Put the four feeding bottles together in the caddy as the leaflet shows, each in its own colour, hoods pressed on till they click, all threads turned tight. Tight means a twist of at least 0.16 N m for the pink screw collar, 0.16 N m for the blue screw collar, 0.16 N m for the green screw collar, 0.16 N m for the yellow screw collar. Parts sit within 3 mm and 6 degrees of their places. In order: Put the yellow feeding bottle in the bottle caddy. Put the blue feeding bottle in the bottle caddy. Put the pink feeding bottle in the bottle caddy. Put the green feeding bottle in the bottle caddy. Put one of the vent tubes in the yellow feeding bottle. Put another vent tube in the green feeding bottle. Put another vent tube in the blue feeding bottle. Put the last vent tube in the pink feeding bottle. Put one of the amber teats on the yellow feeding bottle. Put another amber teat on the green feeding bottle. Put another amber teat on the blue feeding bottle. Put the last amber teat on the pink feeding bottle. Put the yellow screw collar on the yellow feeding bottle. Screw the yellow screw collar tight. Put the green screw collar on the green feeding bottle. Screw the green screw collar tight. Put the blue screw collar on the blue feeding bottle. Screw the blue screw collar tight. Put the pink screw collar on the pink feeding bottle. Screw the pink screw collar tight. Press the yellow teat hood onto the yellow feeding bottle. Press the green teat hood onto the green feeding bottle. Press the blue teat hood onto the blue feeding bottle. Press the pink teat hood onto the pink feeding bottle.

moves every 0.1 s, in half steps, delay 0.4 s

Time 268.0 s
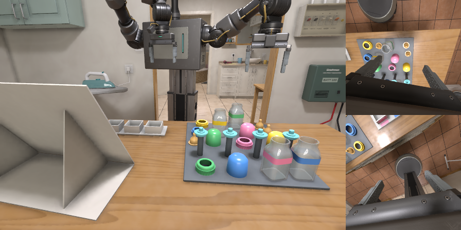C520 R489513482500600500406500535110e429426488 L586519421500600500594500465110e624429466

hold
R500496500 L500496500
R500484500e500486500 L500484500e500486500
R500470500e500468500 L500470500e500468500
R499454502e500454500 L499454502e500454500
R499444502e498446503 L499444502e499448502
R499442502e498446503 L499440502e498448503
R500448500e499450502 L500446500e499450502
R500452500e500452500 L500450500e499452502
R500452500e500452500 L500454500e500452500
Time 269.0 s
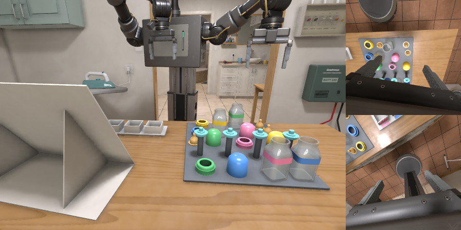C520 R489508482500600500406500535110e429421488 L586514420500600500594500465110e623424467

R500452500e500452500 L500452500e500452500
R499454502e501454498 L499454502e501454498
R499452502e500452500 L499450502e500452500
R499454502e500454500 L499454502e500452500
R500458500e501456498 L500458500e501456498
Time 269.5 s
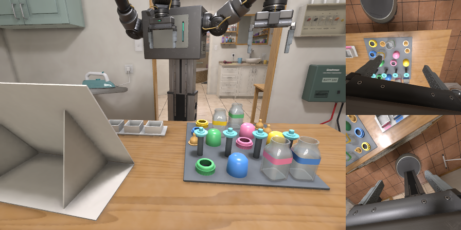C520 R489495482500600500406500535110e429409489 L586501421500600500594500465110e623412467

R500468500e501464494 L500468500e501462494
hold
hold
hold
hold
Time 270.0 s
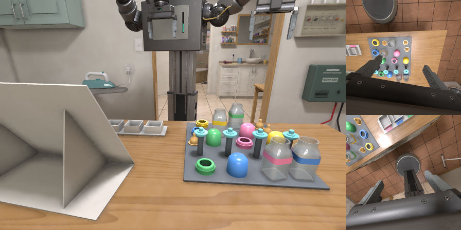C520 R489484482500600500406500535110e429398489 L586490421500600500594500465110e623401467

hold
hold
B500500496
B500500484
B500500471
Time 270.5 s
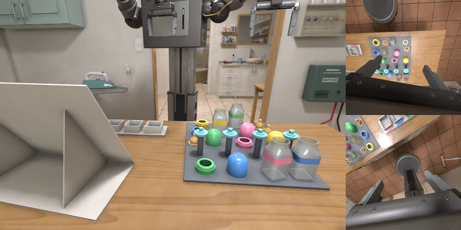C520 R489482482500600500406500535110e429395488 L586488421500600500594500465110e624398466

L494498499 B500500467
B500500476
B502500485
L505500503 B507500480
L507502499 B514500464
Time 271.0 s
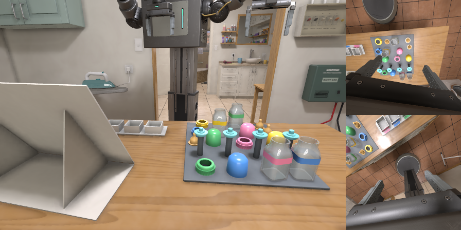C520 R485482484500600500408500540110e426395491 L579488417500600500592500460110e620398462

B519499451
R488502493 B519499451
B514499462
B507500481
hold
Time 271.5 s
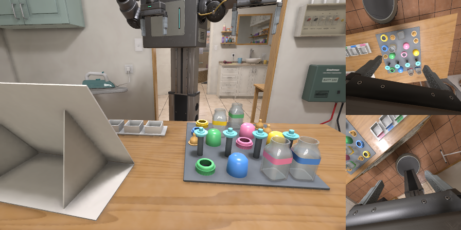C520 R477481484499600500413500549110e419395497 L564487408499600500587500451110e609398449

R521494512 L521496512
hold
hold
hold
L488500498
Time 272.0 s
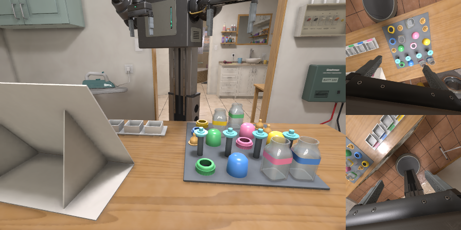C520 R465482482501600500418500557110e409395502 L544487398501600500583500443110e593398433

hold
hold
hold
hold
hold
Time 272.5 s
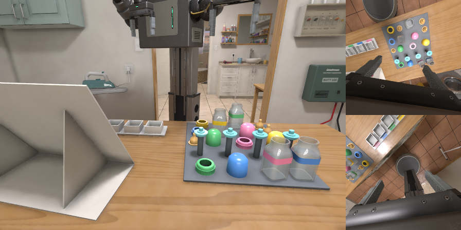C520 R465482481500600500417500556110e410395502 L545488398500600500583500444110e593398434

hold
L500498500
L511498501500496500500
L522498501497494501500
L531500499497492501500e523504513
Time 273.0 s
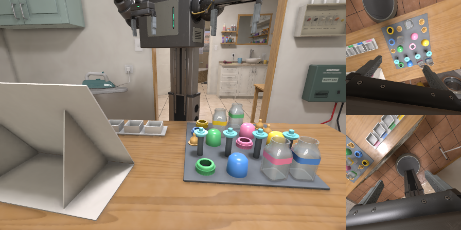C520 R467482482500600500417500556110e410395502 L546488398500600500583500444110e594398434

L537502496496490502500e529504519
L541504496497488501500e534506521
L547504499496486502500e539512524
L554508503498484503500e544516527
L559512506498482503500e548520529
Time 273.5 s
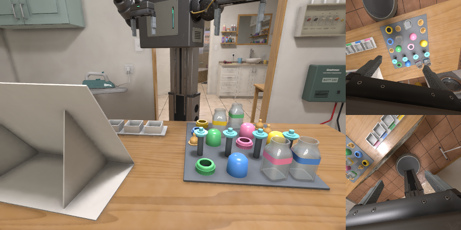C520 R467482482500600500417500556110e410395502 L550488398500600499585500447110e596399435

L562520508500480504500e552526530
L559526510500480504500e551534527
L555532513501482507500e554540531
L549540519502482508500
L543546522502484508500
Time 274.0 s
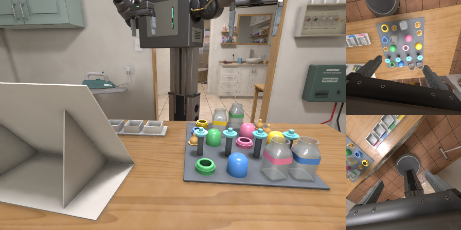C520 R466482482500600500417500556110e410395502 L562490398497600497591501458110e606402441

L534554526505484507500
L524560527507488508500e541564517
L512564528508490509500e536574509
L499568527508494509500e530580503
L485570526508496509500e521582496
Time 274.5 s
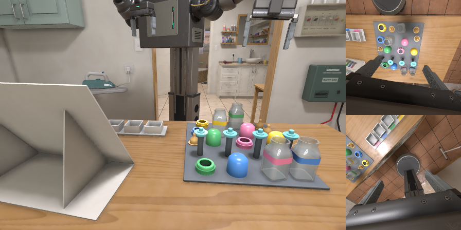C520 R467482482500600500417500556110e410395502 L575499402491600497596508472110e619413448

L474568526507500508500e510580490
L461564524507502508500e503576483
L454562524508506507500e493570475
L447556520506510506500e486564469
L444548517505512503500e480556463
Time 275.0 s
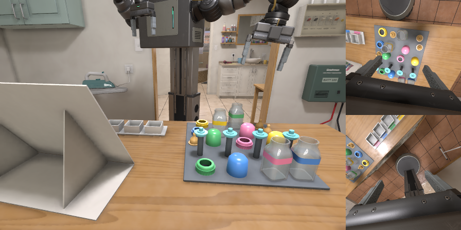C520 R467482482500600500417500556110e410395502 L575515408483598503596518480110e627430450

L443540511503514502500
L441536510503516499500
Re500500500 L445528508499518497500e463532456
L448522503498520496500e462520453
L451514497496520495500e458510453
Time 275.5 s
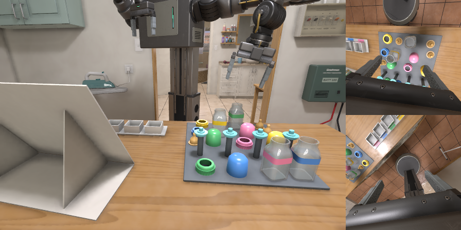C520 R467482482500600500417500556110e410395502 L564528413479597509594523474110e625446445

L456510496495520493500e456500452
L465504492493518492500e460496461
L472498489492518491500e460490461
L477496487492516491500e462488465
L483494486492514491500e465482469
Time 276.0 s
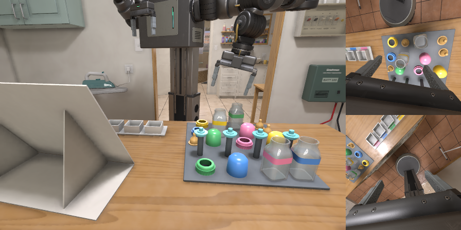C520 R467482482500600500417500556110e410395502 L551534414483598512589521460110e617453434

Re498498499 L487492486492512491500e466480474
Re499498502 L490490485492512491500e469478478
L495490485492510491500e476478482
L497490485493508492500e481480485
L500490488495506493500e484484488
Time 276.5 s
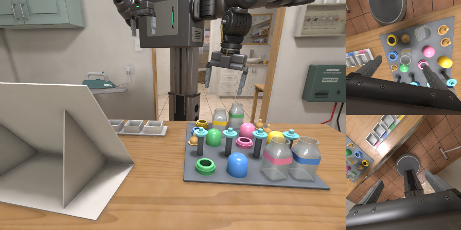C520 R467482482500600500417500556110e410395502 L546534411492599507584511447110e607451426

L500492491496504495500e488488493
L498494495496504495500e492490493
L499498497
hold
hold
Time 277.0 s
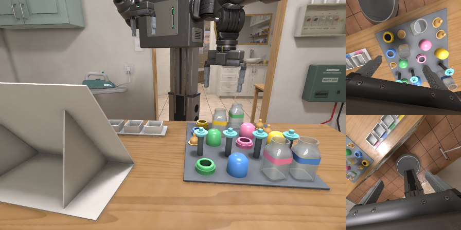C520 R467482482500600500417500556110e410395502 L545532408499600502581502441110e601446421

hold
L499512502e501498498
L499530502499500502460e495496497
L498552499499500502460
L498566499500500500460
L500562500500500500466
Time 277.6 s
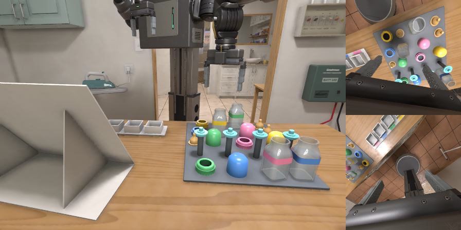C520 R467482482500600500417500556110e410395503 L545531407500600500580500440110e600445421

L500546500
L502524501
hold
L499500502
hold
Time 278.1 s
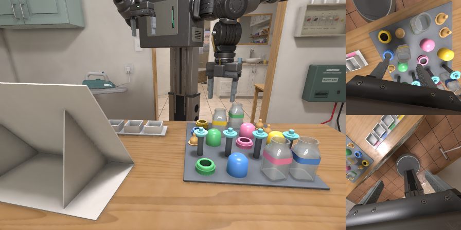C520 R467482482500600500417500556110e410395502 L544543407500600500580500440064e597448419

hold
hold
R488500509 L500508500
R473500519 L500516500
R451500534 L500528500
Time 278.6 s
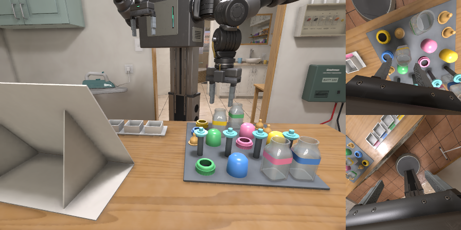C520 R467482482500600500417500556110e410395502 L544546407500600500580500440059e597449419

R433500545 L499534502
R425500552 L497532501
R426500550 L500524500500500500460
R441500540 L500512500500500500460
R458500529 L502504501500500500460
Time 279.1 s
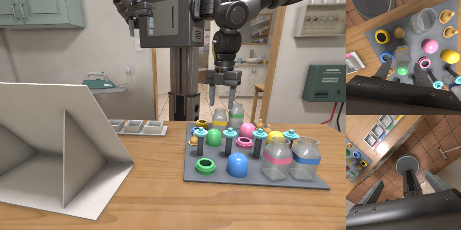C520 R462482485500600500417500556110e405395504 L545549407500600500580500440059e597450418

R479500516 L500500500500500500460
L501500498500500500490
L500500500500500500490
L500500500500500500490
hold
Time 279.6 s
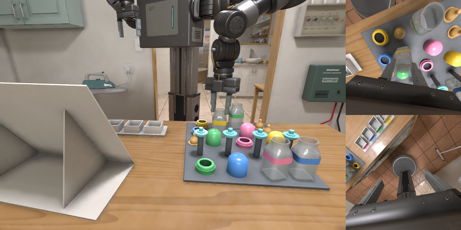C520 R447482495500600500417501556110e390395514 L544554407500600500580500440041e595453418

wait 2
L500486500
L499470502500504500500
L489448503500512500500
L474438509500520500500
L451440514500526500500e466466483
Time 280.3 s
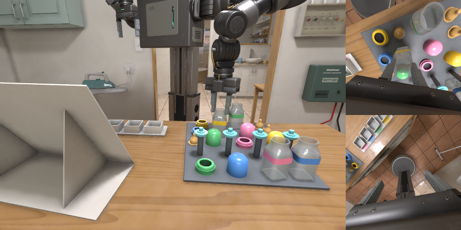C520 R446482496500600500417500556110e389395515 L544554407500600500580500440041e595453418

L425454522500528500500
L404474528500532500500
L389488534500536500500
L381494536500538500500
L379494535500538500500e367490466
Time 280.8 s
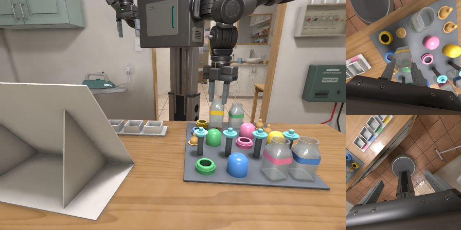C520 R446482496500600500417500556110e389395515 L540543408499600500573500431041e594448417

L381494536500538500500e370486474
L380494533500538500500
L379494530500536500500
L377492527500536500500
L377494522499538502500
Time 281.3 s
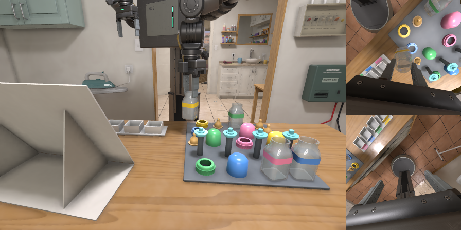C520 R446482496500600500417500556110e389395515 L514539416500600500550500413041e569445407

L377494518502538501500e380492517
L377494513502538501500
L376494508500538500500
L375494505499538502500
L375494501499538502500
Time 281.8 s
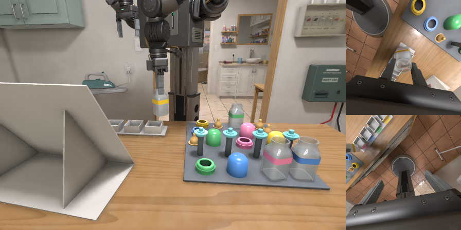C520 R446482496500600500417500556110e389395515 L485538423500600500521500402041e537444406

L375496498499538502500
L376498496499538502500e389496561
L375502498499538502500e383498576
L378506495497536501500
L391514498497534501500
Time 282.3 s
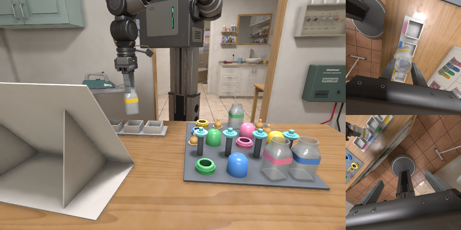C520 R446482496500600500417500556110e389395515 L455536425500600501489501401041e510442414

L408524496499528502500
L439530498499522502500
L468528496499514502500
L490518497
hold
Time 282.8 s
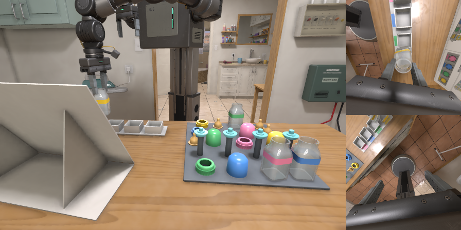C520 R446482496500600500417500556110e389396516 L426538424501600501459501409041e483444432

L503502499
hold
hold
hold
L501514498498504499500
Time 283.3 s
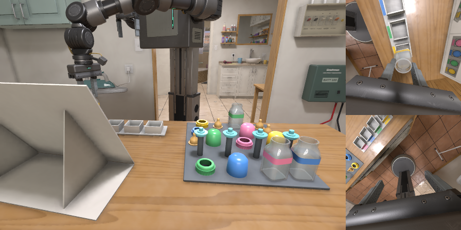C520 R446482496500600500417500556110e389396516 L418543424500600501450500414041e474451442

L499528497498506499500
L500542500
L498546499
L500540500
L500528500
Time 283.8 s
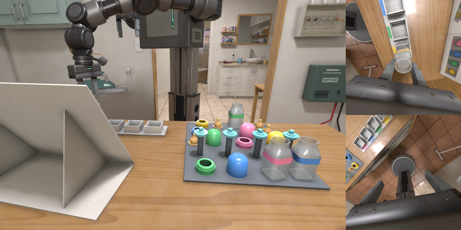C520 R446482496500600500417500556110e389396516 L418543424500600500449500414041e474451442

L500512500
hold
hold
hold
L500500500500500500518
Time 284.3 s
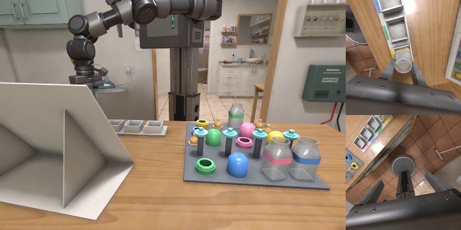C520 R446482496500600500417500556110e389396516 L418553424500600500447500415041e472459445

hold
hold
hold
hold
hold
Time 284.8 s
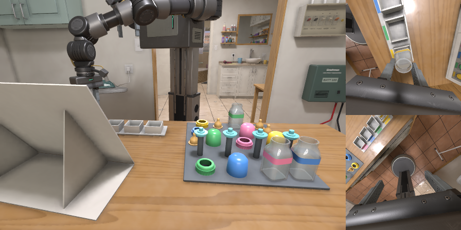C520 R446482496500600500417500556110e389396516 L418553424500600500447500415050e472459445

L500486500
L503470499
L513450494
L530442487
L560444472
L585456459e584442412
L607470450e601450410
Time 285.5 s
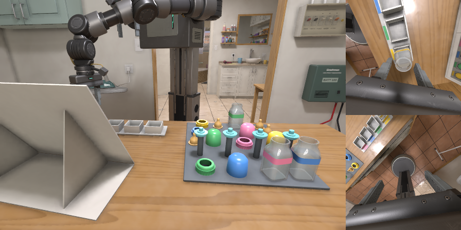C520 R446482496500600500417500556110e389396516 L418551424500600500447500415059e472457444

L615480448e606462418
L616490449e607472430
L615494448
L616498446
L615498448
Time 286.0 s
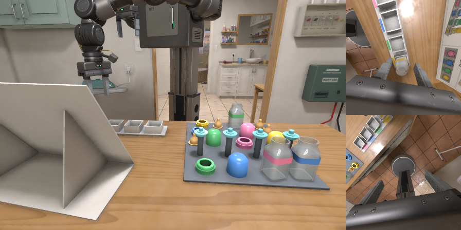C520 R446482496500600500417500556110e389395515 L433540416500600499447499415059e488444427

L616498446
L617500447
L617500447e602490475
L616500449500502500500e598490482
L615498448
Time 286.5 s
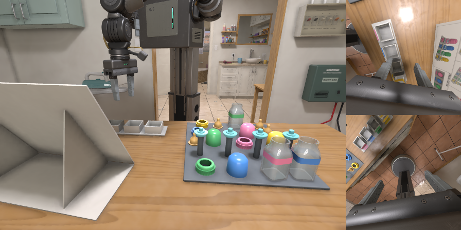C520 R446482496500600500417500556110e389396516 L460538404500600500447500415059e514439412

R499500502 L616500446e604508490
L615500448
L616500446
L616500446e594512505
L615500448e587516508
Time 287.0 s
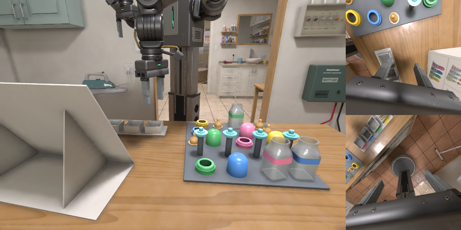C520 R446482496500600500417500556110e389396515 L488538391500600500447500415059e539437407

L615500448e575512510
L615498448e567506512
L615498448e566512514
L617500447e557516514
L617500447
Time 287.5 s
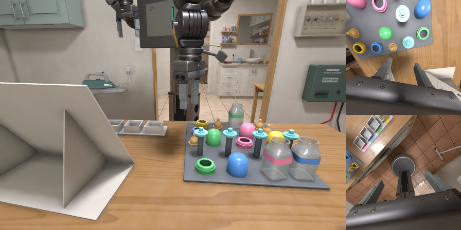C520 R446482496500600500417500556110e389396515 L516538378499600500446500416059e562440407

L616500446
L615500448e527522509
L615502448e513522505
L616506446e499528497
L613512447e476534489
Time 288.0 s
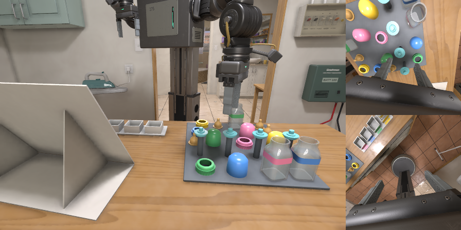C520 R446482496500600500417500556110e389395515 L543538365500600500446500416059e577443410

L600522453e456550484
L583530462e440562484
L552532474e444560489
L525530484498502499500e465546494
L508520493e481528496
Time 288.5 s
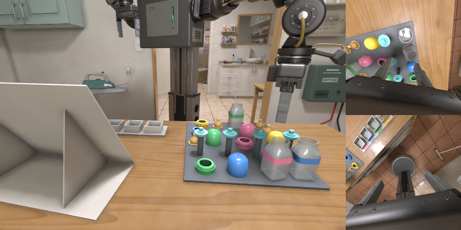C520 R446482496500600500417500556110e389395515 L571539352499600500447500415059e578448410

Le496510500
hold
hold
hold
L500508500
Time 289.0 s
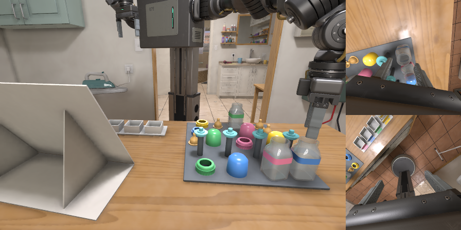C520 R446482496500600500417500556110e389395515 L583546347500600500446500416059e568460408

L500518500501500498500
L500530500
L499534497
L501532498
L500524500
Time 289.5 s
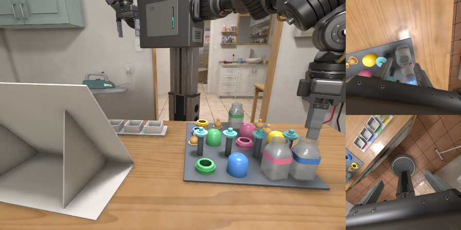C520 R446482496500600500417500556110e389395515 L583546347500600500446499416059e568461408

hold
L500504500
L500500500
L500500500500500500460
L500500500500500500460
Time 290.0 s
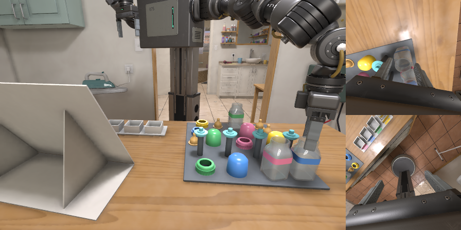C520 R446482496500600500417500556110e389395515 L583553346500600500446501416059e565467408

L500500500500500500460
L500500500500500500460
L499498502500500500490
L499498502500500500490
L500498500500500500490
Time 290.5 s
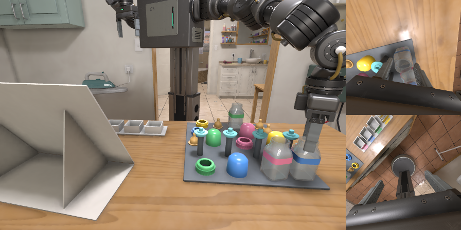C520 R446482496500600500417500556110e389395515 L583554346500600500446500416049e565468409

L500500500
hold
hold
hold
hold
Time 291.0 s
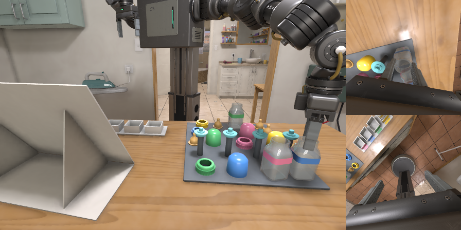C520 R446482496500600500417500556110e389395515 L583554346500600500446500416041e565468409

hold
L500486500
L500468500
L500440500
L499416502
L499396502
L498386503
L493394508
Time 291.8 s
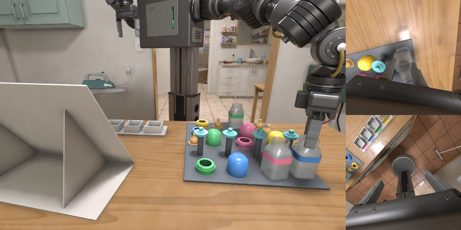C520 R446482496500600500417500556110e389395515 L583552346500600500446500416041e565466408

L486412513
L470444520
L454470529
L431490541
L413500552
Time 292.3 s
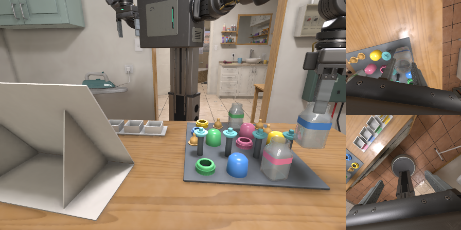C520 R446482496500600500417500556110e389395515 L583529346500600500446500416041e570449408

L399506560e545488518
L393508563e524486511
L390508564e502486504
L393510563e492496498
L393510563e474488492
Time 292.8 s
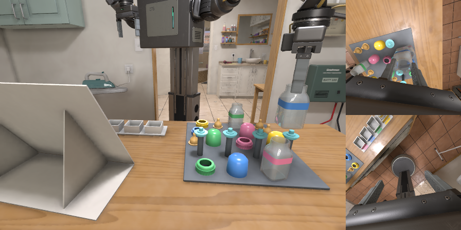C520 R446482496500600500417500556110e389396515 L571522354501600500446501416041e582440412

L392510565e469486489
L394510566e460492486
L392510565e452496484
L393510563
L390510564
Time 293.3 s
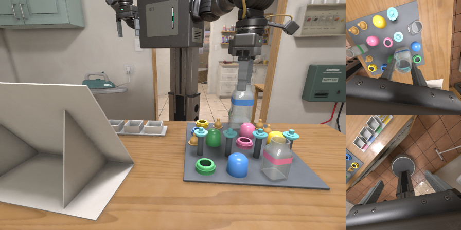C520 R446482496500600500417500556110e389395516 L545523369501600499446500416041e583437413

L393510563
L393510563
L395510563e417500488
L395508563
L395508563
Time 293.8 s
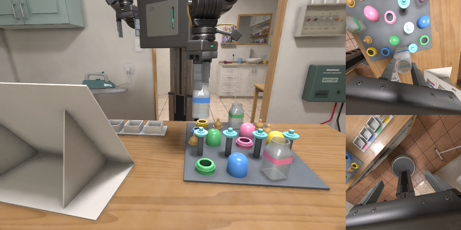C520 R446482496500600500417500556110e389396515 L520526384501600500446500416041e571436409

L393508563
L393510563e396498505
L395514563e392492512
L395522563e391494518
L399530560
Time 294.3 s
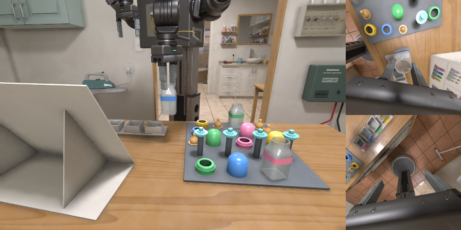C520 R446482496500600500417500556110e389395515 L495528399501600500446501416041e550437406

L417542549
L434550539
L464550523
L482540511
L496522502
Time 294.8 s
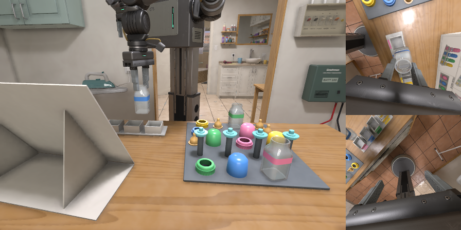C520 R446482496500600500417500556110e389396515 L470533414501600500446501416041e524437409

L500510500
hold
hold
hold
L500512500
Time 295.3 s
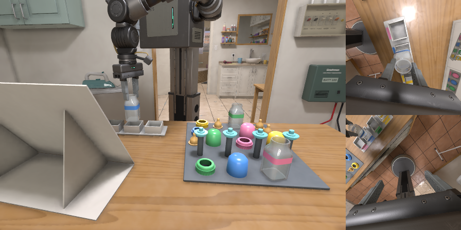C520 R446482496500600500417500556110e389396516 L460543419501600500446501416041e514445412

L500528500
L502544501
L502548501499500502500
L500540500
L500528500
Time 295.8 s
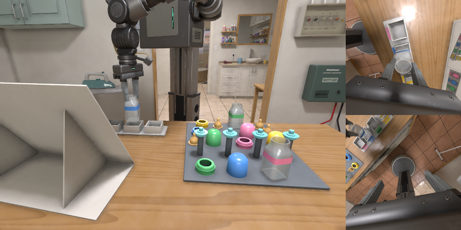C520 R446482496500600500417500556110e389396516 L460543419500600500446500416041e514446412

L500512500
hold
hold
L500500500500500500518
hold
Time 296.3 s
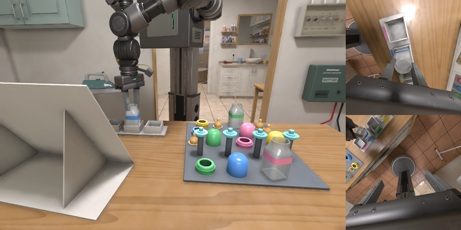C520 R446482496500600500417500556110e389396516 L460553419500600500446500416041e513453412

hold
hold
hold
hold
L500486500
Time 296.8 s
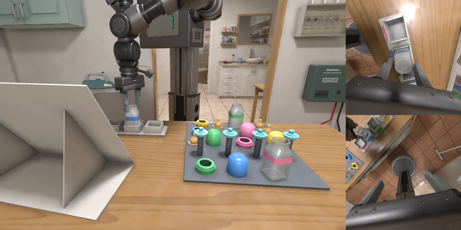C520 R446482496500600500417500556110e389396516 L460554419500600500446500416059e513453412

L503470499
L510452494e515460495
L525446484
L548446468
L573456452
L590468438
L599480432
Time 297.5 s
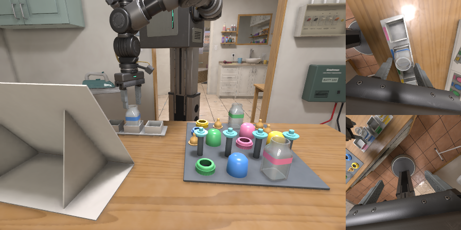C520 R446482496500600500417500556110e389395515 L461549419500600500446500416059e514450412

L603490432e595482487
L603492432
L600496433
L601496431
L600500433
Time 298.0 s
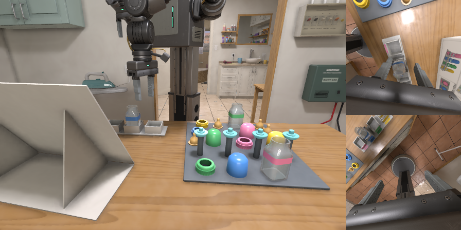C520 R446482496500600500417500556110e389395515 L478539407499600500446500416059e532442407

L603500432
L604500430e567494508
L601498431
L601498431498502499500
L600498433e554514510
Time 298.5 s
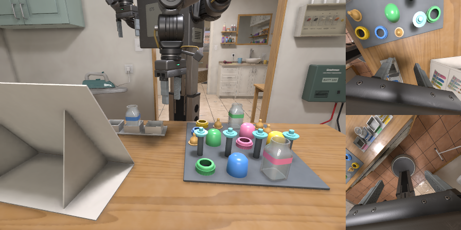C520 R446482496500600500417500556110e389396516 L502538391499600500446500416059e554440406

L601498431e543520509
L603500432
L601502431
L603504432
L600506433
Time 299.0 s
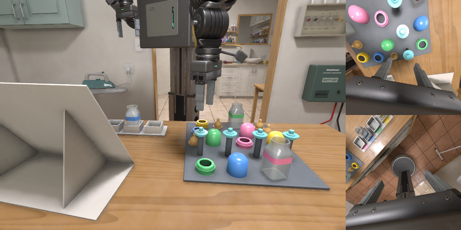C520 R446482496500600500417500556110e389396515 L527538374500600500445500417059e570440408

L598510434e484532496
L587520439e467548488
L572530451e456554489
L546534468e459546491
L523532483e472536493
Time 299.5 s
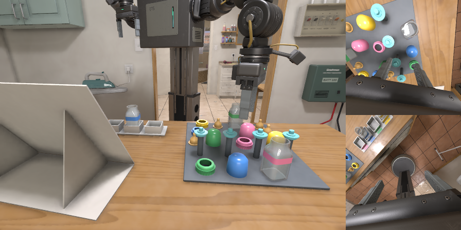C520 R446482496500600500417500556110e389395515 L551539358499600500445500416059e575444409

L506518494e486522497
L500508500e497508498
Le501500498
hold
hold
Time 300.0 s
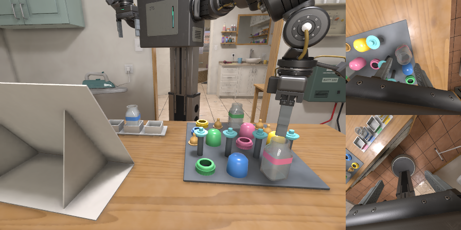C520 R446482496500600500417500556110e389395515 L566545347500600500445500416059e566455407

L501508498
L501518498
L500528500501500498500
L500534500
L500532500
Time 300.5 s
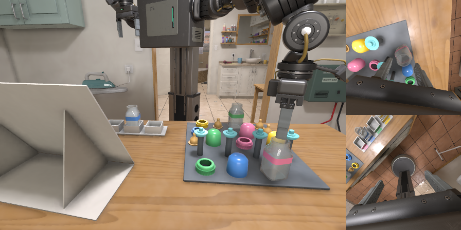C520 R446482496500600500417500556110e389395515 L566546347500600500445500416059e566456407

L500526500
hold
hold
hold
L500500500500500500460
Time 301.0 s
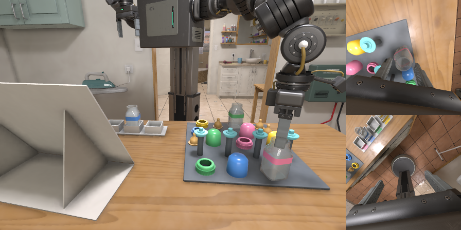C520 R446482496500600500417500556110e389395515 L566552347501600500445501416059e562462407

L500500500500500500460
L500500500500500500460
L500498500500500500460
L500498500500500500490
L500500500500500500490
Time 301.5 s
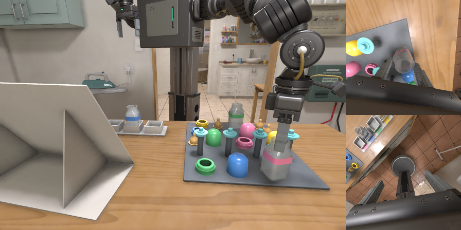C520 R446482496500600500417500556110e389395515 L566554347501600500445500416059e561463407

L499500502500500500490
L499500502
hold
hold
hold
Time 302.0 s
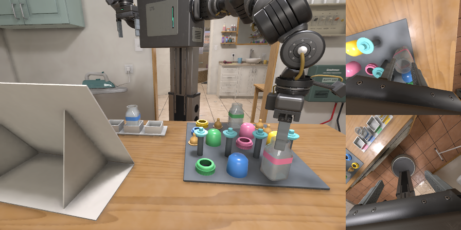C520 R446482496500600500417500556110e389395515 L566554347500600500445500416041e561463407

hold
L500484500
L500466500500496500500
L499438502500488500500
L495416504500480500500
L489394512500472500500
L479390520502470501500
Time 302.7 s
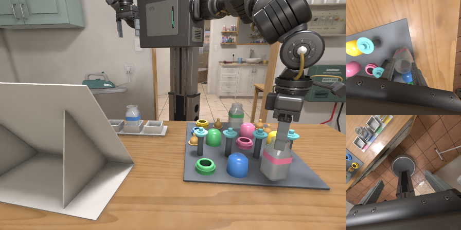C520 R446482496500600500417500556110e389395515 L566554347501600500445501416041e561463407

L464406530502470501500
L451432541502474501500e547448515
L434464555500474500500e546456517
L421486566500472500500e538472515
L408498577502468501500e520480509
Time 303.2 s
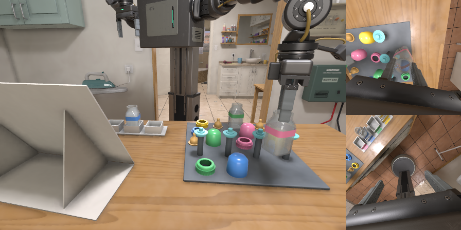C520 R446482496500600500417500556110e389395515 L565534348500600500460500408041e570448408

L403502581502466501500e507488504
L400504583502466501500e489484499
L401506582502466501500e480486495
L400504583502466501500
L400504583502466501500
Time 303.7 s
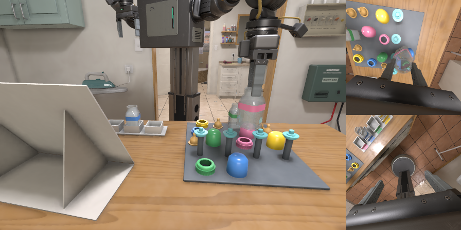C520 R446482496500600500417500556110e389395515 L549525361501600500482500402041e579439411

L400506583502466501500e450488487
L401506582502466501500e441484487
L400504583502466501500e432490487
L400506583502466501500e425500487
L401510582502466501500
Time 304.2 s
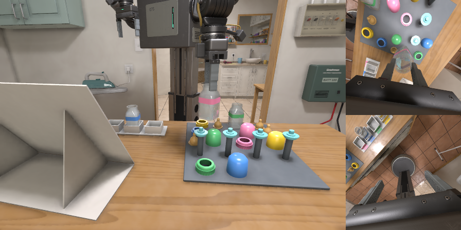C520 R446482496500600500417500556110e389396516 L526525381501600500511500401041e575436410

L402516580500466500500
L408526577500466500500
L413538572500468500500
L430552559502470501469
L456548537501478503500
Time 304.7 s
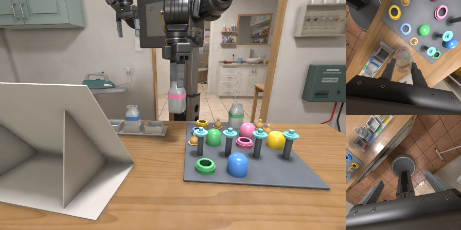C520 R446482496500600500417500556110e389395515 L502527400500600500538500408041e558435407

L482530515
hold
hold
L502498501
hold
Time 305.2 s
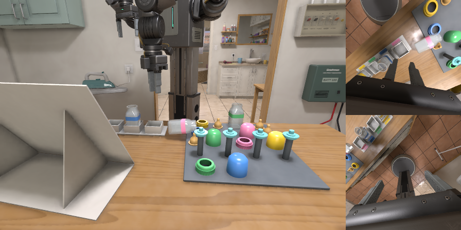C520 R446482496500600500417500556110e389395515 L483536416501600500560500420027e538443406

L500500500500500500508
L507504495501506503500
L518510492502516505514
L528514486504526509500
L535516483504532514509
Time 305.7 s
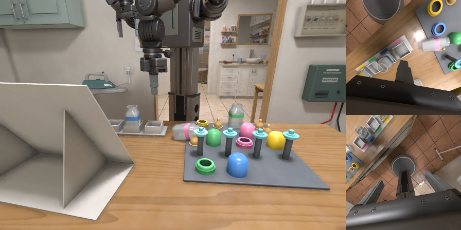C520 R446482496500600500417500556110e389395515 L483537416500600500561500421000e538444406

L539518481503534515500
L539518481503536515508
L538518482503536515500
L538518482502536517509
L538518482500536516500
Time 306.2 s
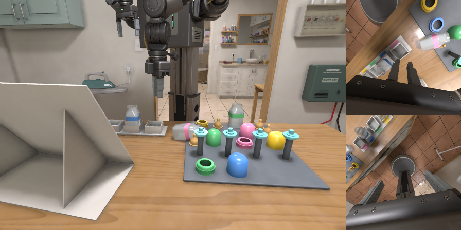C520 R446482496500600500417500556110e389395515 L487540414494600503549505413022e546446405

L539518481499534518508
L539518481499534518500
L539518481499534518509e558506515
L538516482496534519500
L538516482496534519508
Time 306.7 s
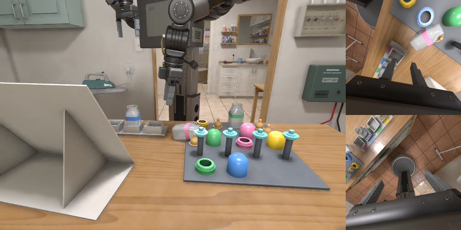C520 R446482496500600500417500556110e389395515 L497544409483598508520511403039e564450407

L538518482494534519500
L539518481494534519503
L538528482494534519500
L535540483494532519500
L526544487496526516500
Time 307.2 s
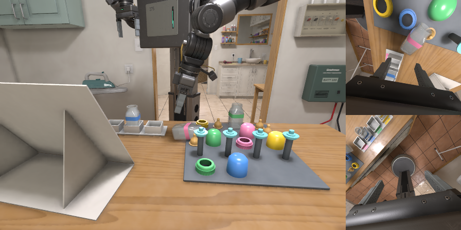C520 R446482496500600500417500556110e389395515 L506549405471595513490510401064e578452410

L518534489496518511500
L510520494498510508500
hold
L500502500
hold
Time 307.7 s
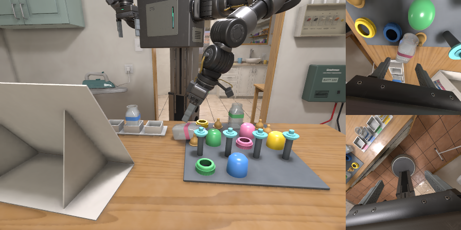C520 R446482496500600500417500556110e389395515 L514556400461590518463502407067e586457413

hold
L497506501
L494516503
L487532506
L483542509
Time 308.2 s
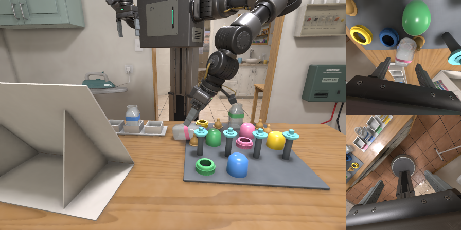C520 R446482496500600500417500556110e389395515 L515559400458589519459500409067e587459414

L482546508
L484544507
L487534506
L492522502e484508496
hold
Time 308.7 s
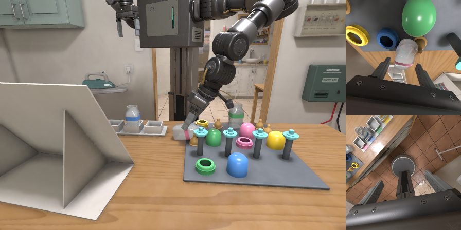C520 R446482496500600500417500556110e389395515 L513564401459589519459500409067e584462413

L499502502
hold
L502500501500500500460
L500500500500500500460
L500500500500500500460
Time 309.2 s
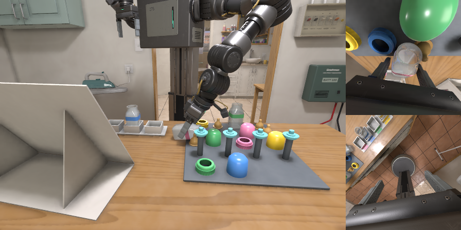C520 R446482496500600500417500556110e389396515 L511572402459589519459500409067e579466412

L500500500500500500460
L500500500500500500490
L500500500500500500490
L500500500500500500490
hold
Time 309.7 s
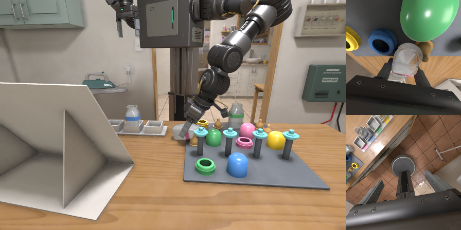C520 R446482496500600500417500556110e389396515 L511572402459589519459500409052e579466412

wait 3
L497488501498500496500
L496476502495500493500
L492466502491502483500
L488468500483504477500
L485476494476510477500
L485486489471516481500
L487494486468520487500
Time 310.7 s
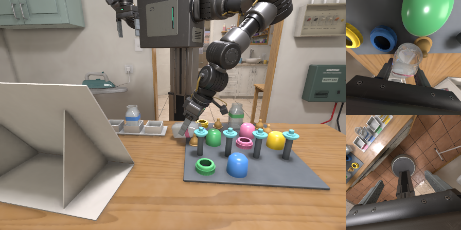C520 R446482496500600500417500556110e389396515 L510569402461591517459499409051e579464412

L488500484467524488500
L491502483468524491500
L491502483469524489500
L490500485469524489500
L488500484470524488500
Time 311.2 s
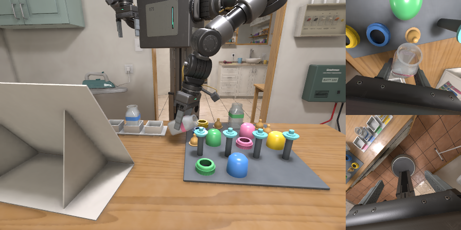C520 R446482496500600500417500556110e389396515 L507565400476597500448487415051e572459409

L489498482470522488500e474510497
L488498481469522485500
L489500482469522485500
L488500484470524483500
L490500485471522481500
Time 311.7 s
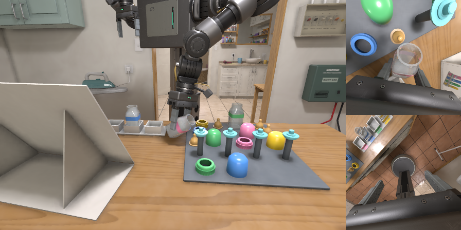C520 R446482496500600500417500556110e389395515 L505565396483596479431473433051e566459407

L488498484471522481500e455512498
L488498484472522480500e461524501
L491498483472522480500
L491498483473520478500
L491498483472518477500
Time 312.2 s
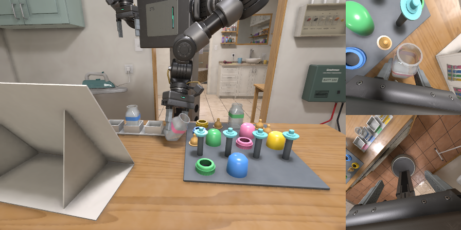C520 R446482496500600500417500556110e389395515 L502565392490591459417470454051e557461406

L488498484473518475500e442524504
L487498486473518475500e449534508
L488496484473518475500e449536513
L490496485474516474500e438530513
L490496485475516475500
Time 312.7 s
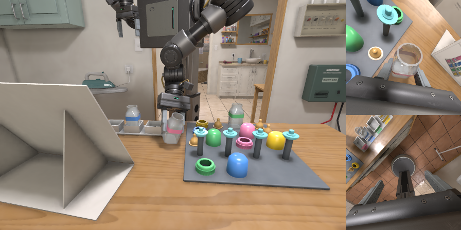C520 R446482496500600500417500556110e389395515 L500565387496581441406478475051e546465407

L489496487477514476500
L493498492485508482500
hold
L500498500498500499500
L502500501
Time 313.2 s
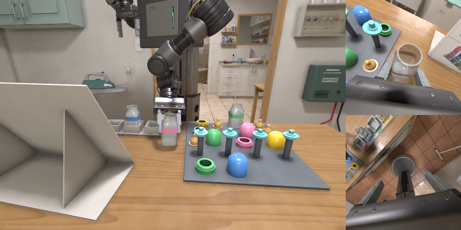C520 R446482496500600500417500556110e389395515 L497564384502567425400495493051e533472409

hold
hold
L500510500
L500520500
L502526501
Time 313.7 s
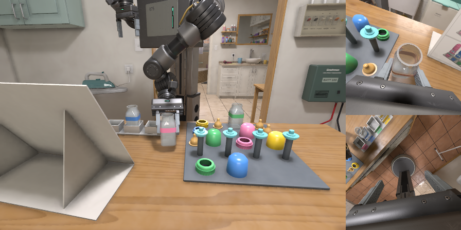C520 R446482496500600500417500556110e389395515 L497564383503563422400500495051e528475411

L502524501
L500514500
hold
hold
hold
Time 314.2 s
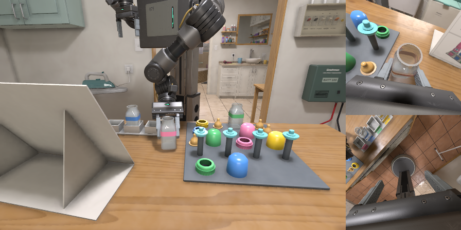C520 R446482496500600500417500556110e389395515 L497567383504563422400500495051e528476412

hold
L502500501500500500516
hold
hold
L500500500
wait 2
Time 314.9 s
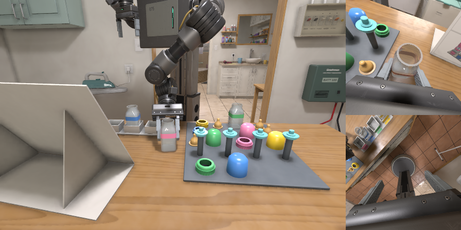C520 R446482496500600500417500556110e389395515 L497569383504563422400500495051e528477412

L500496500504500500500
L500490500513500501500
L500482500525500500500
L500476500531500502500
L499472502536500502500
L501472503536500502500
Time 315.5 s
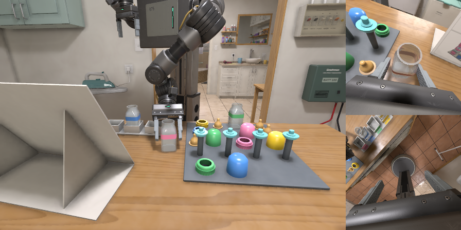C520 R446482496500600500417500556110e389395515 L497569383504563423400500495067e528477412

L499472502536500502500
L501472503536500502500
L499470502537500503500
L501472503536500502500
L500472504536500502500e521462496
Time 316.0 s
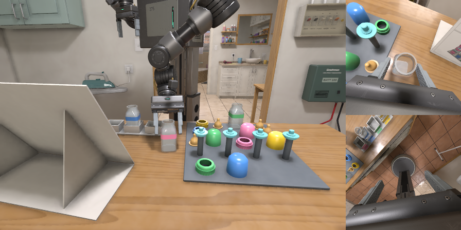C520 R446482496500600500417500556110e389395515 L497563383503580440400500495067e537465407

L500470504536500502500e513468498
L499468502536500502495
L498468503536500502500
L500470504536500502496
L500472504531500502500
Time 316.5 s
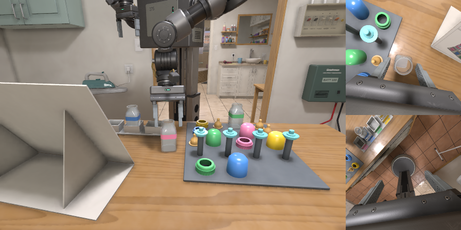C520 R446482496500600500417500556110e389395515 L497557384502594466400500495067e545456406

L499478502524500502500
L499488502
hold
hold
hold
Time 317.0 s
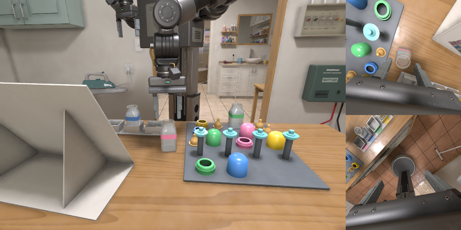C520 R446482496500600500417500556110e389395515 L497549385500600495400500495059e547451405

L501508498
L501518498
L501530498501500498500
L501536498
L501532498
L500524500
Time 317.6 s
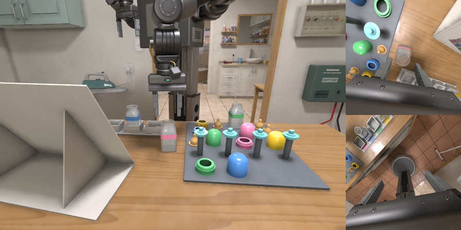C520 R446482496500600500417500556110e389395515 L497548385499600500400499496059e547450405

L500512500
hold
hold
L499500502500500500460
L499500502500500500460
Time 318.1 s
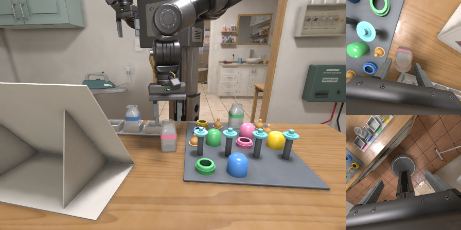C520 R446482496500600500417500556110e389395515 L497555384500600500400500496059e545455406

L500500500500500500460
L500498500500500500460
L500498500500500500490
L500498500500500500490
L500500500500500500490
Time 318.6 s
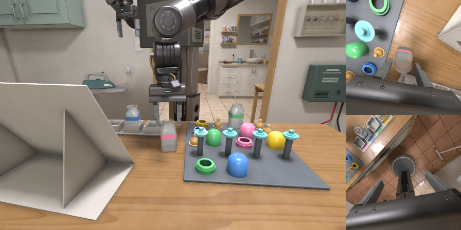C520 R446482496500600500417500556110e389395515 L497556385500600500400500496050e545455406

hold
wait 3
L499486502500496500500
L499472502500492500500
L498456503499478502500
L498452508500466500500
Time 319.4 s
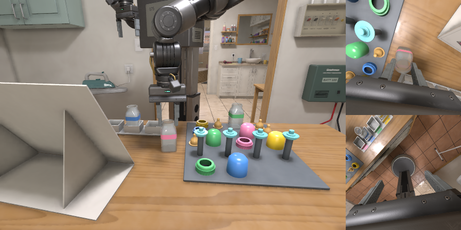C520 R446482496500600500417500556110e389395515 L497556384500600500400500496041e545455406

L494450515500458500500
L492456523501458498500
L488462530500458500500
Re500500500 L482468536500458500500e497484501
Re500500500 L480478539500458500500e491482500
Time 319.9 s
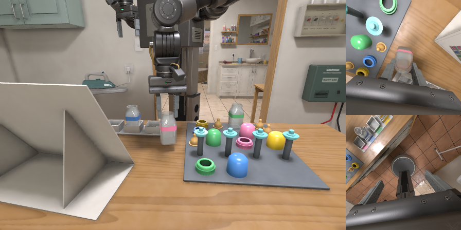C520 R446482496500600500417500556110e389395515 L496548385500600500402500479041e547452405

L480484544501458498500e484480500
L479488545500458500500e483482502
L478488547500458500500
L481490546502456501500e483482502
L479488545502456501500e480486503
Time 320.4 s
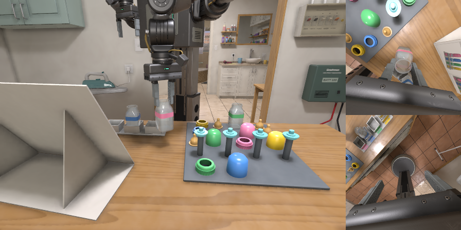C520 R446482496500600500417500556110e389395515 L493541393500600500415500447041e547448405

L479488545500458500500e478488502
L481492546501458498500e478500502
L477492544500458500500e476494502
L478502547502456501500e473488503
L481510542500458500500
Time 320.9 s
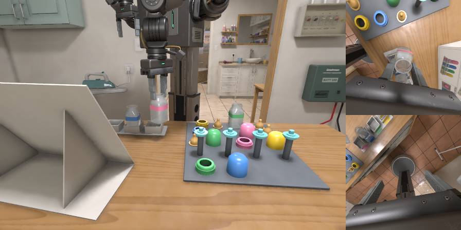C520 R446482496500600500417500556110e389395515 L488538404500600500440500420041e543444406

L483520538500458500500
L490530526500464500500
L495530513502472501500
L498520503502484501500
hold
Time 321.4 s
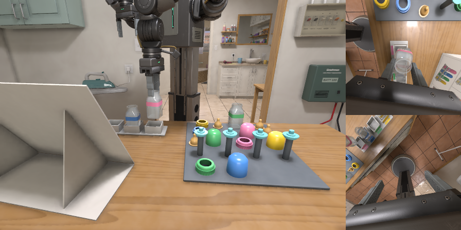C520 R446482496500600500417500556110e389395515 L483538415500600500471500404041e537442406

hold
hold
hold
L500500500
L500508500
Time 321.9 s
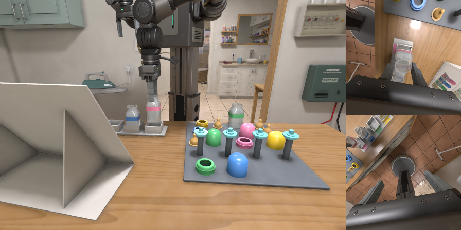C520 R446482496500600500417500556110e389395515 L482543417500600501487501401041e535447406

L500522500
L500536500498500499500
L500548500
L500544500
L500534500
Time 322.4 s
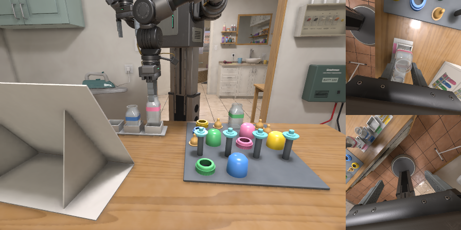C520 R446482496500600500417500556110e389395515 L482544417500600501487501401041e535447406

L500518500
hold
hold
L500500500
hold
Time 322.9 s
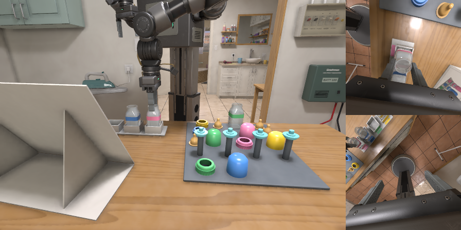C520 R446482496500600500417500556110e389395515 L481553417500600500487500401041e533454407

L500500500500500500518
hold
hold
hold
hold
hold
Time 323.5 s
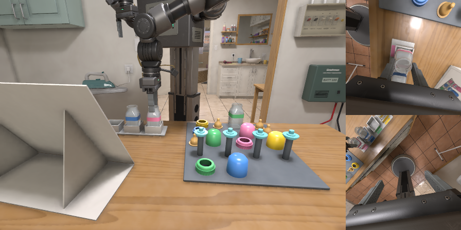C520 R446482496500600500417500556110e389395515 L482554417500600500487500401051e533455407

L500488500
L502472501e501476498
L509454500e515464497
L521444503e526456494
L545444505
L572452507
L596466509
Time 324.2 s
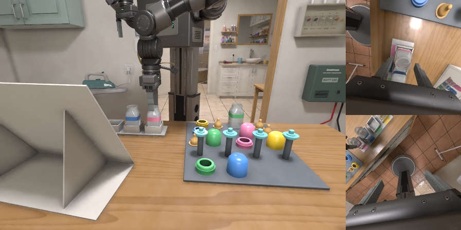C520 R446482496500600500417500556110e389395515 L482551417500600500487500401059e534453407

L610478509
L616488511
L618496512
L618498512
L616498511e623502531
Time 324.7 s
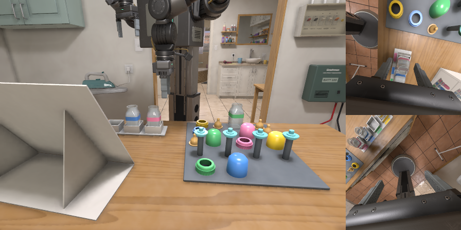C520 R446482496500600500417500556110e389395515 L497539418500600499487499401059e547445405

L616498511e622502540
L617500513e622504549
L617500513
L618502512
L616506511
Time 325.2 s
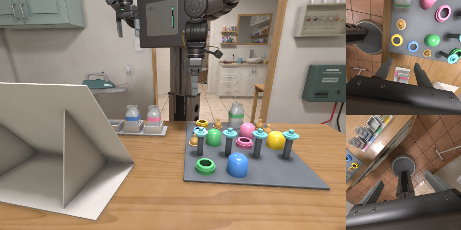C520 R446482496500600500417500556110e389395515 L525538421500600499487499401059e576445409

L611512510
L595520510
L576528508
L546532503
L522532501
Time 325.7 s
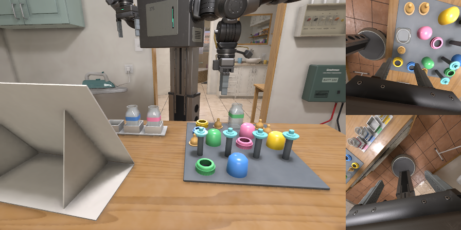C520 R446482496500600500417500556110e389395515 L553539423500600500487500401059e606447424

L505520498500502500500
hold
hold
hold
hold
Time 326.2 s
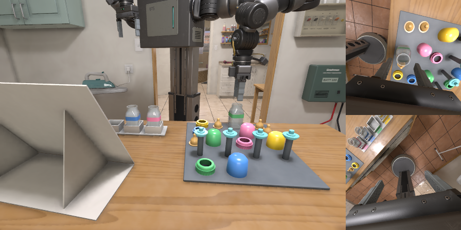C520 R446482496500600500417500556110e389395515 L566546425500600500487500401059e619452437

hold
L500508500
L500518500
L500528500
L500534500
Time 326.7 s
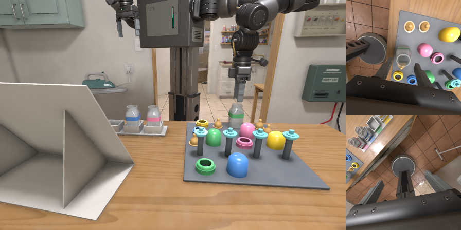C520 R446482496500600500417500556110e389395515 L566546425500600500486500401059e619452437

L500532500
L500524500
L500512500
L499504502
hold
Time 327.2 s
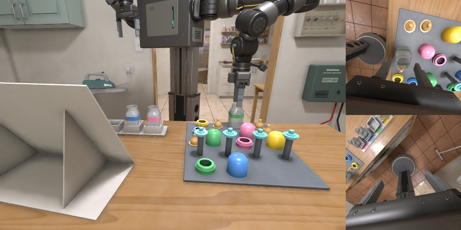C520 R446482496500600500417500556110e389395515 L566552425500600500486500401059e618452436

L499500502500500500460
L500498500500500500460
L500498500500500500460
L500498500500500500460
L500500500500500500490
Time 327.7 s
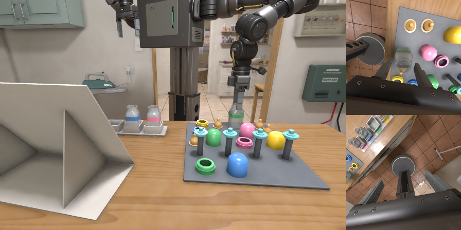C520 R446482496500600500417500556110e389395515 L566554425500600500486500401059e617453435

L500500500500500500490
L500500500500500500490
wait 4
L499484502
L497466501500504500500
L493438501500514500500
L488418500500524500500
L472408500500530500500
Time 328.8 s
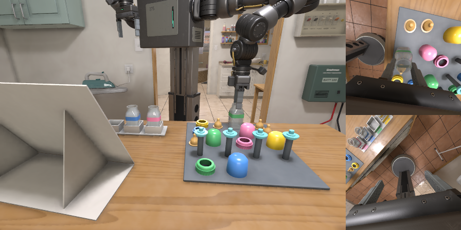C520 R446482496500600500417500556110e389395515 L566554425500600500486500401040e617453435

L454412499500532500500
L428434498501534498500
L405456497501534498500e414464421
L385476497501536498500e385448407
L378482495500538500500e371442415
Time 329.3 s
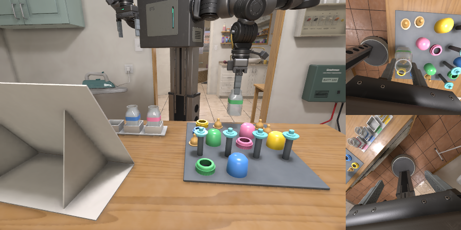C520 R446482496500600500417500556110e389395515 L563537425499600500471499404040e619451437

L375484498500538500500e363448425
L375484498500538500500e365462437
L375484498500538500500e363470450
L372486499501540503500e365474462
L373486497501540503500
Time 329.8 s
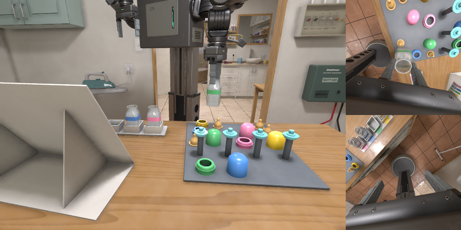C520 R446482496500600500417500556110e389395515 L538529424501600500444500417040e598441419

L373486497499540502500
L373484497500538500500
L373484497500538500500
L375486498500538500500
L373486497499540502500e384486514
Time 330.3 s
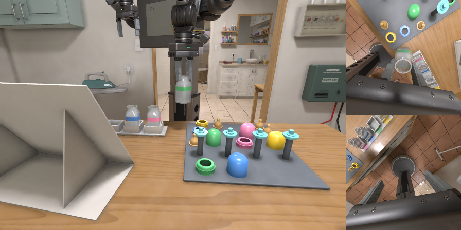C520 R446482496500600500417500556110e389395515 L508525423500600500420500440040e565433408

L373486497499540502500e386482523
L371484496499540502500
L375484498499538502500
L377486497499538502500
L395498498499534502500
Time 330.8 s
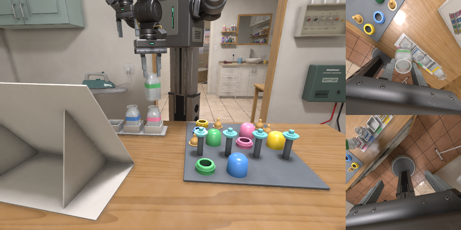C520 R446482496500600500417500556110e389395515 L478522422501600500405501468040e535430408

L411514498500530500500
L432546498500528500500
L446574497499530502500
L467592497499530502500
L480596498499530502500
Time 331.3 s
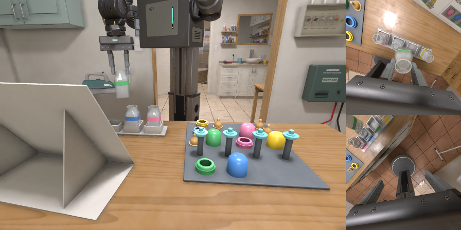C520 R446482496500600500417500556110e389395515 L449520422500600500400500499040e509428417

L494578499499522502500
L500554500499516502500
L503526499
hold
hold
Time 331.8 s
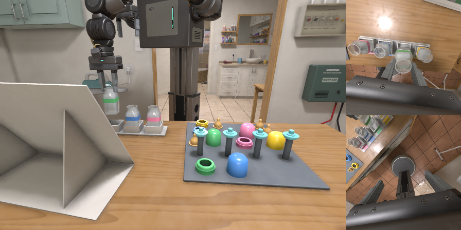C520 R446482496500600500417500556110e389395515 L439538422500600500403500523040e495440423

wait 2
L501514498
L499528497
L500544500
L498548499
L500542500
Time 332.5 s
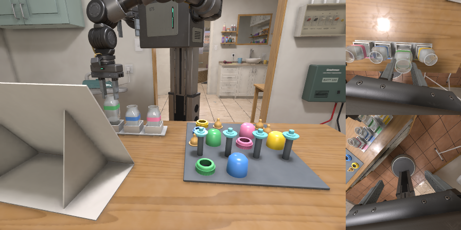C520 R446482496500600500417500556110e389395515 L439543422500600500404500528040e494444423

L500526500
hold
L499504502
hold
hold
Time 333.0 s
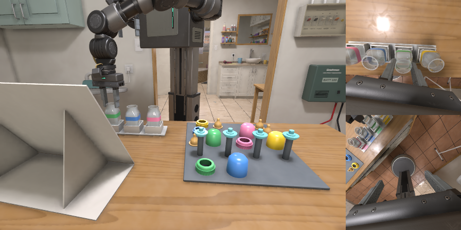C520 R446482496500600500417500556110e389395515 L439552421500600500404500528040e492451424

hold
L500500500500500500519
hold
hold
hold
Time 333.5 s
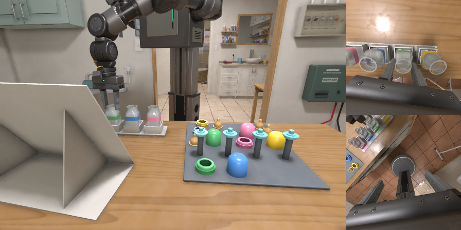C520 R446482496500600500417500556110e389395515 L439553421500600500404500528040e492452424

hold
hold
hold
hold
L500486500
L503470499
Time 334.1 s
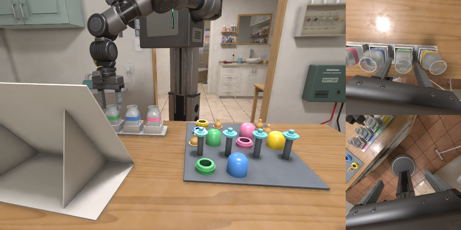C520 R446482496500600500417500556110e389395515 L439554421500600500404500528059e492452424

L513450494
L527442485
L554444469
L580454453
L598470441
L606486436503500499488e598476457
L611494434e597482463
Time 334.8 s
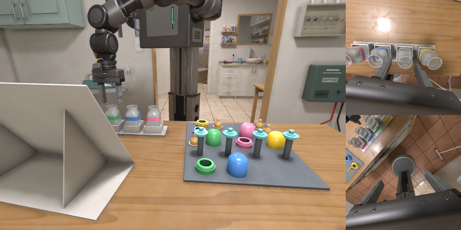C520 R446482496500600500417500556110e389395515 L441546420500600500404500528059e495447422

L611498434500498500477e598484468
L607500437
L610502436500500500488
L608502435
L611502434
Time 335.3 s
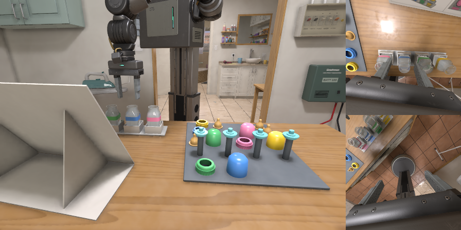C520 R446482496500600500417500556110e389396515 L463539406500600500404500528057e517439411

L608502435e592508492
L610504436e590514496
L610508436499498497500e583516499
L606512436e575524501
L594522443
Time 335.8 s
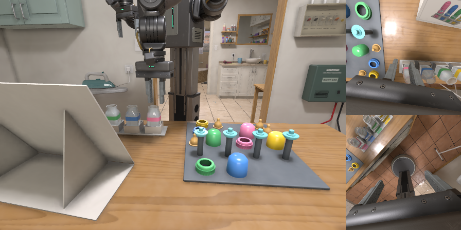C520 R446482496500600500417500556110e389396515 L489539391500600500404499528030e540438406

L580530453
L549534470
L525534484
L507522495
hold
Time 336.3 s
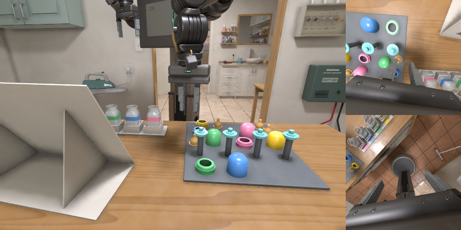C520 R446482496500600500417500556110e389395515 L515542376500600500404500527030e559443406

hold
hold
hold
L500514500
L498526499499500502500
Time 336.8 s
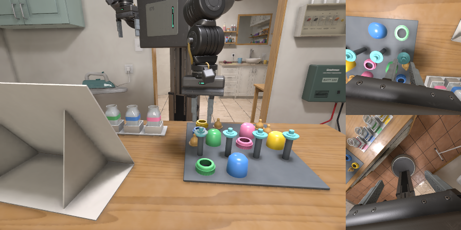C520 R446482496500600500417500556110e389395515 L522548371501600500404501527030e561447406

L497534501
L497530501
L500520500
hold
L500502500
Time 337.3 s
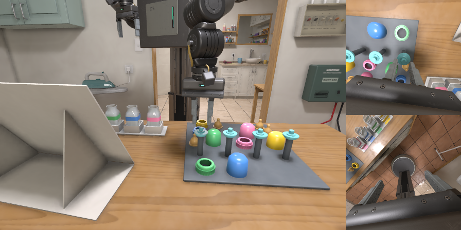C520 R446482496500600500417500556110e389395515 L522550371500600500404500527030e561448406

L499500502500500500470
hold
hold
hold
hold
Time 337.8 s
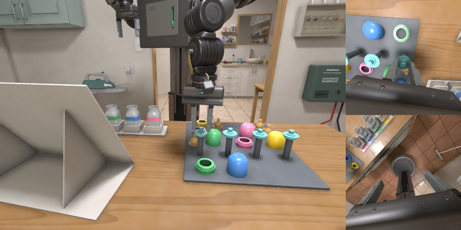C520 R446482496500600500417500556110e389395515 L522555371500600500404500527030e560451406

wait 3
L500486500
L500470500
L500442500
L501420503
L499396502
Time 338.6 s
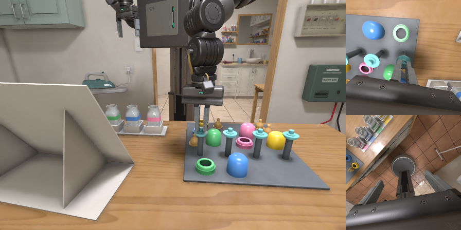C520 R446482496500600500417500556110e389395515 L521555371500600500404500527012e560451406

L495388504
L483394509e501436507
L468412516e487442506
L446438527
L426460536
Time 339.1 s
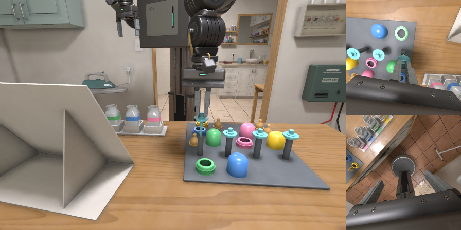C520 R446482496500600500417500556110e389395515 L521540371500600499404500527012e564443407

L410482545
L398492550
L391498553
L388498556
L390500557502498501500
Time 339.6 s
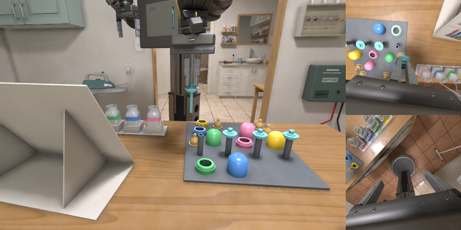C520 R446482496500600500417500556110e389395515 L512521376500600499404500527012e560431408

L390498557e406500508
L393498554e407496514
L390498555
L390500555
L390500555e395488535
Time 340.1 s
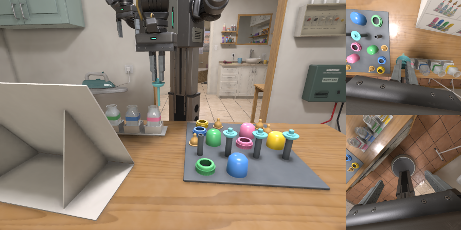C520 R446482496500600500417500556110e389395515 L487520389500600500404500526012e541431407

L390498555
L390496555
L392500556
L390502555
L391506553
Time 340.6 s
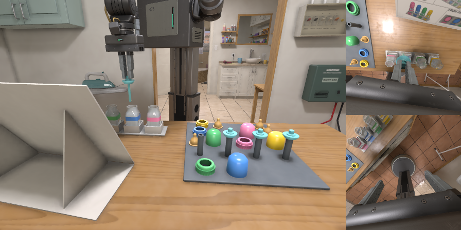C520 R446482496500600500417500556110e389395515 L461520402500600501403500526012e518431412

L394512553
L406520548
L423526539
L451530525
L474528513
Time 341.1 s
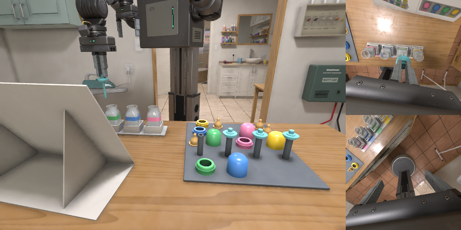C520 R446482496500600500417500556110e389395515 L435520415500600501403500526012e492432426

L492520502
hold
L500502500
hold
hold
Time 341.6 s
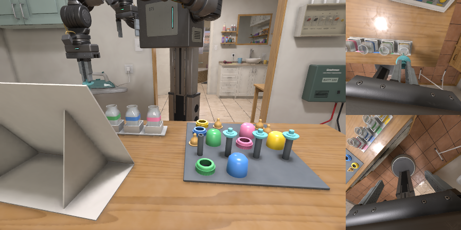C520 R446482496500600500417500556110e389395515 L418526424500600500403500526012e476440440

hold
L500510500
L500524500
L500542500
L498554499498500499500
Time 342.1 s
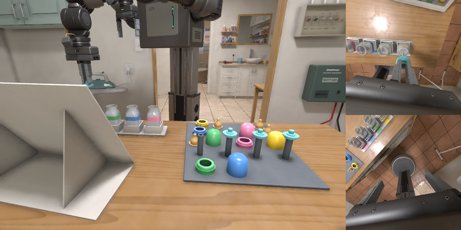C520 R446482496500600500417500556110e389395515 L418527424500600500403500526012e476441440

L500560500
L500560500
L501556498
L500546500
L500532500
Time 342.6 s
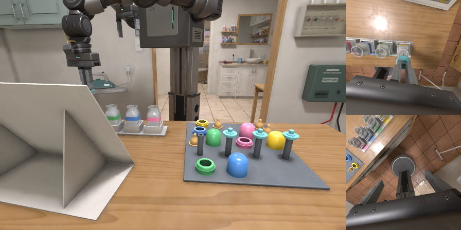C520 R446482496500600500417500556110e389395515 L418534423500600500403500526012e474446441

L500520500
L500510500
hold
hold
hold
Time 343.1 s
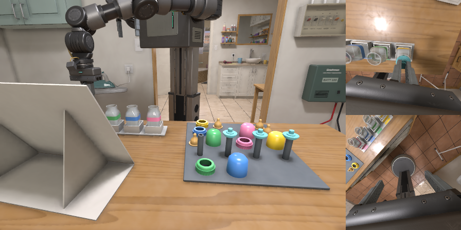C520 R446482496500600500417500556110e389395515 L418547423500600500403500526012e473455443

L500500500500500500518
hold
hold
hold
hold
hold
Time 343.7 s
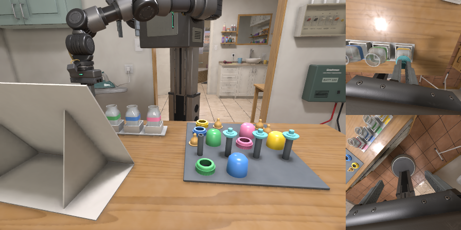C520 R446482496500600500417500556110e389395515 L418548423500600500403500526012e473456444

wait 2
L500486500
L503472499
L513460494
L530458487
L558462475e560450431
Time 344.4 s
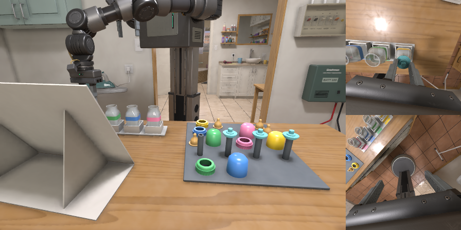C520 R446482496500600500417500556110e389395515 L418548423500600500403500526030e472456444

L580472465e581454415
L598482457e594464415
L606490455e604474419
L610494452e605480429
L611500455e605488437
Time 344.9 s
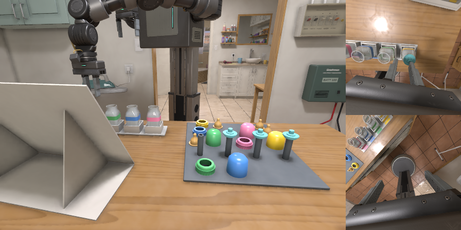C520 R446482496500600500417500556110e389395515 L425539420500600499403500526030e479448436

L611500455e604488446
L609502454e605488454
L610502452e600492462
L609502454e598492468
L612502453e600492474
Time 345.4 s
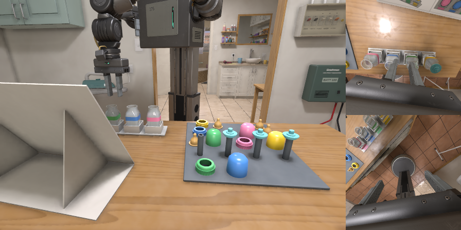C520 R446482496500600500417500556110e389395515 L450537409500600499403500526030e503442417

L609502454e599492480
L611504455e596494485
L611502455e600494490
L610502452e595498494
L610502452e592496500
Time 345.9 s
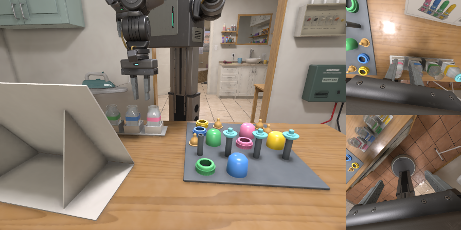C520 R446482496500600500417500556110e389395515 L477538398500600500403500526030e527439408

L610502452e590504503
L612504453e591518506
L609504454e585516509
L609508454e578508512
L609512454e568514513
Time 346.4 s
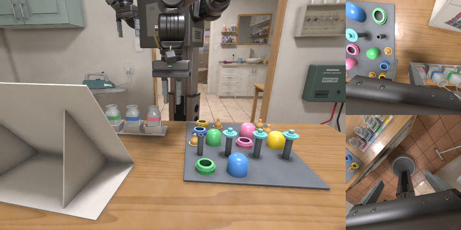C520 R446482496500600500417500556110e389395515 L503539386500600500403500526030e550438406

L605516456500500500500e566524514
L593524461
L573530468
L549532479
L525530489
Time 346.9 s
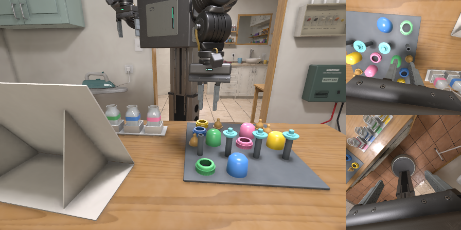C520 R446482496500600500417500556110e389396515 L529541375500600500403500526030e570441408

L506518497
L500508500
hold
hold
hold
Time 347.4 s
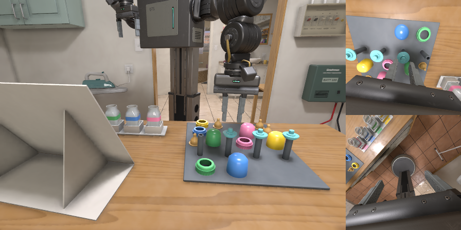C520 R446482496500600500417500556110e389396516 L543548369500600500403500526030e578447410

L500514500
L498526499
L500536500
L500532500
L500520500
L500508500
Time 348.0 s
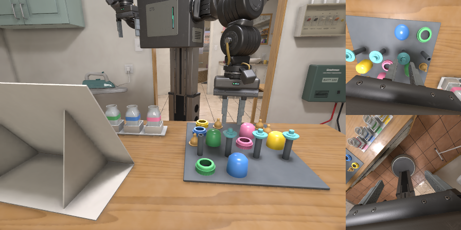C520 R446482496500600500417500556110e389396515 L543549369500600500403500526030e577448410

hold
L502500501500500500470
hold
hold
hold
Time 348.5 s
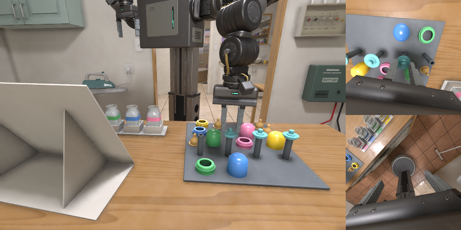C520 R446482496500600500417500556110e389396515 L543555369500600500403500526030e575451409

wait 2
L499486502
L499468502
L498442499
L500420500
L499398502
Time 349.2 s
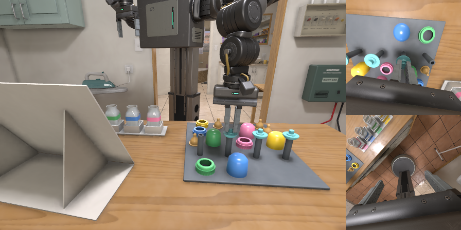C520 R446482496500600500417500556110e389396515 L543555369500600500403500526012e576451409

L495388504
L481394510e505442507
L465410517
L445438528
L426462536
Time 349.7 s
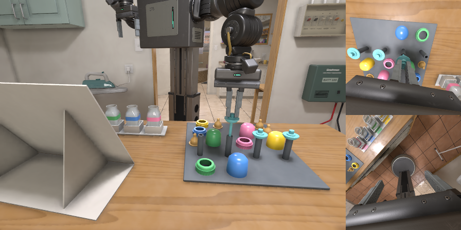C520 R446482496500600500417500556110e389396515 L543540369500600500403500526012e580444411

L410482545
L398492550
L393498554e433490485
L388498556e420480487
L388498556e414476490
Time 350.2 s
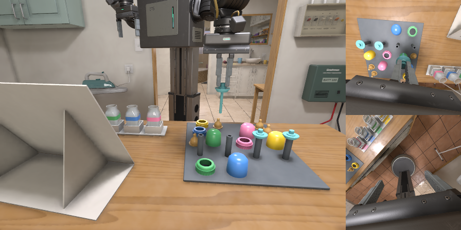C520 R446482496500600500417500556110e389395515 L533521374500600500403500526012e578434411

L390498555e412480494
L390498555
L390498555
L390498555
L390498555
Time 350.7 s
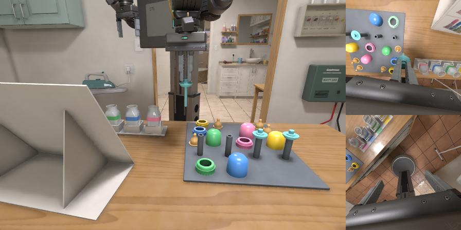C520 R446482496500600500417500556110e389395515 L508520386500600500403500526012e561430408

L390498555
L390500555e398500518
L390500555e397500524
L390502557e395502530
L392506556e397510536
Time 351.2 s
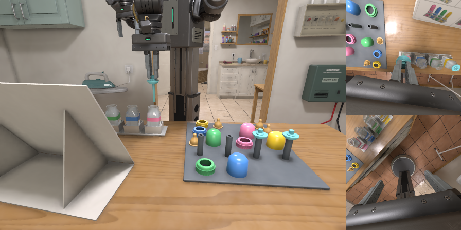C520 R446482496500600500417500556110e389395515 L482520400500600500403500526012e538429408

L394510553e398512541
L406520548
L422526541
L448532526
L472528512
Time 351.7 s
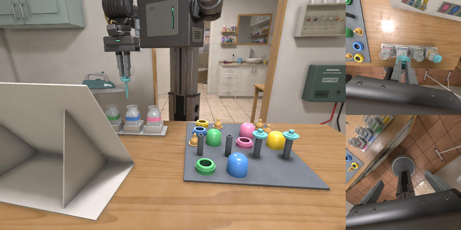C520 R446482496500600500417500556110e389395515 L456520413500600500403500526012e513430414

L494520503
L500508500
hold
hold
hold
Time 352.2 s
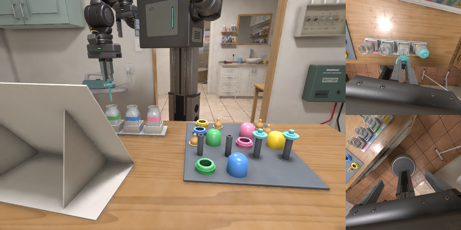C520 R446482496500600500417500556110e389395515 L439526421500600500403500526012e497436422

L500510500
L498524499
L500542500
L500554500
L500560500
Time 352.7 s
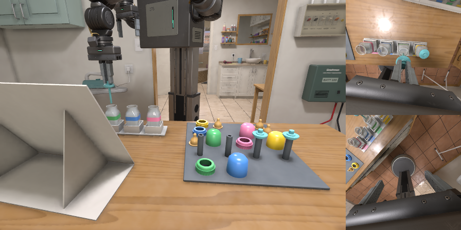C520 R446482496500600500417500556110e389395515 L439527421500600500403500526012e496436422

L500562500
L500556500
L500546500
L499532502
L500520500
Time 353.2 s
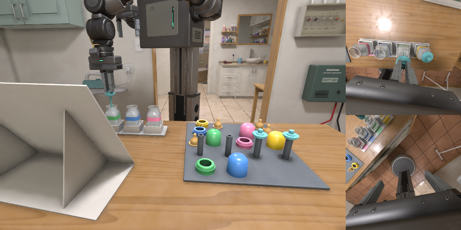C520 R446482496500600500417500556110e389395515 L439537421500600500403500526012e495443422

L500510500
hold
hold
hold
L500500500500500500518
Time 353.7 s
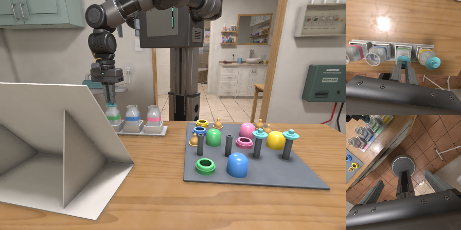C520 R446482496500600500417500556110e389395515 L439547421500600500403500526012e494450423

hold
hold
hold
hold
hold
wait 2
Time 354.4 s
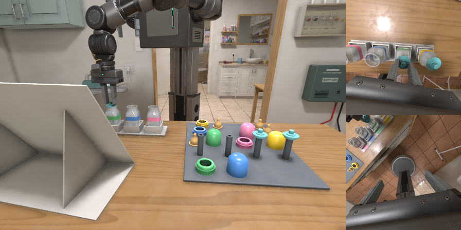C520 R446482496500600500417500556110e389395515 L439548421500600500403500526030e493451423

L502486501
L503472499
L513460494
L529460489
L557464477
L582472466e577466458
L601482456
L609488454
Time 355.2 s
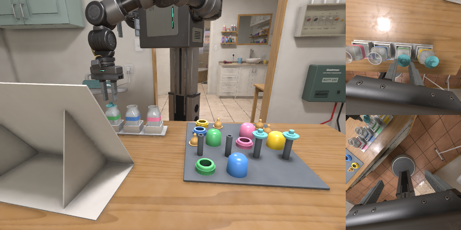C520 R446482496500600500417500556110e389395515 L439544421500600500403500526030e495448422

L612496453
L609498454
L611502455
L609502454
L610502452e602490487
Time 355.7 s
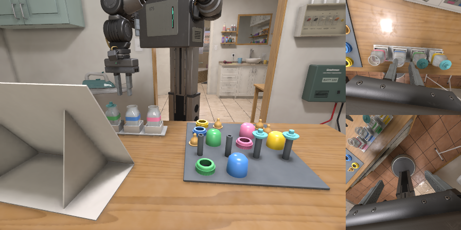C520 R446482496500600500417500556110e389395515 L458538413500600500403500526030e513441412

L610502452e596490493
L609502454
L609502454
L609502454
L612502453
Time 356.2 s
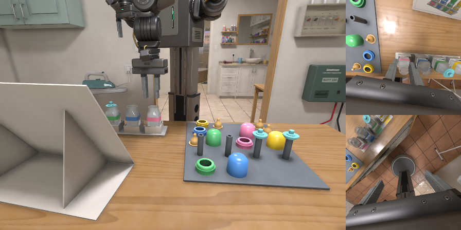C520 R446482496500600500417500556110e389395515 L485538401500600500403500526030e539440406

L611504455
L609504454
L607502453
L609502454
L609504454
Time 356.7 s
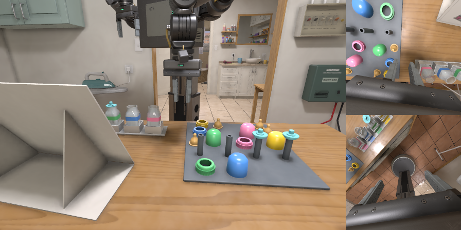C520 R446482496500600500417500556110e389395515 L511538390500600500403500526030e562439407

L609506454
L609512454e551522520
L606516455e543530517
L593524461
L576528467
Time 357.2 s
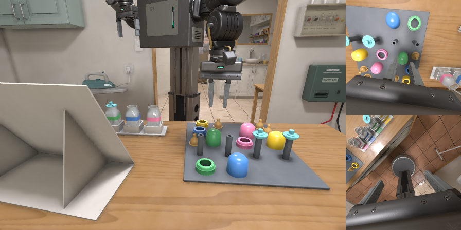C520 R446482496500600500417500556110e389395515 L537539379500600500403500526030e581441411

L546534480
L525532489
L506520497
hold
hold
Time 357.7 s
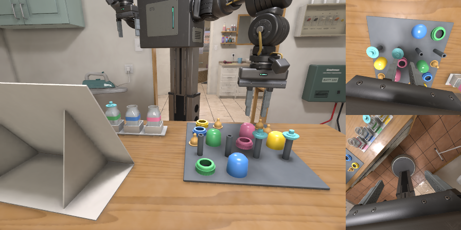C520 R446482496500600500417500556110e389395515 L561544369500600500403499526030e590447415

hold
L500512500
L500526500
L500536500
L500532500
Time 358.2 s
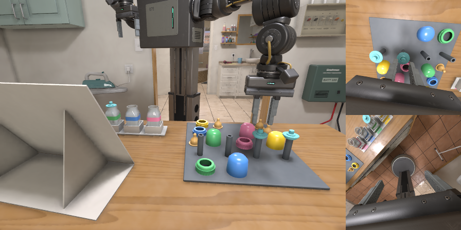C520 R446482496500600500417500556110e389395515 L564548367500600500403500526030e590449415

L500520500
hold
hold
L499498502500500500470
hold
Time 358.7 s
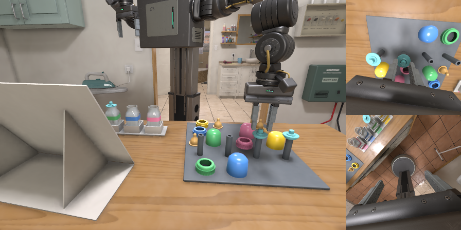C520 R446482496500600500417500556110e389395515 L564554367500600500403500526030e588452414

hold
L500500500
hold
hold
L500486500
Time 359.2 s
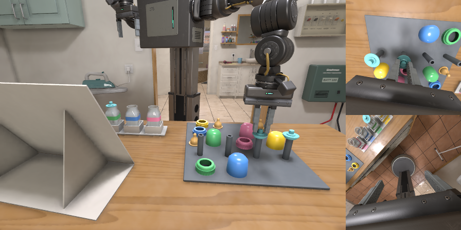C520 R446482496500600500417500556110e389395515 L564555367500600500403500526013e588452414

L500470500
L500442500
L499420502
L497398501
L495388504e516446512
L483394509
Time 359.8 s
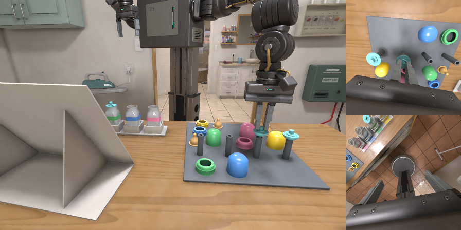C520 R446482496500600500417500556110e389395515 L564551367500600500403500526012e589451414

L468412516
L446438527
L426460536
L407480546
L397492552e461476484
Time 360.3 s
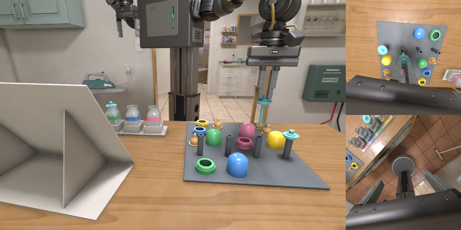C520 R446482496500600500417500556110e389396515 L562527368500600500403500526012e593440417

L390498555e451474481
L390498555e445478480
L390498555500498500500e437488478
L390500555e429488478
L388498556
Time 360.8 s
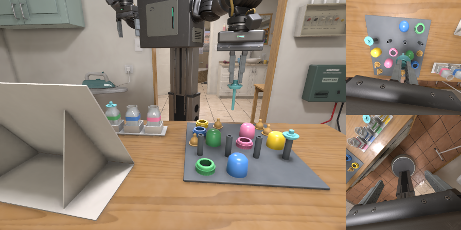C520 R446482496500600500417500556110e389395515 L542520378500600500403500526012e588435415

L390500555
L390498555
L390498555e405480490
L393498554e399474496
L393498554e399478500
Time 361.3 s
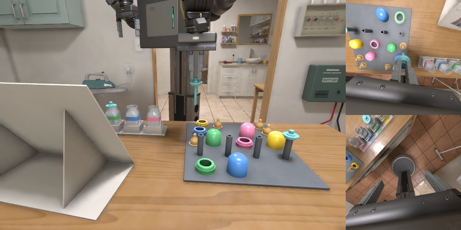C520 R446482496500600500417500556110e389395515 L516520391501600499403501525012e572431410

L390500555501498503500e397492503
L390502557
L390506555
L394510553500500500500
L404518547
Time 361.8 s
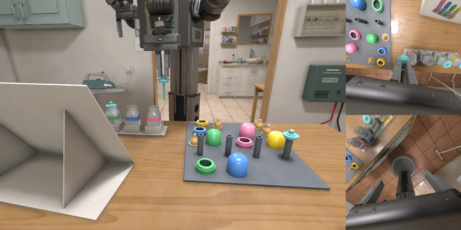C520 R446482496500600500417500556110e389395515 L490520404501600500403501525012e549427408

L422526541
L450530527
L474530513
L492520502
hold
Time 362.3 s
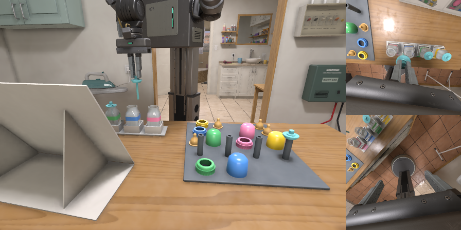C520 R446482496500600500417500556110e389395515 L465522417500600500403500524012e523429411

hold
hold
hold
hold
L500510500
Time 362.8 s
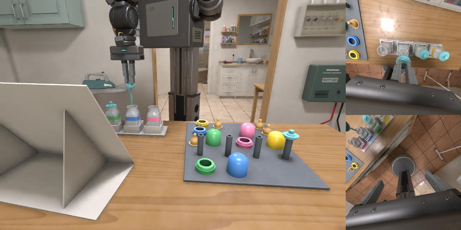C520 R446482496500600500417500556110e389395515 L460527419500600500403500524012e516434413

L500524500
L502542501e494522499
L500554500
L500560500
L500560500
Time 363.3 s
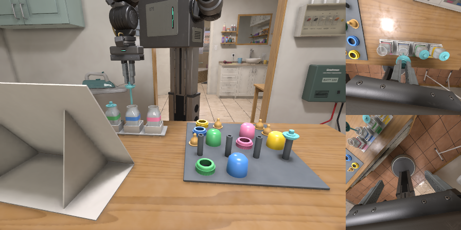C520 R446482496500600500417500556110e389395515 L460528419500600500403500524012e516434412

L500554500
L500546500
L500534500
L500520500
L499510502
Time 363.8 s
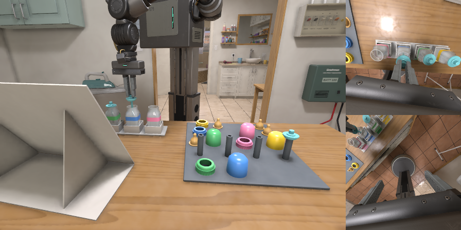C520 R446482496500600500417500556110e389395515 L460541419500600500403500524012e514442412

hold
hold
hold
L500498500500500500518
hold
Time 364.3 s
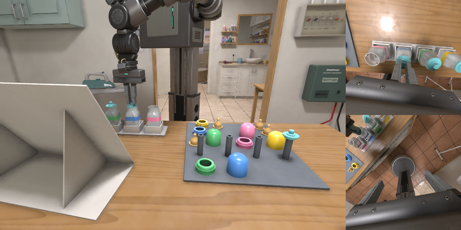C520 R446482496500600500417500556110e389395515 L460548419500600500403500524012e512447412

hold
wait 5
L502488501
L503474499
L513460494
L530458487
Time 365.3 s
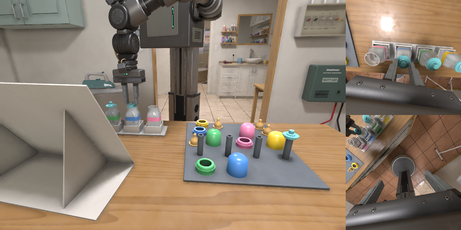C520 R446482496500600500417500556110e389395515 L460548419500600500403500524030e512447412

L557464477
L582472466e582470477
L600482458e595476478
L606490455e603486480
L609496454e605492486
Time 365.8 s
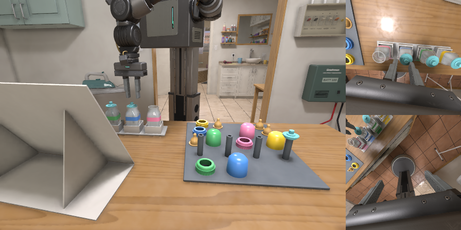C520 R446482496500600500417500556110e389395515 L464540418500600500403500524030e516443411

L610500452e609494491
L609502454e608496497
L609502454e605498502
L609502454e597500507
L612502453e599498512
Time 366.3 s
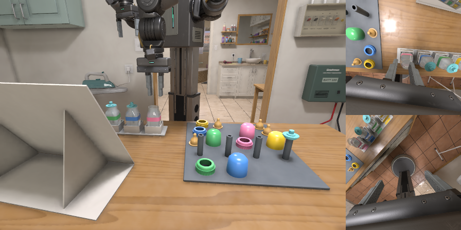C520 R446482496500600500417500556110e389395515 L488537407500600500403500524030e538438406

L610504452500498500500e597514516
L609504454e601522521
L610502452
L611504455
L612502453
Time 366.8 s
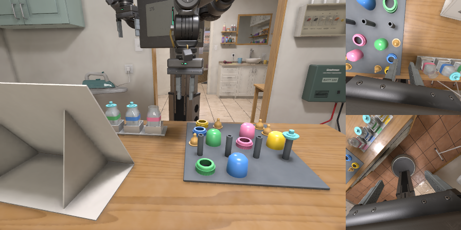C520 R446482496500600500417500556110e389395515 L514538396500600500403500524030e563438407

L609502454
L610502452
L607504453
L609504454
L609506454
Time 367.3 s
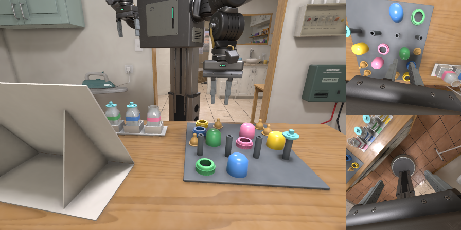C520 R446482496500600500417500556110e389395515 L540539385499600500403499523030e585441413

L609510454
L606518455
L592524460e505526503
L576530467e498526499
L549532479e495526497
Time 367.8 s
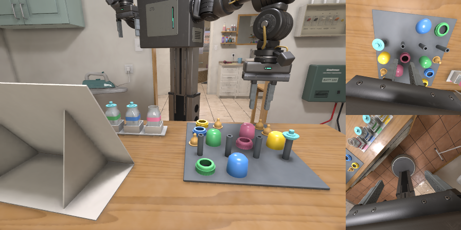C520 R446482496500600500417500556110e389395515 L566540373499600500403499523030e597444419

L525530489e493520496
L506520497e496510495
hold
hold
hold
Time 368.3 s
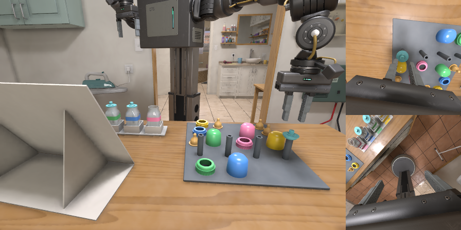C520 R446482496500600500417500556110e389396516 L585546365499600500403499523030e598449419

hold
L500514500
L498526499
L498534499
L498530499
L500520500
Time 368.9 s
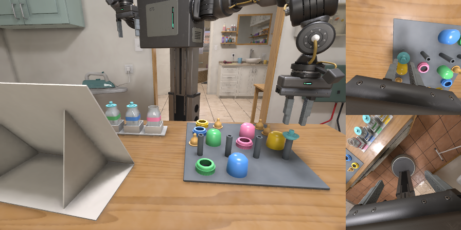C520 R446482496500600500417500556110e389396516 L585548365500600500403500523030e598450419

hold
hold
L501500503500500500470
hold
L500500500
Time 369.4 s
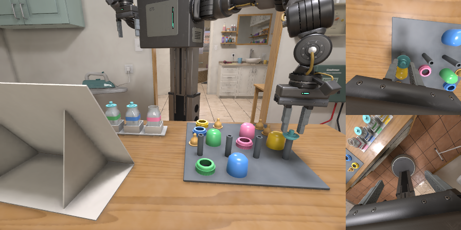C520 R446482496500600500417500556110e389396516 L585554365500600500403500523030e595454418

hold
hold
hold
L500486500
L500468500
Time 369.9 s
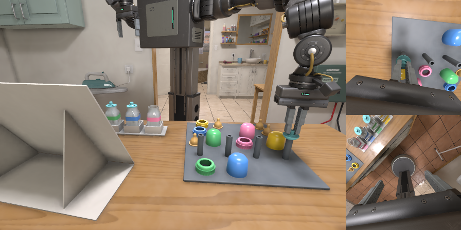C520 R446482496500600500417500556110e389396516 L585555365500600500403500523012e595454418

L500442500
L499420502
L496398502
L495388504501500498500
L483394509
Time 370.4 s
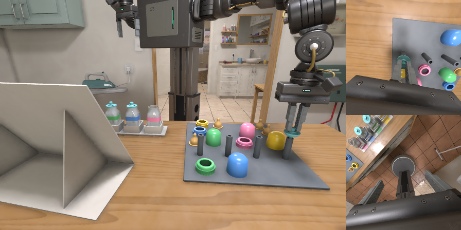C520 R446482496500600500417500556110e389396516 L585551365500600500403500523012e596453418

L468410516
L446438527
L425460535e499478502
L408482544e492474498
L397492552e484480491
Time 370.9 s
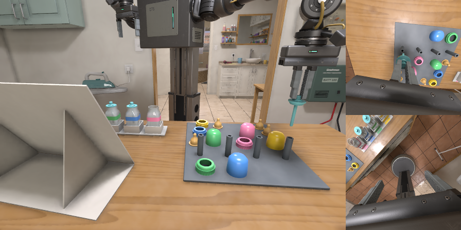C520 R446482496500600500417500556110e389396515 L583527366500600499403500523012e601443421

L392498556e477486487
L390498557e469488482
L388500556e456484477
L388498556e446476474
L390500557e440474473
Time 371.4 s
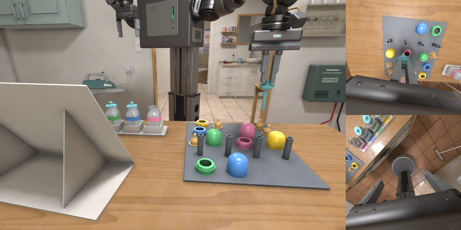C520 R446482496500600500417500556110e389395515 L564520376501600500403501523012e601438422

L390498557e433478471
L390500557e425484471
L389500554e417486471
L389498554
L390498555
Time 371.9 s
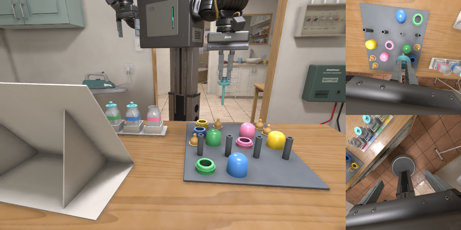C520 R446482496500600500417500556110e389395515 L538520389501600500403501523012e590433416

L390500557
L390502555
L391506553e393494490
L394512553e390498495
L406520548
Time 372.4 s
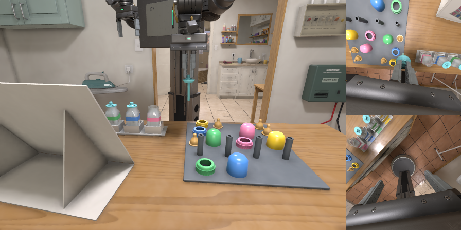C520 R446482496500600500417500556110e389395515 L511520402501600500403501523012e570430410

L422526541
L450530527
L474528513
L493520505
hold
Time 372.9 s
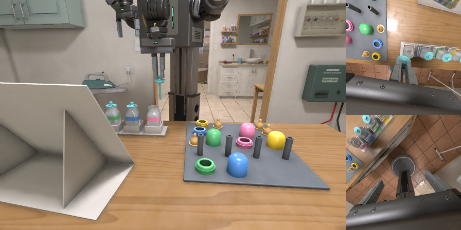C520 R446482496500600500417500556110e389395515 L487523414501600500403501523012e544429407

hold
hold
hold
L498510499
L498524499
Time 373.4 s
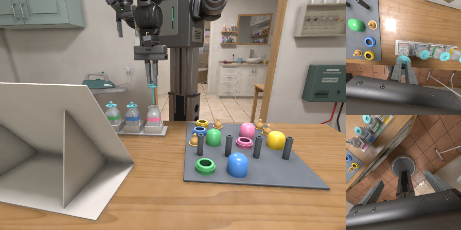C520 R446482496500600500417500556110e389395515 L482527417500600500403500523012e536433407

L500542500
L500552500
L502562501
L500562500
L500556500e492530498
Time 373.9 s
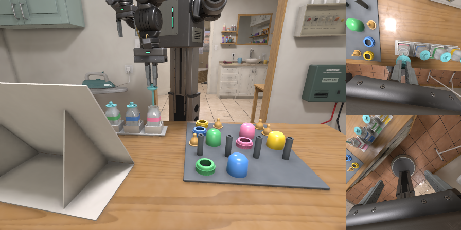C520 R446482496500600500417500556110e389395515 L481530417500600500403500523012e536435407

L500544500e494526499
L500532500e496522500
L499520502e498514499
L500510500
hold
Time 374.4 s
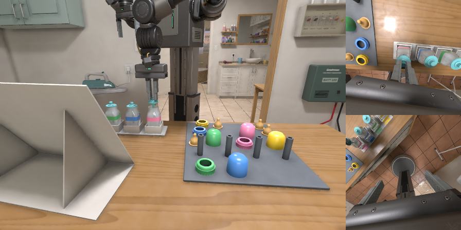C520 R446482496500600500417500556110e389395515 L481544417500600500403500523012e533444407

hold
hold
L500500500500500500518
hold
hold
hold
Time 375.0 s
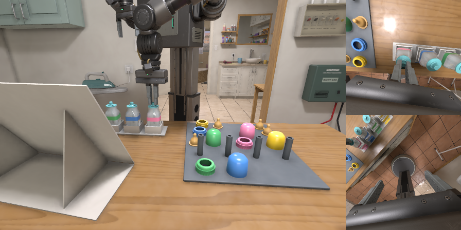C520 R446482496500600500417500556110e389395515 L482548417500600500403500523012e533447407

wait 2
L501486503
L502474501
L507460495500506500500
L516458488500512500500
L534470476500516500500
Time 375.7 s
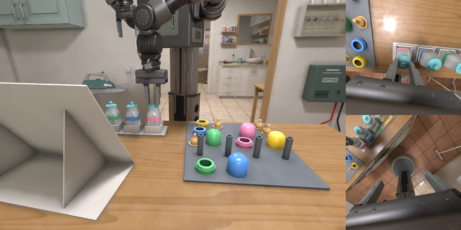C520 R446482496500600500417500556110e389395515 L481548417500600500403500523030e533447407

L554490462500520500507
L573514449500524500500
L583528439500530500518
L590538434500532500500e576514500
L590540434500532500500
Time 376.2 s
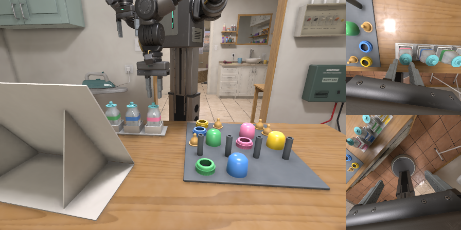C520 R446482496500600500417500556110e389395515 L484540415500600500404500529030e537442406

L588542438500532500500e576530504
L585546440500532500500
L571552448500530500500
L555556460500526500500e528538504
L532552477500520500500e518540505
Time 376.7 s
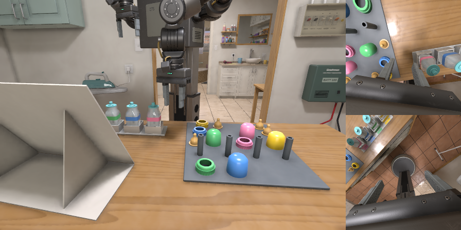C520 R446482496500600500417500556110e389396515 L504546401500600500414500551048e555444406

L512538491497512501500e510532503
L501522498e502520501
hold
hold
hold
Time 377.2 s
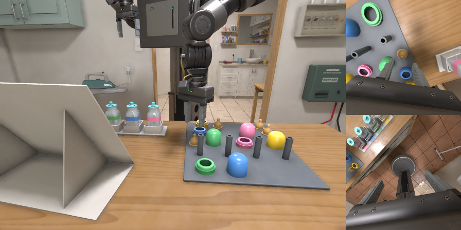C520 R446482496500600500417500556110e389395515 L519559390500600501428499569048e565453407

hold
L500512500
L500528500
L500548500
L500560500
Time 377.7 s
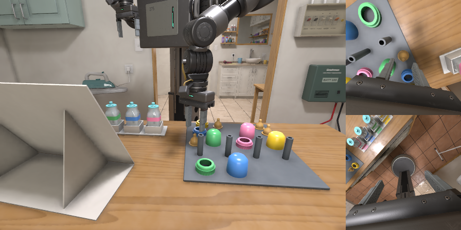C520 R446482496500600500417500556110e389395515 L519561389500600500430500571048e565455407

L500554500
L500540500500500500500
L500520500
hold
hold
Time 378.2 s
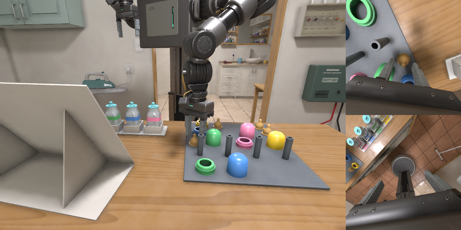C520 R446482496500600500417500556110e389395515 L519571389500600500429500571048e563461407

L502500501500500500478
L500500500
hold
hold
hold
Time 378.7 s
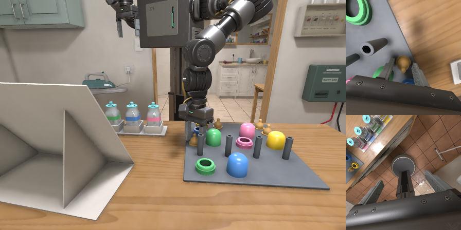C520 R446482496500600500417500556110e389395515 L519575389500600500429500571048e562464407

hold
L500484500
L496468502
L480446503
L459434507
L428430510
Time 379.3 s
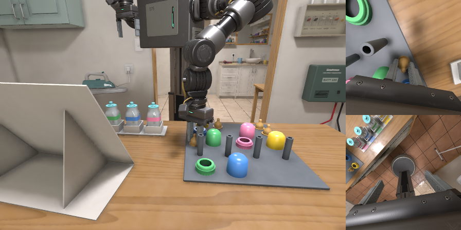C520 R446482496500600500417500556110e389395515 L519575389500600500429500571027e561464407

L404436515
L387446516e408472492
L382456518501498498500e398478497
L380462517e391482502
L377466518500498500500
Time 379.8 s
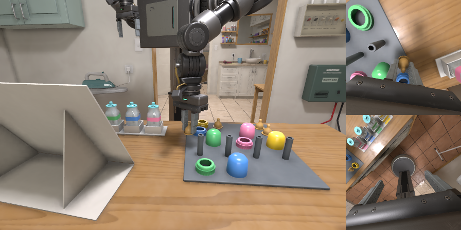C520 R446482496500600500417500556110e389395515 L513563390500600500429500571027e560457406

L379468523
L380468529
L381468536
L383468540
L386468548500498500500
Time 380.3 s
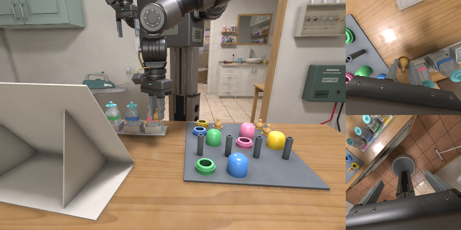C520 R446482496500600500417500556110e389395515 L484552394500600500429500570027e536452406

L388468551
L390468555
L390470560
L392474561
L394480562
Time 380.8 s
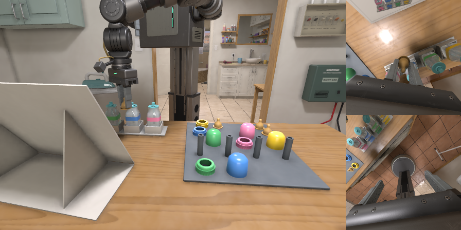C520 R446482496500600500417500556110e389395515 L456544403500600500428500570027e511450413

L402490555
L420504544499498502500
L446518529
L472524514
L491520504
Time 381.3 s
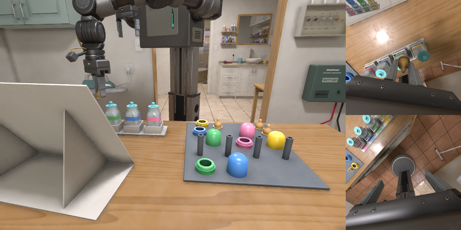C520 R446482496500600500417500556110e389395515 L430538417500600501428500569027e486449429

hold
hold
hold
hold
L500508500
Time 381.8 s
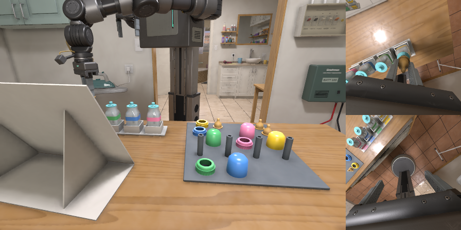C520 R446482496500600500417500556110e389395515 L418541424500600500427500569027e474453442

L500516500
L500524500
L500526500
L502524501
L501516503
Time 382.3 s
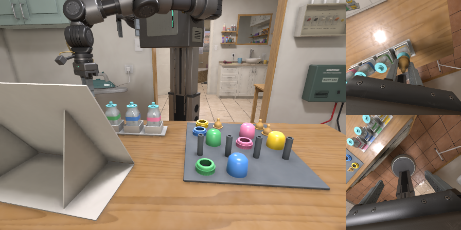C520 R446482496500600500417500556110e389395515 L418541423499600500427500569027e474454442

L499508502498500499500
hold
hold
hold
L500500500500500500521
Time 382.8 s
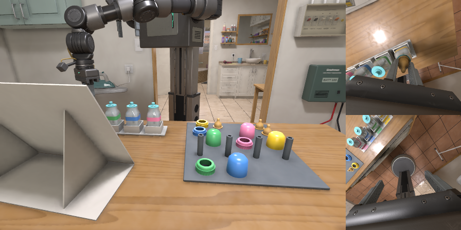C520 R446482496500600500417500556110e389395515 L418547424500600500427500569027e473458443

hold
hold
hold
hold
hold
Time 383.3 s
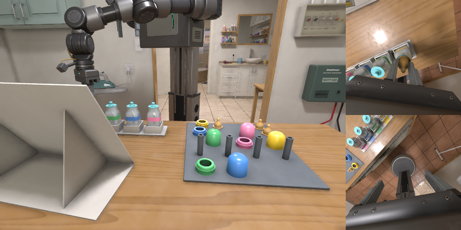C520 R446482496500600500417500556110e389395515 L418547424500600499427500569027e472458444

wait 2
L501486498
L503468499
L507442499502502501500
L513428501502504501500
L530428501500504500500e542428455
L549444503501504498500e556430442
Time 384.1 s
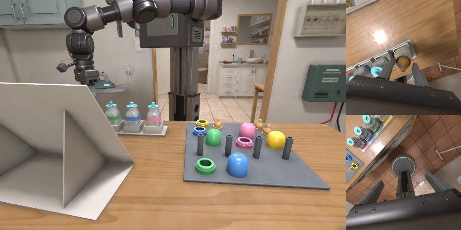C520 R446482496500600500417500556110e389395515 L418547424500600500427500569048e473458444

L577472502501504498500e578450427
L596494501503506499500e590480422
L610512500500506500500e598488425
L619520501500506500500e600486433
L625524502501506498500e604488439
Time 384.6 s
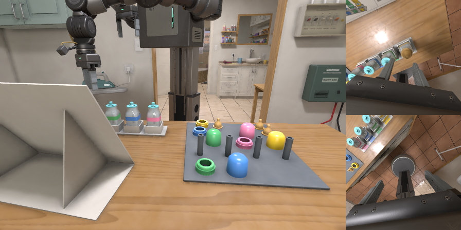C520 R446482496500600500417500556110e389396515 L423533424500600499429500571048e480444434

L623522503503508499500e604498446
L622524505503508499500e606506452
L622522505501506498500e601508461
L623524503501506498500e605518465
L624524501501506498500
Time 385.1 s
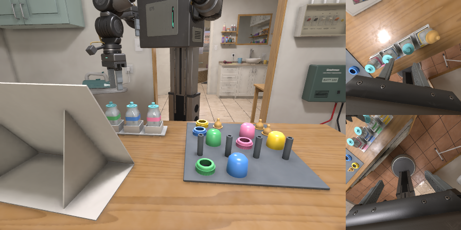C520 R446482496500600500417500556110e389395515 L448534424500600499433500574048e503439417

L621524502500508500500
L621522502500506500500
L623522503500506500500
L621522502501506498500
L621524502501508498500
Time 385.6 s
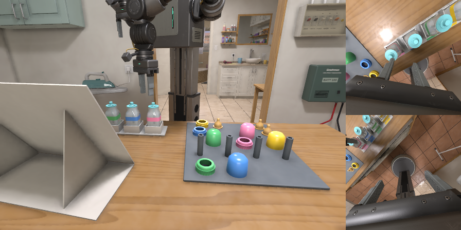C520 R446482496500600500417500556110e389396515 L478540424500600500437500578048e529442408

L621524502501508498500
L621524502500506500500e623516519
L623526503500506500500e627514528
L620530504500506500500e628520538
L617536504500506500500e628532550
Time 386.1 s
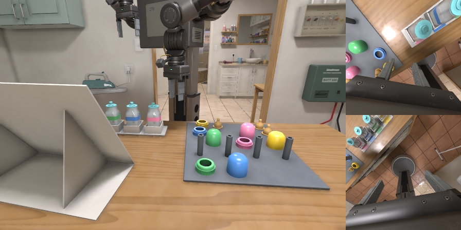C520 R446482496500600500417500556110e389396515 L507545425500600500442500581048e556447406

L605542502500506500500e613534553
L589544502500506500500e585528548
L556542499e547524531
L528536500
L507522499
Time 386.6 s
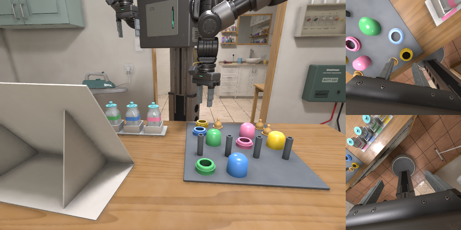C520 R446482496500600500417500556110e389396515 L535552425500600500446500584048e587452413

hold
hold
hold
hold
L500512500
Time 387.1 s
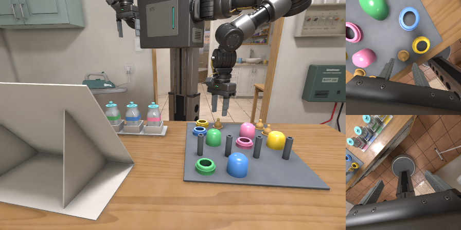C520 R446482496500600500417500556110e389396516 L548561425500600500448500586048e599457420

L498528499
L500548500
L500558500
L500554500
L500540500
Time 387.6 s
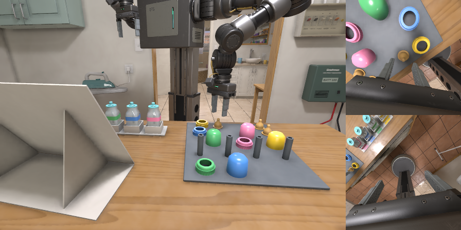C520 R446482496500600500417500556110e389396516 L548562425500600500448500586048e599457420

L500520500
hold
hold
L500498500498502499478
hold
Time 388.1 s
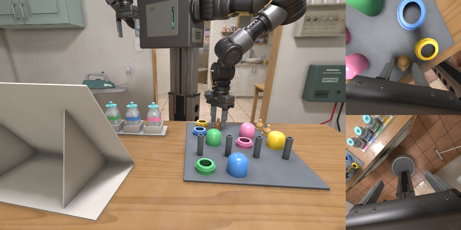C520 R446482496500600500417500556110e389396516 L548574425500600500448500586048e595464418

L500500500500500500500
hold
hold
hold
hold
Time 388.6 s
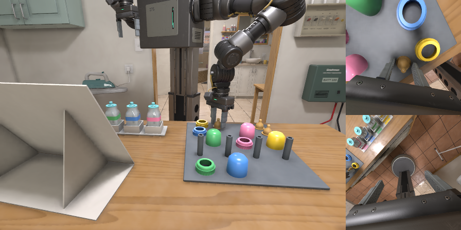C520 R446482496500600500417500556110e389396516 L548575425500600500449500586040e594464418

hold
L500486500
L497470501
L487448502
L472434505e490466490
L447426509e461464476
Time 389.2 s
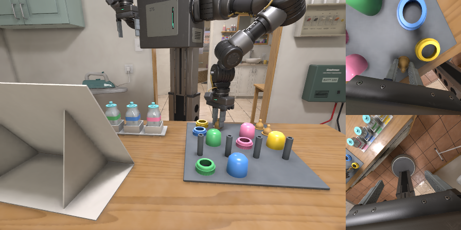C520 R446482496500600500417500556110e389396516 L548574425500600500449500586027e595464418

L422428511
L401438513
L391450514
L387462516
L386468518
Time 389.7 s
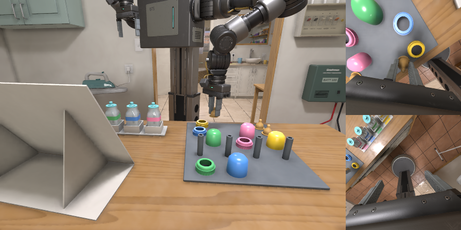C520 R446482496500600500417500556110e389395515 L542561426500600500448500586027e593458417

L383470516e365476474
L382472513
L382474509500498500500
L381474504
L383474496
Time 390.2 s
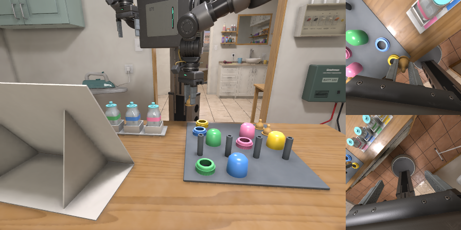C520 R446482496500600500417500556110e389395515 L516550430500600500448500586027e567453407

L383474491
L384474485
L385474480
L384474478
L385478476e405482533
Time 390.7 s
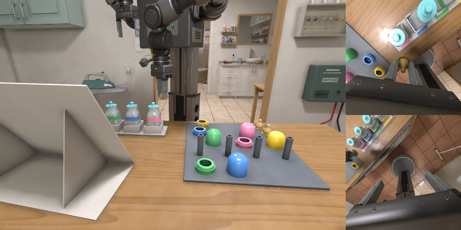C520 R446482496500600500417500556110e389395516 L487544431500600500448500585027e538448406

L385482476
L389488474
L400498478
L419508481
L447520488
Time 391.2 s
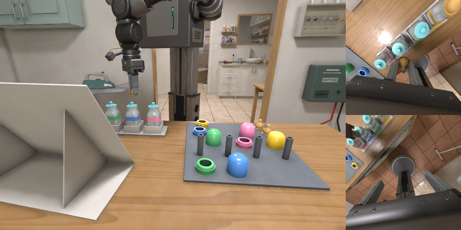C520 R446482496500600500417500556110e389395515 L459538426501600500448500585027e515445411

L474526492
L492520498
L499508497
hold
L500500500500498500500
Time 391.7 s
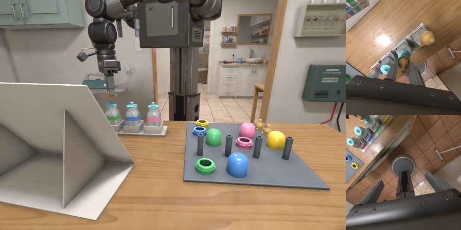C520 R446482496500600500417500556110e389395515 L440539422500600500448500585027e496446421

hold
hold
L500508500
L500516500
L500524500
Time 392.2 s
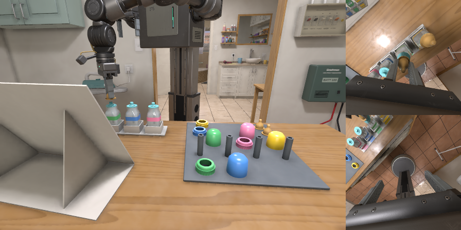C520 R446482496500600500417500556110e389395515 L439541421500600500447500585027e495448422

L499526502
L499522502
L500514500
L500508500
hold
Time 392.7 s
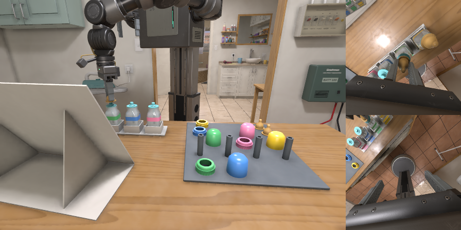C520 R446482496500600500417500556110e389395515 L439544421500600500447500585027e494449422

hold
hold
L500500500500500500521
hold
hold
hold
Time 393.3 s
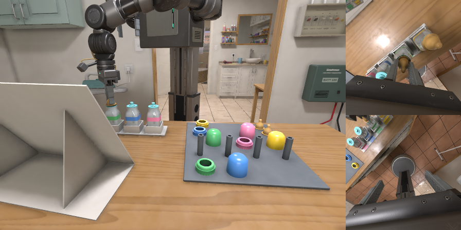C520 R446482496500600500417500556110e389395515 L439547421500600500447500585027e494452423

hold
hold
L500486500
L502470501
L506444501500498500500
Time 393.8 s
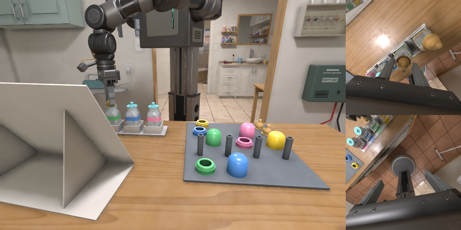C520 R446482496500600500417500556110e389395515 L439547421500600500447500585048e494452423

L513428501
L528428500500496500500e533440482
L547442499500496500500e544436479
L572470499500494500500e563454469
L592492500501494498500
L610510500501494498500
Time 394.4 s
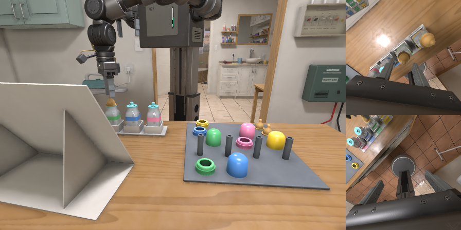C520 R446482496500600500417500556110e389395515 L440538422500600500446500584048e496446421

L617516500500494500500
L622520500500492500500
L622520500501492498500
L621518502501494498500
L621518502501494498500
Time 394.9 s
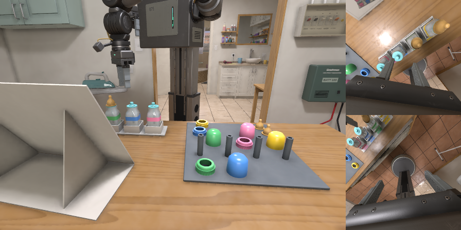C520 R446482496500600500417500556110e389395515 L457531421500600500443500582048e512437413

L619520501500494500500
L622520500500492500500e615510496
L622520500500492500500e621512502
L619518501500492500500e619520510
L621518502501494498500
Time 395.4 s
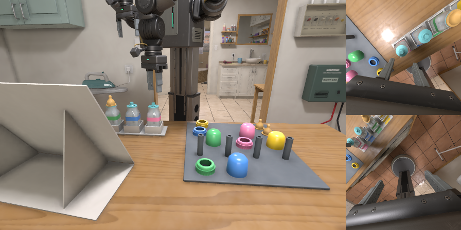C520 R446482496500600500417500556110e389395515 L486536421500600500438500579048e538440406

L622520500501494498500
L622522500501494498500
L620520499500492500500
L621520502500492500500
L621520502500492500500
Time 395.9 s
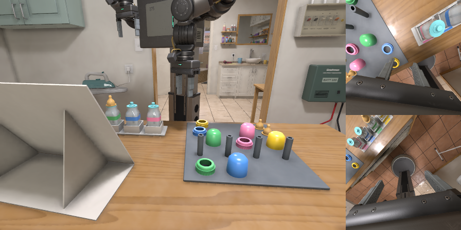C520 R446482496500600500417500556110e389395515 L515541421500600499433500575048e567444407

L621520502500494500500
L619520501500494500500
L619520501500494500500
L620522499501492498500
L622528500501492498500
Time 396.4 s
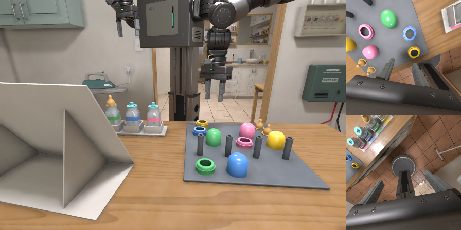C520 R446482496500600500417500556110e389395515 L544546421500600500429500571048e598449419

L616532502498492499500
L601538500498494499500e551512573
L585542500498494499500e533510551
L554540498e512502519
L528534500
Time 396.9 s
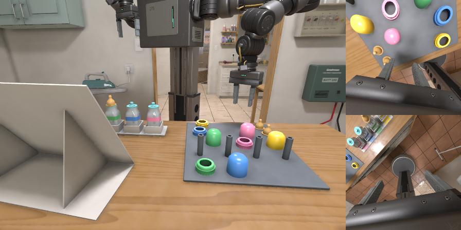C520 R446482496500600500417500556110e389395515 L573551421500600501425500566048e622452440

L507520499
hold
hold
hold
hold
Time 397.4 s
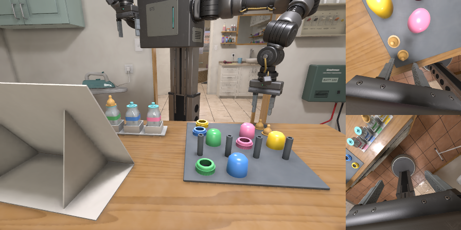C520 R446482496500600500417500556110e389395515 L591560421500600500423500564048e629453450

hold
L500514500
L500528500
L500548500
L500558500
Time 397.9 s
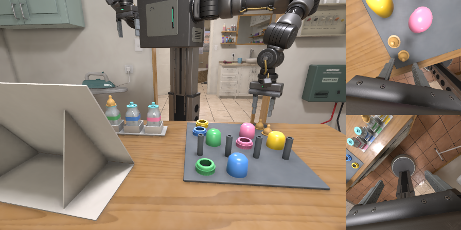C520 R446482496500600500417500556110e389395515 L591561421500600500423500564048e629453450

L499554502
L499540502
L500520500
hold
hold
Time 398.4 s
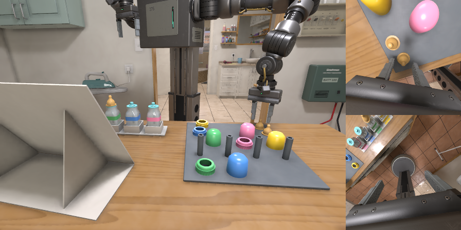C520 R446482496500600500417500556110e389395515 L591569421500600500423500564048e625454445

L499498502500500500478
hold
hold
hold
hold
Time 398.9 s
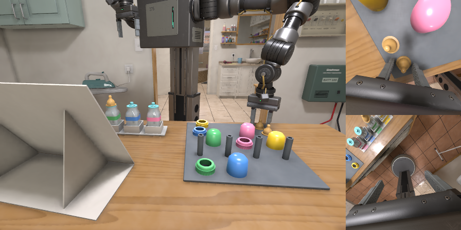C520 R446482496500600500417500556110e389395515 L591575421500600500423500564048e623456441

hold
hold
hold
hold
hold
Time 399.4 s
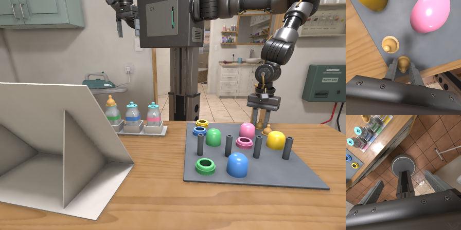C520 R446482496500600500417500556110e389395515 L591575421500600500423500564030e623456441

L500486500
L496470500
L479450500
L461438501
L429434499
L404440499
L385450497
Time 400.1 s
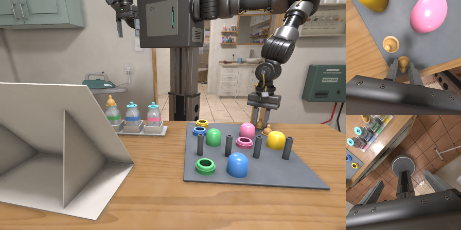C520 R446482496500600500417500556110e389395515 L590572421500600500423500564027e624455443

L382460497
L377468497
L377470497e408512420
L378472500e406508423
L380474501502500501500e395504429
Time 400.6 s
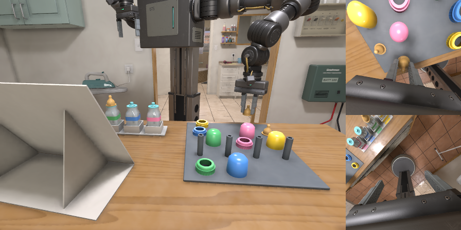C520 R446482496500600500417500556110e389395515 L573558421500600499423500564027e620454438

L376474499e383494431
L375474498
L375474498
L376474499e372476455
L376472499e367468463
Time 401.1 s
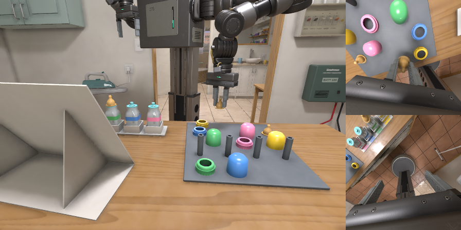C520 R446482496500600500417500556110e389395515 L544551420500600500423500564027e599455420

L379472498e372470471
L378474500e378478484
L378474500e372464494
L379476498e374462502
L377476497
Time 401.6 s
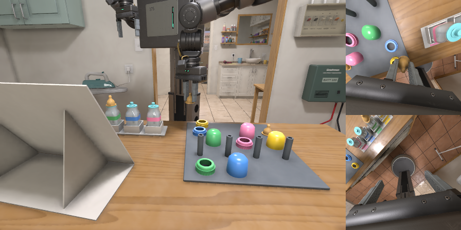C520 R446482496500600500417500556110e389395515 L515545420500600500423500564027e568451407

L376480499
L379486498
L393496499
L413508499
L443518500
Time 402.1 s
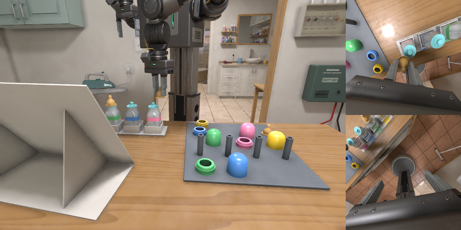C520 R446482496500600500417500556110e389396515 L485539419500600500423500564027e538444406

L469524498
L489518499
hold
L500502500
hold
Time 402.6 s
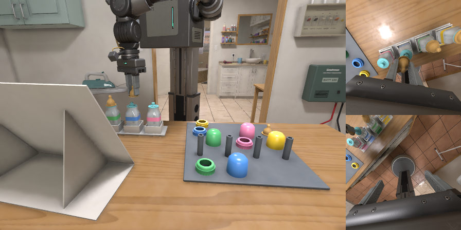C520 R446482496500600500417500556110e389395515 L462539419500600501423500564027e516445411

hold
L500508500
L500516500
L500524500
L500526500
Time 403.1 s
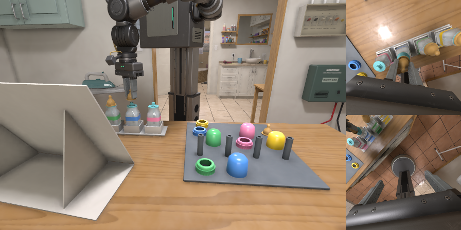C520 R446482496500600500417500556110e389395515 L460541419500600500423500564027e515447412

L500524500
L500516500
L500506500
hold
hold
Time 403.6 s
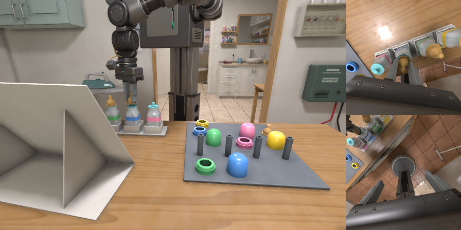C520 R446482496500600500417500556110e389395516 L460546419500600500423500564027e514450412

L500500500500500500521
hold
hold
hold
hold
hold
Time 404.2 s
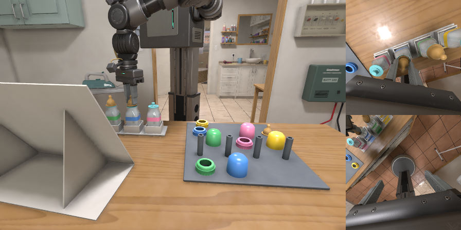C520 R446482496500600500417500556110e389395516 L460547419500600500423500564027e514451412

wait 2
L500486500
L502470501
L504442500
L513428501e519442495
L531428497e531426494
L550446496e543436492
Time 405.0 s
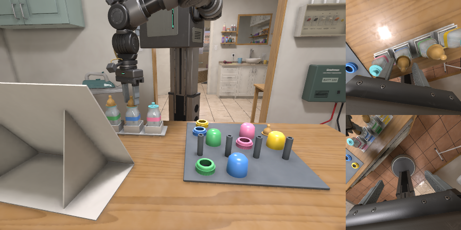C520 R446482496500600500417500556110e389395516 L460547419500600500423500564048e514451412

L577472493
L597496491
L613514488500498500500
L619520489
L623522490
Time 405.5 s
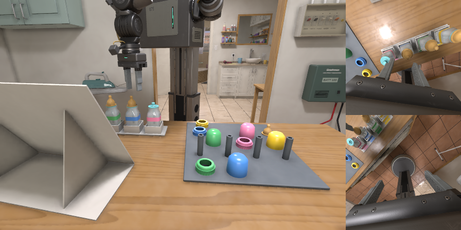C520 R446482496500600500417500556110e389396515 L465533419500600500423500564048e520438410

L624524492
L622524491
L622522491
L624522488
L624522488
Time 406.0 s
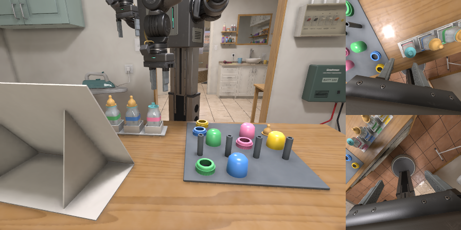C520 R446482496500600500417500556110e389396516 L491534416500600500422500563048e545438406

L626524489
L623524490500498500500
L621522490
L623522490e611512560
L623522490
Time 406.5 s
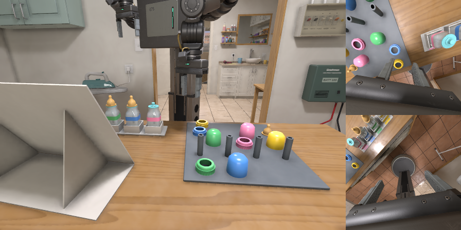C520 R446482496500600500417500556110e389396516 L521540413500600500422500563048e575443409

L621522490
L621524490
L622526489
L621530490
L616534490499498497500
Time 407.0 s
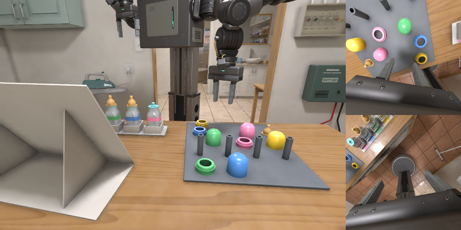C520 R446482496500600500417500556110e389395515 L550545411499600500422500562048e603448422

L603540492
L587546492
L559544494
L530536496
L510520499
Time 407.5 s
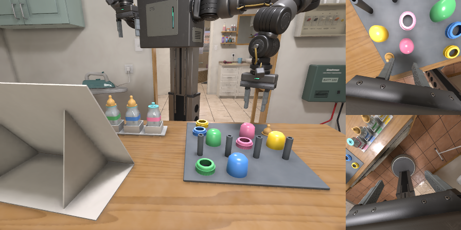C520 R446482496500600500417500556110e389395515 L579552408500600500422500562048e621452439

hold
hold
hold
hold
L498514499
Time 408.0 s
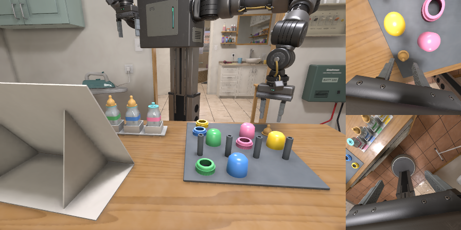C520 R446482496500600500417500556110e389395515 L592561407500600500421500562048e624454442

L498528499
L500548500
L500556500499500502500
L500554500e477518480
L499538502e486518488
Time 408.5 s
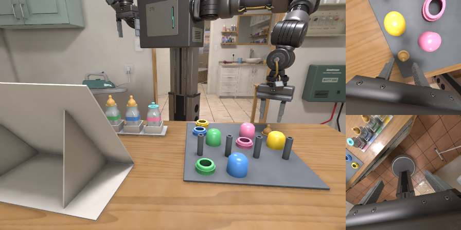C520 R446482496500600500417500556110e389395515 L592562407500600500421500562048e624454442

L499520502500500500500
hold
hold
L500500500500500500478
hold
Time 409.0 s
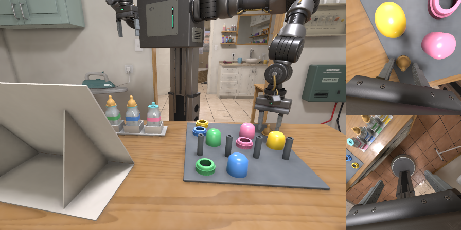C520 R446482496500600500417500556110e389395515 L592574407500600500421500562048e619457437

L500500500
hold
hold
hold
hold
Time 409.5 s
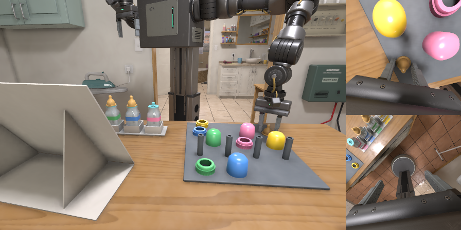C520 R446482496500600500417500556110e389395515 L592575407500600500421500562035e618457436

hold
L500486500
L497470501
L490444501
L479424504
L456412505500500500497
L432414507500498500496
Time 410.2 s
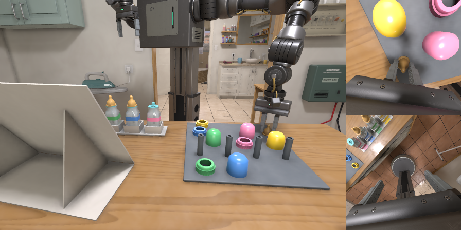C520 R446482496500600500417500556110e389395515 L592574407500600500421500562027e619457437

L408426508500498500508
L394442509
L384456510503500499490
L381466511
L378474511e422494426
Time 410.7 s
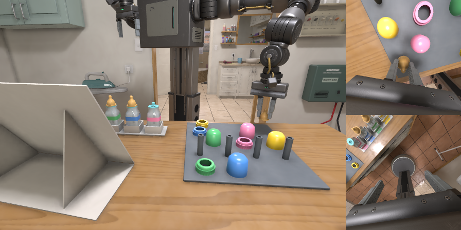C520 R446482496500600500417500556110e389395515 L585557408500600499421500561027e623453441

L379478510
L379478510
L412484510500500500503
hold
hold
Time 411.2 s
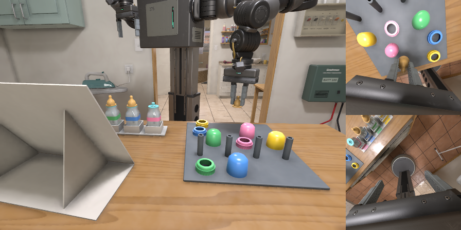C520 R446482496500600500417500556110e389395515 L558546410500600500421500561024e610453428

hold
hold
L493508501500506500519
L484518500500512500500
L483538502500520500500
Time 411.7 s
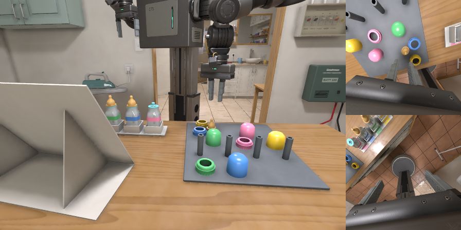C520 R445482496500600500417500556110e389395515 L540543412500600500421500561025e596452418

L490556501500526500500
L497568501500532500500
L500568500500532500500
L502554501500524500500
L502536501499516502504
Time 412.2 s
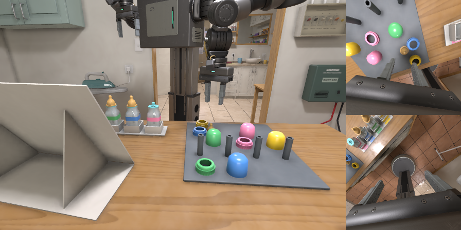C520 R446482496500600500417500556110e389395515 L539547412500600500425500566044e594454417

L500518500499508502500
hold
L499500502
L499500502500500500500
L500500500
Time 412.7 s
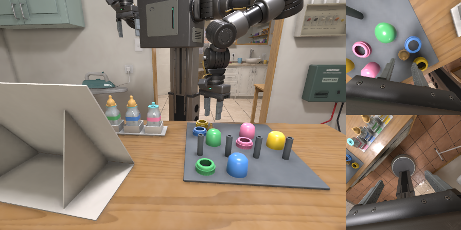C520 R446482496500600500417500556110e389395515 L539561412500600500441500581044e591460416

hold
hold
hold
hold
L499512502
L497528501
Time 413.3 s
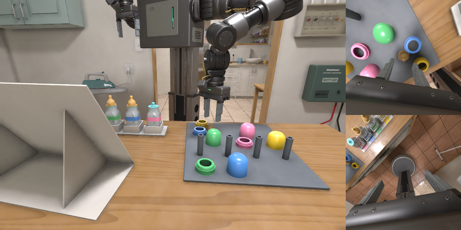C520 R446482496500600500417500556110e389395515 L539562412500600500442500582048e591461416

L497548501
L497558501
L500554500
L500540500e486516497
L500520500
hold
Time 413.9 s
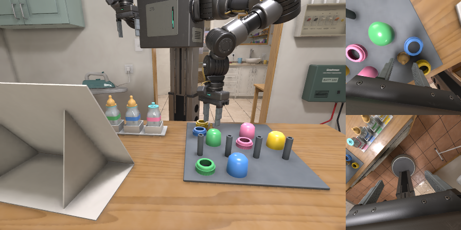C520 R446482496500600500417500556110e389395515 L538568412500600500442500582048e589463416

hold
L501500503500500500477
L502500501
hold
hold
hold
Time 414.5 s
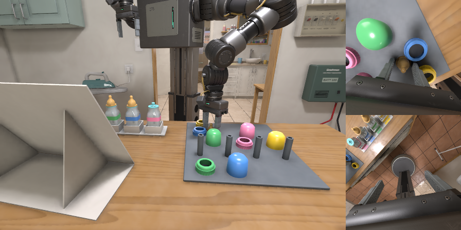C520 R446482496500600500417500556110e389395515 L538575412500600500442500582048e586467415

hold
hold
hold
L499488502
L499472502
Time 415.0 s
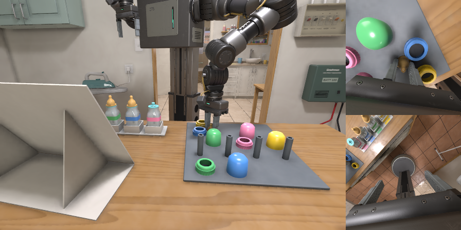C520 R446482496500600500417500556110e389395516 L538575412500600500442500582028e587467415

L497448501
L496428500
L486408501
L476398502
L459400504
L444410505501498498500e456454477
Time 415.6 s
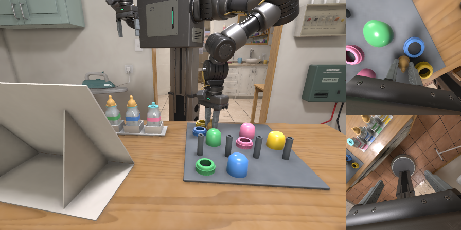C520 R446482496500600500417500556110e389395515 L538568412500600500442500582027e588465415

Re500500500 L423430507e426448467
L408448508e407452466
L397464508e392458467
L391474509e382460472
L388476510
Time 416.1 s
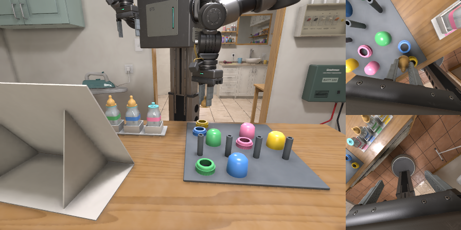C520 R446482496500600500417500556110e389395515 L529546413499600500442500581027e587454413

L388478510
L390482511
L396488512
L412504510
L432518507
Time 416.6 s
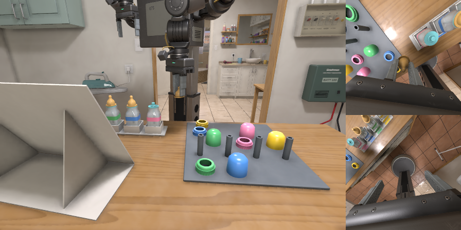C520 R446482496500600500417500556110e389395515 L504538415500600500441500581027e561444406

L459528504499498502500
L481526501
L497520501
hold
hold
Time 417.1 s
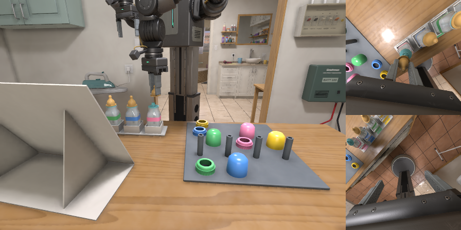C520 R446482496500600500417500556110e389395515 L483538417500600500441500581027e538444406

hold
L499508502
L499516502
L502524501
L500526500
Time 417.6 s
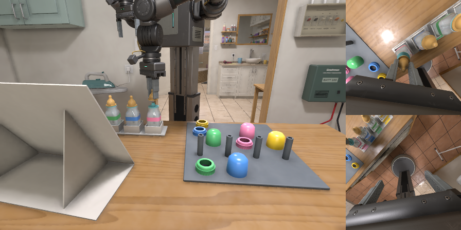C520 R446482496500600500417500556110e389395515 L482541417500600500441500581027e536447406

L500522500
L500516500
L500508500
hold
hold
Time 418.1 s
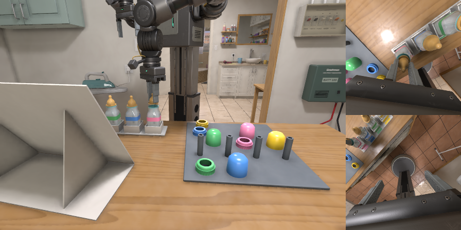C520 R446482496500600500417500556110e389395515 L482546417500600500441500581027e535450406

hold
L500500500501500498521
hold
hold
hold
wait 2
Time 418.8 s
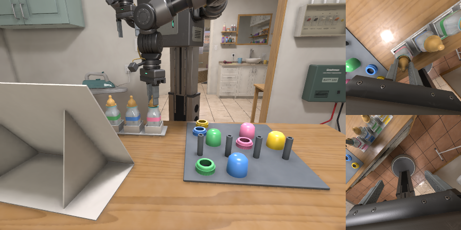C520 R446482496500600500417500556110e389395515 L482547417500600500441500581027e535451406

hold
hold
Re499500502 L500488500e503484499
L502474501
L508460507499494502500
L517456514500486500500
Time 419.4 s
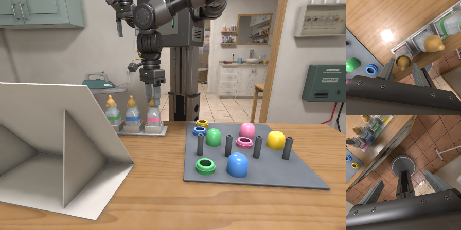C520 R446482496500600500417500556110e389395515 L482547417500600500441500581048e535451406

L538468526500478500500
L557482537500474500505
L575502550500468500500
L586516556500464500516
L596526550501460498500
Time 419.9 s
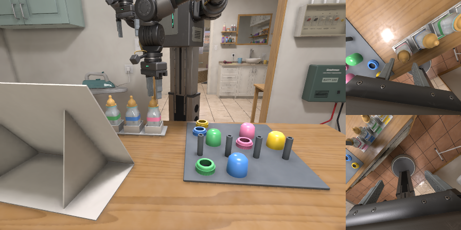C520 R446482496500600500417500556110e389395515 L484540419500600500436500577048e537447406

L602528535501460498504e584520502
L607528517502460501500e602516510
L609530502500462500500
L603536492500462500500
L594544489501462498500
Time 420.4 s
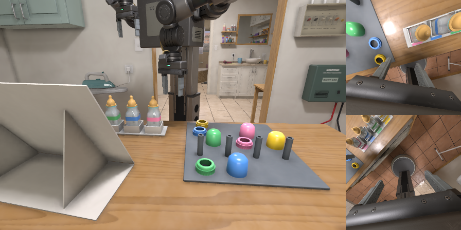C520 R446482496500600500417500556110e389395515 L503542430500600499417500556068e551449405

L570558489500466500500
L548562493500472500500
L525556496500480500500
L509540496500486500500
L501522498
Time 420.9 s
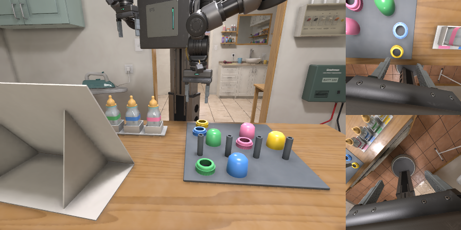C520 R446482496500600500417500556110e389396516 L527551430500600500404500527068e576454409

hold
hold
hold
L500514500
L500530500
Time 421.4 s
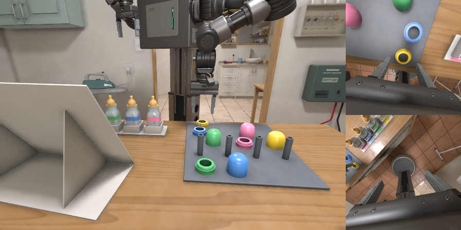C520 R446482496500600500417500556110e389396516 L532561428500600500401500514068e582461412

L500552500
L500562500e486530501
L502558501
L499542502
L501522503
hold
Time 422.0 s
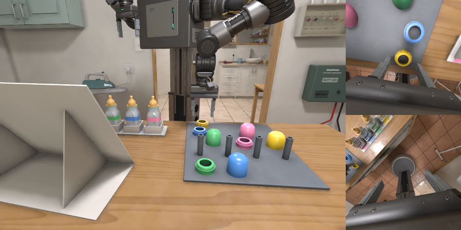C520 R446482496500600500417500556110e389396516 L532566428500600500401500514068e582465412

L500500500
L500500500500500500460
L500500500500500500460
L500500500500500500460
L500500500500500500460
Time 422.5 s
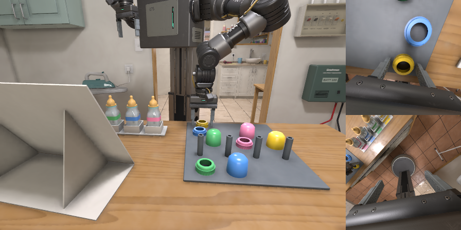C520 R446482496500600500417500556110e389395515 L532575429500600500401500514068e580469413

L500500500500500500490
L500498500500500500490
L500498500500500500490
hold
L499500502
hold
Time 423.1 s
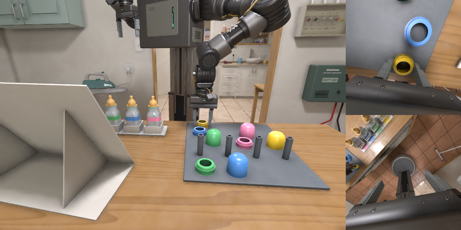C520 R446482496500600500417500556110e389395515 L532575428500600500401500514053e580469413

hold
L500500500
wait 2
L500486500500498500500
L497470501500496500500
L485450503500488500500
L465436505500478500500
L438428508500468500500
L416430510501464498500
L399438512501462498500e388466471
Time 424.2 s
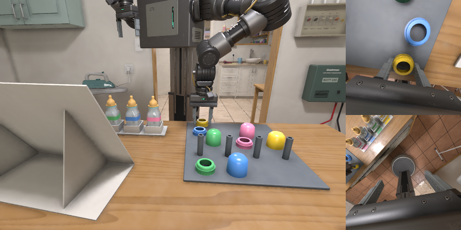C520 R446482496500600500417500556110e389395515 L532573429500600500401500513053e580468413

L391446514501462498500
L388452515500462500500
L388456515500460500500
L389458513500460500500e375456501
L390460511500460500500e381450506
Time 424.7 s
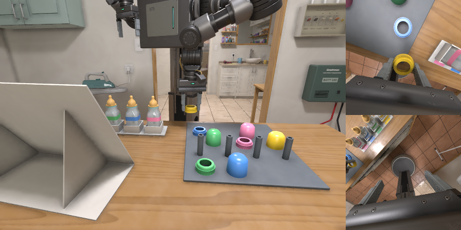C520 R446482496500600500417500556110e389395515 L517557430500600500401500488053e566461408

L386458507500462500500e389452513
L385460504500462500500
L385458499500462500500e404462524
L388460494500460500500e408456528
L386458486499460502500e412458533
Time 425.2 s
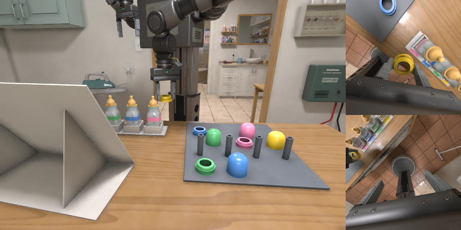C520 R446482496500600500417500556110e389395515 L490547434500600500410500457053e537452406

L388460482499460502500e417470536
L389462481499462502500e415468544
L387460477499462502500e415468548
L388464475500462500500e414478555
L389470474500462500500e410494562
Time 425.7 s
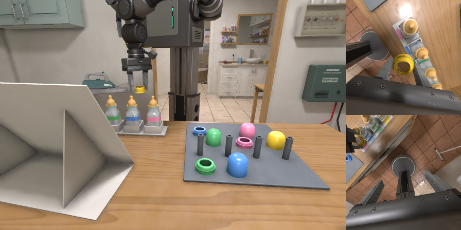C520 R446482496500600500417500556110e389395515 L463537433500600500428501430053e514442412

L392486475499462502500e409510568
L400500478499466502500
L419524481497470501500
L442538485497476501500
L470544492497482501500
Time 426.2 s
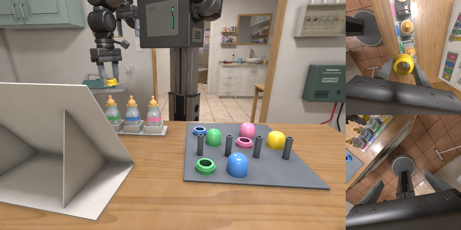C520 R446482496500600500417500556110e389395515 L436528428501600501454501411053e493437425

L487538495499488502500
L499524497
L501512498500498500500
hold
hold
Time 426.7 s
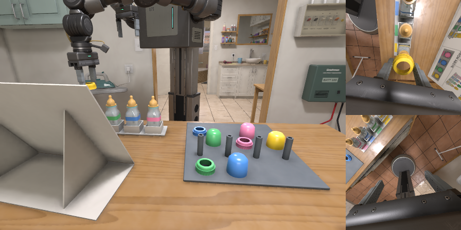C520 R446482496500600500417500556110e389395516 L418533424500600500476500403053e475445440

hold
L502508501
L502520501
L502536501
L500544500
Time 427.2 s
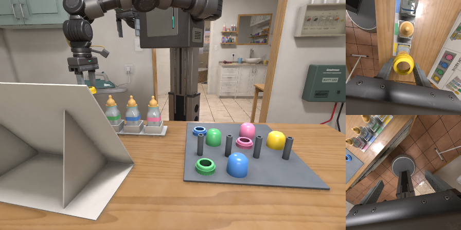C520 R446482496500600500417500556110e389395516 L418536423500600500479500402053e474448441

L500544500
L498532499
L499518502
hold
hold
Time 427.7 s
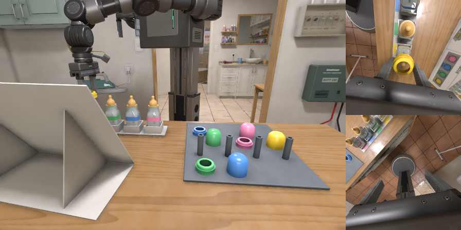C520 R446482496500600500417500556110e389395516 L418542424500600500479500402053e474452442

hold
hold
L501504498
L501508498
L501512498
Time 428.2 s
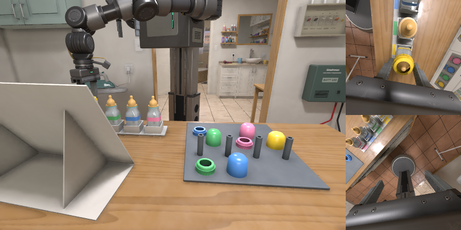C520 R446482496500600500417500556110e389395516 L418547424500600500479500402053e473456443

L500512500
L500510500
L500510500
L500510500
L500510500
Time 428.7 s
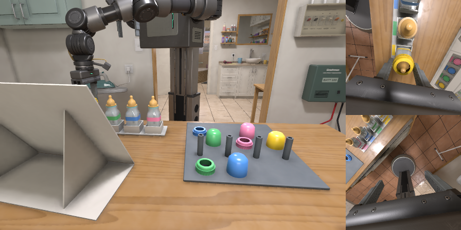C520 R446482496500600500417500556110e389395516 L418548423500600500479500402053e473457443

L500506500
hold
hold
hold
L500504500500530500505
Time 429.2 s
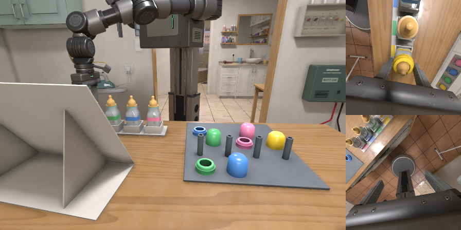C520 R446482496500600500417500556110e389395516 L418550423500600500479500402053e472459444

L500504500500564500500
L500504500500596500500
L500504500500610500500e501492498
L500504500500616500500e500502500
L500504500500616500500
L500504500500618500500e500502500
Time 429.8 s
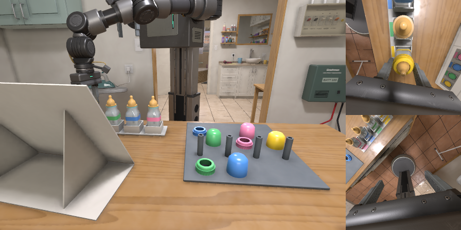C520 R446482496500600500417500556110e389395516 L418550423500600500462500408053e472458444

L500504500500618500500e499504502
L500504500500616500500e499506502
L500504500500618500500e497504501
L500504500500618500500e499506502
L500504500500618500500
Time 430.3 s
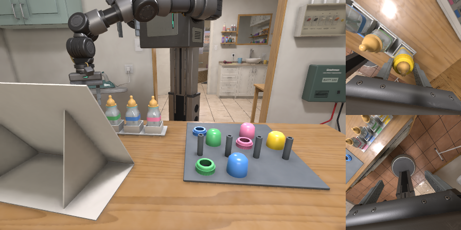C520 R446482496500600500417500556110e389395515 L418551423500600500403500476053e472456444

L500504500500618500500e500498500
L500504500500620500500e502500501
L501504498500616500500e500504500
L501504498500618500500e502504501
L501504498500618500500e502504501
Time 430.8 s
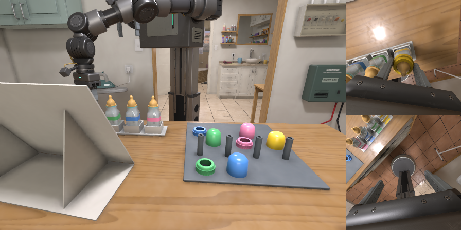C520 R446482496500600500417500556110e389395515 L418551423500600500424500565053e472457444

L500504500499618502500e500504496
L500504500499616502500e500502496
L501504498500618500500e500502500
L501504498500618500500
L501504498500614500500
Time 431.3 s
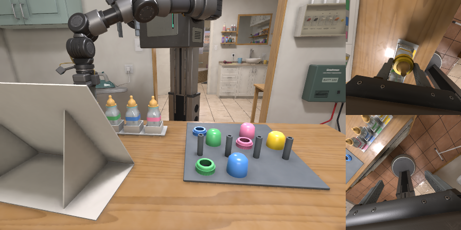C520 R446482496500600500417500556110e389395516 L418551424500600500512500599053e472457444

L501504498500598500500
L501504498500578500500
L500504500500546500500e499498502
hold
hold
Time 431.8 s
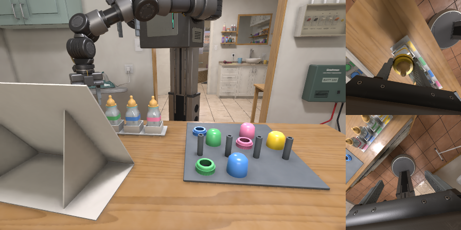C520 R446482496500600500417500556110e389395516 L418551424500600500588500548053e473455444

hold
L501504498500500500511
hold
hold
hold
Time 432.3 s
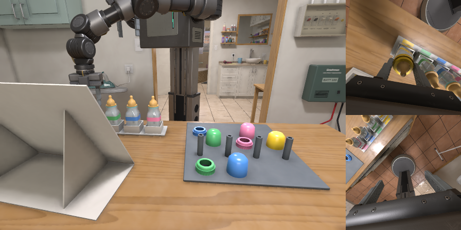C520 R446482496500600500417500556110e389395515 L418551424500600501599500514053e472454444

L499498502499496502500
L499498502499468502500
L500500500500434500500
L501500498500402500500
L500500500500388500500
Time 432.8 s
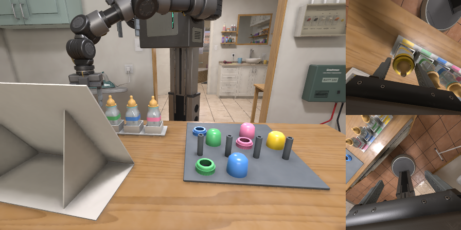C520 R446482496500600500417500556110e389395515 L418552423500600501599500514064e472454444

L500500500500380500500
L502502501501378498500
L500500500501378498500
L500500500500380500500
L500500500498382499500e496508507
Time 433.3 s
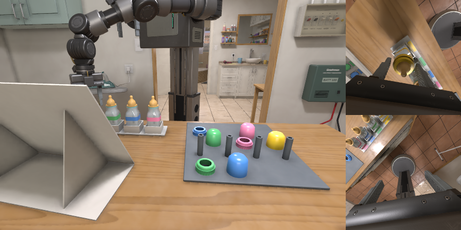C520 R446482496500600500417500556110e389395516 L418551423499600500576501565064e473457443

L502500501498380499500
L502498501500378500500e500500500
L502500501500378500500e501498498
L501500498500378500500
L499500502500382500500e499500502
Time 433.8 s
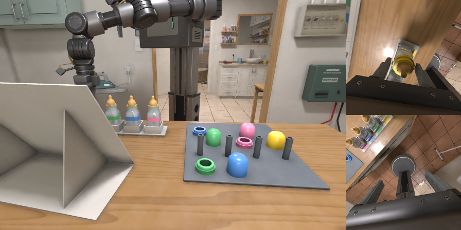C520 R446482496500600500417500556110e389395516 L418552423500600500487500599064e472462446

L500498500500378500500e500498500
L500500500500380500500e500496500
L502500501500378500500e500502500
L500500500500380500500e499500502
L500500500500380500500e499500502
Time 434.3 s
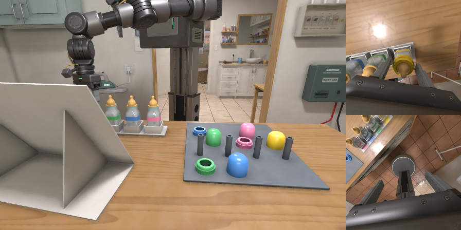C520 R446482496500600500417500556110e389395516 L418552423500600500409500542064e471463447

L500500500500378500500e499500502
L500500500500380500500e500500500
L502500501500382500500e501502498
L502498501500400500500e500498496
L502498501500422500500
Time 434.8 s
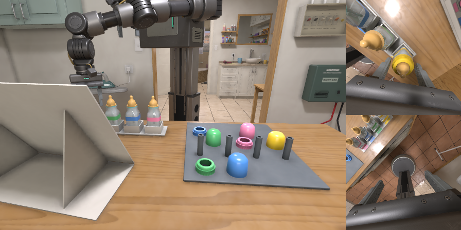C520 R446482496500600500417500556110e389395515 L418552423500600500416500446064e471463447

L500500500500454500500e499500502
hold
L500500500
L500500500500500500495
hold
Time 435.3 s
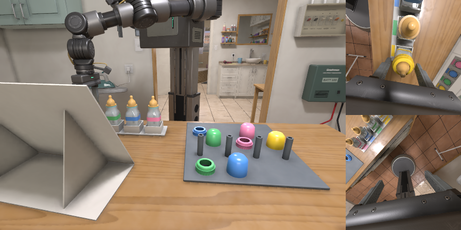C520 R446482496500600500417500556110e389395515 L418551423500600500487500401064e471463446

hold
L503500499500502500495
hold
L501498498500500500495
hold
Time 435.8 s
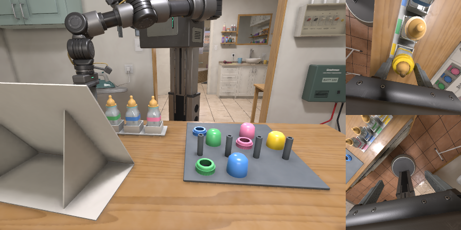C520 R446482496500600500417500556110e389395515 L418552423500600500496500400059e471463447

hold
L500500500500506500500
L500500500500534500495
L500500500500566500500
L500500500500596500500
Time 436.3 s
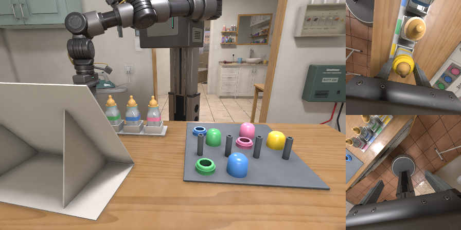C520 R446482496500600500417500556110e389395515 L418552423500600500496500400053e471463447

L500500500500612500500
L500500500500618500500
L500500500500620500500e500482496
L500500500500620500500e503492499
L500500500500620500500e502498501
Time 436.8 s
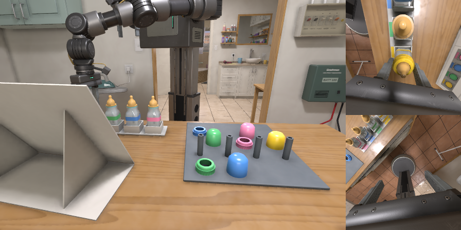C520 R446482496500600500417500556110e389395515 L418552423500600500459500409053e472461446

L502500501500620500500e500502500
L503500499498620499500e502498501
L501500498497622501500e502498497
L501500498500620500500e501502503
L501500498500622500500e497502501
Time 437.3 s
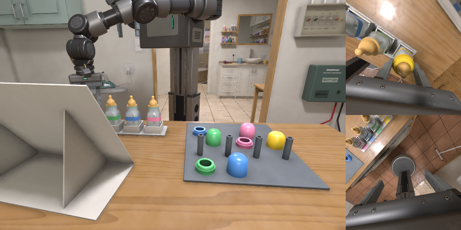C520 R446482496500600500417500556110e389395516 L418552423500600501401500484053e472458445

L501500498498622499500e501500503
L503500499498622499500e497500501
L501500498498620499500e501500503
L501500498500620500500e499500502
L501500498498620499500e501500503
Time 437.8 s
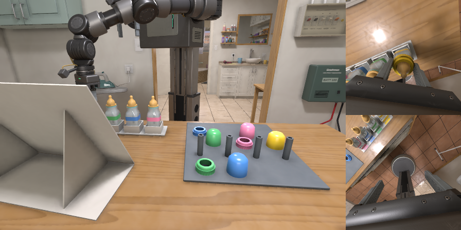C520 R446482496500600500417500556110e389395516 L418552423500600501433499574053e472458444

L501500498497622501500e501502498
L501500498497622501500
L499500497499620502500e499494497
L499500497500616500500
L498500499500600500500
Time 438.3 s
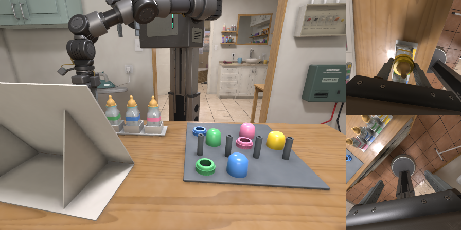C520 R446482496500600500417500556110e389395516 L418552424500600501526499596053e472458444

L498500499497578501500
L498500499499546502500
L498500499499520502500
hold
hold
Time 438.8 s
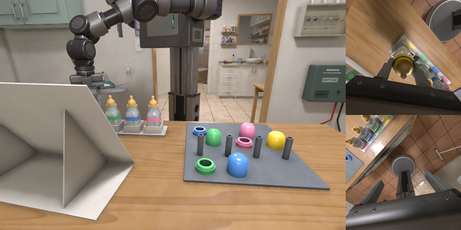C520 R446482496500600500417500556110e389395515 L418552423500600501594499534053e472456445

L498500499499500502511
hold
hold
hold
L502500501500494500500
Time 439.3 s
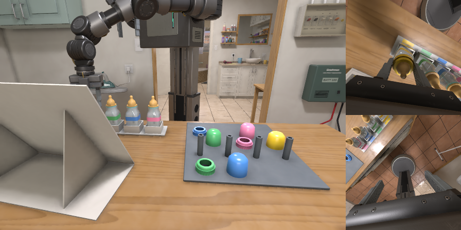C520 R446482496500600500417500556110e389395515 L418552423500600500599500514053e472454444

L502498501500466500500
L500500500500434500500e499524502
L500500500500404500500
L500500500500388500500
L500500500500380500500
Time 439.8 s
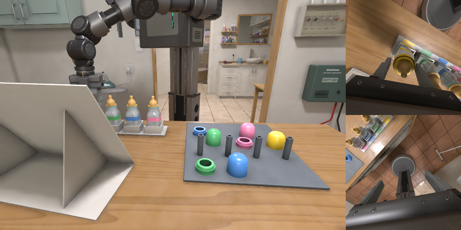C520 R446482496500600500417500556110e389395515 L418552423500600500599500515064e472454444

L500500500500380500500
L502500501500380500500
L502500501500380500500e495516509
L502500501500380500500e497510505
L500500500500380500500e495504504
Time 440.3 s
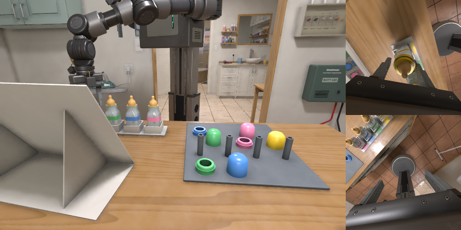C520 R446482496500600500417500556110e389395515 L418552423500600500562500579064e472460445

L500500500500380500500e499500502
L500500500500378500500e500498500
L500498500500378500500e500496500
L500500500500378500500e500498500
L500500500500378500500e500498500
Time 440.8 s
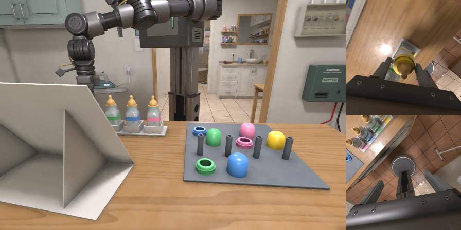C520 R446482496500600500417500556110e389395515 L418552423500600500468500595064e471463447

L500500500500378500500e499500502
L500498500500380500500e500498500
L502500501500380500500e500502500
L502500501500380500500e500502500
L500500500500380500500e498500503
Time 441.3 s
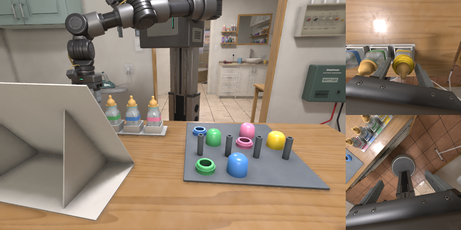C520 R446482496500600500417500556110e389395515 L418552423500600500403500523064e471463447

L500500500500380500500e499500502
L500500500500382500500e499500502
L500500500500398500500e500500500
L500498500500422500500
L502498501500456500500e502498497
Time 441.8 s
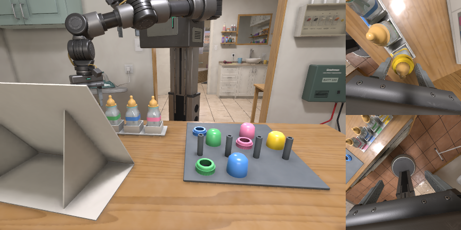C520 R446482496500600500417500556110e389395515 L418552423500600500428500431064e471463447

L502500501500482500500
hold
L500500500500500500495
hold
hold
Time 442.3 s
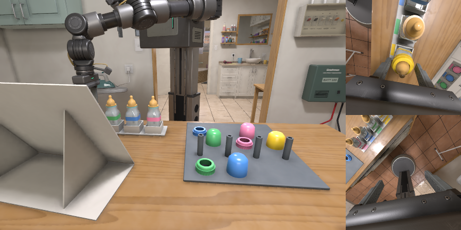C520 R446482496500600500417500556110e389395516 L418552423500600500494500400064e471463447

L500500500500500500495
hold
L500500500500500500495
hold
hold
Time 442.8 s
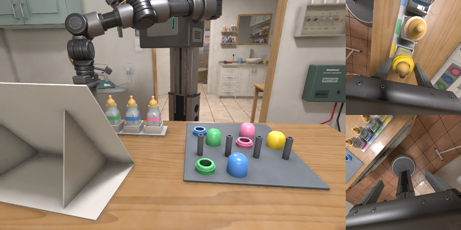C520 R446482496500600500417500556110e389395515 L418552423500600500496500400059e471463447

L500500500500506500500
L500500500500534500495
L500500500500568500500
L500500500500596500500
L500500500500610500500
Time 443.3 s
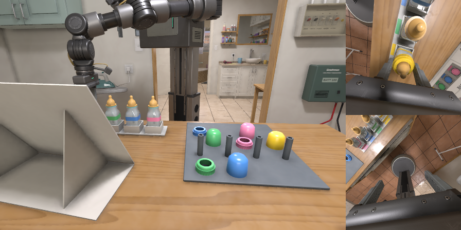C520 R446482496500600500417500556110e389395515 L418552423500600500496500400052e471463447

L502500501500616500500
L502500501500620500500e500484491
L501502498500620500500
L501500498501622498500e499500506
L501500498500620500500e497504501
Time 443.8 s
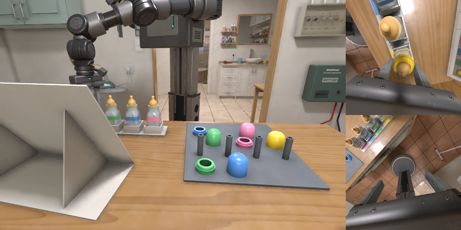C520 R446482496500600500417500556110e389395515 L418552423500600500435500424052e472460445

L502502501498622499500e499510502
L502502501498622499500
L503502499498620499500e499504502
L501502498500620500500
L501500498500620500500e500504500
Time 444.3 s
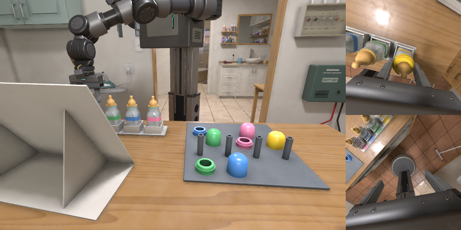C520 R446482496500600500417500556110e389395515 L418552423500600500401500513052e472458444

L501500498498620499500e496502502
L501500498498622499500e500504504
L501500498498620499500e498498503
L501500498497622501500e499498497
L499500497499622502500e501498498
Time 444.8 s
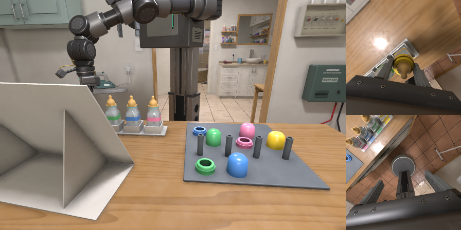C520 R446482496500600500417500556110e389395516 L418553424500600501458499591052e472458444

L499500497499620502500e499500497
L498500499499622502500
L498500499499620502500e500486496
L498502499500606500495
L500502500500582500500
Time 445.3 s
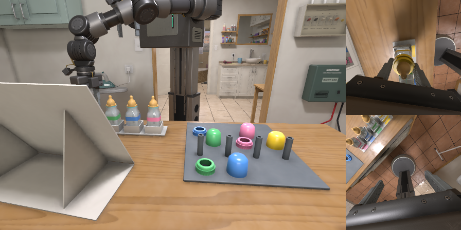C520 R446482496500600500417500556110e389395515 L418553424500600501553499585052e472458444

L500500500500548500495
L500500500499522502505
hold
hold
hold
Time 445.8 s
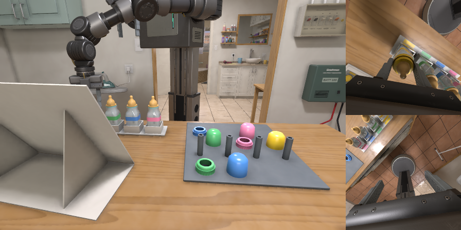C520 R446482496500600500417500556110e389395515 L418553423500600500598500519054e472456445

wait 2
L499500502500492500500
L499500502500482500500
L499500502500484500500
L500500500
L501500498500498500500
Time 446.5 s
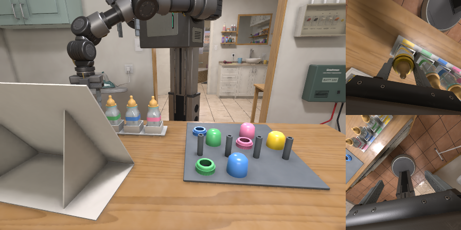C520 R446482496500600500417500556110e389395516 L418553423500600500599500515053e472455444

hold
hold
L500500500
L500500500500500500515
hold
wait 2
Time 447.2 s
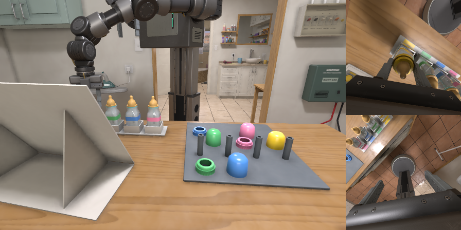C520 R446482496500600500417500556110e389395516 L418553423500600500597500524053e472456444

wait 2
L500486500
L500468500500498500500
L501438498500486500500
L505420498500476500500
L519416488500470500500
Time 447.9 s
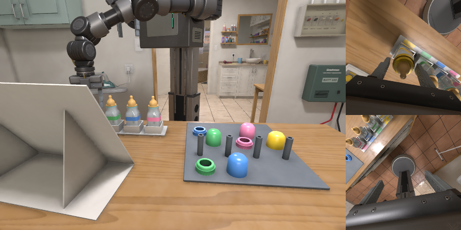C520 R446482496500600500417500556110e389395516 L418553423500600500597500524068e472456444

L532426479500468500500
L552454465500468500500
L570480454500466500500
L588504442501462498500
L596514437502460501500
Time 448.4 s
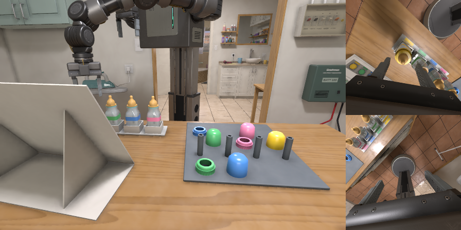C520 R446482496500600500417500556110e389395515 L419539423500600500593500536068e475444440

L599520434502458501500
L600522433500456500500
L599522434501456498500
L599520434501458498500
L599520434500458500500
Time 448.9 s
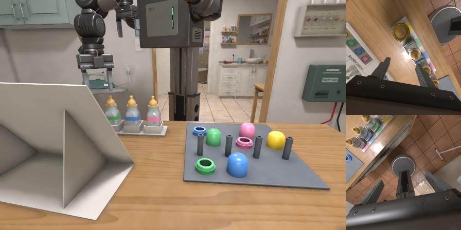C520 R446482496500600500417500556110e389395516 L436534411500600500579500562068e491439426

L599522434500456500500
L602522434500456500500
L602522434500456500500
L599520434500458500500
L599522434500458500500
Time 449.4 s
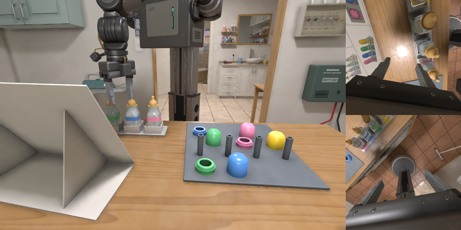C520 R446482496500600500417500556110e389395516 L459539395500600500552500585068e512442413

L598520434498458499500
L599522434498456499500
L599522434500456500500
L599524434500456500500
L598528434500458500500
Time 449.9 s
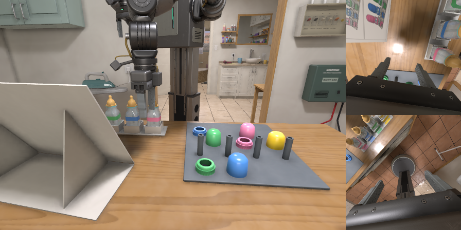C520 R446482496500600500417500556110e389395516 L483545379499600500518500598068e531446407

L597534435498458499500
L585540443498460499500
L572542451500464500500
L548542468500474500500
L526536483498484499500
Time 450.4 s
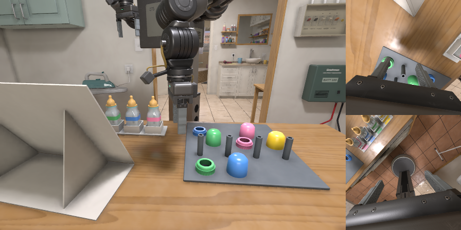C520 R446482496500600500417500556110e389395516 L507550363500600500482500598068e543453405

L507524495
hold
L500500500500500500500
hold
L500500500
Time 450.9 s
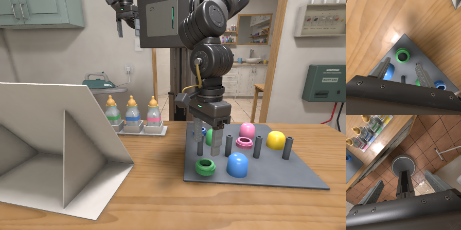C520 R446482496500600500417500556110e389395516 L522560353500600500457500591068e542463406

hold
L499508502
L499520502
L499540502
L498558499
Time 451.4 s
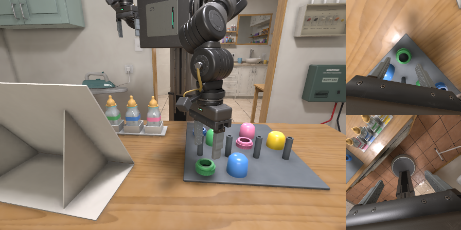C520 R446482496500600500417500556110e389395516 L523561353500600500457500590068e541464407

L500564500
L498554499
L500532500
L500514500
hold
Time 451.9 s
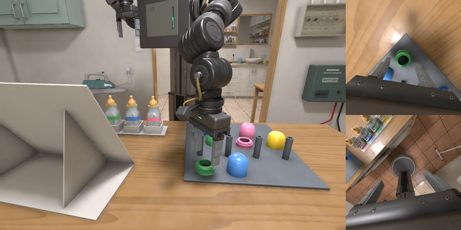C520 R446482496500600500417500556110e389395516 L522568353500600500457500590068e538470408

hold
L500498500500500500460
L500500500500500500460
L500500500500500500460
L500500500500500500460
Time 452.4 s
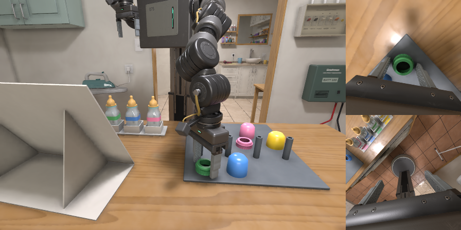C520 R446482496500600500417500556110e389395516 L522576353500600500457500590068e532479411

L500500500500500500490
L500500500500500500490
L500500500500500500490
hold
hold
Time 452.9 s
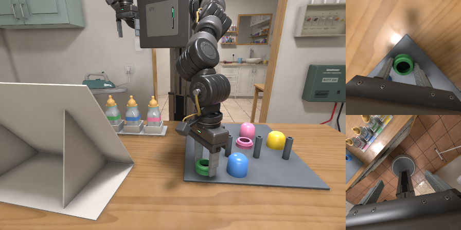C520 R446482496500600500417500556110e389395516 L522575353500600500457500590053e532479411

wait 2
L500486500500498500500
L499472502500496500500
L492446509500486500500
L479430520500476500500
L460418535500466500500
L440422549502462501500
L426432561503460499500
L419444566503458499500
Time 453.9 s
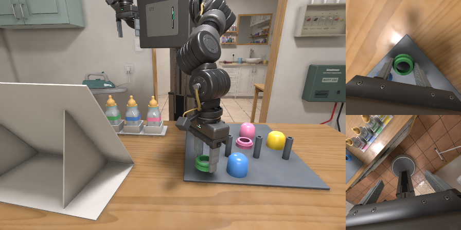C520 R446482496500600500417500556110e389395516 L522571353500600500453500589053e536473409

L411454571501458498500
L411462571500458500500e481478501
L409466575500458500490e465468501
L412468574502458501490e454468499
L412468574502458501490e446464502
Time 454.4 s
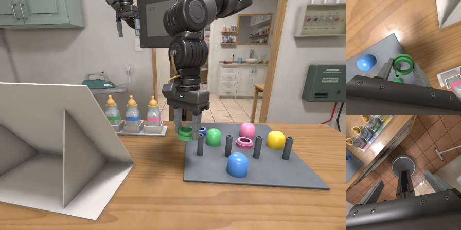C520 R446482496500600500417500556110e389395516 L508554365500600500429500570053e546460406

L412468574502458501500e441462506
L410468573500458500500e433464508
L411470571500460500500e430472513
L411468571500460500500e428474517
L412468574502458501500e425470522
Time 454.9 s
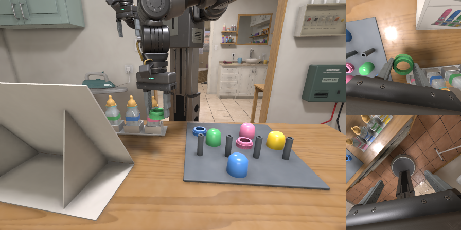C520 R446482496500600500417500556110e389396516 L487546382500600500409500541051e538453406

L412468574502458501500e423470526
L410470573502458501500e418478531
L410476573500458500500e411478539
L413484572500460500500e417486540
L422492564500466500500e427496539
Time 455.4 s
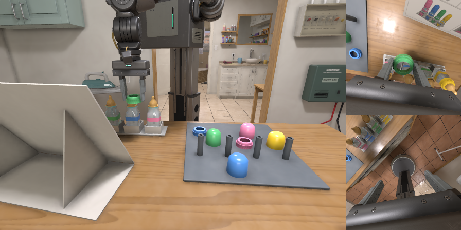C520 R446482496500600500417500556110e389396516 L466538400500600499400500508051e521445410

L435502553502470501500
L458516534500478500500
L478524518500486500500
L494520506
hold
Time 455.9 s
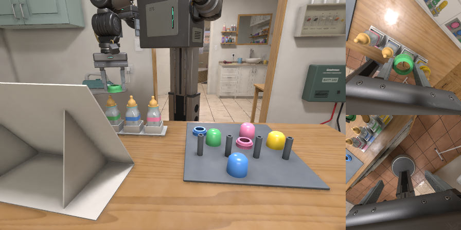C520 R446482496500600500417500556110e389395516 L445533417500600500403500475051e501441418

L501500498
hold
hold
L500508500
L500520500500498500500
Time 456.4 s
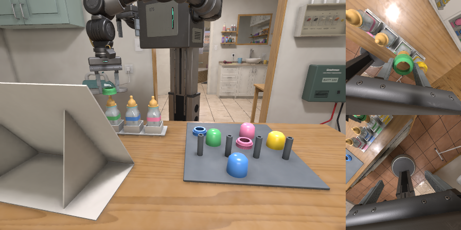C520 R446482496500600500417500556110e389395516 L439537421500600500406500465051e495445422

L501536498
L500544500
L500542500
L499530502
L500516500
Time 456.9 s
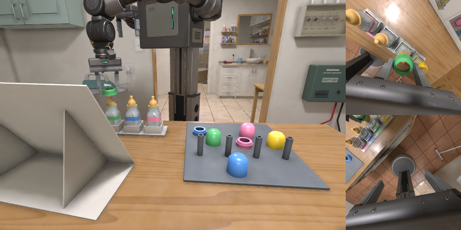C520 R446482496500600500417500556110e389396516 L439538421500600500407500464051e495446422

L500506500
hold
hold
L500504500
L500508500
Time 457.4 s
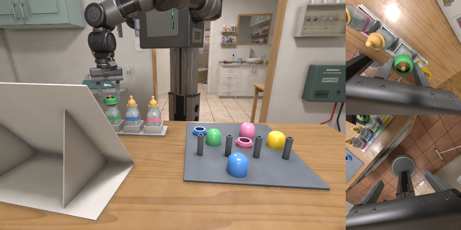C520 R446482496500600500417500556110e389396516 L439546421500600500407500464051e494452422

L500510500
L502510501
L502512501
L502512501
L500510500
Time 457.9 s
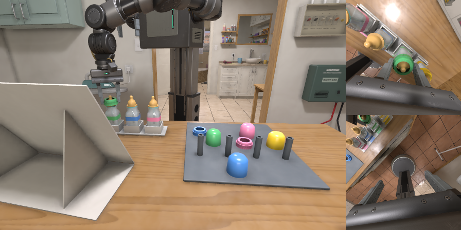C520 R446482496500600500417500556110e389396516 L439547421500600500407500464051e494452422

L500508500
L500506500
hold
hold
hold
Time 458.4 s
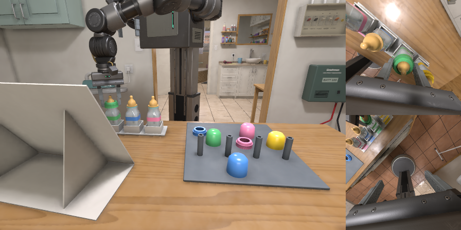C520 R446482496500600500417500556110e389396516 L439550421500600500407500464051e494454423

L500504500500532500505
L500504500500566500500
L500504500500596500500
L500504500500606500500e489472507
L500504500500612500500
L500504500500616500500
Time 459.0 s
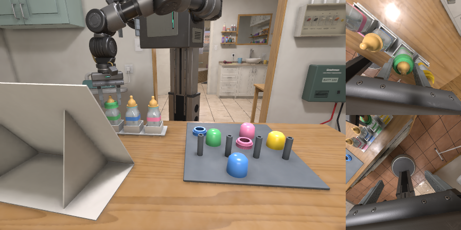C520 R446482496500600500417500556110e389396516 L439550421500600500405500469051e494454423

L500504500500616500500e493484505
L500504500500616500500e497494501
L500504500500616500500e499498497
L500504500500616500500e501504498
L500504500500614500500e500504496
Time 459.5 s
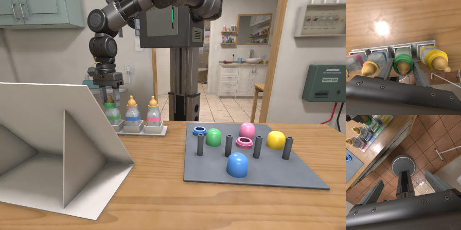C520 R446482496500600500417500556110e389395515 L439550421500600500414500552052e491448424

L500504500500614500500e499502502
L501504498500616500500e499500502
L501504498500616500500e500502500
L501504498500616500500e500502500
L501504498500614500500e499502502
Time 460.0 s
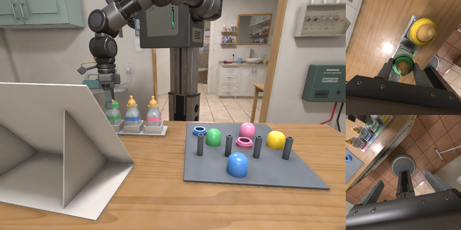C520 R446482496500600500417500556110e389395516 L439550421500600500492500600052e491447425

L501504498500614500500
L501504498500612500500
L501504498500596500500
L501504498500574500500
L501504498500544500500
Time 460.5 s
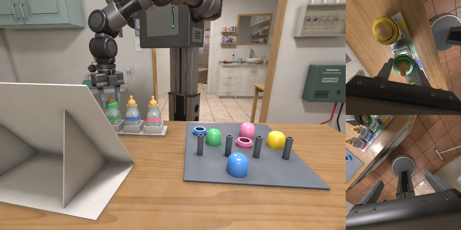C520 R446482496500600500417500556110e389395515 L439551421500600500577500564052e491447425

hold
hold
hold
L499504497500500500512
hold
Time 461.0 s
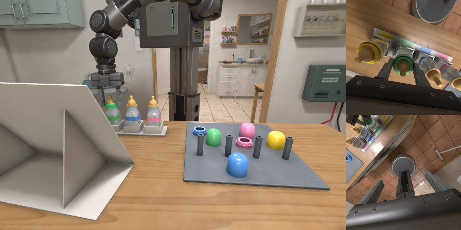C520 R446482496500600500417500556110e389395515 L439551422500600501600500499052e489443427

hold
hold
L500498500498482499500
L501498503498450499500
L501500503500416500500
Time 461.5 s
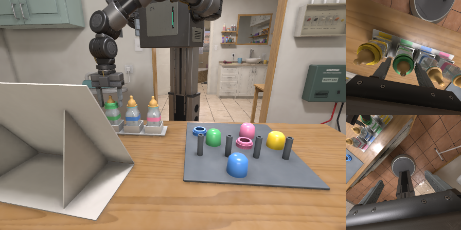C520 R446482496500600500417500556110e389395515 L439551421500600501600500497064e489443427

L500500500500394500500
L501500498500384500500
L500500500500378500500
L500500500500378500500
L500500500500380500500
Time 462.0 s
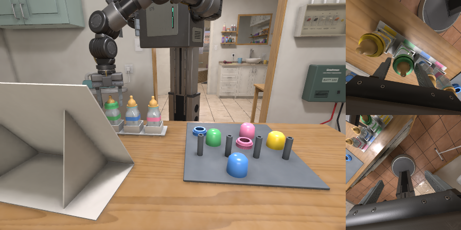C520 R446482496500600500417500556110e389395515 L439551422500600500594500534064e489445426

L500500500500380500500
L502500501500378500500
L500500500498378499500
L499502502500380500500
L499500502500380500500e503512499
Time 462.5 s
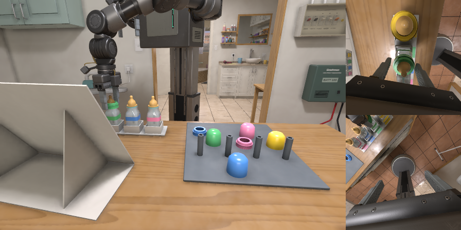C520 R446482496500600500417500556110e389395515 L439551421500600501523499597064e493452423

L500500500500378500500e500498500
L500498500498380499500e496490502
L500500500500378500500e497496501
L500500500500380500500e502498501
L500500500500380500500
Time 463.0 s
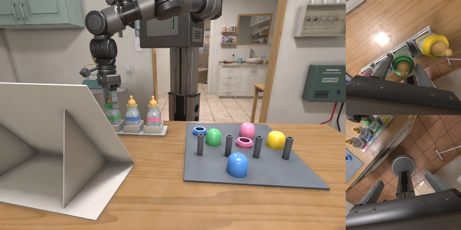C520 R446482496500600500417500556110e389395515 L439551421500600500430500571064e495459422

L502500501500378500500e500502500
L502500501500378500500e497494501
L500498500500378500500e497494501
L499500502500380500500e499502502
L500500500500378500500e502502501
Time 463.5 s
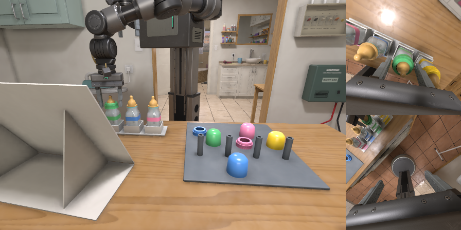C520 R446482496500600500417500556110e389395516 L439551421500600500402500479064e495458422

L500500500500380500500e502502501
L500500500500390500500e499496502
L502500501500410500500
L500498500500438500500e500500500
L502500501502468501500
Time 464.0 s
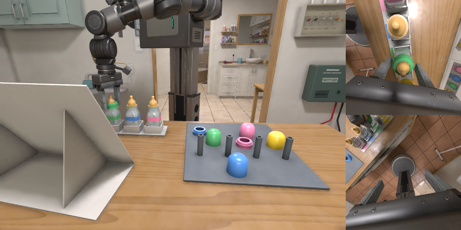C520 R446482496500600500417500556110e389395516 L439551421500600499466500406064e495458423

hold
L500500500
L500500500500502500495
hold
L500500500500500500495
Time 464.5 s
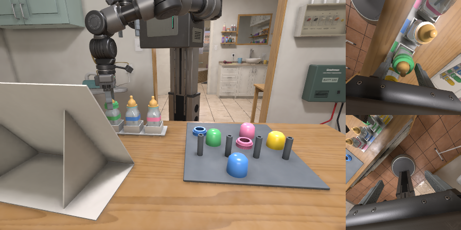C520 R446482496500600500417500556110e389395516 L439551421500600500521500402064e495458423

hold
L500500500500500500495
hold
hold
hold
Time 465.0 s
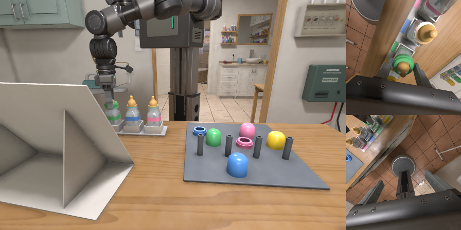C520 R446482496500600500417500556110e389395516 L439551421500600500521500402055e495458422

L500500500500518500495
L500500500500550500500
L500500500500584500500
L500500500498606499500e490472506
L500500500498616499500
L500500500500620500500
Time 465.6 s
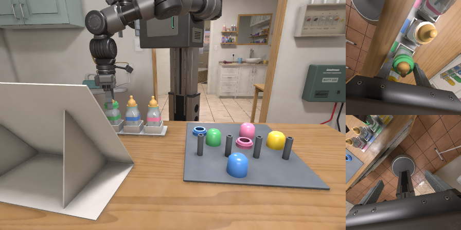C520 R446482496500600500417500556110e389395516 L439551421500600500518500402053e495458422

L500500500500620500500e487468506
L500500500500620500500
L500500500499622502500
L501500498499622502500e497486505
L501500498500622500500e497492501
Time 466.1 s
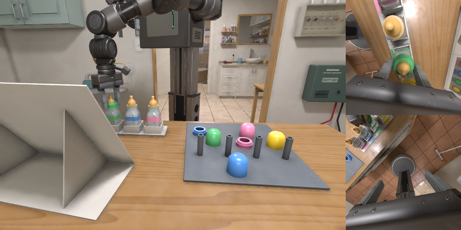C520 R446482496500600500417500556110e389395516 L439551421500600500439500421053e493453423

L498500499500622500500e498502499
L498500499499622502500e501500498
Re498498499 L500500500499622502500e501502498
L500500500499620502500e502500497
L500500500499620502500e502502497
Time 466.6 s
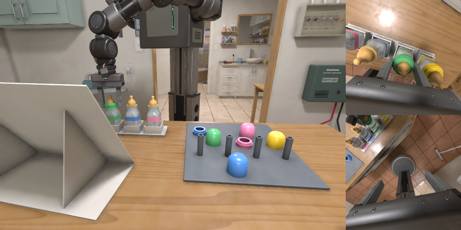C520 R446482496500600500417500556110e389396516 L439552421500600500400500509053e491448425

Re500502500 L500500500500620500500e500502500
L500500500500622500500e498500499
L500502500500622500500e498502499
L498500499499622502500e501498498
L498502499500622500500e495498502
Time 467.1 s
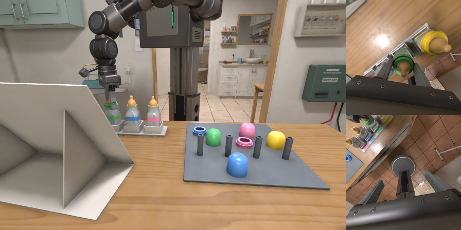C520 R446482496500600500417500556110e389395515 L439552421500600500454500589053e491448425

L500500500499622502500e500496500
L500500500499622502500e502500501
L500500500499622502500
L498500499500612500500e493490505
L498500499500594500500
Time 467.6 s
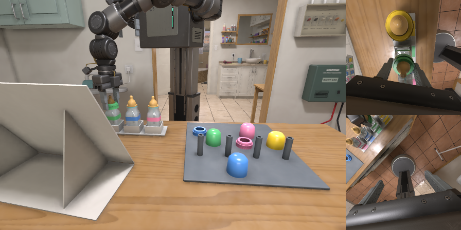C520 R446482496500600500417500556110e389395516 L439552421500600501550499587053e491448425

L498500499500562500500
L500500500499532502500
hold
hold
hold
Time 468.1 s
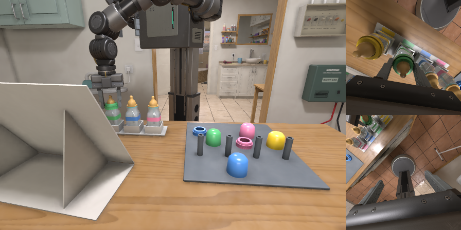C520 R446482496500600500417500556110e389395516 L439552421501600501599499511053e490446426

L498500499500500500511
hold
hold
hold
L502500501499482502500
L502500501500450500500
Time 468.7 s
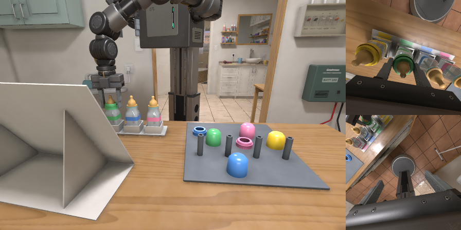C520 R446482496500600500417500556110e389395516 L439552421500600501600500497053e489445426

L502500501500416500500
L500500500500394500500
L500500500498382499500
L500500500500378500500
L500498500500380500500
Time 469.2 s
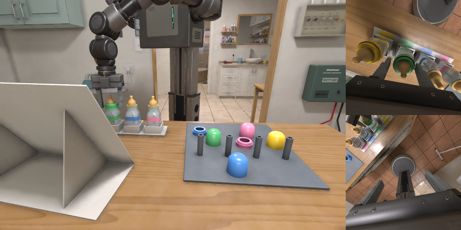C520 R446482496500600500417500556110e389395516 L439552421500600500599500510064e490446426

L500500500500380500500
L500500500500380500500
L501500498500378500500
L500500500500380500500
L500500500500380500500e503514499
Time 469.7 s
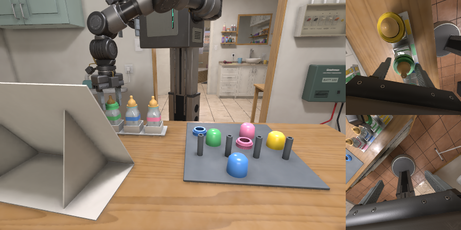C520 R446482496500600500417500556110e389395516 L439552421500600500550500586064e493453423

L500500500500380500500e500500500
L502500501500380500500e496492500
L501500503500380500500e497494501
L499498502500380500500e495496502
L500500500500378500500
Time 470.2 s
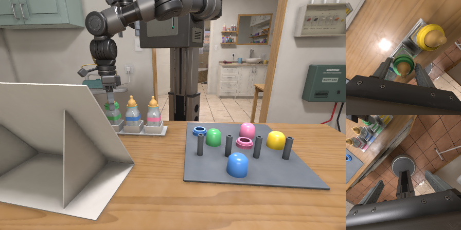C520 R446482496500600500417500556110e389395516 L439552421499600500454500589064e495459422

L500500500500378500500e497502501
L500500500500378500500
L500498500500378500500e497498501
L502500501500380500500e497494501
L500500500500380500500e499494502
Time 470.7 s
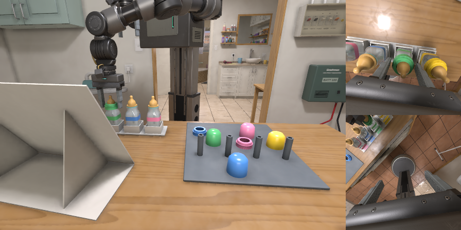C520 R446482496500600500417500556110e389395515 L439552421500600500400500509064e495459422

L500500500500378500500e499496502
L500500500502378501500e498500499
L500500500500390500500e499496502
L500500500500410500500
L499498502500438500500e497500501
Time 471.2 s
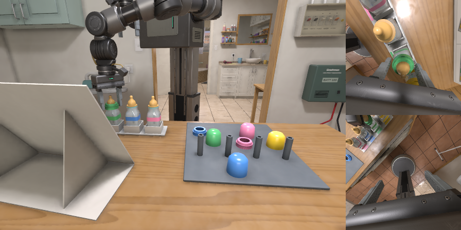C520 R446482496500600500417500556110e389395515 L439552421500600499438500421064e495459423

L502500501500468500500
hold
hold
L500500500502500501495
hold
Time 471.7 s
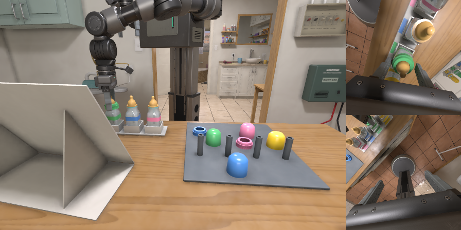C520 R446482496500600500417500556110e389395515 L439552421500600500516500401064e495459423

hold
L499498502500502500495
hold
L499498502500500500495
L500500500
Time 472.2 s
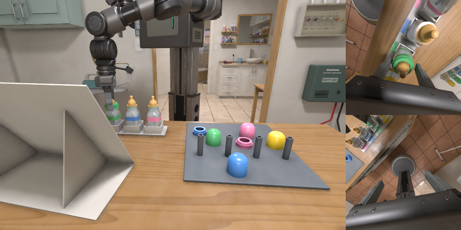C520 R446482496500600500417500556110e389395515 L439552421500600500521500402060e495459423

L500500500500500500495
hold
hold
L500500500500518500500
L500500500500550500500
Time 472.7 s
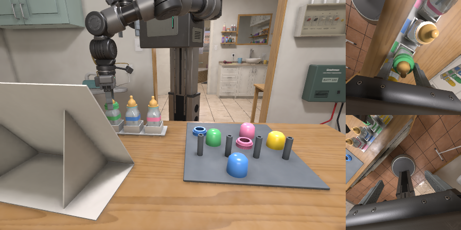C520 R446482496500600500417500556110e389395515 L439552421500600500521500402052e495459423

L500500500500582500500
L500500500500606500500
L501502498498616499500e489468507
L501502498498620499500
L501502498500622500500
L501502498500622500500
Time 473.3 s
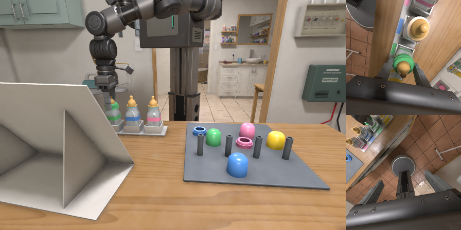C520 R446482496500600500417500556110e389395515 L439552421500600500492500400052e494457423

L501502498499620502500
L501502498499622502500e497486501
L499502497500622500500e496496502
L499502497500622500500e500504500
L498502499500622500500e497502501
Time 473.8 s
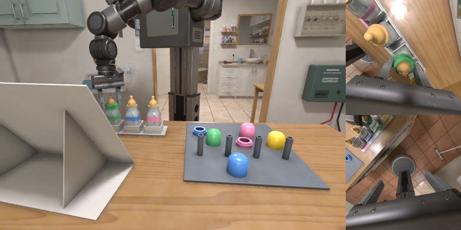C520 R446482496500600500417500556110e389395515 L439552421500600500413500451052e491450424

L498502499499620502500e501500498
L498502499499620502500e499496502
L498502499499620502500e502504497
L498502499500620500500e497502501
L498502499500624500500e497500501
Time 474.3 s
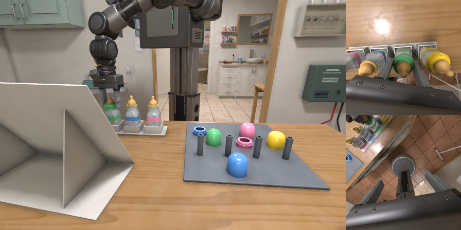C520 R446482496500600500417500556110e389395516 L439552421500600500412500547052e491449425

L500502500500622500500e498502499
L500502500499620502500e504504498
L500502500499622502500e503502499
L498502499500622500500e496500502
L498502499500624500500e496502502
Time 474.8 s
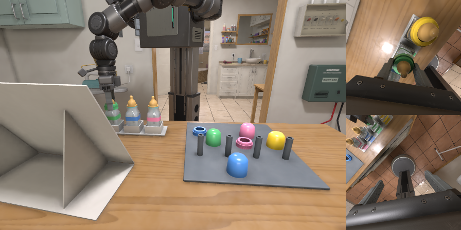C520 R446482496500600500417500556110e389395515 L439552421500600501493499600052e491448425

L498502499500622500500
L500502500499614502500
L500502500499596502500
L500500500500564500500
L498500499500532500500
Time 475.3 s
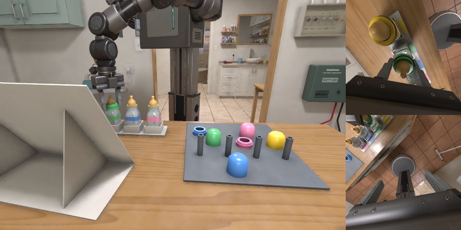C520 R446482496500600500417500556110e389396516 L439553421500600501579499561053e491449425

L498500499500512500500
hold
L500500500500502500505
L500500500500500500500
L500500500500490500500
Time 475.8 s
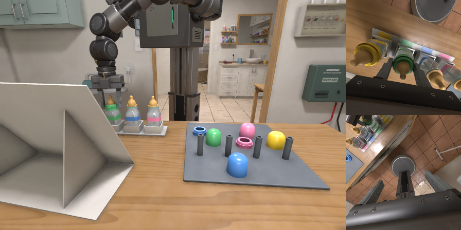C520 R446482496500600500417500556110e389395515 L439553421500600500600500499054e489445427

L500500500500482500500
L500500500500482500500
hold
hold
hold
L500500500500500500515
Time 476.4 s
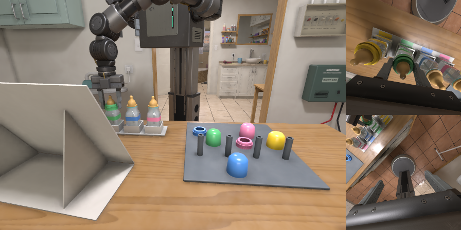C520 R446482496500600500417500556110e389395515 L439553421500600500600500504053e489445426

hold
hold
hold
hold
hold
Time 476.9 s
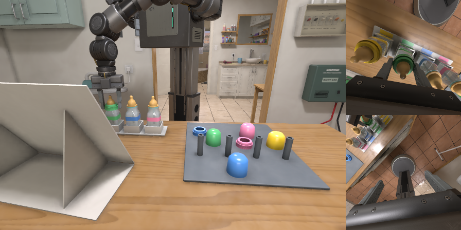C520 R446482496500600500417500556110e389395515 L439553421500600500600500508061e489446426

L500484500
L500466500500498500500
L503440499500488500500
L509422500500478500500
L523412497500470500500
L541418496500468500500
L568440490500468500500
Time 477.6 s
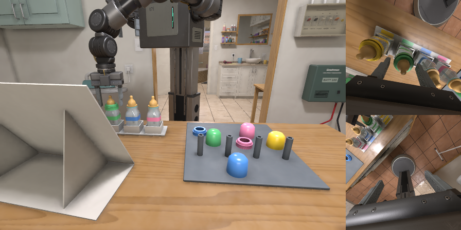C520 R446482496500600500417500556110e389395515 L439549421500600500600500509068e490444426

L589462489500466500500
L607488485501464498500
L617506484501460498500
L623520482501458498500
L622526484500458500500
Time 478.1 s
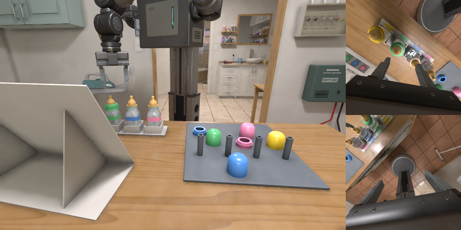C520 R446482496500600500417500556110e389395515 L448531420500600500595501533068e500430421

L623528485500460500500
L623528485500460500500
L621528486501460498500e617530481
L622530484501458498500e627540487
L619532485500458500500e627542496
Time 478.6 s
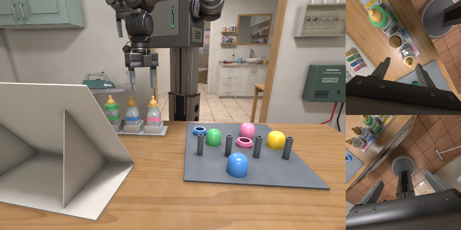C520 R446482496500600500417500556110e389395515 L476534416500600500578500562068e525430410

L619536485500458500500e626552505
L614546486500460500500e618552512
L604560488501460498500
L579572490501464498500
L555576492500468500500
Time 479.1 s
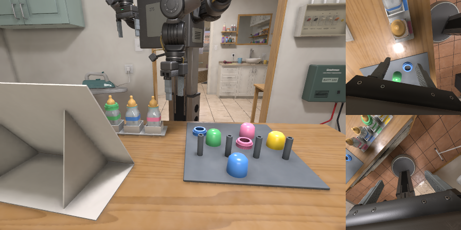C520 R446482496500600500417500556110e389396516 L505541412499600500553500585068e554438406

L530566496500476500500
L513546498498484499500
L503524499
hold
hold
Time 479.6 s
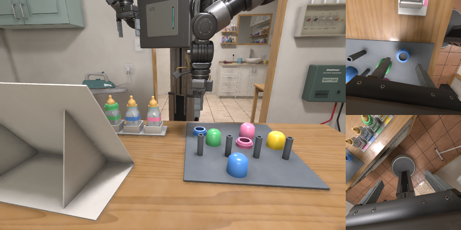C520 R446482496500600500417500556110e389395516 L526557409500600500525500597068e575450409

hold
hold
L500514500
L499530502
L499552502e495540502
L500564500e494550503
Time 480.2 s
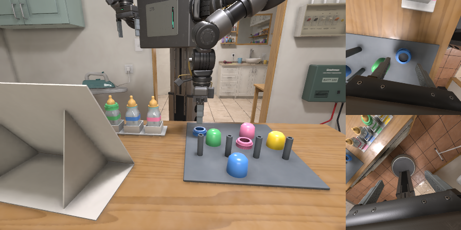C520 R446482496500600500417500556110e389395516 L527561409500600500520500598068e575454409

L500558500
L500542500
L499522502
hold
hold
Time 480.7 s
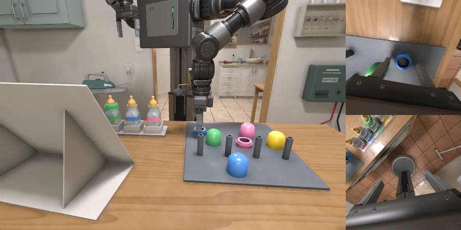C520 R446482496500600500417500556110e389395515 L526571409500600500521500598068e573461409

L500498500502500501460
L500500500502500501460
L500500500500500500460
L500500500500500500460
L500500500500500500490
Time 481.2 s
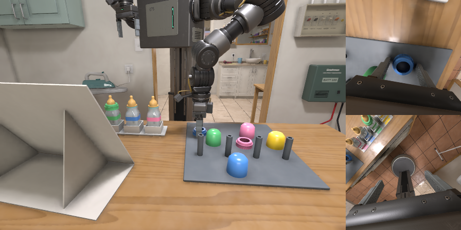C520 R446482496500600500417500556110e389395516 L526575409500600500521500598068e572465410

L500500500500500500490
L500500500500500500490
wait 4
L500486500500498500500
L500470500500496500500
L496444500500488500500
L490422501500480500500
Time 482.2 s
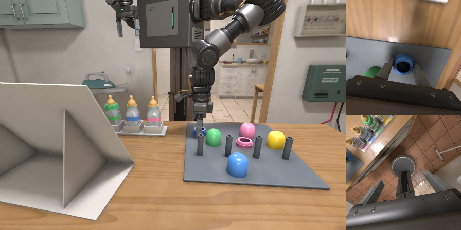C520 R446482496500600500417500556110e389395516 L526575409500600500521500598052e572465410

L479402504500470500500
L467394506500466500500
L445396508501464498500
Re500500500 L427408511501464498500e440446484
L407424514501464498500
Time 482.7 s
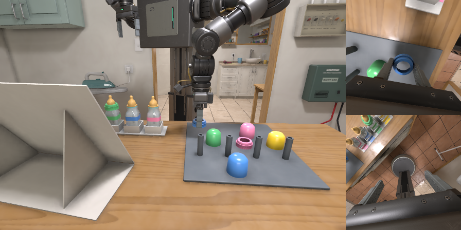C520 R446482496500600500417500556110e389395516 L525564409499600500511500599052e575460410

L397438515501464498500
L392450517500464500500
L387452516500464500500e390462495
L389454517500464500500e386454502
L390452516500464500500e392454508
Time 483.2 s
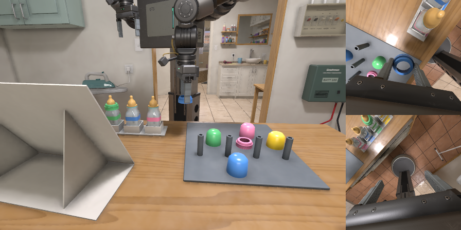C520 R446482496500600500417500556110e389395515 L510542412500600500481500598052e566447407

L389456517500464500500e389452517
L391464518500466500500e392456524
L397478515499470502500
L412496512499472502500
L435526509500476500500
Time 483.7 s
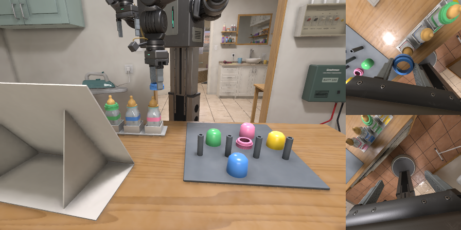C520 R446482496500600500417500556110e389395515 L483530416500600500453500588052e541438406

L458546506500478500500
L478550502500484500500
L490540501499488502500
L497522501
hold
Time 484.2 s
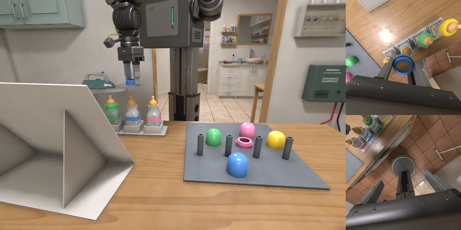C520 R446482496500600500417500556110e389395516 L462529419500600500433500575052e519435411

L502500501
hold
hold
L500510500
L500522500
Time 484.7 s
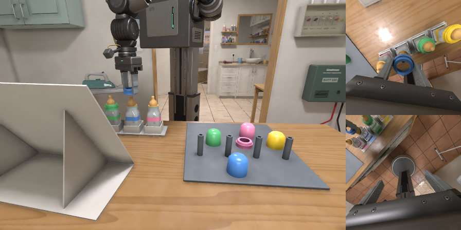C520 R446482496500600500417500556110e389395516 L460536419500600500428500570052e515441412

L500536500
L500544500
L500542500
L500532500
L500516500
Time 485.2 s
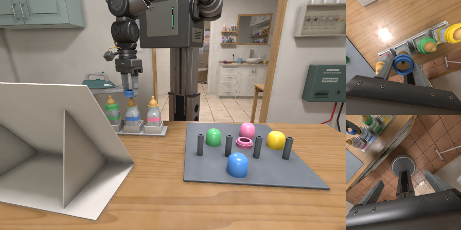C520 R446482496500600500417500556110e389395516 L460539419500600500428500570052e515442412

L500506500
hold
hold
L500504500
L500506500501500498500
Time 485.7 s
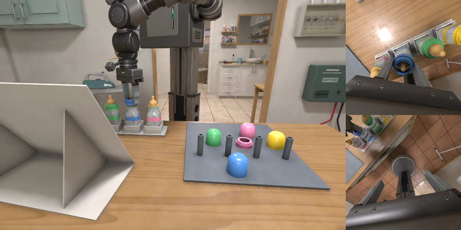C520 R446482496500600500417500556110e389395516 L460547419500600500428500570052e514448412

L500510500
L499510502
L499512502
L500512500
L500512500
L500510500
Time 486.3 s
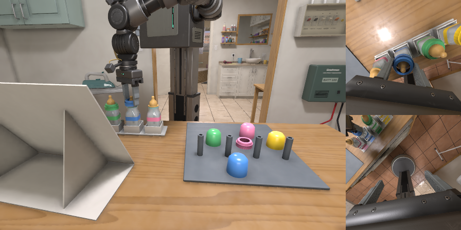C520 R446482496500600500417500556110e389395516 L460548419500600500428500570052e513449412

hold
hold
L500504500500532500505
L500504500500566500500e491482504
L500504500500596500500
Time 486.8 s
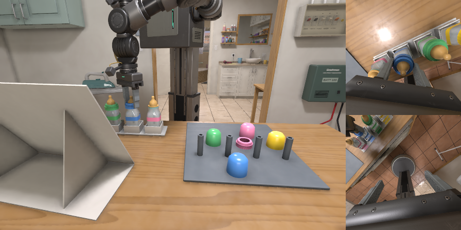C520 R446482496500600500417500556110e389395516 L460550419500600500428500570052e512451412

L500504500500610500500
L500504500500618500500
L500504500500620500500
L500504500500620500500
L500504500500620500500e494490503
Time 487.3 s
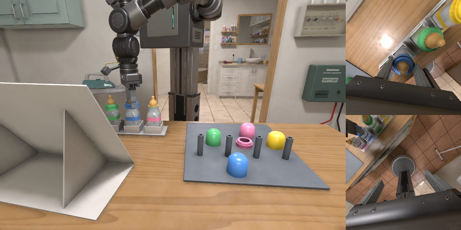C520 R446482496500600500417500556110e389396516 L460550419500600500465500594052e511448413

L500504500500620500500e497498501
L500504500500622500500e500502500
L500504500499622502500
L500504500499616502500
L498504499499600502500
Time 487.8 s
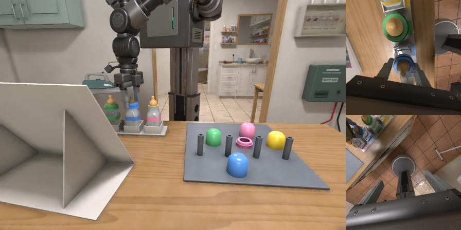C520 R446482496500600500417500556110e389395516 L460550419500600500558500582052e509443414

L498504499500578500500
L498504499500546500500
hold
hold
hold
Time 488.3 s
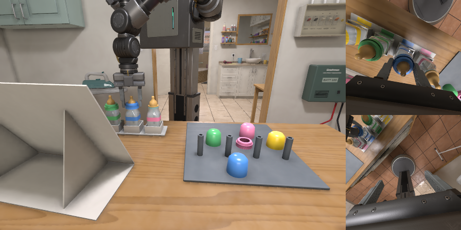C520 R446482496500600500417500556110e389396516 L460551419500600500600500504052e507441415

L500504500499502502512
hold
hold
hold
L500498500500480500500
L499498502500448500500
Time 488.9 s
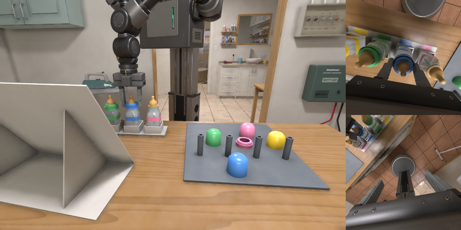C520 R446482496500600500417500556110e389396516 L460551419500600500599500490058e506440416

L499500502500414500500
L500500500500392500500
L501500498500380500500
L501500498500378500500
L500500500500376500500
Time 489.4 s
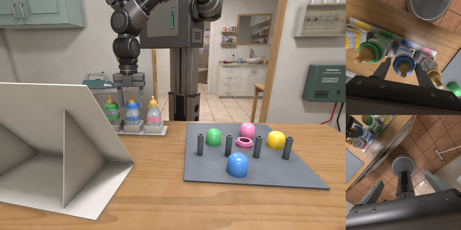C520 R446482496500600500417500556110e389396516 L460551419500600500599500510064e507441415

L500500500500378500500e511522497
L499500502500376500500
L500500500500376500500
L500500500500374500500
L502500501500376500500
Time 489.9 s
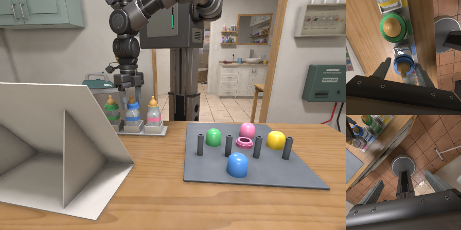C520 R446482496500600500417500556110e389396516 L460551419500600500546500589064e511448413

L502500501500376500500
L500500500500376500500
L500500500500374500500e503520499
L499500502500376500500e500502500
L500500500500376500500
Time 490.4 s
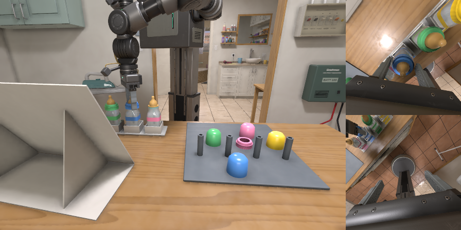C520 R446482496500600500417500556110e389395516 L460551419500600500448500585064e513454412

L500500500500376500500e500498500
L502500501501376498500
L499500502500378500500e497498501
L499500502500378500500e500500500
L500500500500378500500e496494500
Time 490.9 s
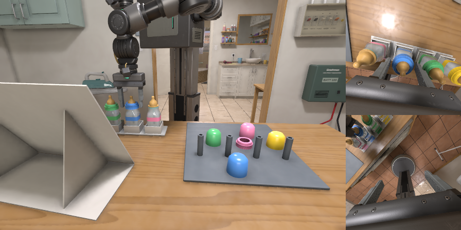C520 R446482496500600500417500556110e389395516 L460551419500600500400500499064e515458412

L500498500500376500500e503496499
L500500500500376500500
L500500500500374500500e500498500
L500500500500374500500
L500498500500386500500e500494500
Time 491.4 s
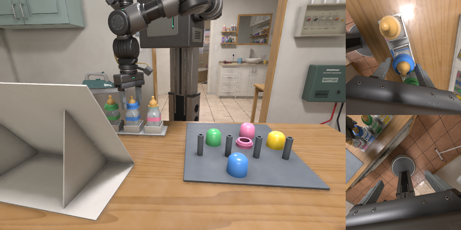C520 R446482496500600500417500556110e389395515 L460551419500600500449500414064e515458412

L502500501500408500500e500494500
L500500500500436500500
L500500500500468500500
hold
hold
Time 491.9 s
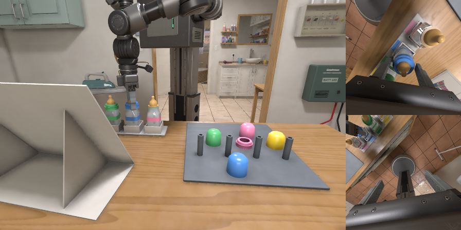C520 R446482496500600500417500556110e389395515 L460551419500600500544500410064e515458412

L500500500500502500495
hold
hold
L499498502500500500495
hold
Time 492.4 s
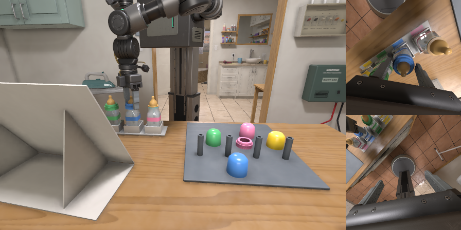C520 R446482496500600500417500556110e389395515 L460551419500600500561500421064e515458412

L500500500500500500495
L500500500
hold
L500500500500518500500
L500500500500550500495
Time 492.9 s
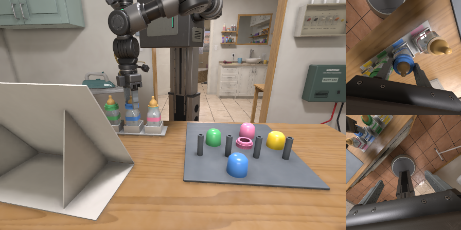C520 R446482496500600500417500556110e389395515 L460551419500600500561500421054e515458412

L500500500500584500500
L500500500500608500500e490476501
L500500500500620500500
L500500500500624500500
L500500500500624500500e486472504
L500500500499624502500
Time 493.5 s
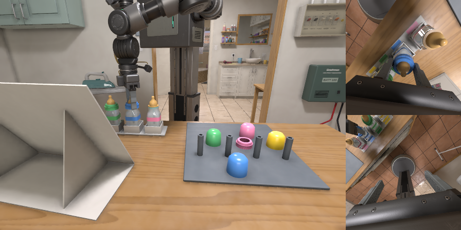C520 R446482496500600500417500556110e389395515 L460551419500600500536500407053e514456412

L500500500499624502500
L498500499499622502500e483472509
L498500499500624500500
L498500499499624502500
L498500499499626502500e494484503
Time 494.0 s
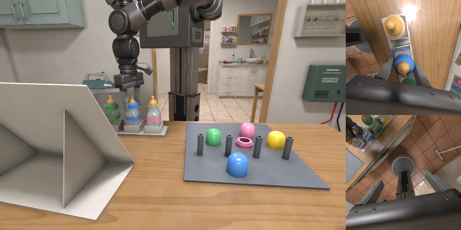C520 R446482496500600500417500556110e389395516 L460551419500600501440501420053e512450413

L498500499499624502500e496496502
L498500499499624502500e500500500
L498500499499622502500e504502498
L498502499499624502500e504498498
L498502499500624500500e504504498
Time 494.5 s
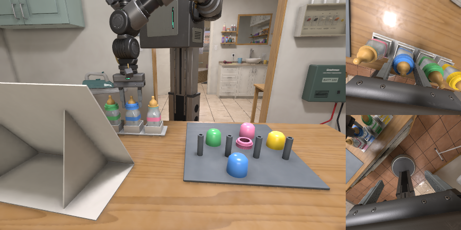C520 R446482496500600500417500556110e389395516 L460551419501600501400501510053e508444414

L499502502500624500500
L500502500500624500500e504500498
L500502500500624500500e504500498
L500502500500624500500e504502498
L500502500500624500500e500500500
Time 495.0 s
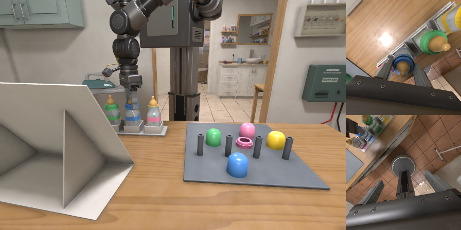C520 R446482496500600500417500556110e389395515 L460552419500600500457501590053e508444414

L500502500500626500500e500500500
L498502499500624500500e504504498
L498502499500624500500
L498502499500614500500
L498502499499594502500
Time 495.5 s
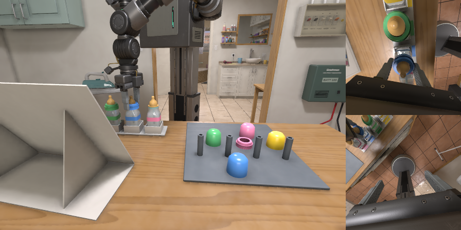C520 R446482496500600500417500556110e389395515 L460552419500600500555500584053e508444414

L498500499499564502500
L498500499499532502500
hold
hold
hold
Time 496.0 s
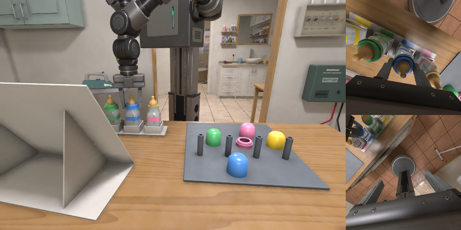C520 R446482496500600500417500556110e389395515 L460552419500600500600500504053e507442415

L499500502500500500511
hold
hold
L500500500
L501500498500480500500
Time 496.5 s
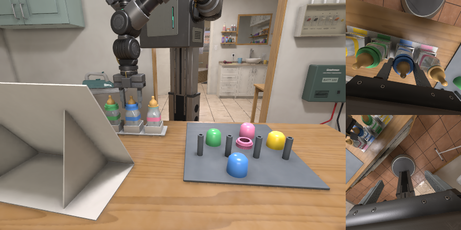C520 R446482496500600500417500556110e389395515 L460552419500600500599500490053e507441415

L501500498500448500500
L500500500500414500500
L502500501500392500500
L500500500500380500500
L500500500500378500500
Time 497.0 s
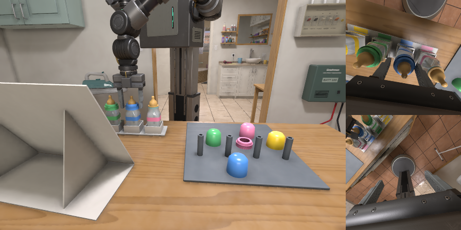C520 R446482496500600500417500556110e389395515 L460552419500600500600500497064e507441415

L500500500498376499500
L500500500498376499500
L499500502500376500500
L500500500500376500500
L502500501500376500500
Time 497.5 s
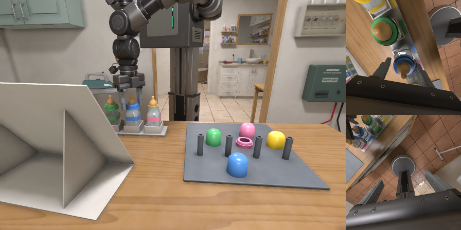C520 R446482496500600500417500556110e389395515 L460552419500600500563500577064e510447413

L500500500498376499500
L502500501500376500500
L500500500500376500500e510520499
L500502500500376500500e500504500
L497500501498378499500
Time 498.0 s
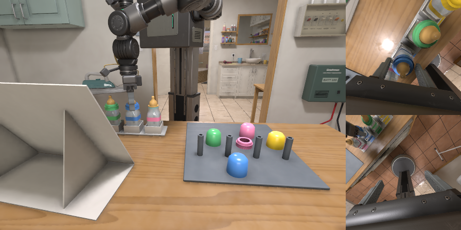C520 R446482496500600500417500556110e389395515 L460552419500600500466500594064e513455412

L499500502500376500500e500494500
L502500501500376500500
L501500498500374500500e503494499
L500500500500376500500
L499498502500374500500e500498500
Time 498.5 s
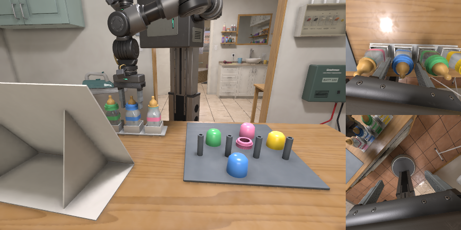C520 R446482496500600500417500556110e389395515 L460552419500600500402500520064e514459412

L501500503500376500500e503498499
L500500500500378500500e496494500
L500500500500376500500e500498500
L500498500500374500500
L500498500500376500500e500500500
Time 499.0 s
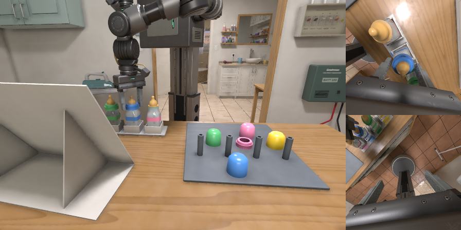C520 R446482496500600500417500556110e389395515 L460552419500600500433500426064e515459412

L500502500502388501500
L500500500500408500500e500502500
L502500501500436500500
L499498502500468500500
hold
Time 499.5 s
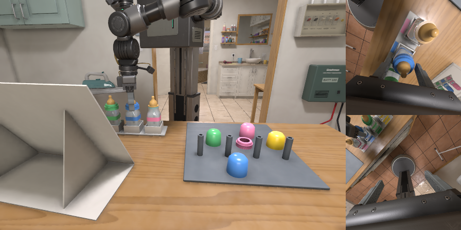C520 R446482496500600500417500556110e389395515 L460552419500600500528500404064e515459412

L500500500
L500500500500500500495
hold
hold
L500500500500502500495
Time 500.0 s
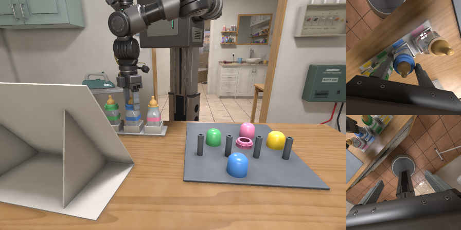C520 R446482496500600500417500556110e389395515 L460552419500600500561500421064e516460412

hold
L500500500500500500495
hold
L500500500500500500495
L500500500500518500500
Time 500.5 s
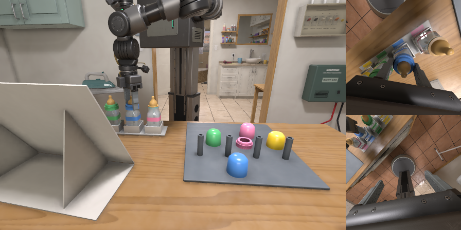C520 R446482496500600500417500556110e389395515 L460552419500600500561500421054e516460412

L500500500500552500500
L500500500500586500500
L500500500500608500500e490472501
L500500500500618500500
L500500500500622500500
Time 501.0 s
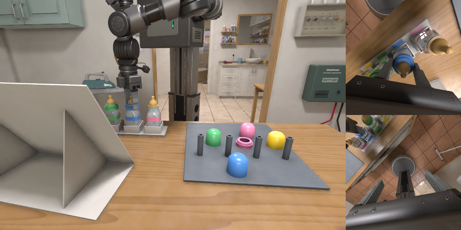C520 R446482496500600500417500556110e389395515 L460552419500600500555500417052e515460412

L500500500500624500500
L500500500499624502500e489470503
L500500500497624501500
L501500498497626501500
L499500497498624499500
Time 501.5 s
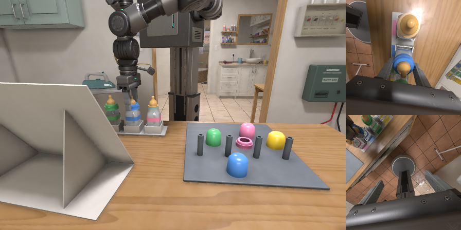C520 R446482496500600500417500556110e389395515 L460552419500600501468501405052e514455412

L499500497500624500500e485470505
L499500497499622502500
L498500499499622502500e494486503
L498500499499624502500
L498500499499624502500e500498500
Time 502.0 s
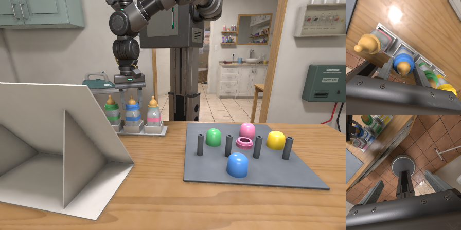C520 R446482496500600500417500556110e389395516 L460552420501600501402501479052e510449413

L498500499499624502500e504500498
L498500499499626502500
L498500499502626501500e503506499
L497500501502624501500
L497502501500624500500e504508498
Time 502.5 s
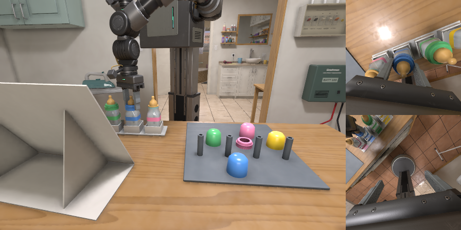C520 R446482496500600500417500556110e389395516 L460552419501600500431501572052e508445415

L497502501499624502500
L499502502501624503500e506502497
L500502500502624501500e506504497
L500502500500624500500e503508499
L498500499500626500500
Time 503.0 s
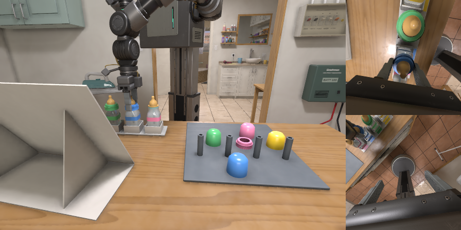C520 R446482496500600500417500556110e389395516 L460553419501600499527500596052e508445415

L497500501500614500500
L497500501500598500505
L497500501499568502500
L498500499499534502500
L498500499500514500500
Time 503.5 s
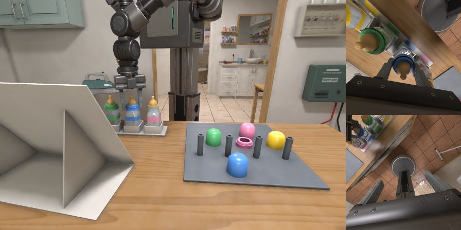C520 R446482496500600500417500556110e389396516 L460553419500600500596500529054e508445414

hold
hold
hold
hold
L498500499499490502500
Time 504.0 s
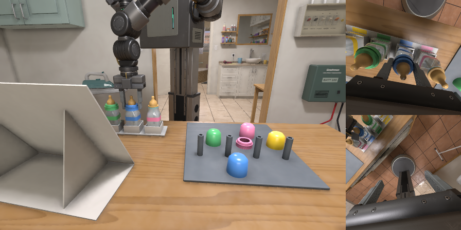C520 R446482496500600500417500556110e389395516 L460553419500600500600500491053e506442416

L498500499499482502500
L498500499500482500500
hold
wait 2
L500500500499500502515
hold
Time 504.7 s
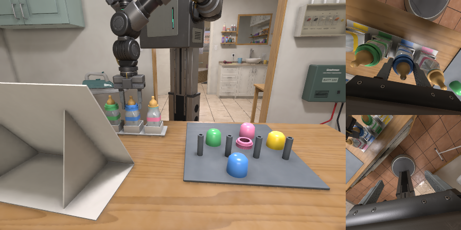C520 R446482496500600500417500556110e389395516 L460553419500600500600500499053e507443415

L500500500
hold
hold
hold
hold
hold
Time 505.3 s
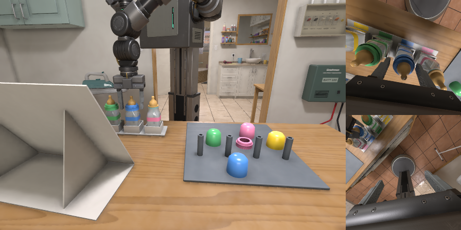C520 R446482496500600500417500556110e389395516 L460553419500600500600500500068e507443415

L500486500
L500470500501496498500
L500444500501486498500
L504428500500474500500
L516420495500466500500
L530426492500462500500
L548448484500462500500
L565472479500464500500
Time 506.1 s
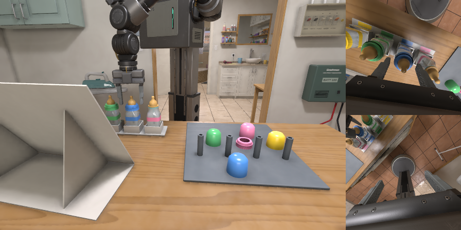C520 R446482496500600500417500556110e389395516 L460546419500600500600500505068e508439415

L579498474501462498500
L583510471500460500500
L586518471500458500500e587524476
L590520471500458500500e592528479
L590520471501458498500e590526484
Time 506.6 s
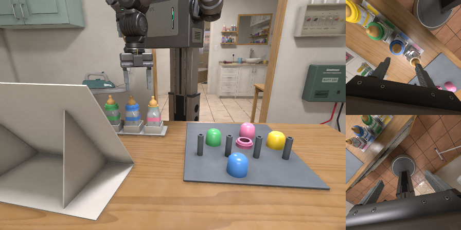C520 R446482496500600500417500556110e389396516 L470533416500600499594500535068e520430412

L587520471500458500500
L585518472500458500500
L587520473500460500500
L587520471501458498500e591532501
L589520472500458500500e588536506
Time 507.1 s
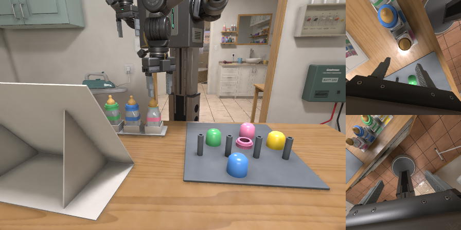C520 R446482496500600500417500556110e389395516 L491537409500600500576500565068e541434407

L588520470500458500500
L588520470500460500500
L588520470500458500500
L587518473500458500500e579530522
L587520473500458500500e576530525
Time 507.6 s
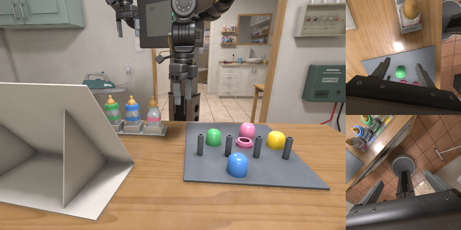C520 R446482496500600500417500556110e389395516 L512542402500600500549500587068e562440407

L587520471498458499500
L587522471498458499500
L586524471500458500500
L585526472500458500500
L582530473500460500500
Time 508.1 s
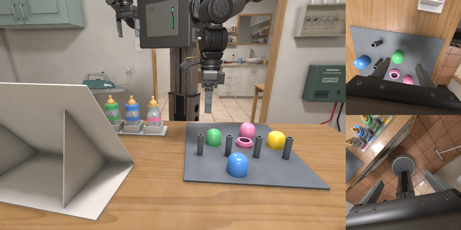C520 R446482496500600500417500556110e389395516 L533547395500600500516500599068e581446411

L577536474500460500500
L568542477500462500500
L546542484498472499500
L523536492498482499500
L505522498
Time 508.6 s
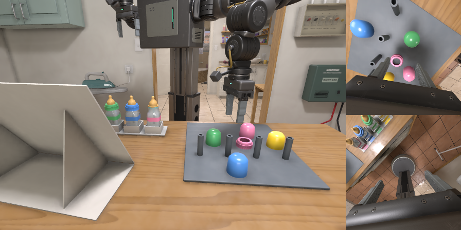C520 R446482496500600500417500556110e389395516 L553553388500600500482500598068e595451417

L500508500500496500500
hold
hold
hold
L500514500
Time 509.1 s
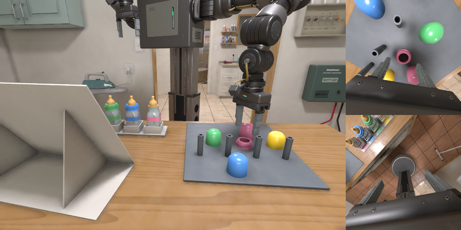C520 R446482496500600500417500556110e389395516 L561561385500600500464500593068e597455419

L500530500
L500550500
L500562500
L500558500
L499542502e478518490
L500520500
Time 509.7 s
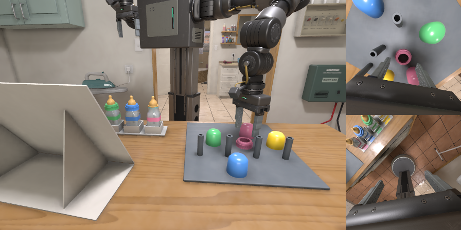C520 R446482496500600500417500556110e389395516 L561564385500600500464500593068e596456418

L500506500
hold
L499500502498500499460
L500500500500500500460
L500500500500500500460
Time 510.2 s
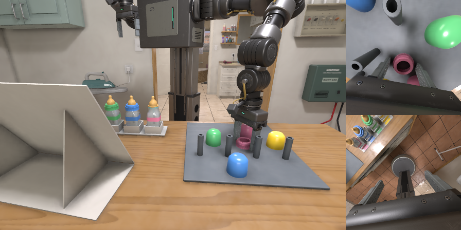C520 R446482496500600500417500556110e389395516 L561575385500600500464500593068e591461416

L500498500500500500460
L500498500500500500460
L500498500500500500490
L500500500500500500490
L499500502500500500490
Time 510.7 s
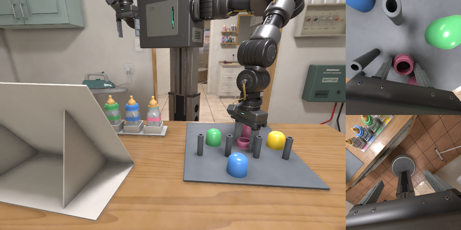C520 R446482496500600500417500556110e389395516 L561575385500600500464500593053e591461416

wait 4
L500486500
L497470501500498500500
L489444503500492500500
L478426510500486500500
L455416518500482500500
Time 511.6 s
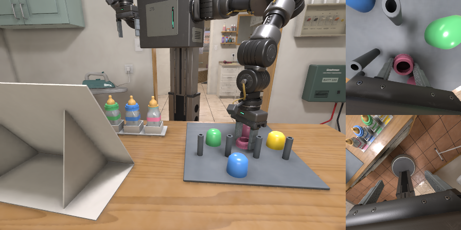C520 R446482496500600500417500556110e389395516 L561575385500600500464500593052e591461416

L431418528501480498500
L411428535501478498500
L400438538501478498500
L394450541502478501500e443478470
L391456542502478501500
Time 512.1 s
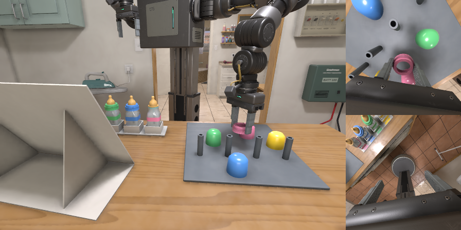C520 R446482496500600500417500556110e389395515 L556560388500600500456500590052e595455418

L392460544500478500500
L392460544500478500500
L392460544500478500500
L390460543502478501500
L390460543500478500500e396470480
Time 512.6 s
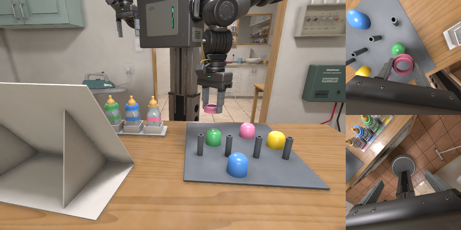C520 R446482496500600500417500556110e389395515 L532547397500600500440500580052e585450413

L390460543500478500500e391456486
L390464543500478500500e387458493
L395472544503478499500e393474499
L408484537500482500500
L426500529500484500500e422492504
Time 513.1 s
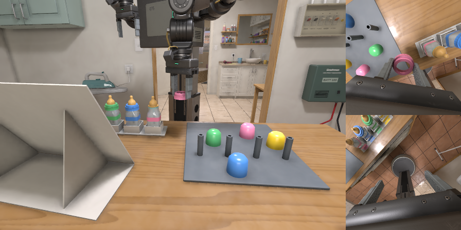C520 R446482496500600500417500556110e389395515 L506537407500600500426500568052e564446407

L452518519e441494506
L476524509502492501500e465496505
L494518503e487506502
L499506502
hold
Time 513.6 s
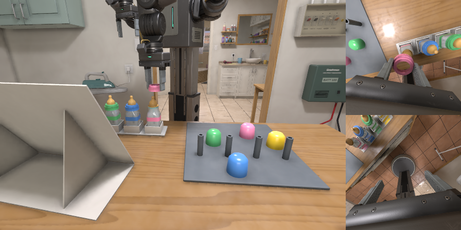C520 R446482496500600500417500556110e389395515 L483533416501600500417501555051e539440406

hold
L500500500
L500506500
L500514500498500499500
L500528500
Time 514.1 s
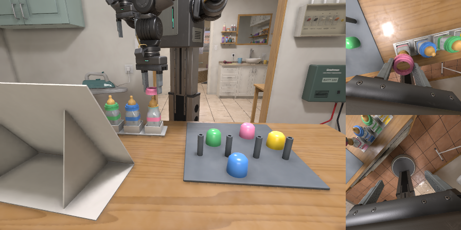C520 R446482496500600500417500556110e389395515 L482536417500600501415500553051e535440407

L500542500
L500546500
L498540499
L500526500
hold
hold
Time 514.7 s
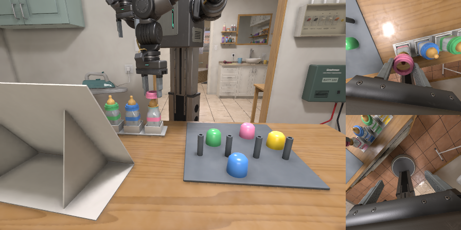C520 R446482496500600500417500556110e389395515 L482541417501600500415501553051e534443407

hold
L499502502
L498506499499500502500
L500510500
L500512500
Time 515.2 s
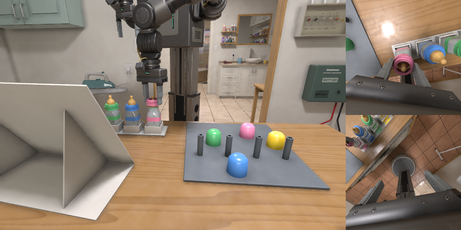C520 R446482496500600500417500556110e389395515 L482547417500600500415500553051e533447407

L499512502
L499512502
L500510500
L502510501
hold
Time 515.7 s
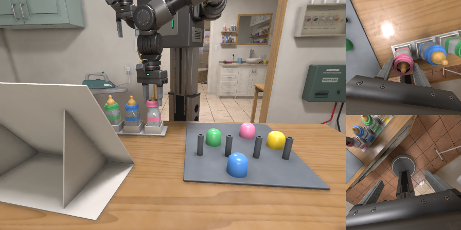C520 R446482496500600500417500556110e389395515 L482548417500600499415500553051e533448407

hold
L500504500502530501505
L500504500502564501500
L500504500500592500500e490480501
L502504501500604500500
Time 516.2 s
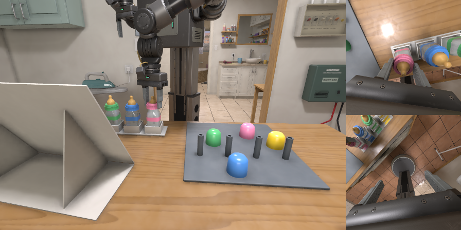C520 R446482496500600500417500556110e389395515 L481550417500600499415500553051e533450407

L502504501500610500500
L502504501500612500500
L500504500500612500500e492496502
L500504500500614500500e497504501
L502504501500612500500
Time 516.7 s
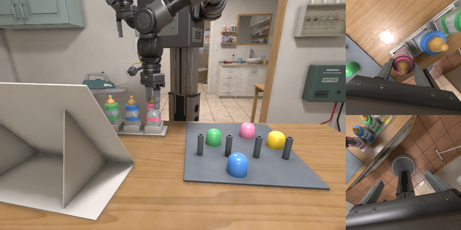C520 R446482496500600500417500556110e389395516 L481551417500600500452500588052e531447407

L502504501500612500500e500504500
L502504501500612500500
L500504500500612500500
L500504500500612500500
L500504500500608500500
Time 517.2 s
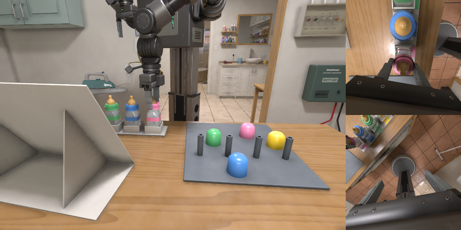C520 R446482496500600500417500556110e389395516 L481551417500600500541500591052e530445407

L502504501500592500500
L502504501500574500500
L500504500500544500500
hold
hold
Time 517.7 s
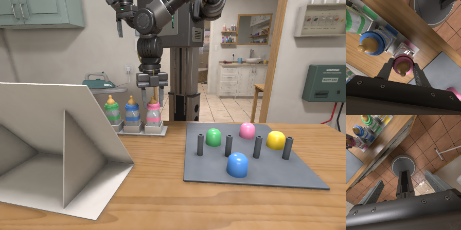C520 R446482496500600500417500556110e389395515 L481551417500600500597500524052e529443408

hold
L502504501500500500512
hold
hold
hold
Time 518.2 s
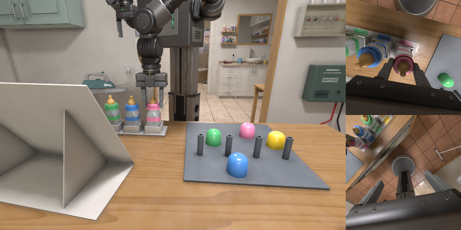C520 R446482496500600500417500556110e389395515 L481551417500600500599500490052e528442408

hold
L500498500
L500498500500482500500
L500498500500450500500
L500500500500418500500
L500500500500394500500
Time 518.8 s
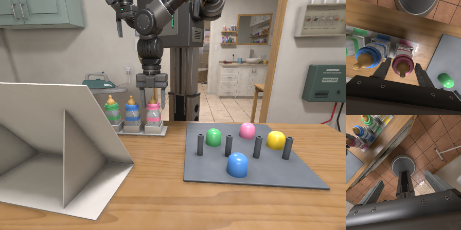C520 R446482496500600500417500556110e389395515 L482551417500600500599500490064e528442408

L500500500500384500500
L500500500500378500500
L499500502500378500500
L499500502500378500500
Re500502500 L500500500500380500500e510516499
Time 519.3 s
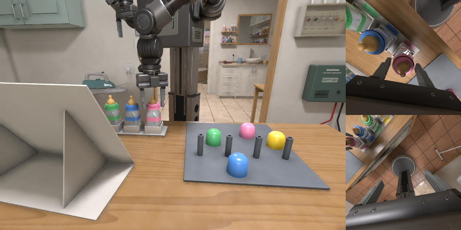C520 R446482496500600500417500556110e389395515 L482551417500600500590500544064e529445407

L501500498500380500500
L500500500500378500500
L500500500500376500500
L499500502500378500500
L500500500500378500500e507516499
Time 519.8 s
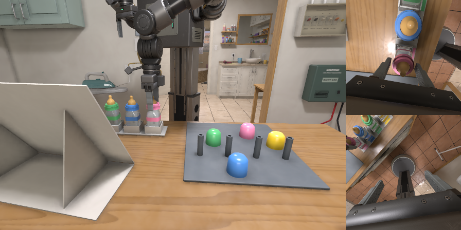C520 R446482496500600500417500556110e389395515 L482551417500600500511500599064e532450407

L500500500500378500500
L500500500500378500500
L500500500500378500500
L500500500498380499500e497504501
L500500500498380499500e493492501
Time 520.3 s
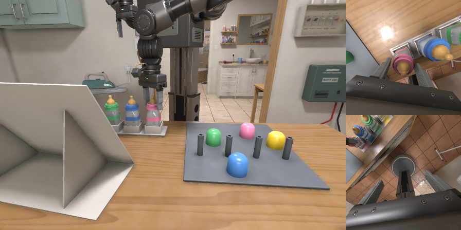C520 R446482496500600500417500556110e389395515 L482551417500600500421500562064e535455406

L499498502500378500500
L501500503500378500500e500504500
L502500501500378500500e500498500
L500500500500378500500
L500500500502378501500e500502500
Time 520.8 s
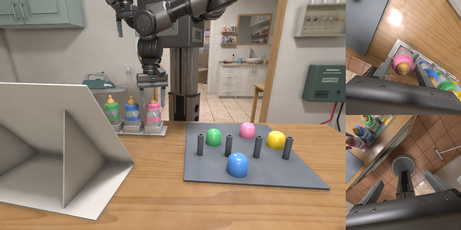C520 R446482496500600500417500556110e389395516 L481551417500600499406500466064e535457407

L500502500500378500500e493494501
L498498499500378500500
L499498502500388500500e500500500
L501500503502406501500
L502500501500438500500
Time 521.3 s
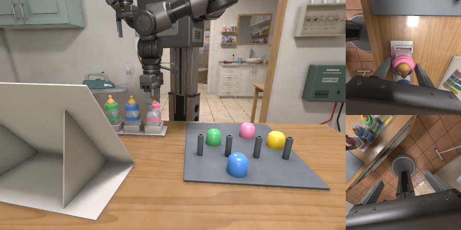C520 R446482496500600500417500556110e389395515 L482551417500600500478500402064e536458407

L500500500500470500500
L500500500
hold
L500500500500500500495
hold
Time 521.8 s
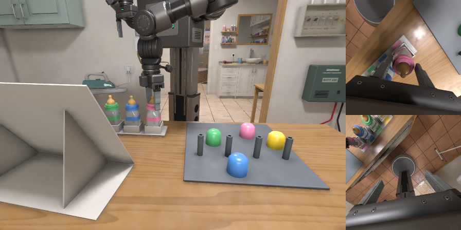C520 R446482496500600500417500556110e389396516 L482551417500600500551500414064e536458407

hold
hold
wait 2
L500500500500500500495
hold
L500500500500500500495
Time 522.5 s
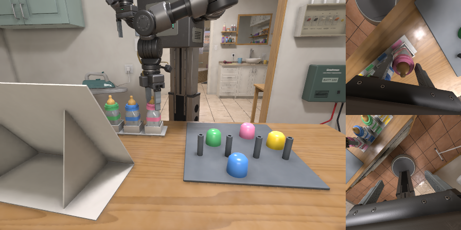C520 R446482496500600500417500556110e389395516 L482551417500600500552500415064e536458407

hold
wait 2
L500500500500518500500
L500500500500550500500
L499500502500584500500
L500500500500608500500e491480500
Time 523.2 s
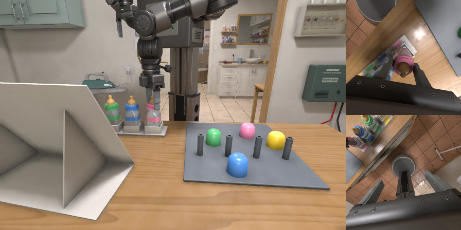C520 R446482496500600500417500556110e389395516 L481551417500600500552500415053e536458407

L500500500500616500500
L500500500500620500500
L500500500500622500500
L500500500500622500500e493480501
L500500500500622500500
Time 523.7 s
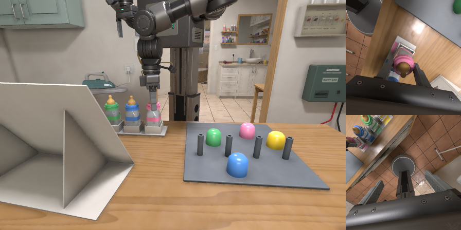C520 R446482496500600500417500556110e389396516 L481551417500600500508500400053e535457407

L500500500500624500500
L500500500500622500500e490480501
L500500500500622500500
L500500500500622500500
L500500500500622500500e490478501
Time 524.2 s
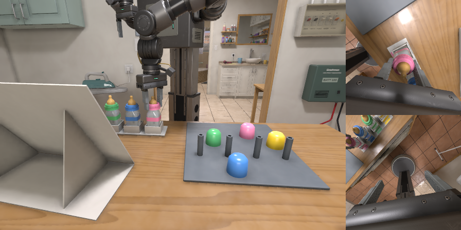C520 R446482496500600500417500556110e389396516 L481552417500600500420500439053e533452407

L500500500500622500500
L500500500500622500500e492490502
L500500500500624500500
L500500500500622500500
L500500500499620502500e505504498
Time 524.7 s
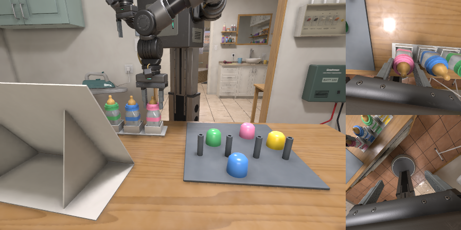C520 R446482496500600500417500556110e389396516 L481552417500600500406500535053e531448407

L500500500499622502500
L502500501500622500500e505508498
L500500500500622500500e500504500
L500500500500622500500
L500500500500622500500e500502500
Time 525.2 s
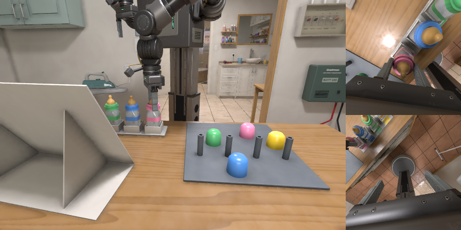C520 R446482496500600500417500556110e389396516 L481552417500600500480500598053e529446407

L500500500500622500500
L500500500500620500500
L500500500500610500500
L499500502500592500500
L500500500500562500500
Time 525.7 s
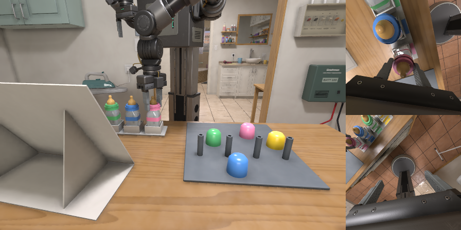C520 R446482496500600500417500556110e389395515 L481552417500600500573500569053e530446407

L500500500500532500500
hold
hold
hold
L500500500500500500511
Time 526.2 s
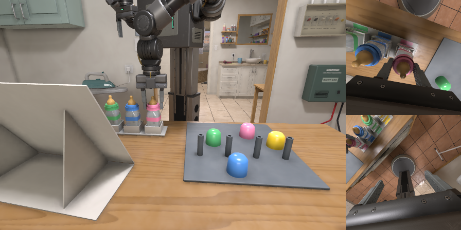C520 R446482496500600500417500556110e389396516 L481552417500600500600500494053e528444408

hold
hold
hold
L501500503500482500500
L501500503500450500500
L500500500500416500500
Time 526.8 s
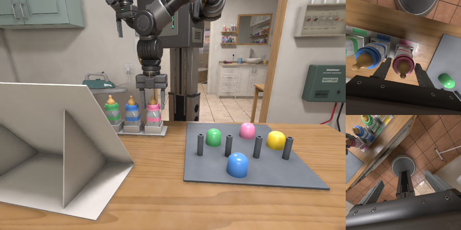C520 R446482496500600500417500556110e389396516 L481552417500600500599500490064e528444408

L500498500500394500500
L500500500500382500500
L500500500500380500500
L500500500500380500500
Re501500498 L500500500500378500500e510516499
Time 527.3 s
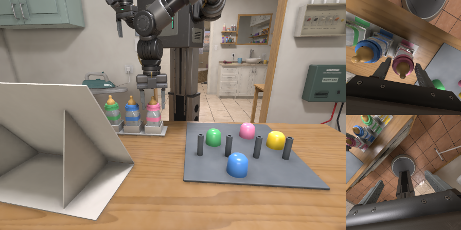C520 R446482496500600500417500556110e389396516 L481552417500600500598500518064e529445407

L500500500500376500500
L500500500500378500500
L500500500500378500500
L500500500500378500500
L500500500500380500500
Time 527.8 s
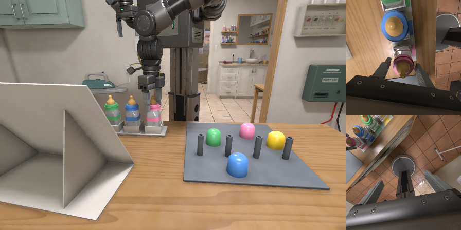C520 R446482496500600500417500556110e389396516 L482552417500600501539500592064e532451407

L500500500500378500500e504514500
L500500500498378499500
L499500502498378499500
L501500503500378500500
L500500500500378500500e500498500
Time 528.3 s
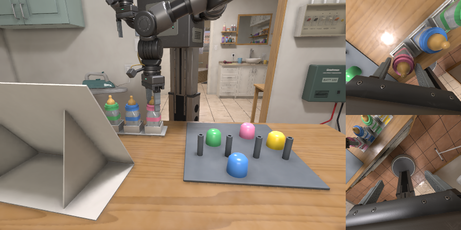C520 R446482496500600500417500556110e389396516 L481552417499600500444499583064e535456406

L500500500500380500500
L500498500500378500500e500498500
L499500502500376500500e496494500
L500500500500378500500
L500500500500380500500e500500500
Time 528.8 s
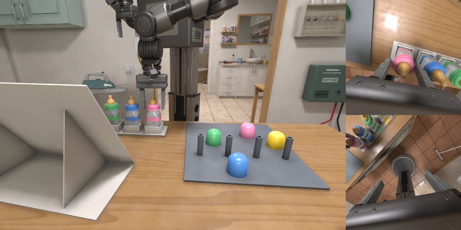C520 R446482496500600500417500556110e389395515 L482552417500600500400500496064e536459407

L502498501500380500500e500494500
L500498500500378500500
L500500500500378500500e497506501
L500500500500388500500e500502500
L500500500500410500500e498488499
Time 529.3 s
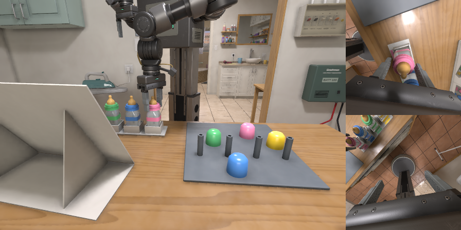C520 R446482496500600500417500556110e389396516 L482552417500600499450500413064e535458407

L499498502502440501500
L499500502500468500500
hold
L500500500
L502500501500500500495
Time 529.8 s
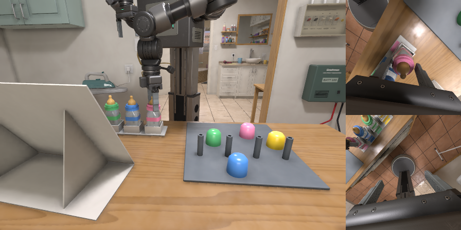C520 R446482496500600500417500556110e389396515 L482552417500600500540499408064e535458407

hold
L500500500
L500500500500502500495
hold
L500500500500500500495
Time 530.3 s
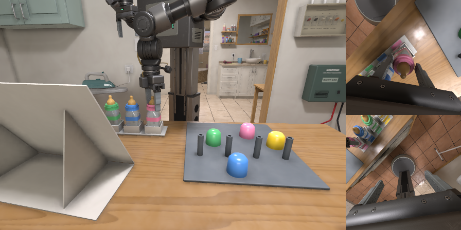C520 R446482496500600500417500556110e389396516 L481552417501600500553499415064e535457407

hold
hold
L500500500500518500500
L500500500500550500495
L500500500500584500500
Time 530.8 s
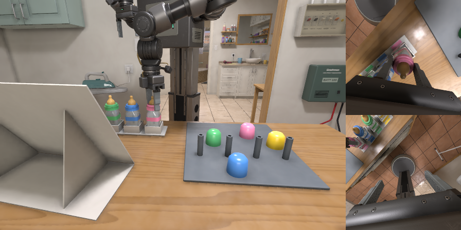C520 R446482496500600500417500556110e389396516 L482552417500600500552499415053e535458407

L500500500500606500500e496480500
L500500500500618500500
L500500500500620500500
L500500500500622500500e488480500
L499500502500622500500
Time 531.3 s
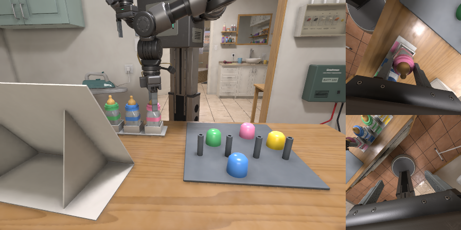C520 R446482496500600500417500556110e389396516 L482552417500600500517500402053e535457407

L499500502500622500500
L499500502500624500500e488478500
L500500500500622500500
L500500500500622500500
L500500500500620500500
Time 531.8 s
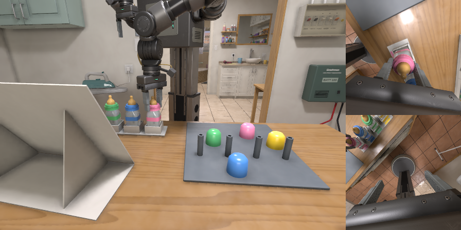C520 R446482496500600500417500556110e389396515 L482552417500600500427500432053e533452407

L500500500500622500500e497496501
L500500500500624500500
L500500500500622500500
L501500503500622500500e500502500
L501500503500620500500
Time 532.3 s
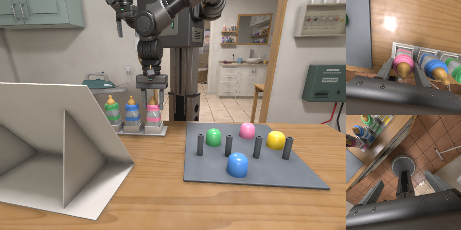C520 R446482496500600500417500556110e389395515 L481553417500600500403500525053e530447407

L500500500500620500500e506504497
L500500500500622500500
L500500500500622500500e497498501
L500500500500622500500e503506499
L500500500500620500500
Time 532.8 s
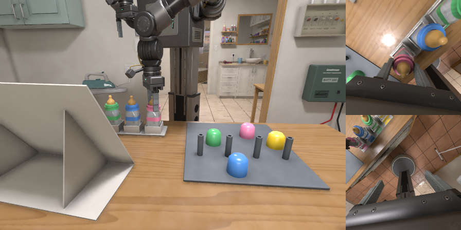C520 R446482496500600500417500556110e389395515 L481553417500600500470500595053e530447407

L500500500500622500500e500502500
L500500500500624500500e497500501
L500500500500624500500
L502500501500612500500
L502500501500594500500
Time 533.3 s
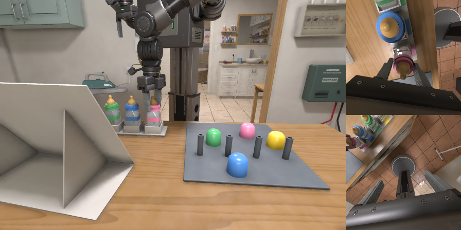C520 R446482496500600500417500556110e389396515 L481553417500600500564500577053e530447407

L499500502500564500500
L500500500500534500500
hold
hold
L500500500500502500505
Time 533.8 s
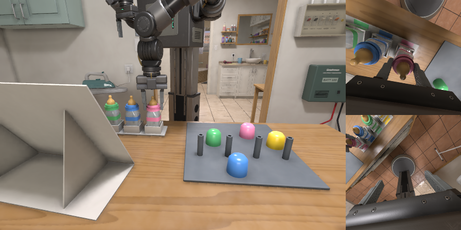C520 R446482496500600500417500556110e389395515 L482553417500600500600500499053e529446407

hold
hold
L500500500500490500500
L500500500500480500500
L500500500500482500500
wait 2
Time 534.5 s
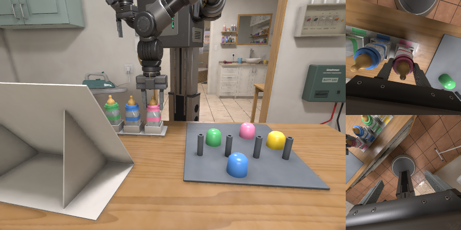C520 R446482496500600500417500556110e389395515 L481553417500600500599500490052e529445408

L502500501500498500516
hold
hold
hold
hold
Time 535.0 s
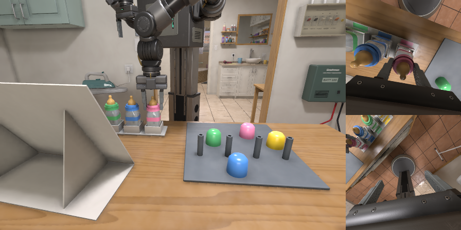C520 R446482496500600500417500556110e389395515 L481553417500600500600500499052e529446407

hold
L500486500
L500470500
L500444500500492500500
L504426500501482498500
L515416495500474500500
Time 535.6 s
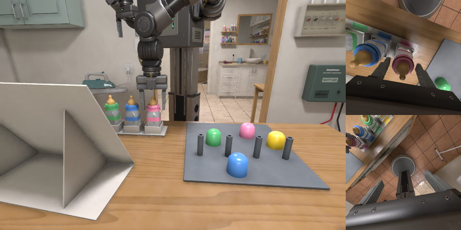C520 R446482496500600500417500556110e389395515 L482553417500600500600500500068e529446407

L530426492500474500500
L552448486500474500500
L569474479501474498500
L590498471501470498500e587496497
L604514467500466500500e597506500
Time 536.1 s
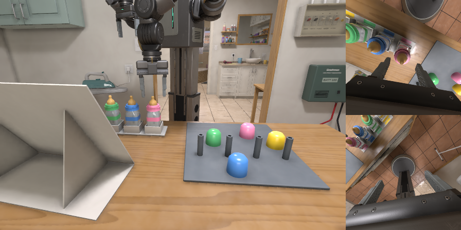C520 R446482496500600500417500556110e389395515 L483538416500600500599500512068e533437407

L609520465500464500500e611516503
L614522466500464500500e617536509
L614522466500464500500e617540516
L614522466500464500500
L612522465500462500500
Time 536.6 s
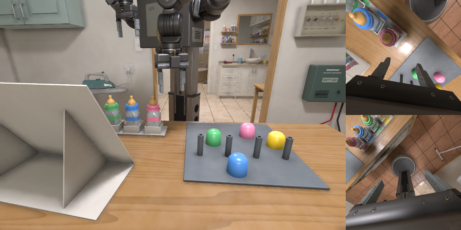C520 R446482496500600500417500556110e389395515 L502535410500600500593500536068e552433407

L612520465500462500500e602532535
L612522465500464500500e597532539
L614522466501464498500e587528540
L614522466498464499500
L612522465498462499500
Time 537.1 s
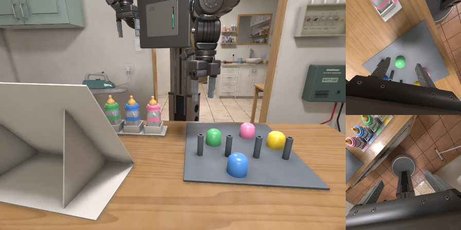C520 R446482496500600500417500556110e389396516 L530540402500600500578500563068e580440411

L612524465498462499500
L609524465500464500500
L611528466500464500500
L609534465500464500500
L596540469498466499500
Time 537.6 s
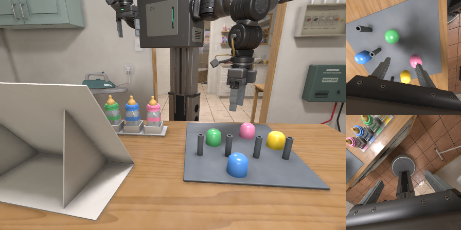C520 R446482496500600500417500556110e389395515 L557545393500600500555500583068e601447421

L578544475499470497500
L549540486498480499500
L523534492500488500500
L506520497500494500500
L501508498
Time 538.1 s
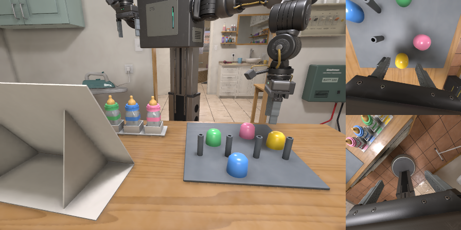C520 R446482496500600500417500556110e389395515 L582553385499600500529500596068e610451428

hold
hold
hold
hold
L499508502
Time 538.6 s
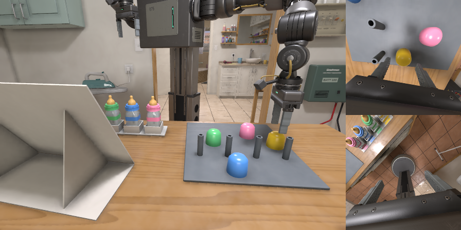C520 R446482496500600500417500556110e389395515 L587559384500600501521499598068e609453427

L499520502
L499538502
L500550500
L500558500
L500556500
L500544500
L500528500
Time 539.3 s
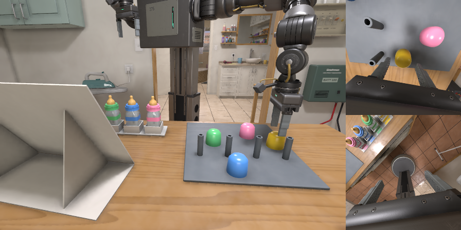C520 R446482496500600500417500556110e389395515 L587563384500600501521499598068e608455426

L499512502
L499504502
hold
L500500500498500499460
L500500500498500499460
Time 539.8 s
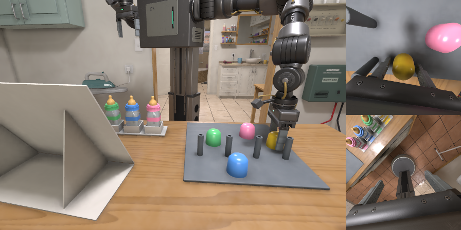C520 R446482496500600500417500556110e389395515 L587575384500600501521499598068e603460423

L500498500500500500460
L500498500500500500460
L500498500500500500490
L500500500500500500490
L500500500500500500490
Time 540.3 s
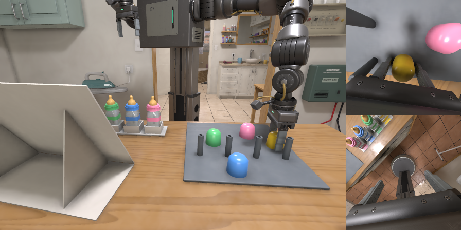C520 R446482496500600500417500556110e389395515 L587575384500600500521500598057e603460423

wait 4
L500484500
L497468501
L490440501
L475422504
L449412508
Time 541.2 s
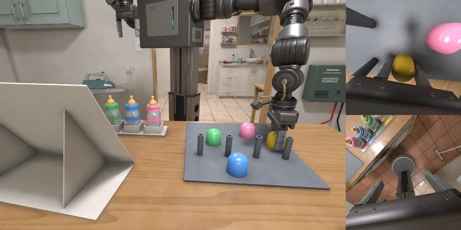C520 R446482496500600500417500556110e389395515 L587575384500600500521500598053e603460423

L424416512
L402428511
L387442512
L377456513
L377466515e435482456
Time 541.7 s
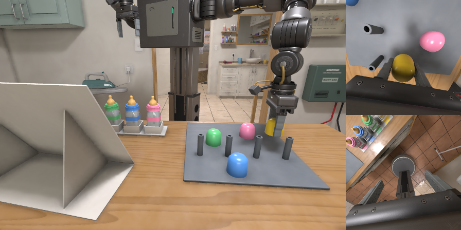C520 R446482496500600500417500556110e389395515 L582561384500600500521500598053e608454426

L377474515500498500500e424482455
L377478515
L377480515
L374480516502500501500
L376480517
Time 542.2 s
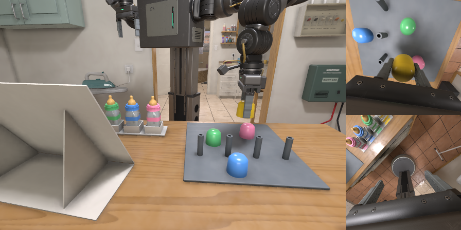C520 R446482496500600500417500556110e389395515 L556548387500600500521500598053e599450420

L375478518
L377478522
L378480525e392484480
L380480526e391486486
L379478528e389490492
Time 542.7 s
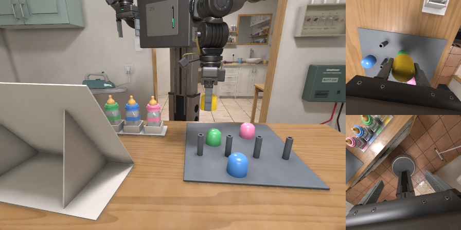C520 R446482496500600500417500556110e389395515 L527543391500600500520500598053e578448410

L378478532e388482499
L377478534e381472506
L381480536499498502500e387474512
L380480538
L381478540
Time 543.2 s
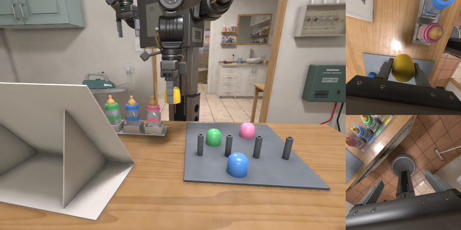C520 R446482496500600500417500556110e389396515 L497538397500600500520500598053e552445405

L382480541500500500500e383482535
L381480543e380474545
L384480542
L383480544
L381486543
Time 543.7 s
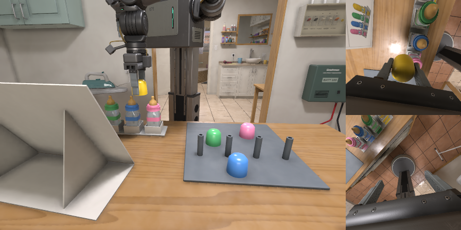C520 R446482496500600500417500556110e389395515 L469533405500600500519500598053e525440409

L384494542
L385502540
L401516536
L420528528
L452538519
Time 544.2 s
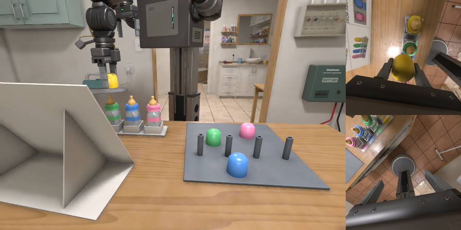C520 R446482496500600500417500556110e389395515 L440529416500600500519500598053e497437421

L477536508
L496524500
hold
hold
L500500500500498500500
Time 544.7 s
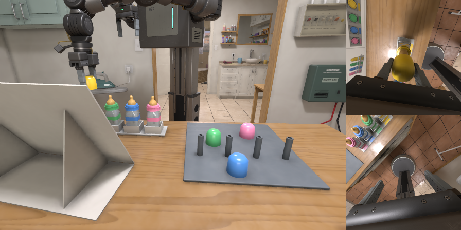C520 R446482496500600500417500556110e389395515 L418533424500600500519500598053e476445440

hold
hold
L503514499502500513500
L504526500505500528500
L508536498508500539500
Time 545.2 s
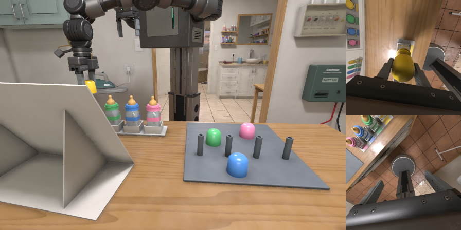C520 R446482496500600500417500556110e389395515 L418536424500600500519500598053e475447441

L508532498508500539500
L507532499506500526500
L501526503504500514500
L495520504
L494514503
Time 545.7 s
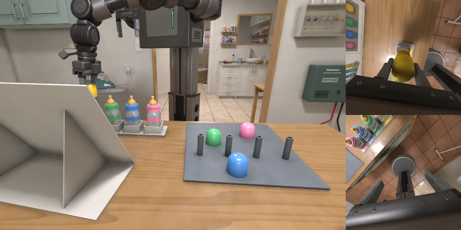C520 R446482496500600500417500556110e389395516 L418540424486599502518500598053e485449429

L492508502
L493504501499500497500
L494504499497500485500
L493508501493500471500
L494510503491500463500
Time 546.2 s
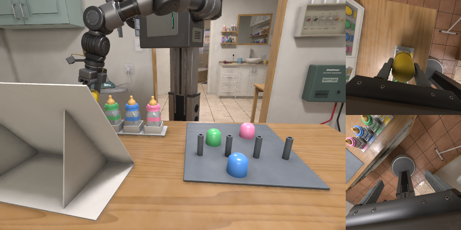C520 R446482496500600500417500556110e389395515 L418546424474597505518500598053e493455423

L495506504491500463500
L499504502493500475500
L502502501
L506502497
hold
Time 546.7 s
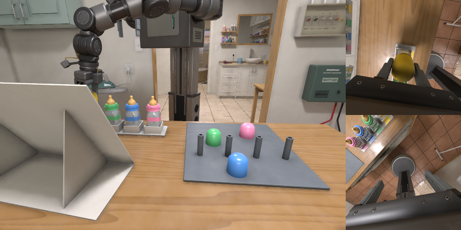C520 R446482496500600500417500556110e389395515 L417548424489599503519499598053e480455434

hold
hold
hold
hold
hold
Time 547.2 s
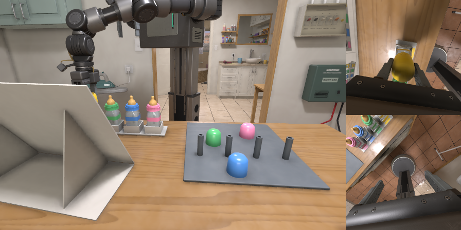C520 R446482496500600500417500556110e389395515 L418549424500600500519500598053e472457444

L503510499
L503518499
L500522500
L500528500
L500530500
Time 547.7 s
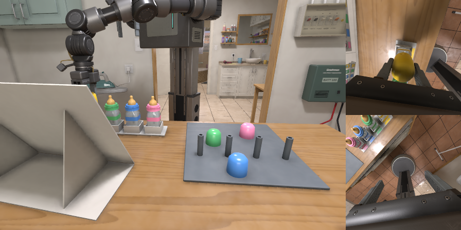C520 R446482496500600500417500556110e389395515 L417548424500600500519500598053e472457444

L500526500
L500514500
L500500500
L500492500
L500486500
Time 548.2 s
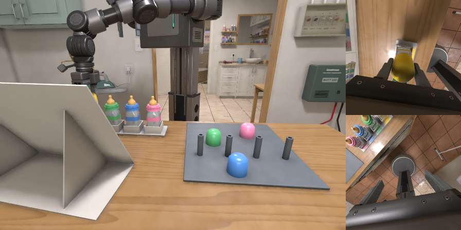C520 R446482497500600500417500556110e389395515 L418549424500600499519501598053e472458445

L501486503
L501490503
hold
hold
hold
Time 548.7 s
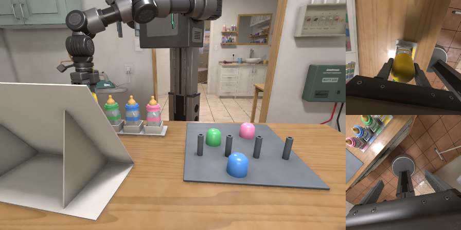C520 R446482496500600500417500556110e389396515 L417549424500600500519500598052e472457444

L500504500
L500506500
L502508501
hold
L500502500
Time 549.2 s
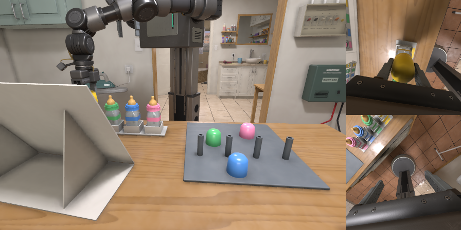C520 R446482496500600500417500556110e389395515 L417548424500600500519500598052e472456444

hold
hold
hold
L500500500500500500516
hold
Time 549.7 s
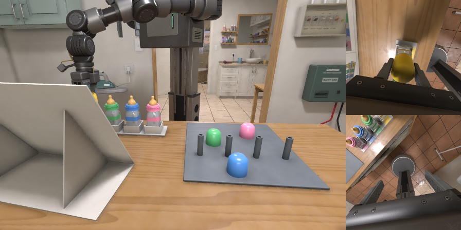C520 R446482496500600500417500556110e389395515 L418549424500600500519500598052e472457444

hold
hold
hold
hold
hold
hold
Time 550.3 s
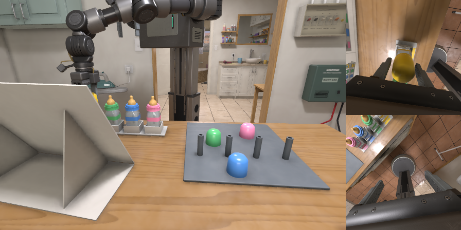C520 R446482496500600500417500556110e389395515 L417549424500600500518500598068e472458445

L502484501
L502466501
L501438498500498500500
L504418500500496500500
L515404495500494500500
L527406490
L543430481502496501500e550434452
L559458474503496499500
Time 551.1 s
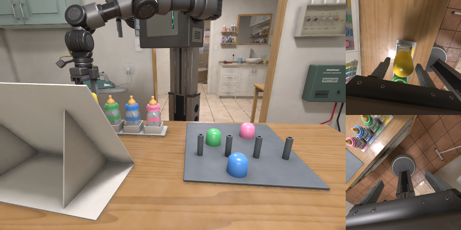C520 R446482496500600500417500556110e389395515 L418544424500600500518500598068e473453443

L581492463501494498500
L595512455501494498500
L607526450500494500500
L609528449502494501500
L612530449500494500500
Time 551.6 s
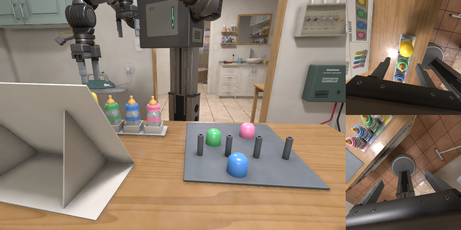C520 R446482496500600500417500556110e389395515 L425525421500600500515500599068e483437433

L613528451501494498500
L613530454501494498500
L614528457500492500500
L617530460500494500500
L619528464500494500500
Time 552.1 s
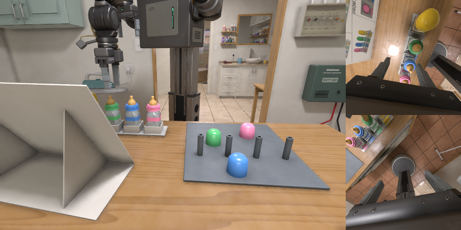C520 R446482496500600500417500556110e389395515 L449530409500600500509500600068e506438416

L620528471500494500500
L620528476500494500500
L621530481501494498500
L622530484501492498500
L623530487500492500500
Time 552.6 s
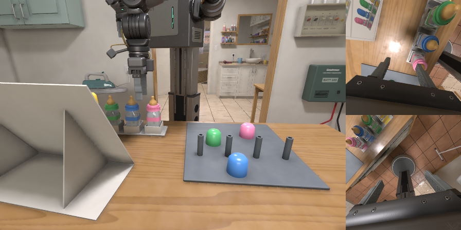C520 R446482496500600500417500556110e389395515 L477537399500600500504500600068e531441407

L621532486500494500500
L620536488500494500500
L615540487500494500500
L607546490500494500500
L588548490500494500500
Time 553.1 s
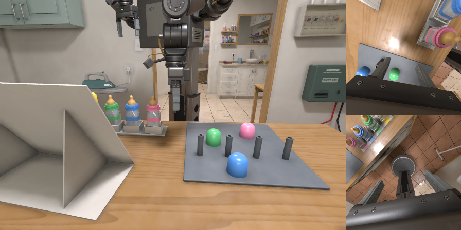C520 R446482496500600500417500556110e389395515 L506544394500600500499500600068e558445406

L557546493
L530538496
L508524498
hold
hold
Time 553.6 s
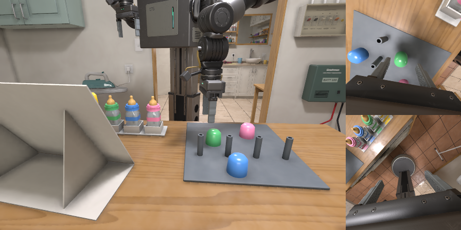C520 R446482496500600500417500556110e389395515 L532554391500600500494500600068e579450410

hold
hold
L500508500
L499520502
L499538502
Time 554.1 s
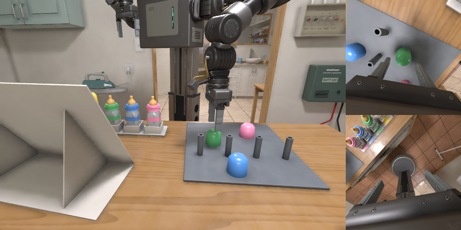C520 R446482496500600500417500556110e389395515 L536559390500600500493500600068e581453411

L500550500
L500558500
L500556500
L499542502
L500528500
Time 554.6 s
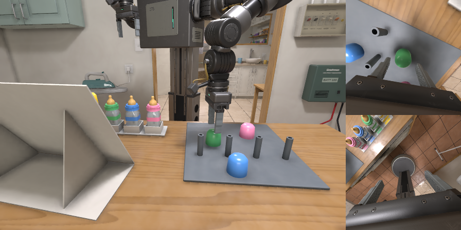C520 R446482496500600500417500556110e389395515 L536563390500600500493500600068e579455411

L500514500
hold
hold
L500498500500498500460
L500498500500498500460
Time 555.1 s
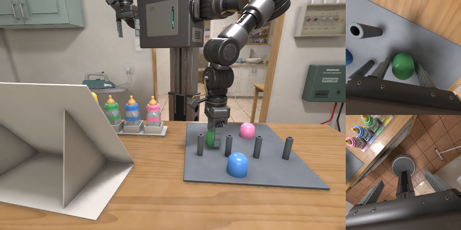C520 R446482496500600500417500556110e389395515 L536574390500600500493500600068e576462410

L500498500500500500460
L500500500500500500460
L500500500500500500490
L499500502500500500490
L499500502500500500490
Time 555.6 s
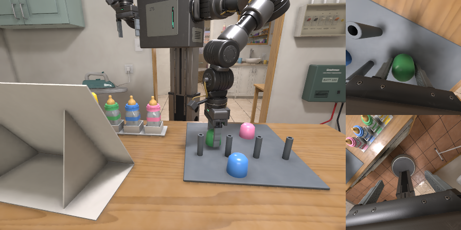C520 R446482496500600500417500556110e389395515 L536575390500600500492500600054e576463410

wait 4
L500488500
L499472502
L490446501
L477430503
L450420506
L426420509
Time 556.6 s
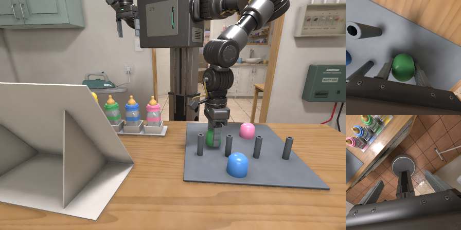C520 R446482496500600500417500556110e389395515 L536575390500600500492500600053e576462410

Re500500500 L406430511501502498500e436460480
L399440512
L392450512
L389456513
L387460516
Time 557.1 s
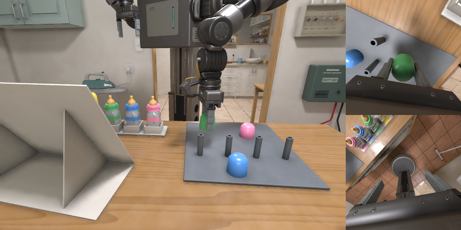C520 R446482496500600500417500556110e389395515 L528559391499600500492500600053e575454409

L388462519
L388462524
L389464529
L392464536e402478511
L394462541
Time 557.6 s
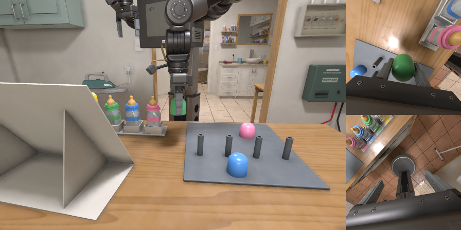C520 R446482496500600500417500556110e389395515 L502547394500600500493500600053e554448405

L398462546
L399464553e407472526
L399466556499502502500e402464534
L399468556
L402478555
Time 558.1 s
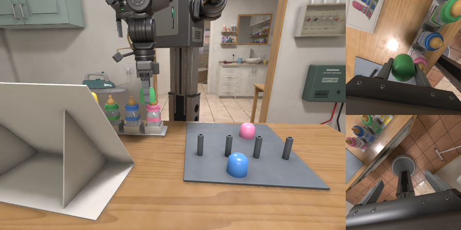C520 R446482496500600500417500556110e389395515 L476538402500600500493500600053e531444407

L407488551
L422508543
L441524531
L466532520
L483532509
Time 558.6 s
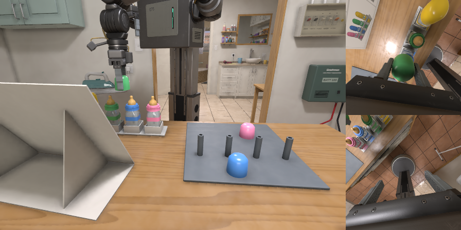C520 R446482496500600500417500556110e389396516 L452530414500600500494500600053e509438415

L496520502
hold
hold
L502500501
hold
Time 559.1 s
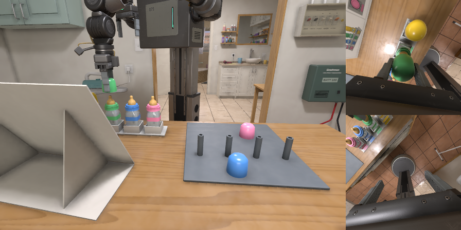C520 R446482496500600500417500556110e389396516 L439535422500600500494500600053e496442422

L502508501501500507500
L503520499500500521500
L505530498497500533500
L508534498498500540500
L509534500499500534500
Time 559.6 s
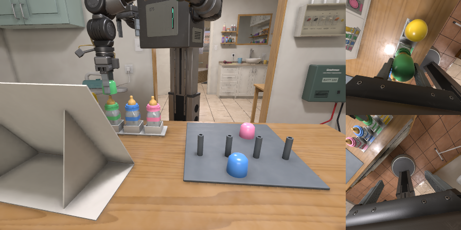C520 R446482496500600500417500556110e389396516 L439536422499600500494500600053e496443422

L506532501500500521500
L501524503
L494516503
L492508502
L488504500
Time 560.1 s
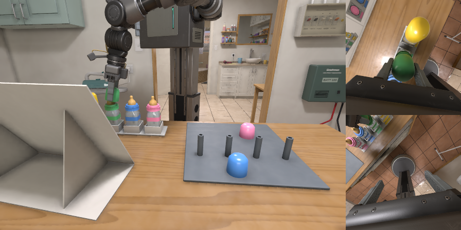C520 R446482496500600500417500556110e389396516 L441543421475597499494500600053e511450413

L492504498500500491500
L494506499502500476500
L494506499502500464500
L493508501502500460500
L496506502500500468500
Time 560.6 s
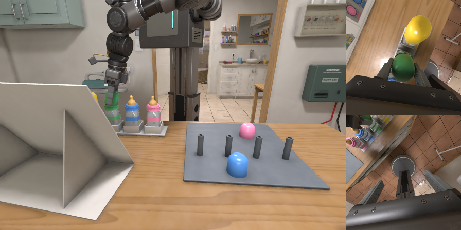C520 R446482496500600500417500556110e389396516 L439546422474597499494500600053e513453412

L503504502
L507502499
hold
L505502498
hold
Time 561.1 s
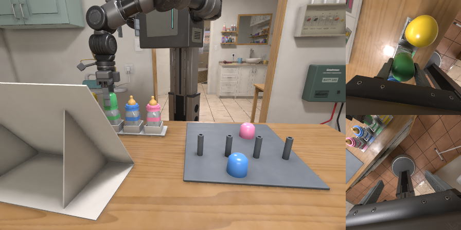C520 R445482496500600500417500556110e389396516 L438548422499600500494500600053e495452422

hold
L498508503
L499518502
L502524501
L500528500
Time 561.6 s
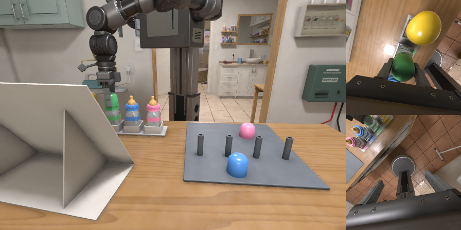C520 R446482496500600500417500556110e389396516 L439548421500600500494500600053e494452422

L500530500
L500526500
L500512500
L502498501
L502490501
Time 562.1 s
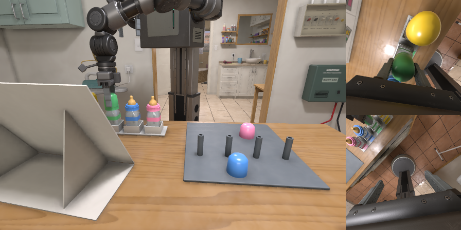C520 R447482497500600500417500556110e389396515 L439549422499600499493501600053e494453423

L502484501
L500484500
hold
hold
hold
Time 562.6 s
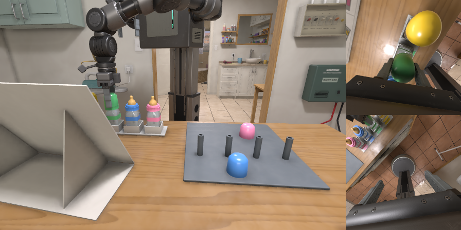C520 R446482496500600500417500556110e389396516 L439549421500600500494500600053e494453423

hold
L500504500
L502506501
L501508503
hold
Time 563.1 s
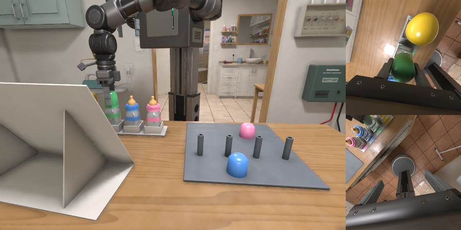C520 R446482496500600500417500556110e389396516 L439547422500600500494500600053e494451422

hold
L500500500
hold
hold
hold
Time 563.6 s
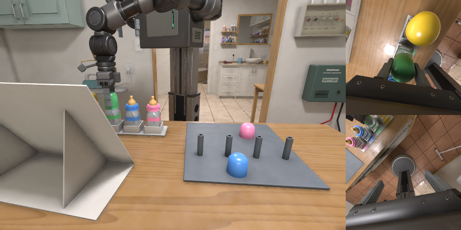C520 R446482496500600500417500556110e389396516 L439549422500600500494500600053e494452423

L500500500501500498515
hold
L500500500500500500500
L502500501
hold
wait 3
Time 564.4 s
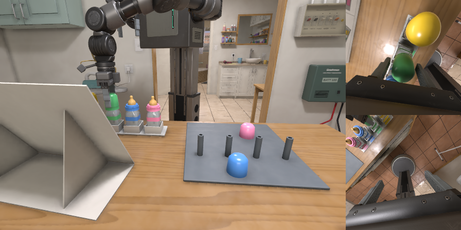C520 R446482496500600500417500556110e389396516 L439549422500600500494500600068e493452423

L500486500
L500466500
L501436498
L504416498500498500500
L513404494
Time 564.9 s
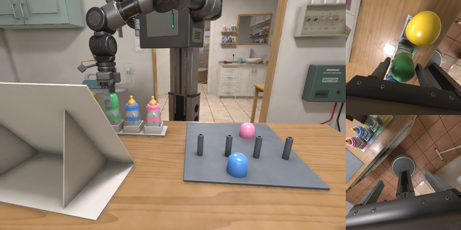C520 R446482496500600500417500556110e389396516 L439549422500600500494500600068e494452423

L525406484e533428487
L540430474501498498500e540428486
L556460463e550446480
L574494450501498498500e565476470
L588514438500498500500
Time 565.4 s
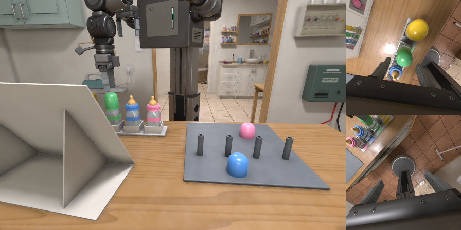C520 R446482496500600500417500556110e389396516 L440532421500600500493500600068e497442421

L599526432500496500500
L604530430
L606530431
L603528432500498500500
L601528431
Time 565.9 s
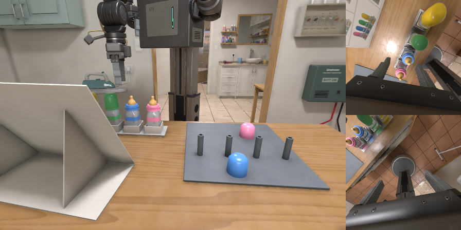C520 R446482496500600500417500556110e389396515 L456526410500600500491500600068e510432415

L602528429500496500500
L603530432
L604530430
L604530430500498500500
L602528429
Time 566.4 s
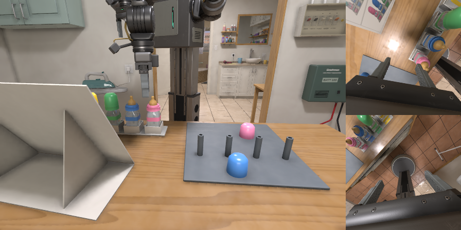C520 R446482496500600500417500556110e389395515 L481533393500600500489500599068e532436408

L600528433498496499500
L603528432e553528500
L603530432e547540502
L602532429500498500500e537544500
L601536431500496500500
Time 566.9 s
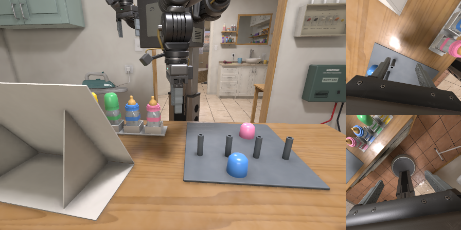C520 R446482496500600500417500556110e389395515 L506540376500600500488499599068e549441406

L598540434
L588544442e496552502
L574548450498498499500
L548548468
L524540482
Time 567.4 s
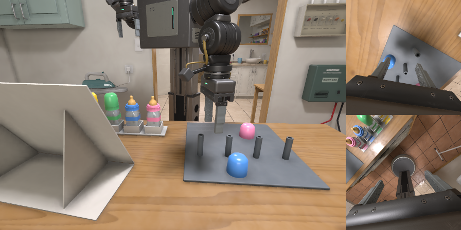C520 R446482496500600500417500556110e389396516 L530548359500600501485499599068e559449406

L506524494
hold
hold
hold
hold
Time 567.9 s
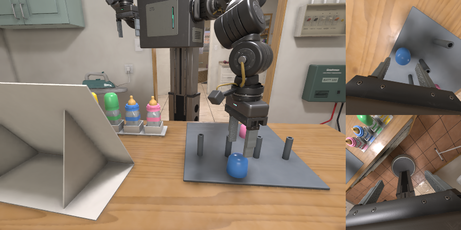C520 R446482496500600500417500556110e389395515 L543559350500600501484500599068e555461406

L500510500
L500520500
L500538500
L500550500
L500558500
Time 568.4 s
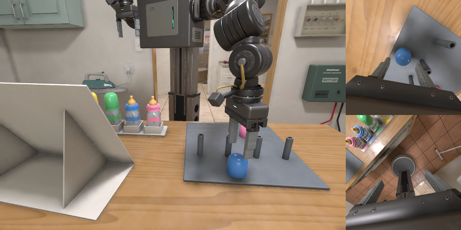C520 R446482496500600500417500556110e389395515 L543559350500600500484500599068e554462406

L500556500
L498544499
L500530500
L500514500
L500506500
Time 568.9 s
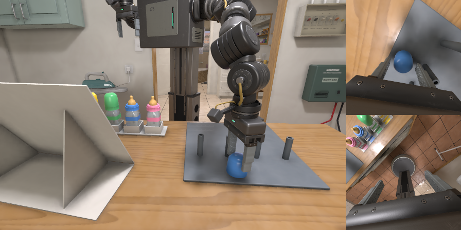C520 R446482496500600500417500556110e389395515 L543570350500600500484500599068e549471408

hold
L500500500500500500460
L500500500500500500460
L500500500500500500460
L500500500500500500460
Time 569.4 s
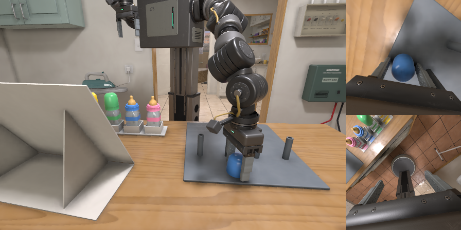C520 R446482496500600500417500556110e389395515 L543575350500600500484500599068e545478410

L500498500500500500490
L500498500500500500490
L500498500500500500490
hold
hold
hold
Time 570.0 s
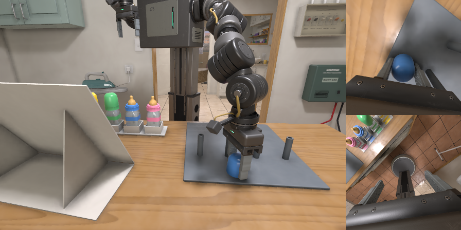C520 R446482496500600500417500556110e389395515 L543575350500600500484500599052e544479410

hold
L499486502
L499470502
L495442504
L489422512
L474402522
L458398538
L441408552
L428424562502498501500
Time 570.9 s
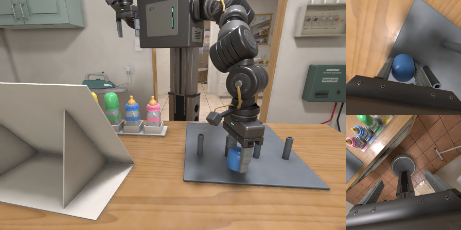C520 R446482496500600500417500556110e389395515 L543568350500600500484500599052e548472408

L417442570
L410456573
L406468576
L407474578
L404476579
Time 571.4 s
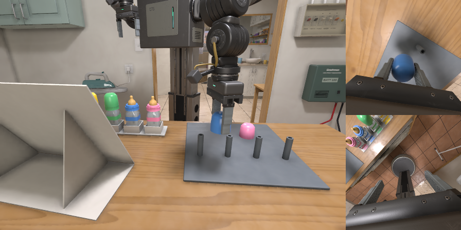C520 R446482496500600500417500556110e389396515 L530547361500600499483501599052e562452406

L404476579e452482496
L405478577e440472496
L408478577e436472498
L407478578500498500500e426478501
L407480578e424472505
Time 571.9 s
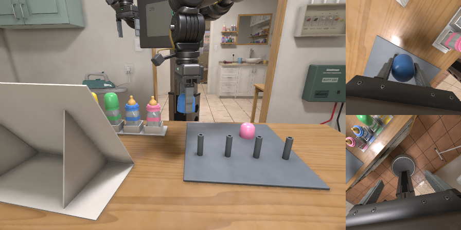C520 R446482496500600500417500556110e389395515 L508540379500600500483500599052e559448406

L404476579e414470509
L407482578
L405482577
L409490575
L418502568
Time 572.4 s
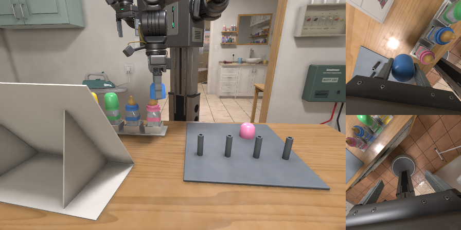C520 R446482496500600500417500556110e389395515 L486534398500600499482501598052e543441406

L433512556
L457522535
L477524519
L492518507
hold
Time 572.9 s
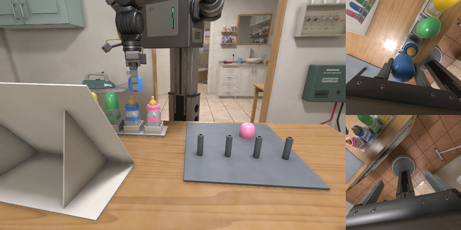C520 R446482496500600500417500556110e389396516 L465532415500600500482500598052e522440410

hold
hold
hold
L502514501498500512500
L504528500496500528500
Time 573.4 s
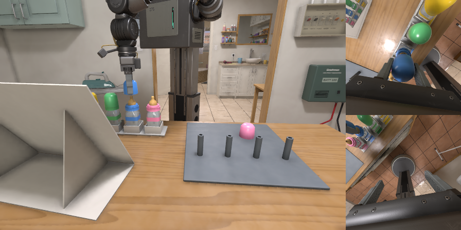C520 R446482496500600500417500556110e389396516 L460536419500600500482500598052e515443412

L509538500494500538500
L509536500494500538500
L508534502496498528500
L503528502
L497520501500500504500
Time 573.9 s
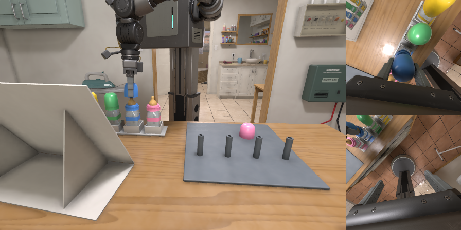C520 R445482496500600500417500556110e389396516 L460539419489599498482500598052e520446410

L493512501
L491506500
L492504498500500496500
L492506498503500483500
L494506499505500471500
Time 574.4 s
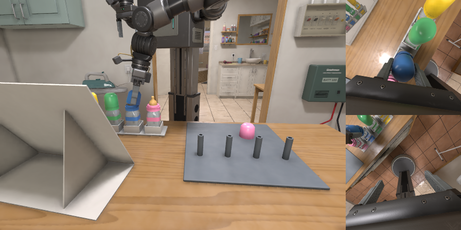C520 R446482496500600500417500556110e389396516 L461546419474596496482500598052e533454407

L493506501505500464500
L496506500505500464500
L499504502502500476500
L506504501501500489500
hold
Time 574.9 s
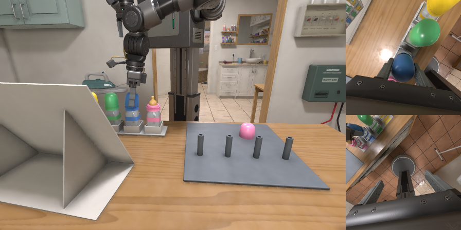C520 R446482496500600500417500556110e389396516 L460548419486599498482499598052e525454408

hold
hold
hold
hold
hold
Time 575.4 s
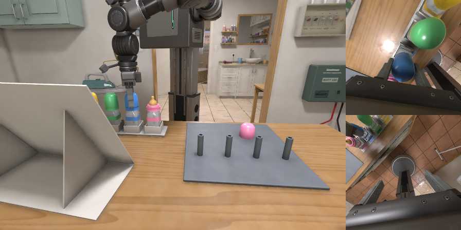C520 R446482496500600500417500556110e389396516 L460549419500600500482500598052e514452412

hold
L502510501e495498502
L500518500e496506502
L500524500
L500530500
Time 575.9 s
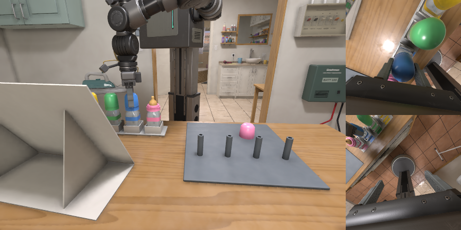C520 R446482496500600500417500556110e389396516 L460549419500600500482500598052e514452412

hold
hold
L503516499
L503506499
L502498501
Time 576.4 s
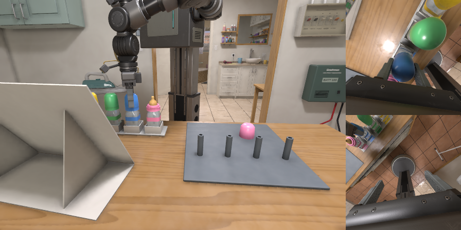C520 R446482497500600500417500556110e389395515 L460549419500600499482501598053e513452412

L502490501
L502490501
hold
hold
hold
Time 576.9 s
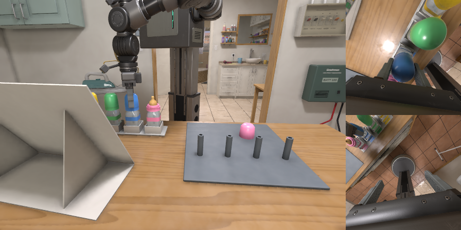C520 R446482496500600500417500556110e389396515 L460549419500600500482500598052e514452412

hold
L498504499
L500506500
L502506501
L502504501
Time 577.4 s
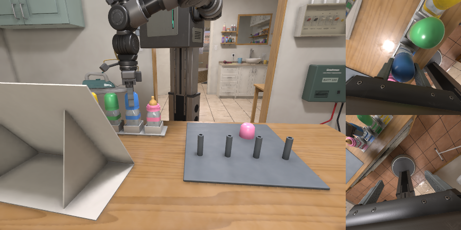C520 R446482496500600500417500556110e389395516 L460548419500600500482500598052e514451412

hold
hold
hold
L500500500500500500516
hold
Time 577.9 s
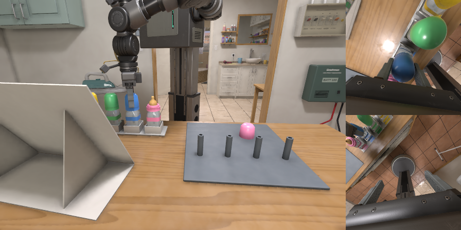C520 R446482496500600500417500556110e389395515 L460549419500600500482500598052e514452412

hold
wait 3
L499488502
L500470500
L502442501
L504422500
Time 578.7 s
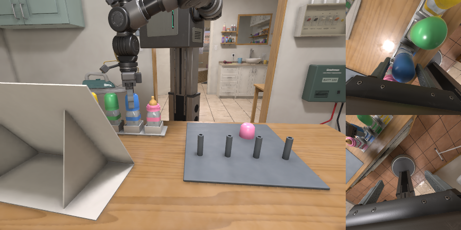C520 R446482496500600500417500556110e389395515 L460549419500600500482500598068e514452412

L517416503e524434495
L534426501e532428495
L556454502e549444491
L577480502
L597504502
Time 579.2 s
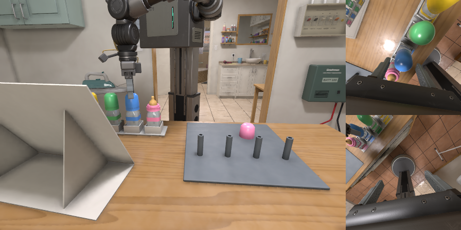C520 R446482496500600500417500556110e389395515 L461538419500600500482500598068e515446411

L613516504
L619524505
L620526504501498498500
L619526501
L619526501e612514501
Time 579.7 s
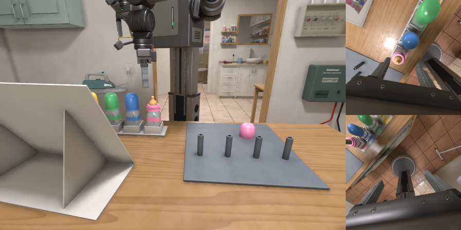C520 R446482496500600500417500556110e389395515 L477530419500600499482501598068e529435408

L619526496e624522508
L619526489
L621528481
L619526478500500500500
L619526473
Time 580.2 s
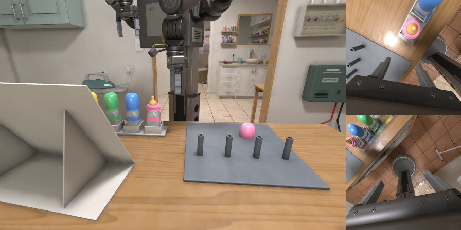C520 R446482496500600500417500556110e389395515 L506537420500600500481500598068e555440406

L615524468
L614526466
L613530463
L611534462
L609538463
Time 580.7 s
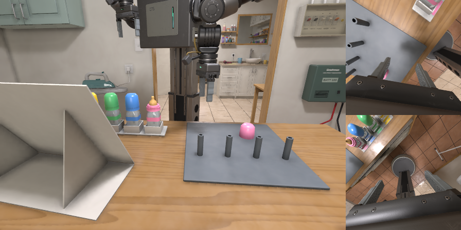C520 R446482496500600500417500556110e389395515 L534543415500600500481500598068e586446413

L596542469
L581546475
L551544483
L526536491
L508522498
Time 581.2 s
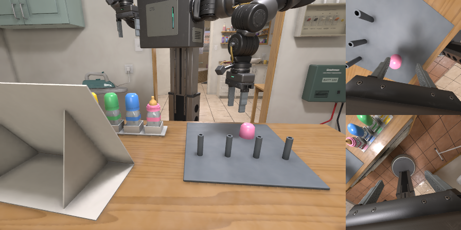C520 R446482496500600500417500556110e389395515 L561551406500600500481500598068e608451426

L501508498500498500500
hold
hold
hold
L499508502
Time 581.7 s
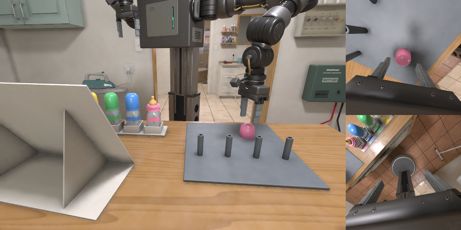C520 R446482496500600500417500556110e389395515 L570559403500600500481500598068e612454429

L499520502
L499538502
L500552500
L500556500
L500554500
L500542500
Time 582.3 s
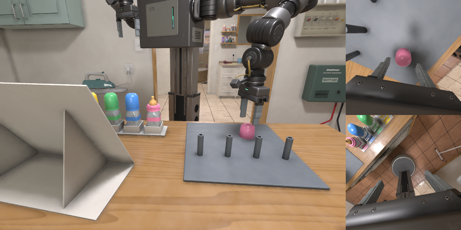C520 R446482496500600500417500556110e389395515 L570561403500600500480500598068e611454429

L500528500
L499514502
hold
hold
L500500500498500499460
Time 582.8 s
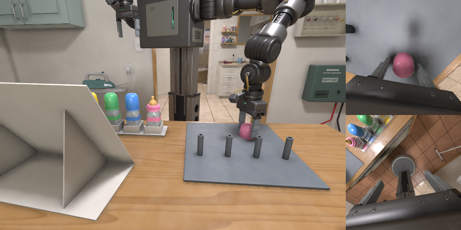C520 R446482496500600500417500556110e389395515 L570573403500600501480499598068e606459425

L500500500498500499460
L500500500500500500460
L500498500500500500460
L500498500500500500490
L500498500500500500490
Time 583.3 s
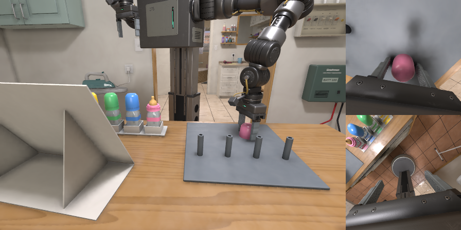C520 R446482496500600500417500556110e389395515 L570575403500600500480500598067e605460425

L500500500500500500490
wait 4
L499486502
L496468502
L482446504
L465430505
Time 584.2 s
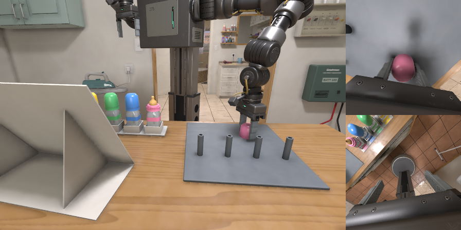C520 R446482496500600500417500556110e389395515 L570575403500600500480500598052e605460425

L437424510
L414426513
L394436516
L387444516
L383452519e415482447
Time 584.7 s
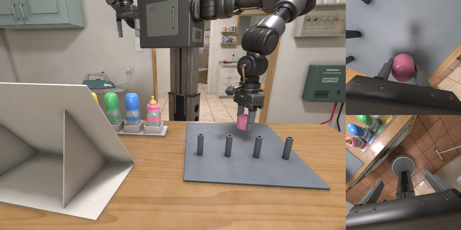C520 R446482496500600500417500556110e389395515 L566564404500600499480501598052e608456426

L385456520e411478450
L383456519e400478450
L383456519e398476456
L382456518
L383456519
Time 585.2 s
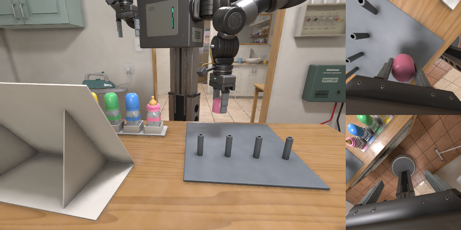C520 R446482496500600500417500556110e389395515 L541550407500600500480501598052e595453418

L383458519
L384458517e383456484
L383462519e379454491
L388468519500502500500e384462498
L399482516
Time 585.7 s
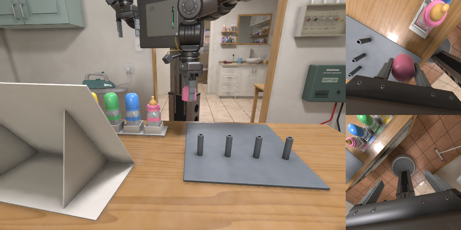C520 R446482496500600500417500556110e389395515 L513540412501600500480500598052e570447408

L420498512
L448514507
L473522503
L490518501
hold
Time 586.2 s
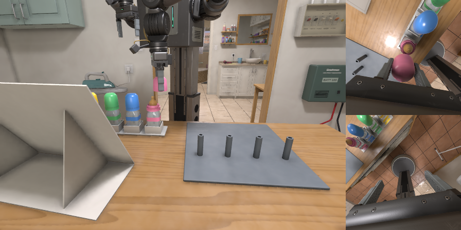C520 R446482496500600500417500556110e389395515 L487533416501600500481500598052e543439406

L499500502499500502500
hold
hold
L503514499498500515500
L504526500495500529500
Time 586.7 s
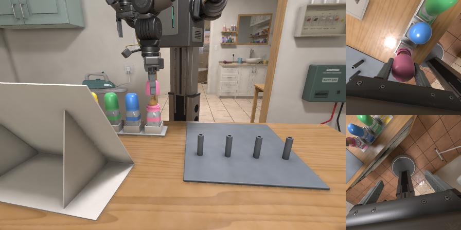C520 R446482496500600500417500556110e389395515 L481536417501600500481500598052e535442407

L509536500494500538500
L511536501493500537500
L509534500494500527500
L503530502
L497520501500500504500
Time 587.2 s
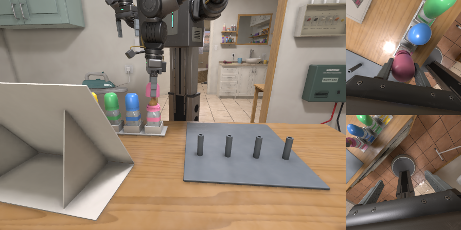C520 R445482496500600500417500556110e389395515 L481539417489599498481500598052e541444406

L493514501
L491506500
L491504500500500496500
L492504498503500483500
L494506499505500471500
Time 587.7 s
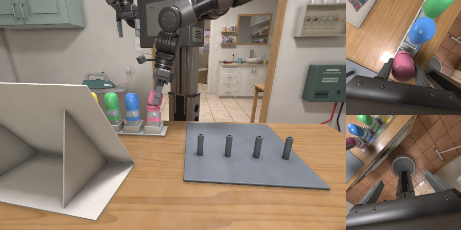C520 R446482496500600500417500556110e389395515 L483546417474596495481500598052e554453406

L494508499507500463500
L496508500507500463500
L500504500505500475500
L506502501
L508502502
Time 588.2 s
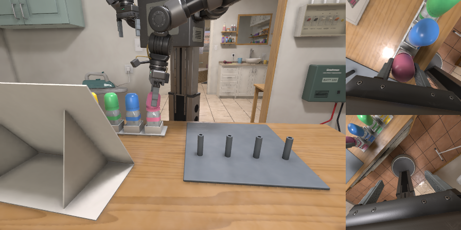C520 R446482496500600500417500556110e389395515 L481548417486599497481500598052e546452405

hold
hold
hold
hold
hold
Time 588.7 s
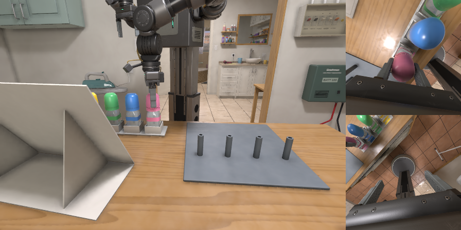C520 R446482496500600500417500556110e389395515 L481548417500600500481500598052e534451406

hold
L503510499
L503518499
L500524500
L500528500e490512501
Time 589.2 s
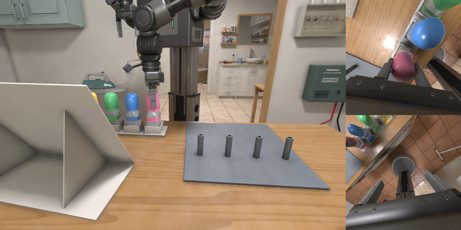C520 R446482496500600500417500556110e389395515 L481549417500600500481500598052e534451406

L503528499501500498500
L503522499
L503510499
L503500499
L502492501
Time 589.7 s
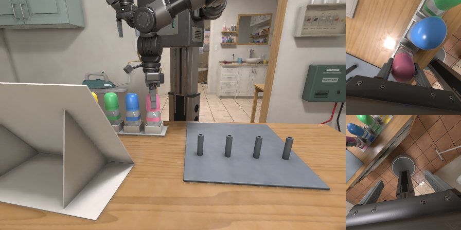C520 R446482497500600500417500556110e389395515 L481550417499600499480501598053e534452406

L502484501
hold
hold
hold
L500498500
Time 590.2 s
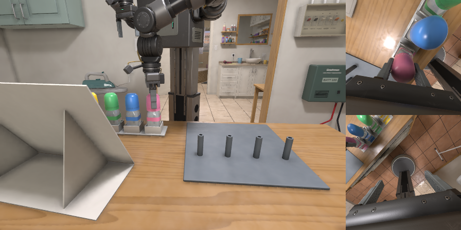C520 R446482496500600500417500556110e389396515 L481549417500600500481500598052e534451406

hold
L500502500
L500506500
L500506500
L500504500
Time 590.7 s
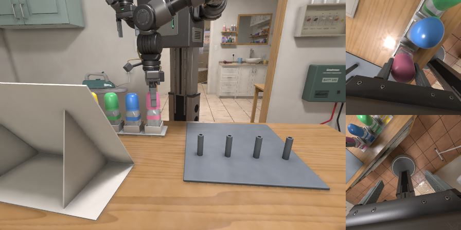C520 R446482496500600500417500556110e389395515 L481548417500600500481500598052e534450406

L500504500
hold
hold
hold
L499498502500500500516
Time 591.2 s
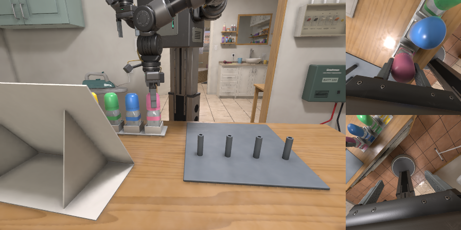C520 R446482496500600500417500556110e389395515 L481549417500600500481500598052e534450406

hold
hold
hold
hold
hold
L500488500
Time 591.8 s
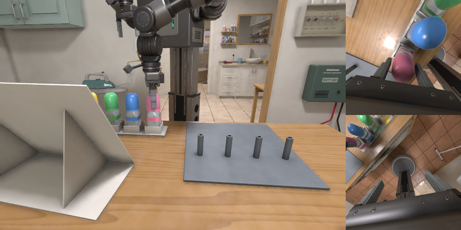C520 R446482496500600500417500556110e389395515 L481549417500600500481500598068e534451406

L502474501
L500452500
L502436501
L501418503
L502408508e505422507
L503416520e501418510
L505432535e499434511
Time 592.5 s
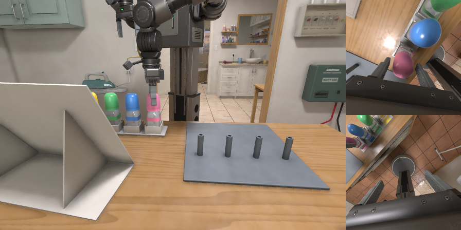C520 R446482496500600500417500556110e389395515 L481545417500600500481500598068e534448406

L510456556e495462509
L512474569
L513488574
L512492571
L510496559
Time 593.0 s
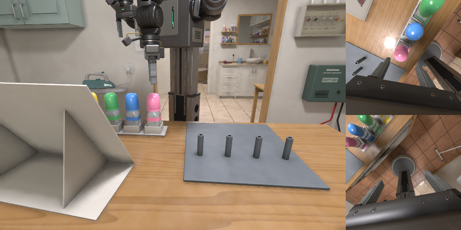C520 R446482496500600500417500556110e389395515 L482526420500600500481500598068e536432408

L507498541
L504500521
hold
hold
hold
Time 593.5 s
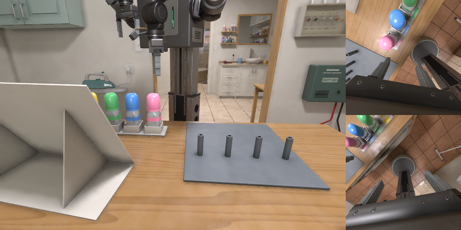C520 R446482496500600500417500556110e389395515 L485522436500600500481500598068e533429409

hold
hold
hold
hold
hold
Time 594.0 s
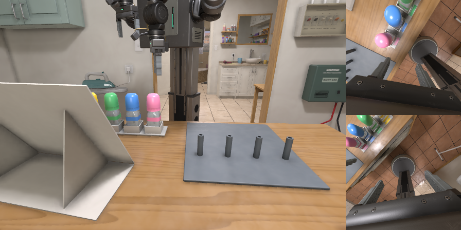C520 R446482496500600500417500556110e389395515 L485522439500600500481500598068e532429409

hold
hold
hold
hold
hold
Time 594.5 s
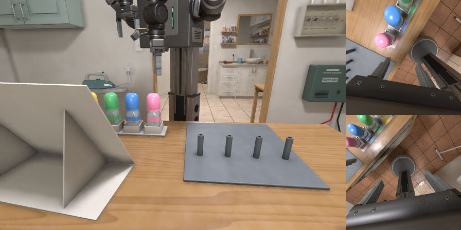C520 R446482496500600500417500556110e389395515 L485522439500600500481500598068e532429409

hold
hold
hold
hold
hold
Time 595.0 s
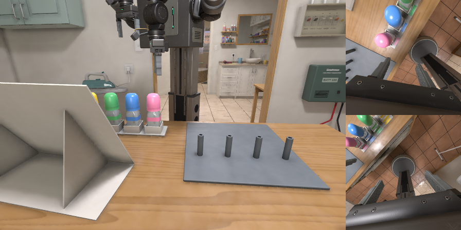C520 R446482496500600500417500556110e389395515 L485522439500600500481500598068e532429409

done
